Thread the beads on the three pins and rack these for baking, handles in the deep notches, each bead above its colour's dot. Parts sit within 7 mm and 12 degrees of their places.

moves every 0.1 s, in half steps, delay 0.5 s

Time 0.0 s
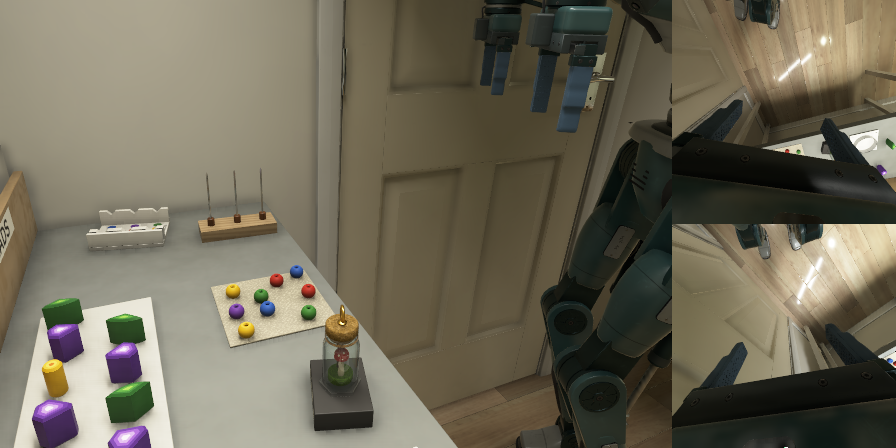C524 R574534484500600499489499401110e600419522 L568532403500600499489499401110e607450345

hold
B500501498
B500504491
B500508482
B500513473
B500517465
B500521456
B500523449
B501527443
B501530435
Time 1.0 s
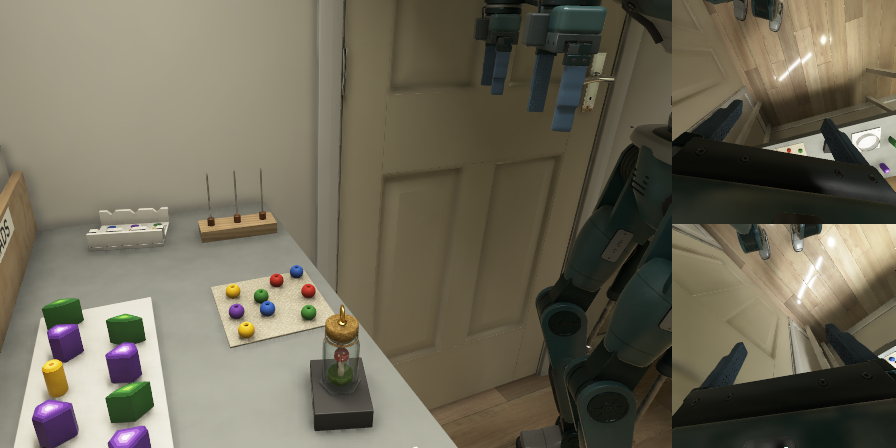C524 R575534485499600499486499401110e602419522 L566532404500600499486499401110e604450344

B502533430
B502535425
B502537421
B502538418
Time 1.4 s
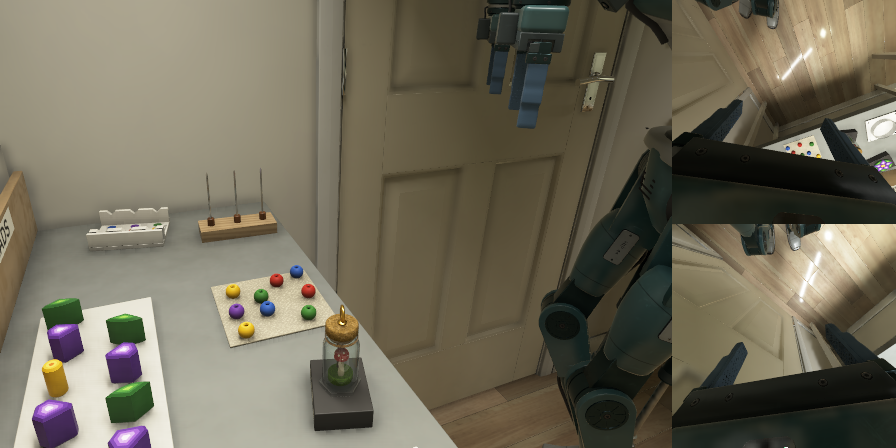C524 R577534487499600499474499403110e608419521 L558532407500600500474499403110e589450344

B502539416
B502539416
B502539415
B502539417
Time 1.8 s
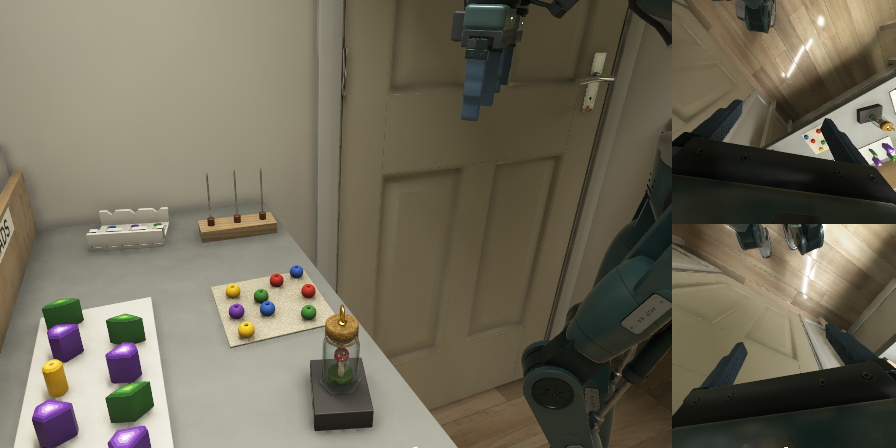C524 R580534490499600499455499411110e617419517 L546532416500600500455499411110e563450348

B502538419
B502537421
B502534425
B501532430
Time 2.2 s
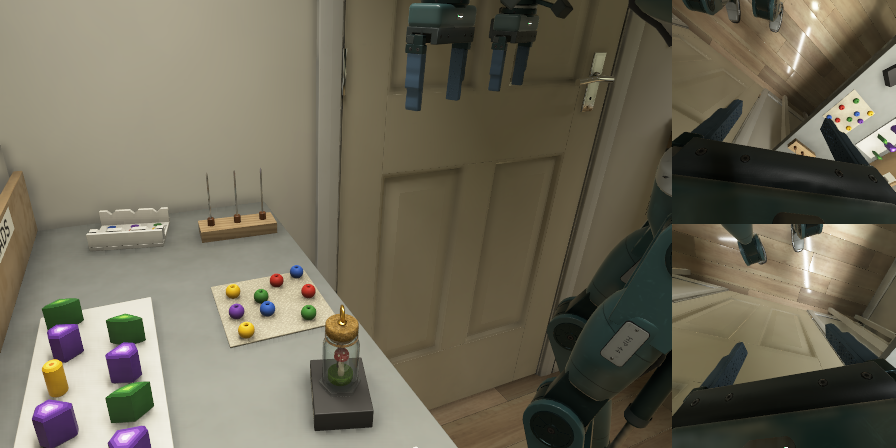C524 R585534493499600500435499424110e627419510 L534532429499600500435499424110e533450359

B501530436
B501527442
B501524449
B500520457
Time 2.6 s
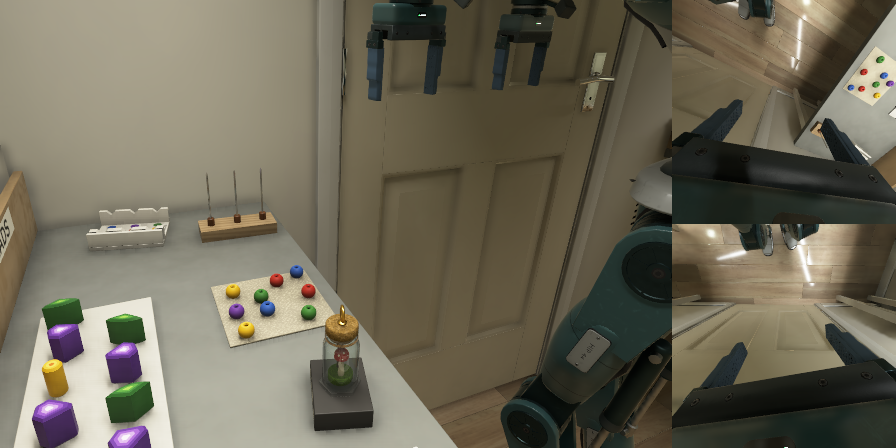C524 R590534494499600500419499442110e635419501 L525532445499600500419499442110e508450377

B500516466
B500512474
B500508483
B500504491
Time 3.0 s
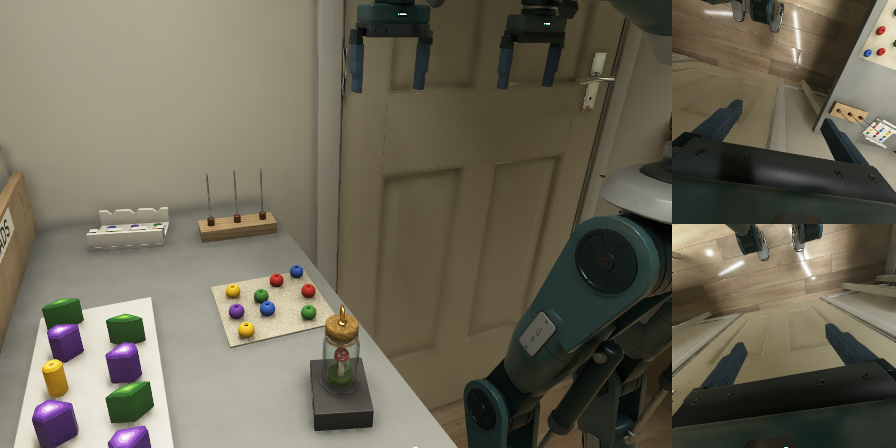C524 R594534495499600500409499459110e640419492 L521532459499600500409499459110e491450395

hold
hold
hold
hold
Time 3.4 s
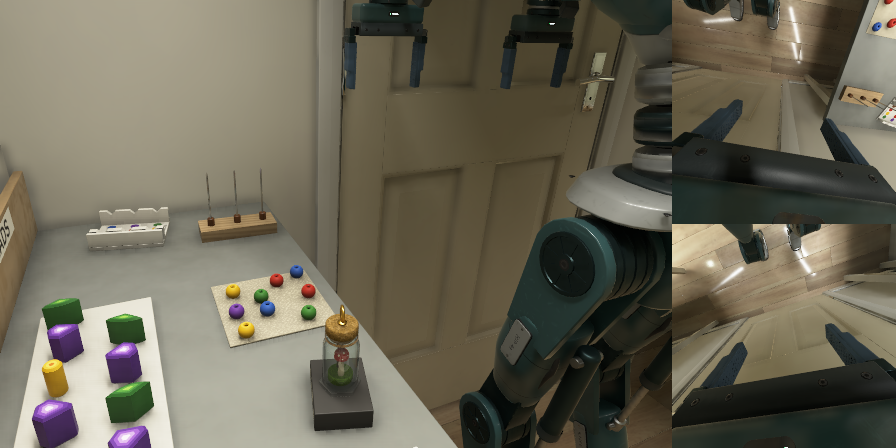C524 R596534495499600500405499469110e642419487 L520532467499600500405499469110e484450407

R500502500 L500502500
R500512500e500512500 L500512500e500512500
R500530500e500530500 L500530500e500530500
R500544500e499544501 L500544500e500542500
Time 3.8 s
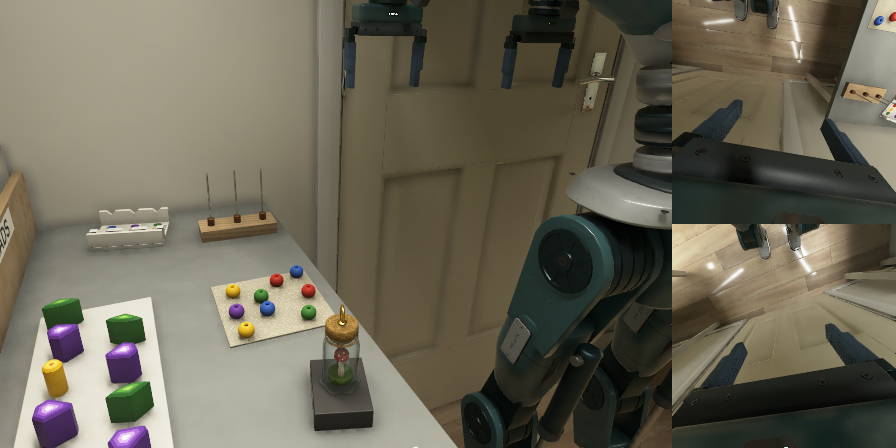C524 R597534495499600500405499470110e642419486 L520532468499600500405499470110e483450408

R500552500e496548501 L500552500e500546503
R500552500e494548503 L500552500e500544503
R500546500e499544501 L500546500e500542503
R499532501e506536497 L500534500e500540497
R500514500e510522496 Le500528494
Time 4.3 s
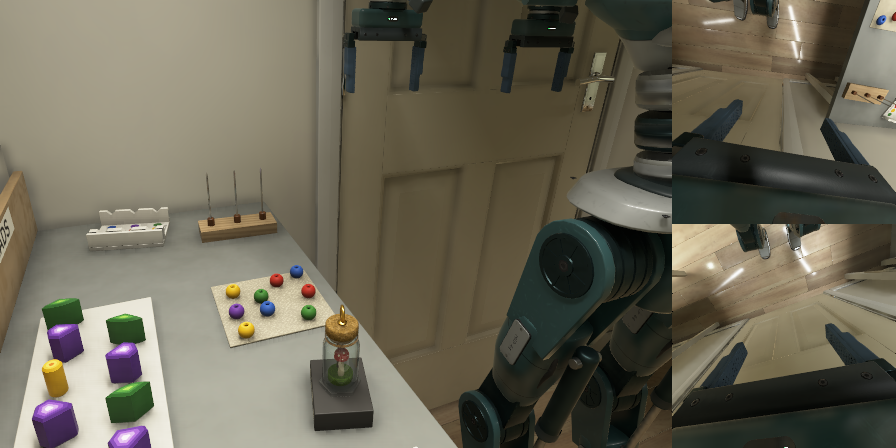C524 R597537495499600500405499470110e642422487 L520535468499600500405499470110e483453409

Re506506497
L500498500
hold
hold
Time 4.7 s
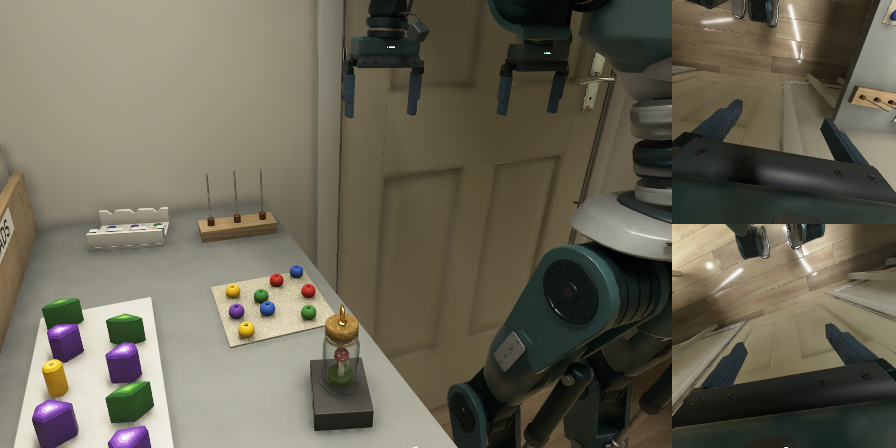C524 R597548495499600500404499470110e641432487 L520546468499600500405499470110e483463409

L493502498500492500460
L483502494500480500460
L469502487500464503460
L457502480500448506460
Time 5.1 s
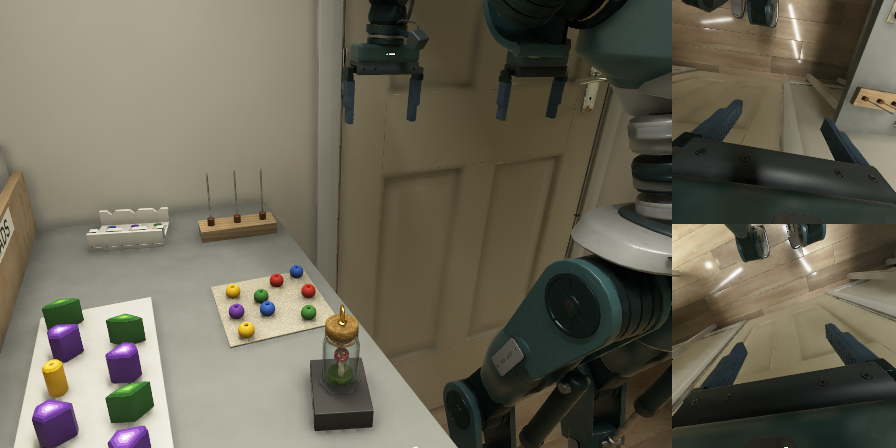C524 R597549495499600500405499470110e642434486 L520548468499600500405499470110e483466408

L449502476500438506460
L447504475501434504460
L446504476503434506465e494566443
L446504476503434506500
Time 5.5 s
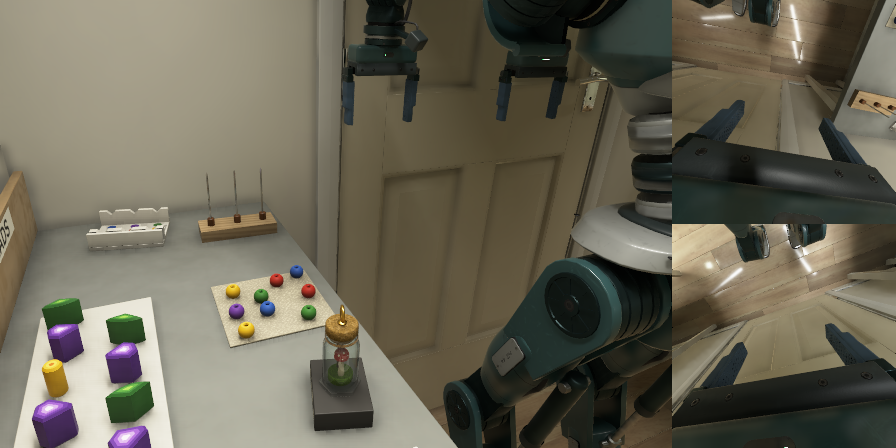C524 R597550495499600500405499470110e642434487 L518548467499600500407499464101e482467407

L446502476503434506500
L446502476503434506500
L446504476504434507500
L444504478505434506500e516572464
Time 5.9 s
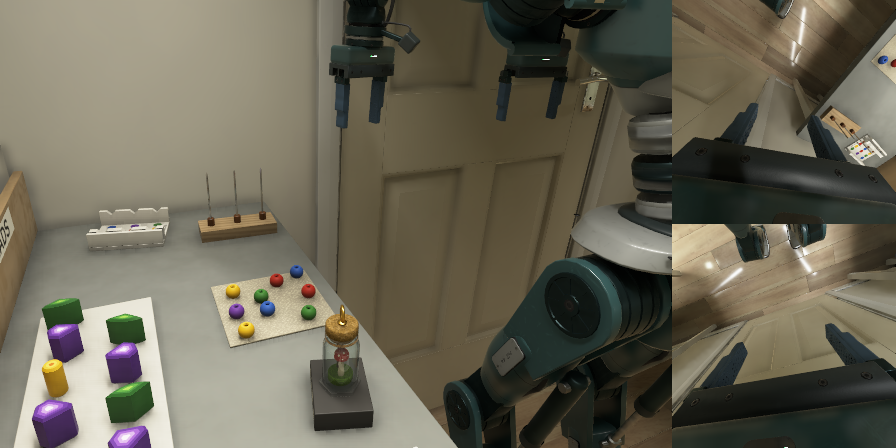C524 R597550495499600500405499470110e642434487 L508549462496600499430497429070e481474396

L444502478505434506500e517558471
L445502475505434506500e518550475
L446504476507434507500
L446504476507434507500
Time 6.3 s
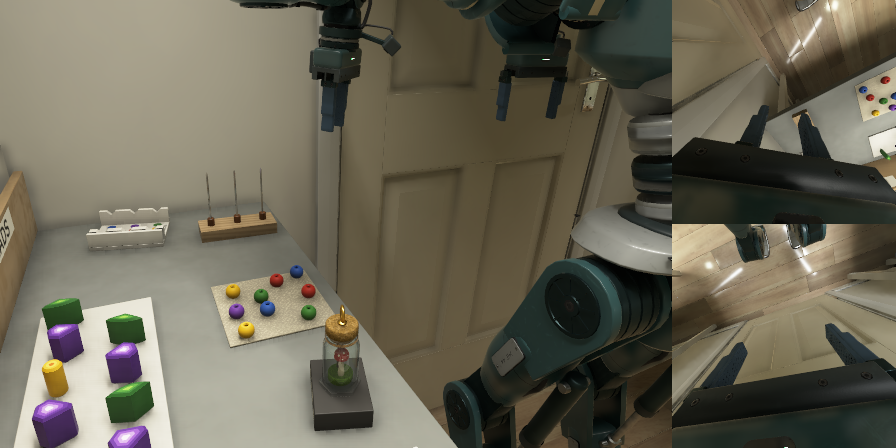C524 R597550495499600500405499470110e642435486 L497549457493600499472497404039e481492385

L444504478507434507500e512520484
L443504476508434506500e511508482
L436504472508434506500e512512481
L428504468510434508500
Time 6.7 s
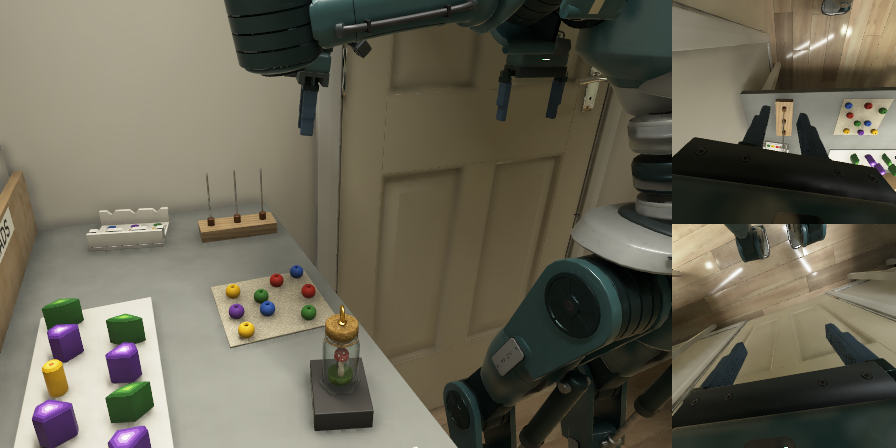C524 R597550495499600500405499470110e642434487 L485550452489599498521501402039e485506379

L428506471511436506500
L429506473511434506500
L432506473512434508500
L435508476512434508500
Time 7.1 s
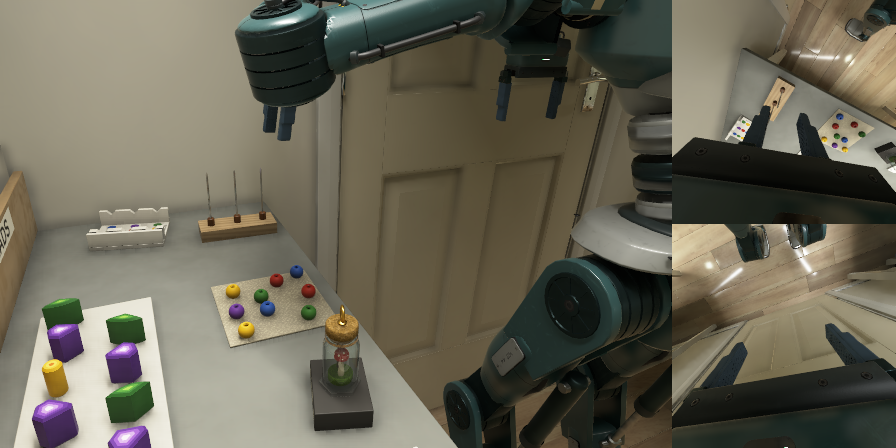C524 R597550495499600500405499470110e642434487 L473551446485599497565508424039e488511375

L439508477512434508500
L441510480512434508500
L444510480512434508500
L448510482515436508500
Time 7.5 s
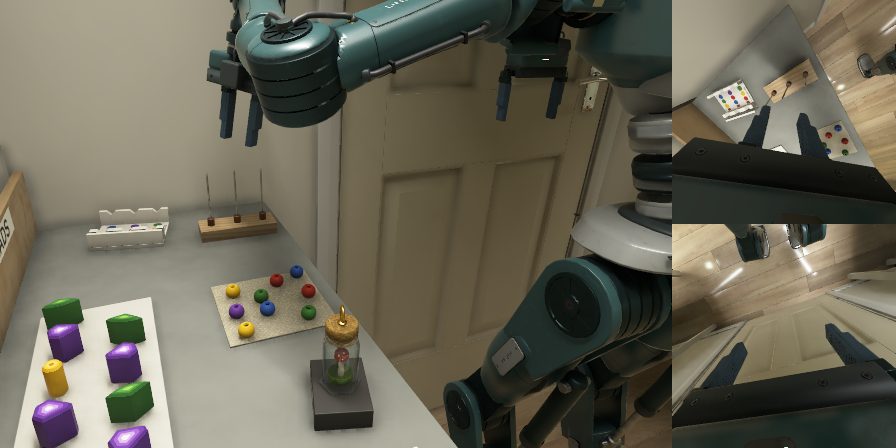C524 R597550495499600500405499470110e642434487 L458552440482598497592515464039e490516373

L451512485515436508500
L452512486515436508500
L455514489515434508500
L462516491518436508500
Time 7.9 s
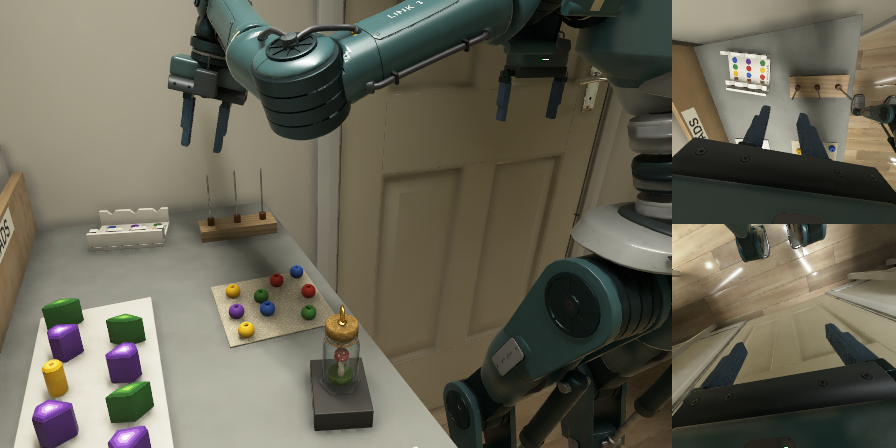C524 R597550495499600500405499470110e642434487 L445554434478598496597522513039e491518373

L464516493518436508500
L465516494518436508500
L459520497518436508500
L453526496519436509500e499520528
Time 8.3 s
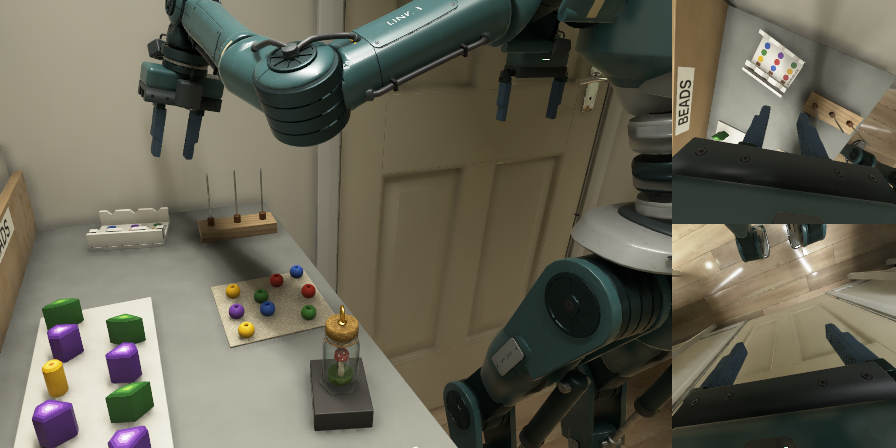C524 R597550495499600500405499470110e642434487 L435556431475597495578524558039e491521375

L452532495521436508500
L458538495521438508500
L463548498515450508500
L470558500510468505500e497500514
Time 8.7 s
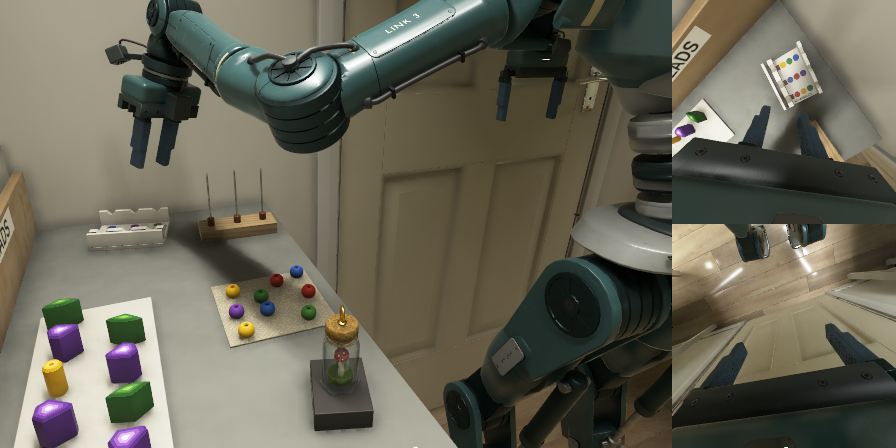C524 R597550495499600500405499470110e642434487 L427560429471596494541518590039e491523378

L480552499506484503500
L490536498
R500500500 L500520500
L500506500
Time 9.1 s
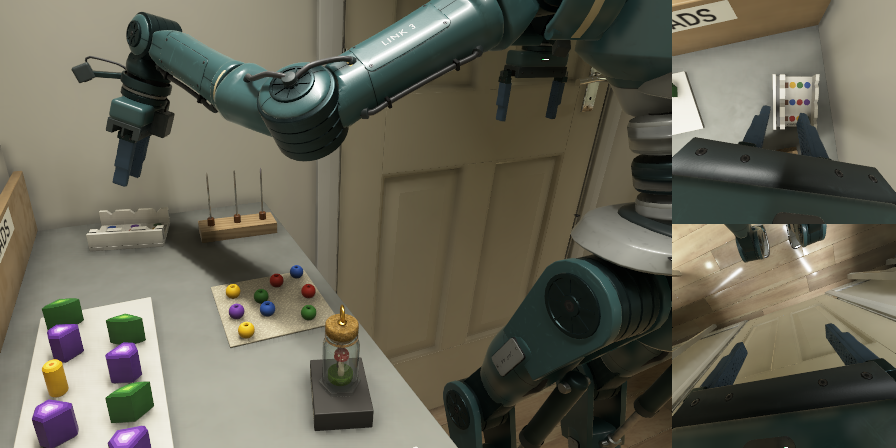C524 R597550495499600500405499470110e642435486 L417567428468595494495505600039e491527384

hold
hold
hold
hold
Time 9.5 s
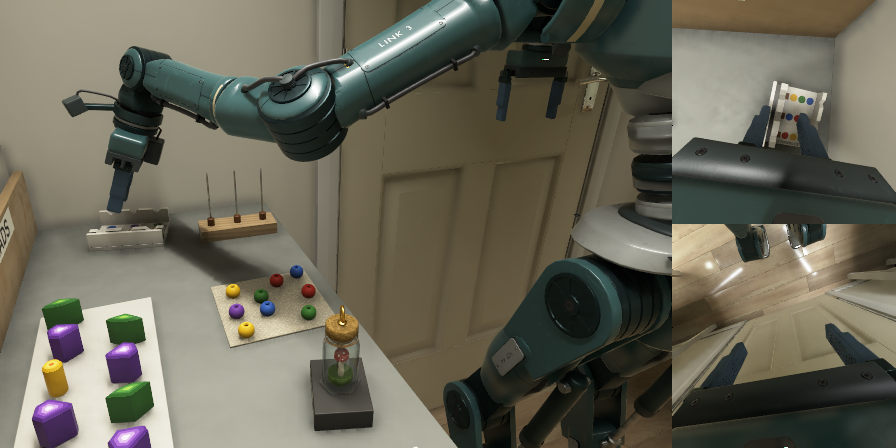C524 R597550495499600500405499470110e642434486 L413577428466594493479500598039e491528387

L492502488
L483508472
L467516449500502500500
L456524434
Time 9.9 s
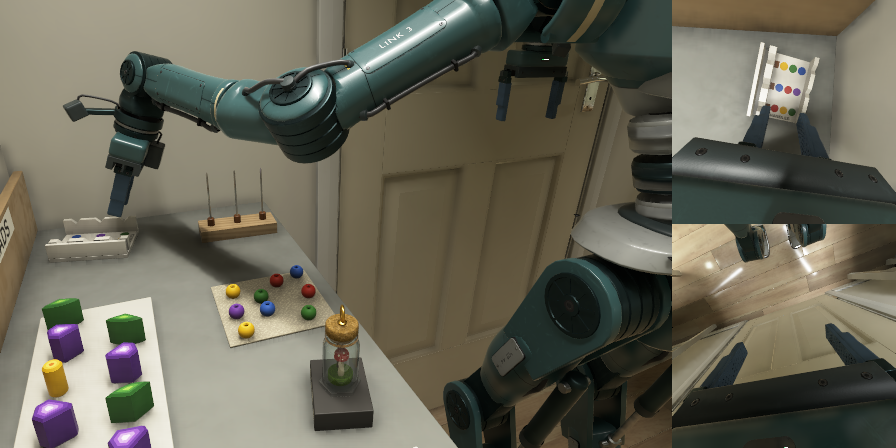C524 R597550495499600500405499470110e642434486 L413578428466594493480500598039e491528387

L464540449
L483552475
L495546494
L500540497
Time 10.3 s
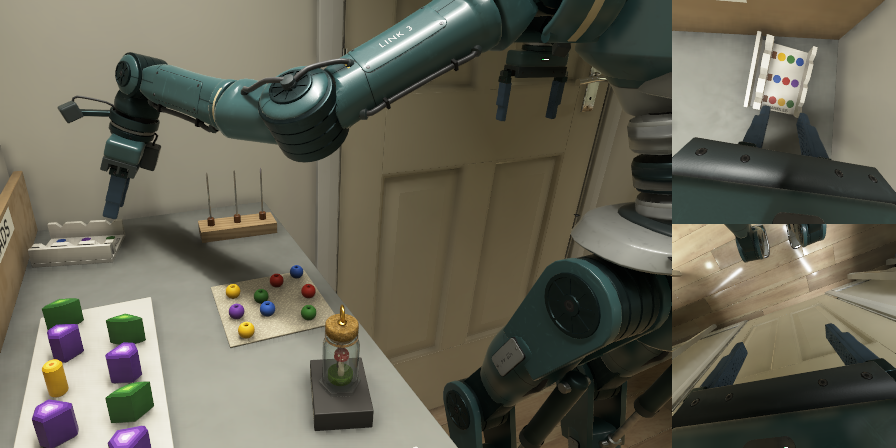C524 R597550495499600500405499470110e642435487 L412579425466594493480500598039e491528386

L501542499
L503542497502500496478
L503542497503500497500
hold
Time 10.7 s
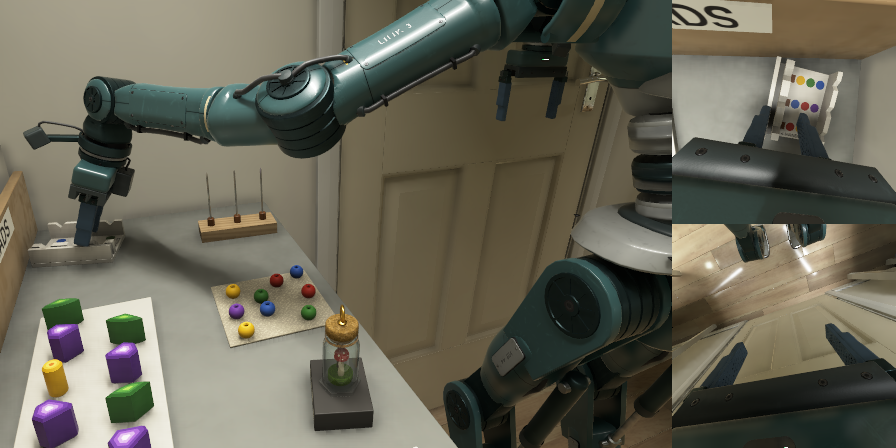C524 R597550495499600500405499470110e642434486 L405585415466594494481500598039e490527387

hold
hold
L506538497503504494500
L509536498502508493500
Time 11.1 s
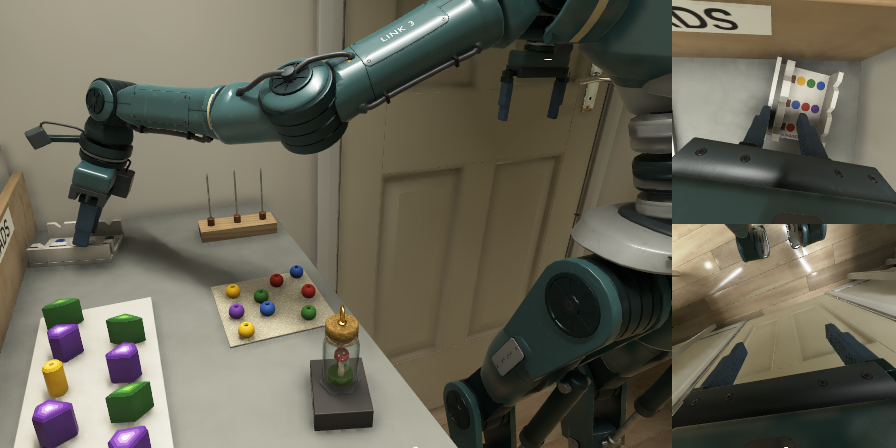C524 R598550495499600500405499470110e642434487 L405585415465593492481502598034e490527388

L514532498500516494500
L523530495500524494500
L534532493500530494500
L541532492500534494500e527522462
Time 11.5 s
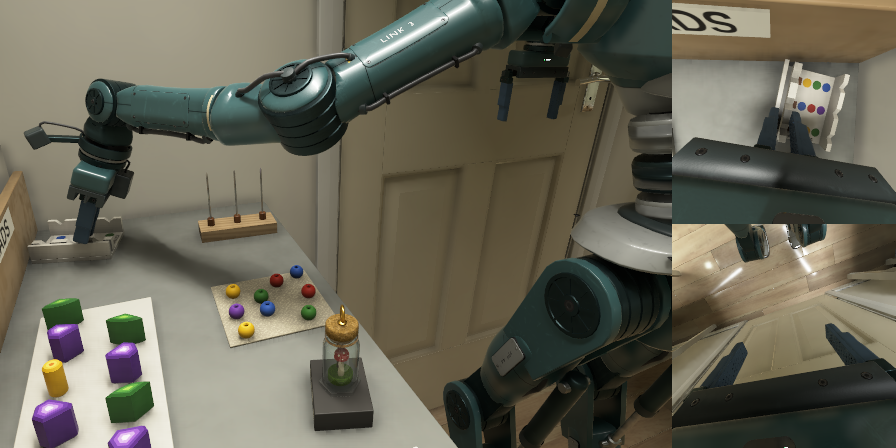C524 R598550495499600500405499470110e642435487 L404585415464593493481500598017e490527387

L540532491500532494500
L534534490499528496500
L526536493497522494500
L519540494499514493500
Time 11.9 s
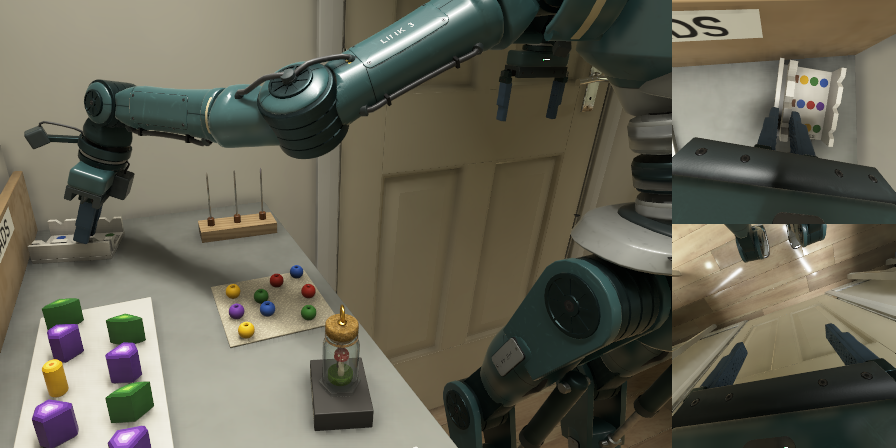C524 R597550495499600500405499470110e642435487 L405585415464593497493500600016e491527384

L515540492
L515542492500500492519
hold
hold
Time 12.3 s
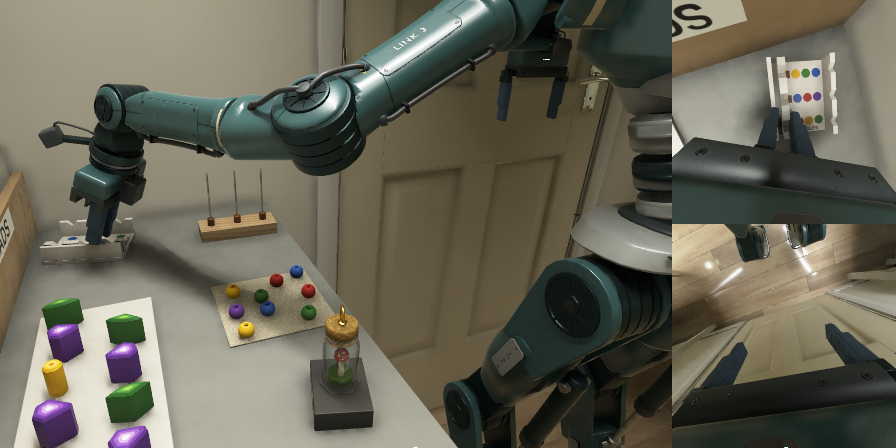C524 R597550495499600500405499470110e642434487 L410585415463593506516500599017e496529376

L512544486
L508544485498498491500
hold
L506542492
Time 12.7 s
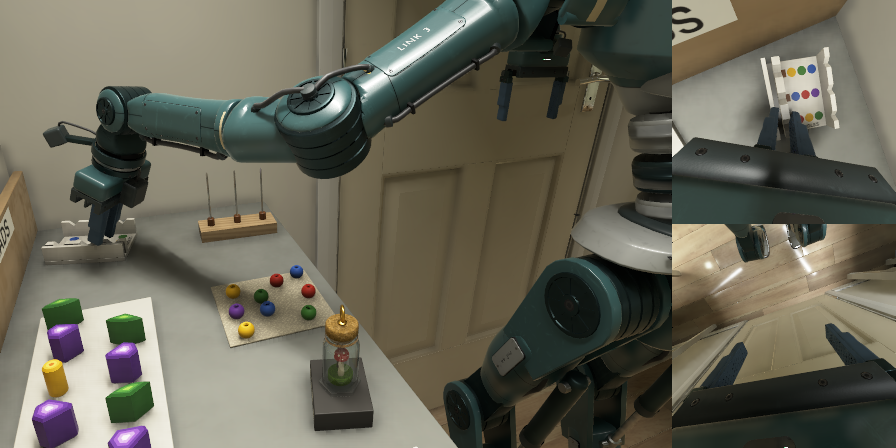C524 R597550495499600500405499470110e642434487 L411585415463592508522500597017e496529375

L506534495
L506524497
L506506500
L506488500
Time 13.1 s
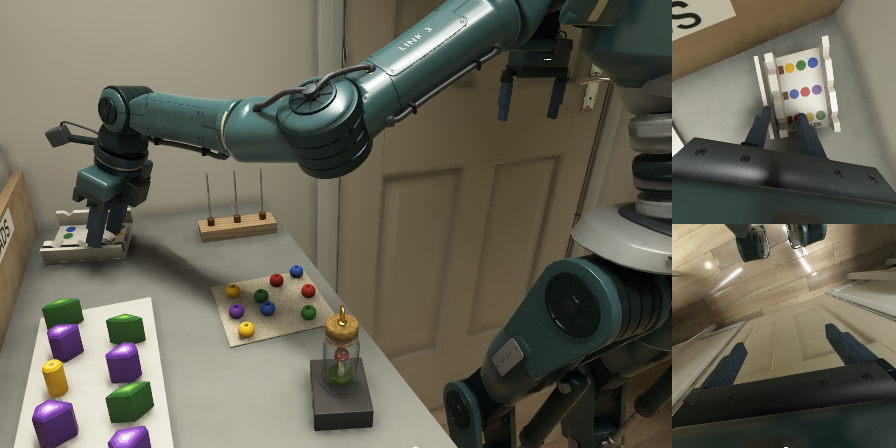C524 R598550495499600500405499470110e642434487 L412585415463593508522500598036e496529375

L504478499
L501476501
L501486501
hold
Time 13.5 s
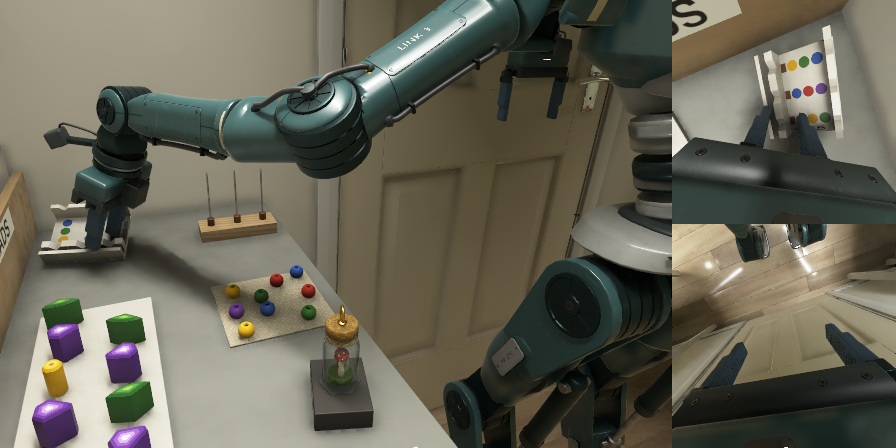C524 R597550495499600500405499470110e642435487 L412586413465593506522502598036e496529374

hold
hold
L500502500500498500504
L499502499500492500500
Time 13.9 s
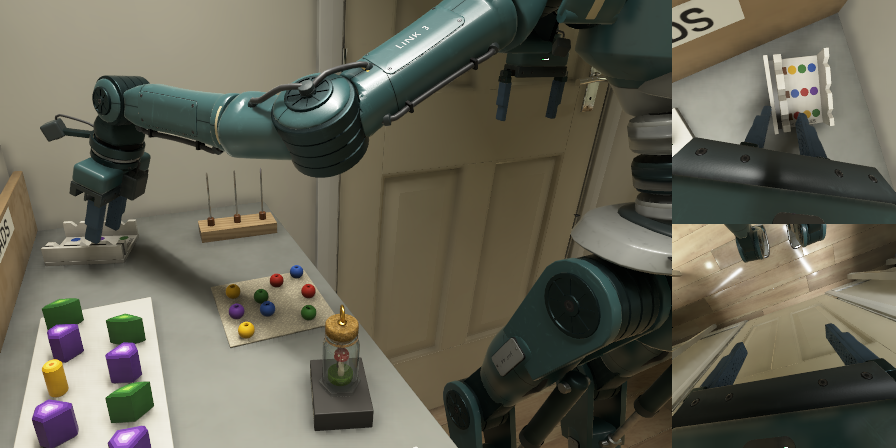C524 R597549495499600500405499470110e642434486 L413582413466594507521500598036e496528373

L496502496499484499500
L493504495499476499500
L490504495500470500500
L492506494501468499500
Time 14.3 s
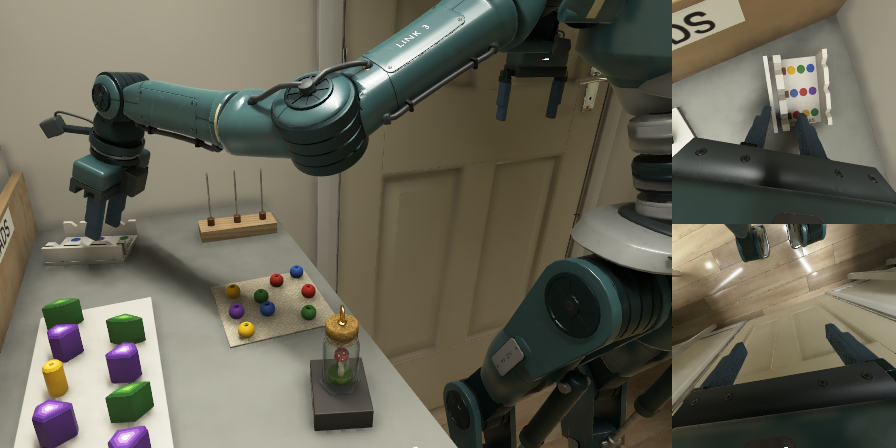C524 R597549495499600500405499470110e642434486 L413581414466594507521500598036e496528373

L492510494501470499500
L492518494500474500500
L494530497499484501500
L497538500e504516516
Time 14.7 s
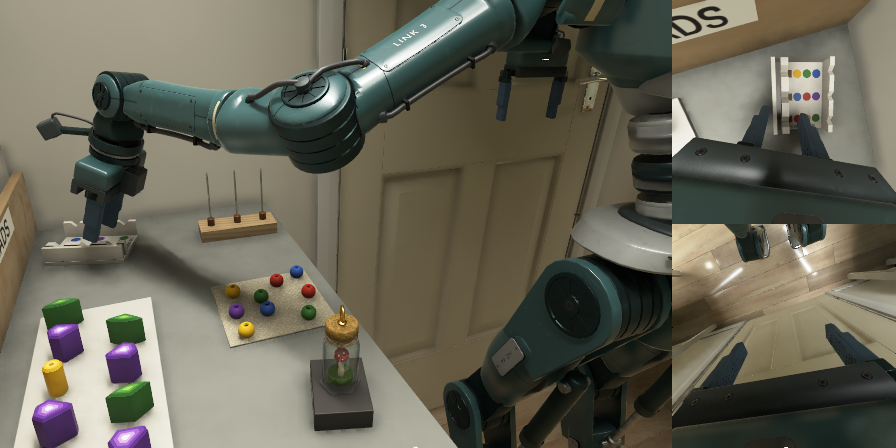C524 R597550495499600500405499470110e642434486 L412582413466594502508500600040e495527375

L500534500e504516513
L500524500
hold
L500504500
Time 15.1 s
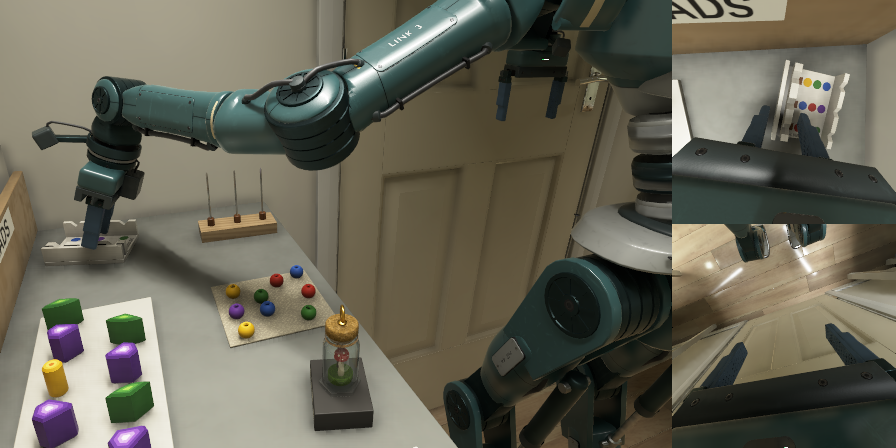C524 R597550495499600500405499470110e642434487 L410585412466594496488500599040e494528378

hold
L500500500500500500474
hold
hold
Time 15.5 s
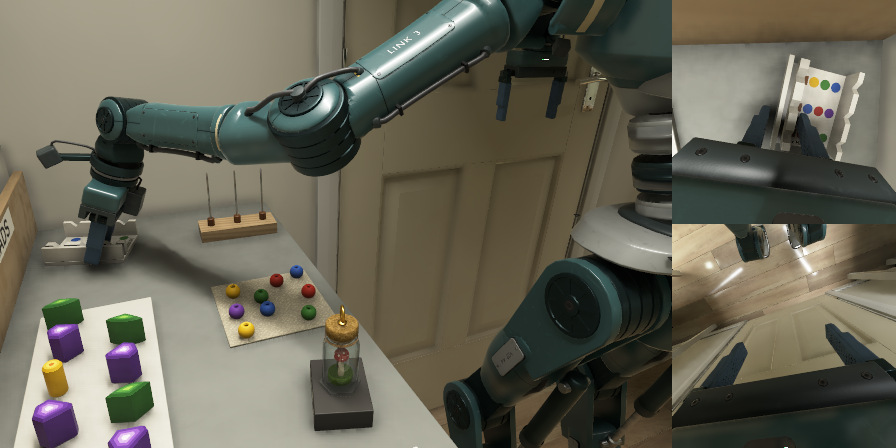C524 R597550495499600500405499470110e642434486 L410591412466594495487500599040e494530380

hold
hold
hold
L500498500501502499500
L501494501501508499500
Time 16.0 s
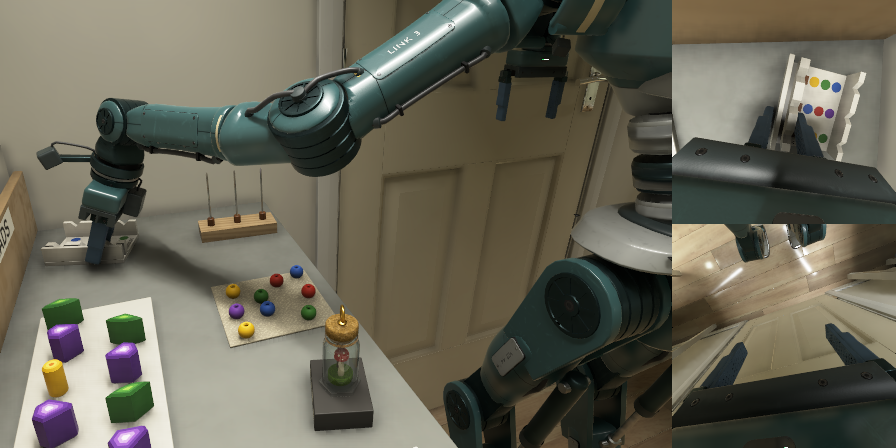C524 R597550495499600500405499470110e642434486 L410591412466594495487500599026e494530381

L508492503501516499500
L520492504501526501500
L531494504501534501500
L535494503500536503500
L527498503500530503500
L515504502501520501500
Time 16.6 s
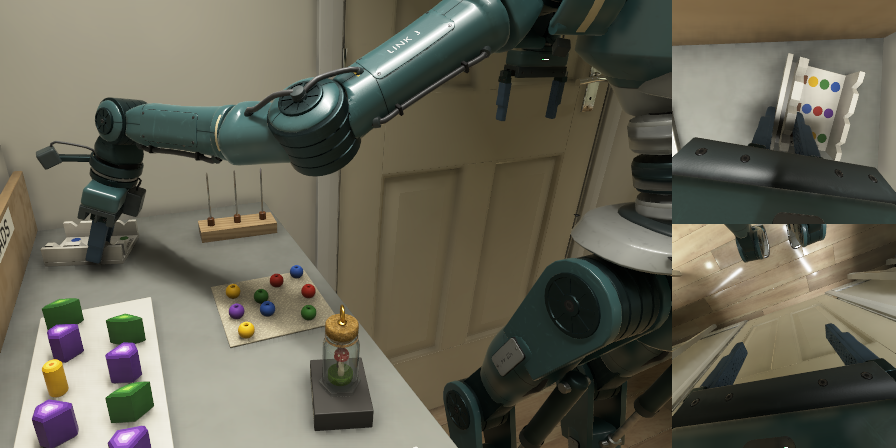C524 R597550495499600500405499470110e642434486 L410591412467594496489501599025e494530380

L506506503501512501500
L501504501
hold
hold
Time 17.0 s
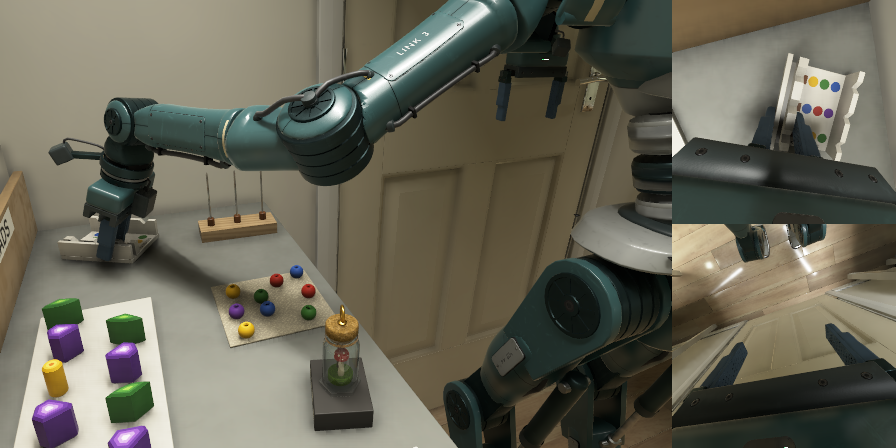C524 R597550495499600500405499470110e642434486 L415590412466594504512500599025e498531373

L500502500501500499511
hold
L500502500
hold
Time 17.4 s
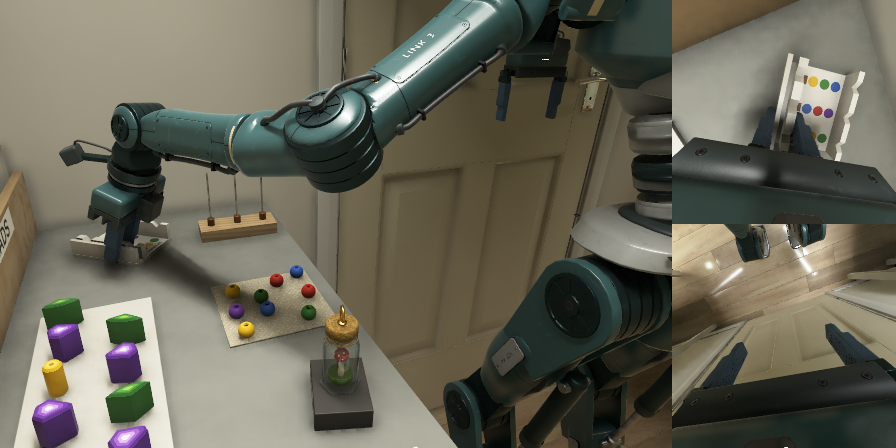C524 R597550495499600500405499470110e642434486 L417591413466594507522500598025e500531371

L500494500
L500480500
L500458500
L501440499500504503500
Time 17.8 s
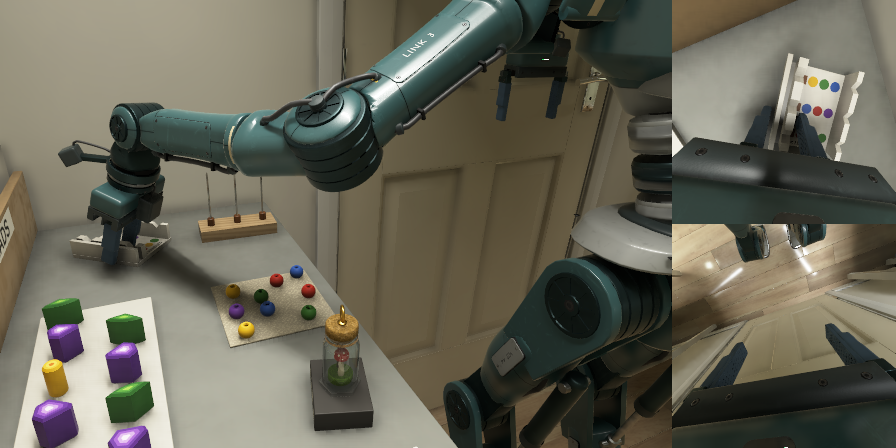C524 R597550495499600500405499470110e642434486 L417591413467594508522500598036e499531371

L506422497501508504500
L512406495504514504500e508488473
L532412484504520504492
L561438466504522504500
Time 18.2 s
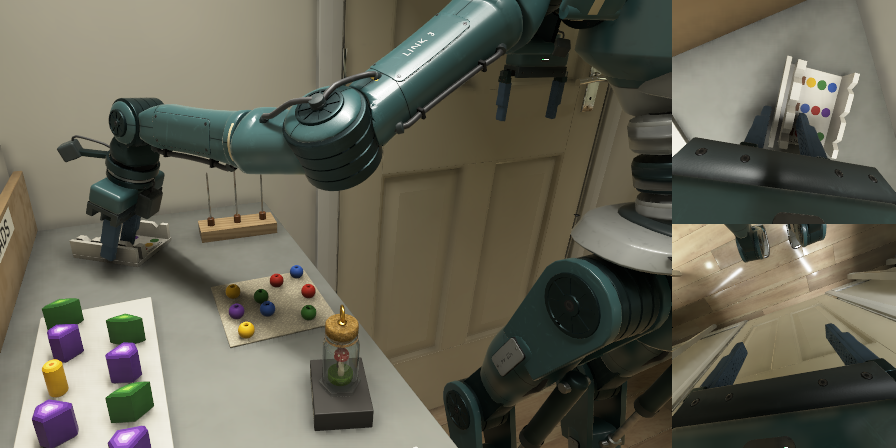C524 R597550495499600500405499470110e642434487 L417588413467594508522500598036e499530371

L584466450504520507500
L595488444504518507500
L600500441504518504500
L597504444503518503500
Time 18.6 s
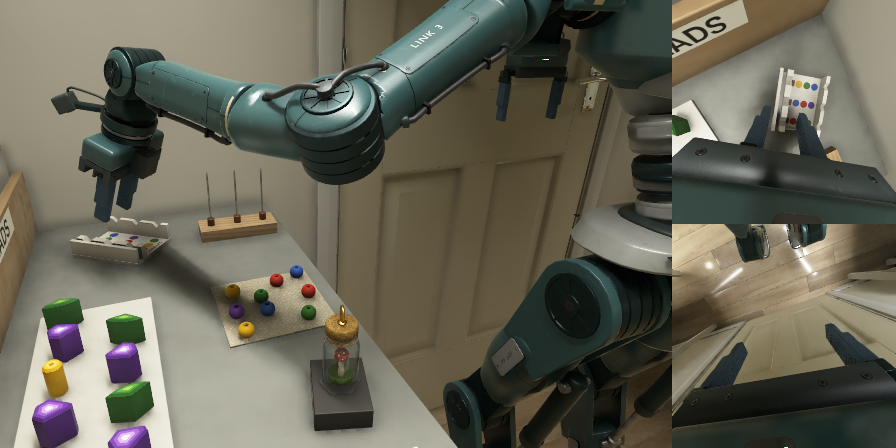C524 R597550495499600500405499470110e642435487 L419570412464593512529499596036e500527366

L597506444504518504500
L599504442503518506500e622524473
L599504442503518506500e625530489
L599508445503518506500e625522497
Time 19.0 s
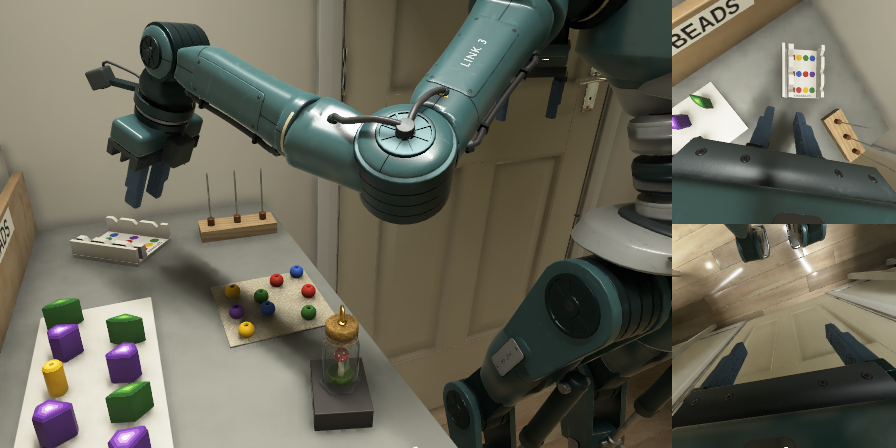C524 R597550495499600500405499470110e642435487 L436563402462590520543498590028e515532353

L592522449503520506500e620528515
L579540456503520506500e611524526
L554552470503518506500e581514524
L529548484501512504500e547508516
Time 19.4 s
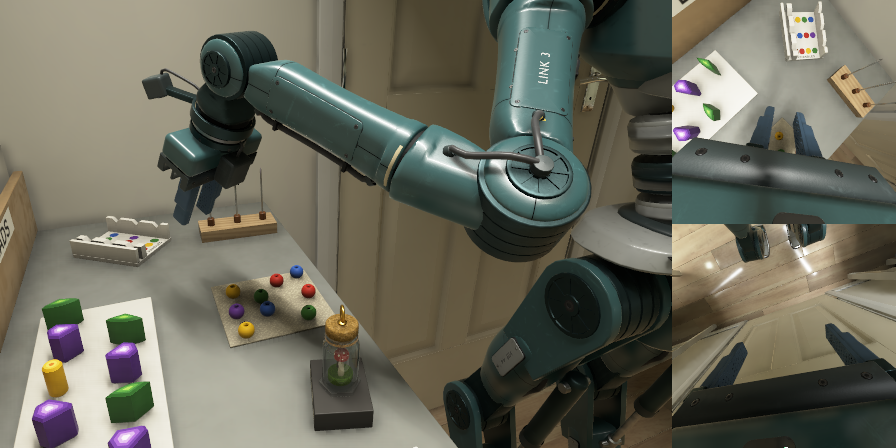C524 R597549495499600500405499470110e642434487 L457563389462588527554498584028e539536344

L509534495501508501500
hold
hold
hold
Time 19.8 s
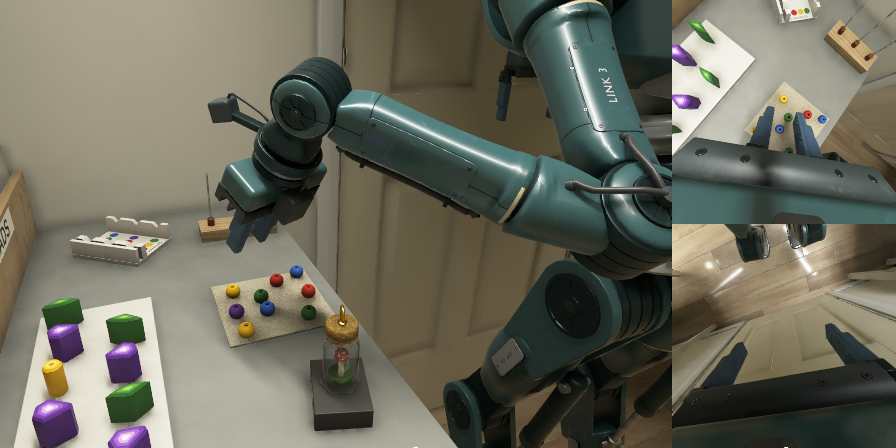C524 R597549495499600500405499470110e642435486 L475569379462586533565499576028e564541346

L490508509
L478518520
L456532538
L443546547
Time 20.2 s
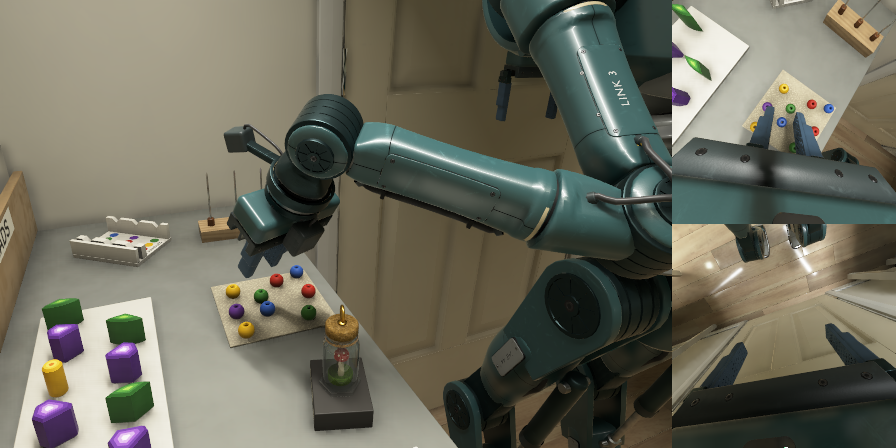C524 R597550495499600500405499470110e642435486 L477575378463586536569500572028e570543349

L450556540
L471556524499498501500
L488544511
L497528503
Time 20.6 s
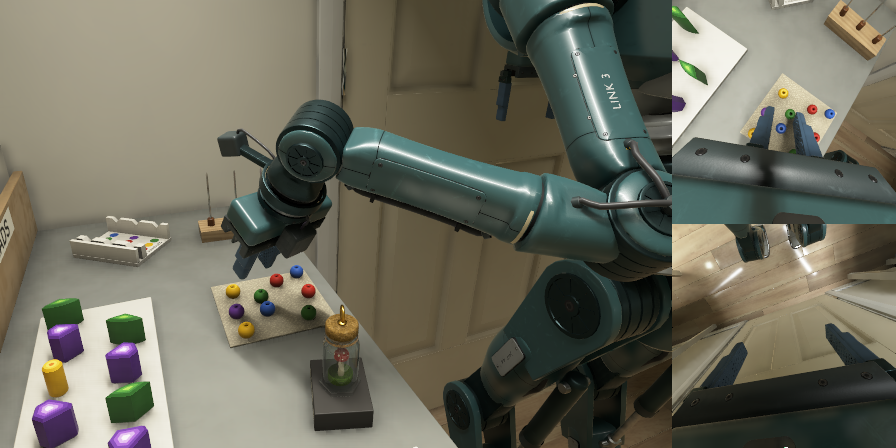C524 R597550495499600500405499470110e642435486 L474577381463586536569500572028e568544349

L500516500
hold
hold
L500502500501500499488
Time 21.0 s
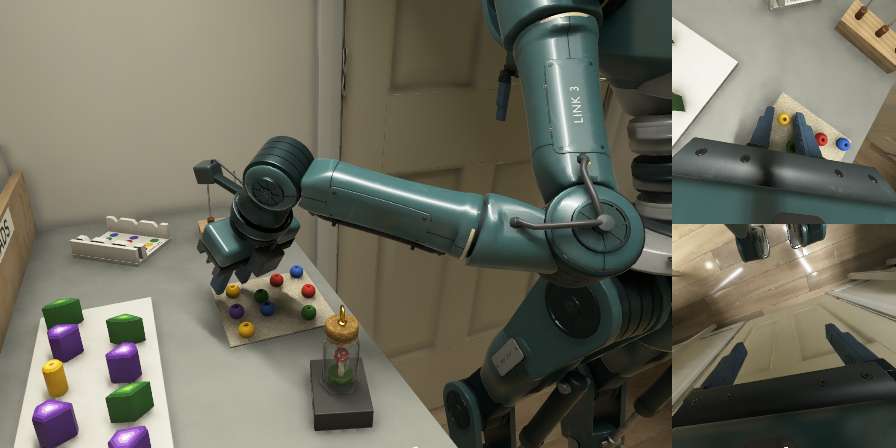C524 R597550495499600500405499470110e642435486 L465589388463586535569500572028e559549354

hold
hold
hold
L503498500
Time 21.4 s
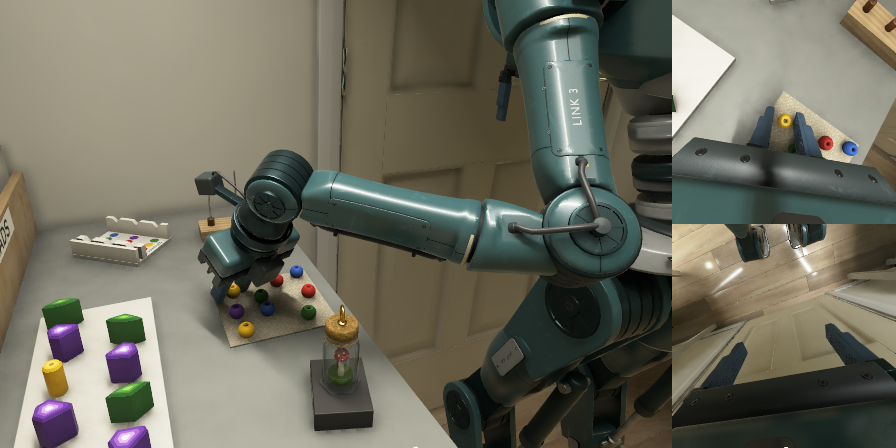C524 R597550495499600500405499470110e642435486 L465591388462586535569500572028e559550355

L503488500500500500496
L500472500500502500500e494496497
L495446510500508500500e479490489
L492426527500516500500e461482481
L484424550500520500500e440482484
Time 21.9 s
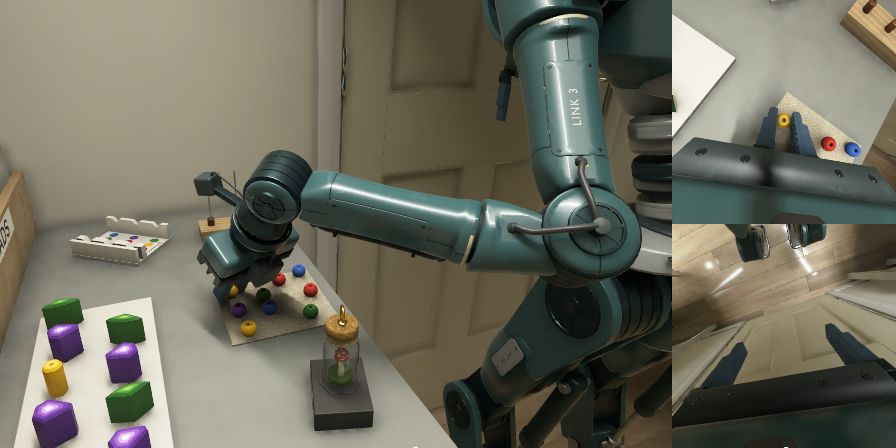C524 R597550495499600500405499470110e642435486 L465591388463586536569500573019e559550355

L475432571500522500500e422488495
L469444585500524500500e411492506
L467452592499526501500e406490515
L469458593500524500500
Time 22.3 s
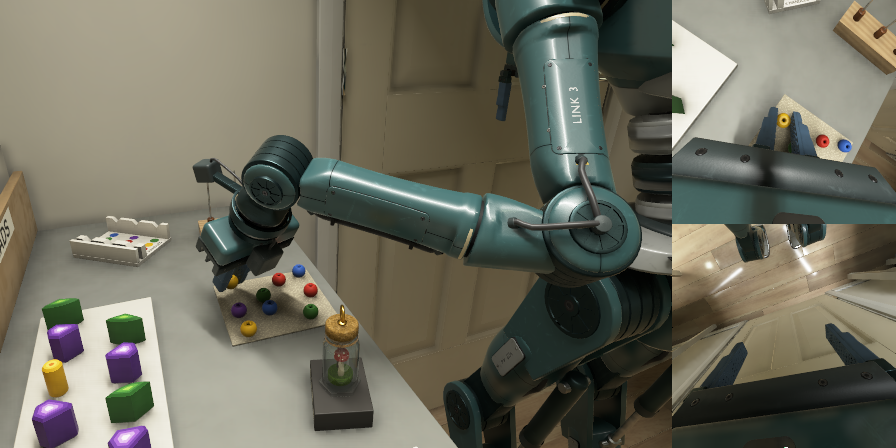C524 R597550495499600500405499470110e642434486 L465585389463586537570500571019e557549354

L470460595500520500500
L472466591500518500500
L474470581500516500500
L480478561500512500500
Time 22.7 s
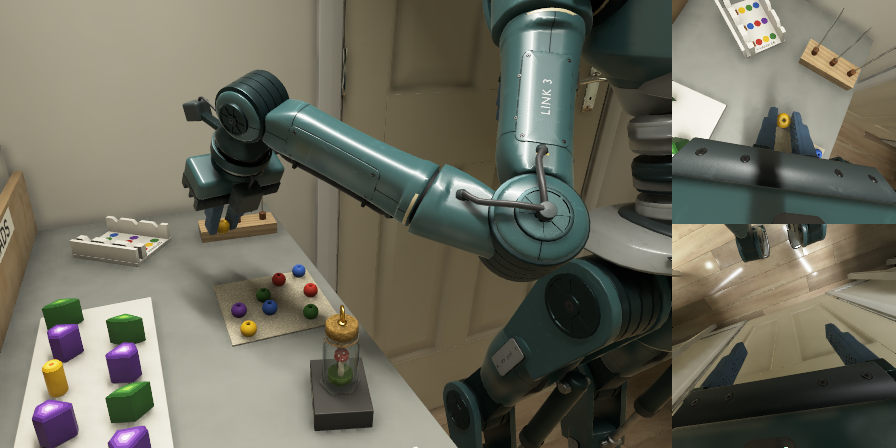C524 R597550495499600500405499470110e642435486 L460571403470586542581500559019e542546352

L487486539501506501500
L495492518501502501500
hold
hold
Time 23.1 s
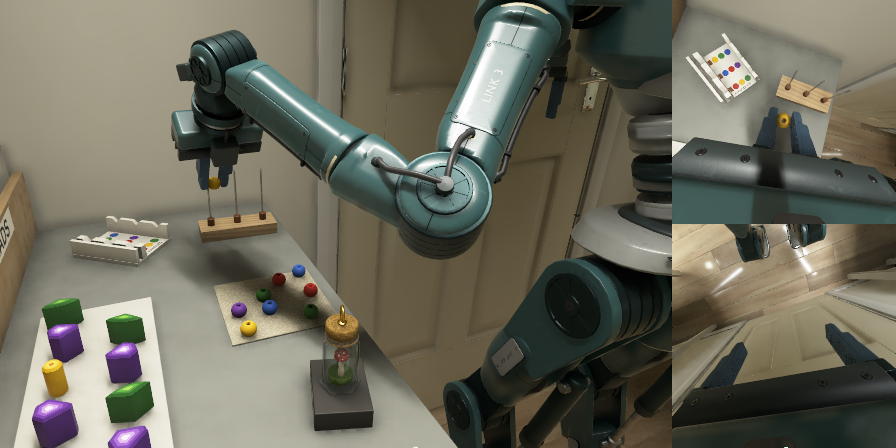C524 R597550495499600500405499470110e642435486 L453563422477586546589500546019e523543358

hold
L492504510
L486506521
L483506526
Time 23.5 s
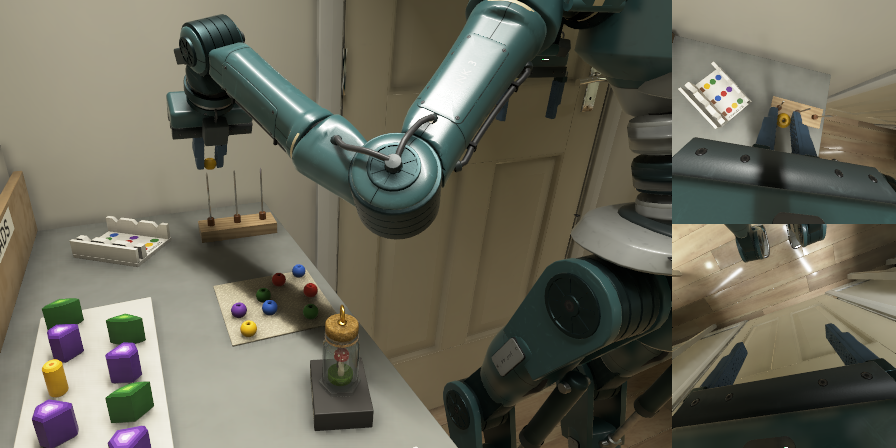C524 R597550495499600500405499470110e642435486 L450560432479586547591500541019e515540362

L483506523
L489508515
L495512507
L500516503
L500522500
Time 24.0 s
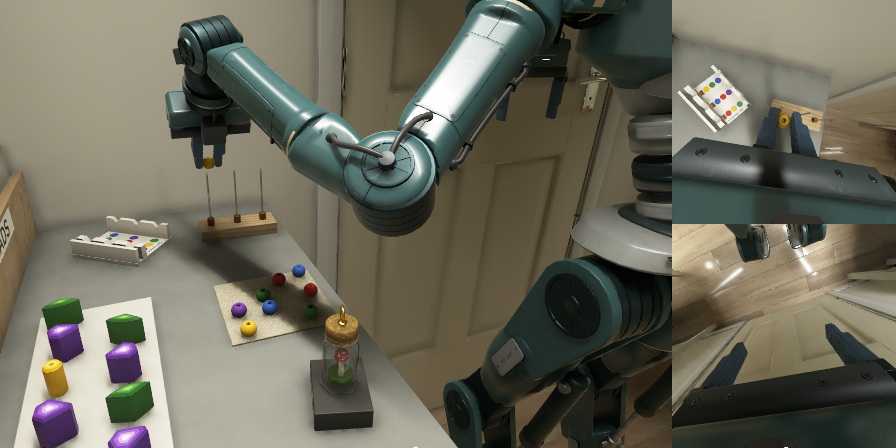C524 R597550495499600500405499470110e642435486 L449560434479586547591500540019e513540363

L500536500e513516505
L500552500e517518506
L499576499e521520505
L497576500
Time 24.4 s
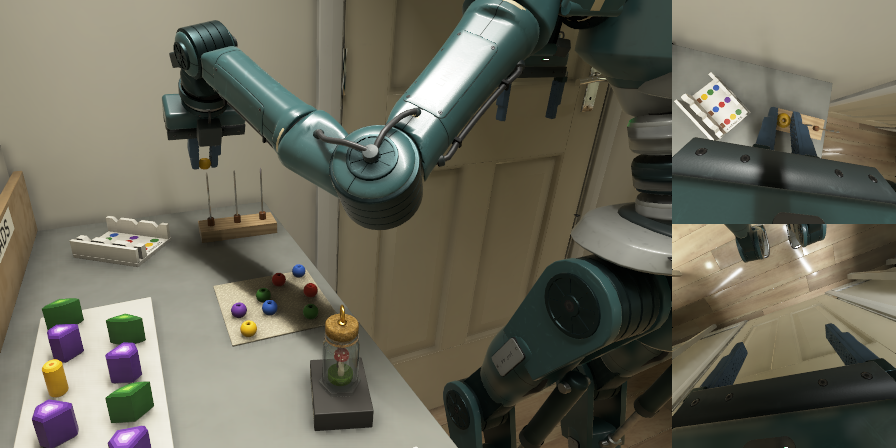C524 R597550495499600500405499470110e642435486 L446562438479586547591500541019e511539365

L500566500
L500550500500500500510
L499530501500500500509
L500514500
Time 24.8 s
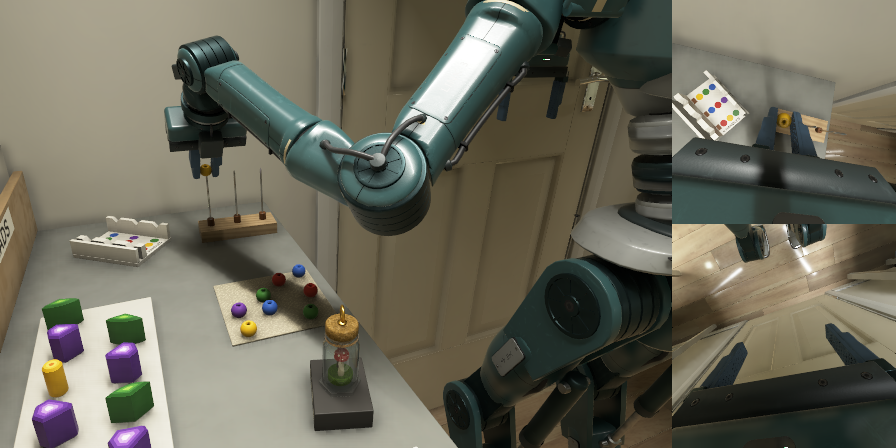C524 R597550495499600500405499470110e642435486 L447568438479586547591500540019e513542366

hold
hold
hold
hold
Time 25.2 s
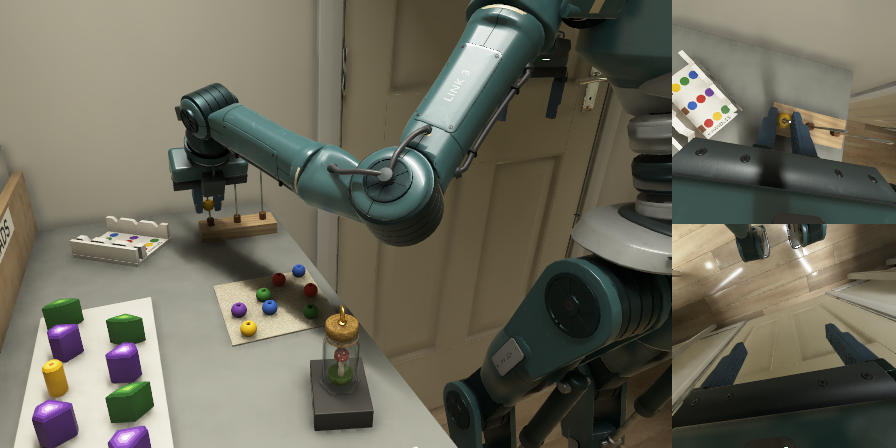C524 R597550495499600500405499470110e642434486 L446582437479586547592500540024e516545367

hold
hold
L503488494
L506474486
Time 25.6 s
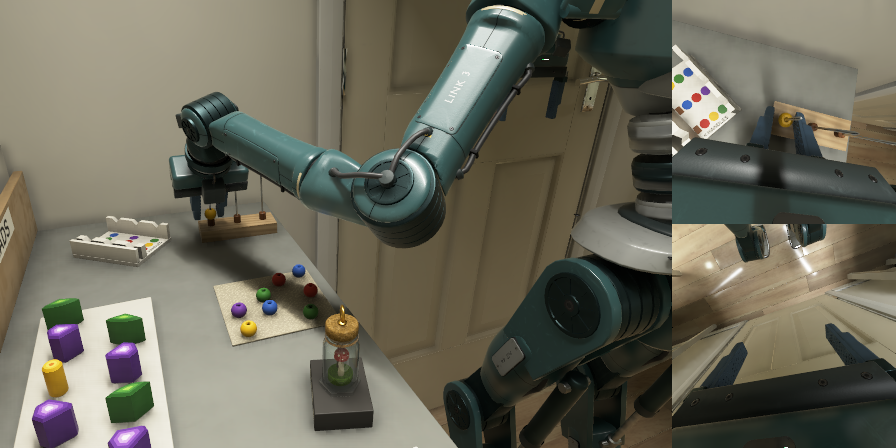C524 R597550495499600500405499470110e642434487 L447584437479586547592500540028e517545367

L514452471
L519436456500498500500
L524440435
L526456419e543494458
L528478406500498500500
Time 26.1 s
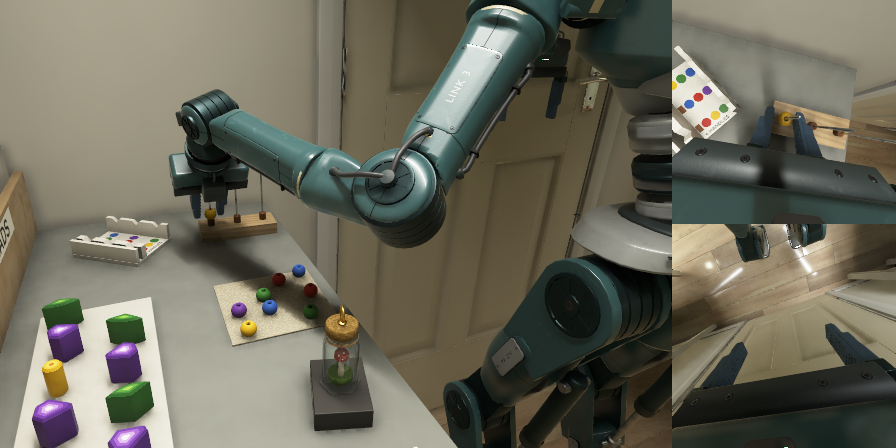C524 R597550495499600500405499470110e642434487 L447583437479586547592500540028e517545367

L534498401
L543514407500498500500
L551524410
L559530419501498499500
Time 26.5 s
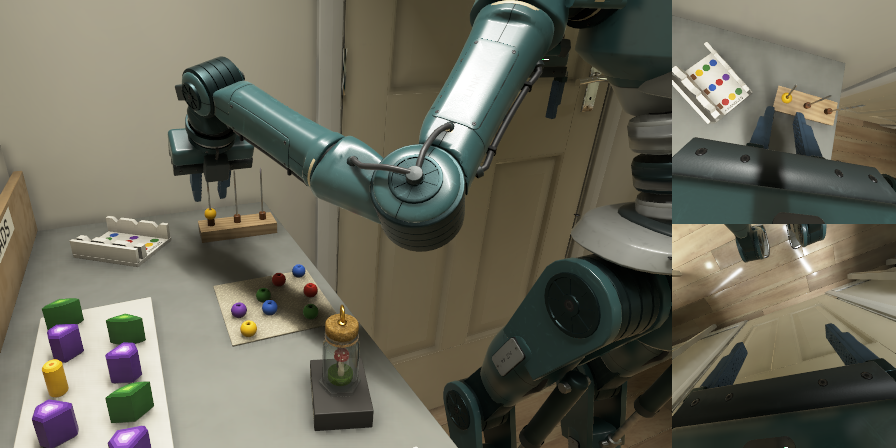C524 R597550495499600500405499470110e642434487 L451571426478586547591500541028e520542360

L563534426
L560538432500498500500e590502491
L555540442e578502499
L537538461
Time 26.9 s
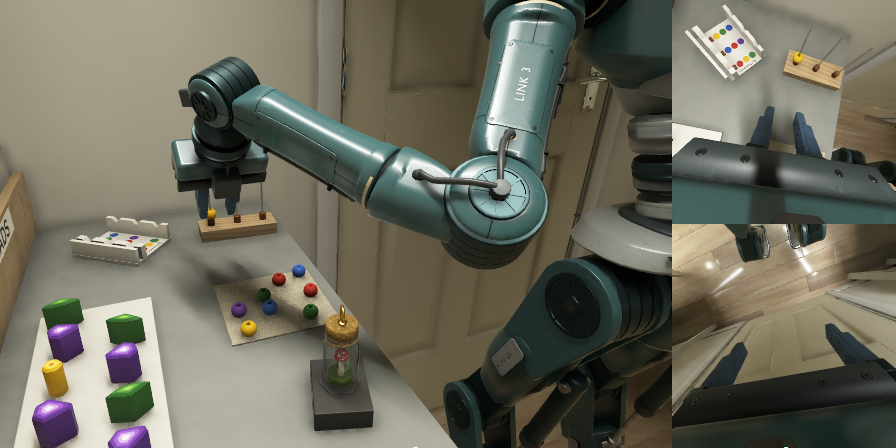C524 R597550495499600500405499470110e642435487 L459570405477586547590500543028e535542351

L518530481499498499500
L506518495
L501508499
hold
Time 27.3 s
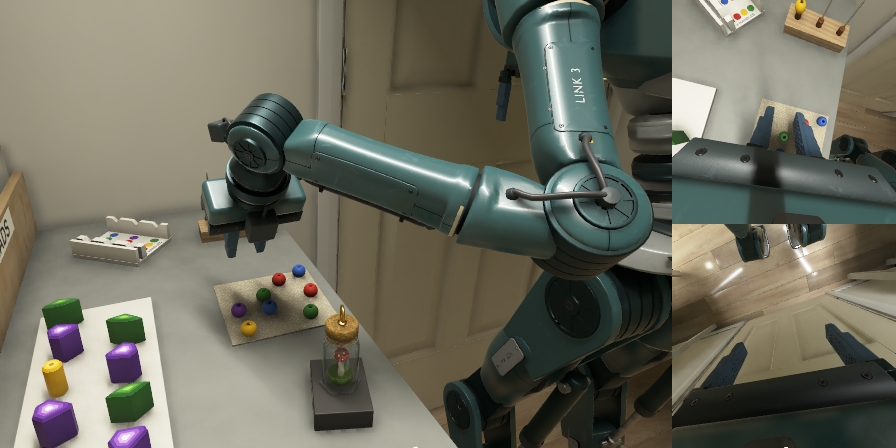C524 R597550495499600500405499470110e642434487 L472577390477585547590500544028e554542346

hold
L501510501
L503520506
L503530506
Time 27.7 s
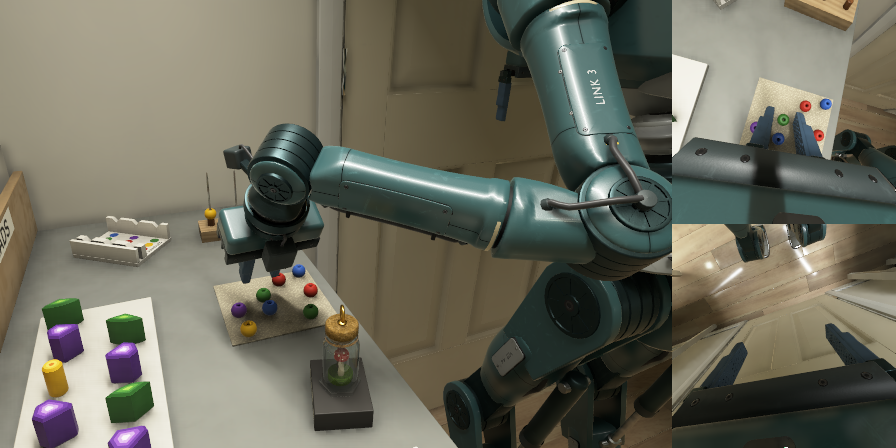C524 R597550495499600500405499470110e642434486 L476583386477586546589500545028e561542347

L501534504501500501500
L501530501
L500522500
L500512500
hold
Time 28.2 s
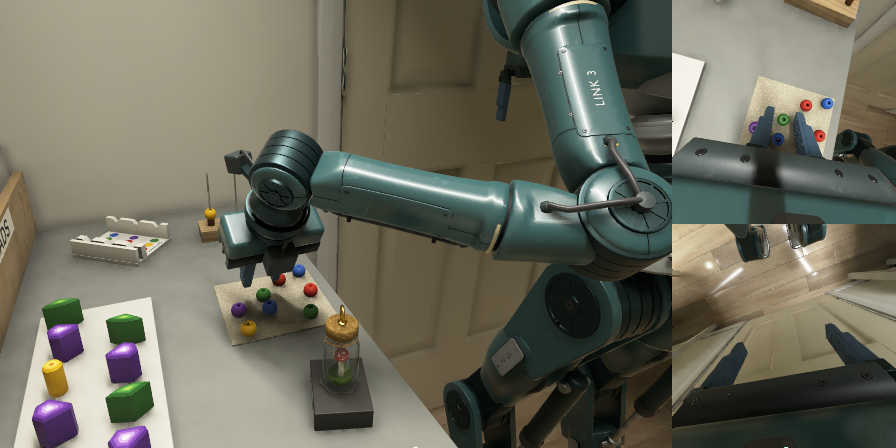C524 R597550495499600500405499470110e642434486 L476585386477586546589500545028e562543348

hold
L500502500500500500488
hold
hold
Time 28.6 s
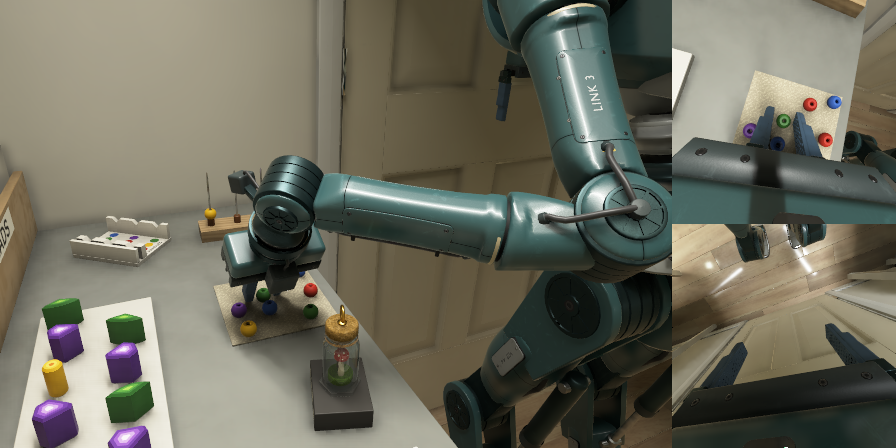C524 R597550495499600500405499470110e642434486 L477591387477586546590500545028e563545349

hold
L500500500
L501490501499500499496
L501474501
L495450507
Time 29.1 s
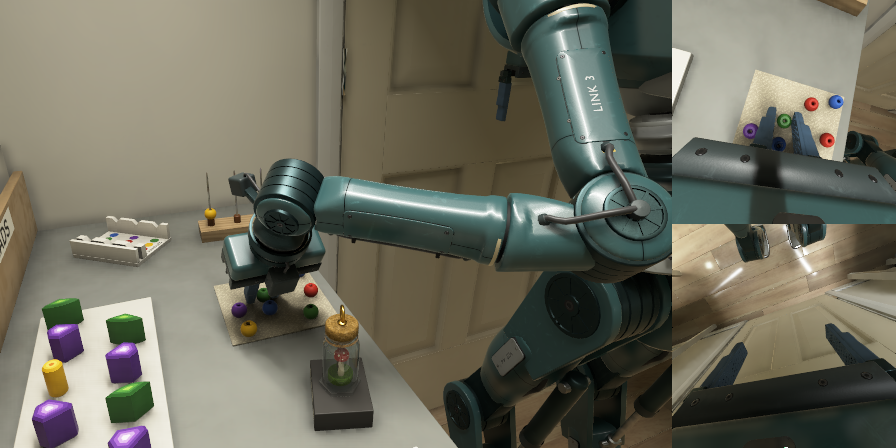C524 R597550495499600500405499470110e642434487 L477591387477585546590500545019e563545349

L488432516500502500500e475490488
L473430538500504500500e451496493
L461438558
L451448571500502500500
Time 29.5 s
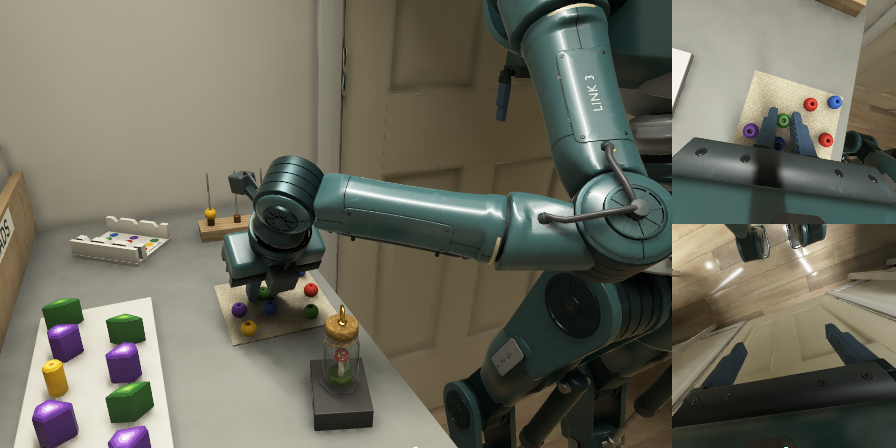C524 R597550495499600500405499470110e642435487 L477590387477586546589500545019e563544349

L451458574500502500500
L451464577
L451466580500502500500
L451468583500504500500
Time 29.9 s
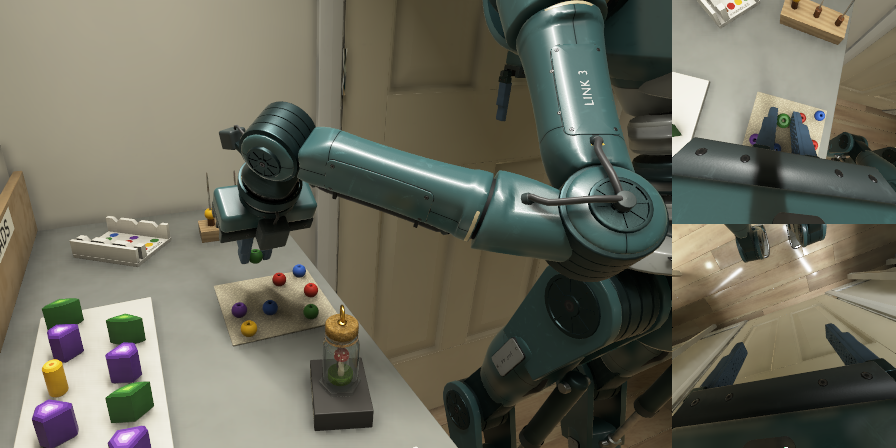C524 R597550495499600500405499470110e642435486 L473577393478586546590500543019e557542347

L454470583e416496541
L457472580
L461476570
L472482553
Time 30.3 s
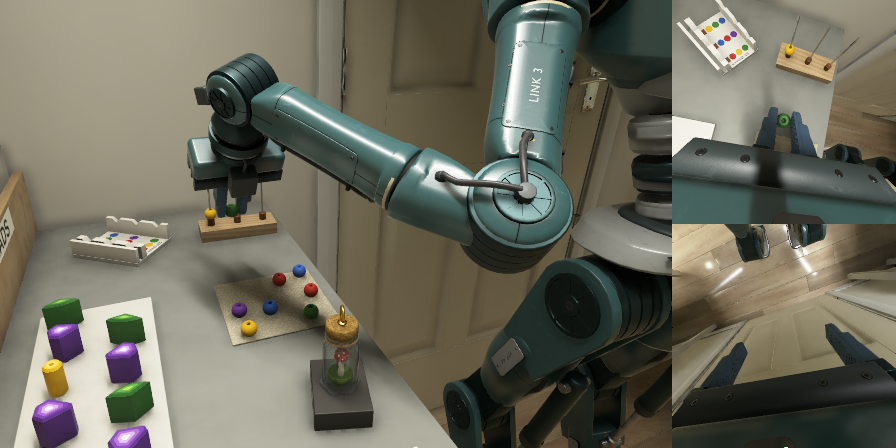C524 R597550495499600500405499470110e642435486 L462568409478586546591500542019e539542349

L483488532
L494494514501502501500
hold
hold
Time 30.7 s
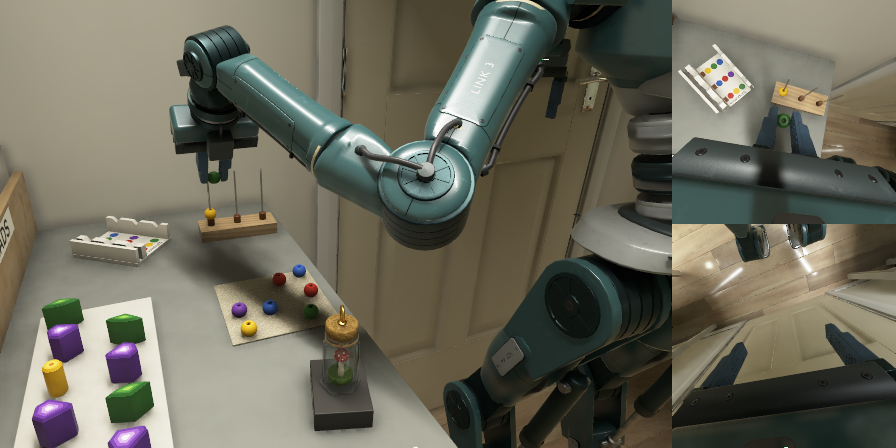C524 R597550495499600500405499470110e642434486 L452562426479586547591500541019e521541357

L500500500
L499500501
L495502510
L491504519
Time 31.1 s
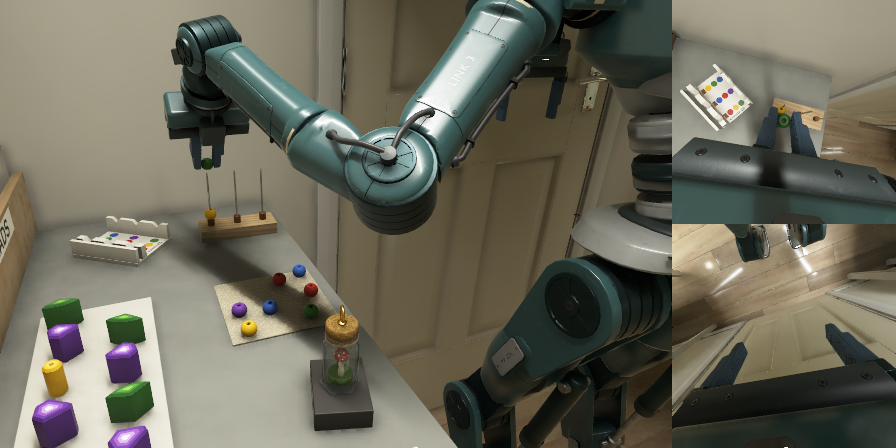C524 R597550495499600500405499470110e642434486 L449560432479586547592500540019e514539361

L488504525
L489504524
L494506517
L498510507
L499516501
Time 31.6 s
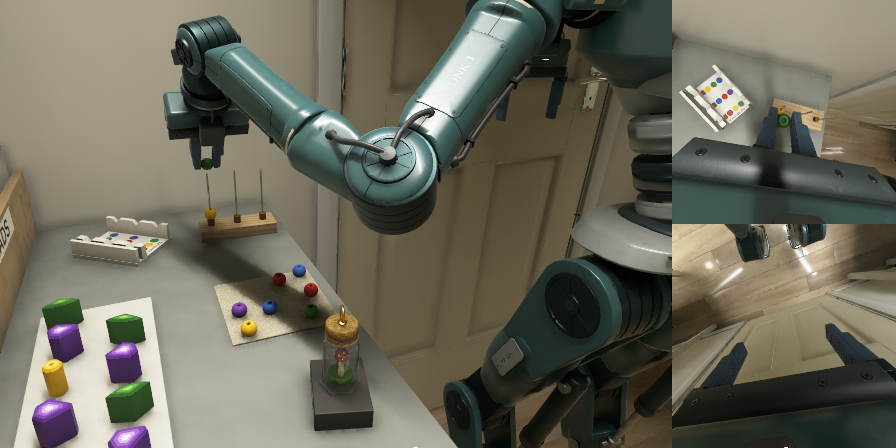C524 R597550495499600500405499470110e642434487 L448560433479585547592500540019e513538362

L500522500
L500530500
L500542500499498499500
L500564497
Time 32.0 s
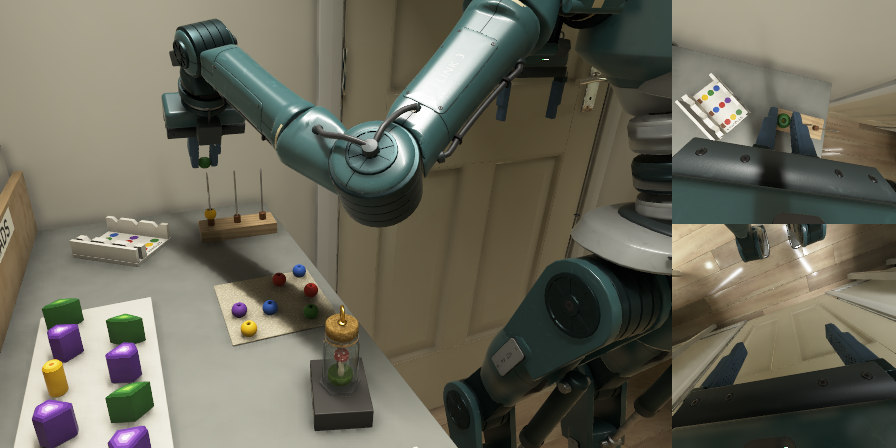C524 R597550495499600500405499470110e642434487 L446561438479586547592500540019e510538364

L499566501
L500562500
L499542501500500500510
L500526500500500500509
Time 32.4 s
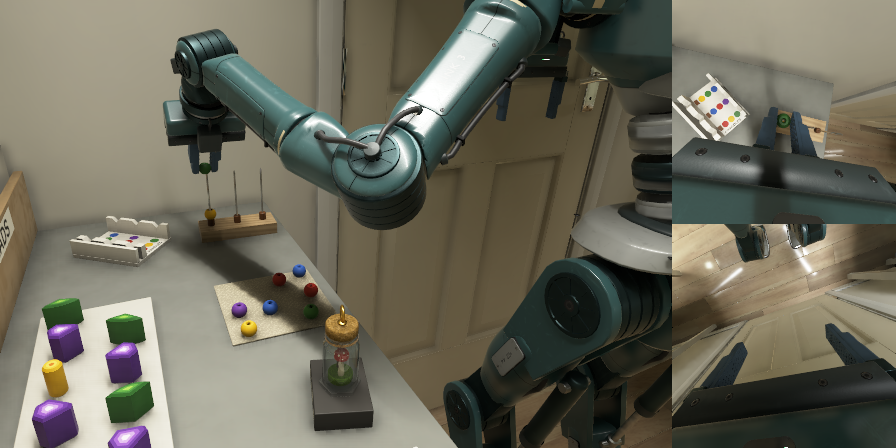C524 R597549495499600500405499470110e642434487 L446564438478585548592501540019e511539364

L500512500
hold
L500500500
hold
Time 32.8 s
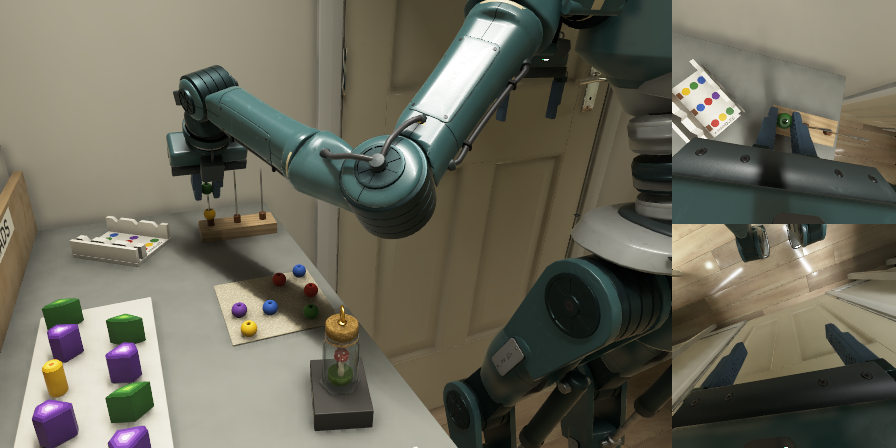C524 R597550495499600500405499470110e642435486 L446577438479586547591500541019e514542365

hold
hold
hold
L503490494
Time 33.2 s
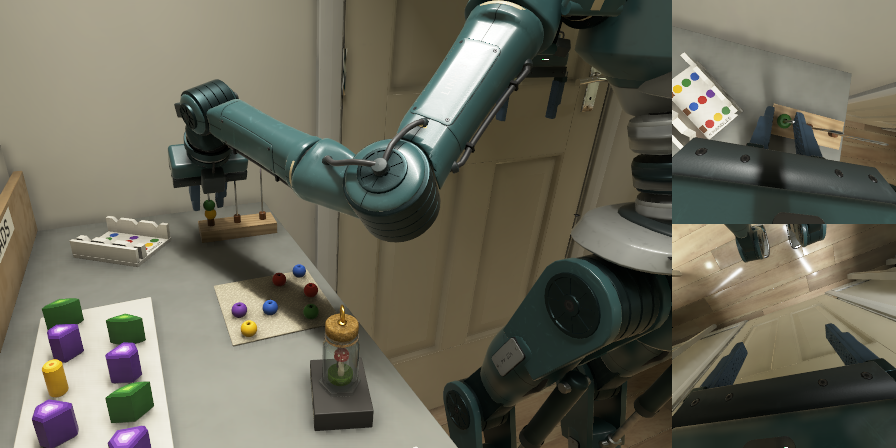C524 R597550495499600500405499470110e642434486 L446580438479586547591500541028e515542365

L506476486
L513456472500502500500
L522440461500504500500e514490474
L538442449500506500500e530494465
L554454443500508500500e546498458
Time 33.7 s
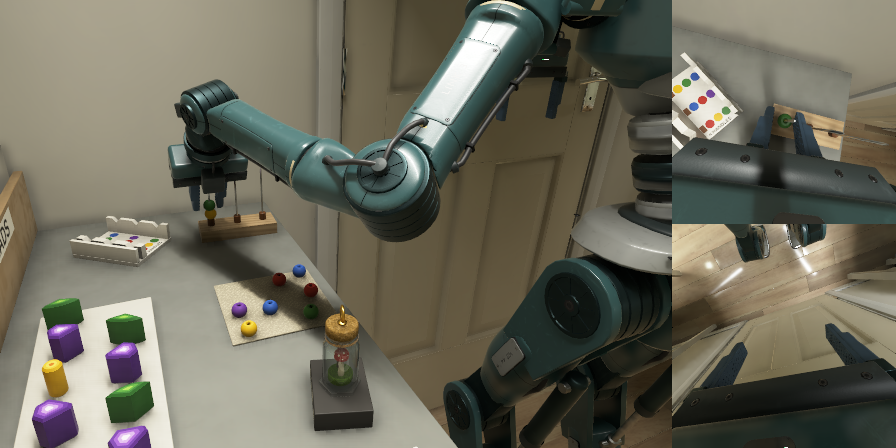C524 R597550495499600500405499470110e642434487 L446580438479586547591500541028e515542365

L569476440500508500500
L579496441500506500500
L583516443500506500500
L582528447501506499500
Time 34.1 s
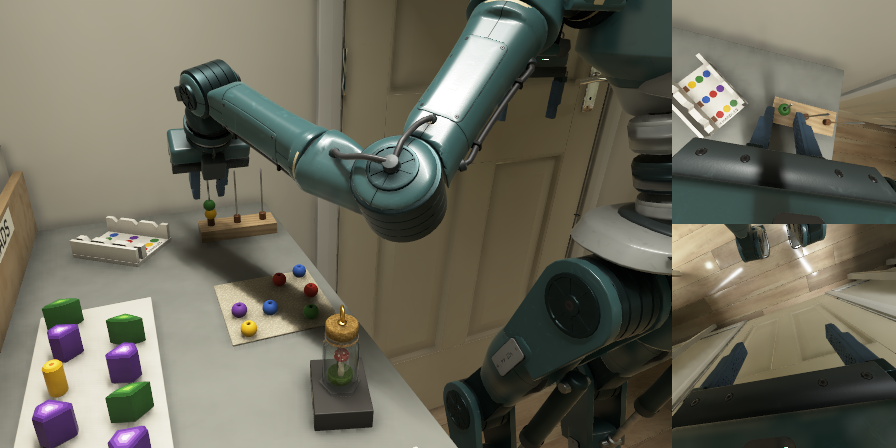C524 R597550495499600500405499470110e642435487 L449571433479586547592500540028e516541361

L577540448501506499500
L573548452500506500500
L566554459500506500500
L555554466500506500500
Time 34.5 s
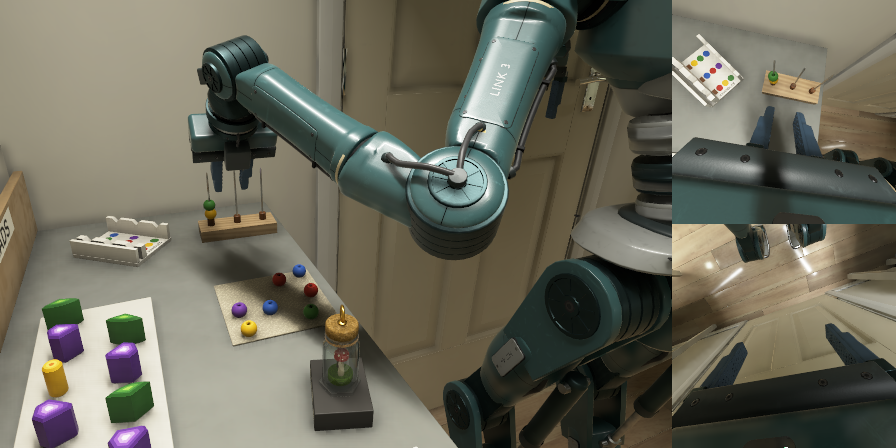C524 R597550495499600500405499470110e642435486 L462565420481586548594501535028e530541352

L534544477
L516532488
L504518496
L501506499
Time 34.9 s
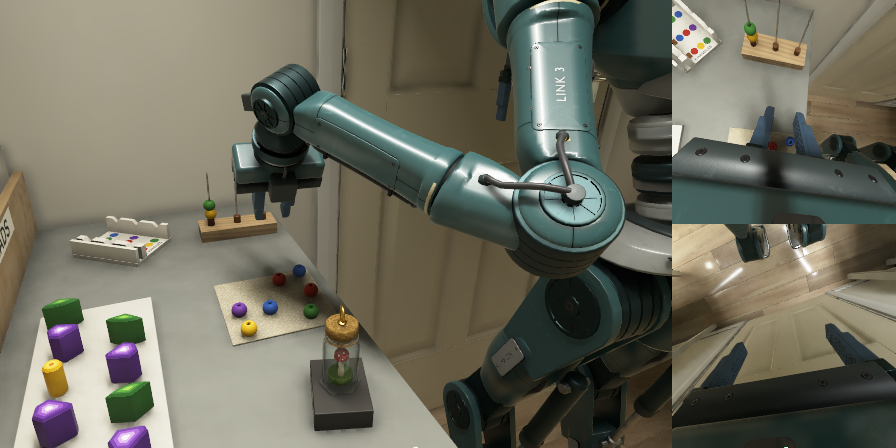C524 R597550495499600500405499470110e642435486 L479572409483585549595500531028e551541346

hold
hold
L499510501
L499520501
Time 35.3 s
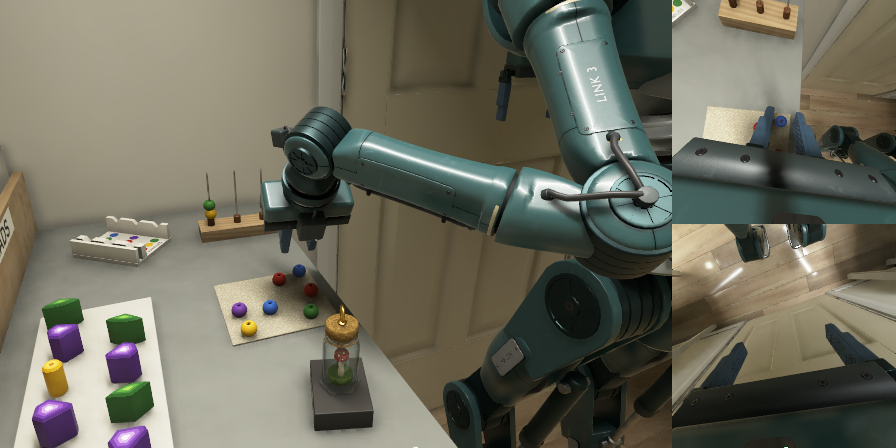C524 R597550495499600500405499470110e642435486 L487582404485585550596500529028e563541346

L499530501
L500534500
L500530500
L500522500e502510511
hold
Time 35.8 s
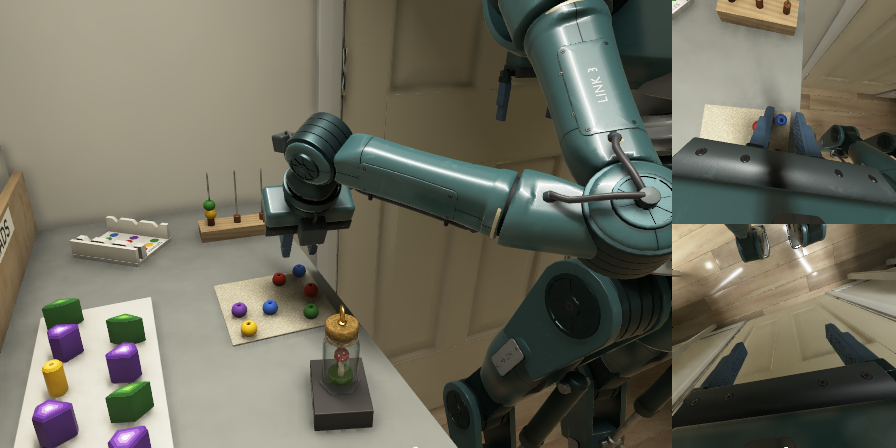C524 R597550495499600500405499470110e642435486 L488583404485586550596500528028e564541346

hold
hold
L500500500500500500488
hold
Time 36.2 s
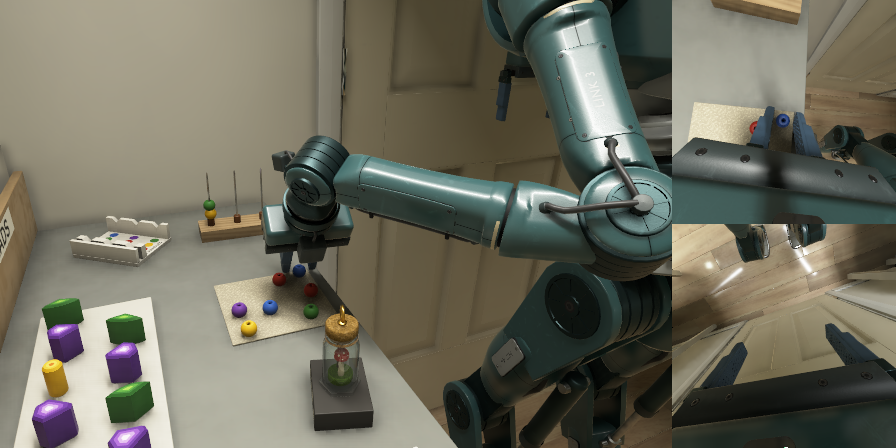C524 R597550495499600500405499470110e642435486 L488590404485586550596500528028e564543348

hold
hold
L500492500
L500480500500500500496
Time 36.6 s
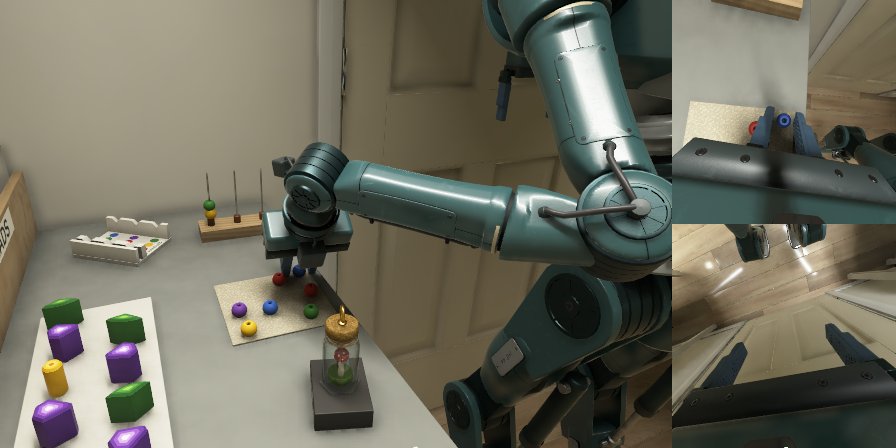C524 R597550495499600500405499470110e642435486 L488591404485586550596500528028e565544349

L494458503
L483434508500496500500
L462426521499494499500
L439434537499494499500
L421446547500494500500
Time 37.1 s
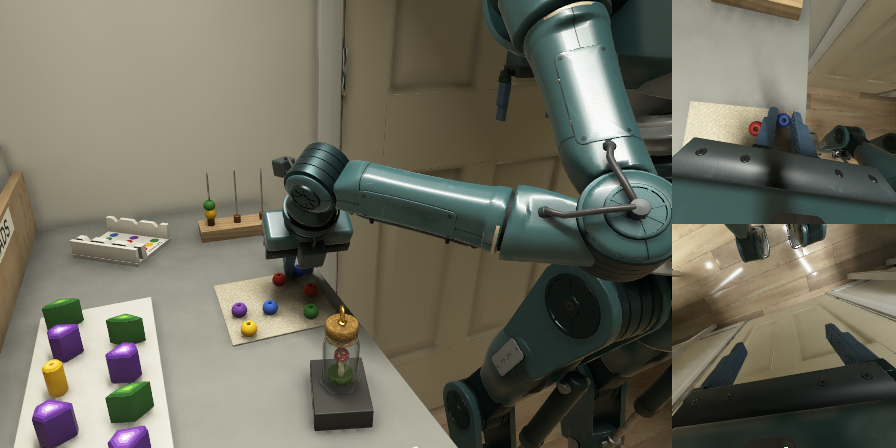C524 R597550495499600500405499470110e642435486 L488591404485586550596500528020e565544349

L414456551500492500500e394508526
L417460554500492500500
L419460560500494500500
L425462563500494500500
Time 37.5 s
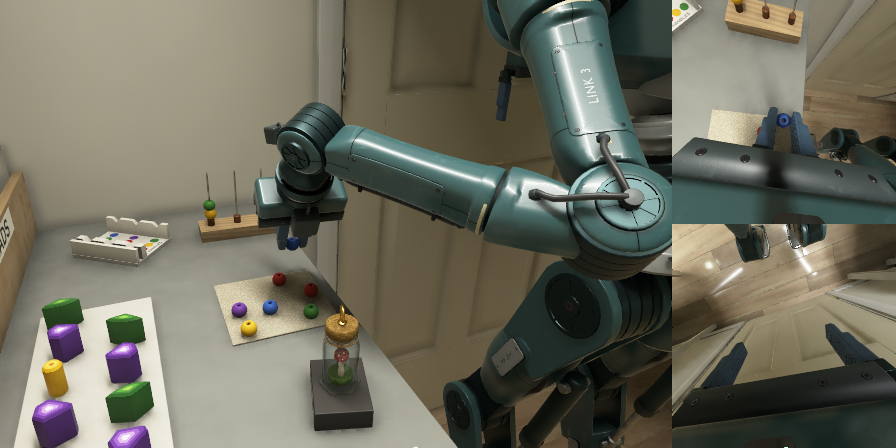C524 R597550495499600500405499470110e642435486 L484579406484586549595500531020e558542346

L431464560501494501500
L445472553501494501500
L461480538
L481490520500498500500
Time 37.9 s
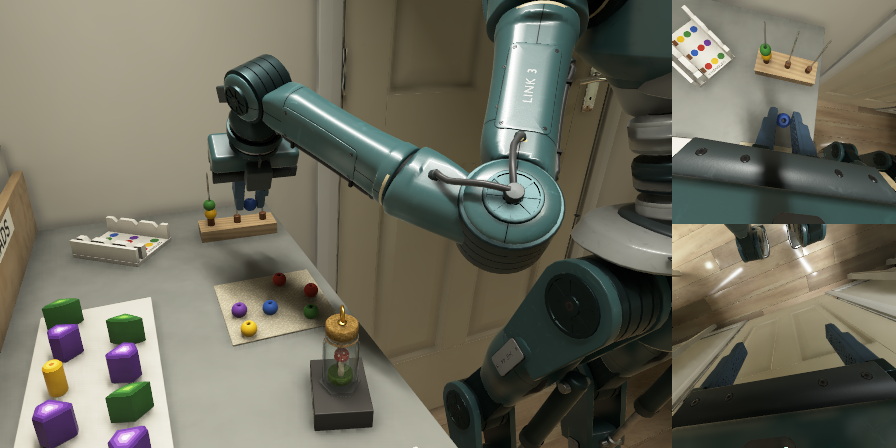C524 R597550495499600500405499470110e642435486 L466569417482586548593500536020e535542351

L492494510
hold
L500500500
hold
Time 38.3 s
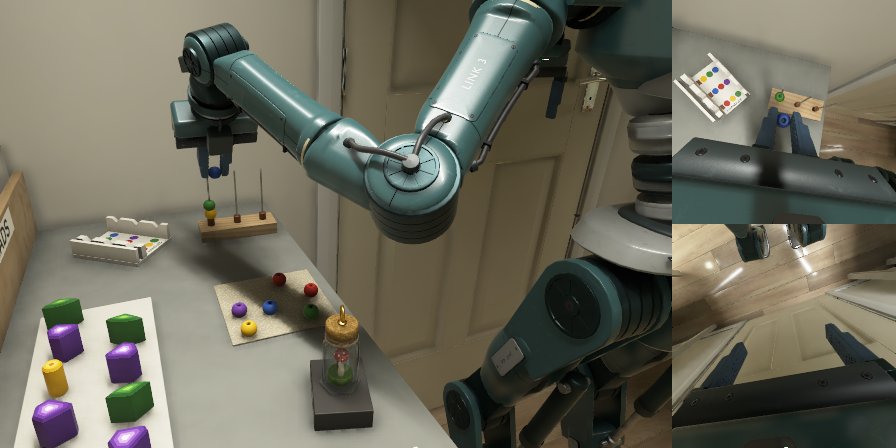C524 R597550495499600500405499470110e642435486 L451561429480586548592499540020e517539359

L498502504
L494502514
L490502522
L489502524
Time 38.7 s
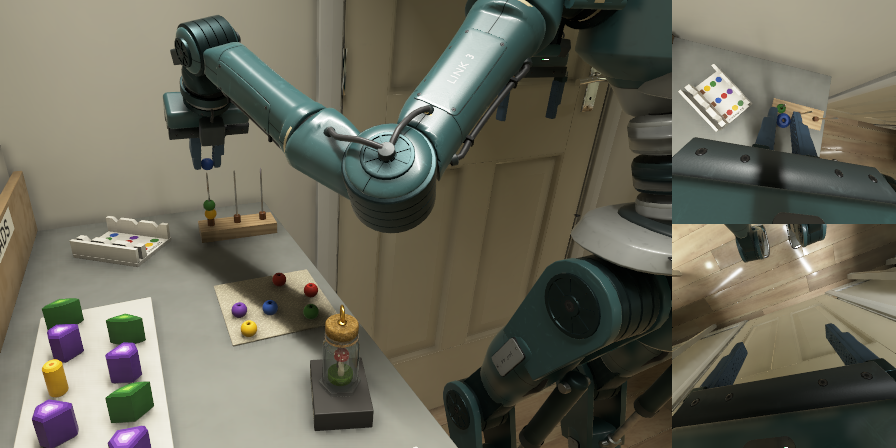C524 R597550495499600500405499470110e642435486 L449560432480586547591499540020e513538361

L491506519
L494508511
L498514504
L500518500
L500530500
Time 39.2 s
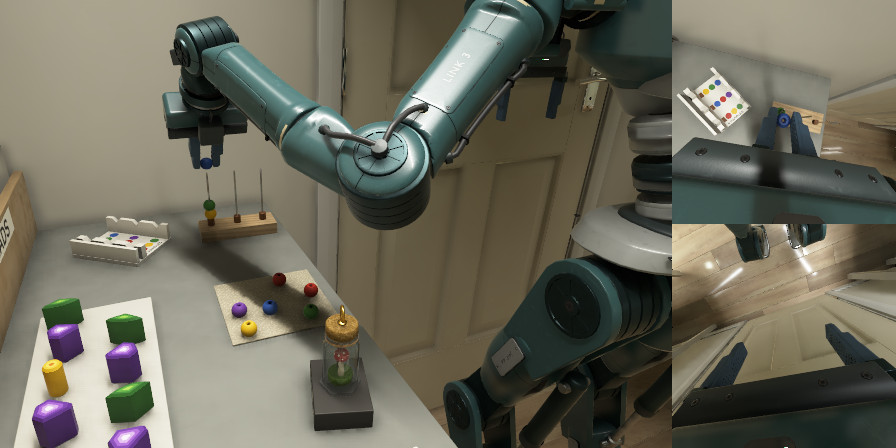C524 R597550495499600500405499470110e642435486 L448560435480586547592499540020e511537362

L500544500
L500558500499498499504
L499554501e517520506
L500538500500500500510
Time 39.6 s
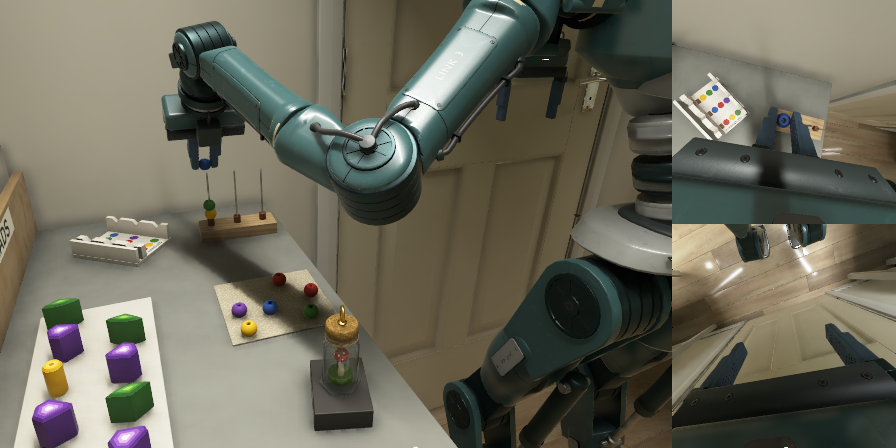C524 R597550495499600500405499470110e642435486 L446562438480586547592500540020e510537364

L500520500501500501509
L500508500
L500502500
hold
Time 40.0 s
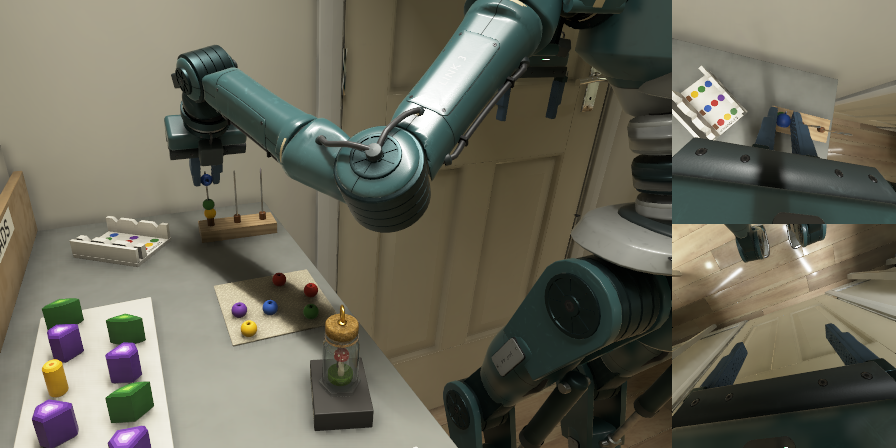C524 R597550495499600500405499470110e642435486 L446571438480586547591499540020e512539364

hold
hold
hold
hold
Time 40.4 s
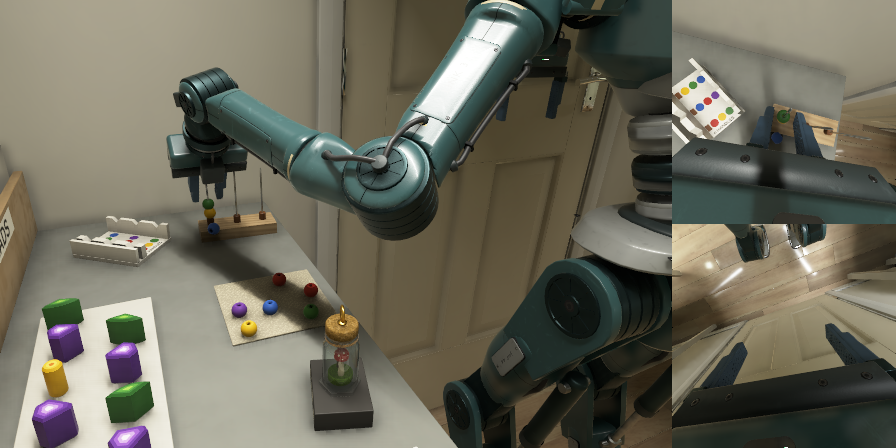C524 R597550495499600500405499470110e642435486 L446576438479585548591500541028e514542365

hold
hold
hold
hold
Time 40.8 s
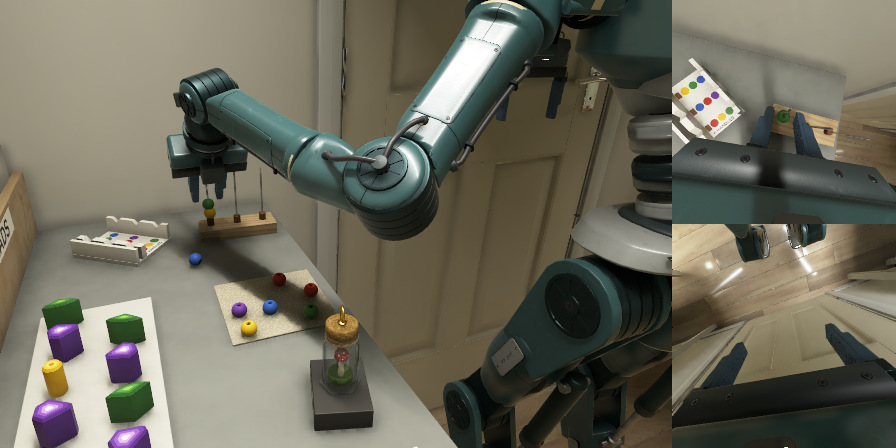C524 R597550495499600500405499470110e642435486 L446576438479585548591500541028e514542365

hold
L503490494
L508478482
L516474455
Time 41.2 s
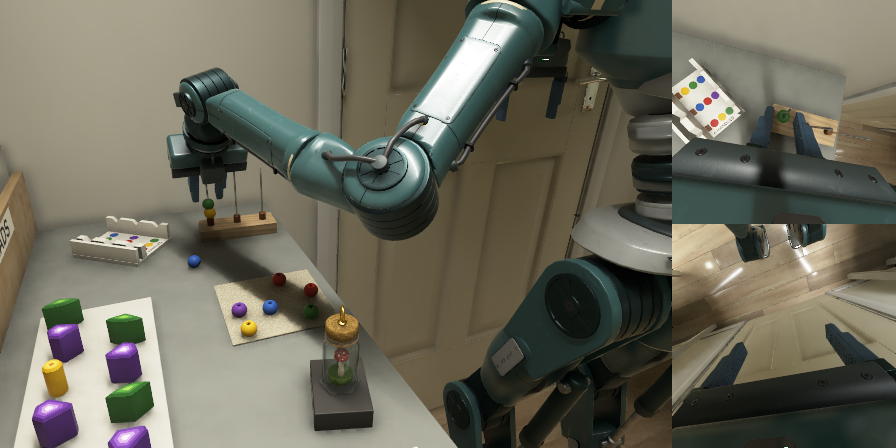C524 R597550495499600500405499470110e642435486 L446576438479585548591500541028e514542365

L520476430497498500500
L510494413499496499500
L493516409500496500500
L485542419500496500500
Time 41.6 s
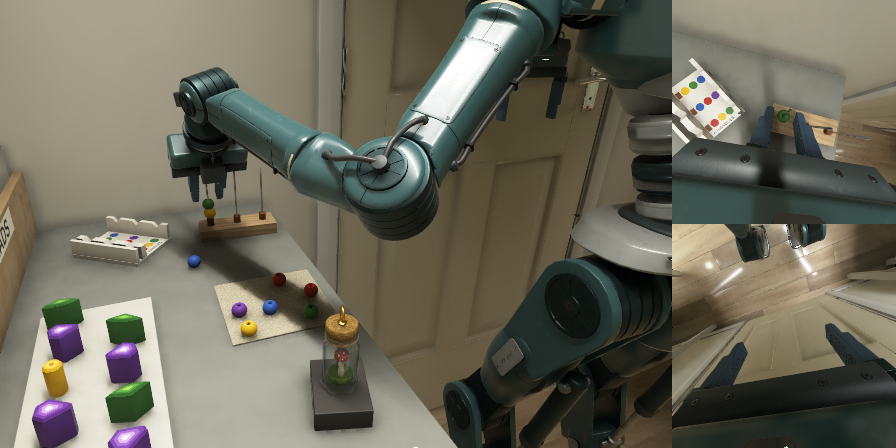C524 R597550495499600500405499470110e642435486 L447575437479585548591500541028e514541364

L486556437500496500500
L490552463
L495538483
L499520496
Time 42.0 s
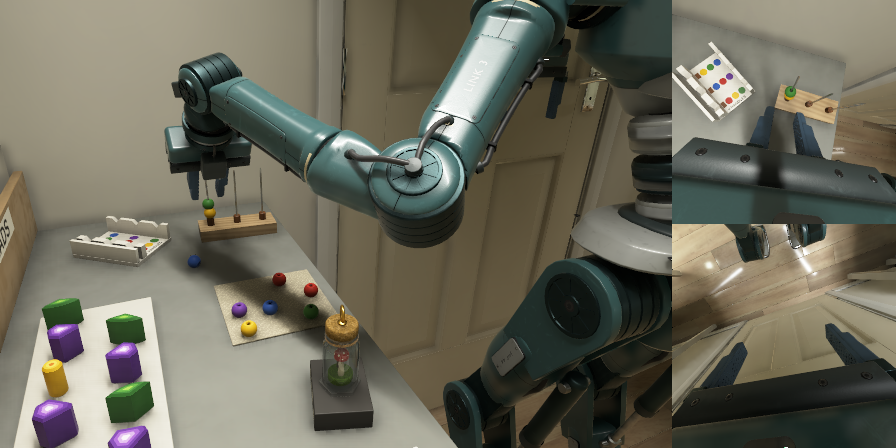C524 R597550495499600500405499470110e642435486 L449571424478586547591500542028e521540357

hold
hold
hold
L500500500499496496500
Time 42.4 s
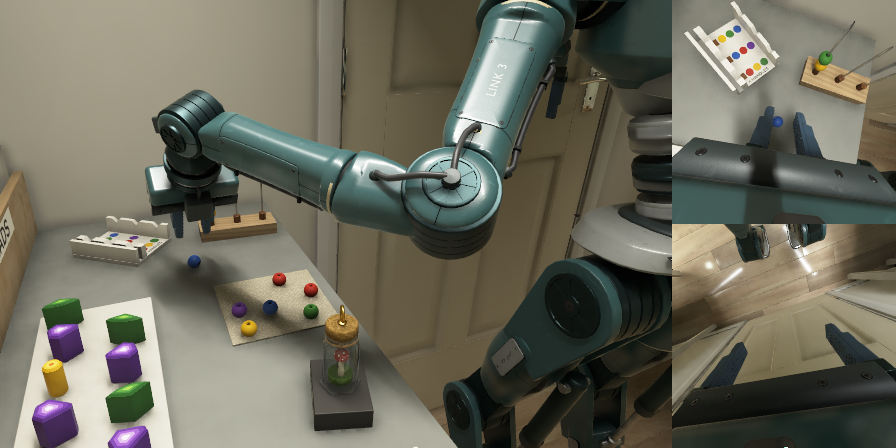C524 R597550495499600500405499470110e642435487 L447580410478586546590500544028e527541354

L500498500496490490500
L500498500491482481500e478496509
L500500500487476474500
L500500500484470471500
L500500497483468469500
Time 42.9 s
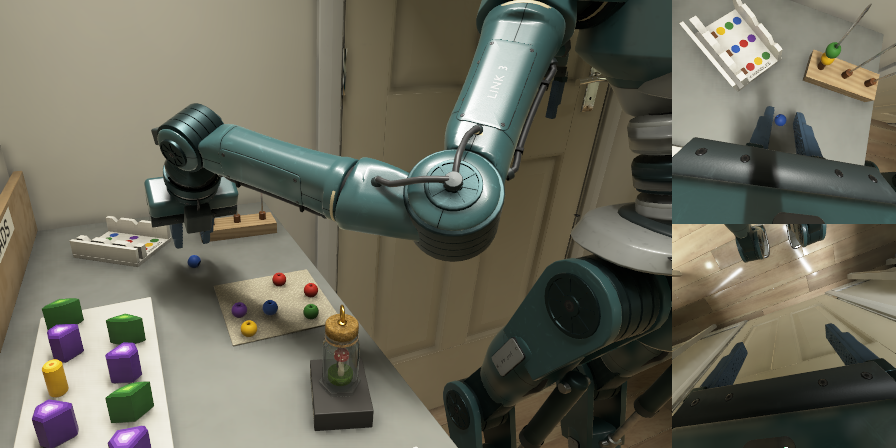C524 R597550495499600500405499470110e642435486 L447583410477586546590500544028e527542354

L502500496480466469500
L502500496479464471500
L503500497477464472500
L502500496479464474500
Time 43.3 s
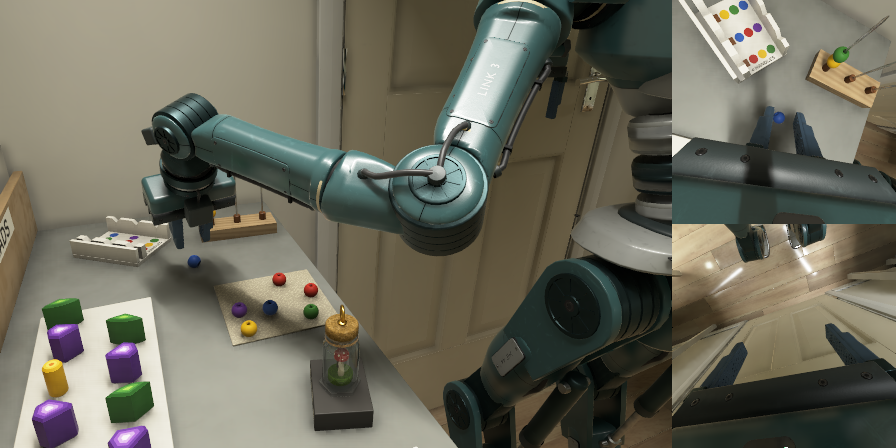C524 R597550495499600500405499470110e642435486 L447583410483591539583492555028e523541356

L500500497476464476500
L500500497474464478500e462486532
L500500497474466480500
L501502499477470483500e464470520
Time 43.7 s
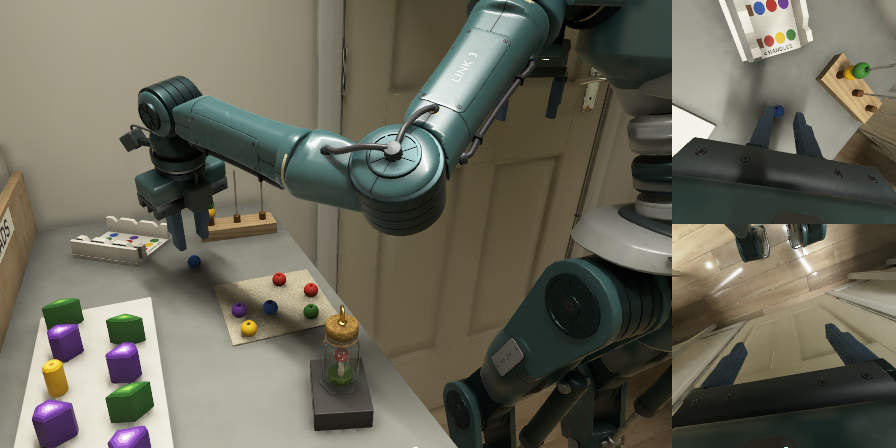C524 R597550495499600500405499470110e642435486 L447583409495597523564485575028e514537359

L501508499483478491500
L502512496492490494500
L500510497497496497500
hold
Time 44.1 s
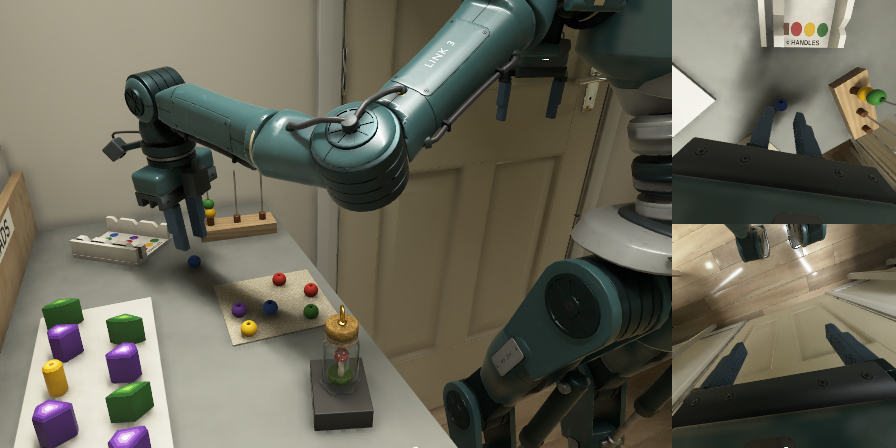C524 R597550495499600500405499470110e642435486 L448583409509599506539491592028e505533365

hold
hold
L503510500
L504520502
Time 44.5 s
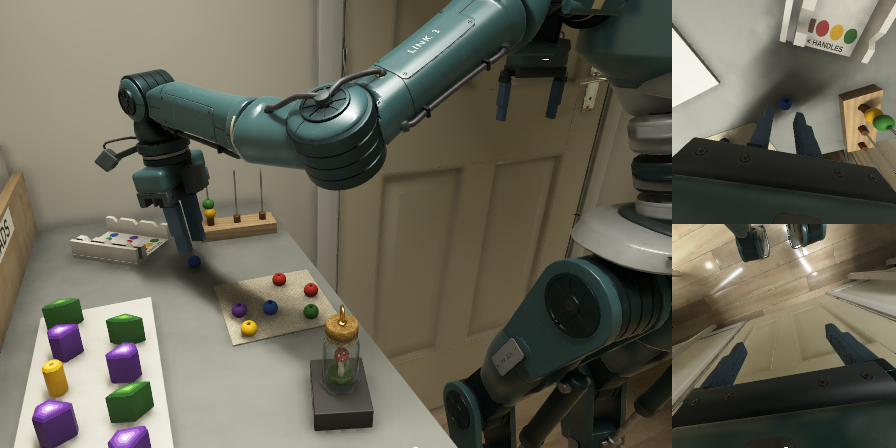C524 R597550495499600500405499470110e642434487 L448584408517599496523500597028e500529368

L504528502
L501530501
L501528501
L500520500501502501488
L500510500
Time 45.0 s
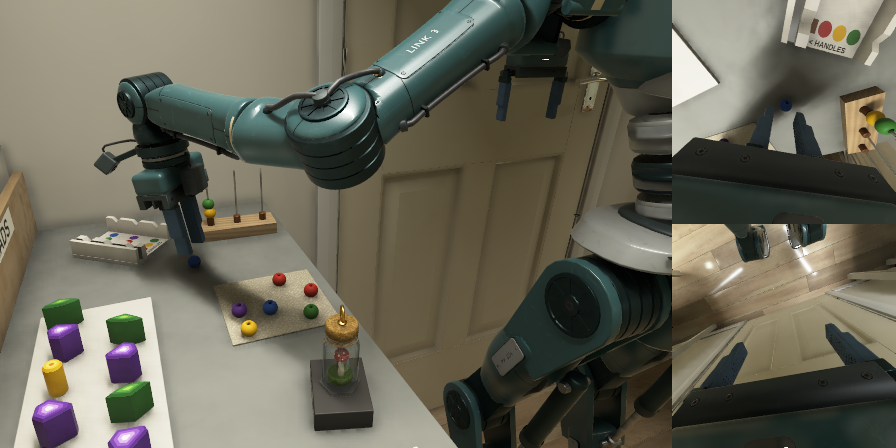C524 R597550495499600500405499470110e642434487 L448585408517598496523500597028e500529368

L500502500500500500500
hold
hold
L500490500500500500495
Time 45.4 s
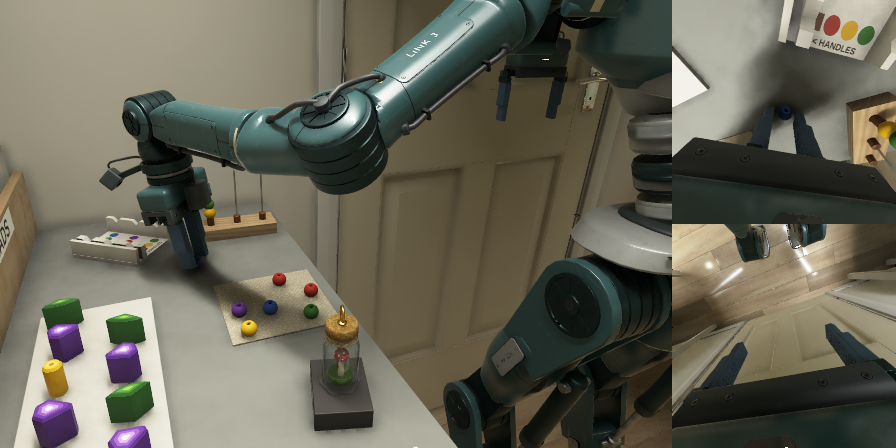C524 R597550495499600500405499470110e642434487 L449591408517598496523500597028e501531369

L500480500
L500476500
L500478500
L500486500504504502500
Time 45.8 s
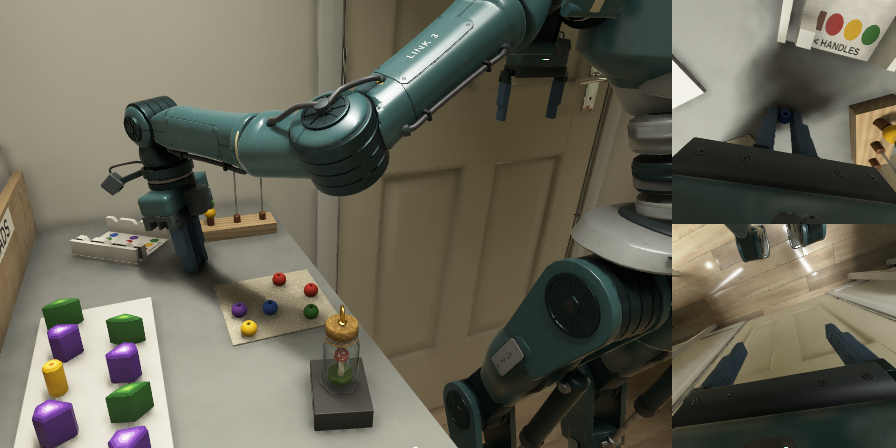C524 R597550495499600500405499470110e642434486 L449592408517598496523500597020e501531369

L501490501513510505500
L507490510521518511500
L510480520529524517500
L517468531536528521500
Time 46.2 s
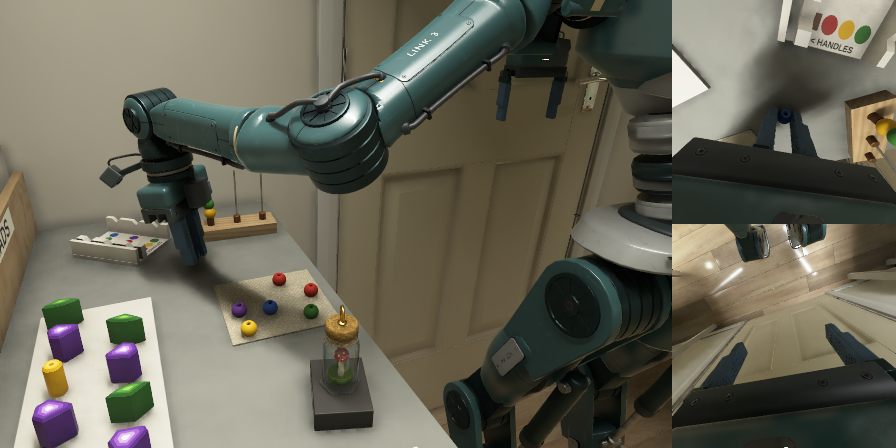C524 R597550495499600500405499470110e642434487 L449589408517599496523500597019e501530368

L521458538536530524500
L521458538534530526500
L518462535534528528500
L517466531533528530500
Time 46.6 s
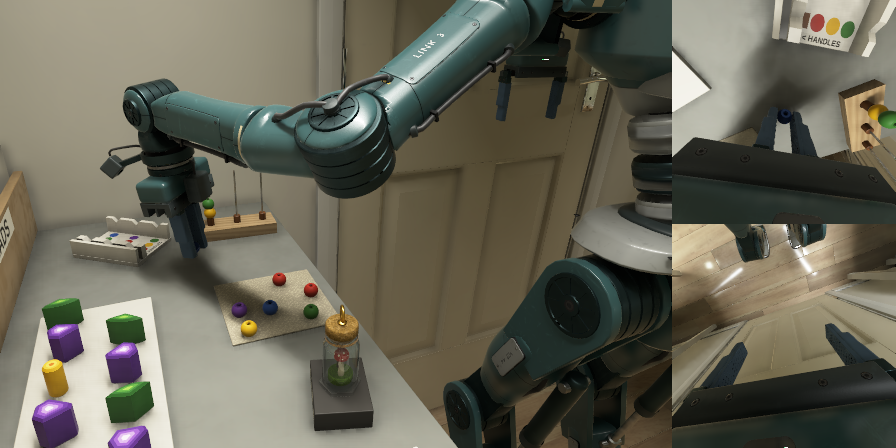C524 R597550495499600500405499470110e642434487 L449586409513599503530493595019e503531365

L517468531531528534500
L517468531530526535500
L517466531528524537500
L520460536528524540500
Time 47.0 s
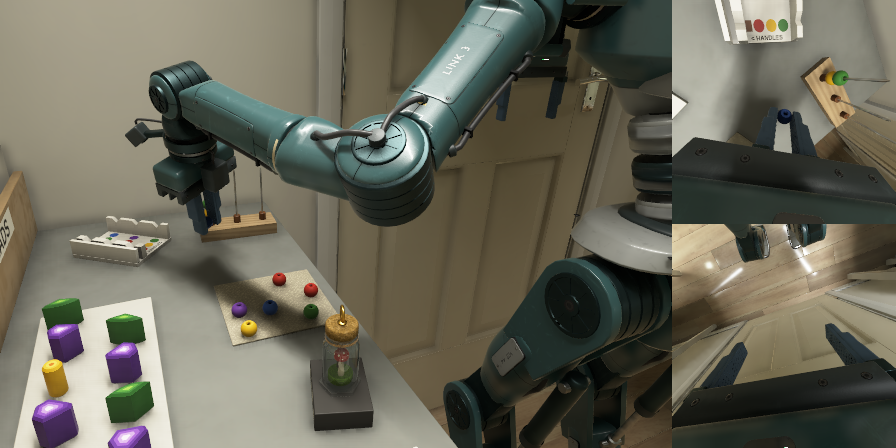C524 R597550495499600500405499470110e642434487 L453578416499596527552478582019e513536359

L521456541526522541500
L518462535525520539500
L513472526522518539500
L506484513517512531500
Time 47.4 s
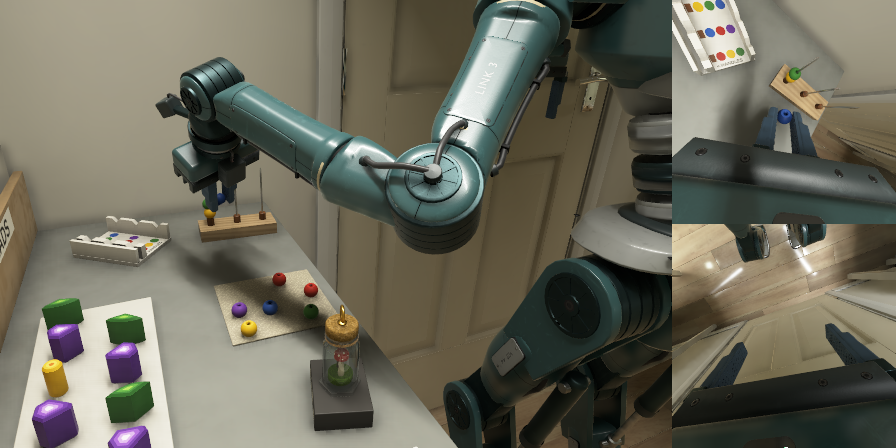C524 R597550495499600500405499470110e642435487 L456572423485586549573476564019e525541356

L503492506509506519500
L499498501505502509500
hold
hold
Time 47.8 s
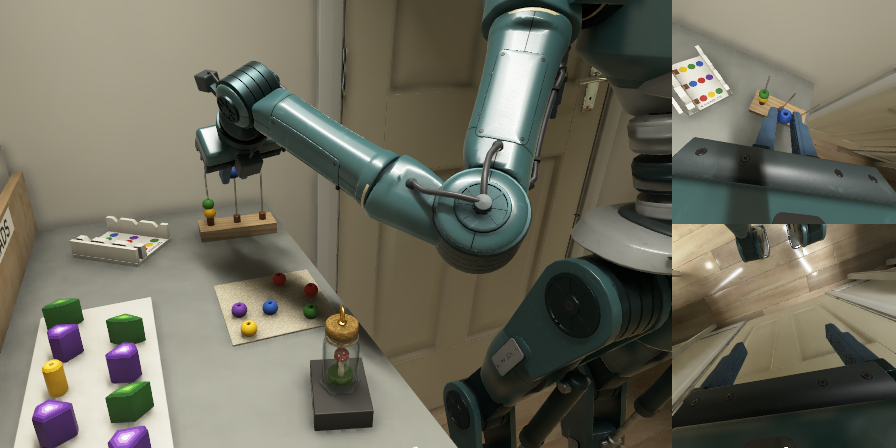C524 R597550495499600500405499470110e642434487 L460563431472569567588489547019e536547356

hold
L497500511501502501500
L490500522506502503500
L486498529508500503500
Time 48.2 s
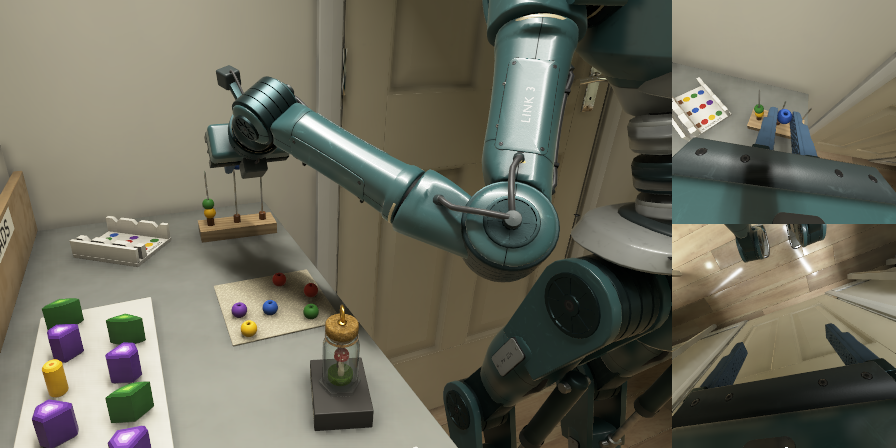C524 R597550495499600500405499470110e642434487 L461561433466558574591500541019e542550357

L486498526507500502500
L491502519504500502500
L495506513
L498510510
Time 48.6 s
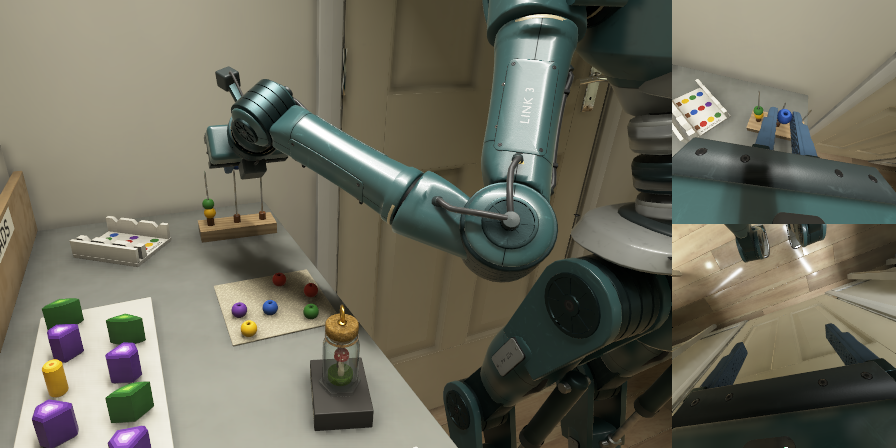C524 R597550495499600500405499470110e642434487 L460561434467557575592500540019e542550357

L498512507
L498512507
L498510507
L498510507
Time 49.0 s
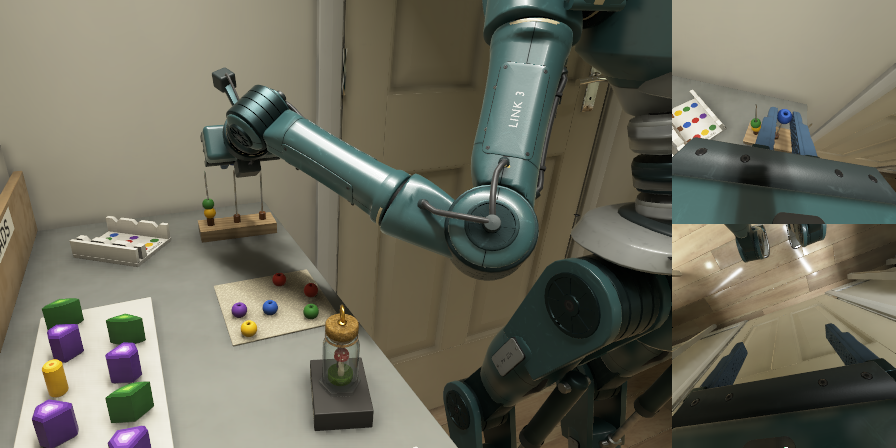C524 R597550495499600500405499470110e642434486 L458562439466553578592500540019e539552361

L498510507
L498514504
L500522500
L500542497
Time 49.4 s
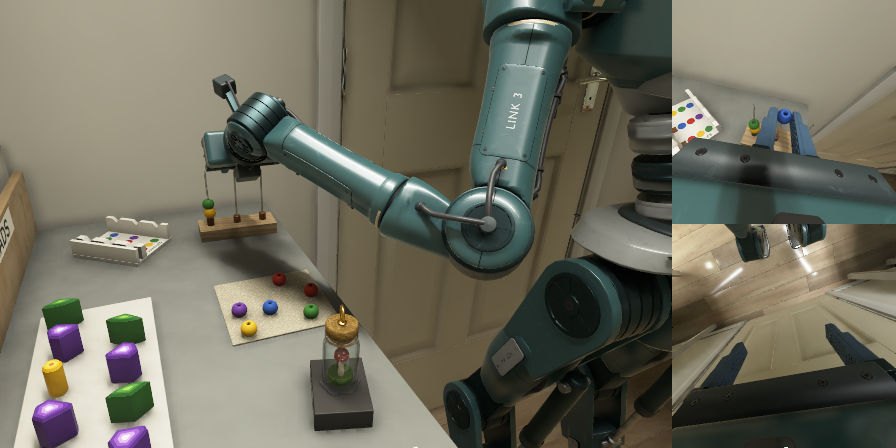C524 R597550495499600500405499470110e642434486 L458564441466553578592500540019e539553362

L497554497
L497560497
L499558499e516514518
L500554500
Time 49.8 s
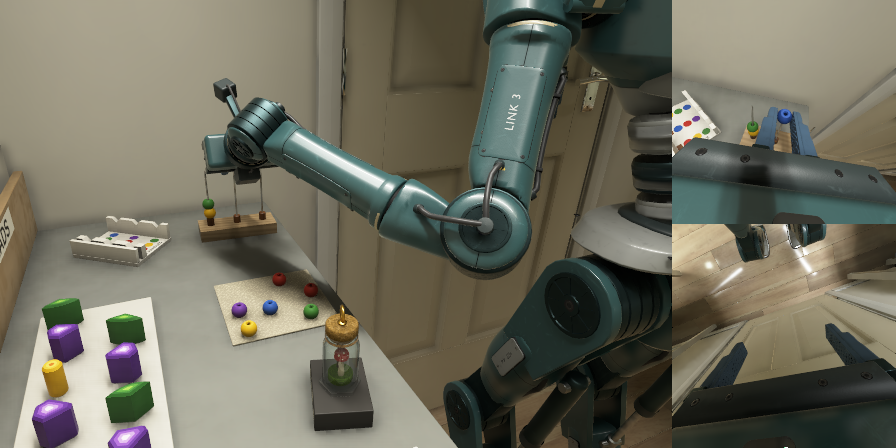C524 R597550495499600500405499470110e642434487 L457566442466552578592500540020e539553363

L499546499500498500510
L499528499500498500509
L500512500
hold
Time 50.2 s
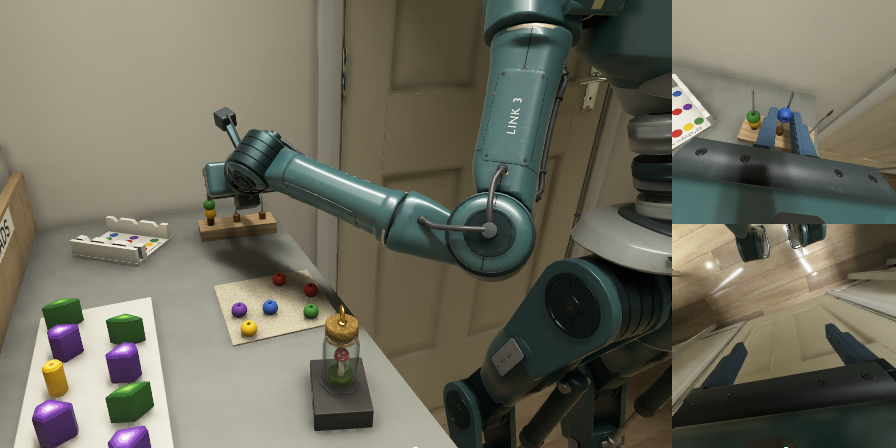C524 R597550495499600500405499470110e642435487 L457577441466553578592500540019e541555365

hold
hold
hold
hold
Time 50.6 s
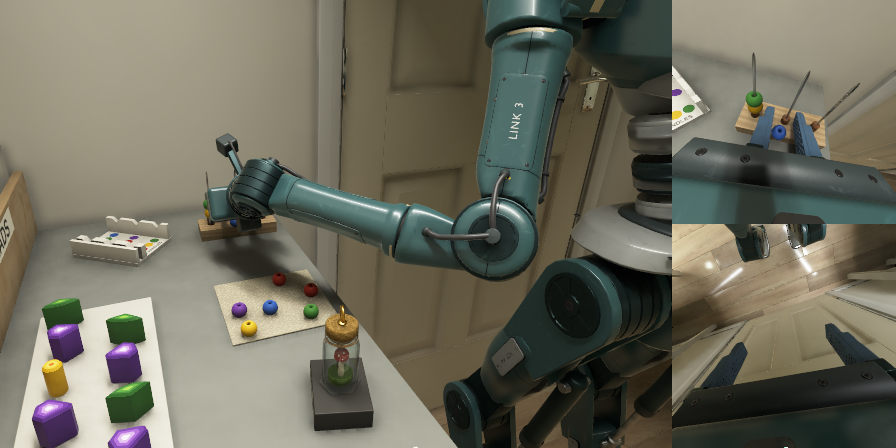C524 R597550495499600500405499470110e642434486 L457585441466553578591500540028e544557367

hold
hold
hold
hold
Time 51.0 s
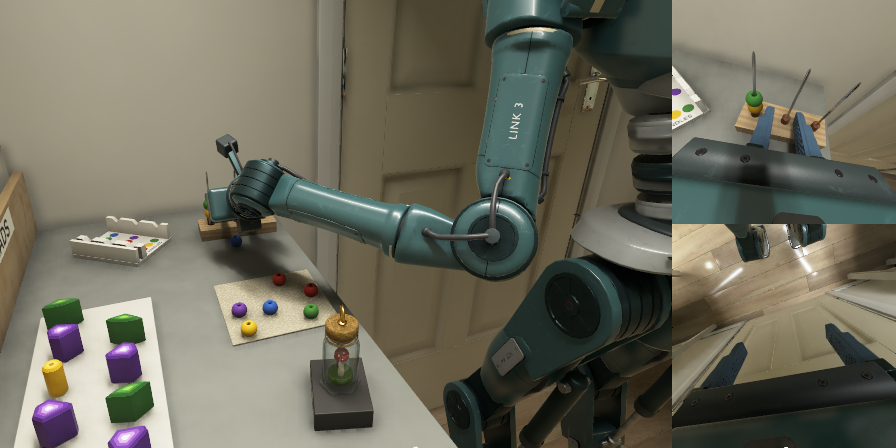C524 R597550495499600500405499470110e642434487 L457585441466553578591500540028e544557368

hold
L505494490
L511484479497500500500
L514470471490500495500
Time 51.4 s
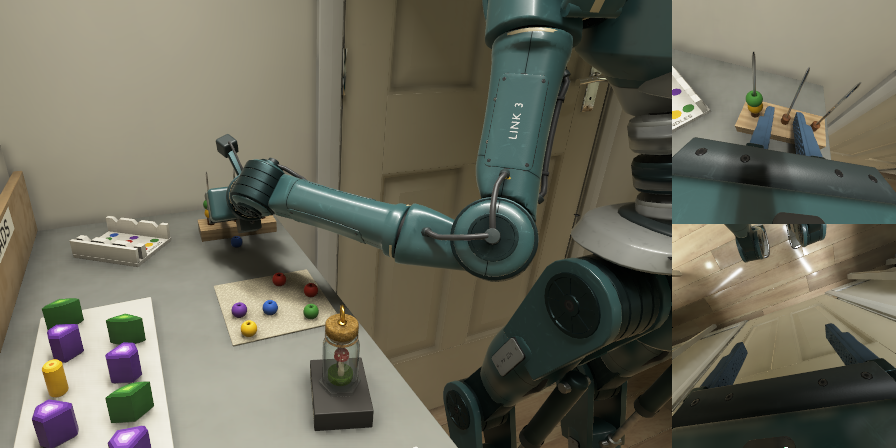C524 R597550495499600500405499470110e642434487 L457585441466553578591500540028e544557368

L516456470481502491500
L514446471472502487500
L510448472468500486500
L503472473465500486500
L496504474465500486500e448472488
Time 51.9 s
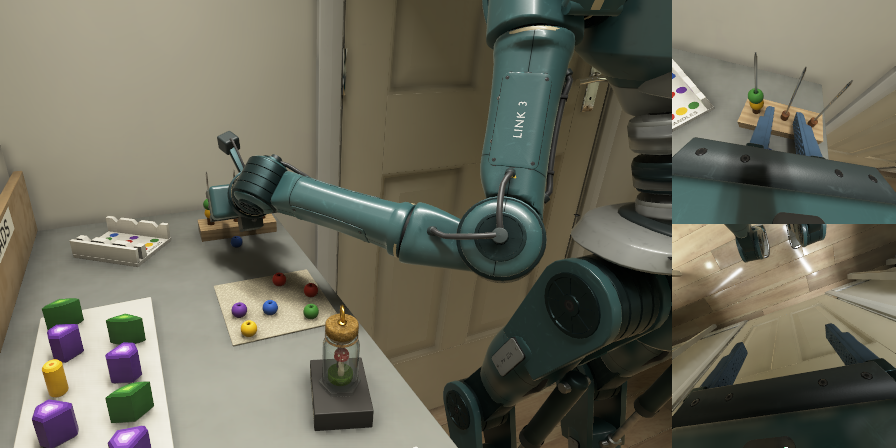C524 R597550495499600500405499470110e642434487 L459583438466554577591500541028e545556366

L495536480471500486500
L498552486476500489500
L500550492485502492500
L499538496
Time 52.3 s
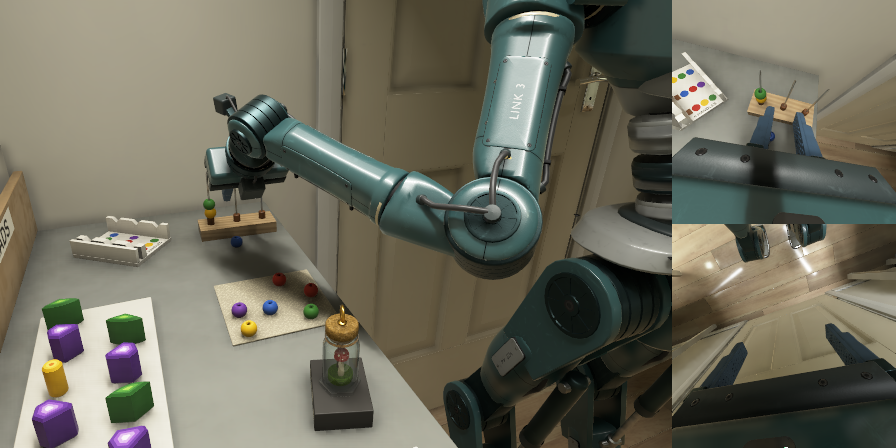C524 R597550495499600500405499470110e642434487 L461572432471571564591500541028e538549357

L499520499
hold
hold
hold
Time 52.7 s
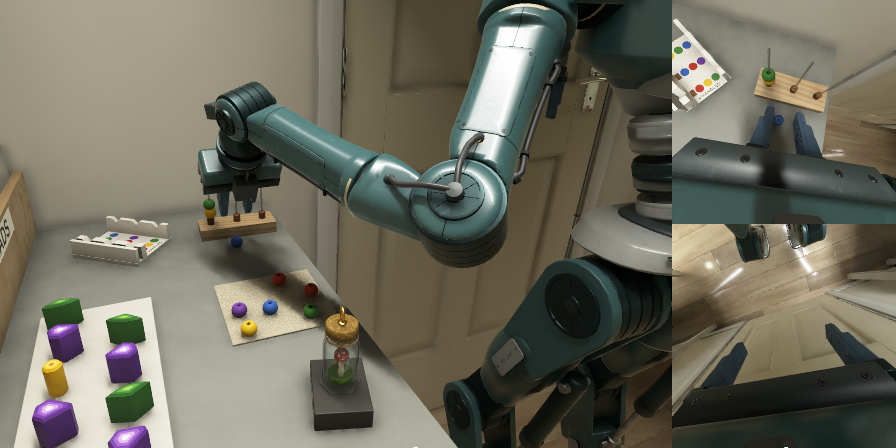C524 R597550495499600500405499470110e642435486 L460579428479585548591500541028e530544356

L497510503
L496522504
L496532504
L497536503
L499532501500498503500
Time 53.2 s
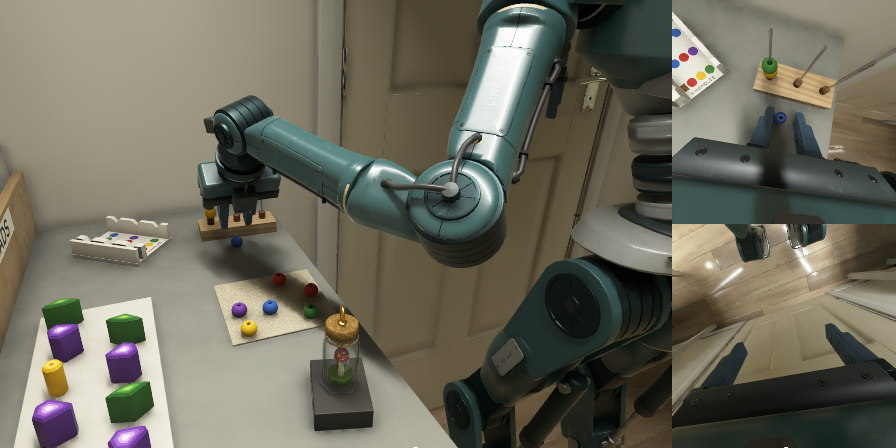C524 R597550495499600500405499470110e642435486 L460583427480586547592499540028e529545356

L500524500
L501512501500500500500
hold
hold
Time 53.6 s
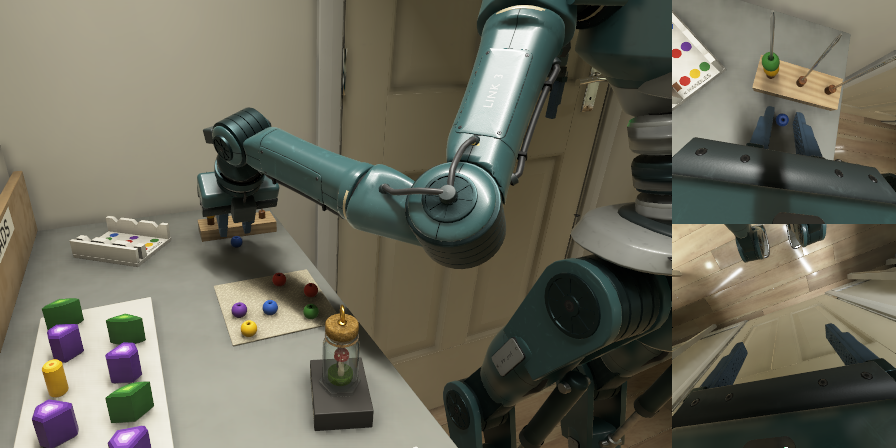C524 R597550495499600500405499470110e642435486 L459588428480586547592499540028e529546357

L499500499500500500488
hold
hold
hold
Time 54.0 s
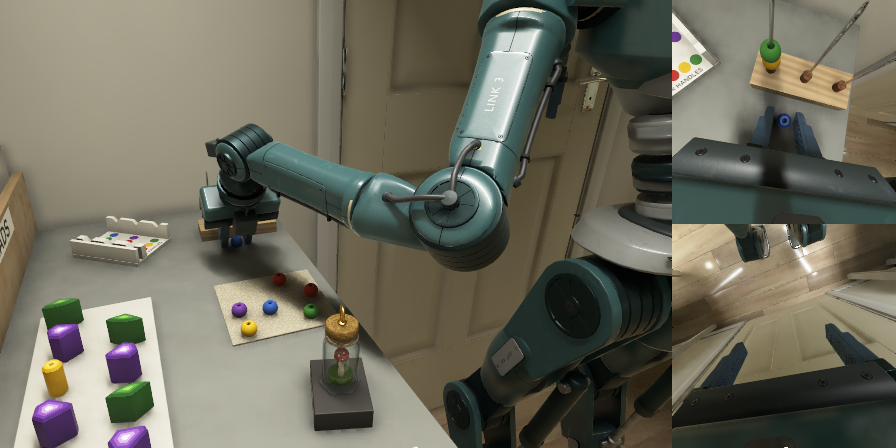C524 R597550495499600500405499470110e642435486 L459592428479586547592500540028e531547358

L500498500
L500488500500500500496
L500472500
L500448500
L494426503
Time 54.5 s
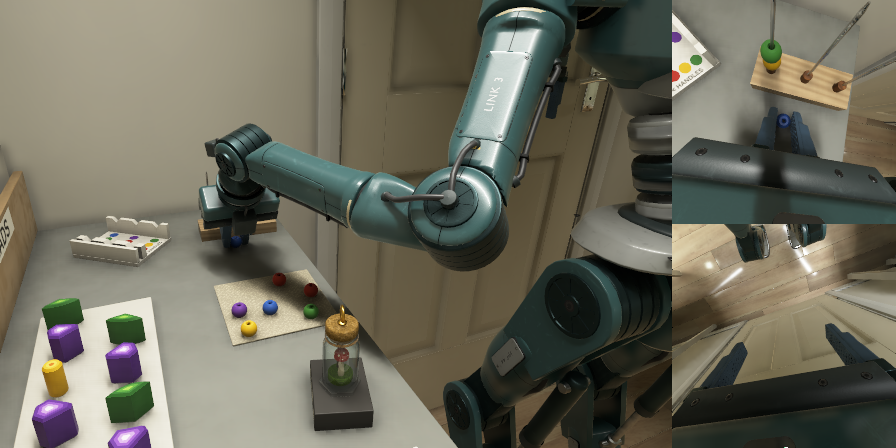C524 R597550495499600500405499470110e642435486 L459592428479586547592500540019e530547358

L481414509e462480502
L470412514e448478512
L462416518e440474517
L462426518e443474517
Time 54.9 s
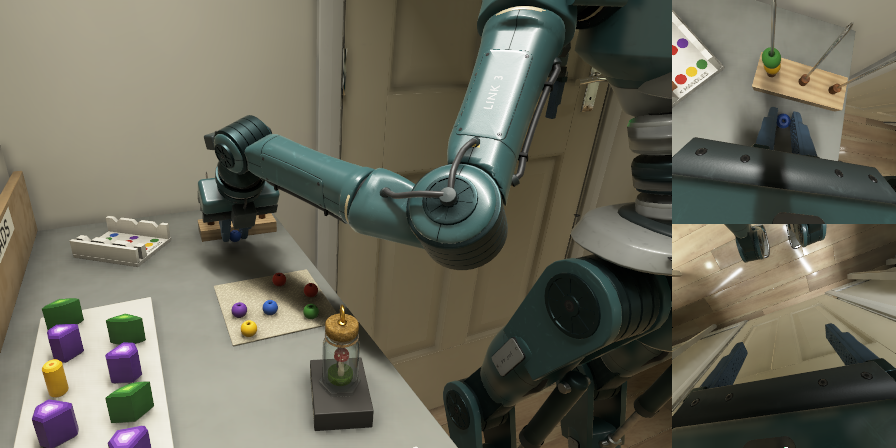C524 R597550495499600500405499470110e642435486 L459588428479586547591500540019e530546358

L471446516
L483466511
L491486505
hold
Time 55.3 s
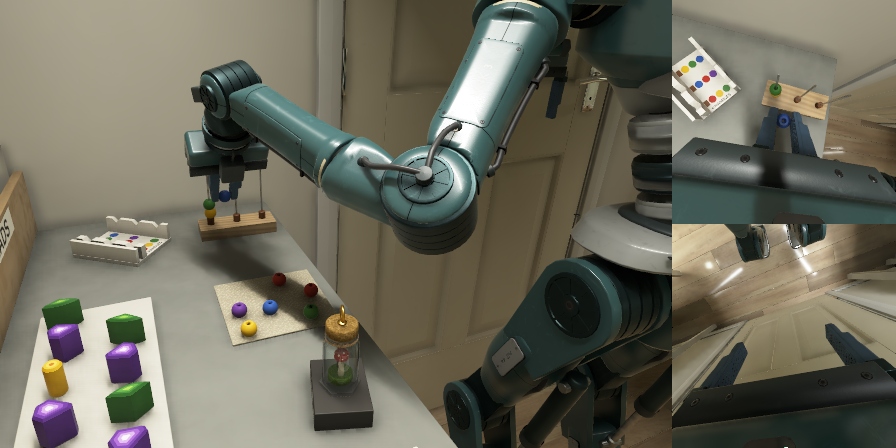C524 R597550495499600500405499470110e642434487 L454570430479586547591500541019e523542358

hold
hold
L495502510
L490502522
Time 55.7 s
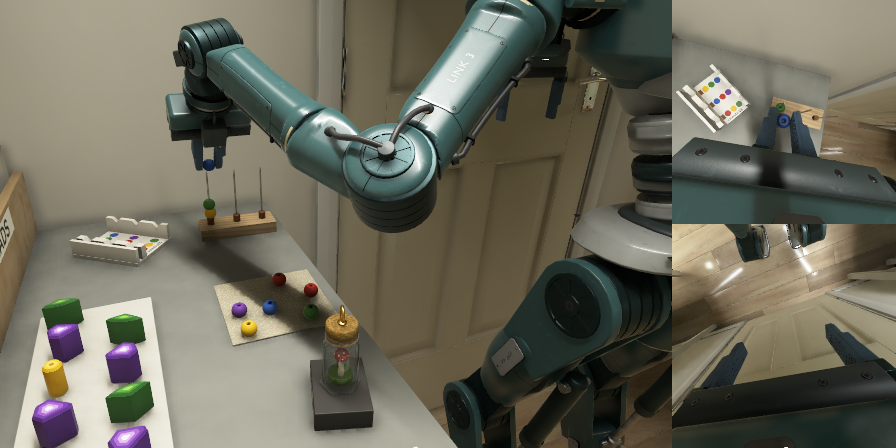C524 R597550495499600500405499470110e642435486 L449560433479585547591500541019e513537360

L487502528
L489504526
L492508518
L497510508
L499516501
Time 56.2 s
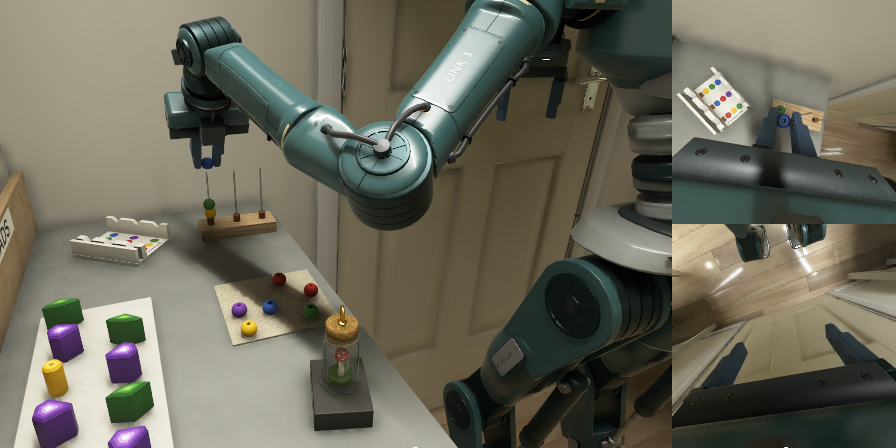C524 R597550495499600500405499470110e642435486 L448560435479585548591500541019e512537361

L500522500
L500536500
L500550500
L500554500
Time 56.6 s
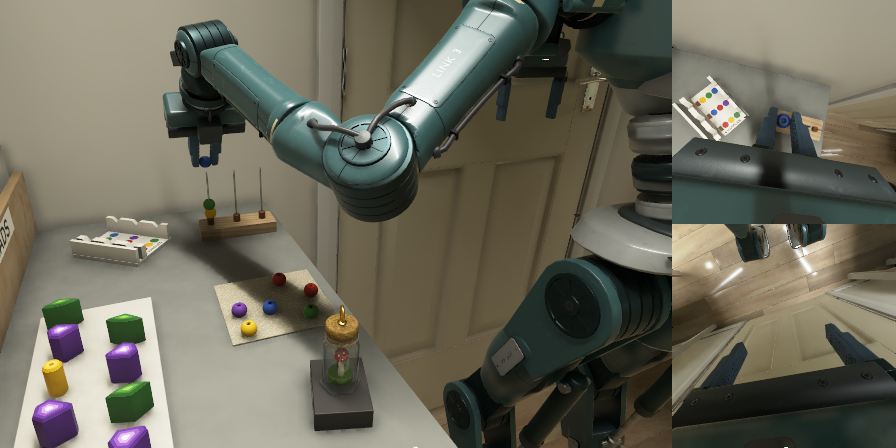C524 R597550495499600500405499470110e642435486 L446562440479585547591500541019e509536364

L500546500500500500510
L500528500500500500509
L500512500
L500504500
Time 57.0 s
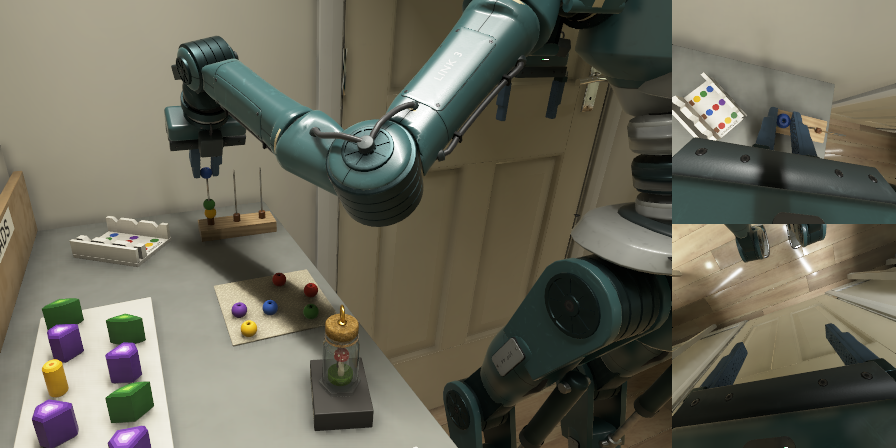C524 R597550495499600500405499470110e642435486 L446568440479585547591500540019e510537364

hold
hold
hold
hold
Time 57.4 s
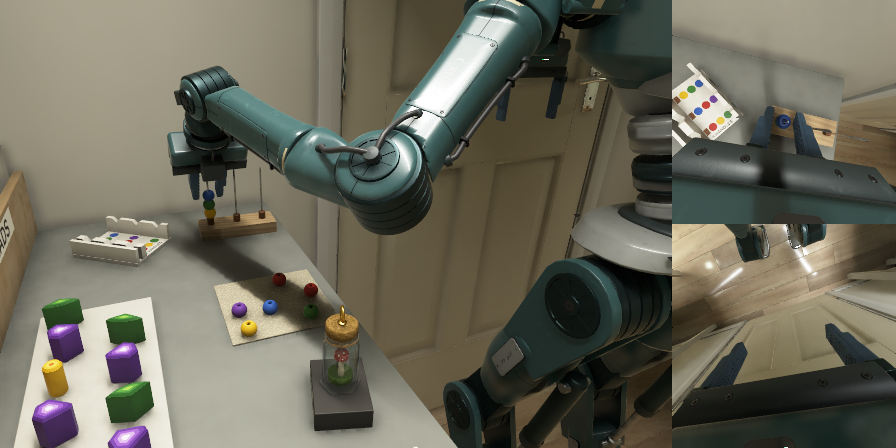C524 R597550495499600500405499470110e642435486 L446576439479585548591500540028e512540364

hold
L502486493
L508470485
L513444472
L519426461500502500500
L528424442
L540440425499504499500e541498462
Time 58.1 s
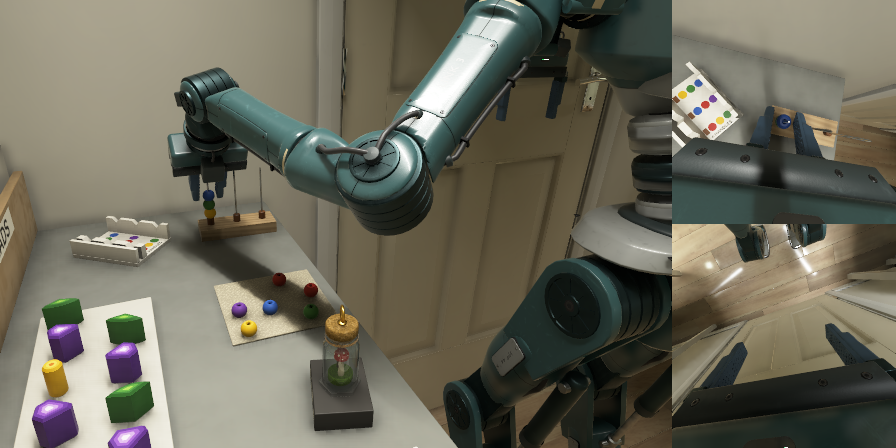C524 R597550495499600500405499470110e642435486 L446576439479585547591500540028e512540364

L547466412
L551490405500502500500
L554510402
L554524405500502500500
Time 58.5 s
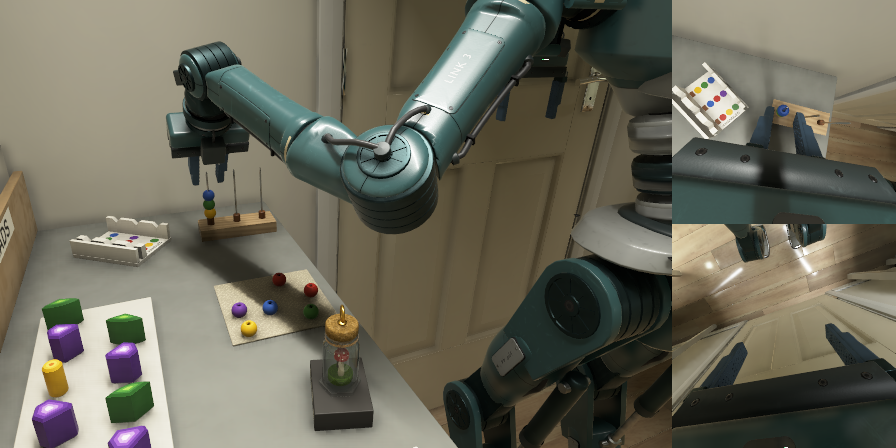C524 R597550495499600500405499470110e642435486 L448565434479585548592500540028e514537360

L552536409
L551546413500502500500
L549556417
L546564420500502500500
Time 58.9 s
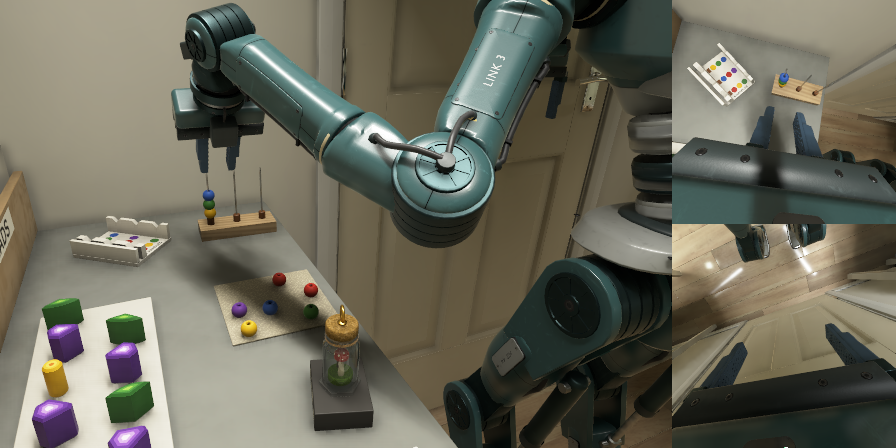C524 R597550495499600500404499470110e642434487 L458556417480586548592500539028e526538351

L541568430
L534568442e558510510
L523558463e536512513
L509542483
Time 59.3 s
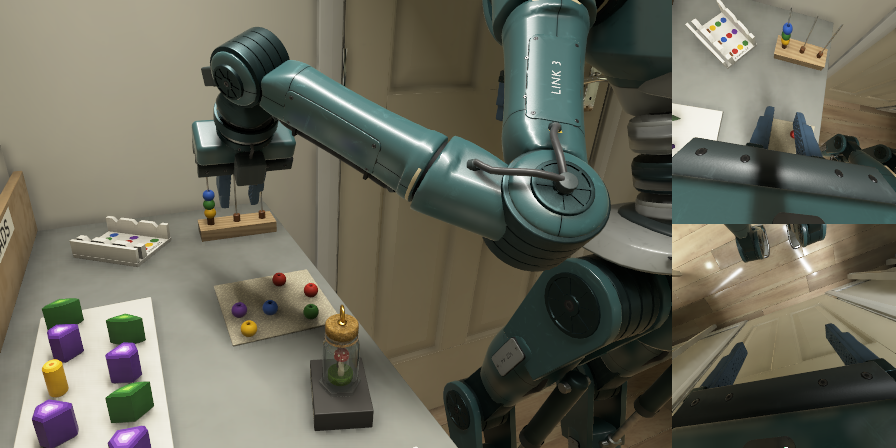C524 R597550495499600500405499470110e642434487 L469563397480585548593500538028e546539345

L502522496
hold
hold
hold
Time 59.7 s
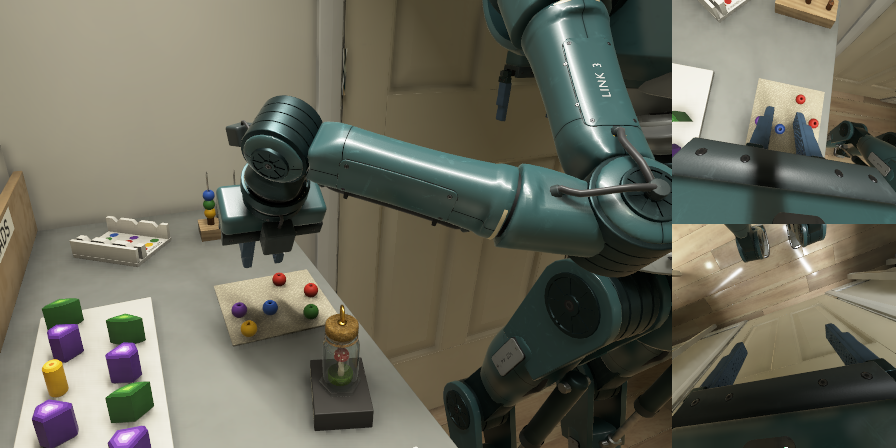C524 R597550495499600500405499470110e642435486 L479577381481585548593500537028e562540345

L500510503
L500520503
L501530501
L501534501
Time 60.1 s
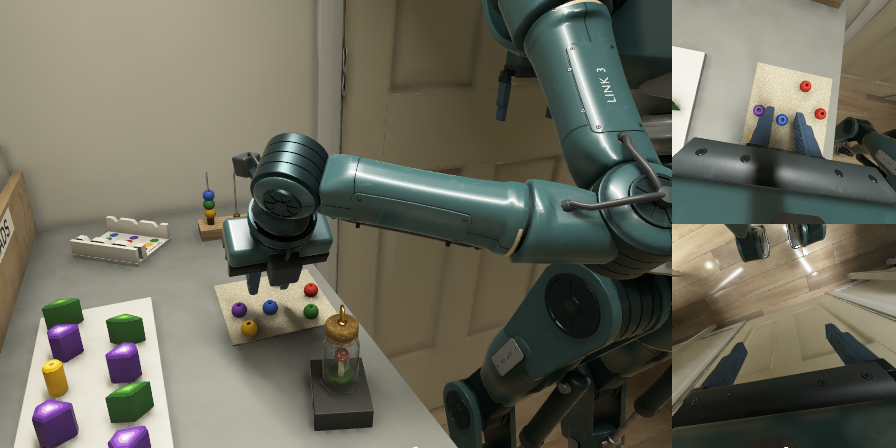C524 R597550495499600500405499470110e642434486 L480582379481586548593500537028e564541347

L501532501
L499520501
L500510500
L500504500
hold
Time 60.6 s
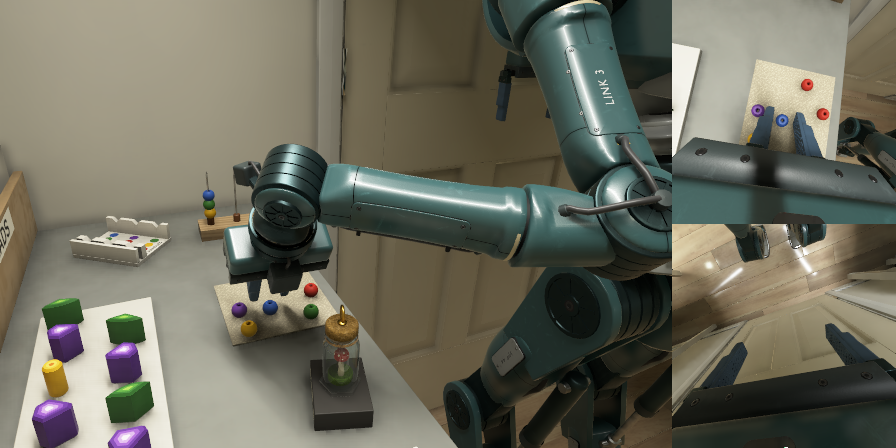C524 R597550495499600500405499470110e642435486 L480586380481586548593500536028e565542347

L500500500500500500488
hold
hold
hold
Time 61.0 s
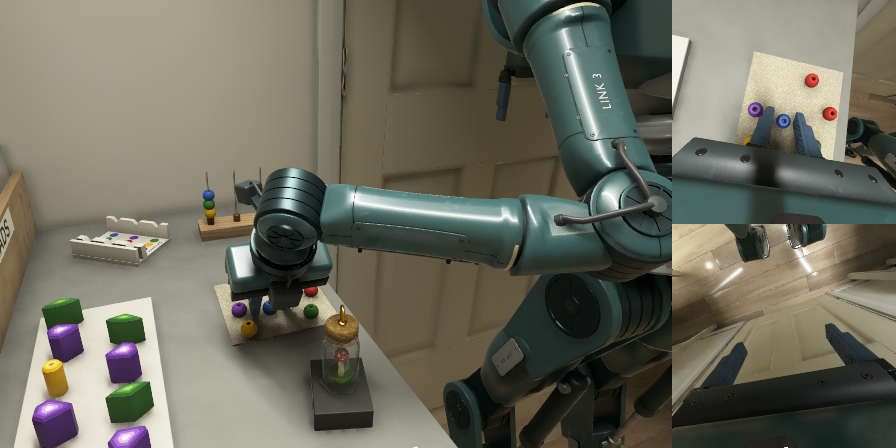C524 R597550495499600500405499470110e642435486 L480591380481586548593500536028e565544349

L499498499
L500486500500500500495
L499470501
L495444513e489492491
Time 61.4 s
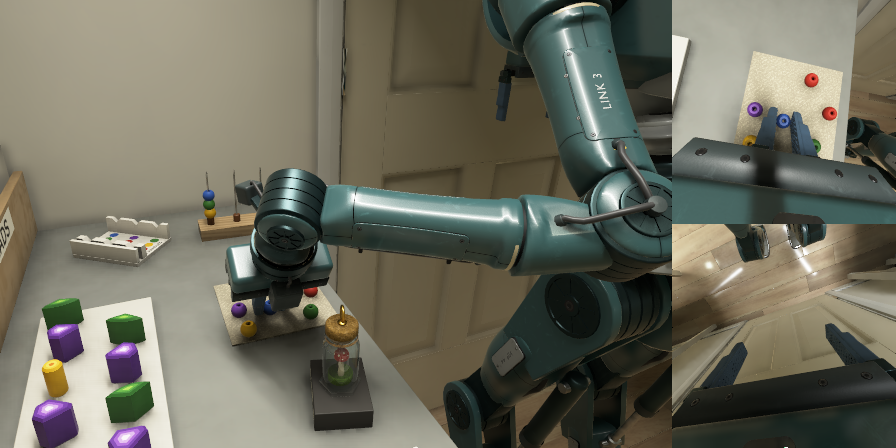C524 R597550495499600500405499470110e642435486 L480591380481586548593500536020e565544349

L486426529
L475430555500498500500
L462444578
L458454590
L457460593499498499500e417512519
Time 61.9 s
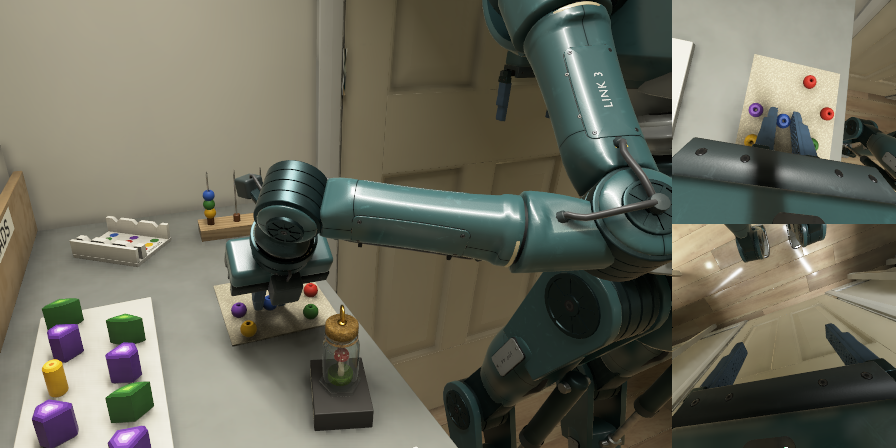C524 R597550495499600500405499470110e642435486 L480588380481586548593500536019e565543348

L461464597
L464466600500498500500
L468470599
L471472599503498500500
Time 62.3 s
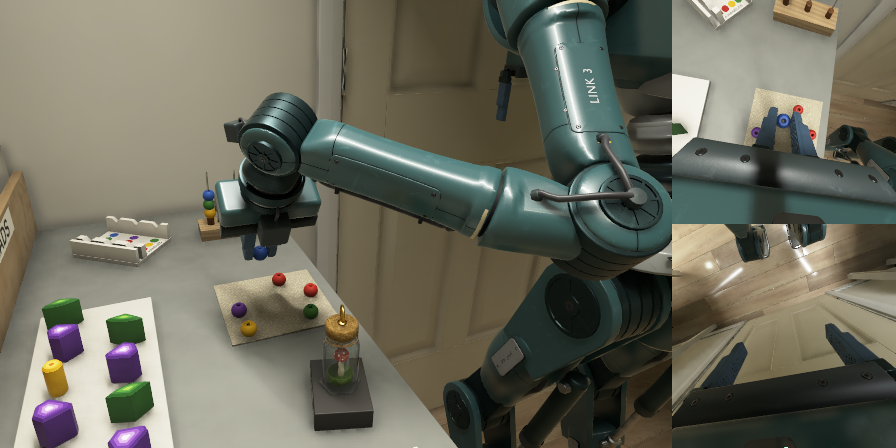C524 R597550495499600500405499470110e642435486 L475574391480586548593500538019e556542346

L474474596e424502545
L477476591500498500500e428500546
L484482569
L491490541
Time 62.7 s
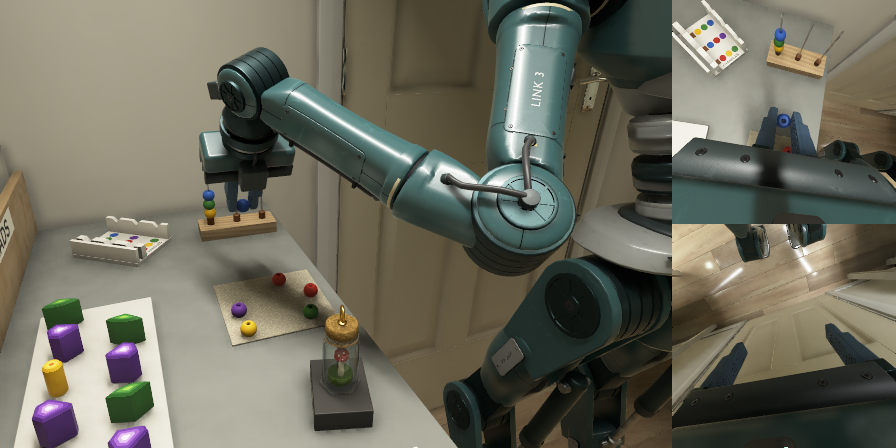C524 R597550495499600500405499470110e642434486 L466567411480586547592500539019e538544351

L495496518
hold
hold
hold
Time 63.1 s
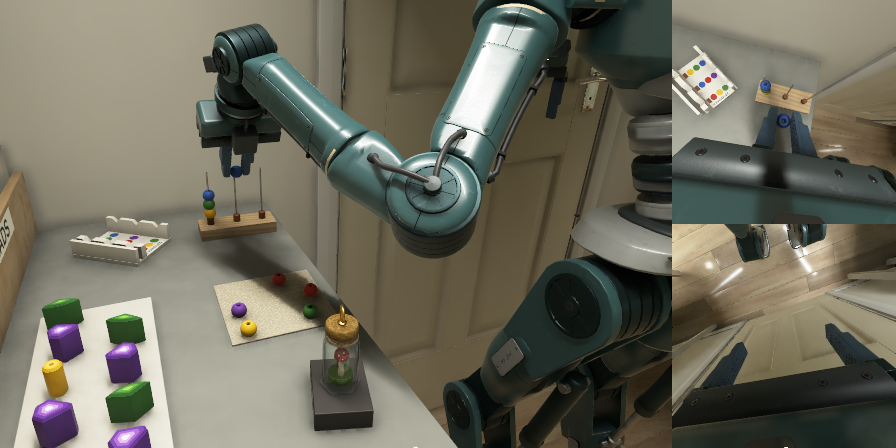C524 R597550495499600500405499470110e642435486 L460561432480586547592500540019e522544360

L497502511
L493502522
L490502528
L489502526
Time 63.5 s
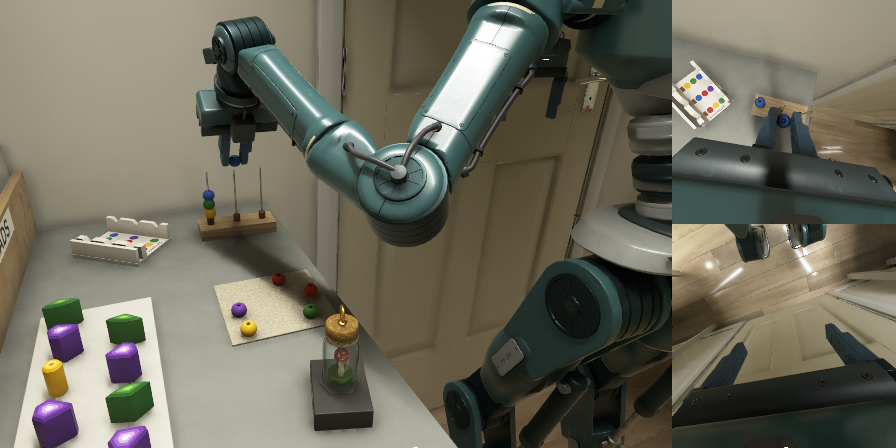C524 R597550495499600500405499470110e642435486 L459560438479586547592500540019e517543363

L494506517
L498510507
L499516501
L500524500
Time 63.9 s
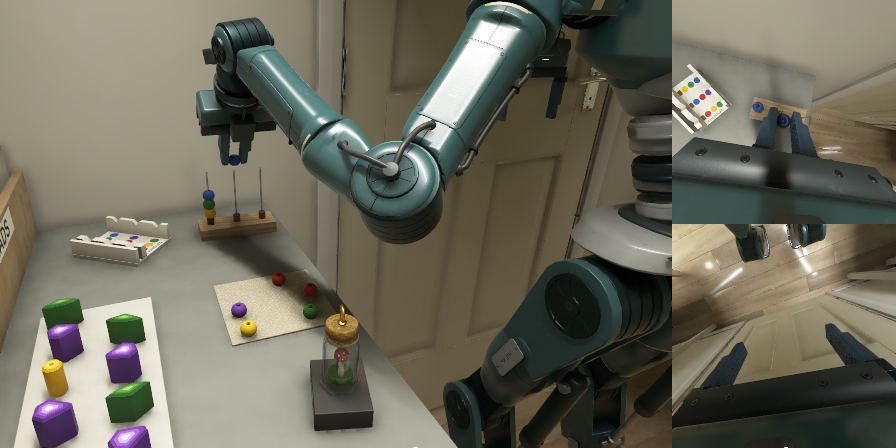C524 R597550495499600500405499470110e642435486 L458560441479586547592500540019e516543364

L500536500
L500548500
L499562501
L499570501500498500500
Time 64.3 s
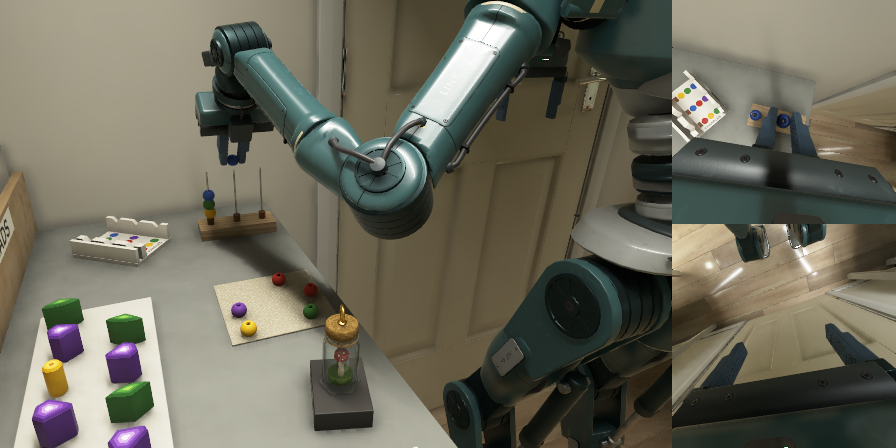C524 R597550495499600500405499470110e642435486 L456562444479586547592500540019e513542366

L499564501
L499552501501500501510
L500530500501500501509
L500512500
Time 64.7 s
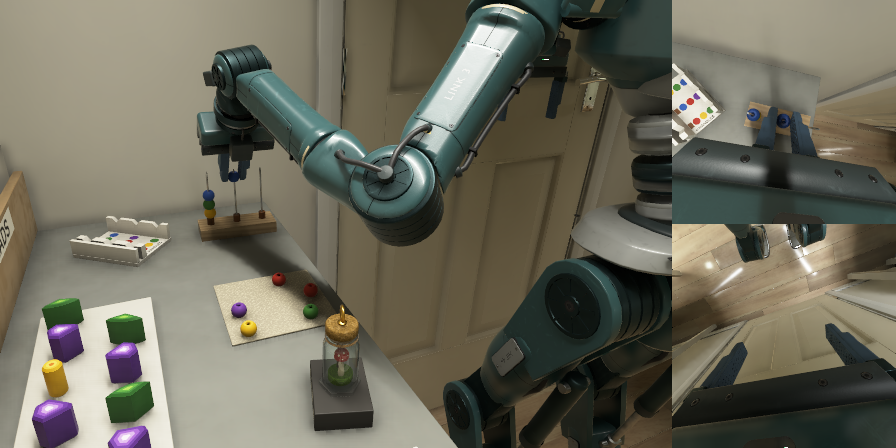C524 R597550495499600500405499470110e642435486 L456571444479586547592500540019e516544366

L500502500
hold
hold
hold
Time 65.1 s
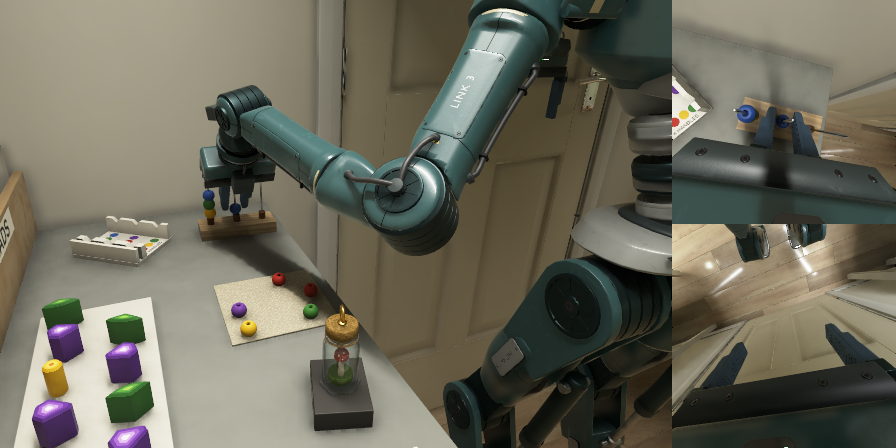C524 R597550495499600500405499470110e642435486 L456583444479586547592500540027e520547366

hold
hold
hold
L503488492
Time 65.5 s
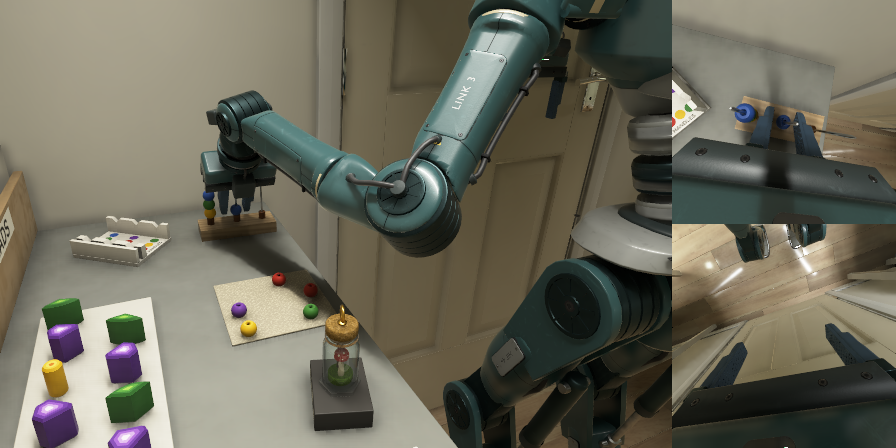C524 R597550495499600500405499470110e642435486 L456584444479585547592500540028e521548366

L506472483e508496490
L514448468499498499500e511492479
L521432451499496499500
L522440426500494500500
L521462408500492500500
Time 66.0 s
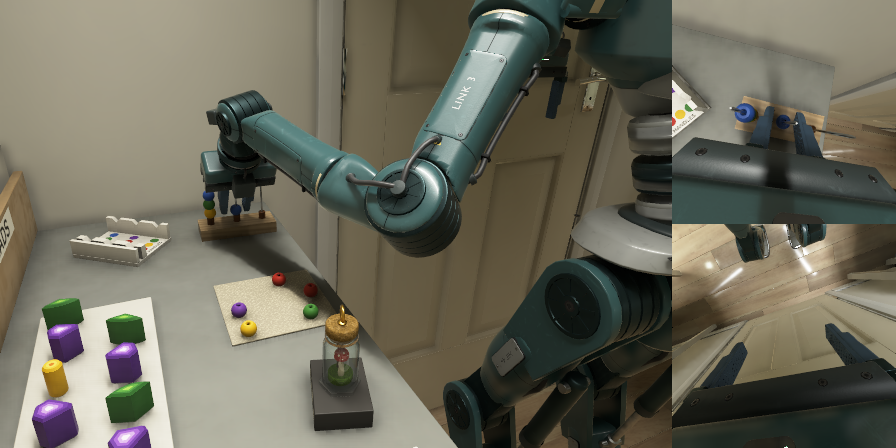C524 R597550495499600500405499470110e642435486 L457584444479586547592500540028e521548366

L527490397500492500500
L537512398500492500500
L550526406500492500500
L561536415500494500500
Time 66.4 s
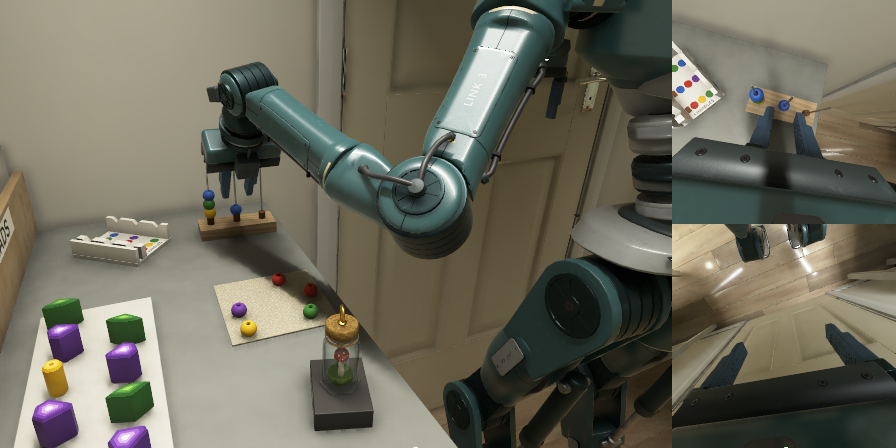C524 R597550495499600500405499470110e642435487 L460572435478586547591500542028e523546362

L562542425501494499500e610498487
L557546435501494499500
L539540459500496500500
L521534478
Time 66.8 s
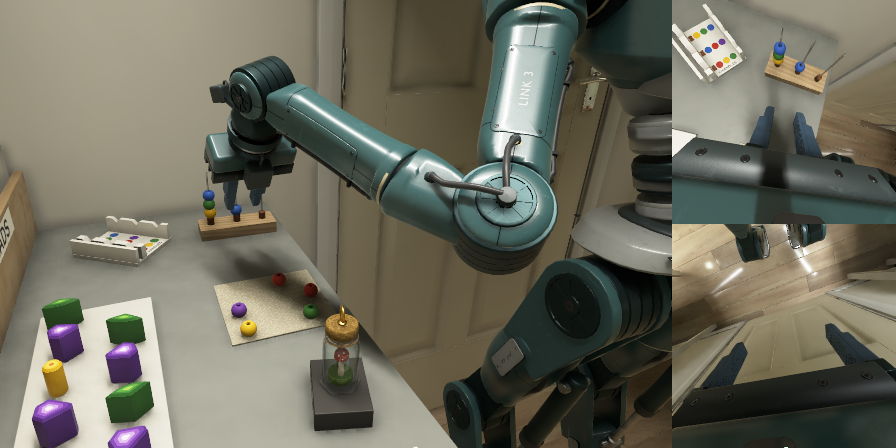C524 R597550495499600500405499470110e642435487 L466570414475586545588501548028e538544351

L508520490
hold
hold
L499510501
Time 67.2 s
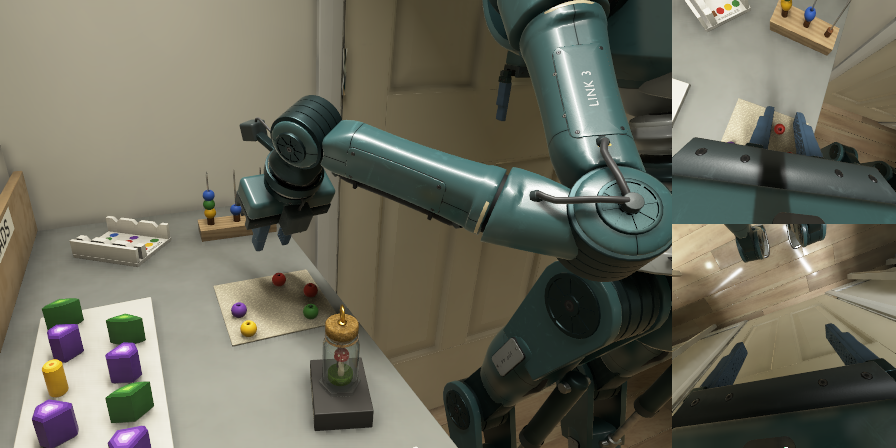C524 R597550495499600500405499470110e642435486 L479579399473585545586500552028e560543347

L499522501
L499532501
L499534501500498500500
L499530501
L500522500
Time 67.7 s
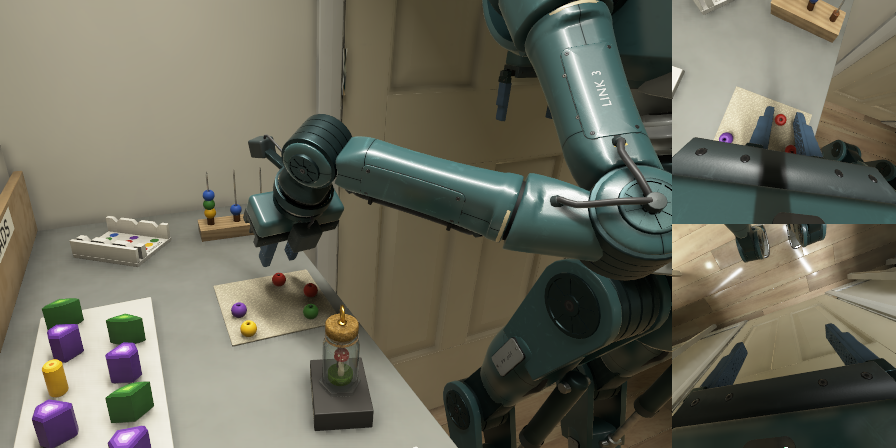C524 R597550495499600500405499470110e642435486 L481582397473585544586500552028e565542348

L500510500
hold
hold
L500500500500500500488
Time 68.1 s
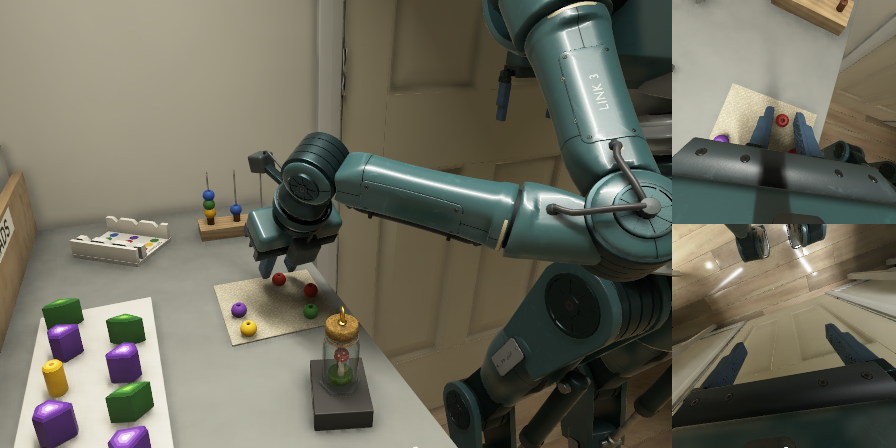C524 R597550495499600500405499470110e642435486 L481588397473586544585500552028e566544349

hold
hold
hold
L500494500
L500480500500500500495
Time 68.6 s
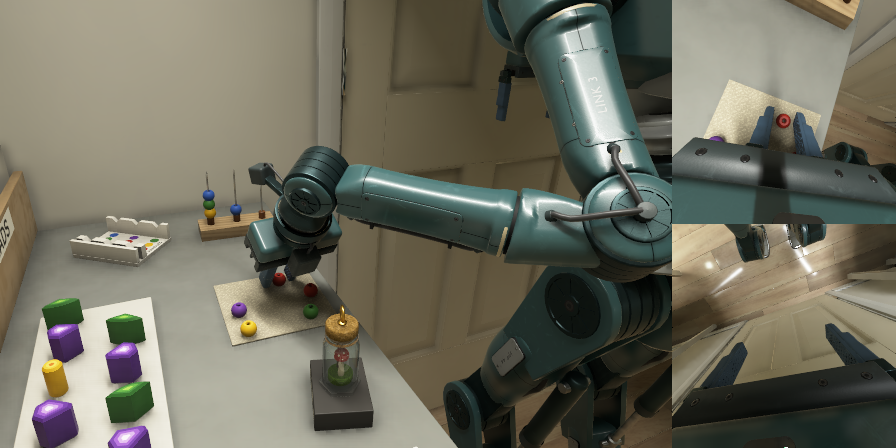C524 R597550495499600500405499470110e642435486 L481591397473586544585500552028e566545350

L496458504500502500500
L491434514500504500500
L482426530499506499500
L468430554499508499500e422500498
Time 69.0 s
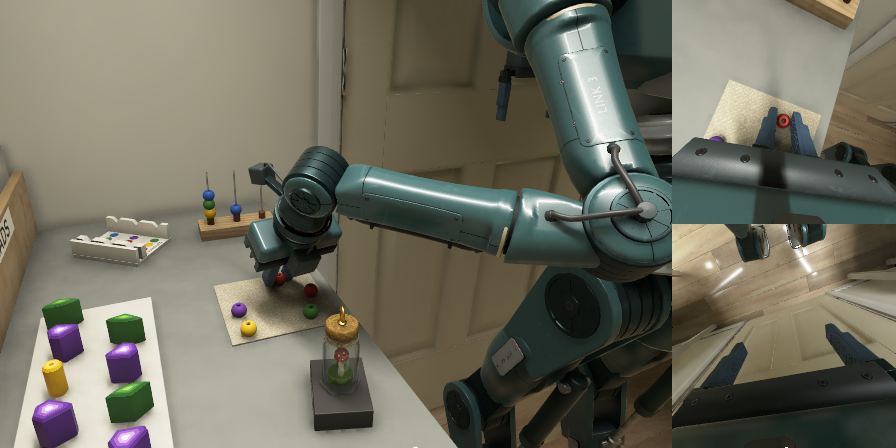C524 R597550495499600500405499470110e642435486 L481591397473586544585500552020e566545350

L457440572500508500500e405508511
L452450581500508500500e397508521
L455458584500508500500
L456462586500508500500
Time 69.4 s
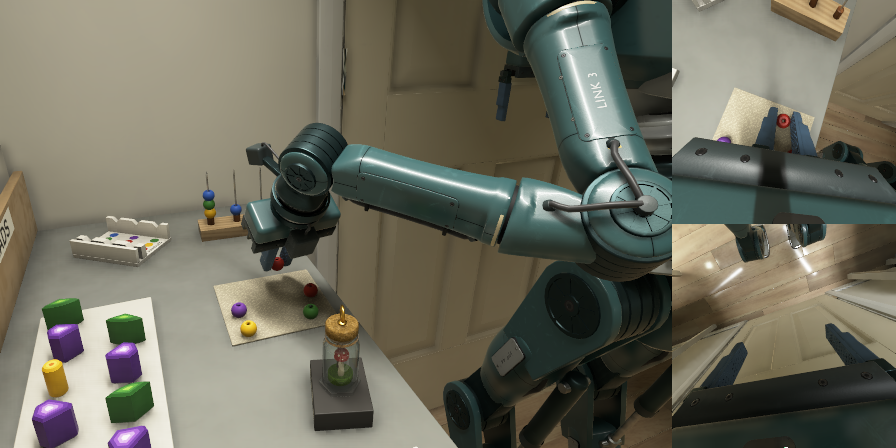C524 R597550495499600500405499470110e642435486 L479583398473586544586500551019e563543348

L458466584500508500500
L461468582501506501500
L470474568501504501500
L479482549
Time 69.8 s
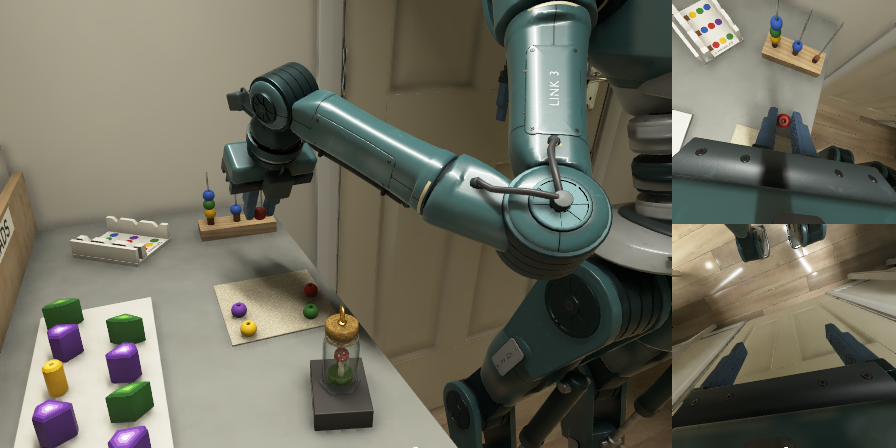C524 R597550495499600500405499470110e642434487 L471570412476586545589500547019e544543349

L489490526500502500500
hold
hold
hold
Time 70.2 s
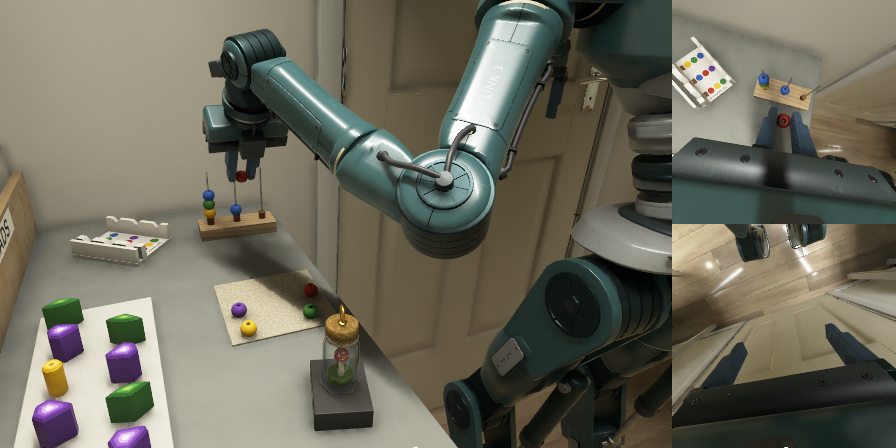C524 R597550495499600500405499470110e642434487 L462563431479586547591500542019e524542357

hold
L497502511
L490502522
L487502528
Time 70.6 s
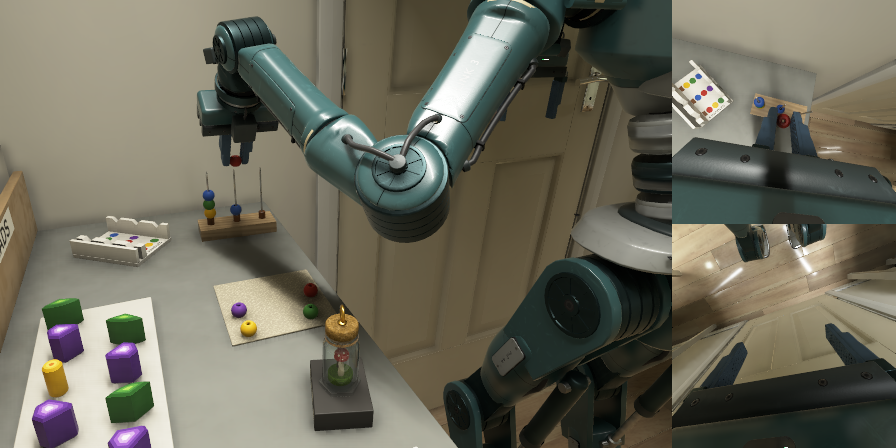C524 R597550495499600500405499470110e642434487 L459560438479586547591500540019e517540361

L490504525
L494506517
L497510508
L499516501
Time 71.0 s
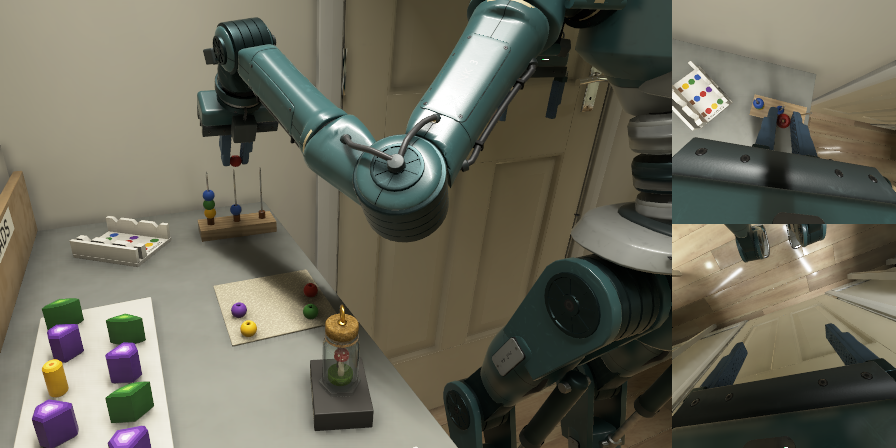C524 R597550495499600500405499470110e642434487 L458560439479586547592500540019e516540361

L500522500
L500532500
L500540500
L500548500
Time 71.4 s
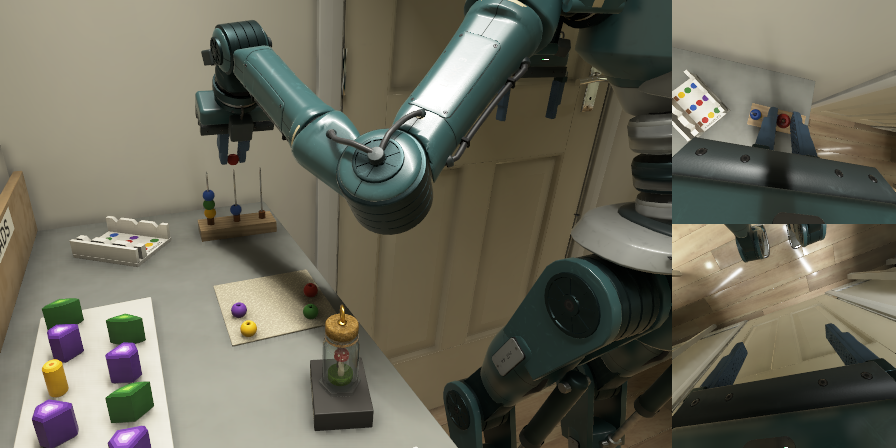C524 R597550495499600500405499470110e642434487 L456561444479586547592500540019e513540364

L499554501
L499550501
L500542500500498500510
L500526500500498500509
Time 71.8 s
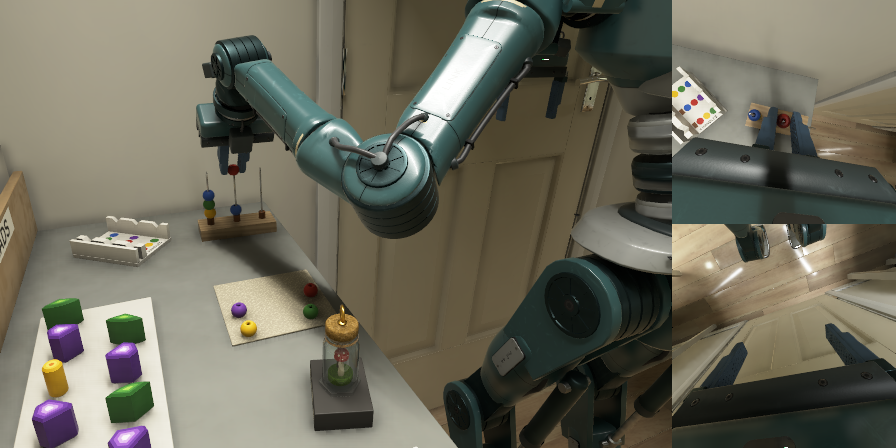C524 R597550495499600500405499470110e642434487 L456567444479586547592500540019e514541364

L500512500
hold
hold
hold
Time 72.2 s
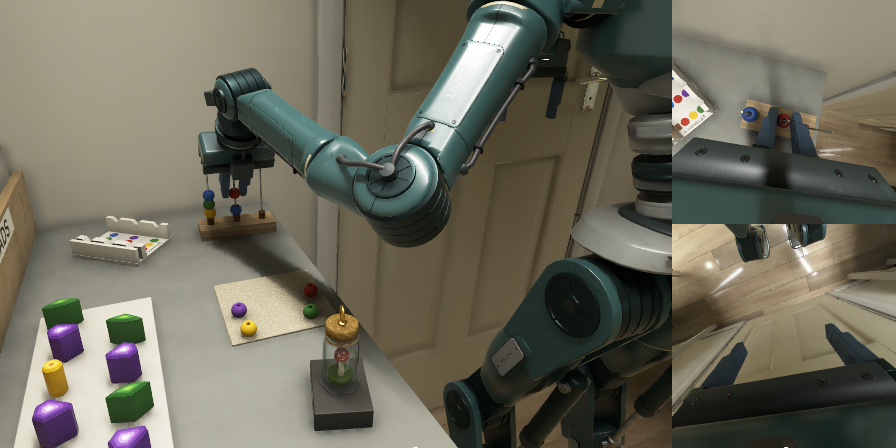C524 R597550495499600500405499470110e642434487 L456578444479586547592500540019e517543364

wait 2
L503488494
L506472486e506498492
L513448472e508492482
L516430461e508486473
L514426441
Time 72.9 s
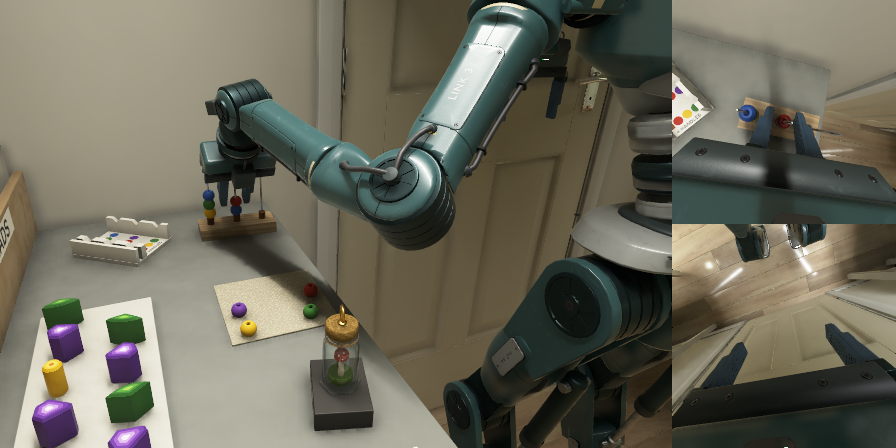C524 R597550495499600500405499470110e642434487 L456580444479586547591500541028e518544364

L509438421
L500464405500498500500
L495488396
L496506395500498500500
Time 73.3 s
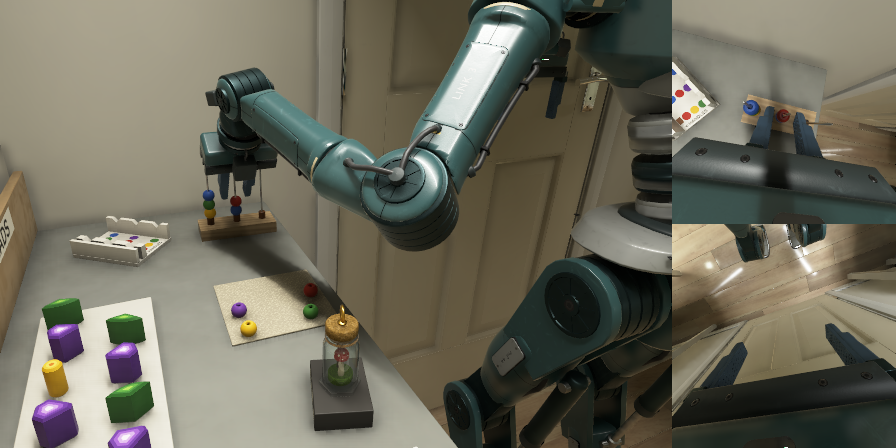C524 R597550495499600500405499470110e642434487 L458574441479586547591500541028e519543362

L503518397
L513530399500498500500
L520540400
L527548408500498500500
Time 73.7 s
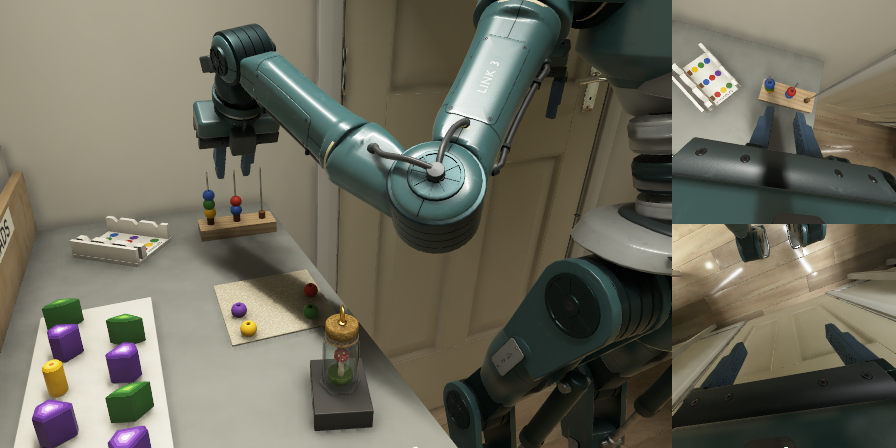C524 R597550495499600500405499470110e642435487 L460561425478586547591500542028e525540354

L531552412e571506492
L531554421499498501500e564508499
L527556432
L518548454500498500500
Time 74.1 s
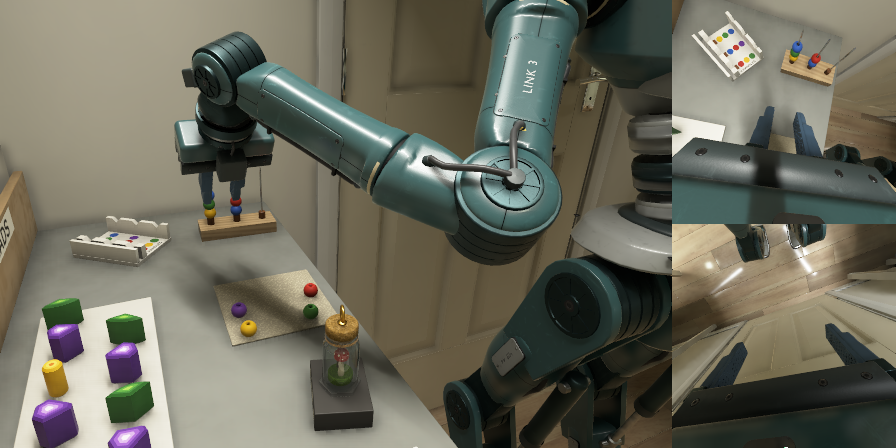C524 R597550495499600500405499470110e642435487 L461564403478586547590500543028e537539347

L510536478
L503518494
hold
hold
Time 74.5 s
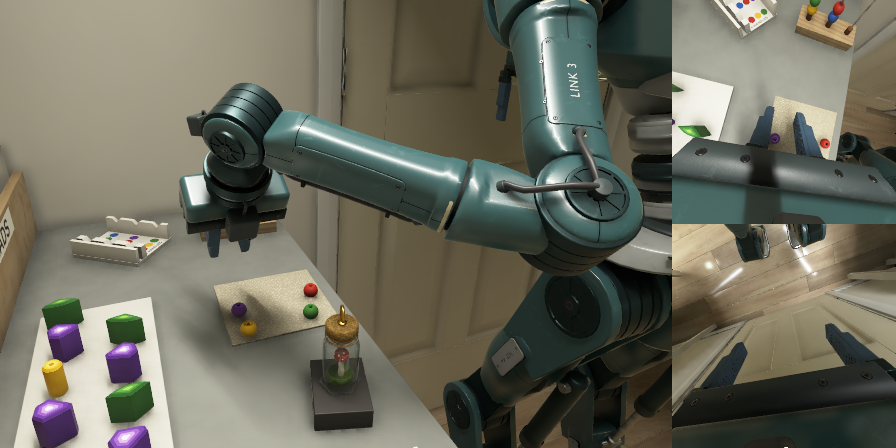C524 R597550495499600500405499470110e642434487 L467574384477585547590500544028e552540345

L500510500
L500522503
L500532503
L500536503
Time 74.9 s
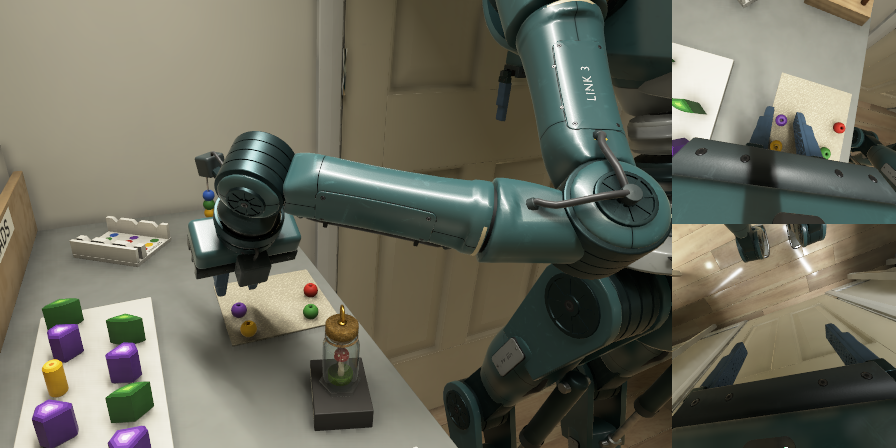C524 R597550495499600500405499470110e642435486 L470582378477585547590500544028e557541346

L500530500
L500520500
L500512500
hold
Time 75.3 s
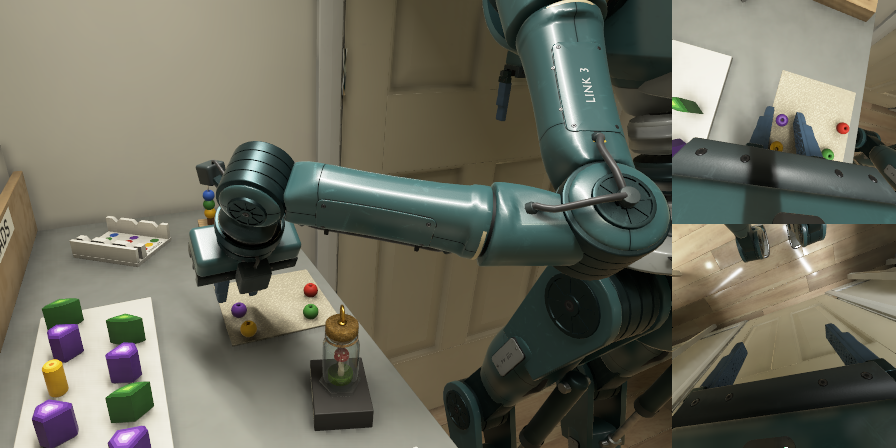C524 R597550495499600500405499470110e642435486 L470585378477586546590500544028e557541346

hold
L500500500500500500488
hold
hold
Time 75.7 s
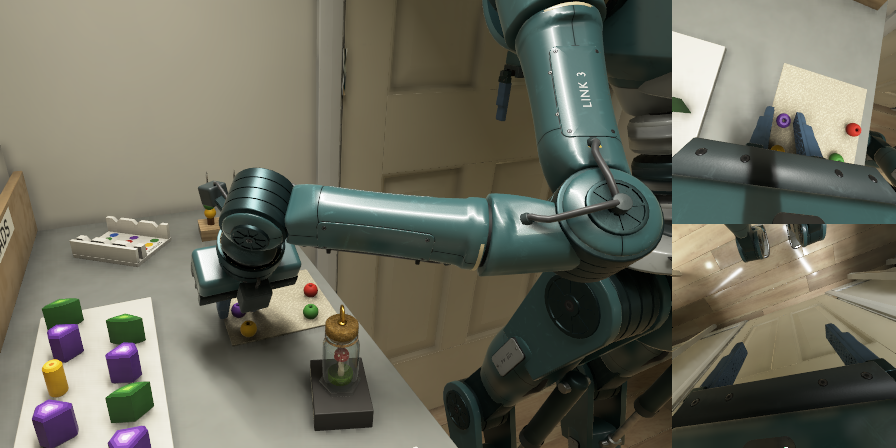C524 R597550495499600500405499470110e642434486 L470591378477586547590500544028e557543348

hold
L500498500
L500488500499500499496
L500470503
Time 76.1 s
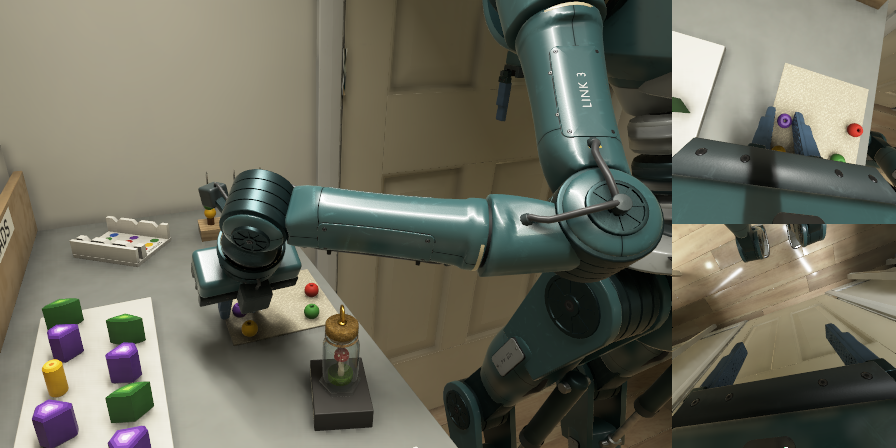C524 R597550495499600500405499470110e642435486 L470591378477585547590500544021e557543348

L497444514e492490491
L493426531500502500500e482490492
L486430556
L478442580500502500500
L474454594500502500500
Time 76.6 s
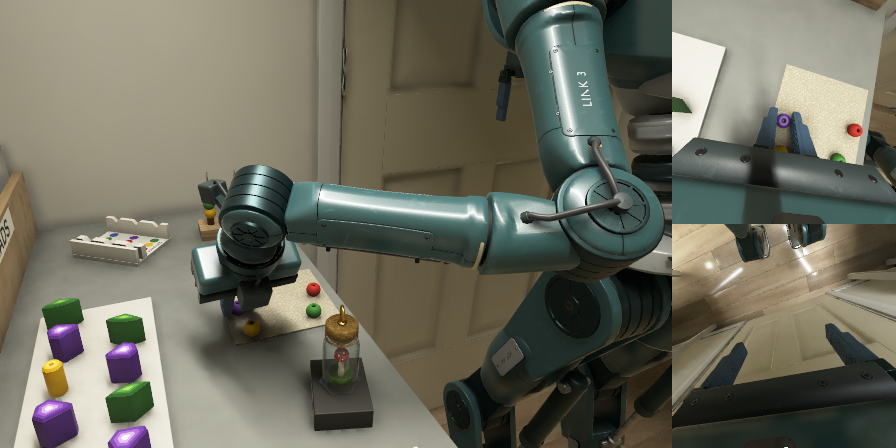C524 R597550495499600500405499470110e642435486 L470589378477586546590500544019e557543347

L477460599501504499500
L480466600e432510524
L480466602e431510531
L484470601500502500500e429506532
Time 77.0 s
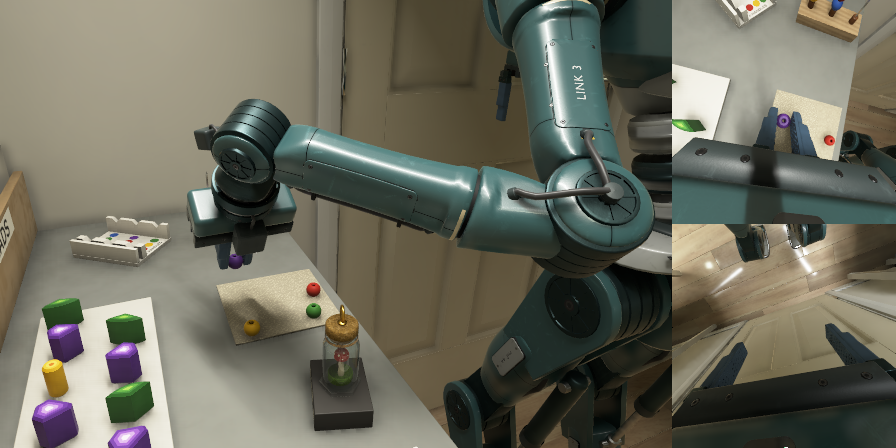C524 R597550495499600500405499470110e642434487 L468575387478586546590500544019e553541346

L488472603e429500535
L490474599500502500500e430498539
L490476593
L493484566
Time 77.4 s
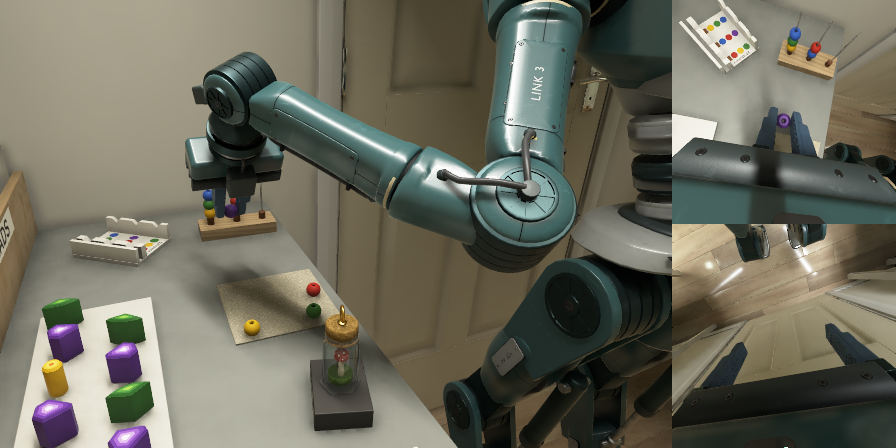C524 R597550495499600500405499470110e642435486 L462567408479586547591500542019e539541349

L495490542
L499496520
hold
hold
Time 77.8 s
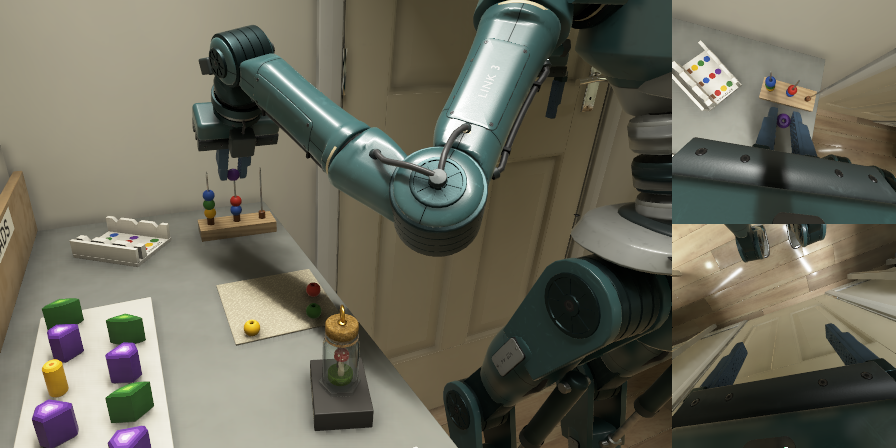C524 R597550495499600500405499470110e642434486 L460562429479586547591500541019e524542356

hold
L497500511
L492502521
L489502526
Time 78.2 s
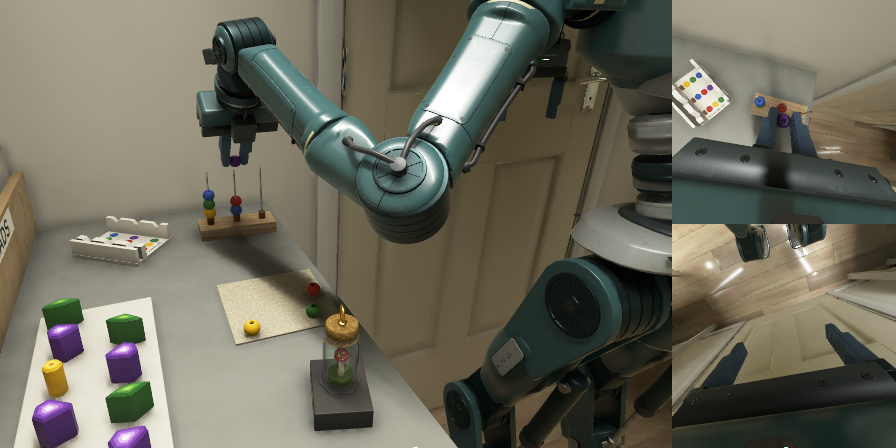C524 R597550495499600500405499470110e642434486 L459560438479586547591500541019e517541361

L490504525
L494506517
L497512508
L499516501
L500522500
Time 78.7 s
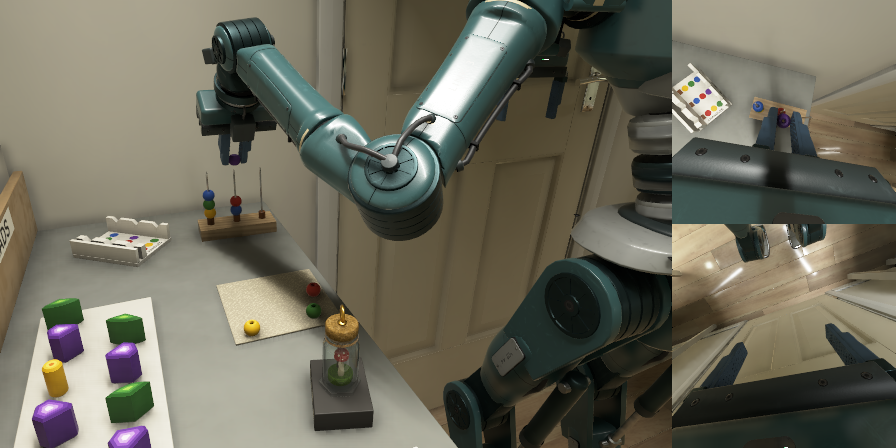C524 R597550495499600500405499470110e642434486 L458560440479586547591500541019e515541362

L500536500
L499550501
L499552501
L500544500500500500510
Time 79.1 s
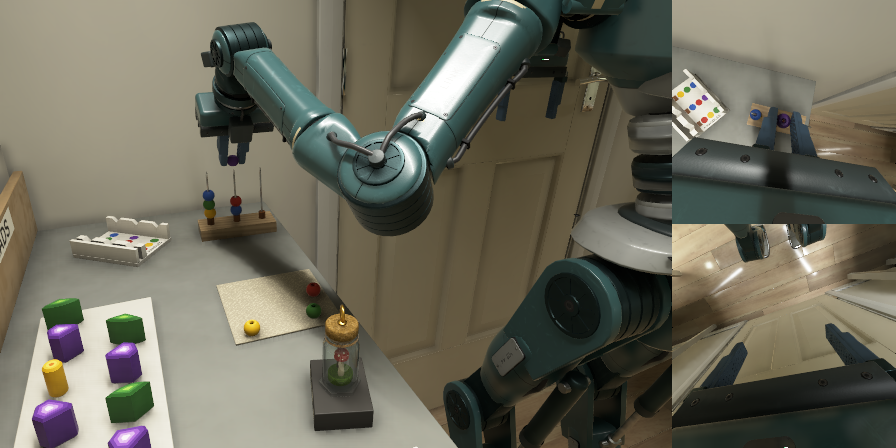C524 R597550495499600500405499470110e642434486 L456562444479586547591500541019e513540364

L501528501500500500509
L500514500
hold
hold
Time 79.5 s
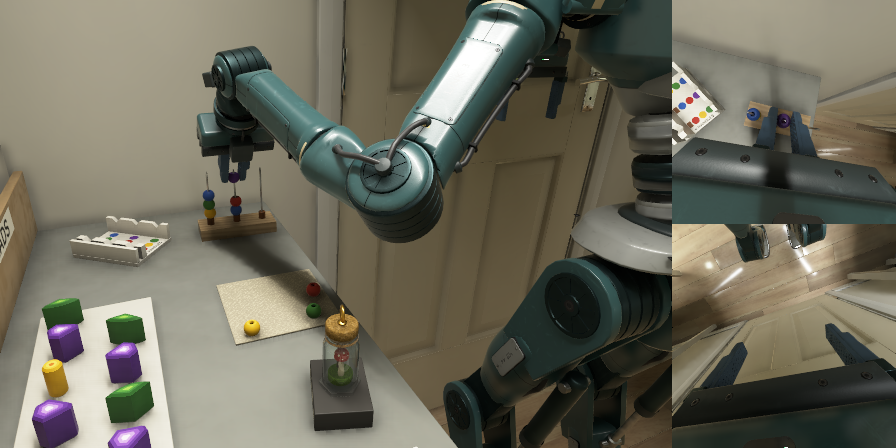C524 R597550495499600500405499470110e642434486 L456571444479586547591500541019e515542364

hold
hold
hold
L503486494
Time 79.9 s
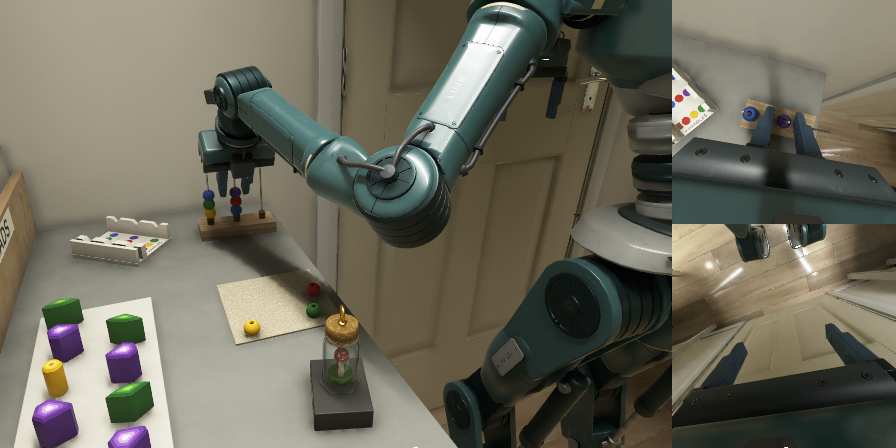C524 R597550495499600500405499470110e642434486 L456576444479586547591500541028e517544364

L508470485
L513442472500502500500
L517420463500504500500
L528414450500506500500
L540424437500508500500e527492467
L550454422500508500500
L561482412500506500500
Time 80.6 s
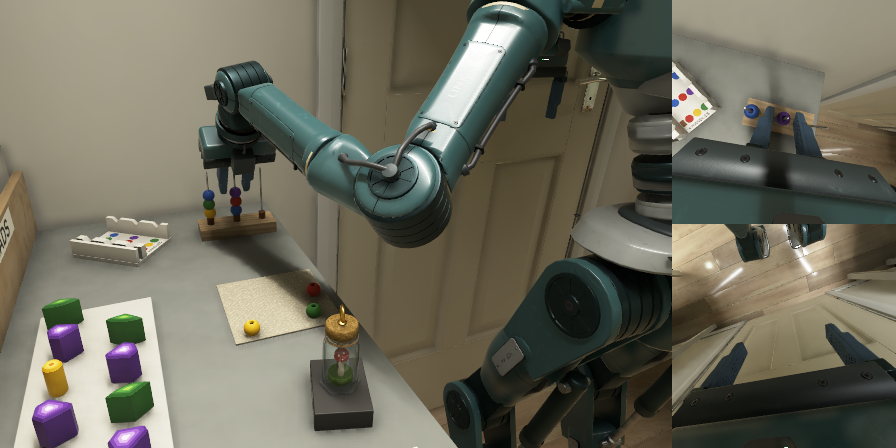C524 R597550495499600500405499470110e642434486 L457573442479586547591500541028e517543363

L565506408500506500500
L565522411500506500500
L565540414500506500500
L563550418500506500500
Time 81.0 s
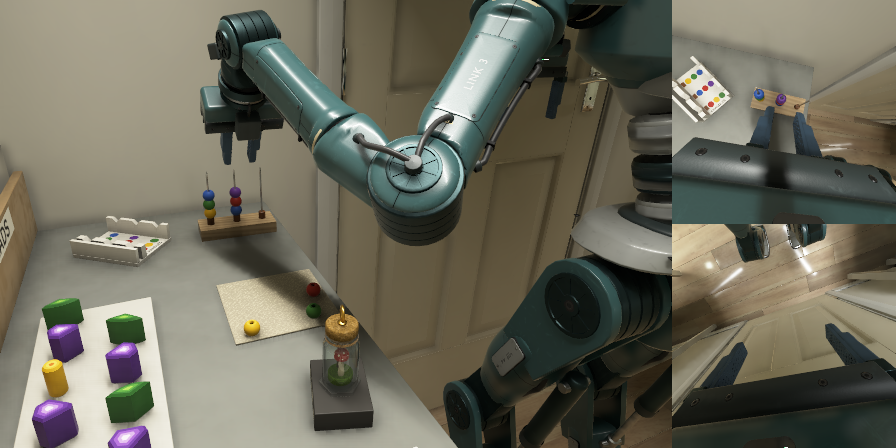C524 R597550495499600500405499470110e642435487 L463556432481586548593500537028e520540357

L559560422500506500500
L551566429
L541578444500504500500
L529584460
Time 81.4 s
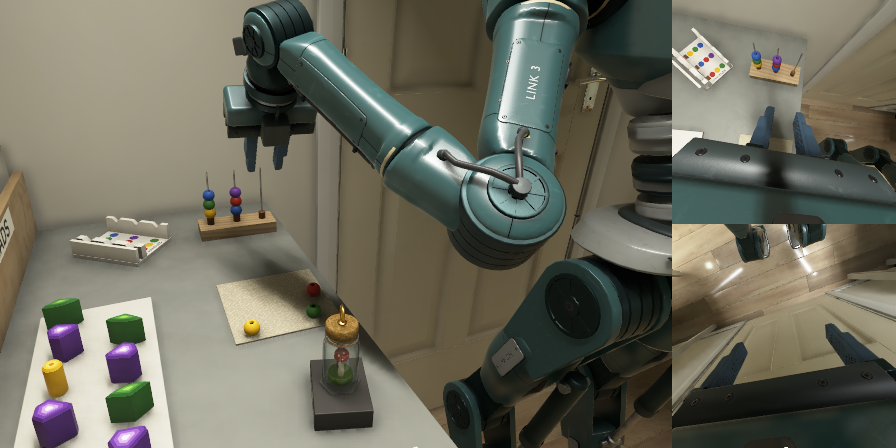C524 R597550495499600500405499470110e642435486 L476555413482585549594500533028e540541348

L515570481e532514523
L505548493
L500524500
hold
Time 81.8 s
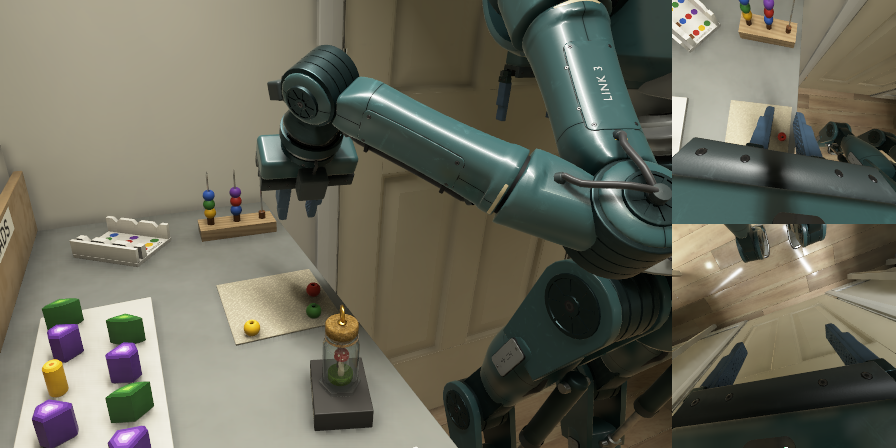C524 R597550495499600500405499470110e642435486 L488567396484585550596501530028e565541346

hold
hold
hold
L501510501
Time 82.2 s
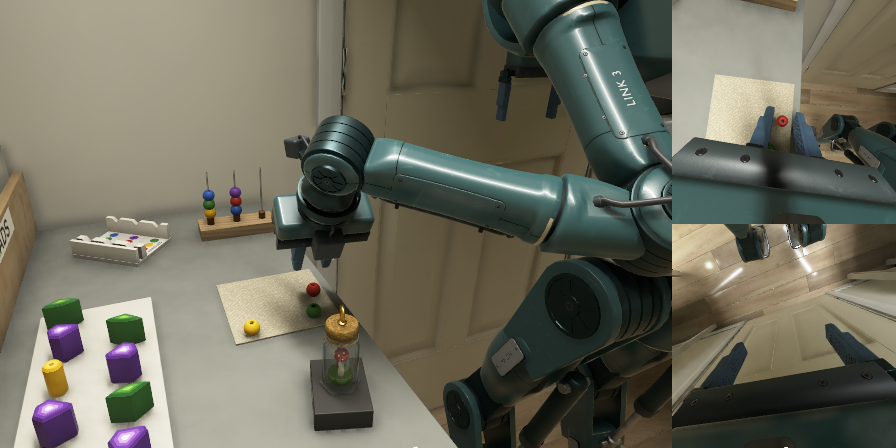C524 R597550495499600500405499470110e642435486 L493581391485585550596500528028e574543350

L504522502
L504532502
L501534501
L500530500
L500522500
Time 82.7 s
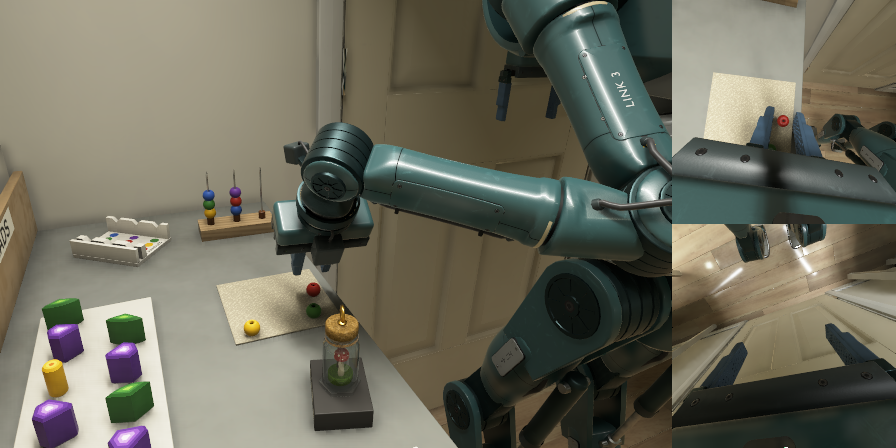C524 R597550495499600500405499470110e642435486 L493582391485586550596500528028e574543350

hold
L500502500
hold
L500500500500500500488
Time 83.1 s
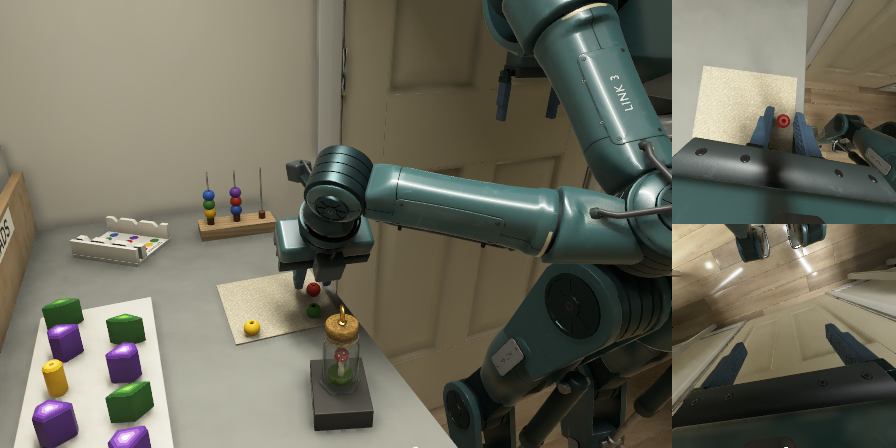C524 R597550495499600500405499470110e642435486 L493589391485586550596500528028e575544352

hold
hold
hold
L500494500
L500482500500500500496
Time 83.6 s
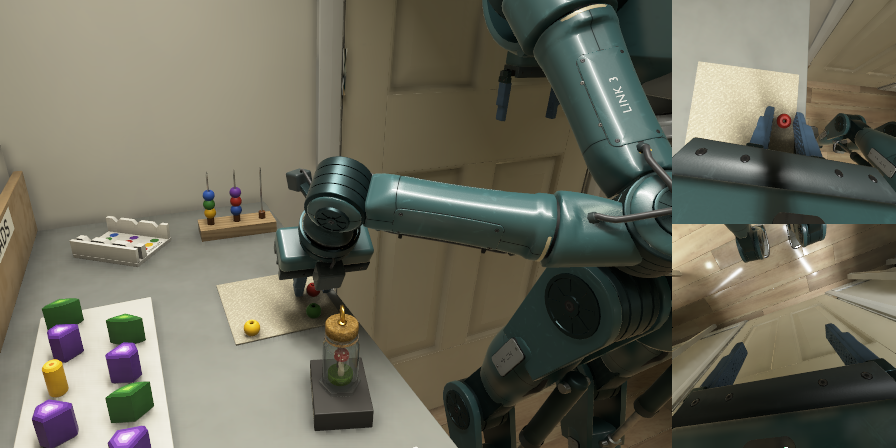C524 R597550495499600500405499470110e642435486 L494591391485586550596500528028e575545352

L498460504500498500500
L491436514500496500500e483494491
L477428532499496499500
L461438552500496497500
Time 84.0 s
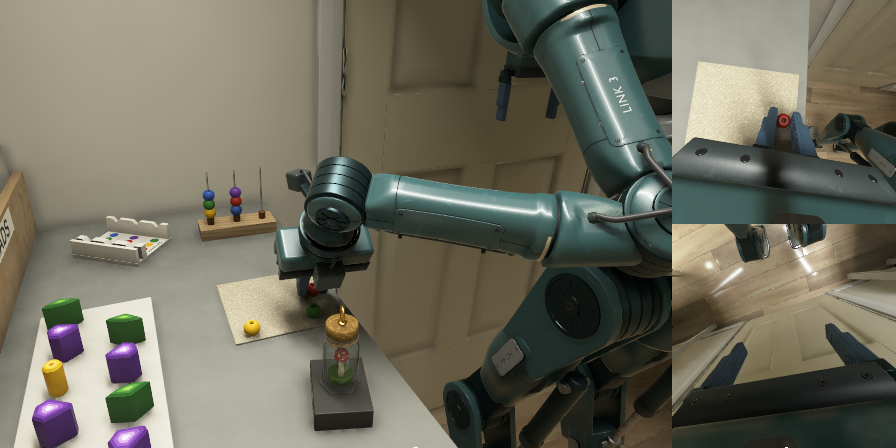C524 R597550495499600500405499470110e642435486 L494591391485586550596500528019e575545352

L450450570501494499500
L444458578500494500500
L448462583500494500500e405522524
L452466584500494500500e408520533
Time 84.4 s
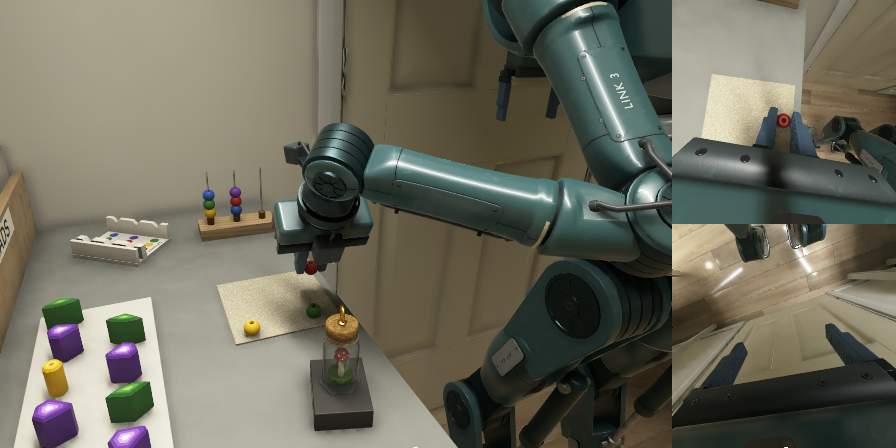C524 R597550495499600500405499470110e642435486 L492581393484586549595500530019e574543351

L461468587500494500500e412516537
L465468592500494500500
L470470592500494500500
L477472588501496501500
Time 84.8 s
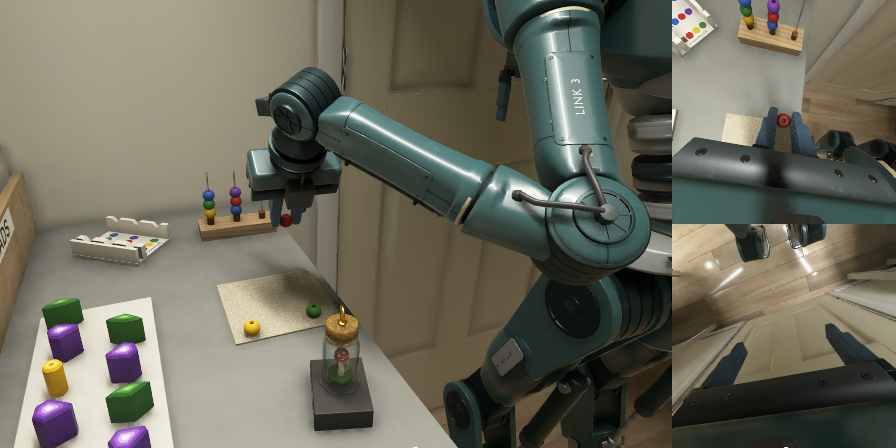C524 R597550495499600500405499470110e642435486 L481571408483586548594500534019e557546350

L484478571501496501500
L489484550
L495492527
L499496511500500500500
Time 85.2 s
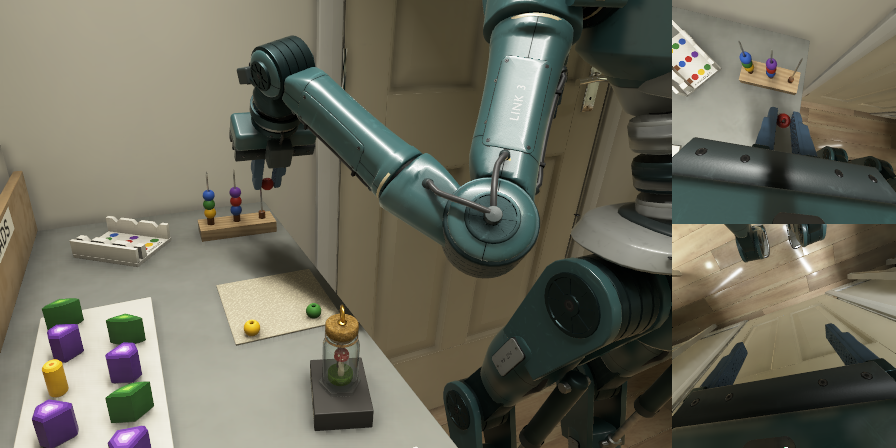C524 R597550495499600500405499470110e642434486 L472564427481586547592500538019e537549358

hold
hold
hold
L495502510
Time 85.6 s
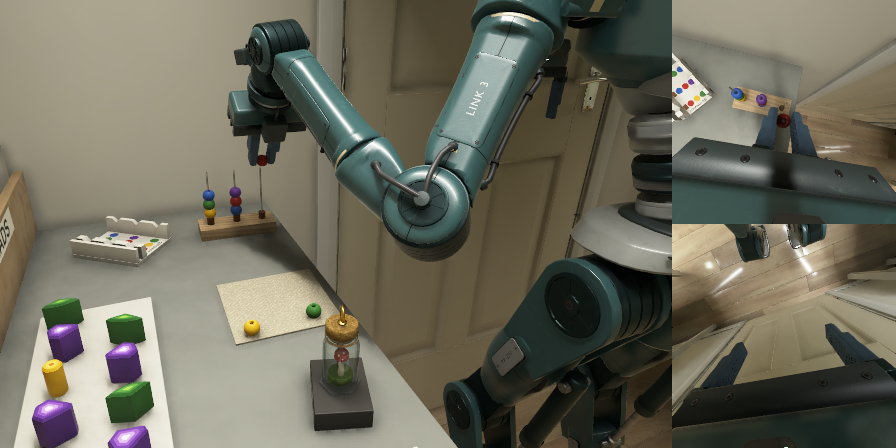C524 R597550495499600500405499470110e642434486 L469560441479586547592500540019e524549366

L492504521
L489504526
L490502525
L494506517
L498510507
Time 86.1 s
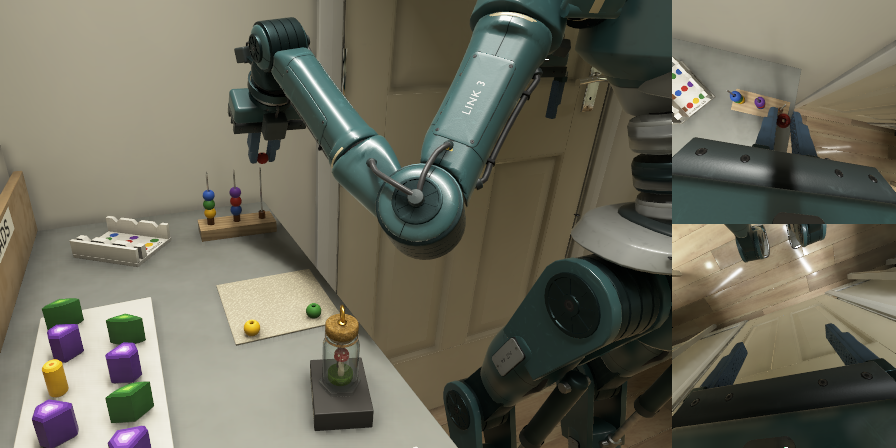C524 R597550495499600500405499470110e642434487 L469560442479586547592500540019e523549366

L500516503
L500522500e514510503
L500536500
L499548501
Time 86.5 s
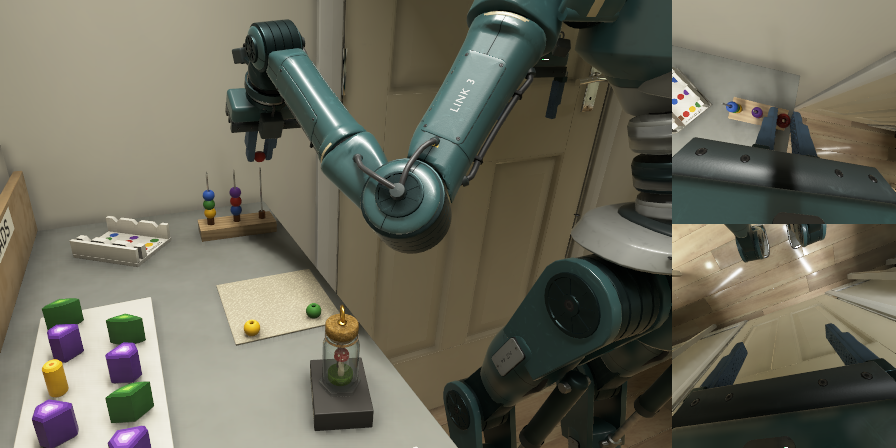C524 R597550495499600500405499470110e642434487 L467561447479586547592500540019e519548369

L499562501
L499568501
L500564500
L500552500500498500510
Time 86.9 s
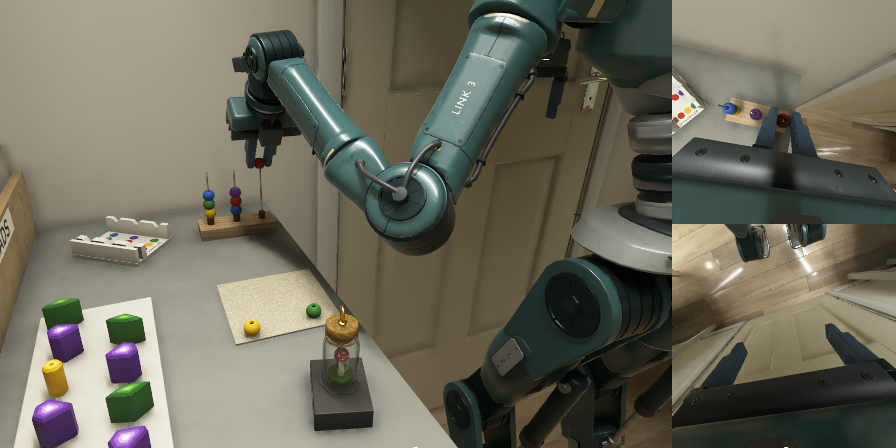C524 R597550495499600500405499470110e642434487 L467565448479586547592500540019e520549370

L500532500500498500509
L500514500
hold
L500500500
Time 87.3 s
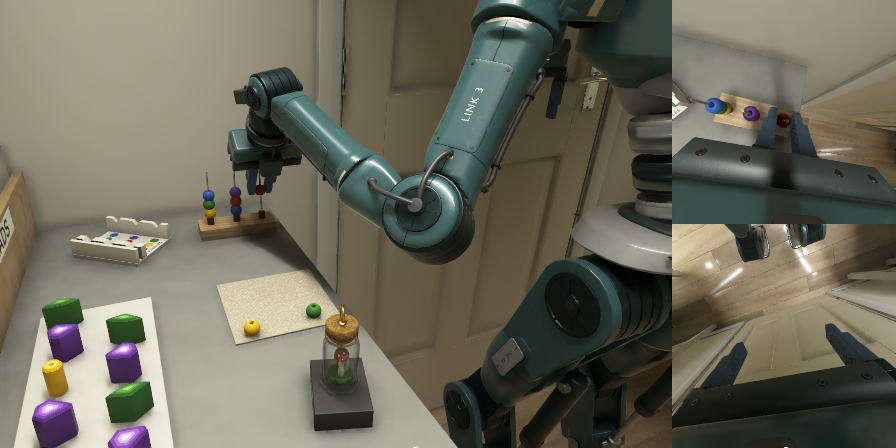C524 R597550495499600500405499470110e642434487 L467578448479586547592500540019e526552369

hold
hold
hold
hold
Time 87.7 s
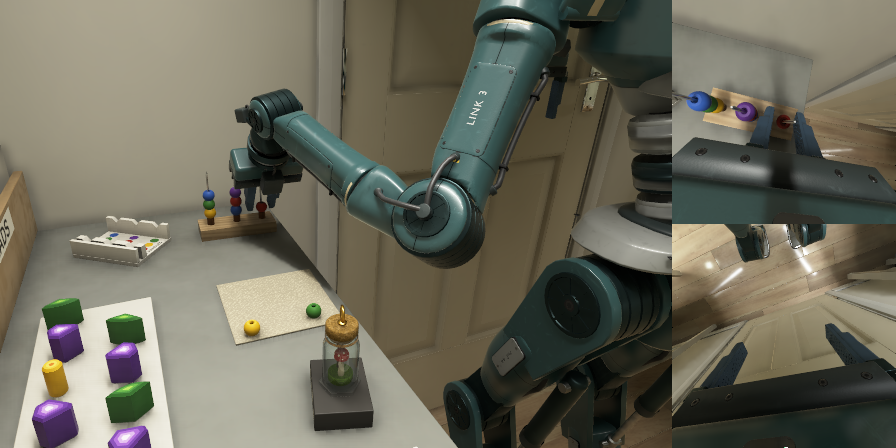C524 R597550495499600500405499470110e642434487 L467584448479586547591500541028e528553369

L502488493
L508472485
L512444475
L514422465e497488479
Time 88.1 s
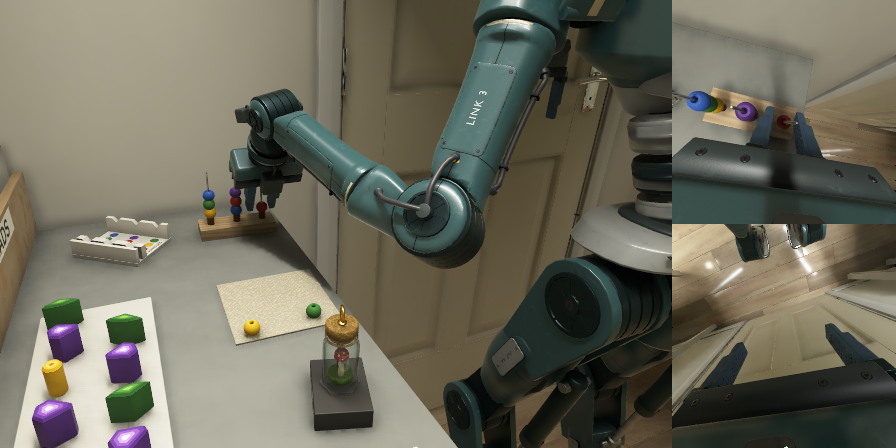C524 R597550495499600500405499470110e642434487 L467584448479586547591500541028e528553369

L512416448
L507424434
L497448413500498500500
L488476400
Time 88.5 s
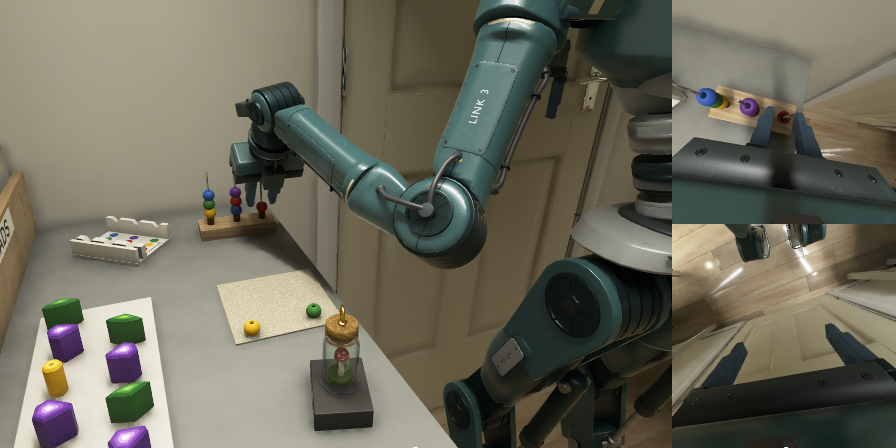C524 R597550495499600500405499470110e642434487 L468580445479586547591500541028e528553368

L484496393
L484506390
L491516389500498500500e554492473
L498524391e558494477
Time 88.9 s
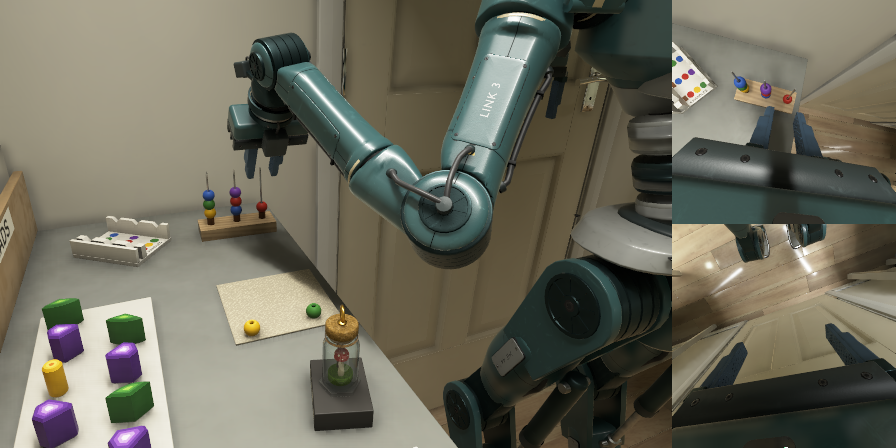C524 R597550495499600500405499470110e642435487 L470563434478586547591500541028e529549362

L509532397500498500500e560494480
L516538399500498500500e562492482
L523544401e563494486
L526548404500498500500e560494491
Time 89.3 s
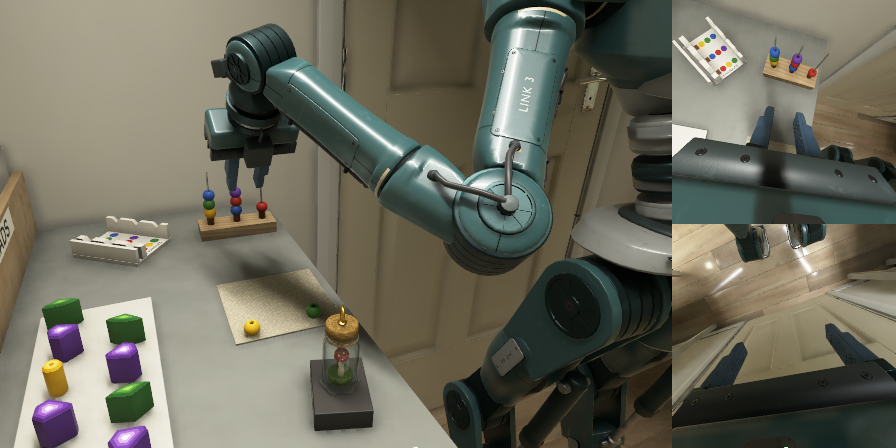C524 R597550495499600500405499470110e642435486 L467562411478586547591500542028e537545353

L525552412e551496497
L524554419499498501500
L517546447
L508536473
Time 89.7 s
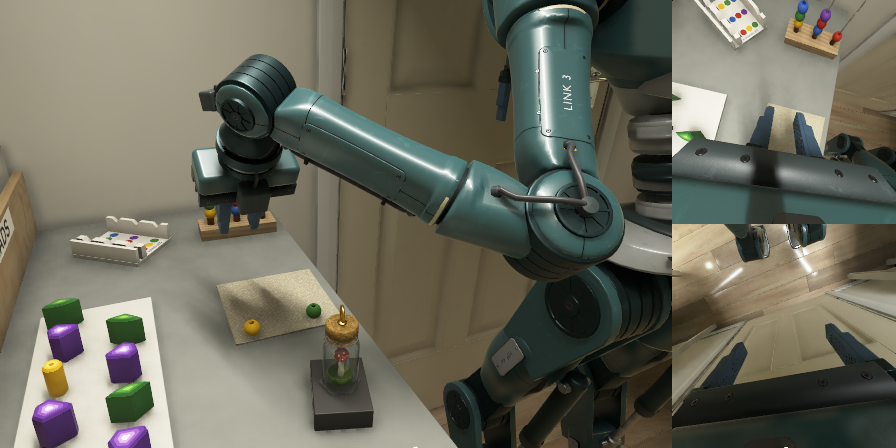C524 R597550495499600500405499470110e642435487 L470568388478585547590500543028e550544349

L500520492
hold
L500500500
hold
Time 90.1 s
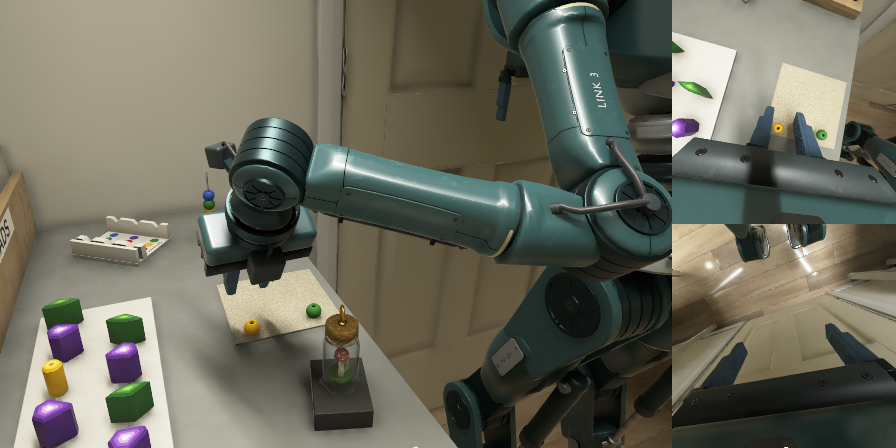C524 R597550495499600500405499470110e642434487 L475579370477585547590500544028e561543348

L501502501
L501510501
L500520503500498500500
L500532503
L500536503
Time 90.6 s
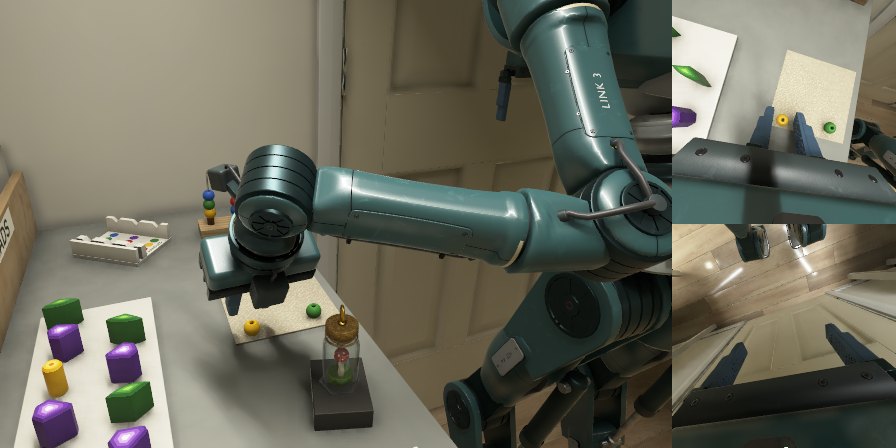C524 R597550495499600500405499470110e642434487 L476582368477585546590500544028e562543348

L501530501
L500522500
hold
hold
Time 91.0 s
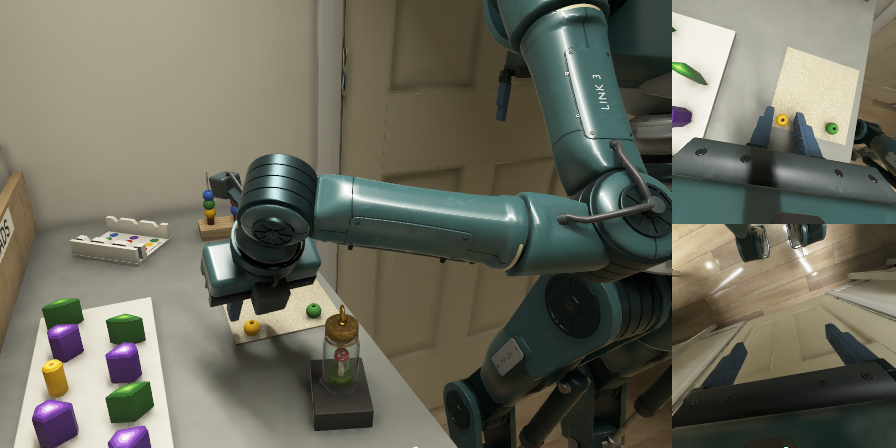C524 R597550495499600500405499470110e642434487 L476585369477586546589500545028e563544349

L500504500500500500488
hold
hold
hold
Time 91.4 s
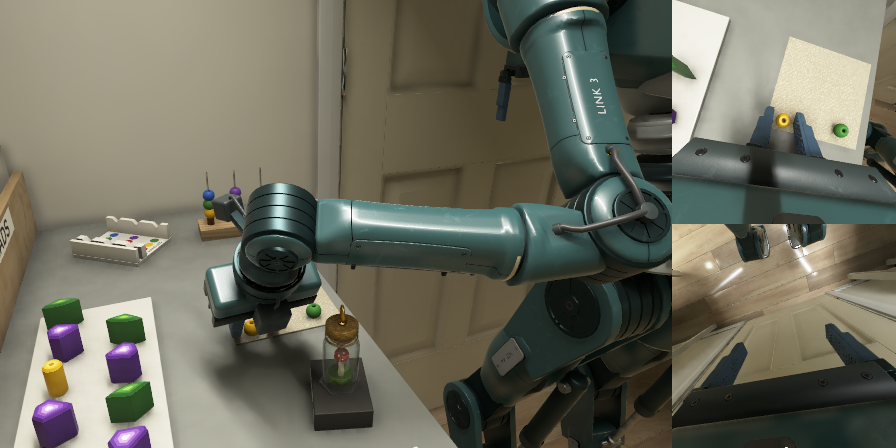C524 R597550495499600500405499470110e642434487 L476591369477586546590500545028e563546350

L499496499
L499482499499500499496
L498458507e495494494
L499432523500502500500e492492491
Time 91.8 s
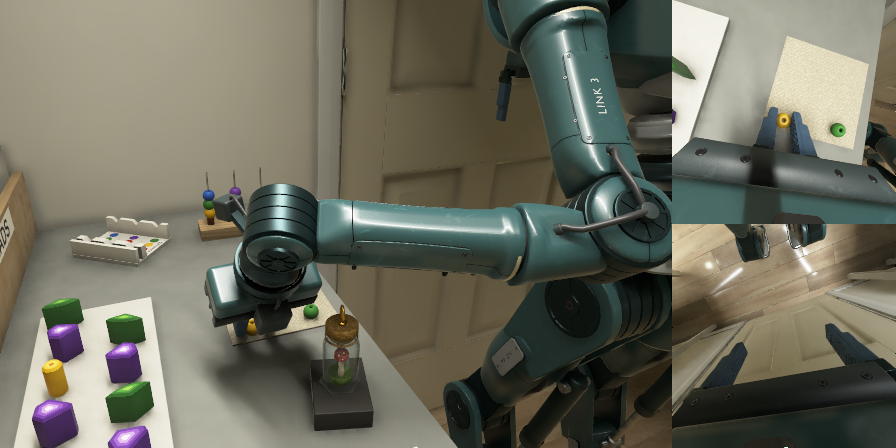C524 R597550495499600500405499470110e642434487 L476591369477585547590500544019e563546351

L498428548e486494491
L494438573500502500500e476500497
L490454593501502499500e467508508
L490462601501502499500e460512512
L489466604500504500500e453514516
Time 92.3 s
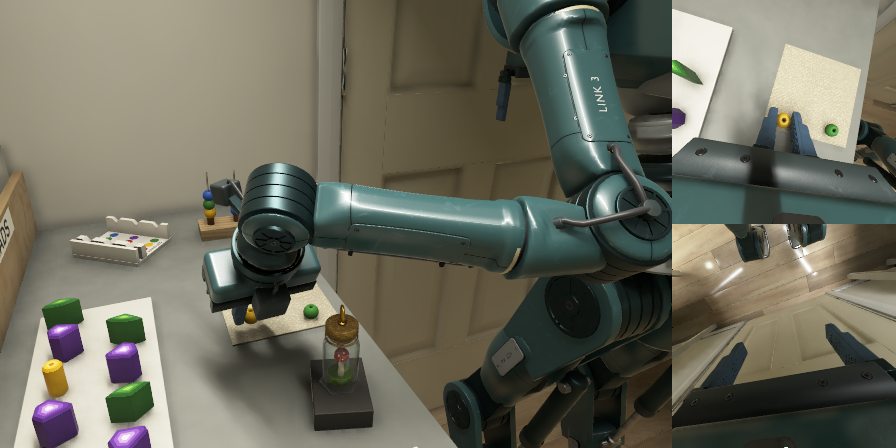C524 R597550495499600500405499470110e642434487 L476585370477586546589500545019e563545350

L491470603e448516520
L492472604
L494474606501502499500
L494474606
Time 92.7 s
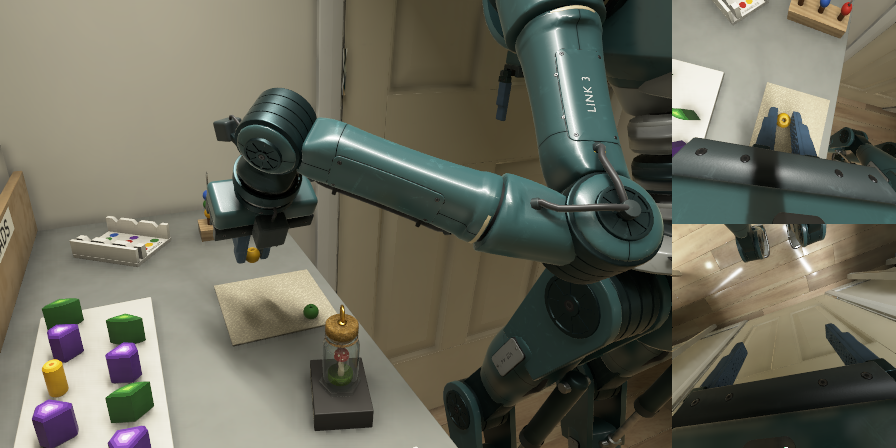C524 R597549495499600500405499470110e642434486 L474573386478586546590500544019e558545349

L494476603500502500500e430510539
L494476603e429510543
L494478597e430504545
L495482580e442500540
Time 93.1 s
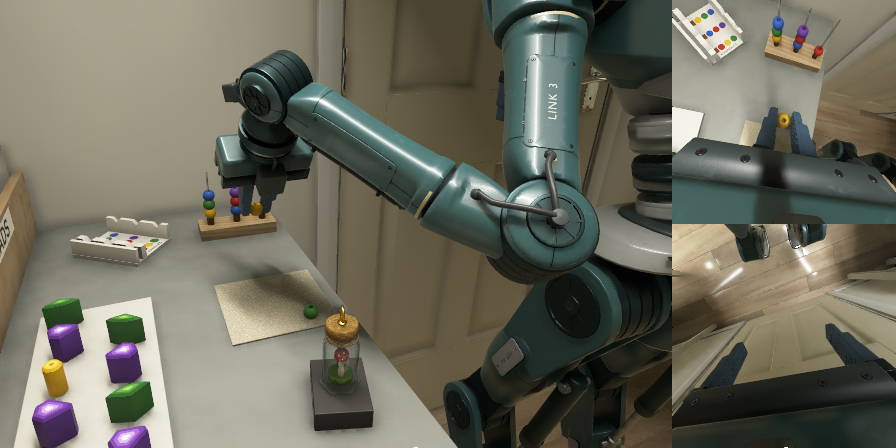C524 R597550495499600500405499470110e642435486 L472567409478586547591500542019e548548353

L496488555e462500529
L499494531501502499500
hold
hold
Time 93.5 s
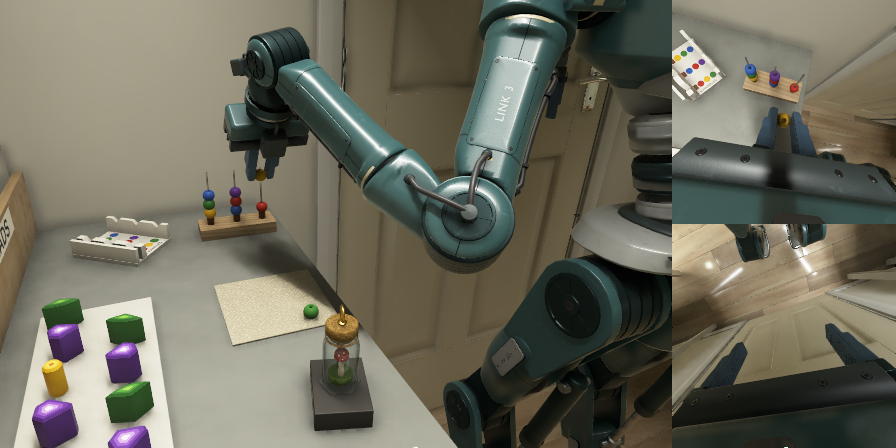C524 R597550495499600500405499470110e642434486 L470562431479586547591500541019e533550361

hold
L495502510
L492502521
L489502526
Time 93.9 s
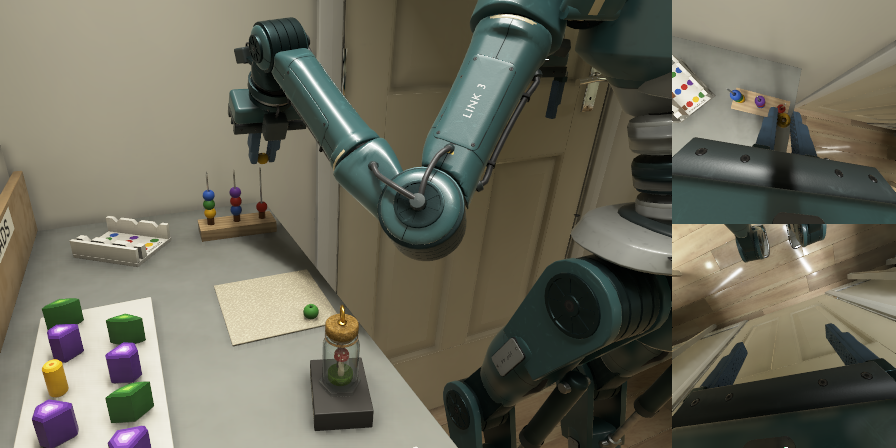C524 R597550495499600500405499470110e642435486 L469560442480586547591499541019e523550367

L490504525
L494506517
L497510508
L500518503
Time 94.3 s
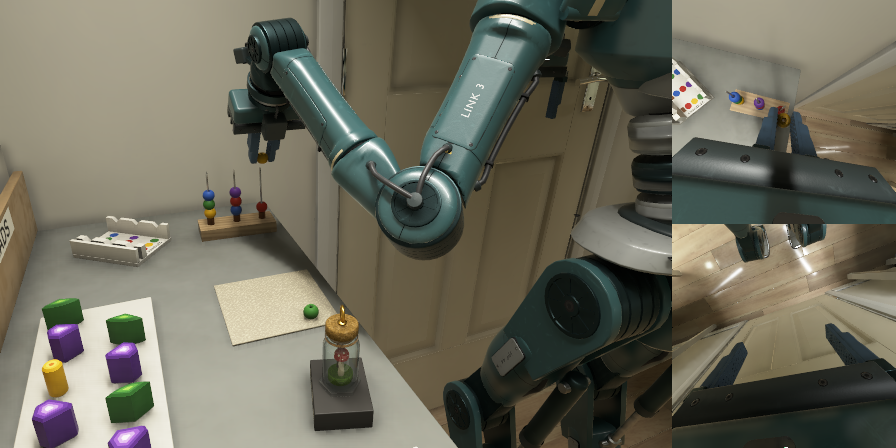C524 R597550495499600500405499470110e642435486 L469560443480586547591499540019e523550368

L500524500
L500530500
L500538500
L499550501
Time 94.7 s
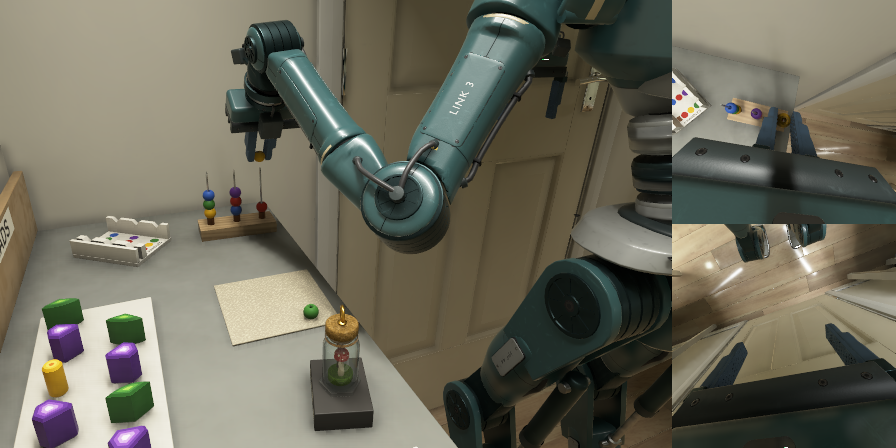C524 R597550495499600500405499470110e642435486 L467561447480586547591500540019e519549371

L499556501
L499550501
L500540500501498501510
L500526500501498501509
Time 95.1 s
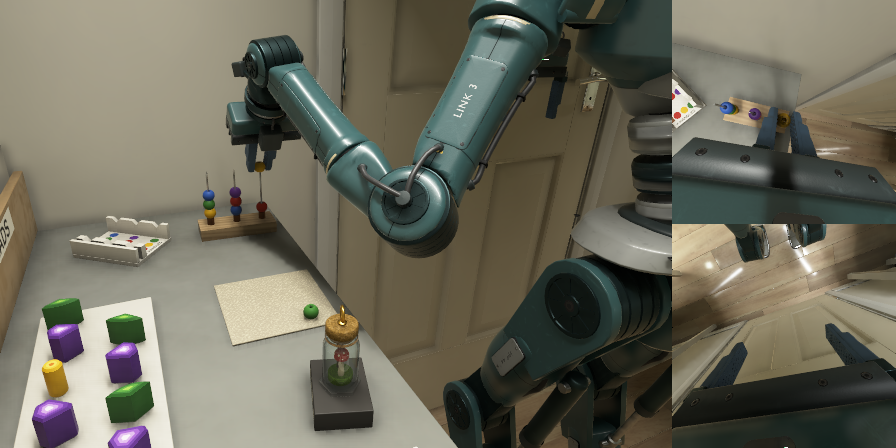C524 R597550495499600500405499470110e642435486 L467567448480586547592499540019e522550370

L500510500500500500500
L500502500
hold
hold
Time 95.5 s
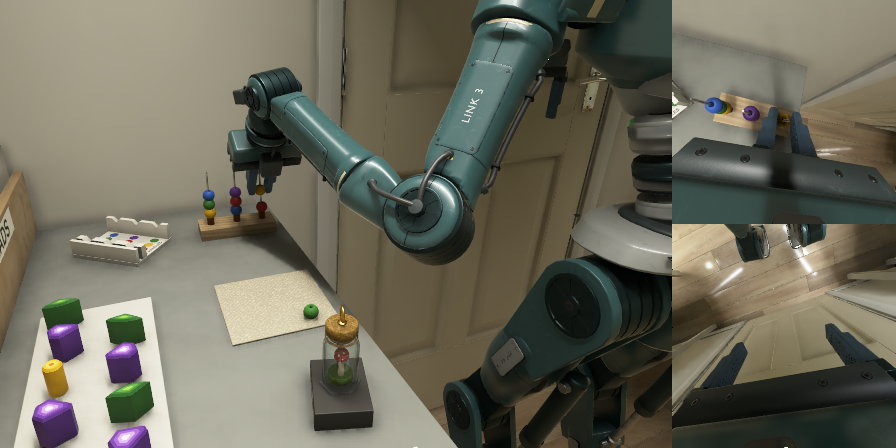C524 R597550495499600500405499470110e642435486 L467578448480586547592500540019e526552370

hold
hold
L503486492
L506470483e503498492
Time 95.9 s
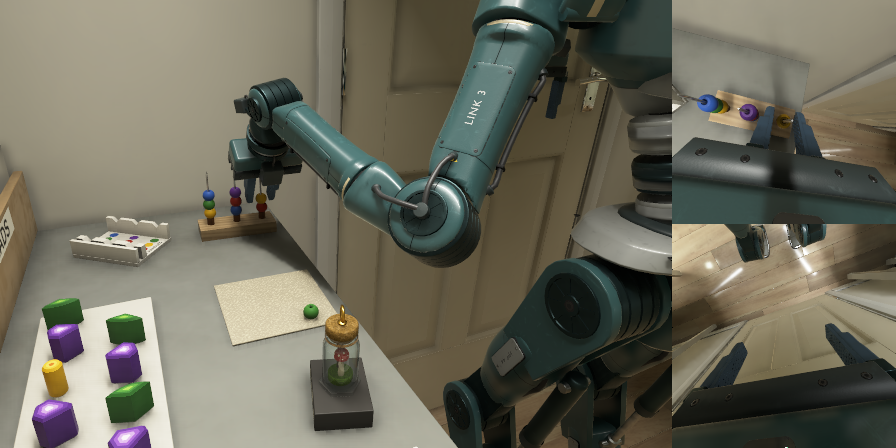C524 R597550495499600500405499470110e642435486 L467580448479586547591500540028e527553369

L514444471e502492485
L519426458e503486476
L520428433
L520446412500498500500
L518470397
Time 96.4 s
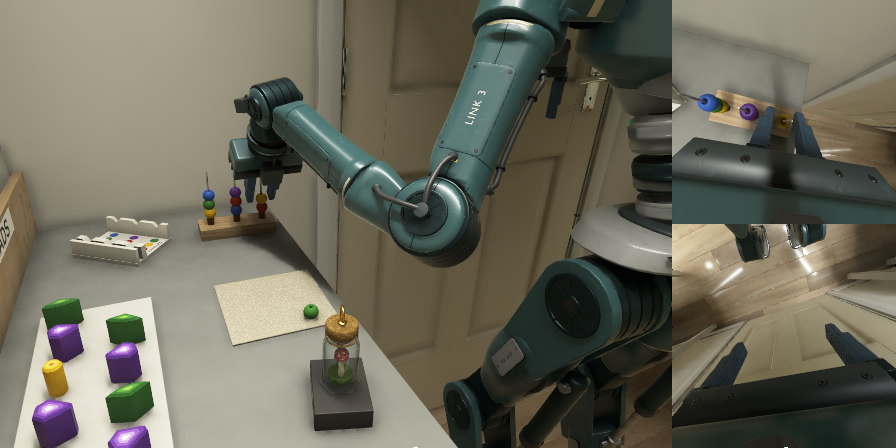C524 R597550495499600500405499470110e642435486 L467579447479586547591500541028e527553369

L518494392500498500500
L523512392
L530522394e593492469
L537532398500498500500
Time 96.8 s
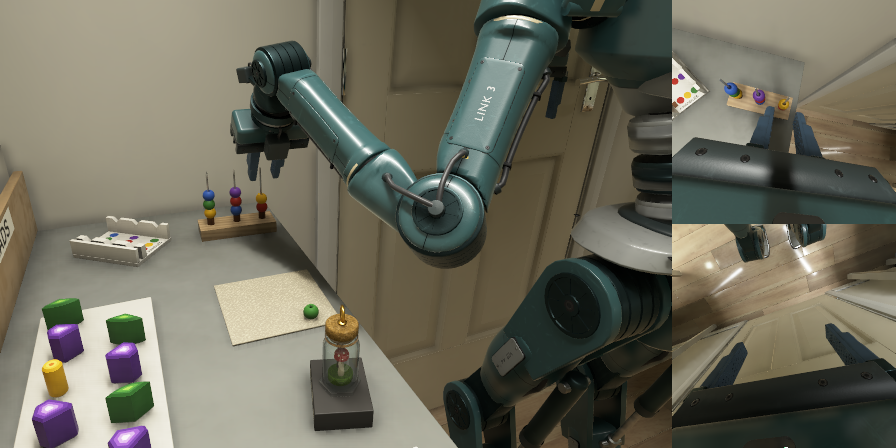C524 R597550495499600500405499470110e642434487 L470565438479585548591500541028e529550364

L544540403
L550546409500498500500
L552550412500498500500
L550554419
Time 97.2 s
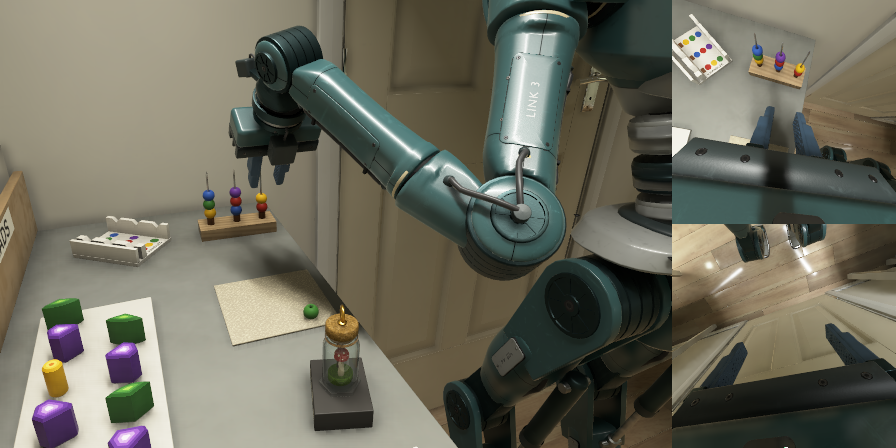C524 R597550495499600500405499470110e642435487 L475562415478585547591500542028e544547353

L544554430497498500500
L530548453e547476495
L515536475500498500500e524480491
L505520490
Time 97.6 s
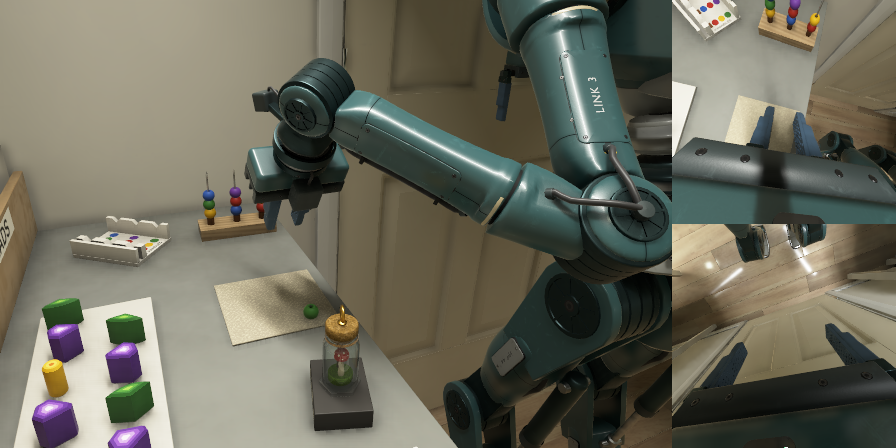C524 R597550495499600500405499470110e642435487 L484569394478585547590500543028e565545350

L501508499
hold
hold
hold
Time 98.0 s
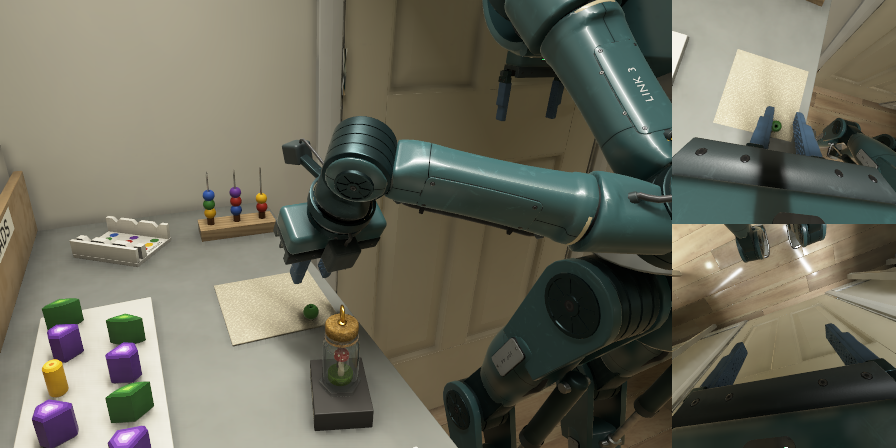C524 R597550495499600500405499470110e642435486 L494580380477586546590500544028e580540350

L496510498
L493520495
L493530495
L494536497e494502500
L499532499e496498498
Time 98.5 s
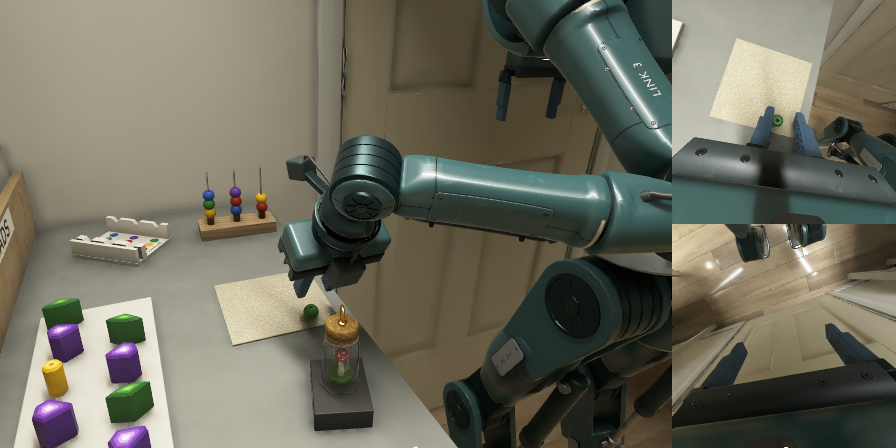C524 R597550495499600500405499470110e642435486 L495583379477585546589500545028e582539350

L500522497
hold
L500504500
hold
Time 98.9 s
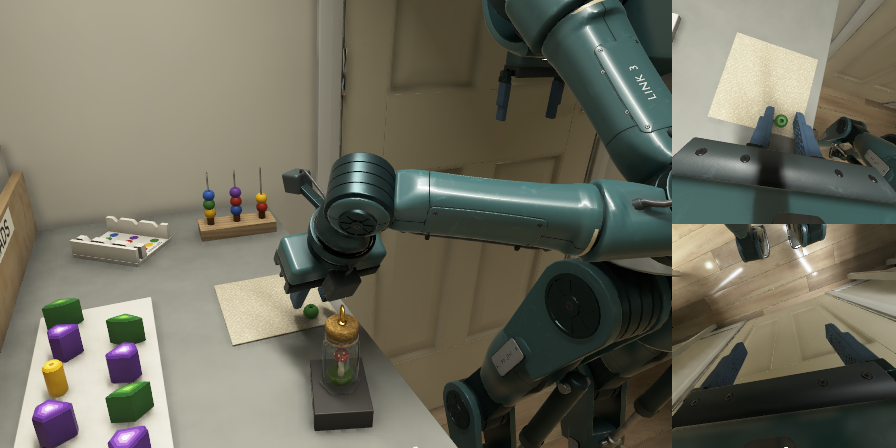C524 R597550495499600500405499470110e642435486 L493587378477585547590500544028e581540350

L500504500499500499488
hold
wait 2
L501496501
L501484501500500500496
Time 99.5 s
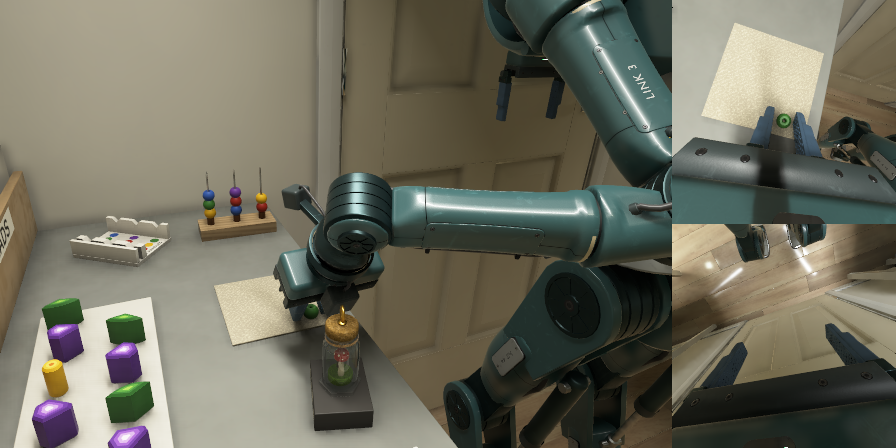C524 R597550495499600500405499470110e642434487 L493591378477585547590500544028e580540350

L500456503
L498426504e495494491
L486416521500502500500e475508496
L470426547501504499500e448512493
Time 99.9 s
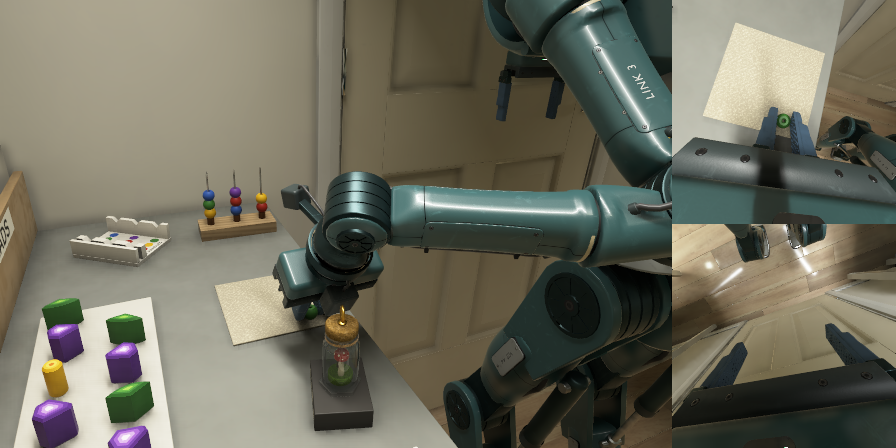C524 R597550495499600500405499470110e642435487 L493591378477586546590500544019e580540350

L454444569e424514491
L444464581500502500500e410518496
L443478589500502500500e405522505
L448482594500502500500e404520514
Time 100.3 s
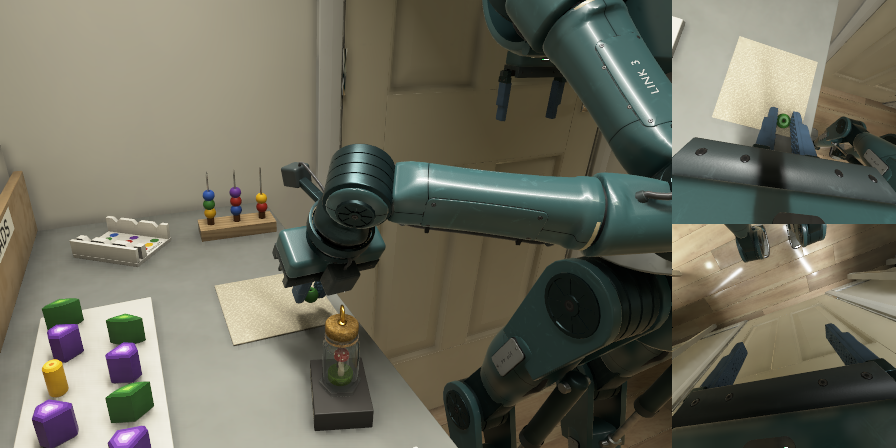C524 R597550495499600500405499470110e642435486 L493582378477586546589501545019e580539348

L456480597500502500500e407520523
L463478599
L471476602e410504523
L478476604500502500500e411498524
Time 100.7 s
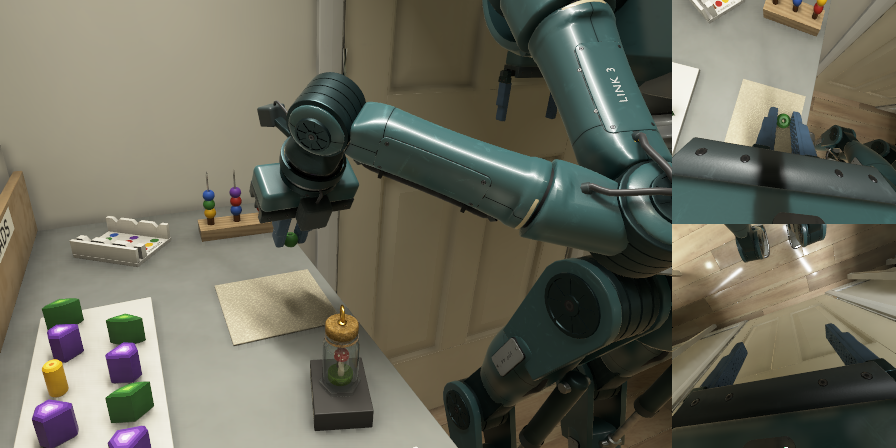C524 R597550495499600500405499470110e642435486 L484570391478586547590500543019e566542347

L485478603
L488478597500502500500
L492482580
L496486555
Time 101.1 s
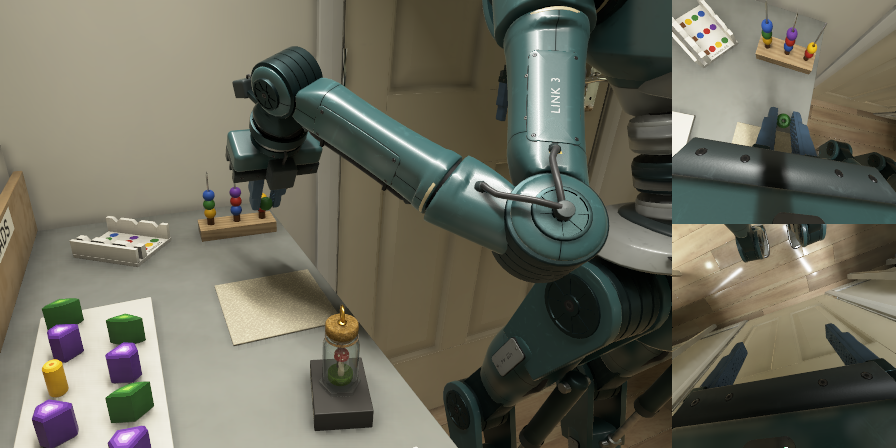C524 R597550495499600500405499470110e642434486 L474566412479586547591500542019e546546351

L500494530
L501498513
hold
hold
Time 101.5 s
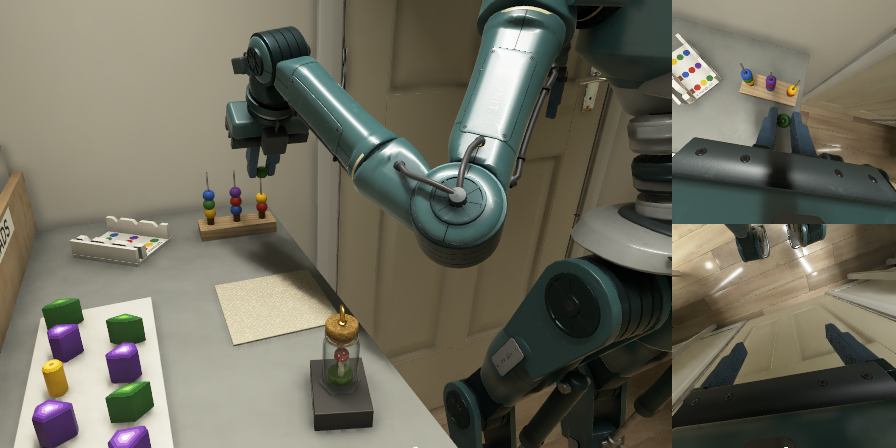C524 R597550495499600500405499470110e642434486 L470562434479586547591500541019e527545358

hold
L495500510
L492502521
L489502526
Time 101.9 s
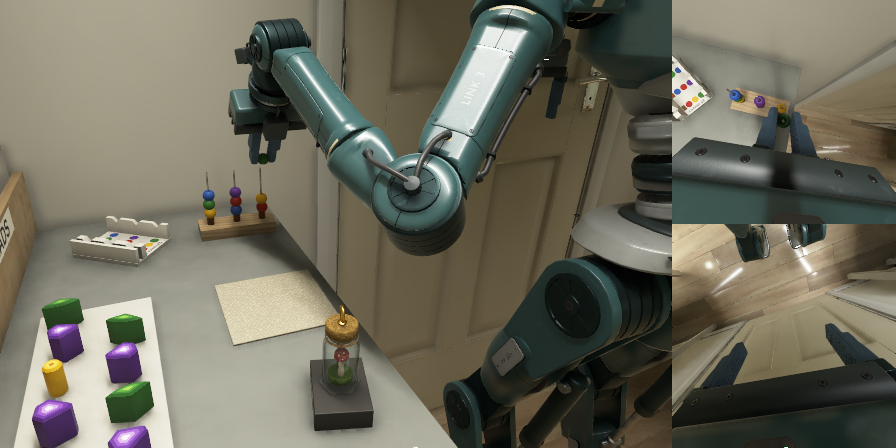C524 R597550495499600500405499470110e642434486 L469560442479586547591500541019e521545362

L488504525
L494506517
L497510508
L499516501
L500524500
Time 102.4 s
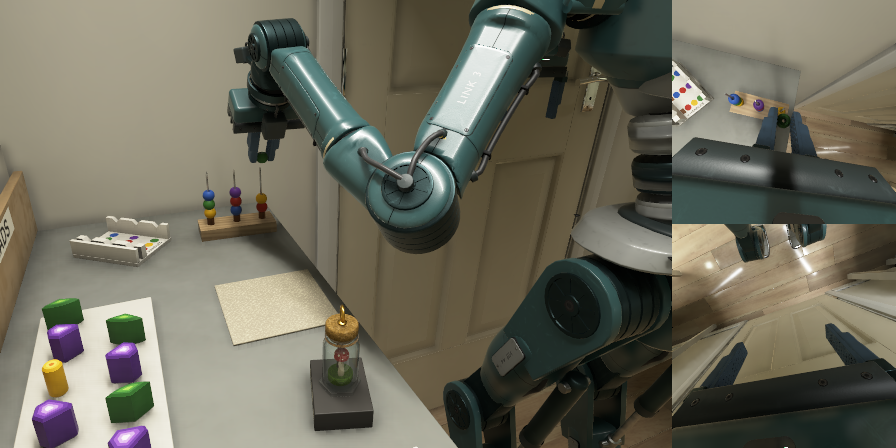C524 R597550495499600500405499470110e642435486 L468560444479586547591500541019e519545364

L500538500
L499548501
L500550500
L500546500500500500510
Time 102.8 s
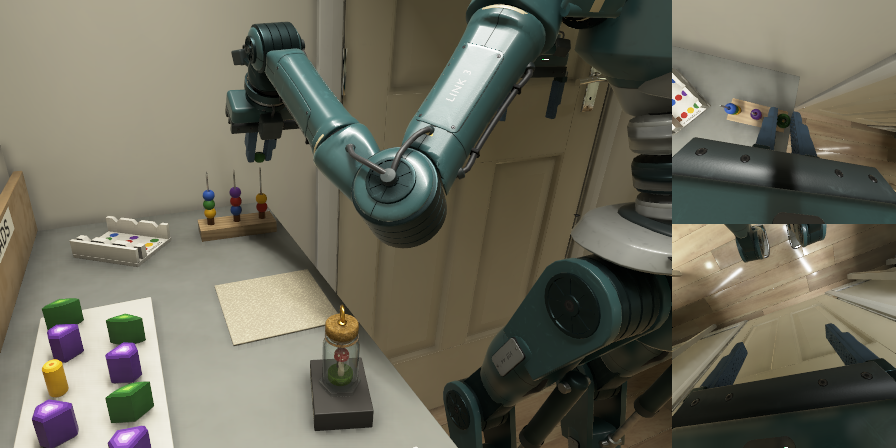C524 R597550495499600500405499470110e642435486 L467562448479586547591500541019e517545366

L500530500500500500509
L500514500
hold
hold
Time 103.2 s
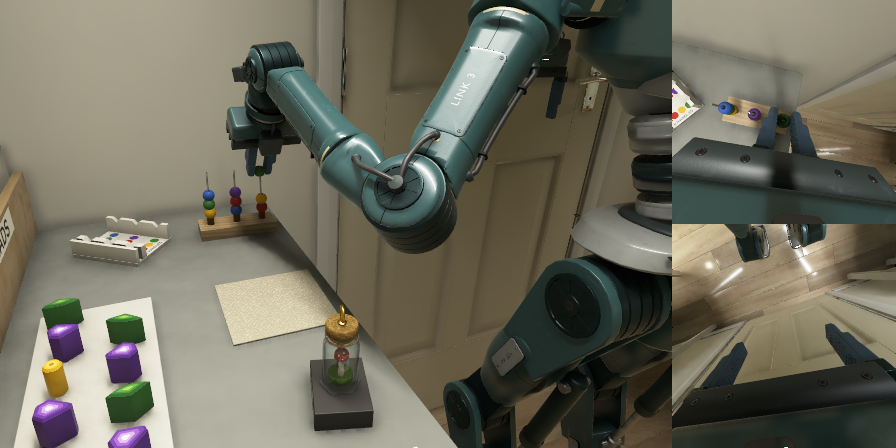C524 R597550495499600500405499470110e642435486 L467569448479586547591500541019e520546366

L500500500
hold
hold
L502488493
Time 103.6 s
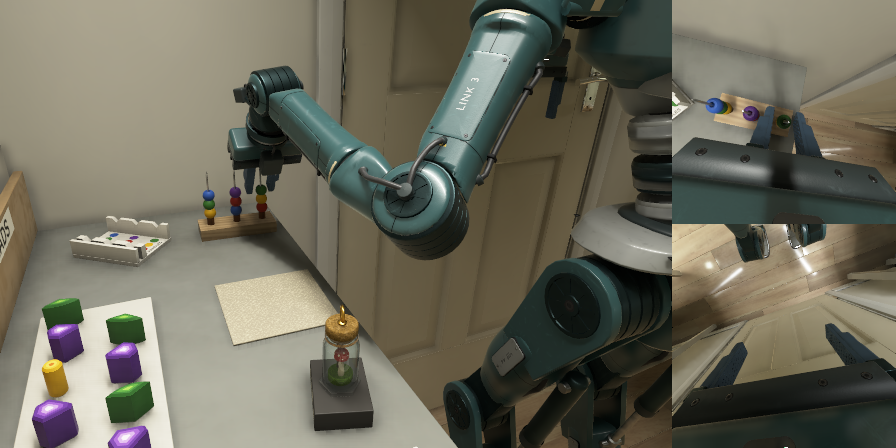C524 R597550495499600500405499470110e642435486 L467576448479586547592500540028e522548365

L505472485501498499500
L507454478506490495500e513502494
L504442475515480489494e517508498
L497440479522466480500e520516507
L491442481528454472500
L488444484531450469500
L488444484533452468500
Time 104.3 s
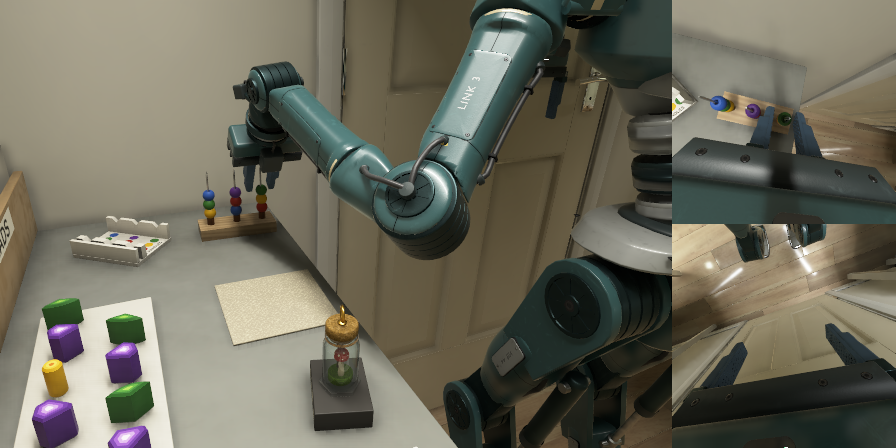C524 R597550495499600500405499470110e642435486 L467573446479586547591500541028e522547364

L488444484533452465500
L487446485534454463500
L487452485534456461500
L488458487534458461500
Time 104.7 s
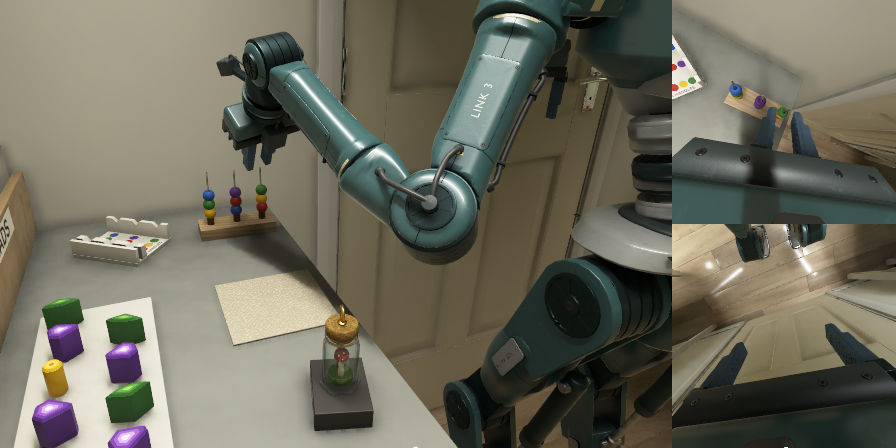C524 R597550495499600500405499470110e642434487 L467561442478581555578481560022e526550365

L486466488535460458500
L486476488535462458500
L484484488535462455500e507518537
L485490489536464454500e508518539
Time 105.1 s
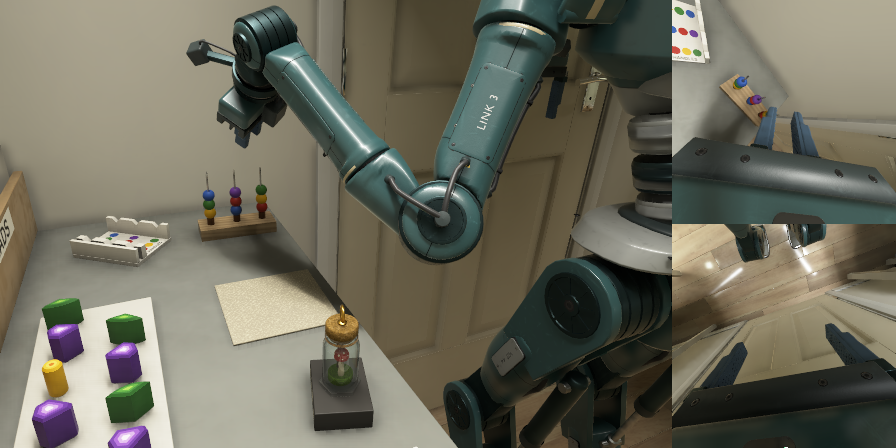C524 R597550495499600500405499470110e642434487 L464549438475572565544449574022e528554371

L485500489536468454500e511516536
L485506489535470452500e514514536
L483514491536472451500
L482522492535472449500
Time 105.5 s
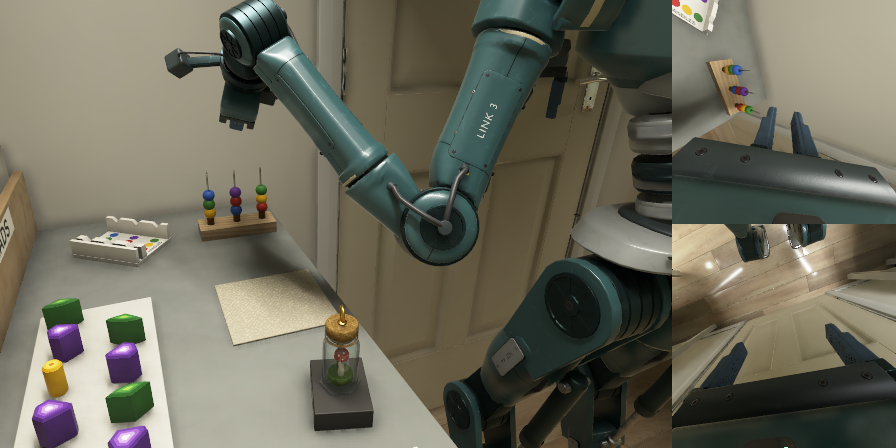C524 R597550495499600500405499470110e642434487 L461542436474561574503423564022e529557377

L481532491535474449500
L481540491536476448500
L482548492538478447500e514512536
L482552492535482446500e510508534
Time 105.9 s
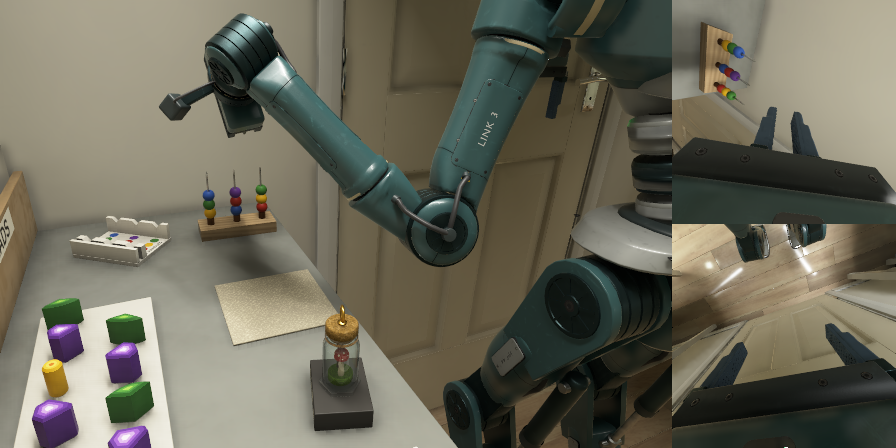C524 R597550495499600500405499470110e642434486 L458541433473550582461416538022e531561385

L480552493535484446500e504504529
L480552493535486446500e500502524
L483552494534488448500e496502520
L483546494531490450500e492498515
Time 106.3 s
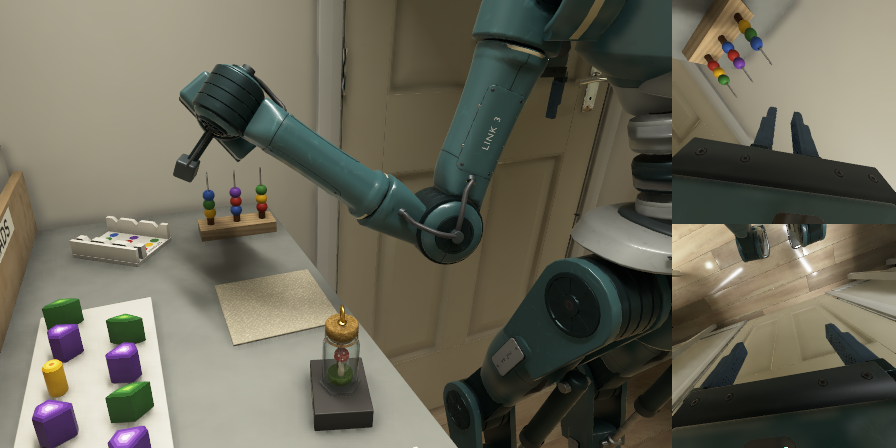C524 R597550495499600500405499470110e642434487 L455548432472537589427432506022e535563392

L487536495524494461500
L492522497515496478500
L496512498506498489500
hold
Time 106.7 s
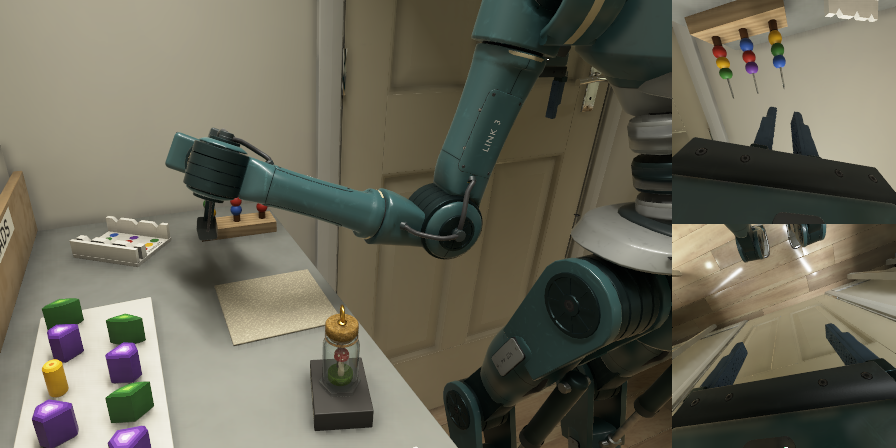C524 R597550495499600500405499470110e642434486 L451559430472524593407467481022e536565398

hold
hold
L501500513
L502500528
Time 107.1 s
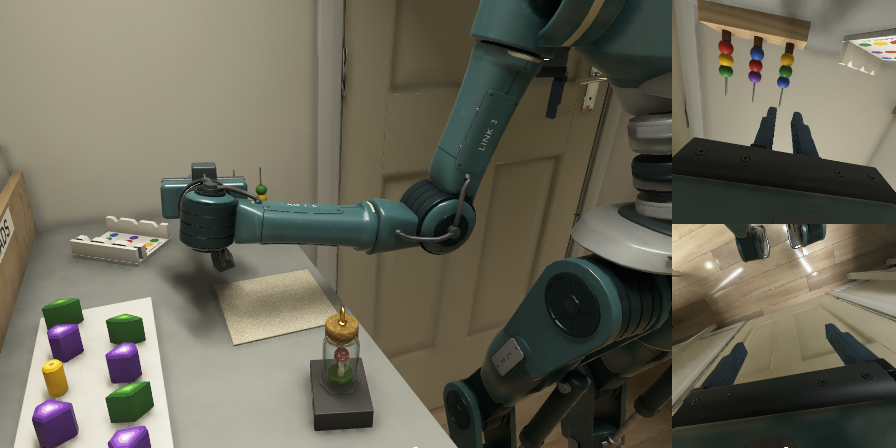C524 R597550495499600500405499470110e642434487 L449567429472514595404498472022e535564401

L499498544
L495498551
L492498542
L493500528e496500520
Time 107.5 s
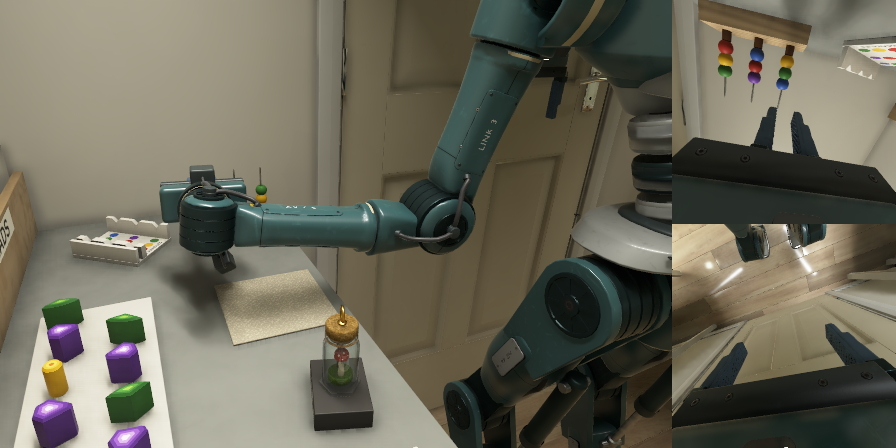C524 R597550495499600500405499470110e642434487 L449567429472514595404500472022e535564401

L497500514
hold
hold
L501500499500500500478
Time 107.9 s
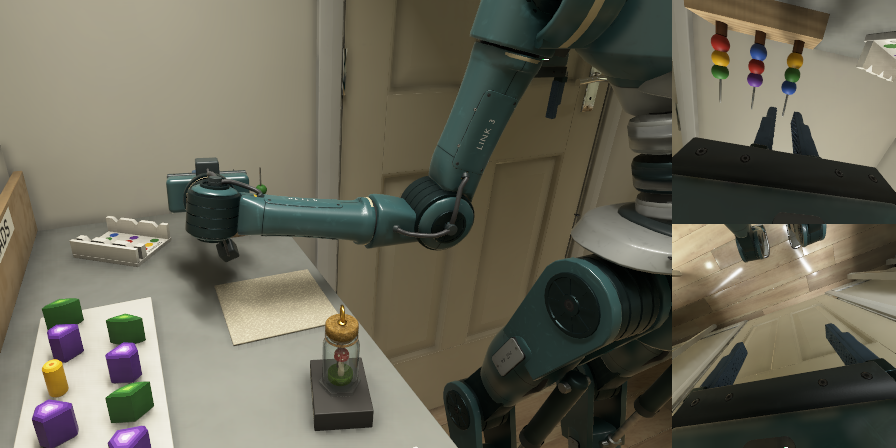C524 R597550495499600500405499470110e642434487 L448567439472514595404500472022e536564404

hold
hold
hold
hold
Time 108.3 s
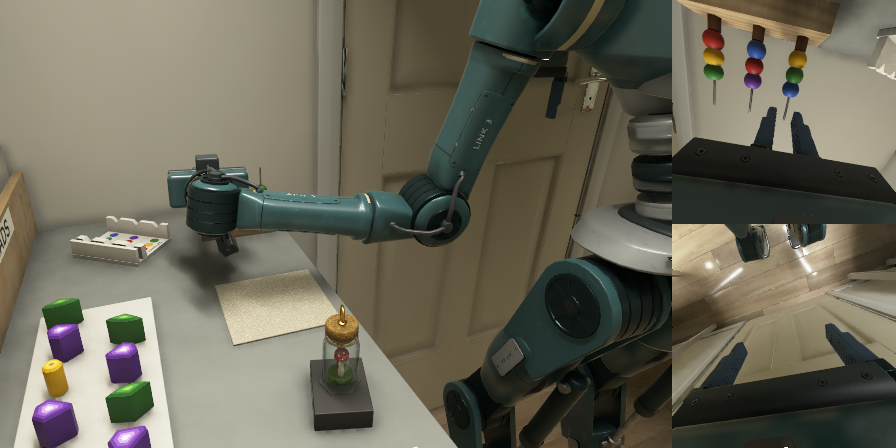C524 R597550495499600500405499470110e642435486 L447567441472514595404500472022e535564407

hold
L500498500
L500488500
L500474500
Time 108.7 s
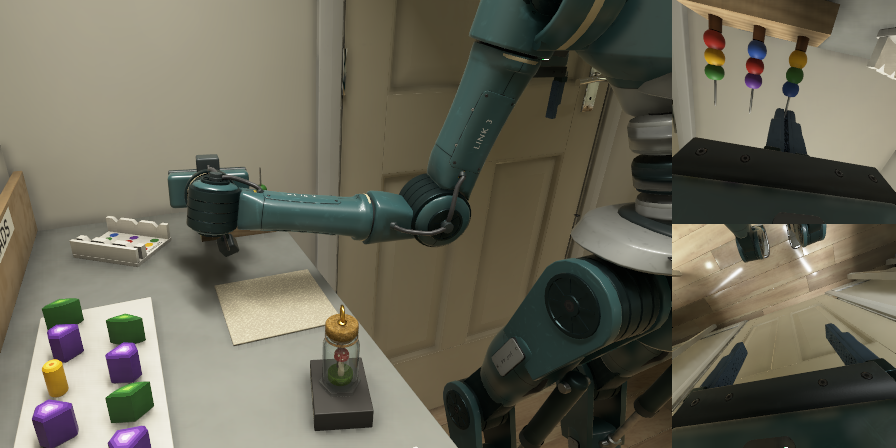C524 R597550495499600500405499470110e642435486 L448567441472514595404500472002e535564407

L500464500496500501500
L500458500491500502500
L503452500480500505500e490496492
L503446500471498507500
L500442500467498508500
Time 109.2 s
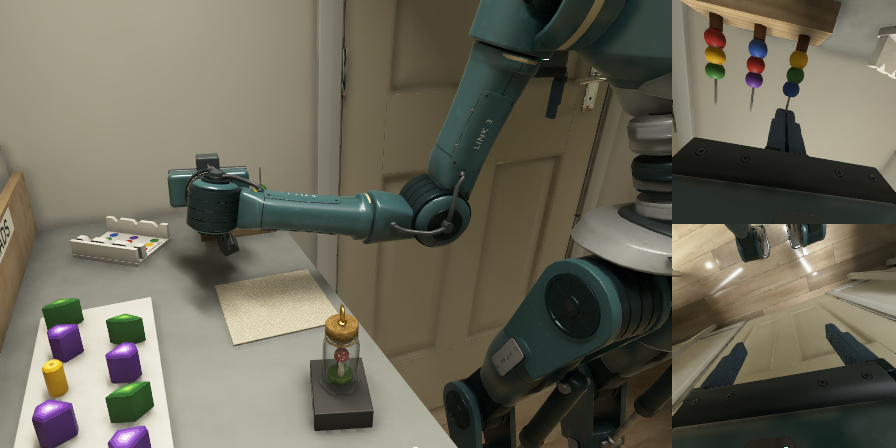C524 R597550495499600500405499470110e642435486 L448566441472514595404500472002e535564407

L503444500464498508500
L501442499463498510500
L500446500464498508500
L494454500464498508500
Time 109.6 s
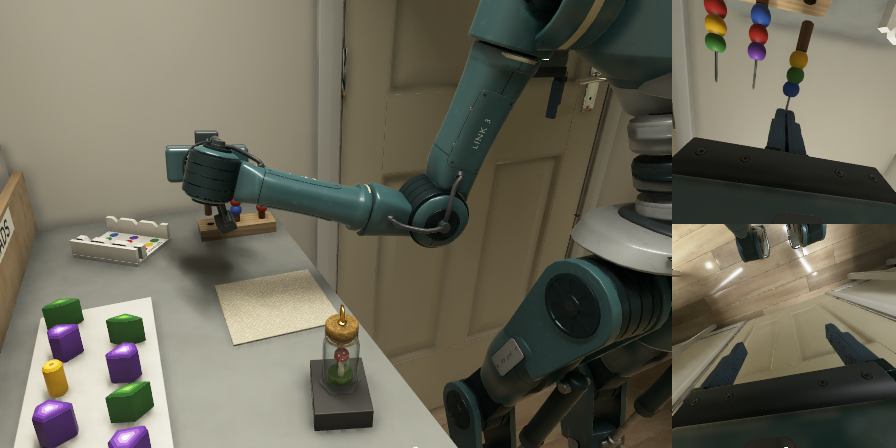C524 R597550495499600500405499470110e642434486 L448558441472521594404496472002e534564406

L489464499466498510500e449474479
L479480498464498511500e450472481
L469496499463498510500e456470478
L458512498463498510500
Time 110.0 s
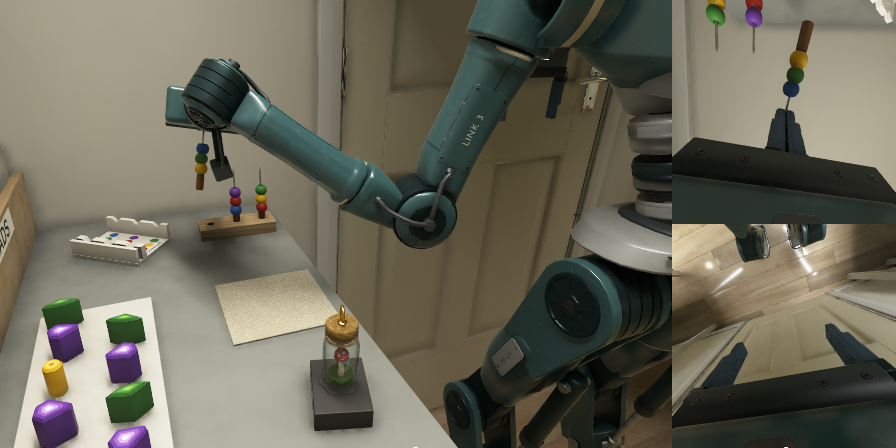C524 R597550495499600500405499470110e642434487 L448545441468543585405483473002e528562400

L452524498466498510500
L449532498466498510500
L448532499466498510500
L448532499464498511500
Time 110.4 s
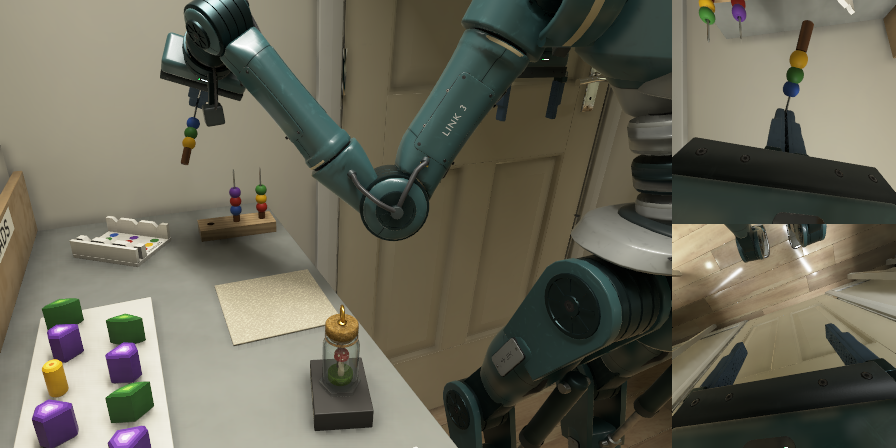C524 R597550495499600500405499470110e642435486 L445538441463561571407470478002e517557395

L448532499464498511500
L449532498464498511500e467464487
L448532496466498510500e463454477
L446534498464498511500e459446478
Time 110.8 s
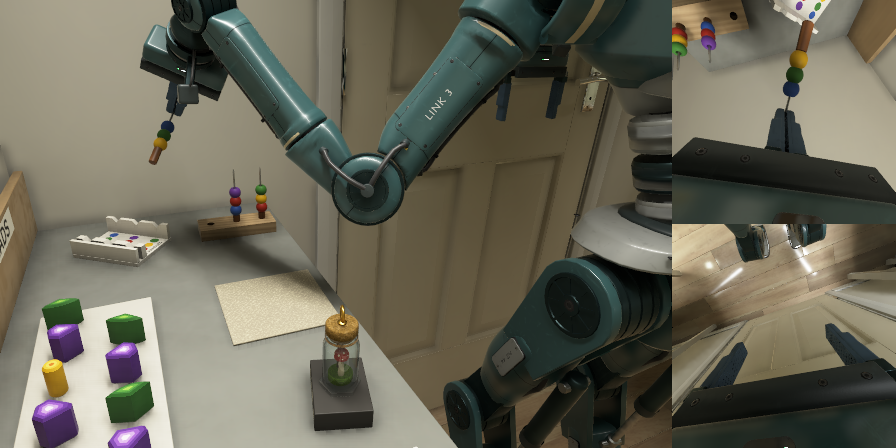C524 R597550495499600500405499470110e642434487 L435542440458574552410459487002e510550390

L449534498464498511500e456440481
L455536501466498510500e457436488
L460542498467500508500e462440497
L468562497476500506500e475454499
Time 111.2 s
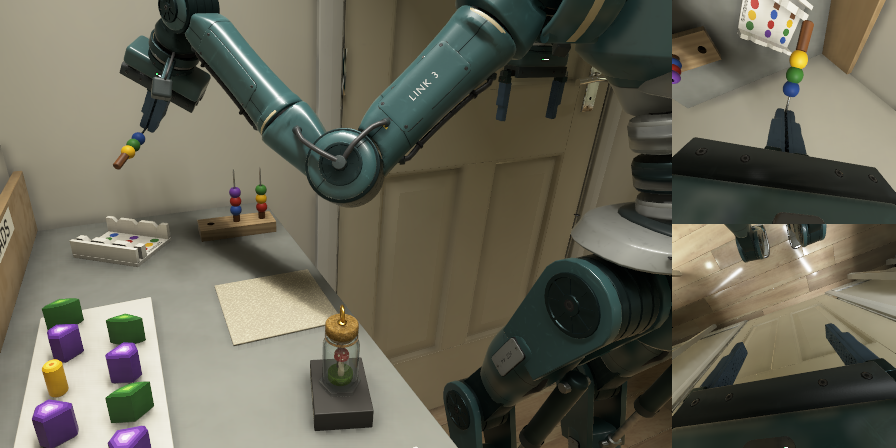C524 R597550495499600500405499470110e642434487 L424549440452582531413450498002e503543388

L476584497487500504500e490486507
L487596501e502512511
L497596503e504514510
L500570503e503508506
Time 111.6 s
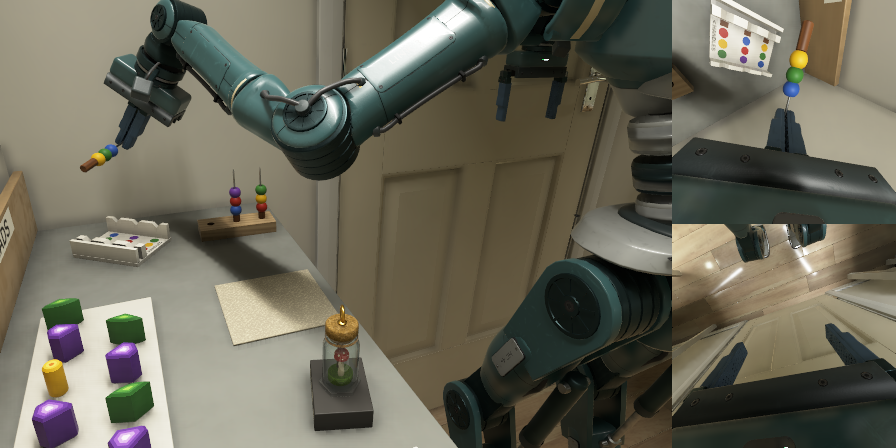C524 R597550495499600500405499470110e642435486 L413556439446583508417445511002e494531384

L500546500e503506506
L501522501
hold
hold
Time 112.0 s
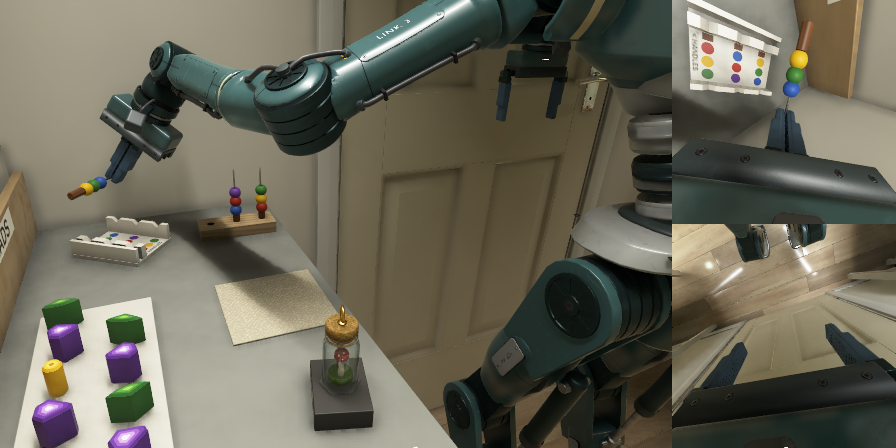C524 R597550495499600500405499470110e642435486 L408572439443582498419444519002e490526385

L500498500500498500500
hold
hold
L501504507
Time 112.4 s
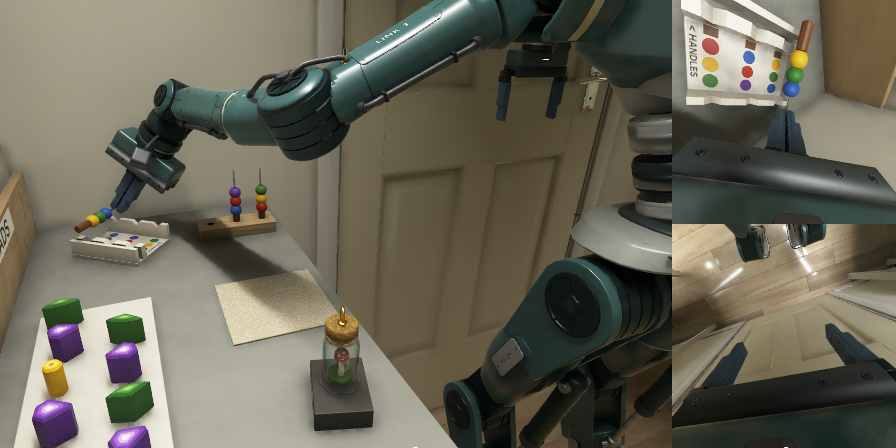C524 R597550495499600500405499470110e642434487 L408583439443582498419444519002e491528387

L501510513
L501520513
L500526506
L500524500
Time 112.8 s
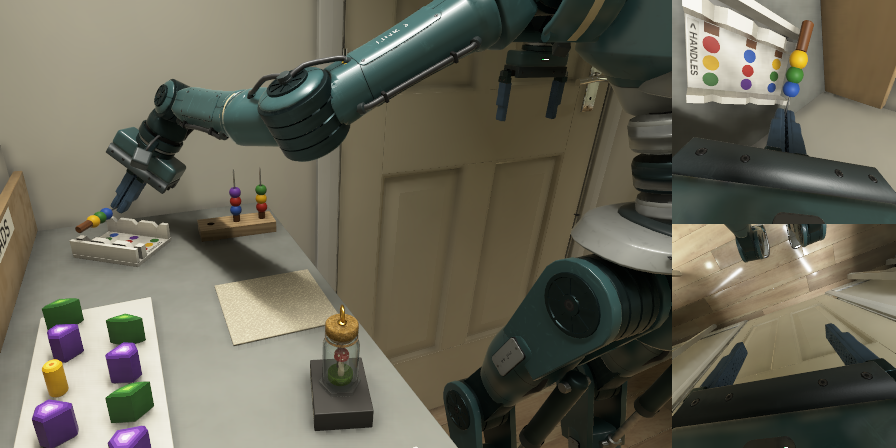C524 R597550495499600500405499470110e642434487 L408583439443582498419444518002e491528387

L500518500501502499514
L500510500
L500504500500500500500
L500502500
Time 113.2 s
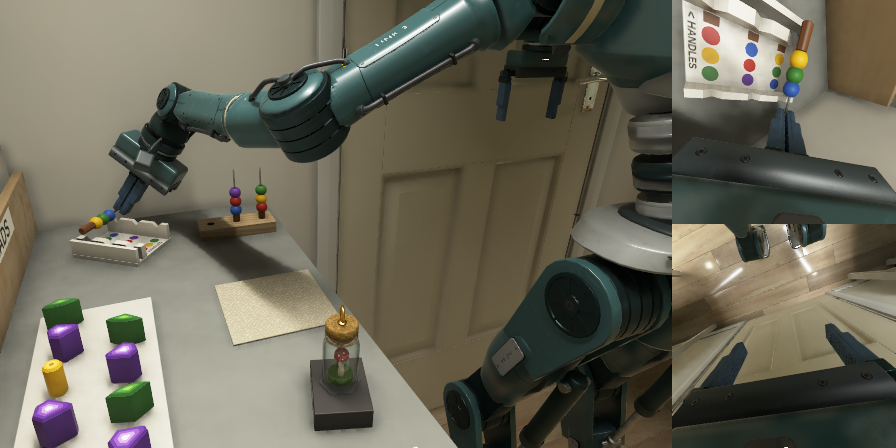C524 R597550495499600500405499470110e642434487 L408585441443582498419444518002e491529389

hold
hold
hold
L508486500
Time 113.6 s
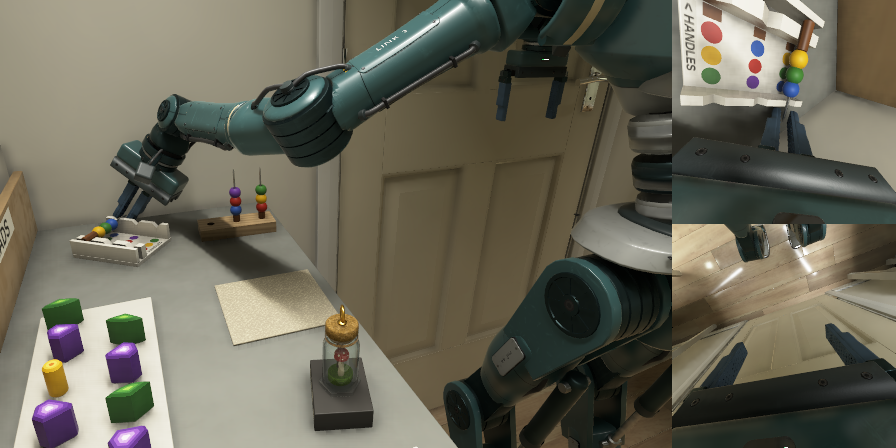C524 R597550495499600500405499470110e642434487 L408589441443582499419444519016e492531390

L517474501503500500506
L521460500511500498500
L524454500522500494500
L537446499530502491500
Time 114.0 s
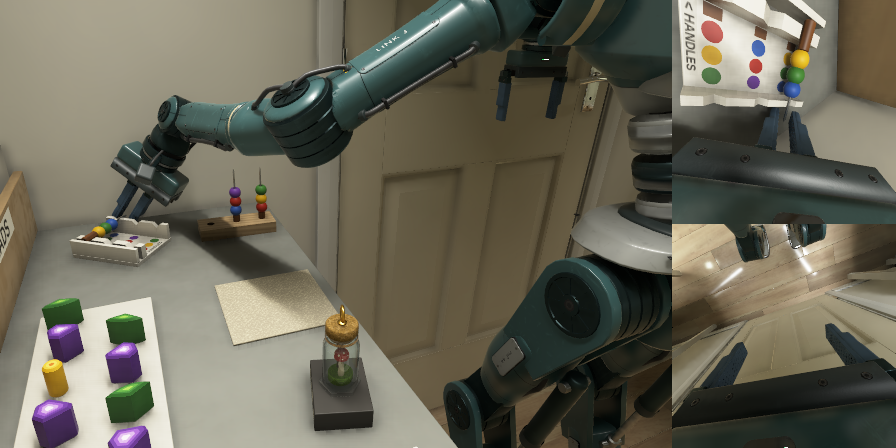C524 R597550495499600500405499470110e642434487 L408589441443582499419444519016e492531390

L553446495536502489500
L566448489537502488500
L569450486537502488500
L569452486536502489500
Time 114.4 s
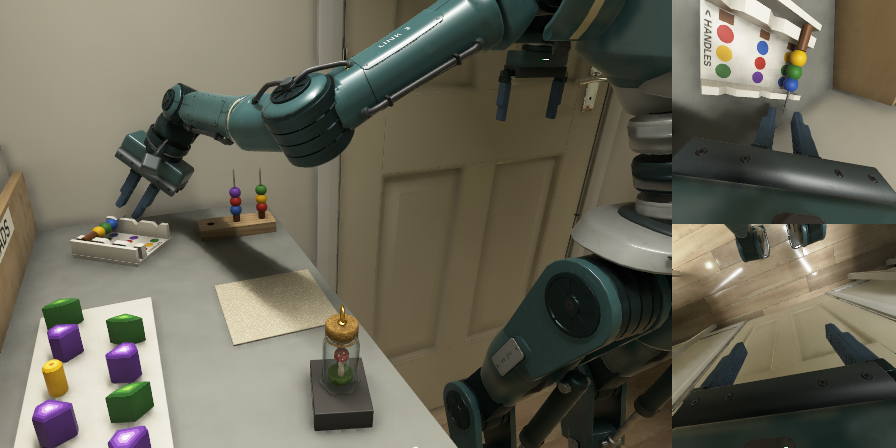C524 R597550495499600500405499470110e642434487 L412583441444583503418444515022e492529386

L567454488537500490500
L566456486539500489500
L564456487537502488500
L564454487537504488500
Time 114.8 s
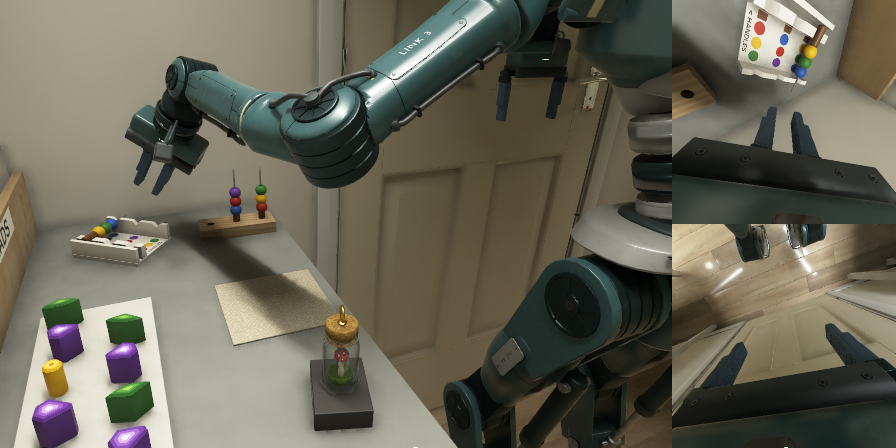C524 R597550495499600500405499470110e642434487 L423572439450583525414448502022e498531372

L566454489539502489500
L566456489539502489500e567528482
L563458489537502490500
L557464488537502490500
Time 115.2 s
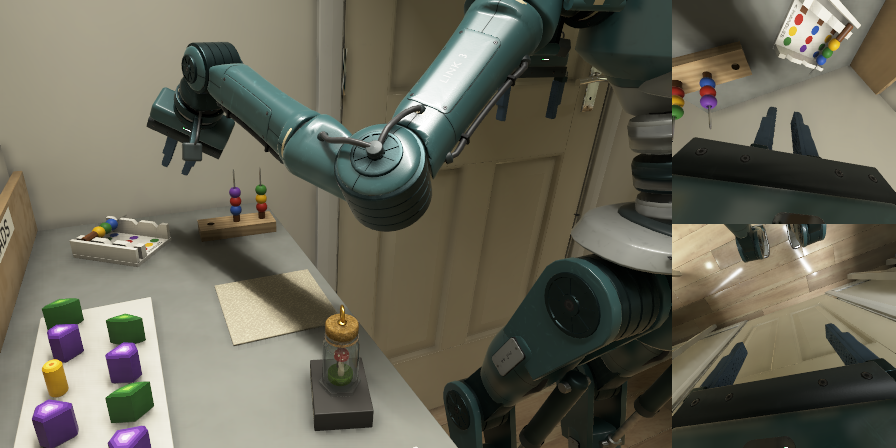C524 R597550495499600500404499470110e642434487 L437562436456577547411456489022e512538363

L550476492537504490500
L538498498539504489500
L528518501540502491500
L514542506540502491500
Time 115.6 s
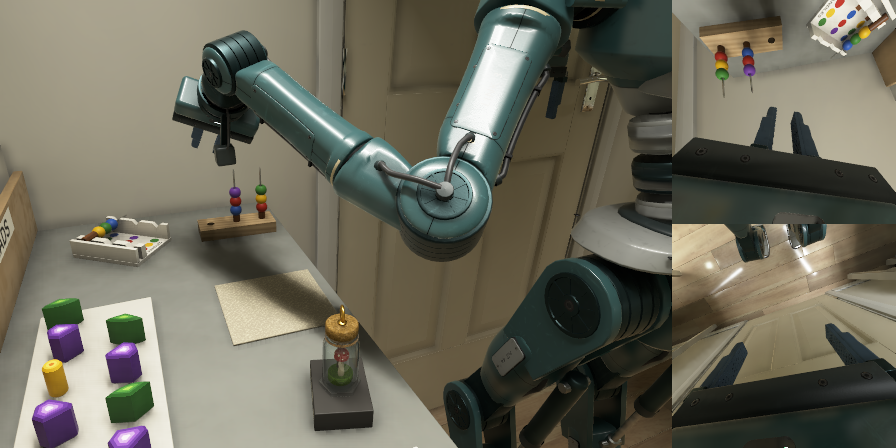C524 R597550495499600500405499470110e642434487 L450552434462564567408468479022e526545358

L502558509537502490500
L495566510536502492500
L495566510534502493500
L495552507524502494500
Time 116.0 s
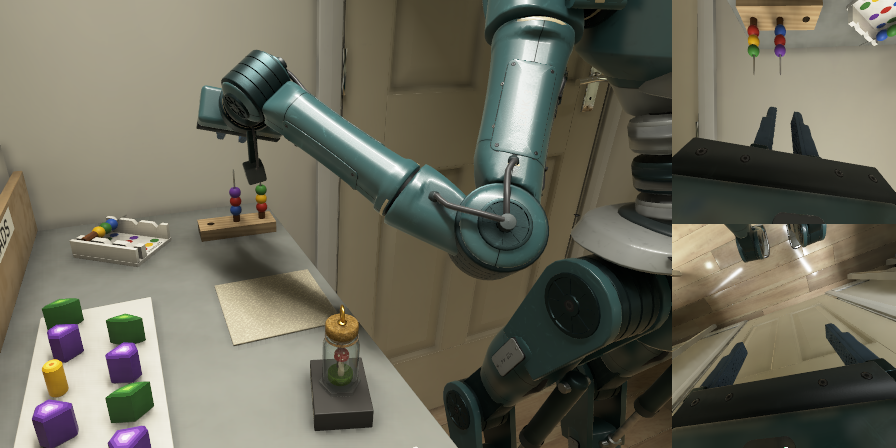C524 R597550495499600500405499470110e642434486 L460549433468545583405481473022e540551359

L498532504514502495500
L499516501507500499500
hold
hold
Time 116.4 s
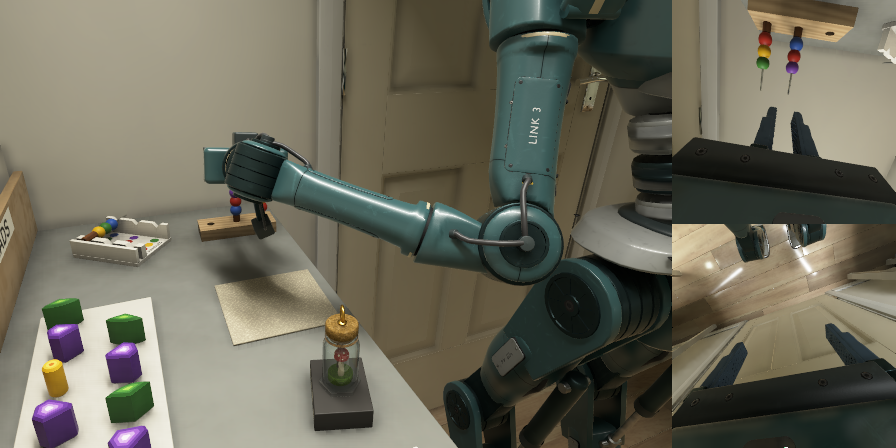C524 R597550495499600500405499470110e642434486 L461561434471523593404495471022e549558369

hold
L495500510
L489500521
L484500533
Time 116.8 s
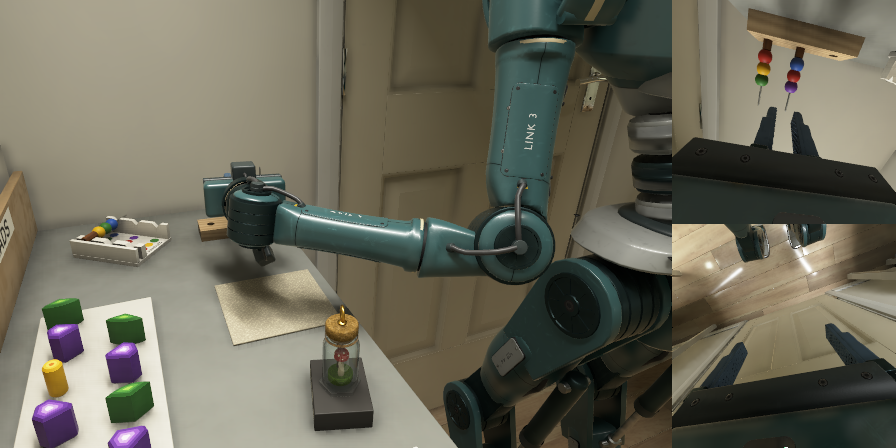C524 R597550495499600500405499470110e642434486 L461568435472513595404500472022e550561375

L484498539
L488498535
L493500522e489504515
L497500511e497504511
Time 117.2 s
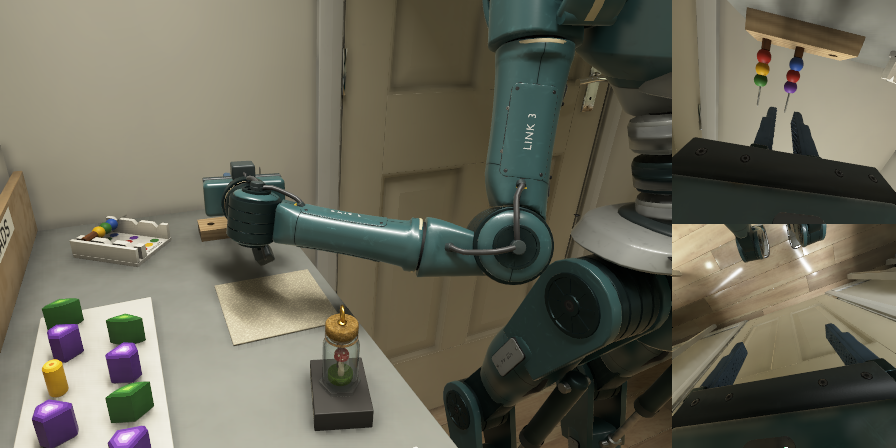C524 R597550495499600500405499470110e642434486 L461568437472514595404500472022e550561375

hold
hold
L500500500500500500478
hold
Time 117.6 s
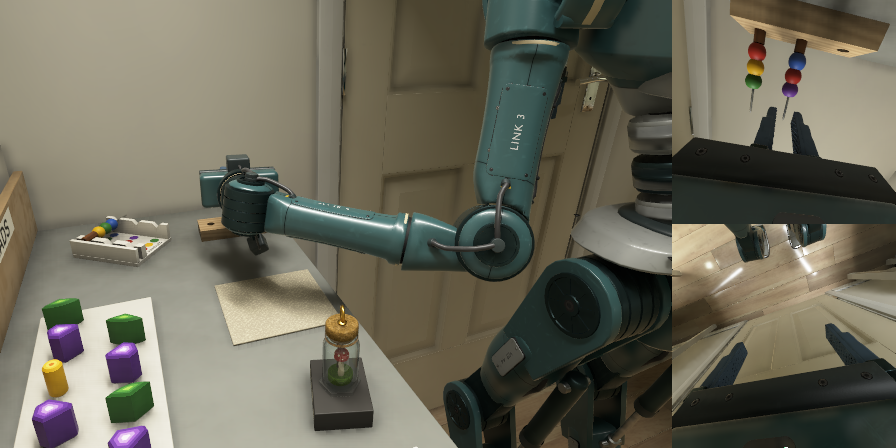C524 R597550495499600500405499470110e642434486 L458567444472514595404500472022e546562378

hold
hold
hold
hold
L500498500
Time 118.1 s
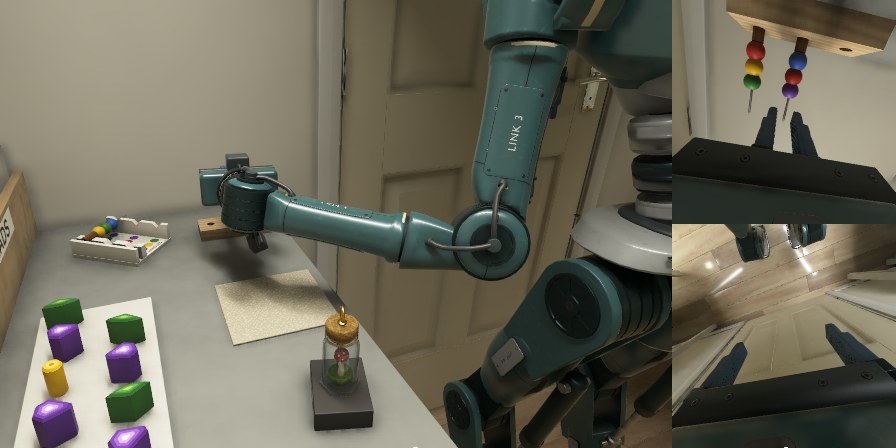C524 R597550495499600500405499470110e642435486 L457567445472514595404500472016e546563379

L501486499
L501472499499500499500
L501462499494500500500
L501454501489500502500
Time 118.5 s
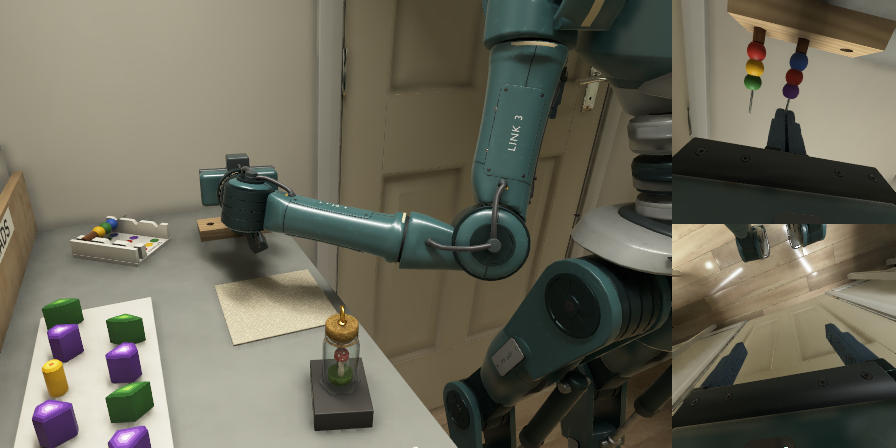C524 R597550495499600500405499470110e642435486 L457568445472514595404500472002e546563379

L501446501480500505500e480482467
L503438500471500507500e469474458
L503430500464498508500e456466451
L503432500463498510500
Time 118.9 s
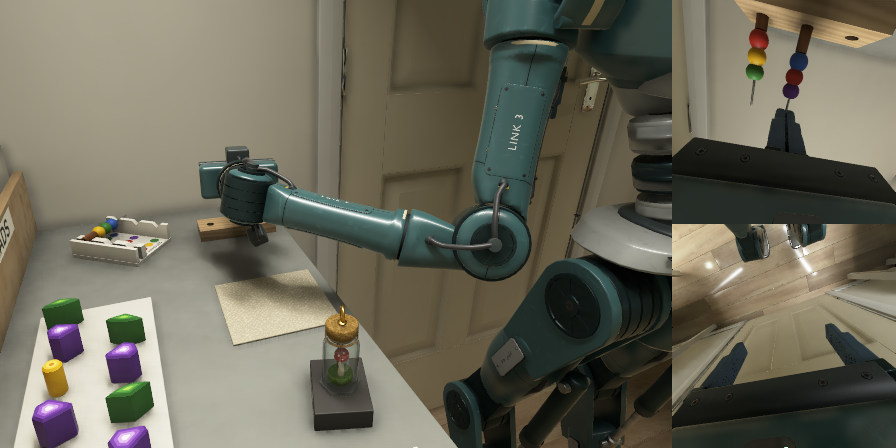C524 R597550495499600500405499470110e642435486 L457564444472515595404500472002e546562378

L500436500463498510500
L496446498463498510500
L486466497463498510500
L478492496463498510500
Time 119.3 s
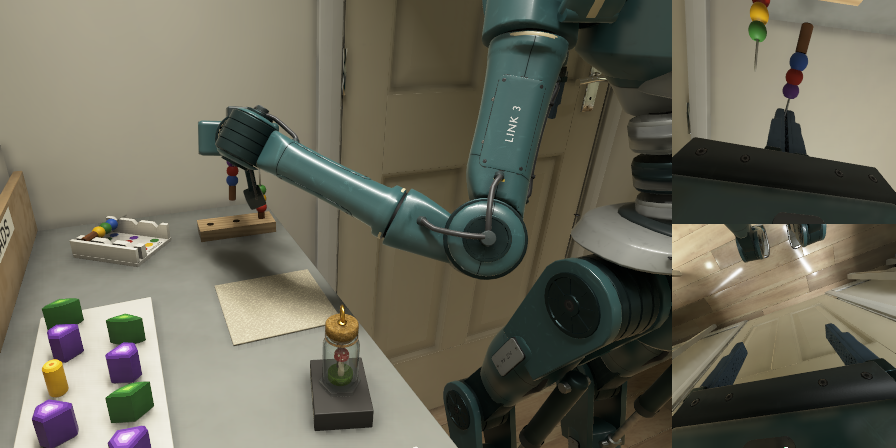C524 R597550495499600500405499470110e642434487 L457552444471529591404491472002e541558371

L466518496463498510500
L456538494463498510500
L451550493463498510500
L448554493463498510500
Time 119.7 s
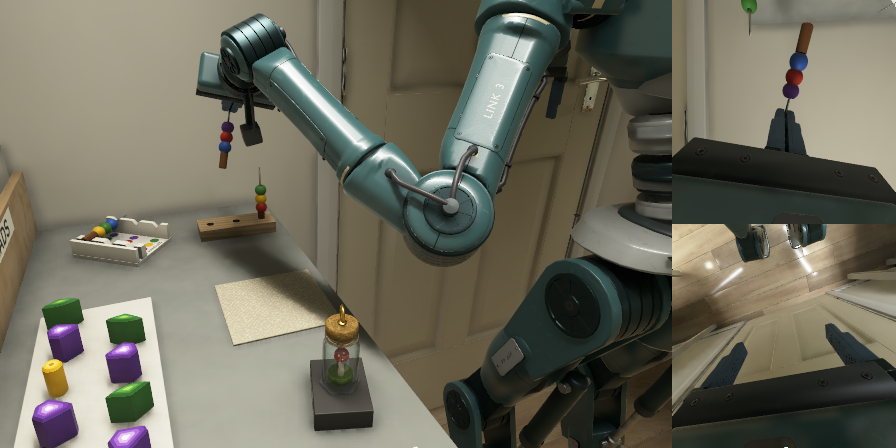C524 R597550495499600500405499470110e642435486 L456538444466551579406477475002e528549362

L449556492464498511500
L449556492464498511500
L449556492461498511500
L449554492461498511500e454460518
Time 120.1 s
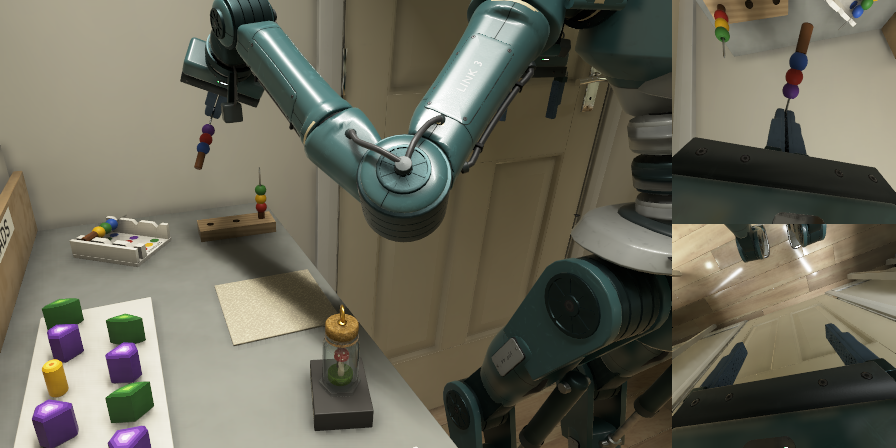C524 R597550495499600500405499470110e642435486 L449543443461568562408464482002e517540360

L449554492464498511500e455460522
L449556492464498511500
L448558493464498511500
L451556493464498511500
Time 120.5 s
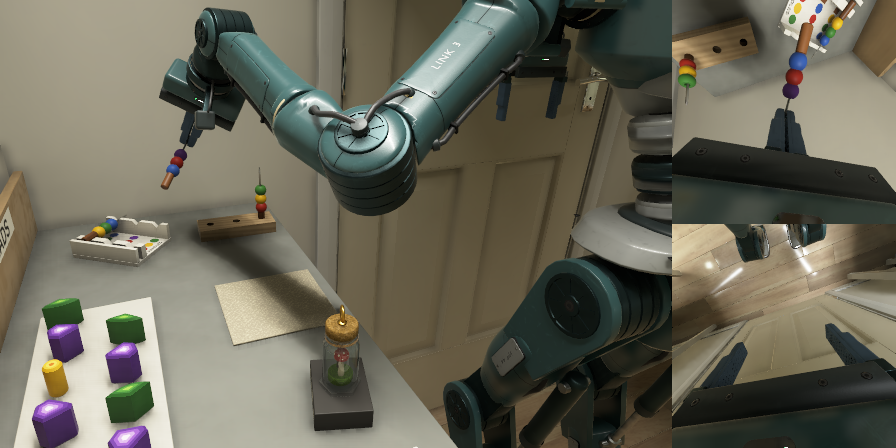C524 R597550495499600500405499470110e642435486 L438555441455579542412454492002e508534362

L455558492466498510500
L464556493470500509500
L476550495483500505500
L490538498
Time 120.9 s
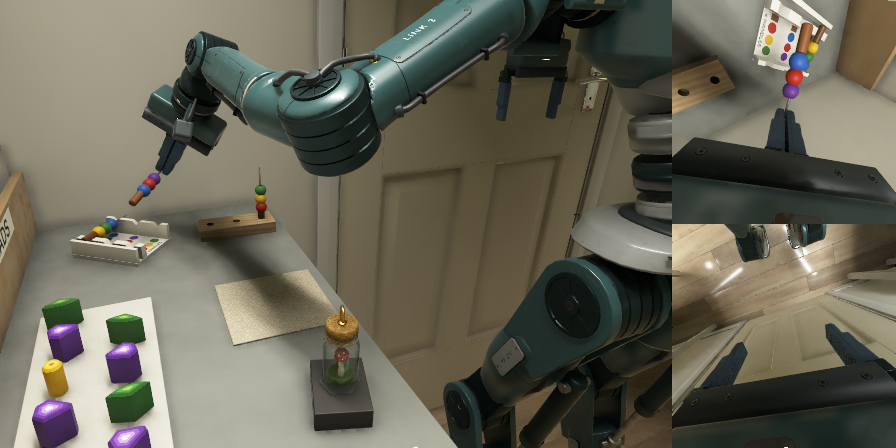C524 R597550495499600500405499470110e642434486 L427566440449584519415447505002e498526367

L499522499500500500500
hold
hold
hold
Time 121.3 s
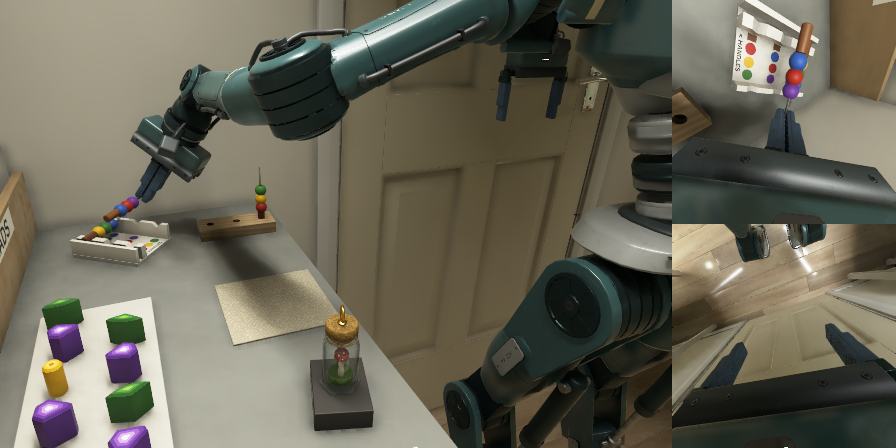C524 R597550495499600500405499470110e642434486 L418578438443582499419444518002e490520376

hold
L499508501
L499516501
L497522500
L497524500
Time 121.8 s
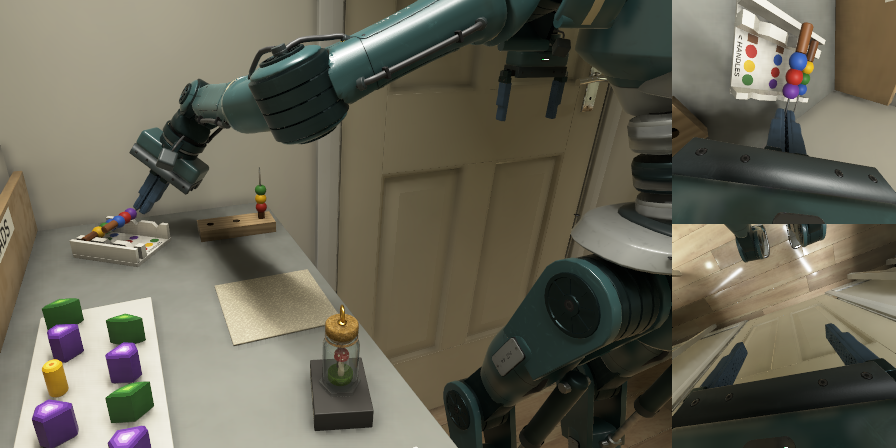C524 R597550495499600500405499470110e642434486 L418582438443582499419444518002e490521378

L499522501e500504506
L500516500500500500514
L499508501
L500506500
hold
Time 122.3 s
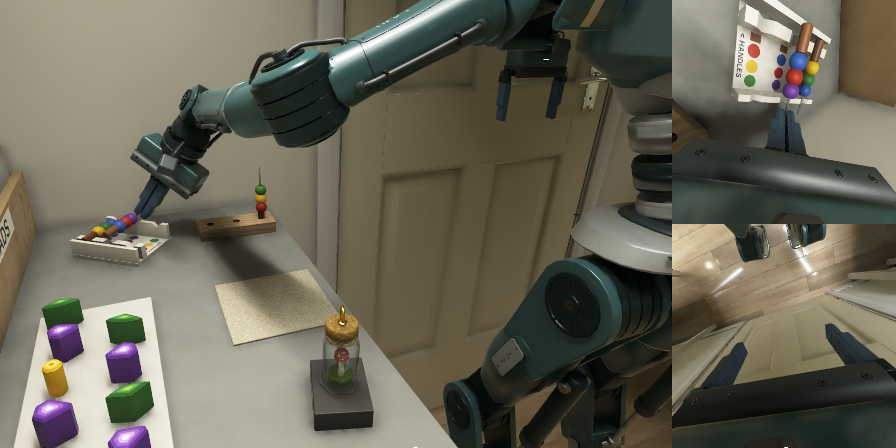C524 R597550495499600500405499470110e642434487 L417585438443582499419444518002e491523379

hold
hold
hold
hold
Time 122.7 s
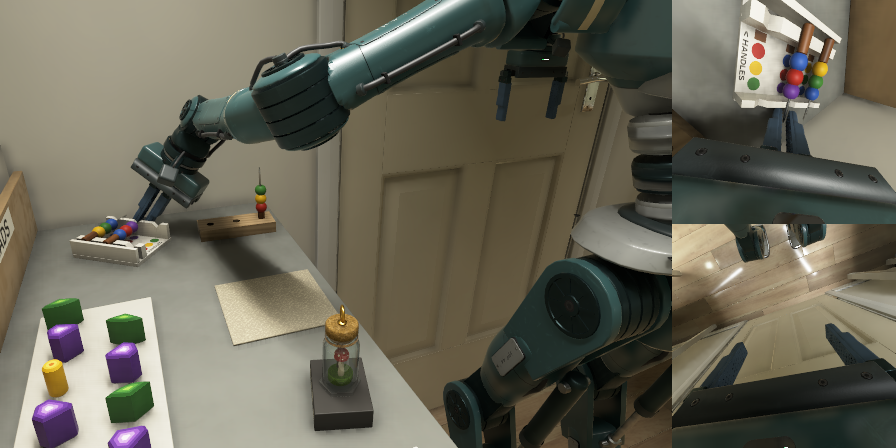C524 R597550495499600500405499470110e642435486 L417589438443582499419444518012e491524380

L508488500
L517472501501500499506
L517454501511500498500
L515444502522500494500
L515448502532502490500
L520456501536502489500
L530468497539500489500
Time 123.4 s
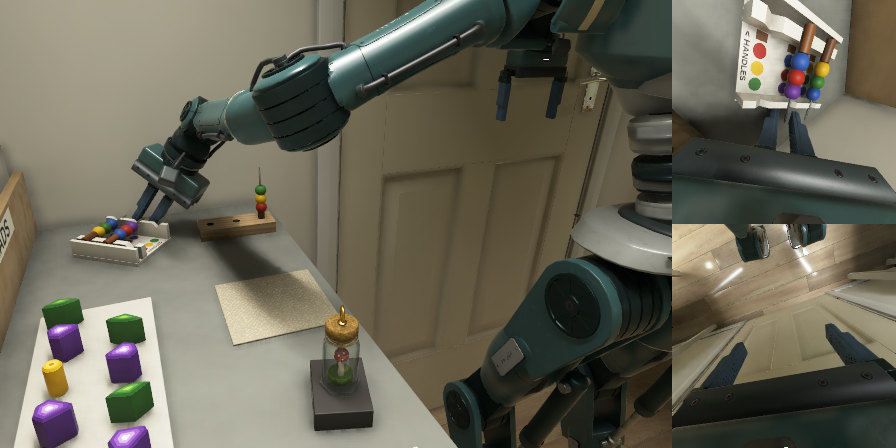C524 R597550495499600500405499470110e642435486 L418588438443582499419444518016e491523380

L543474493539500489500
L556482490537502490500
L566488489537502490500
L567492488536502489500e574534454
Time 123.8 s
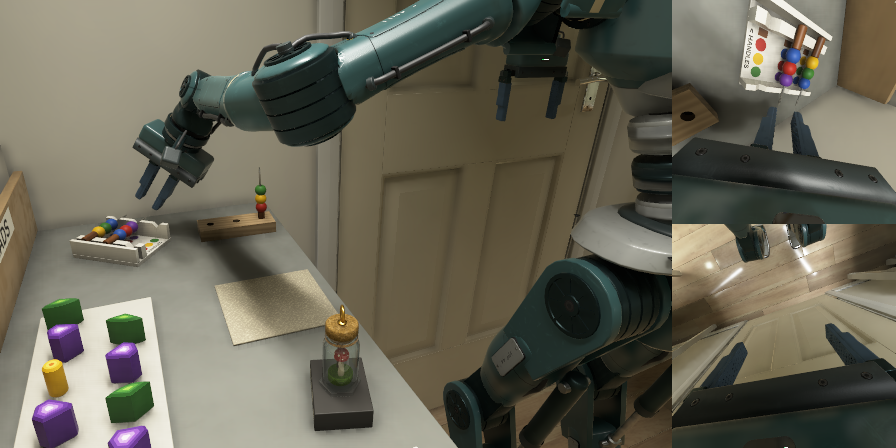C524 R597550495499600500405499470110e642435487 L421578439446584511417445511022e493521372

L566492489537502488500e573528458
L563492489539502489500e575528464
L563494489537502490500e579528471
L563492489537502490500e580524475
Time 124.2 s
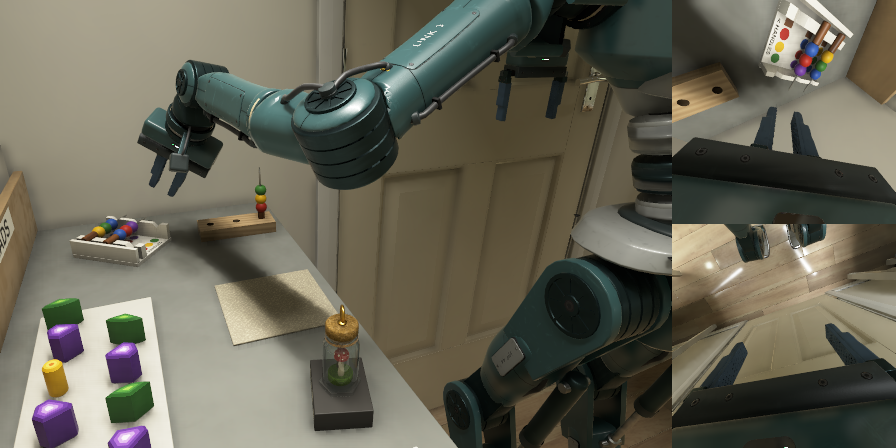C524 R597550495499600500405499470110e642435487 L430572437453581534413451497022e504529362

L564492490539502489500
L563492489539502489500
L561492487537502490500
L559492490537502490500
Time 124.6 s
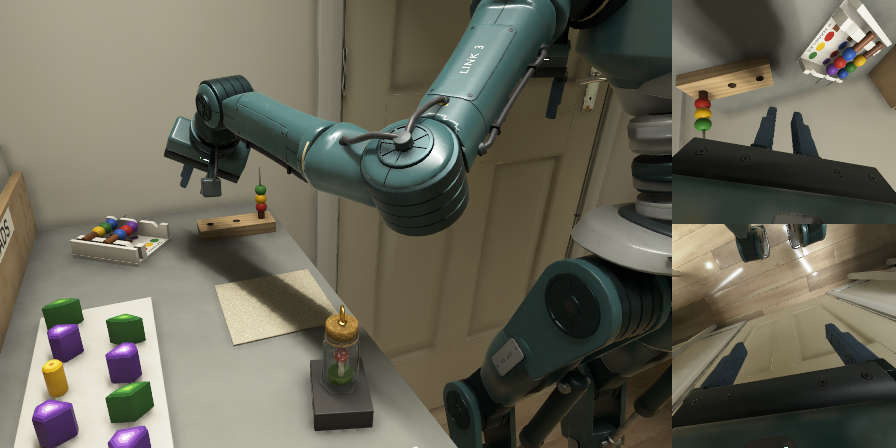C524 R597550495499600500405499470110e642435487 L444570434459573556409460485022e520536353

L554492497537502490500
L542494508539504492500
L532496517539504492500
L517498525537502490500
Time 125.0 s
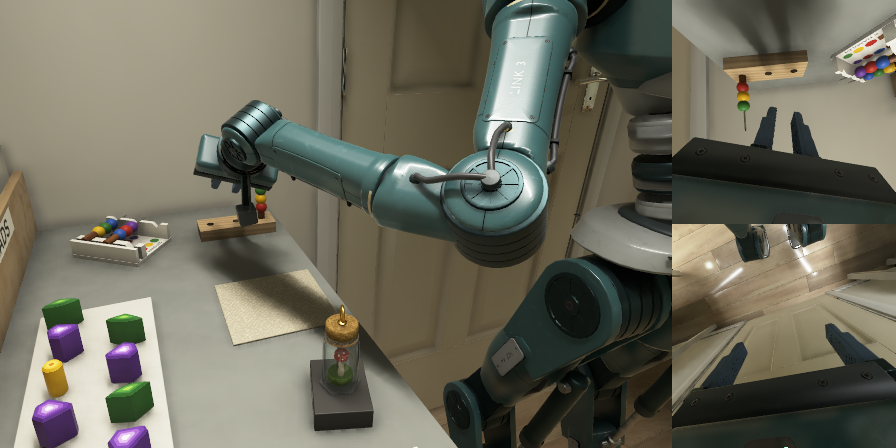C524 R597550495499600500405499470110e642434487 L457569432465557574407473477022e537541349

L507500531534502490500
L500502530524502494500
L498502521516502496500
L498500510
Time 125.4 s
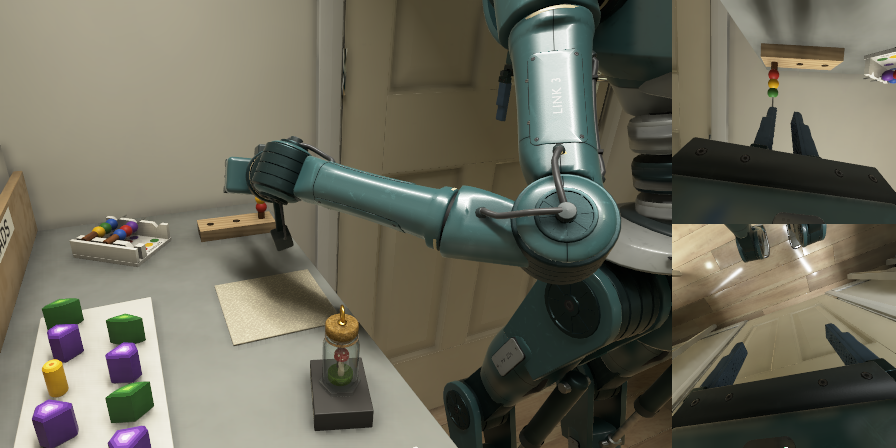C524 R597550495499600500405499470110e642434487 L469567431469537587405486472022e553547351

L498500504
L499500501500500500500
L500500500
L500500500
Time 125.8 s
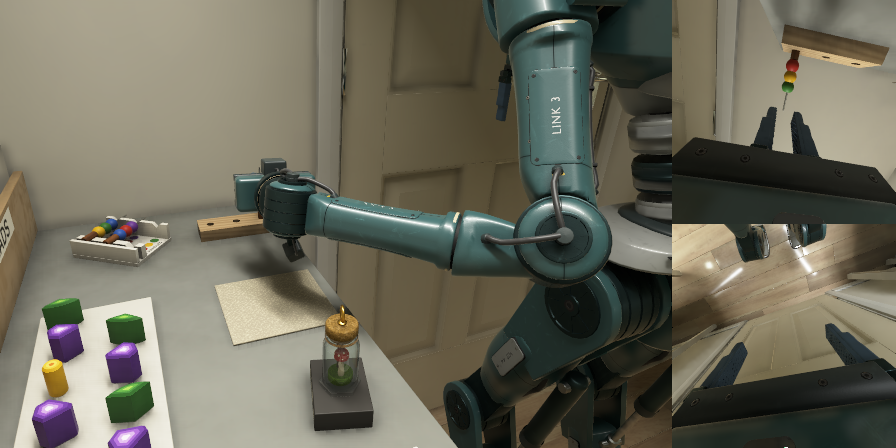C524 R597550495499600500405499470110e642434487 L471567437472517594404498472022e557554360

L495500510
L492500521
L487500533
L485498540
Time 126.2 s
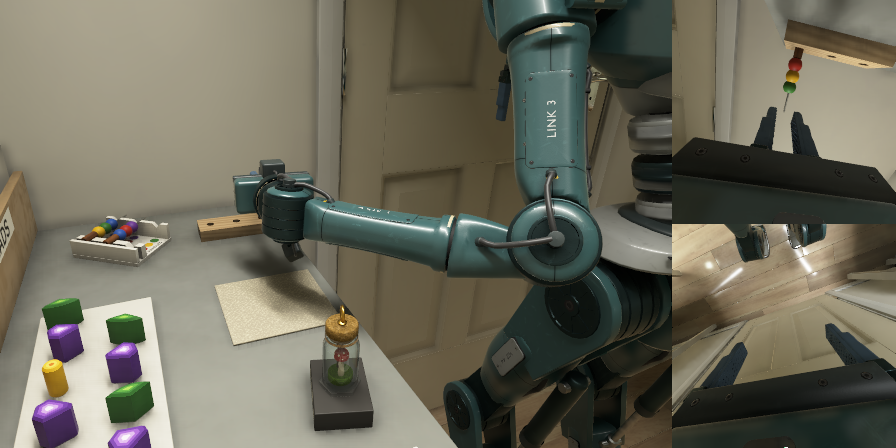C524 R597550495499600500405499470110e642434487 L471567439472514595404500472022e556555362

L488498535
L492498524
L497500511
hold
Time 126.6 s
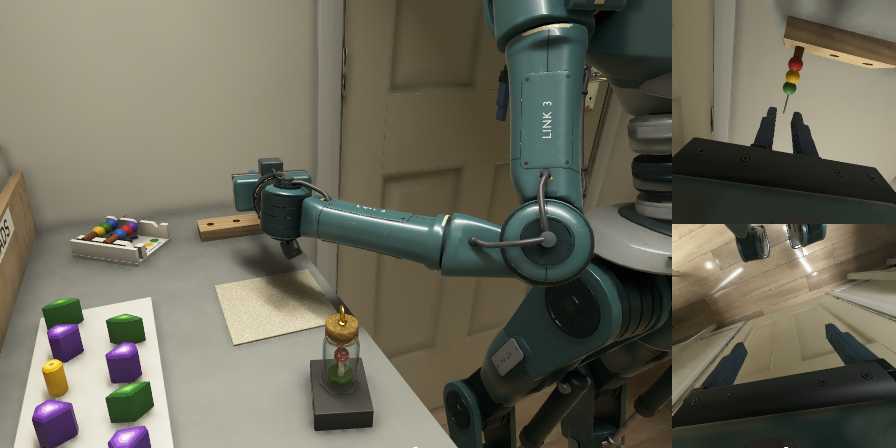C524 R597550495499600500405499470110e642434487 L470567442472514595404500472022e555556363

L500500500
L500500500500500500478
hold
hold
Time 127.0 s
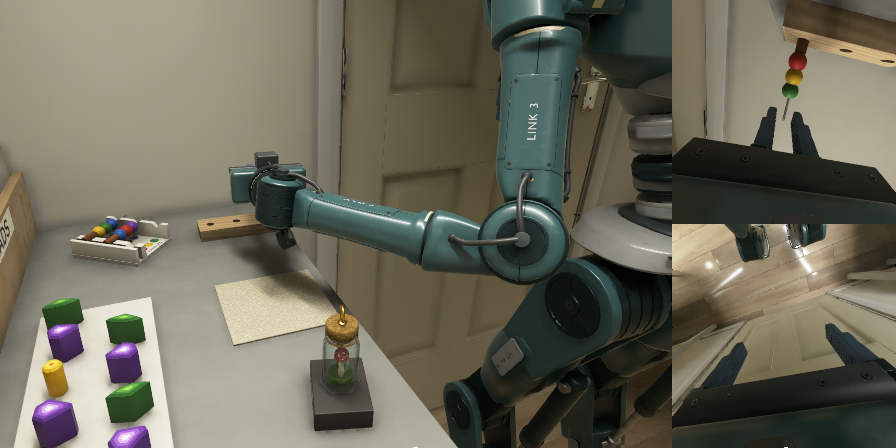C524 R597550495499600500405499470110e642434487 L468567448472514595404500472022e550557365

hold
hold
hold
L500494500
L500480500
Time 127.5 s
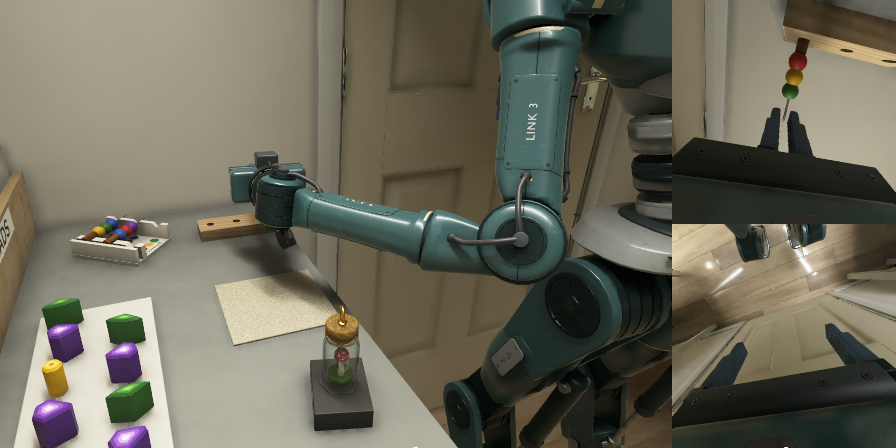C524 R597550495499600500405499470110e642434487 L468567448472514595404500472008e550557365

L500468500497500500500e494492487
L503460500493500501500
L503456500484500504500
L503452500474500504500
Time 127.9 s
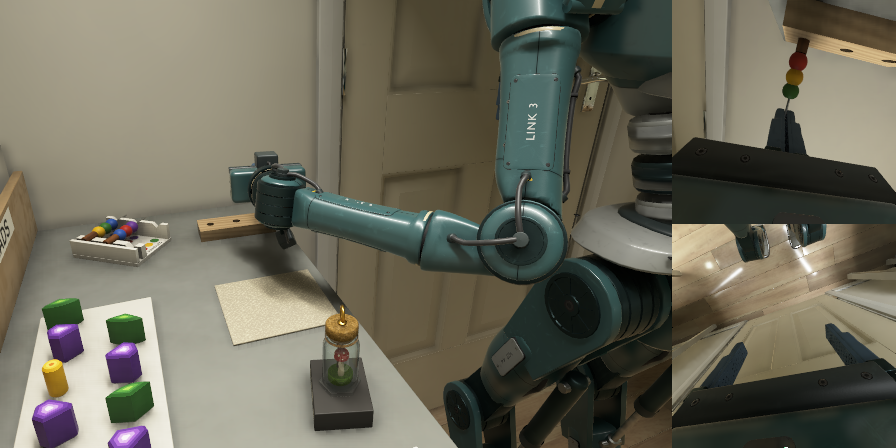C524 R597550495499600500405499470110e642434487 L467567448472514595404500472002e550557365

L503448500467498508500e450442442
L503446500464498508500e446440449
L501450499464498508500
L496460498464498508500e441456480
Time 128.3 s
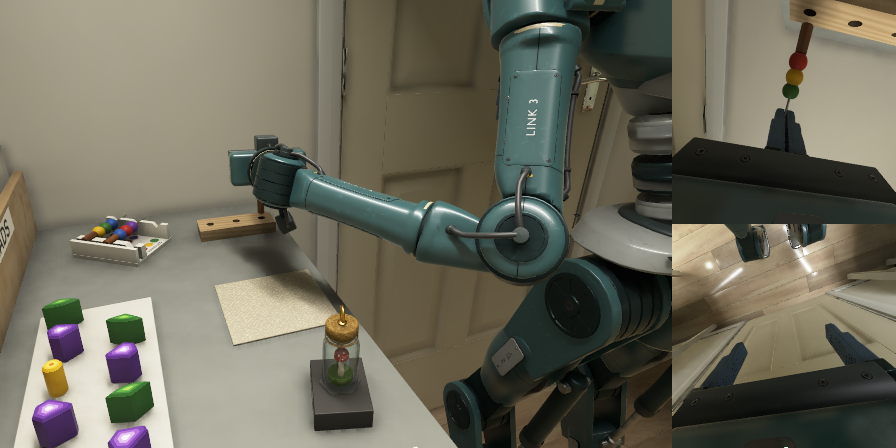C524 R597550495499600500405499470110e642435487 L468560448472518594404498472002e549555362

L486470497463498510500e445478505
L476484492463498510500e444484513
L466502490463498510500e444476510
L458518487461498511500e447484519
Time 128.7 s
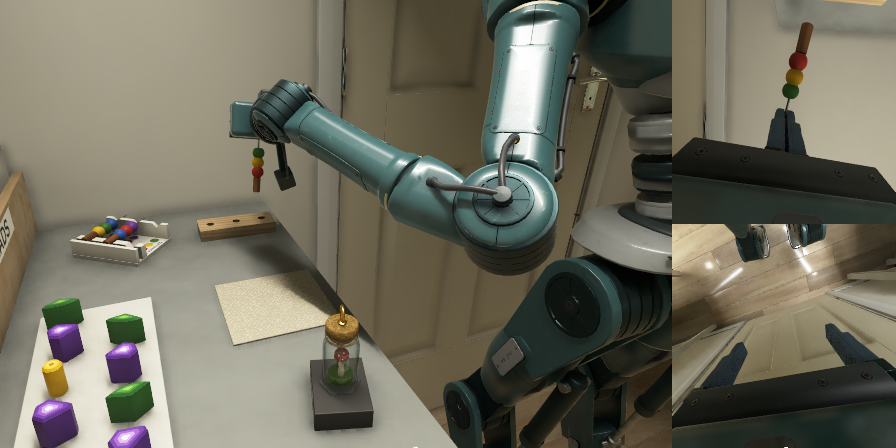C524 R597550495499600500405499470110e642434487 L467549448469538587405486473002e539543351

L452526486461498511500e451490523
L450530486464498511500
L450532486464498511500
L451534485463498510500
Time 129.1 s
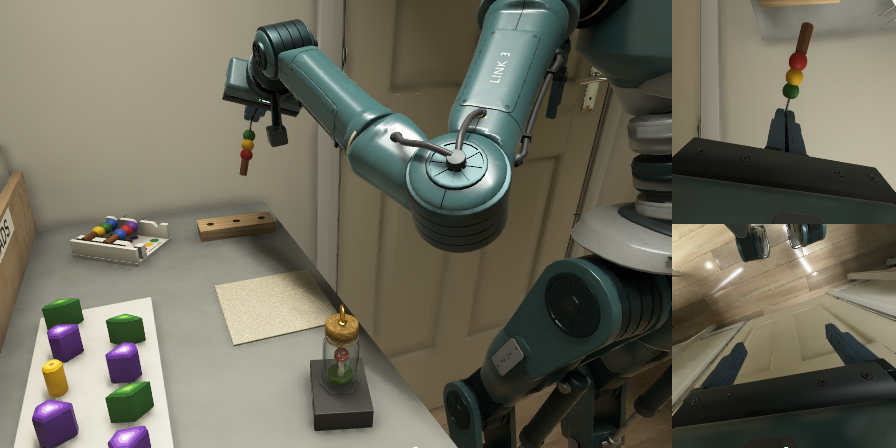C524 R597550495499600500405499470110e642434487 L464543447465557574407472477002e527537350

L451532485463498510500
L451532485464498511500
L451532485464498511500e452456519
L451532485463498510500
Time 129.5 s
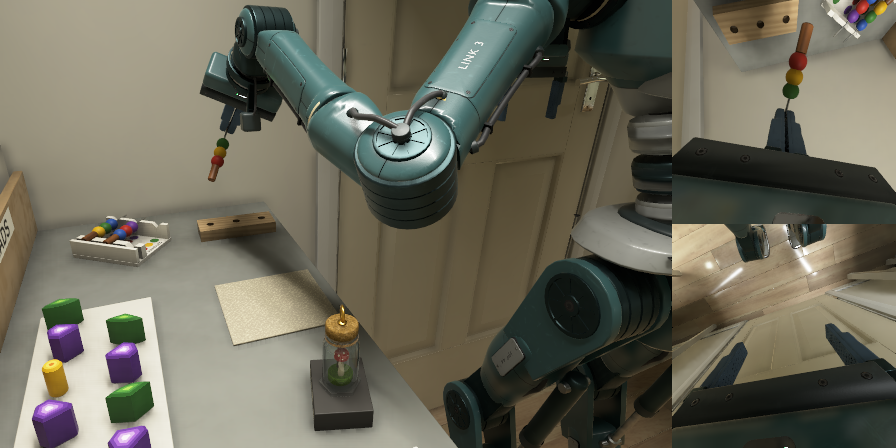C524 R597550495499600500405499470110e642435486 L453549444459572556409460485002e516533354

L451530485463500510500
L451530485464500511500
L455534487464498511500
L459540488466498510500
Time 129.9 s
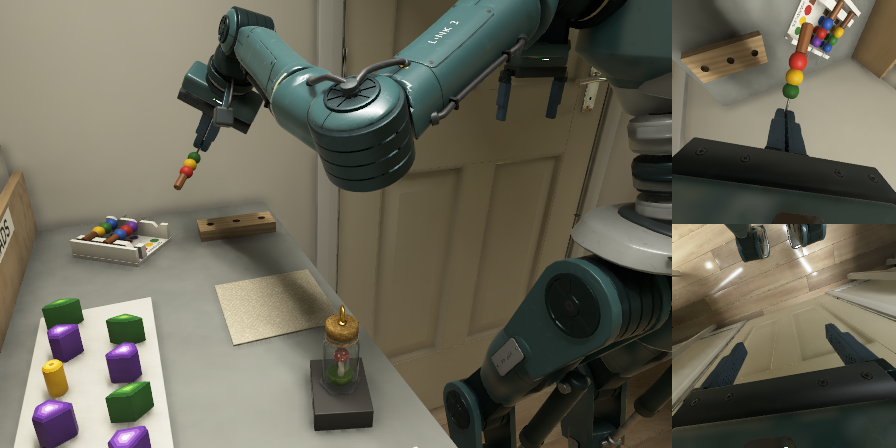C524 R597550495499600500405499470110e642434486 L443556441453581535413451496002e506526358

L469556490473500509500
L479578492e477476529
L487580495
L496558498
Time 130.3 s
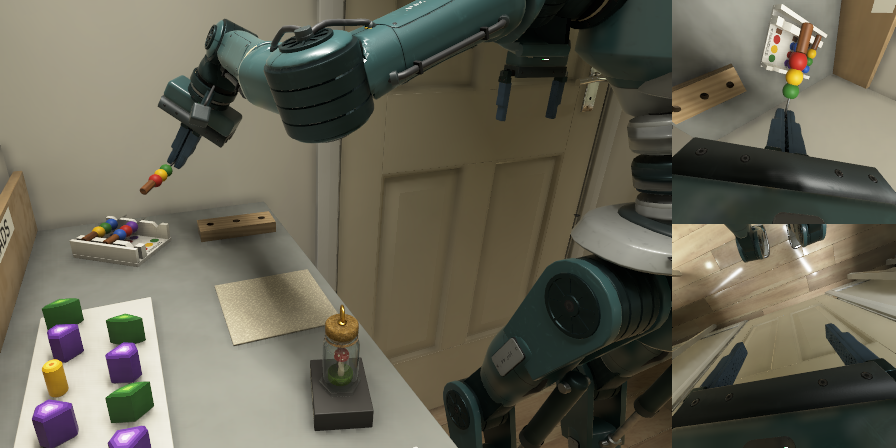C524 R597550495499600500405499470110e642435486 L433562438447584512417446510002e496517363

L500534500e500514508
Le503514503
L501504501
hold
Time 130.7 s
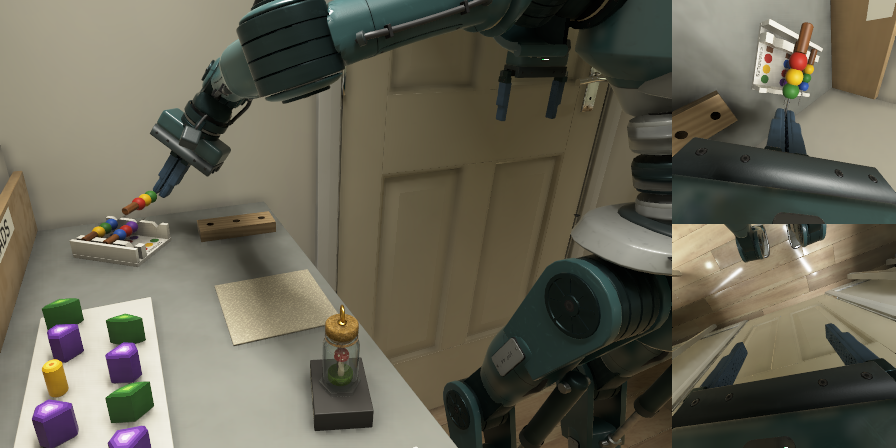C524 R597550495499600500405499470110e642434486 L427576436443582498419444519002e489510371

hold
L497506500500498500500e501508501
L496514501e504518504
L497522500e507524505
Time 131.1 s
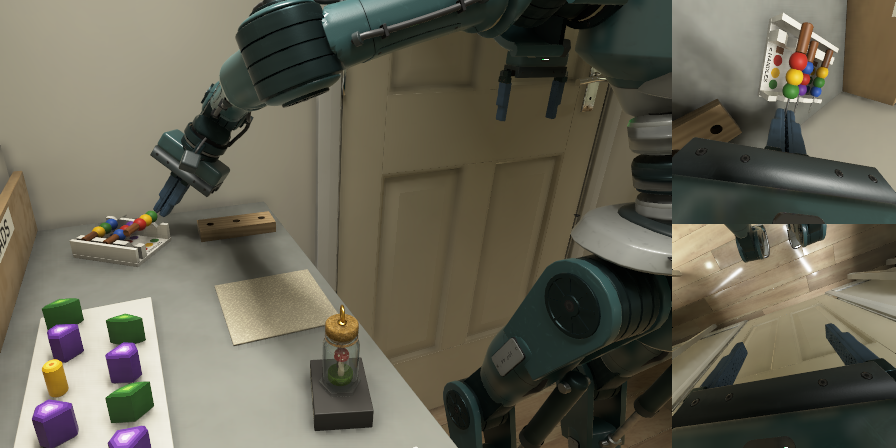C524 R597550495499600500405499470110e642435486 L427582436443582499419444519002e488511373

L499524501e507524505
L500522500
L499516501500500500514
L500510500
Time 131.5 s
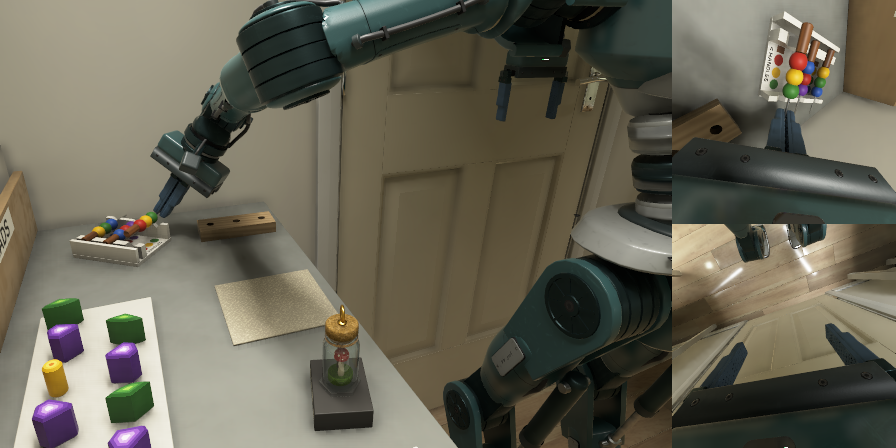C524 R597550495499600500405499470110e642435486 L426583436443582499419444518002e488511373

L500506500
hold
hold
hold
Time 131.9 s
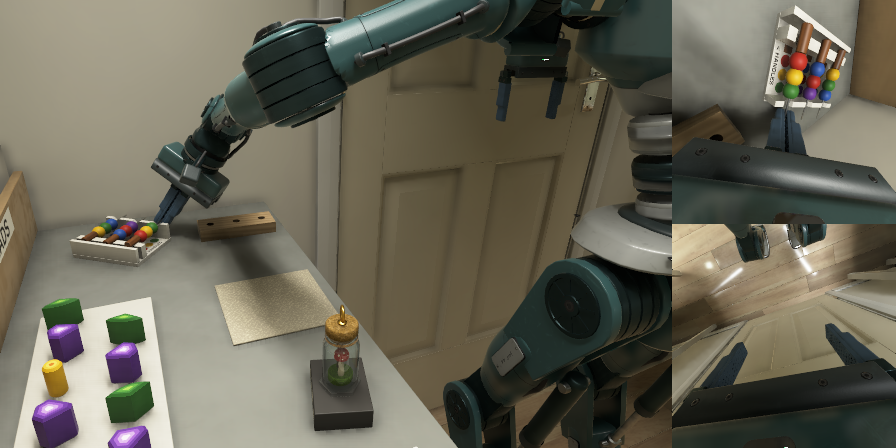C524 R597550495499600500405499470110e642435486 L426588436443582499419444518002e490516374

hold
hold
hold
hold
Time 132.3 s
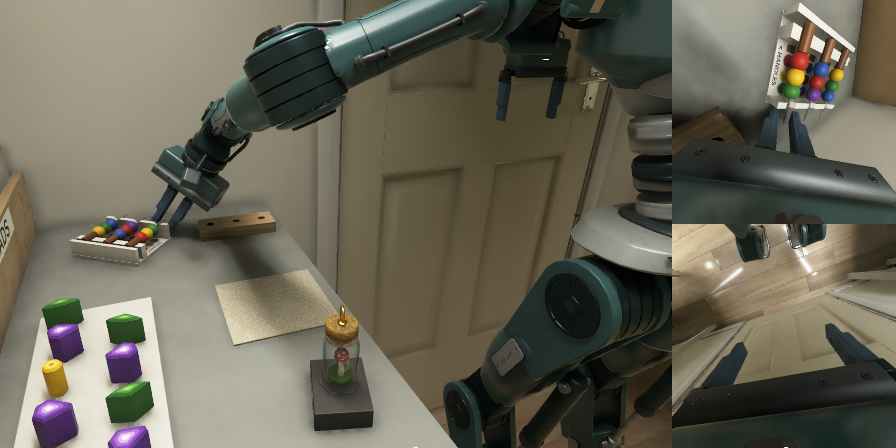C524 R597550495499600500405499470110e642435486 L426589436443582499419444518016e490517375

hold
L508490500
L517476501500500500540
L532454506500500500540
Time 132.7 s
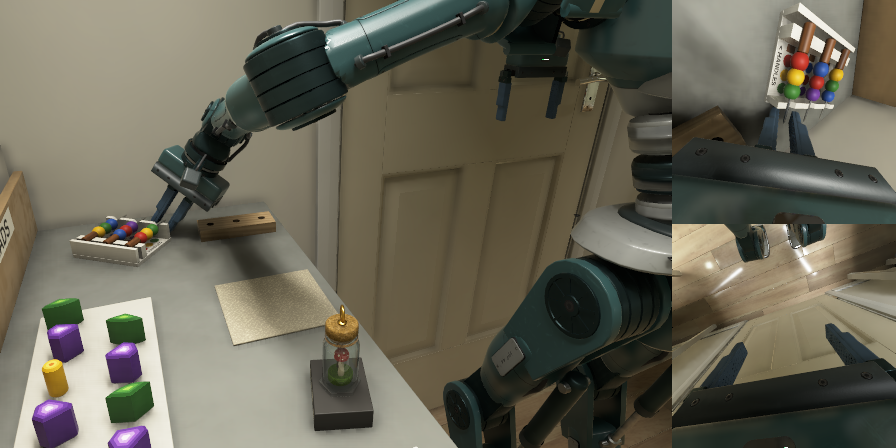C524 R597550495499600500405499470110e642435486 L426589436443582499419444518016e490517375

L546434509500500500540
L555420515500500500540
L556416520500500500540
L553418522500502500540e497486497
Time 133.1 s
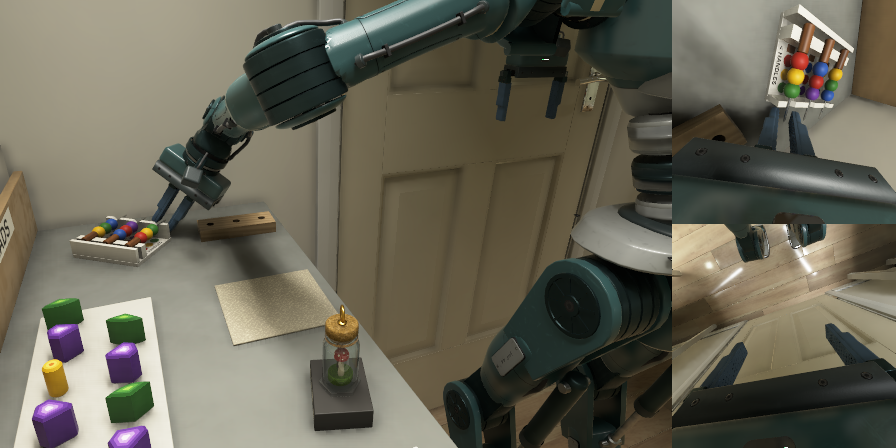C524 R597550495499600500405499470110e642435486 L427587436443582499419444518016e490517374

L549426521497500500540e493486504
L538444514497500500540e493490507
L522464510500500500539
L510484505
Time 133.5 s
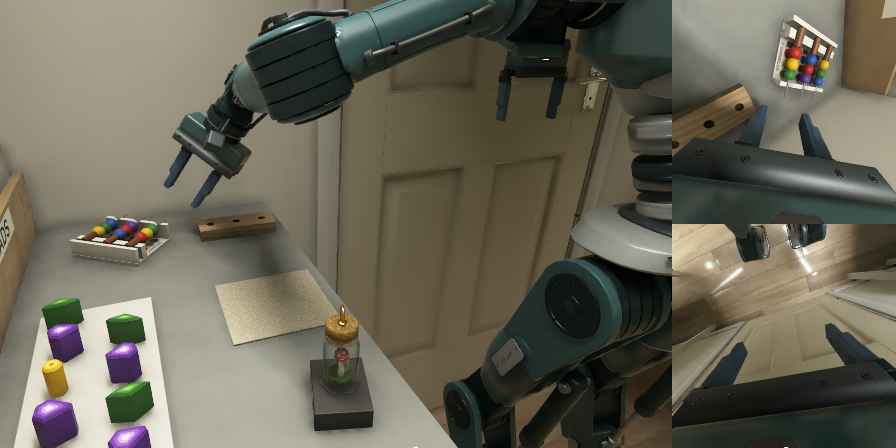C524 R597550495499600500405499470110e642435487 L437573439443582499419444518049e491514370

hold
hold
hold
hold
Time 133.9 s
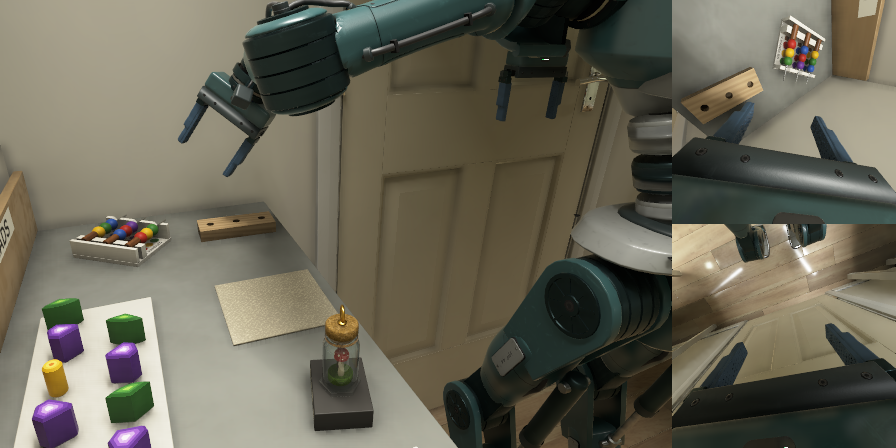C524 R597550495499600500405499470110e642435486 L446559443443582499419444518085e490512370

hold
hold
hold
hold
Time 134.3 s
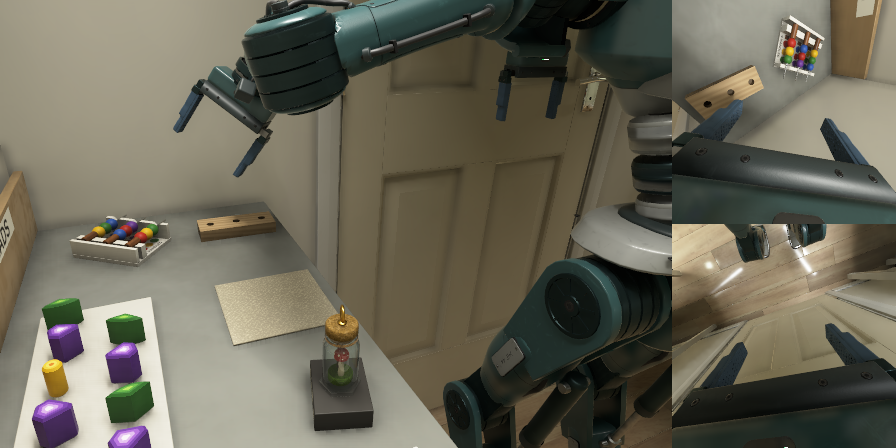C524 R597550495499600500405499470110e642435486 L446557443443582499419444518110e490512370

hold
hold
hold
hold
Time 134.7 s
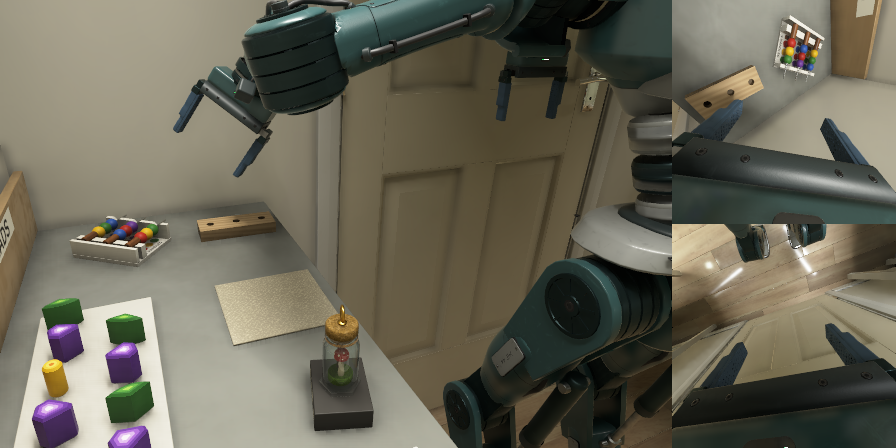C524 R597550495499600500405499470110e642435486 L446558443443582499419444518110e490512370

hold
hold
hold
hold
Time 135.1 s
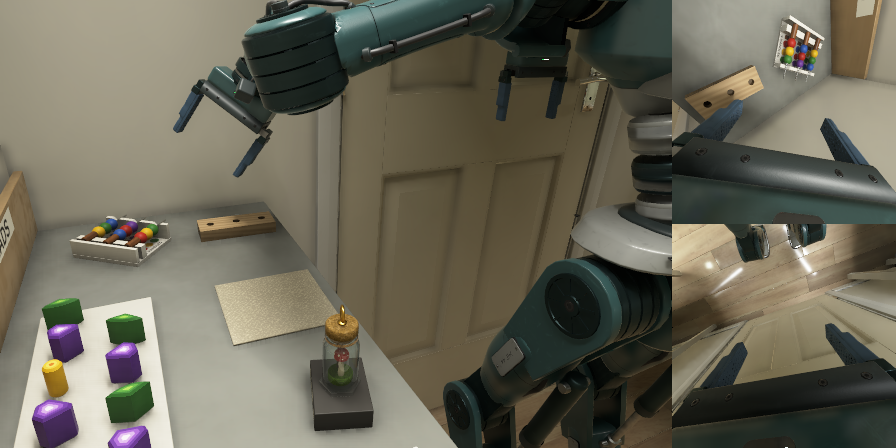C524 R597550495499600500405499470110e642435486 L446558443443582499419444518110e490512370

done
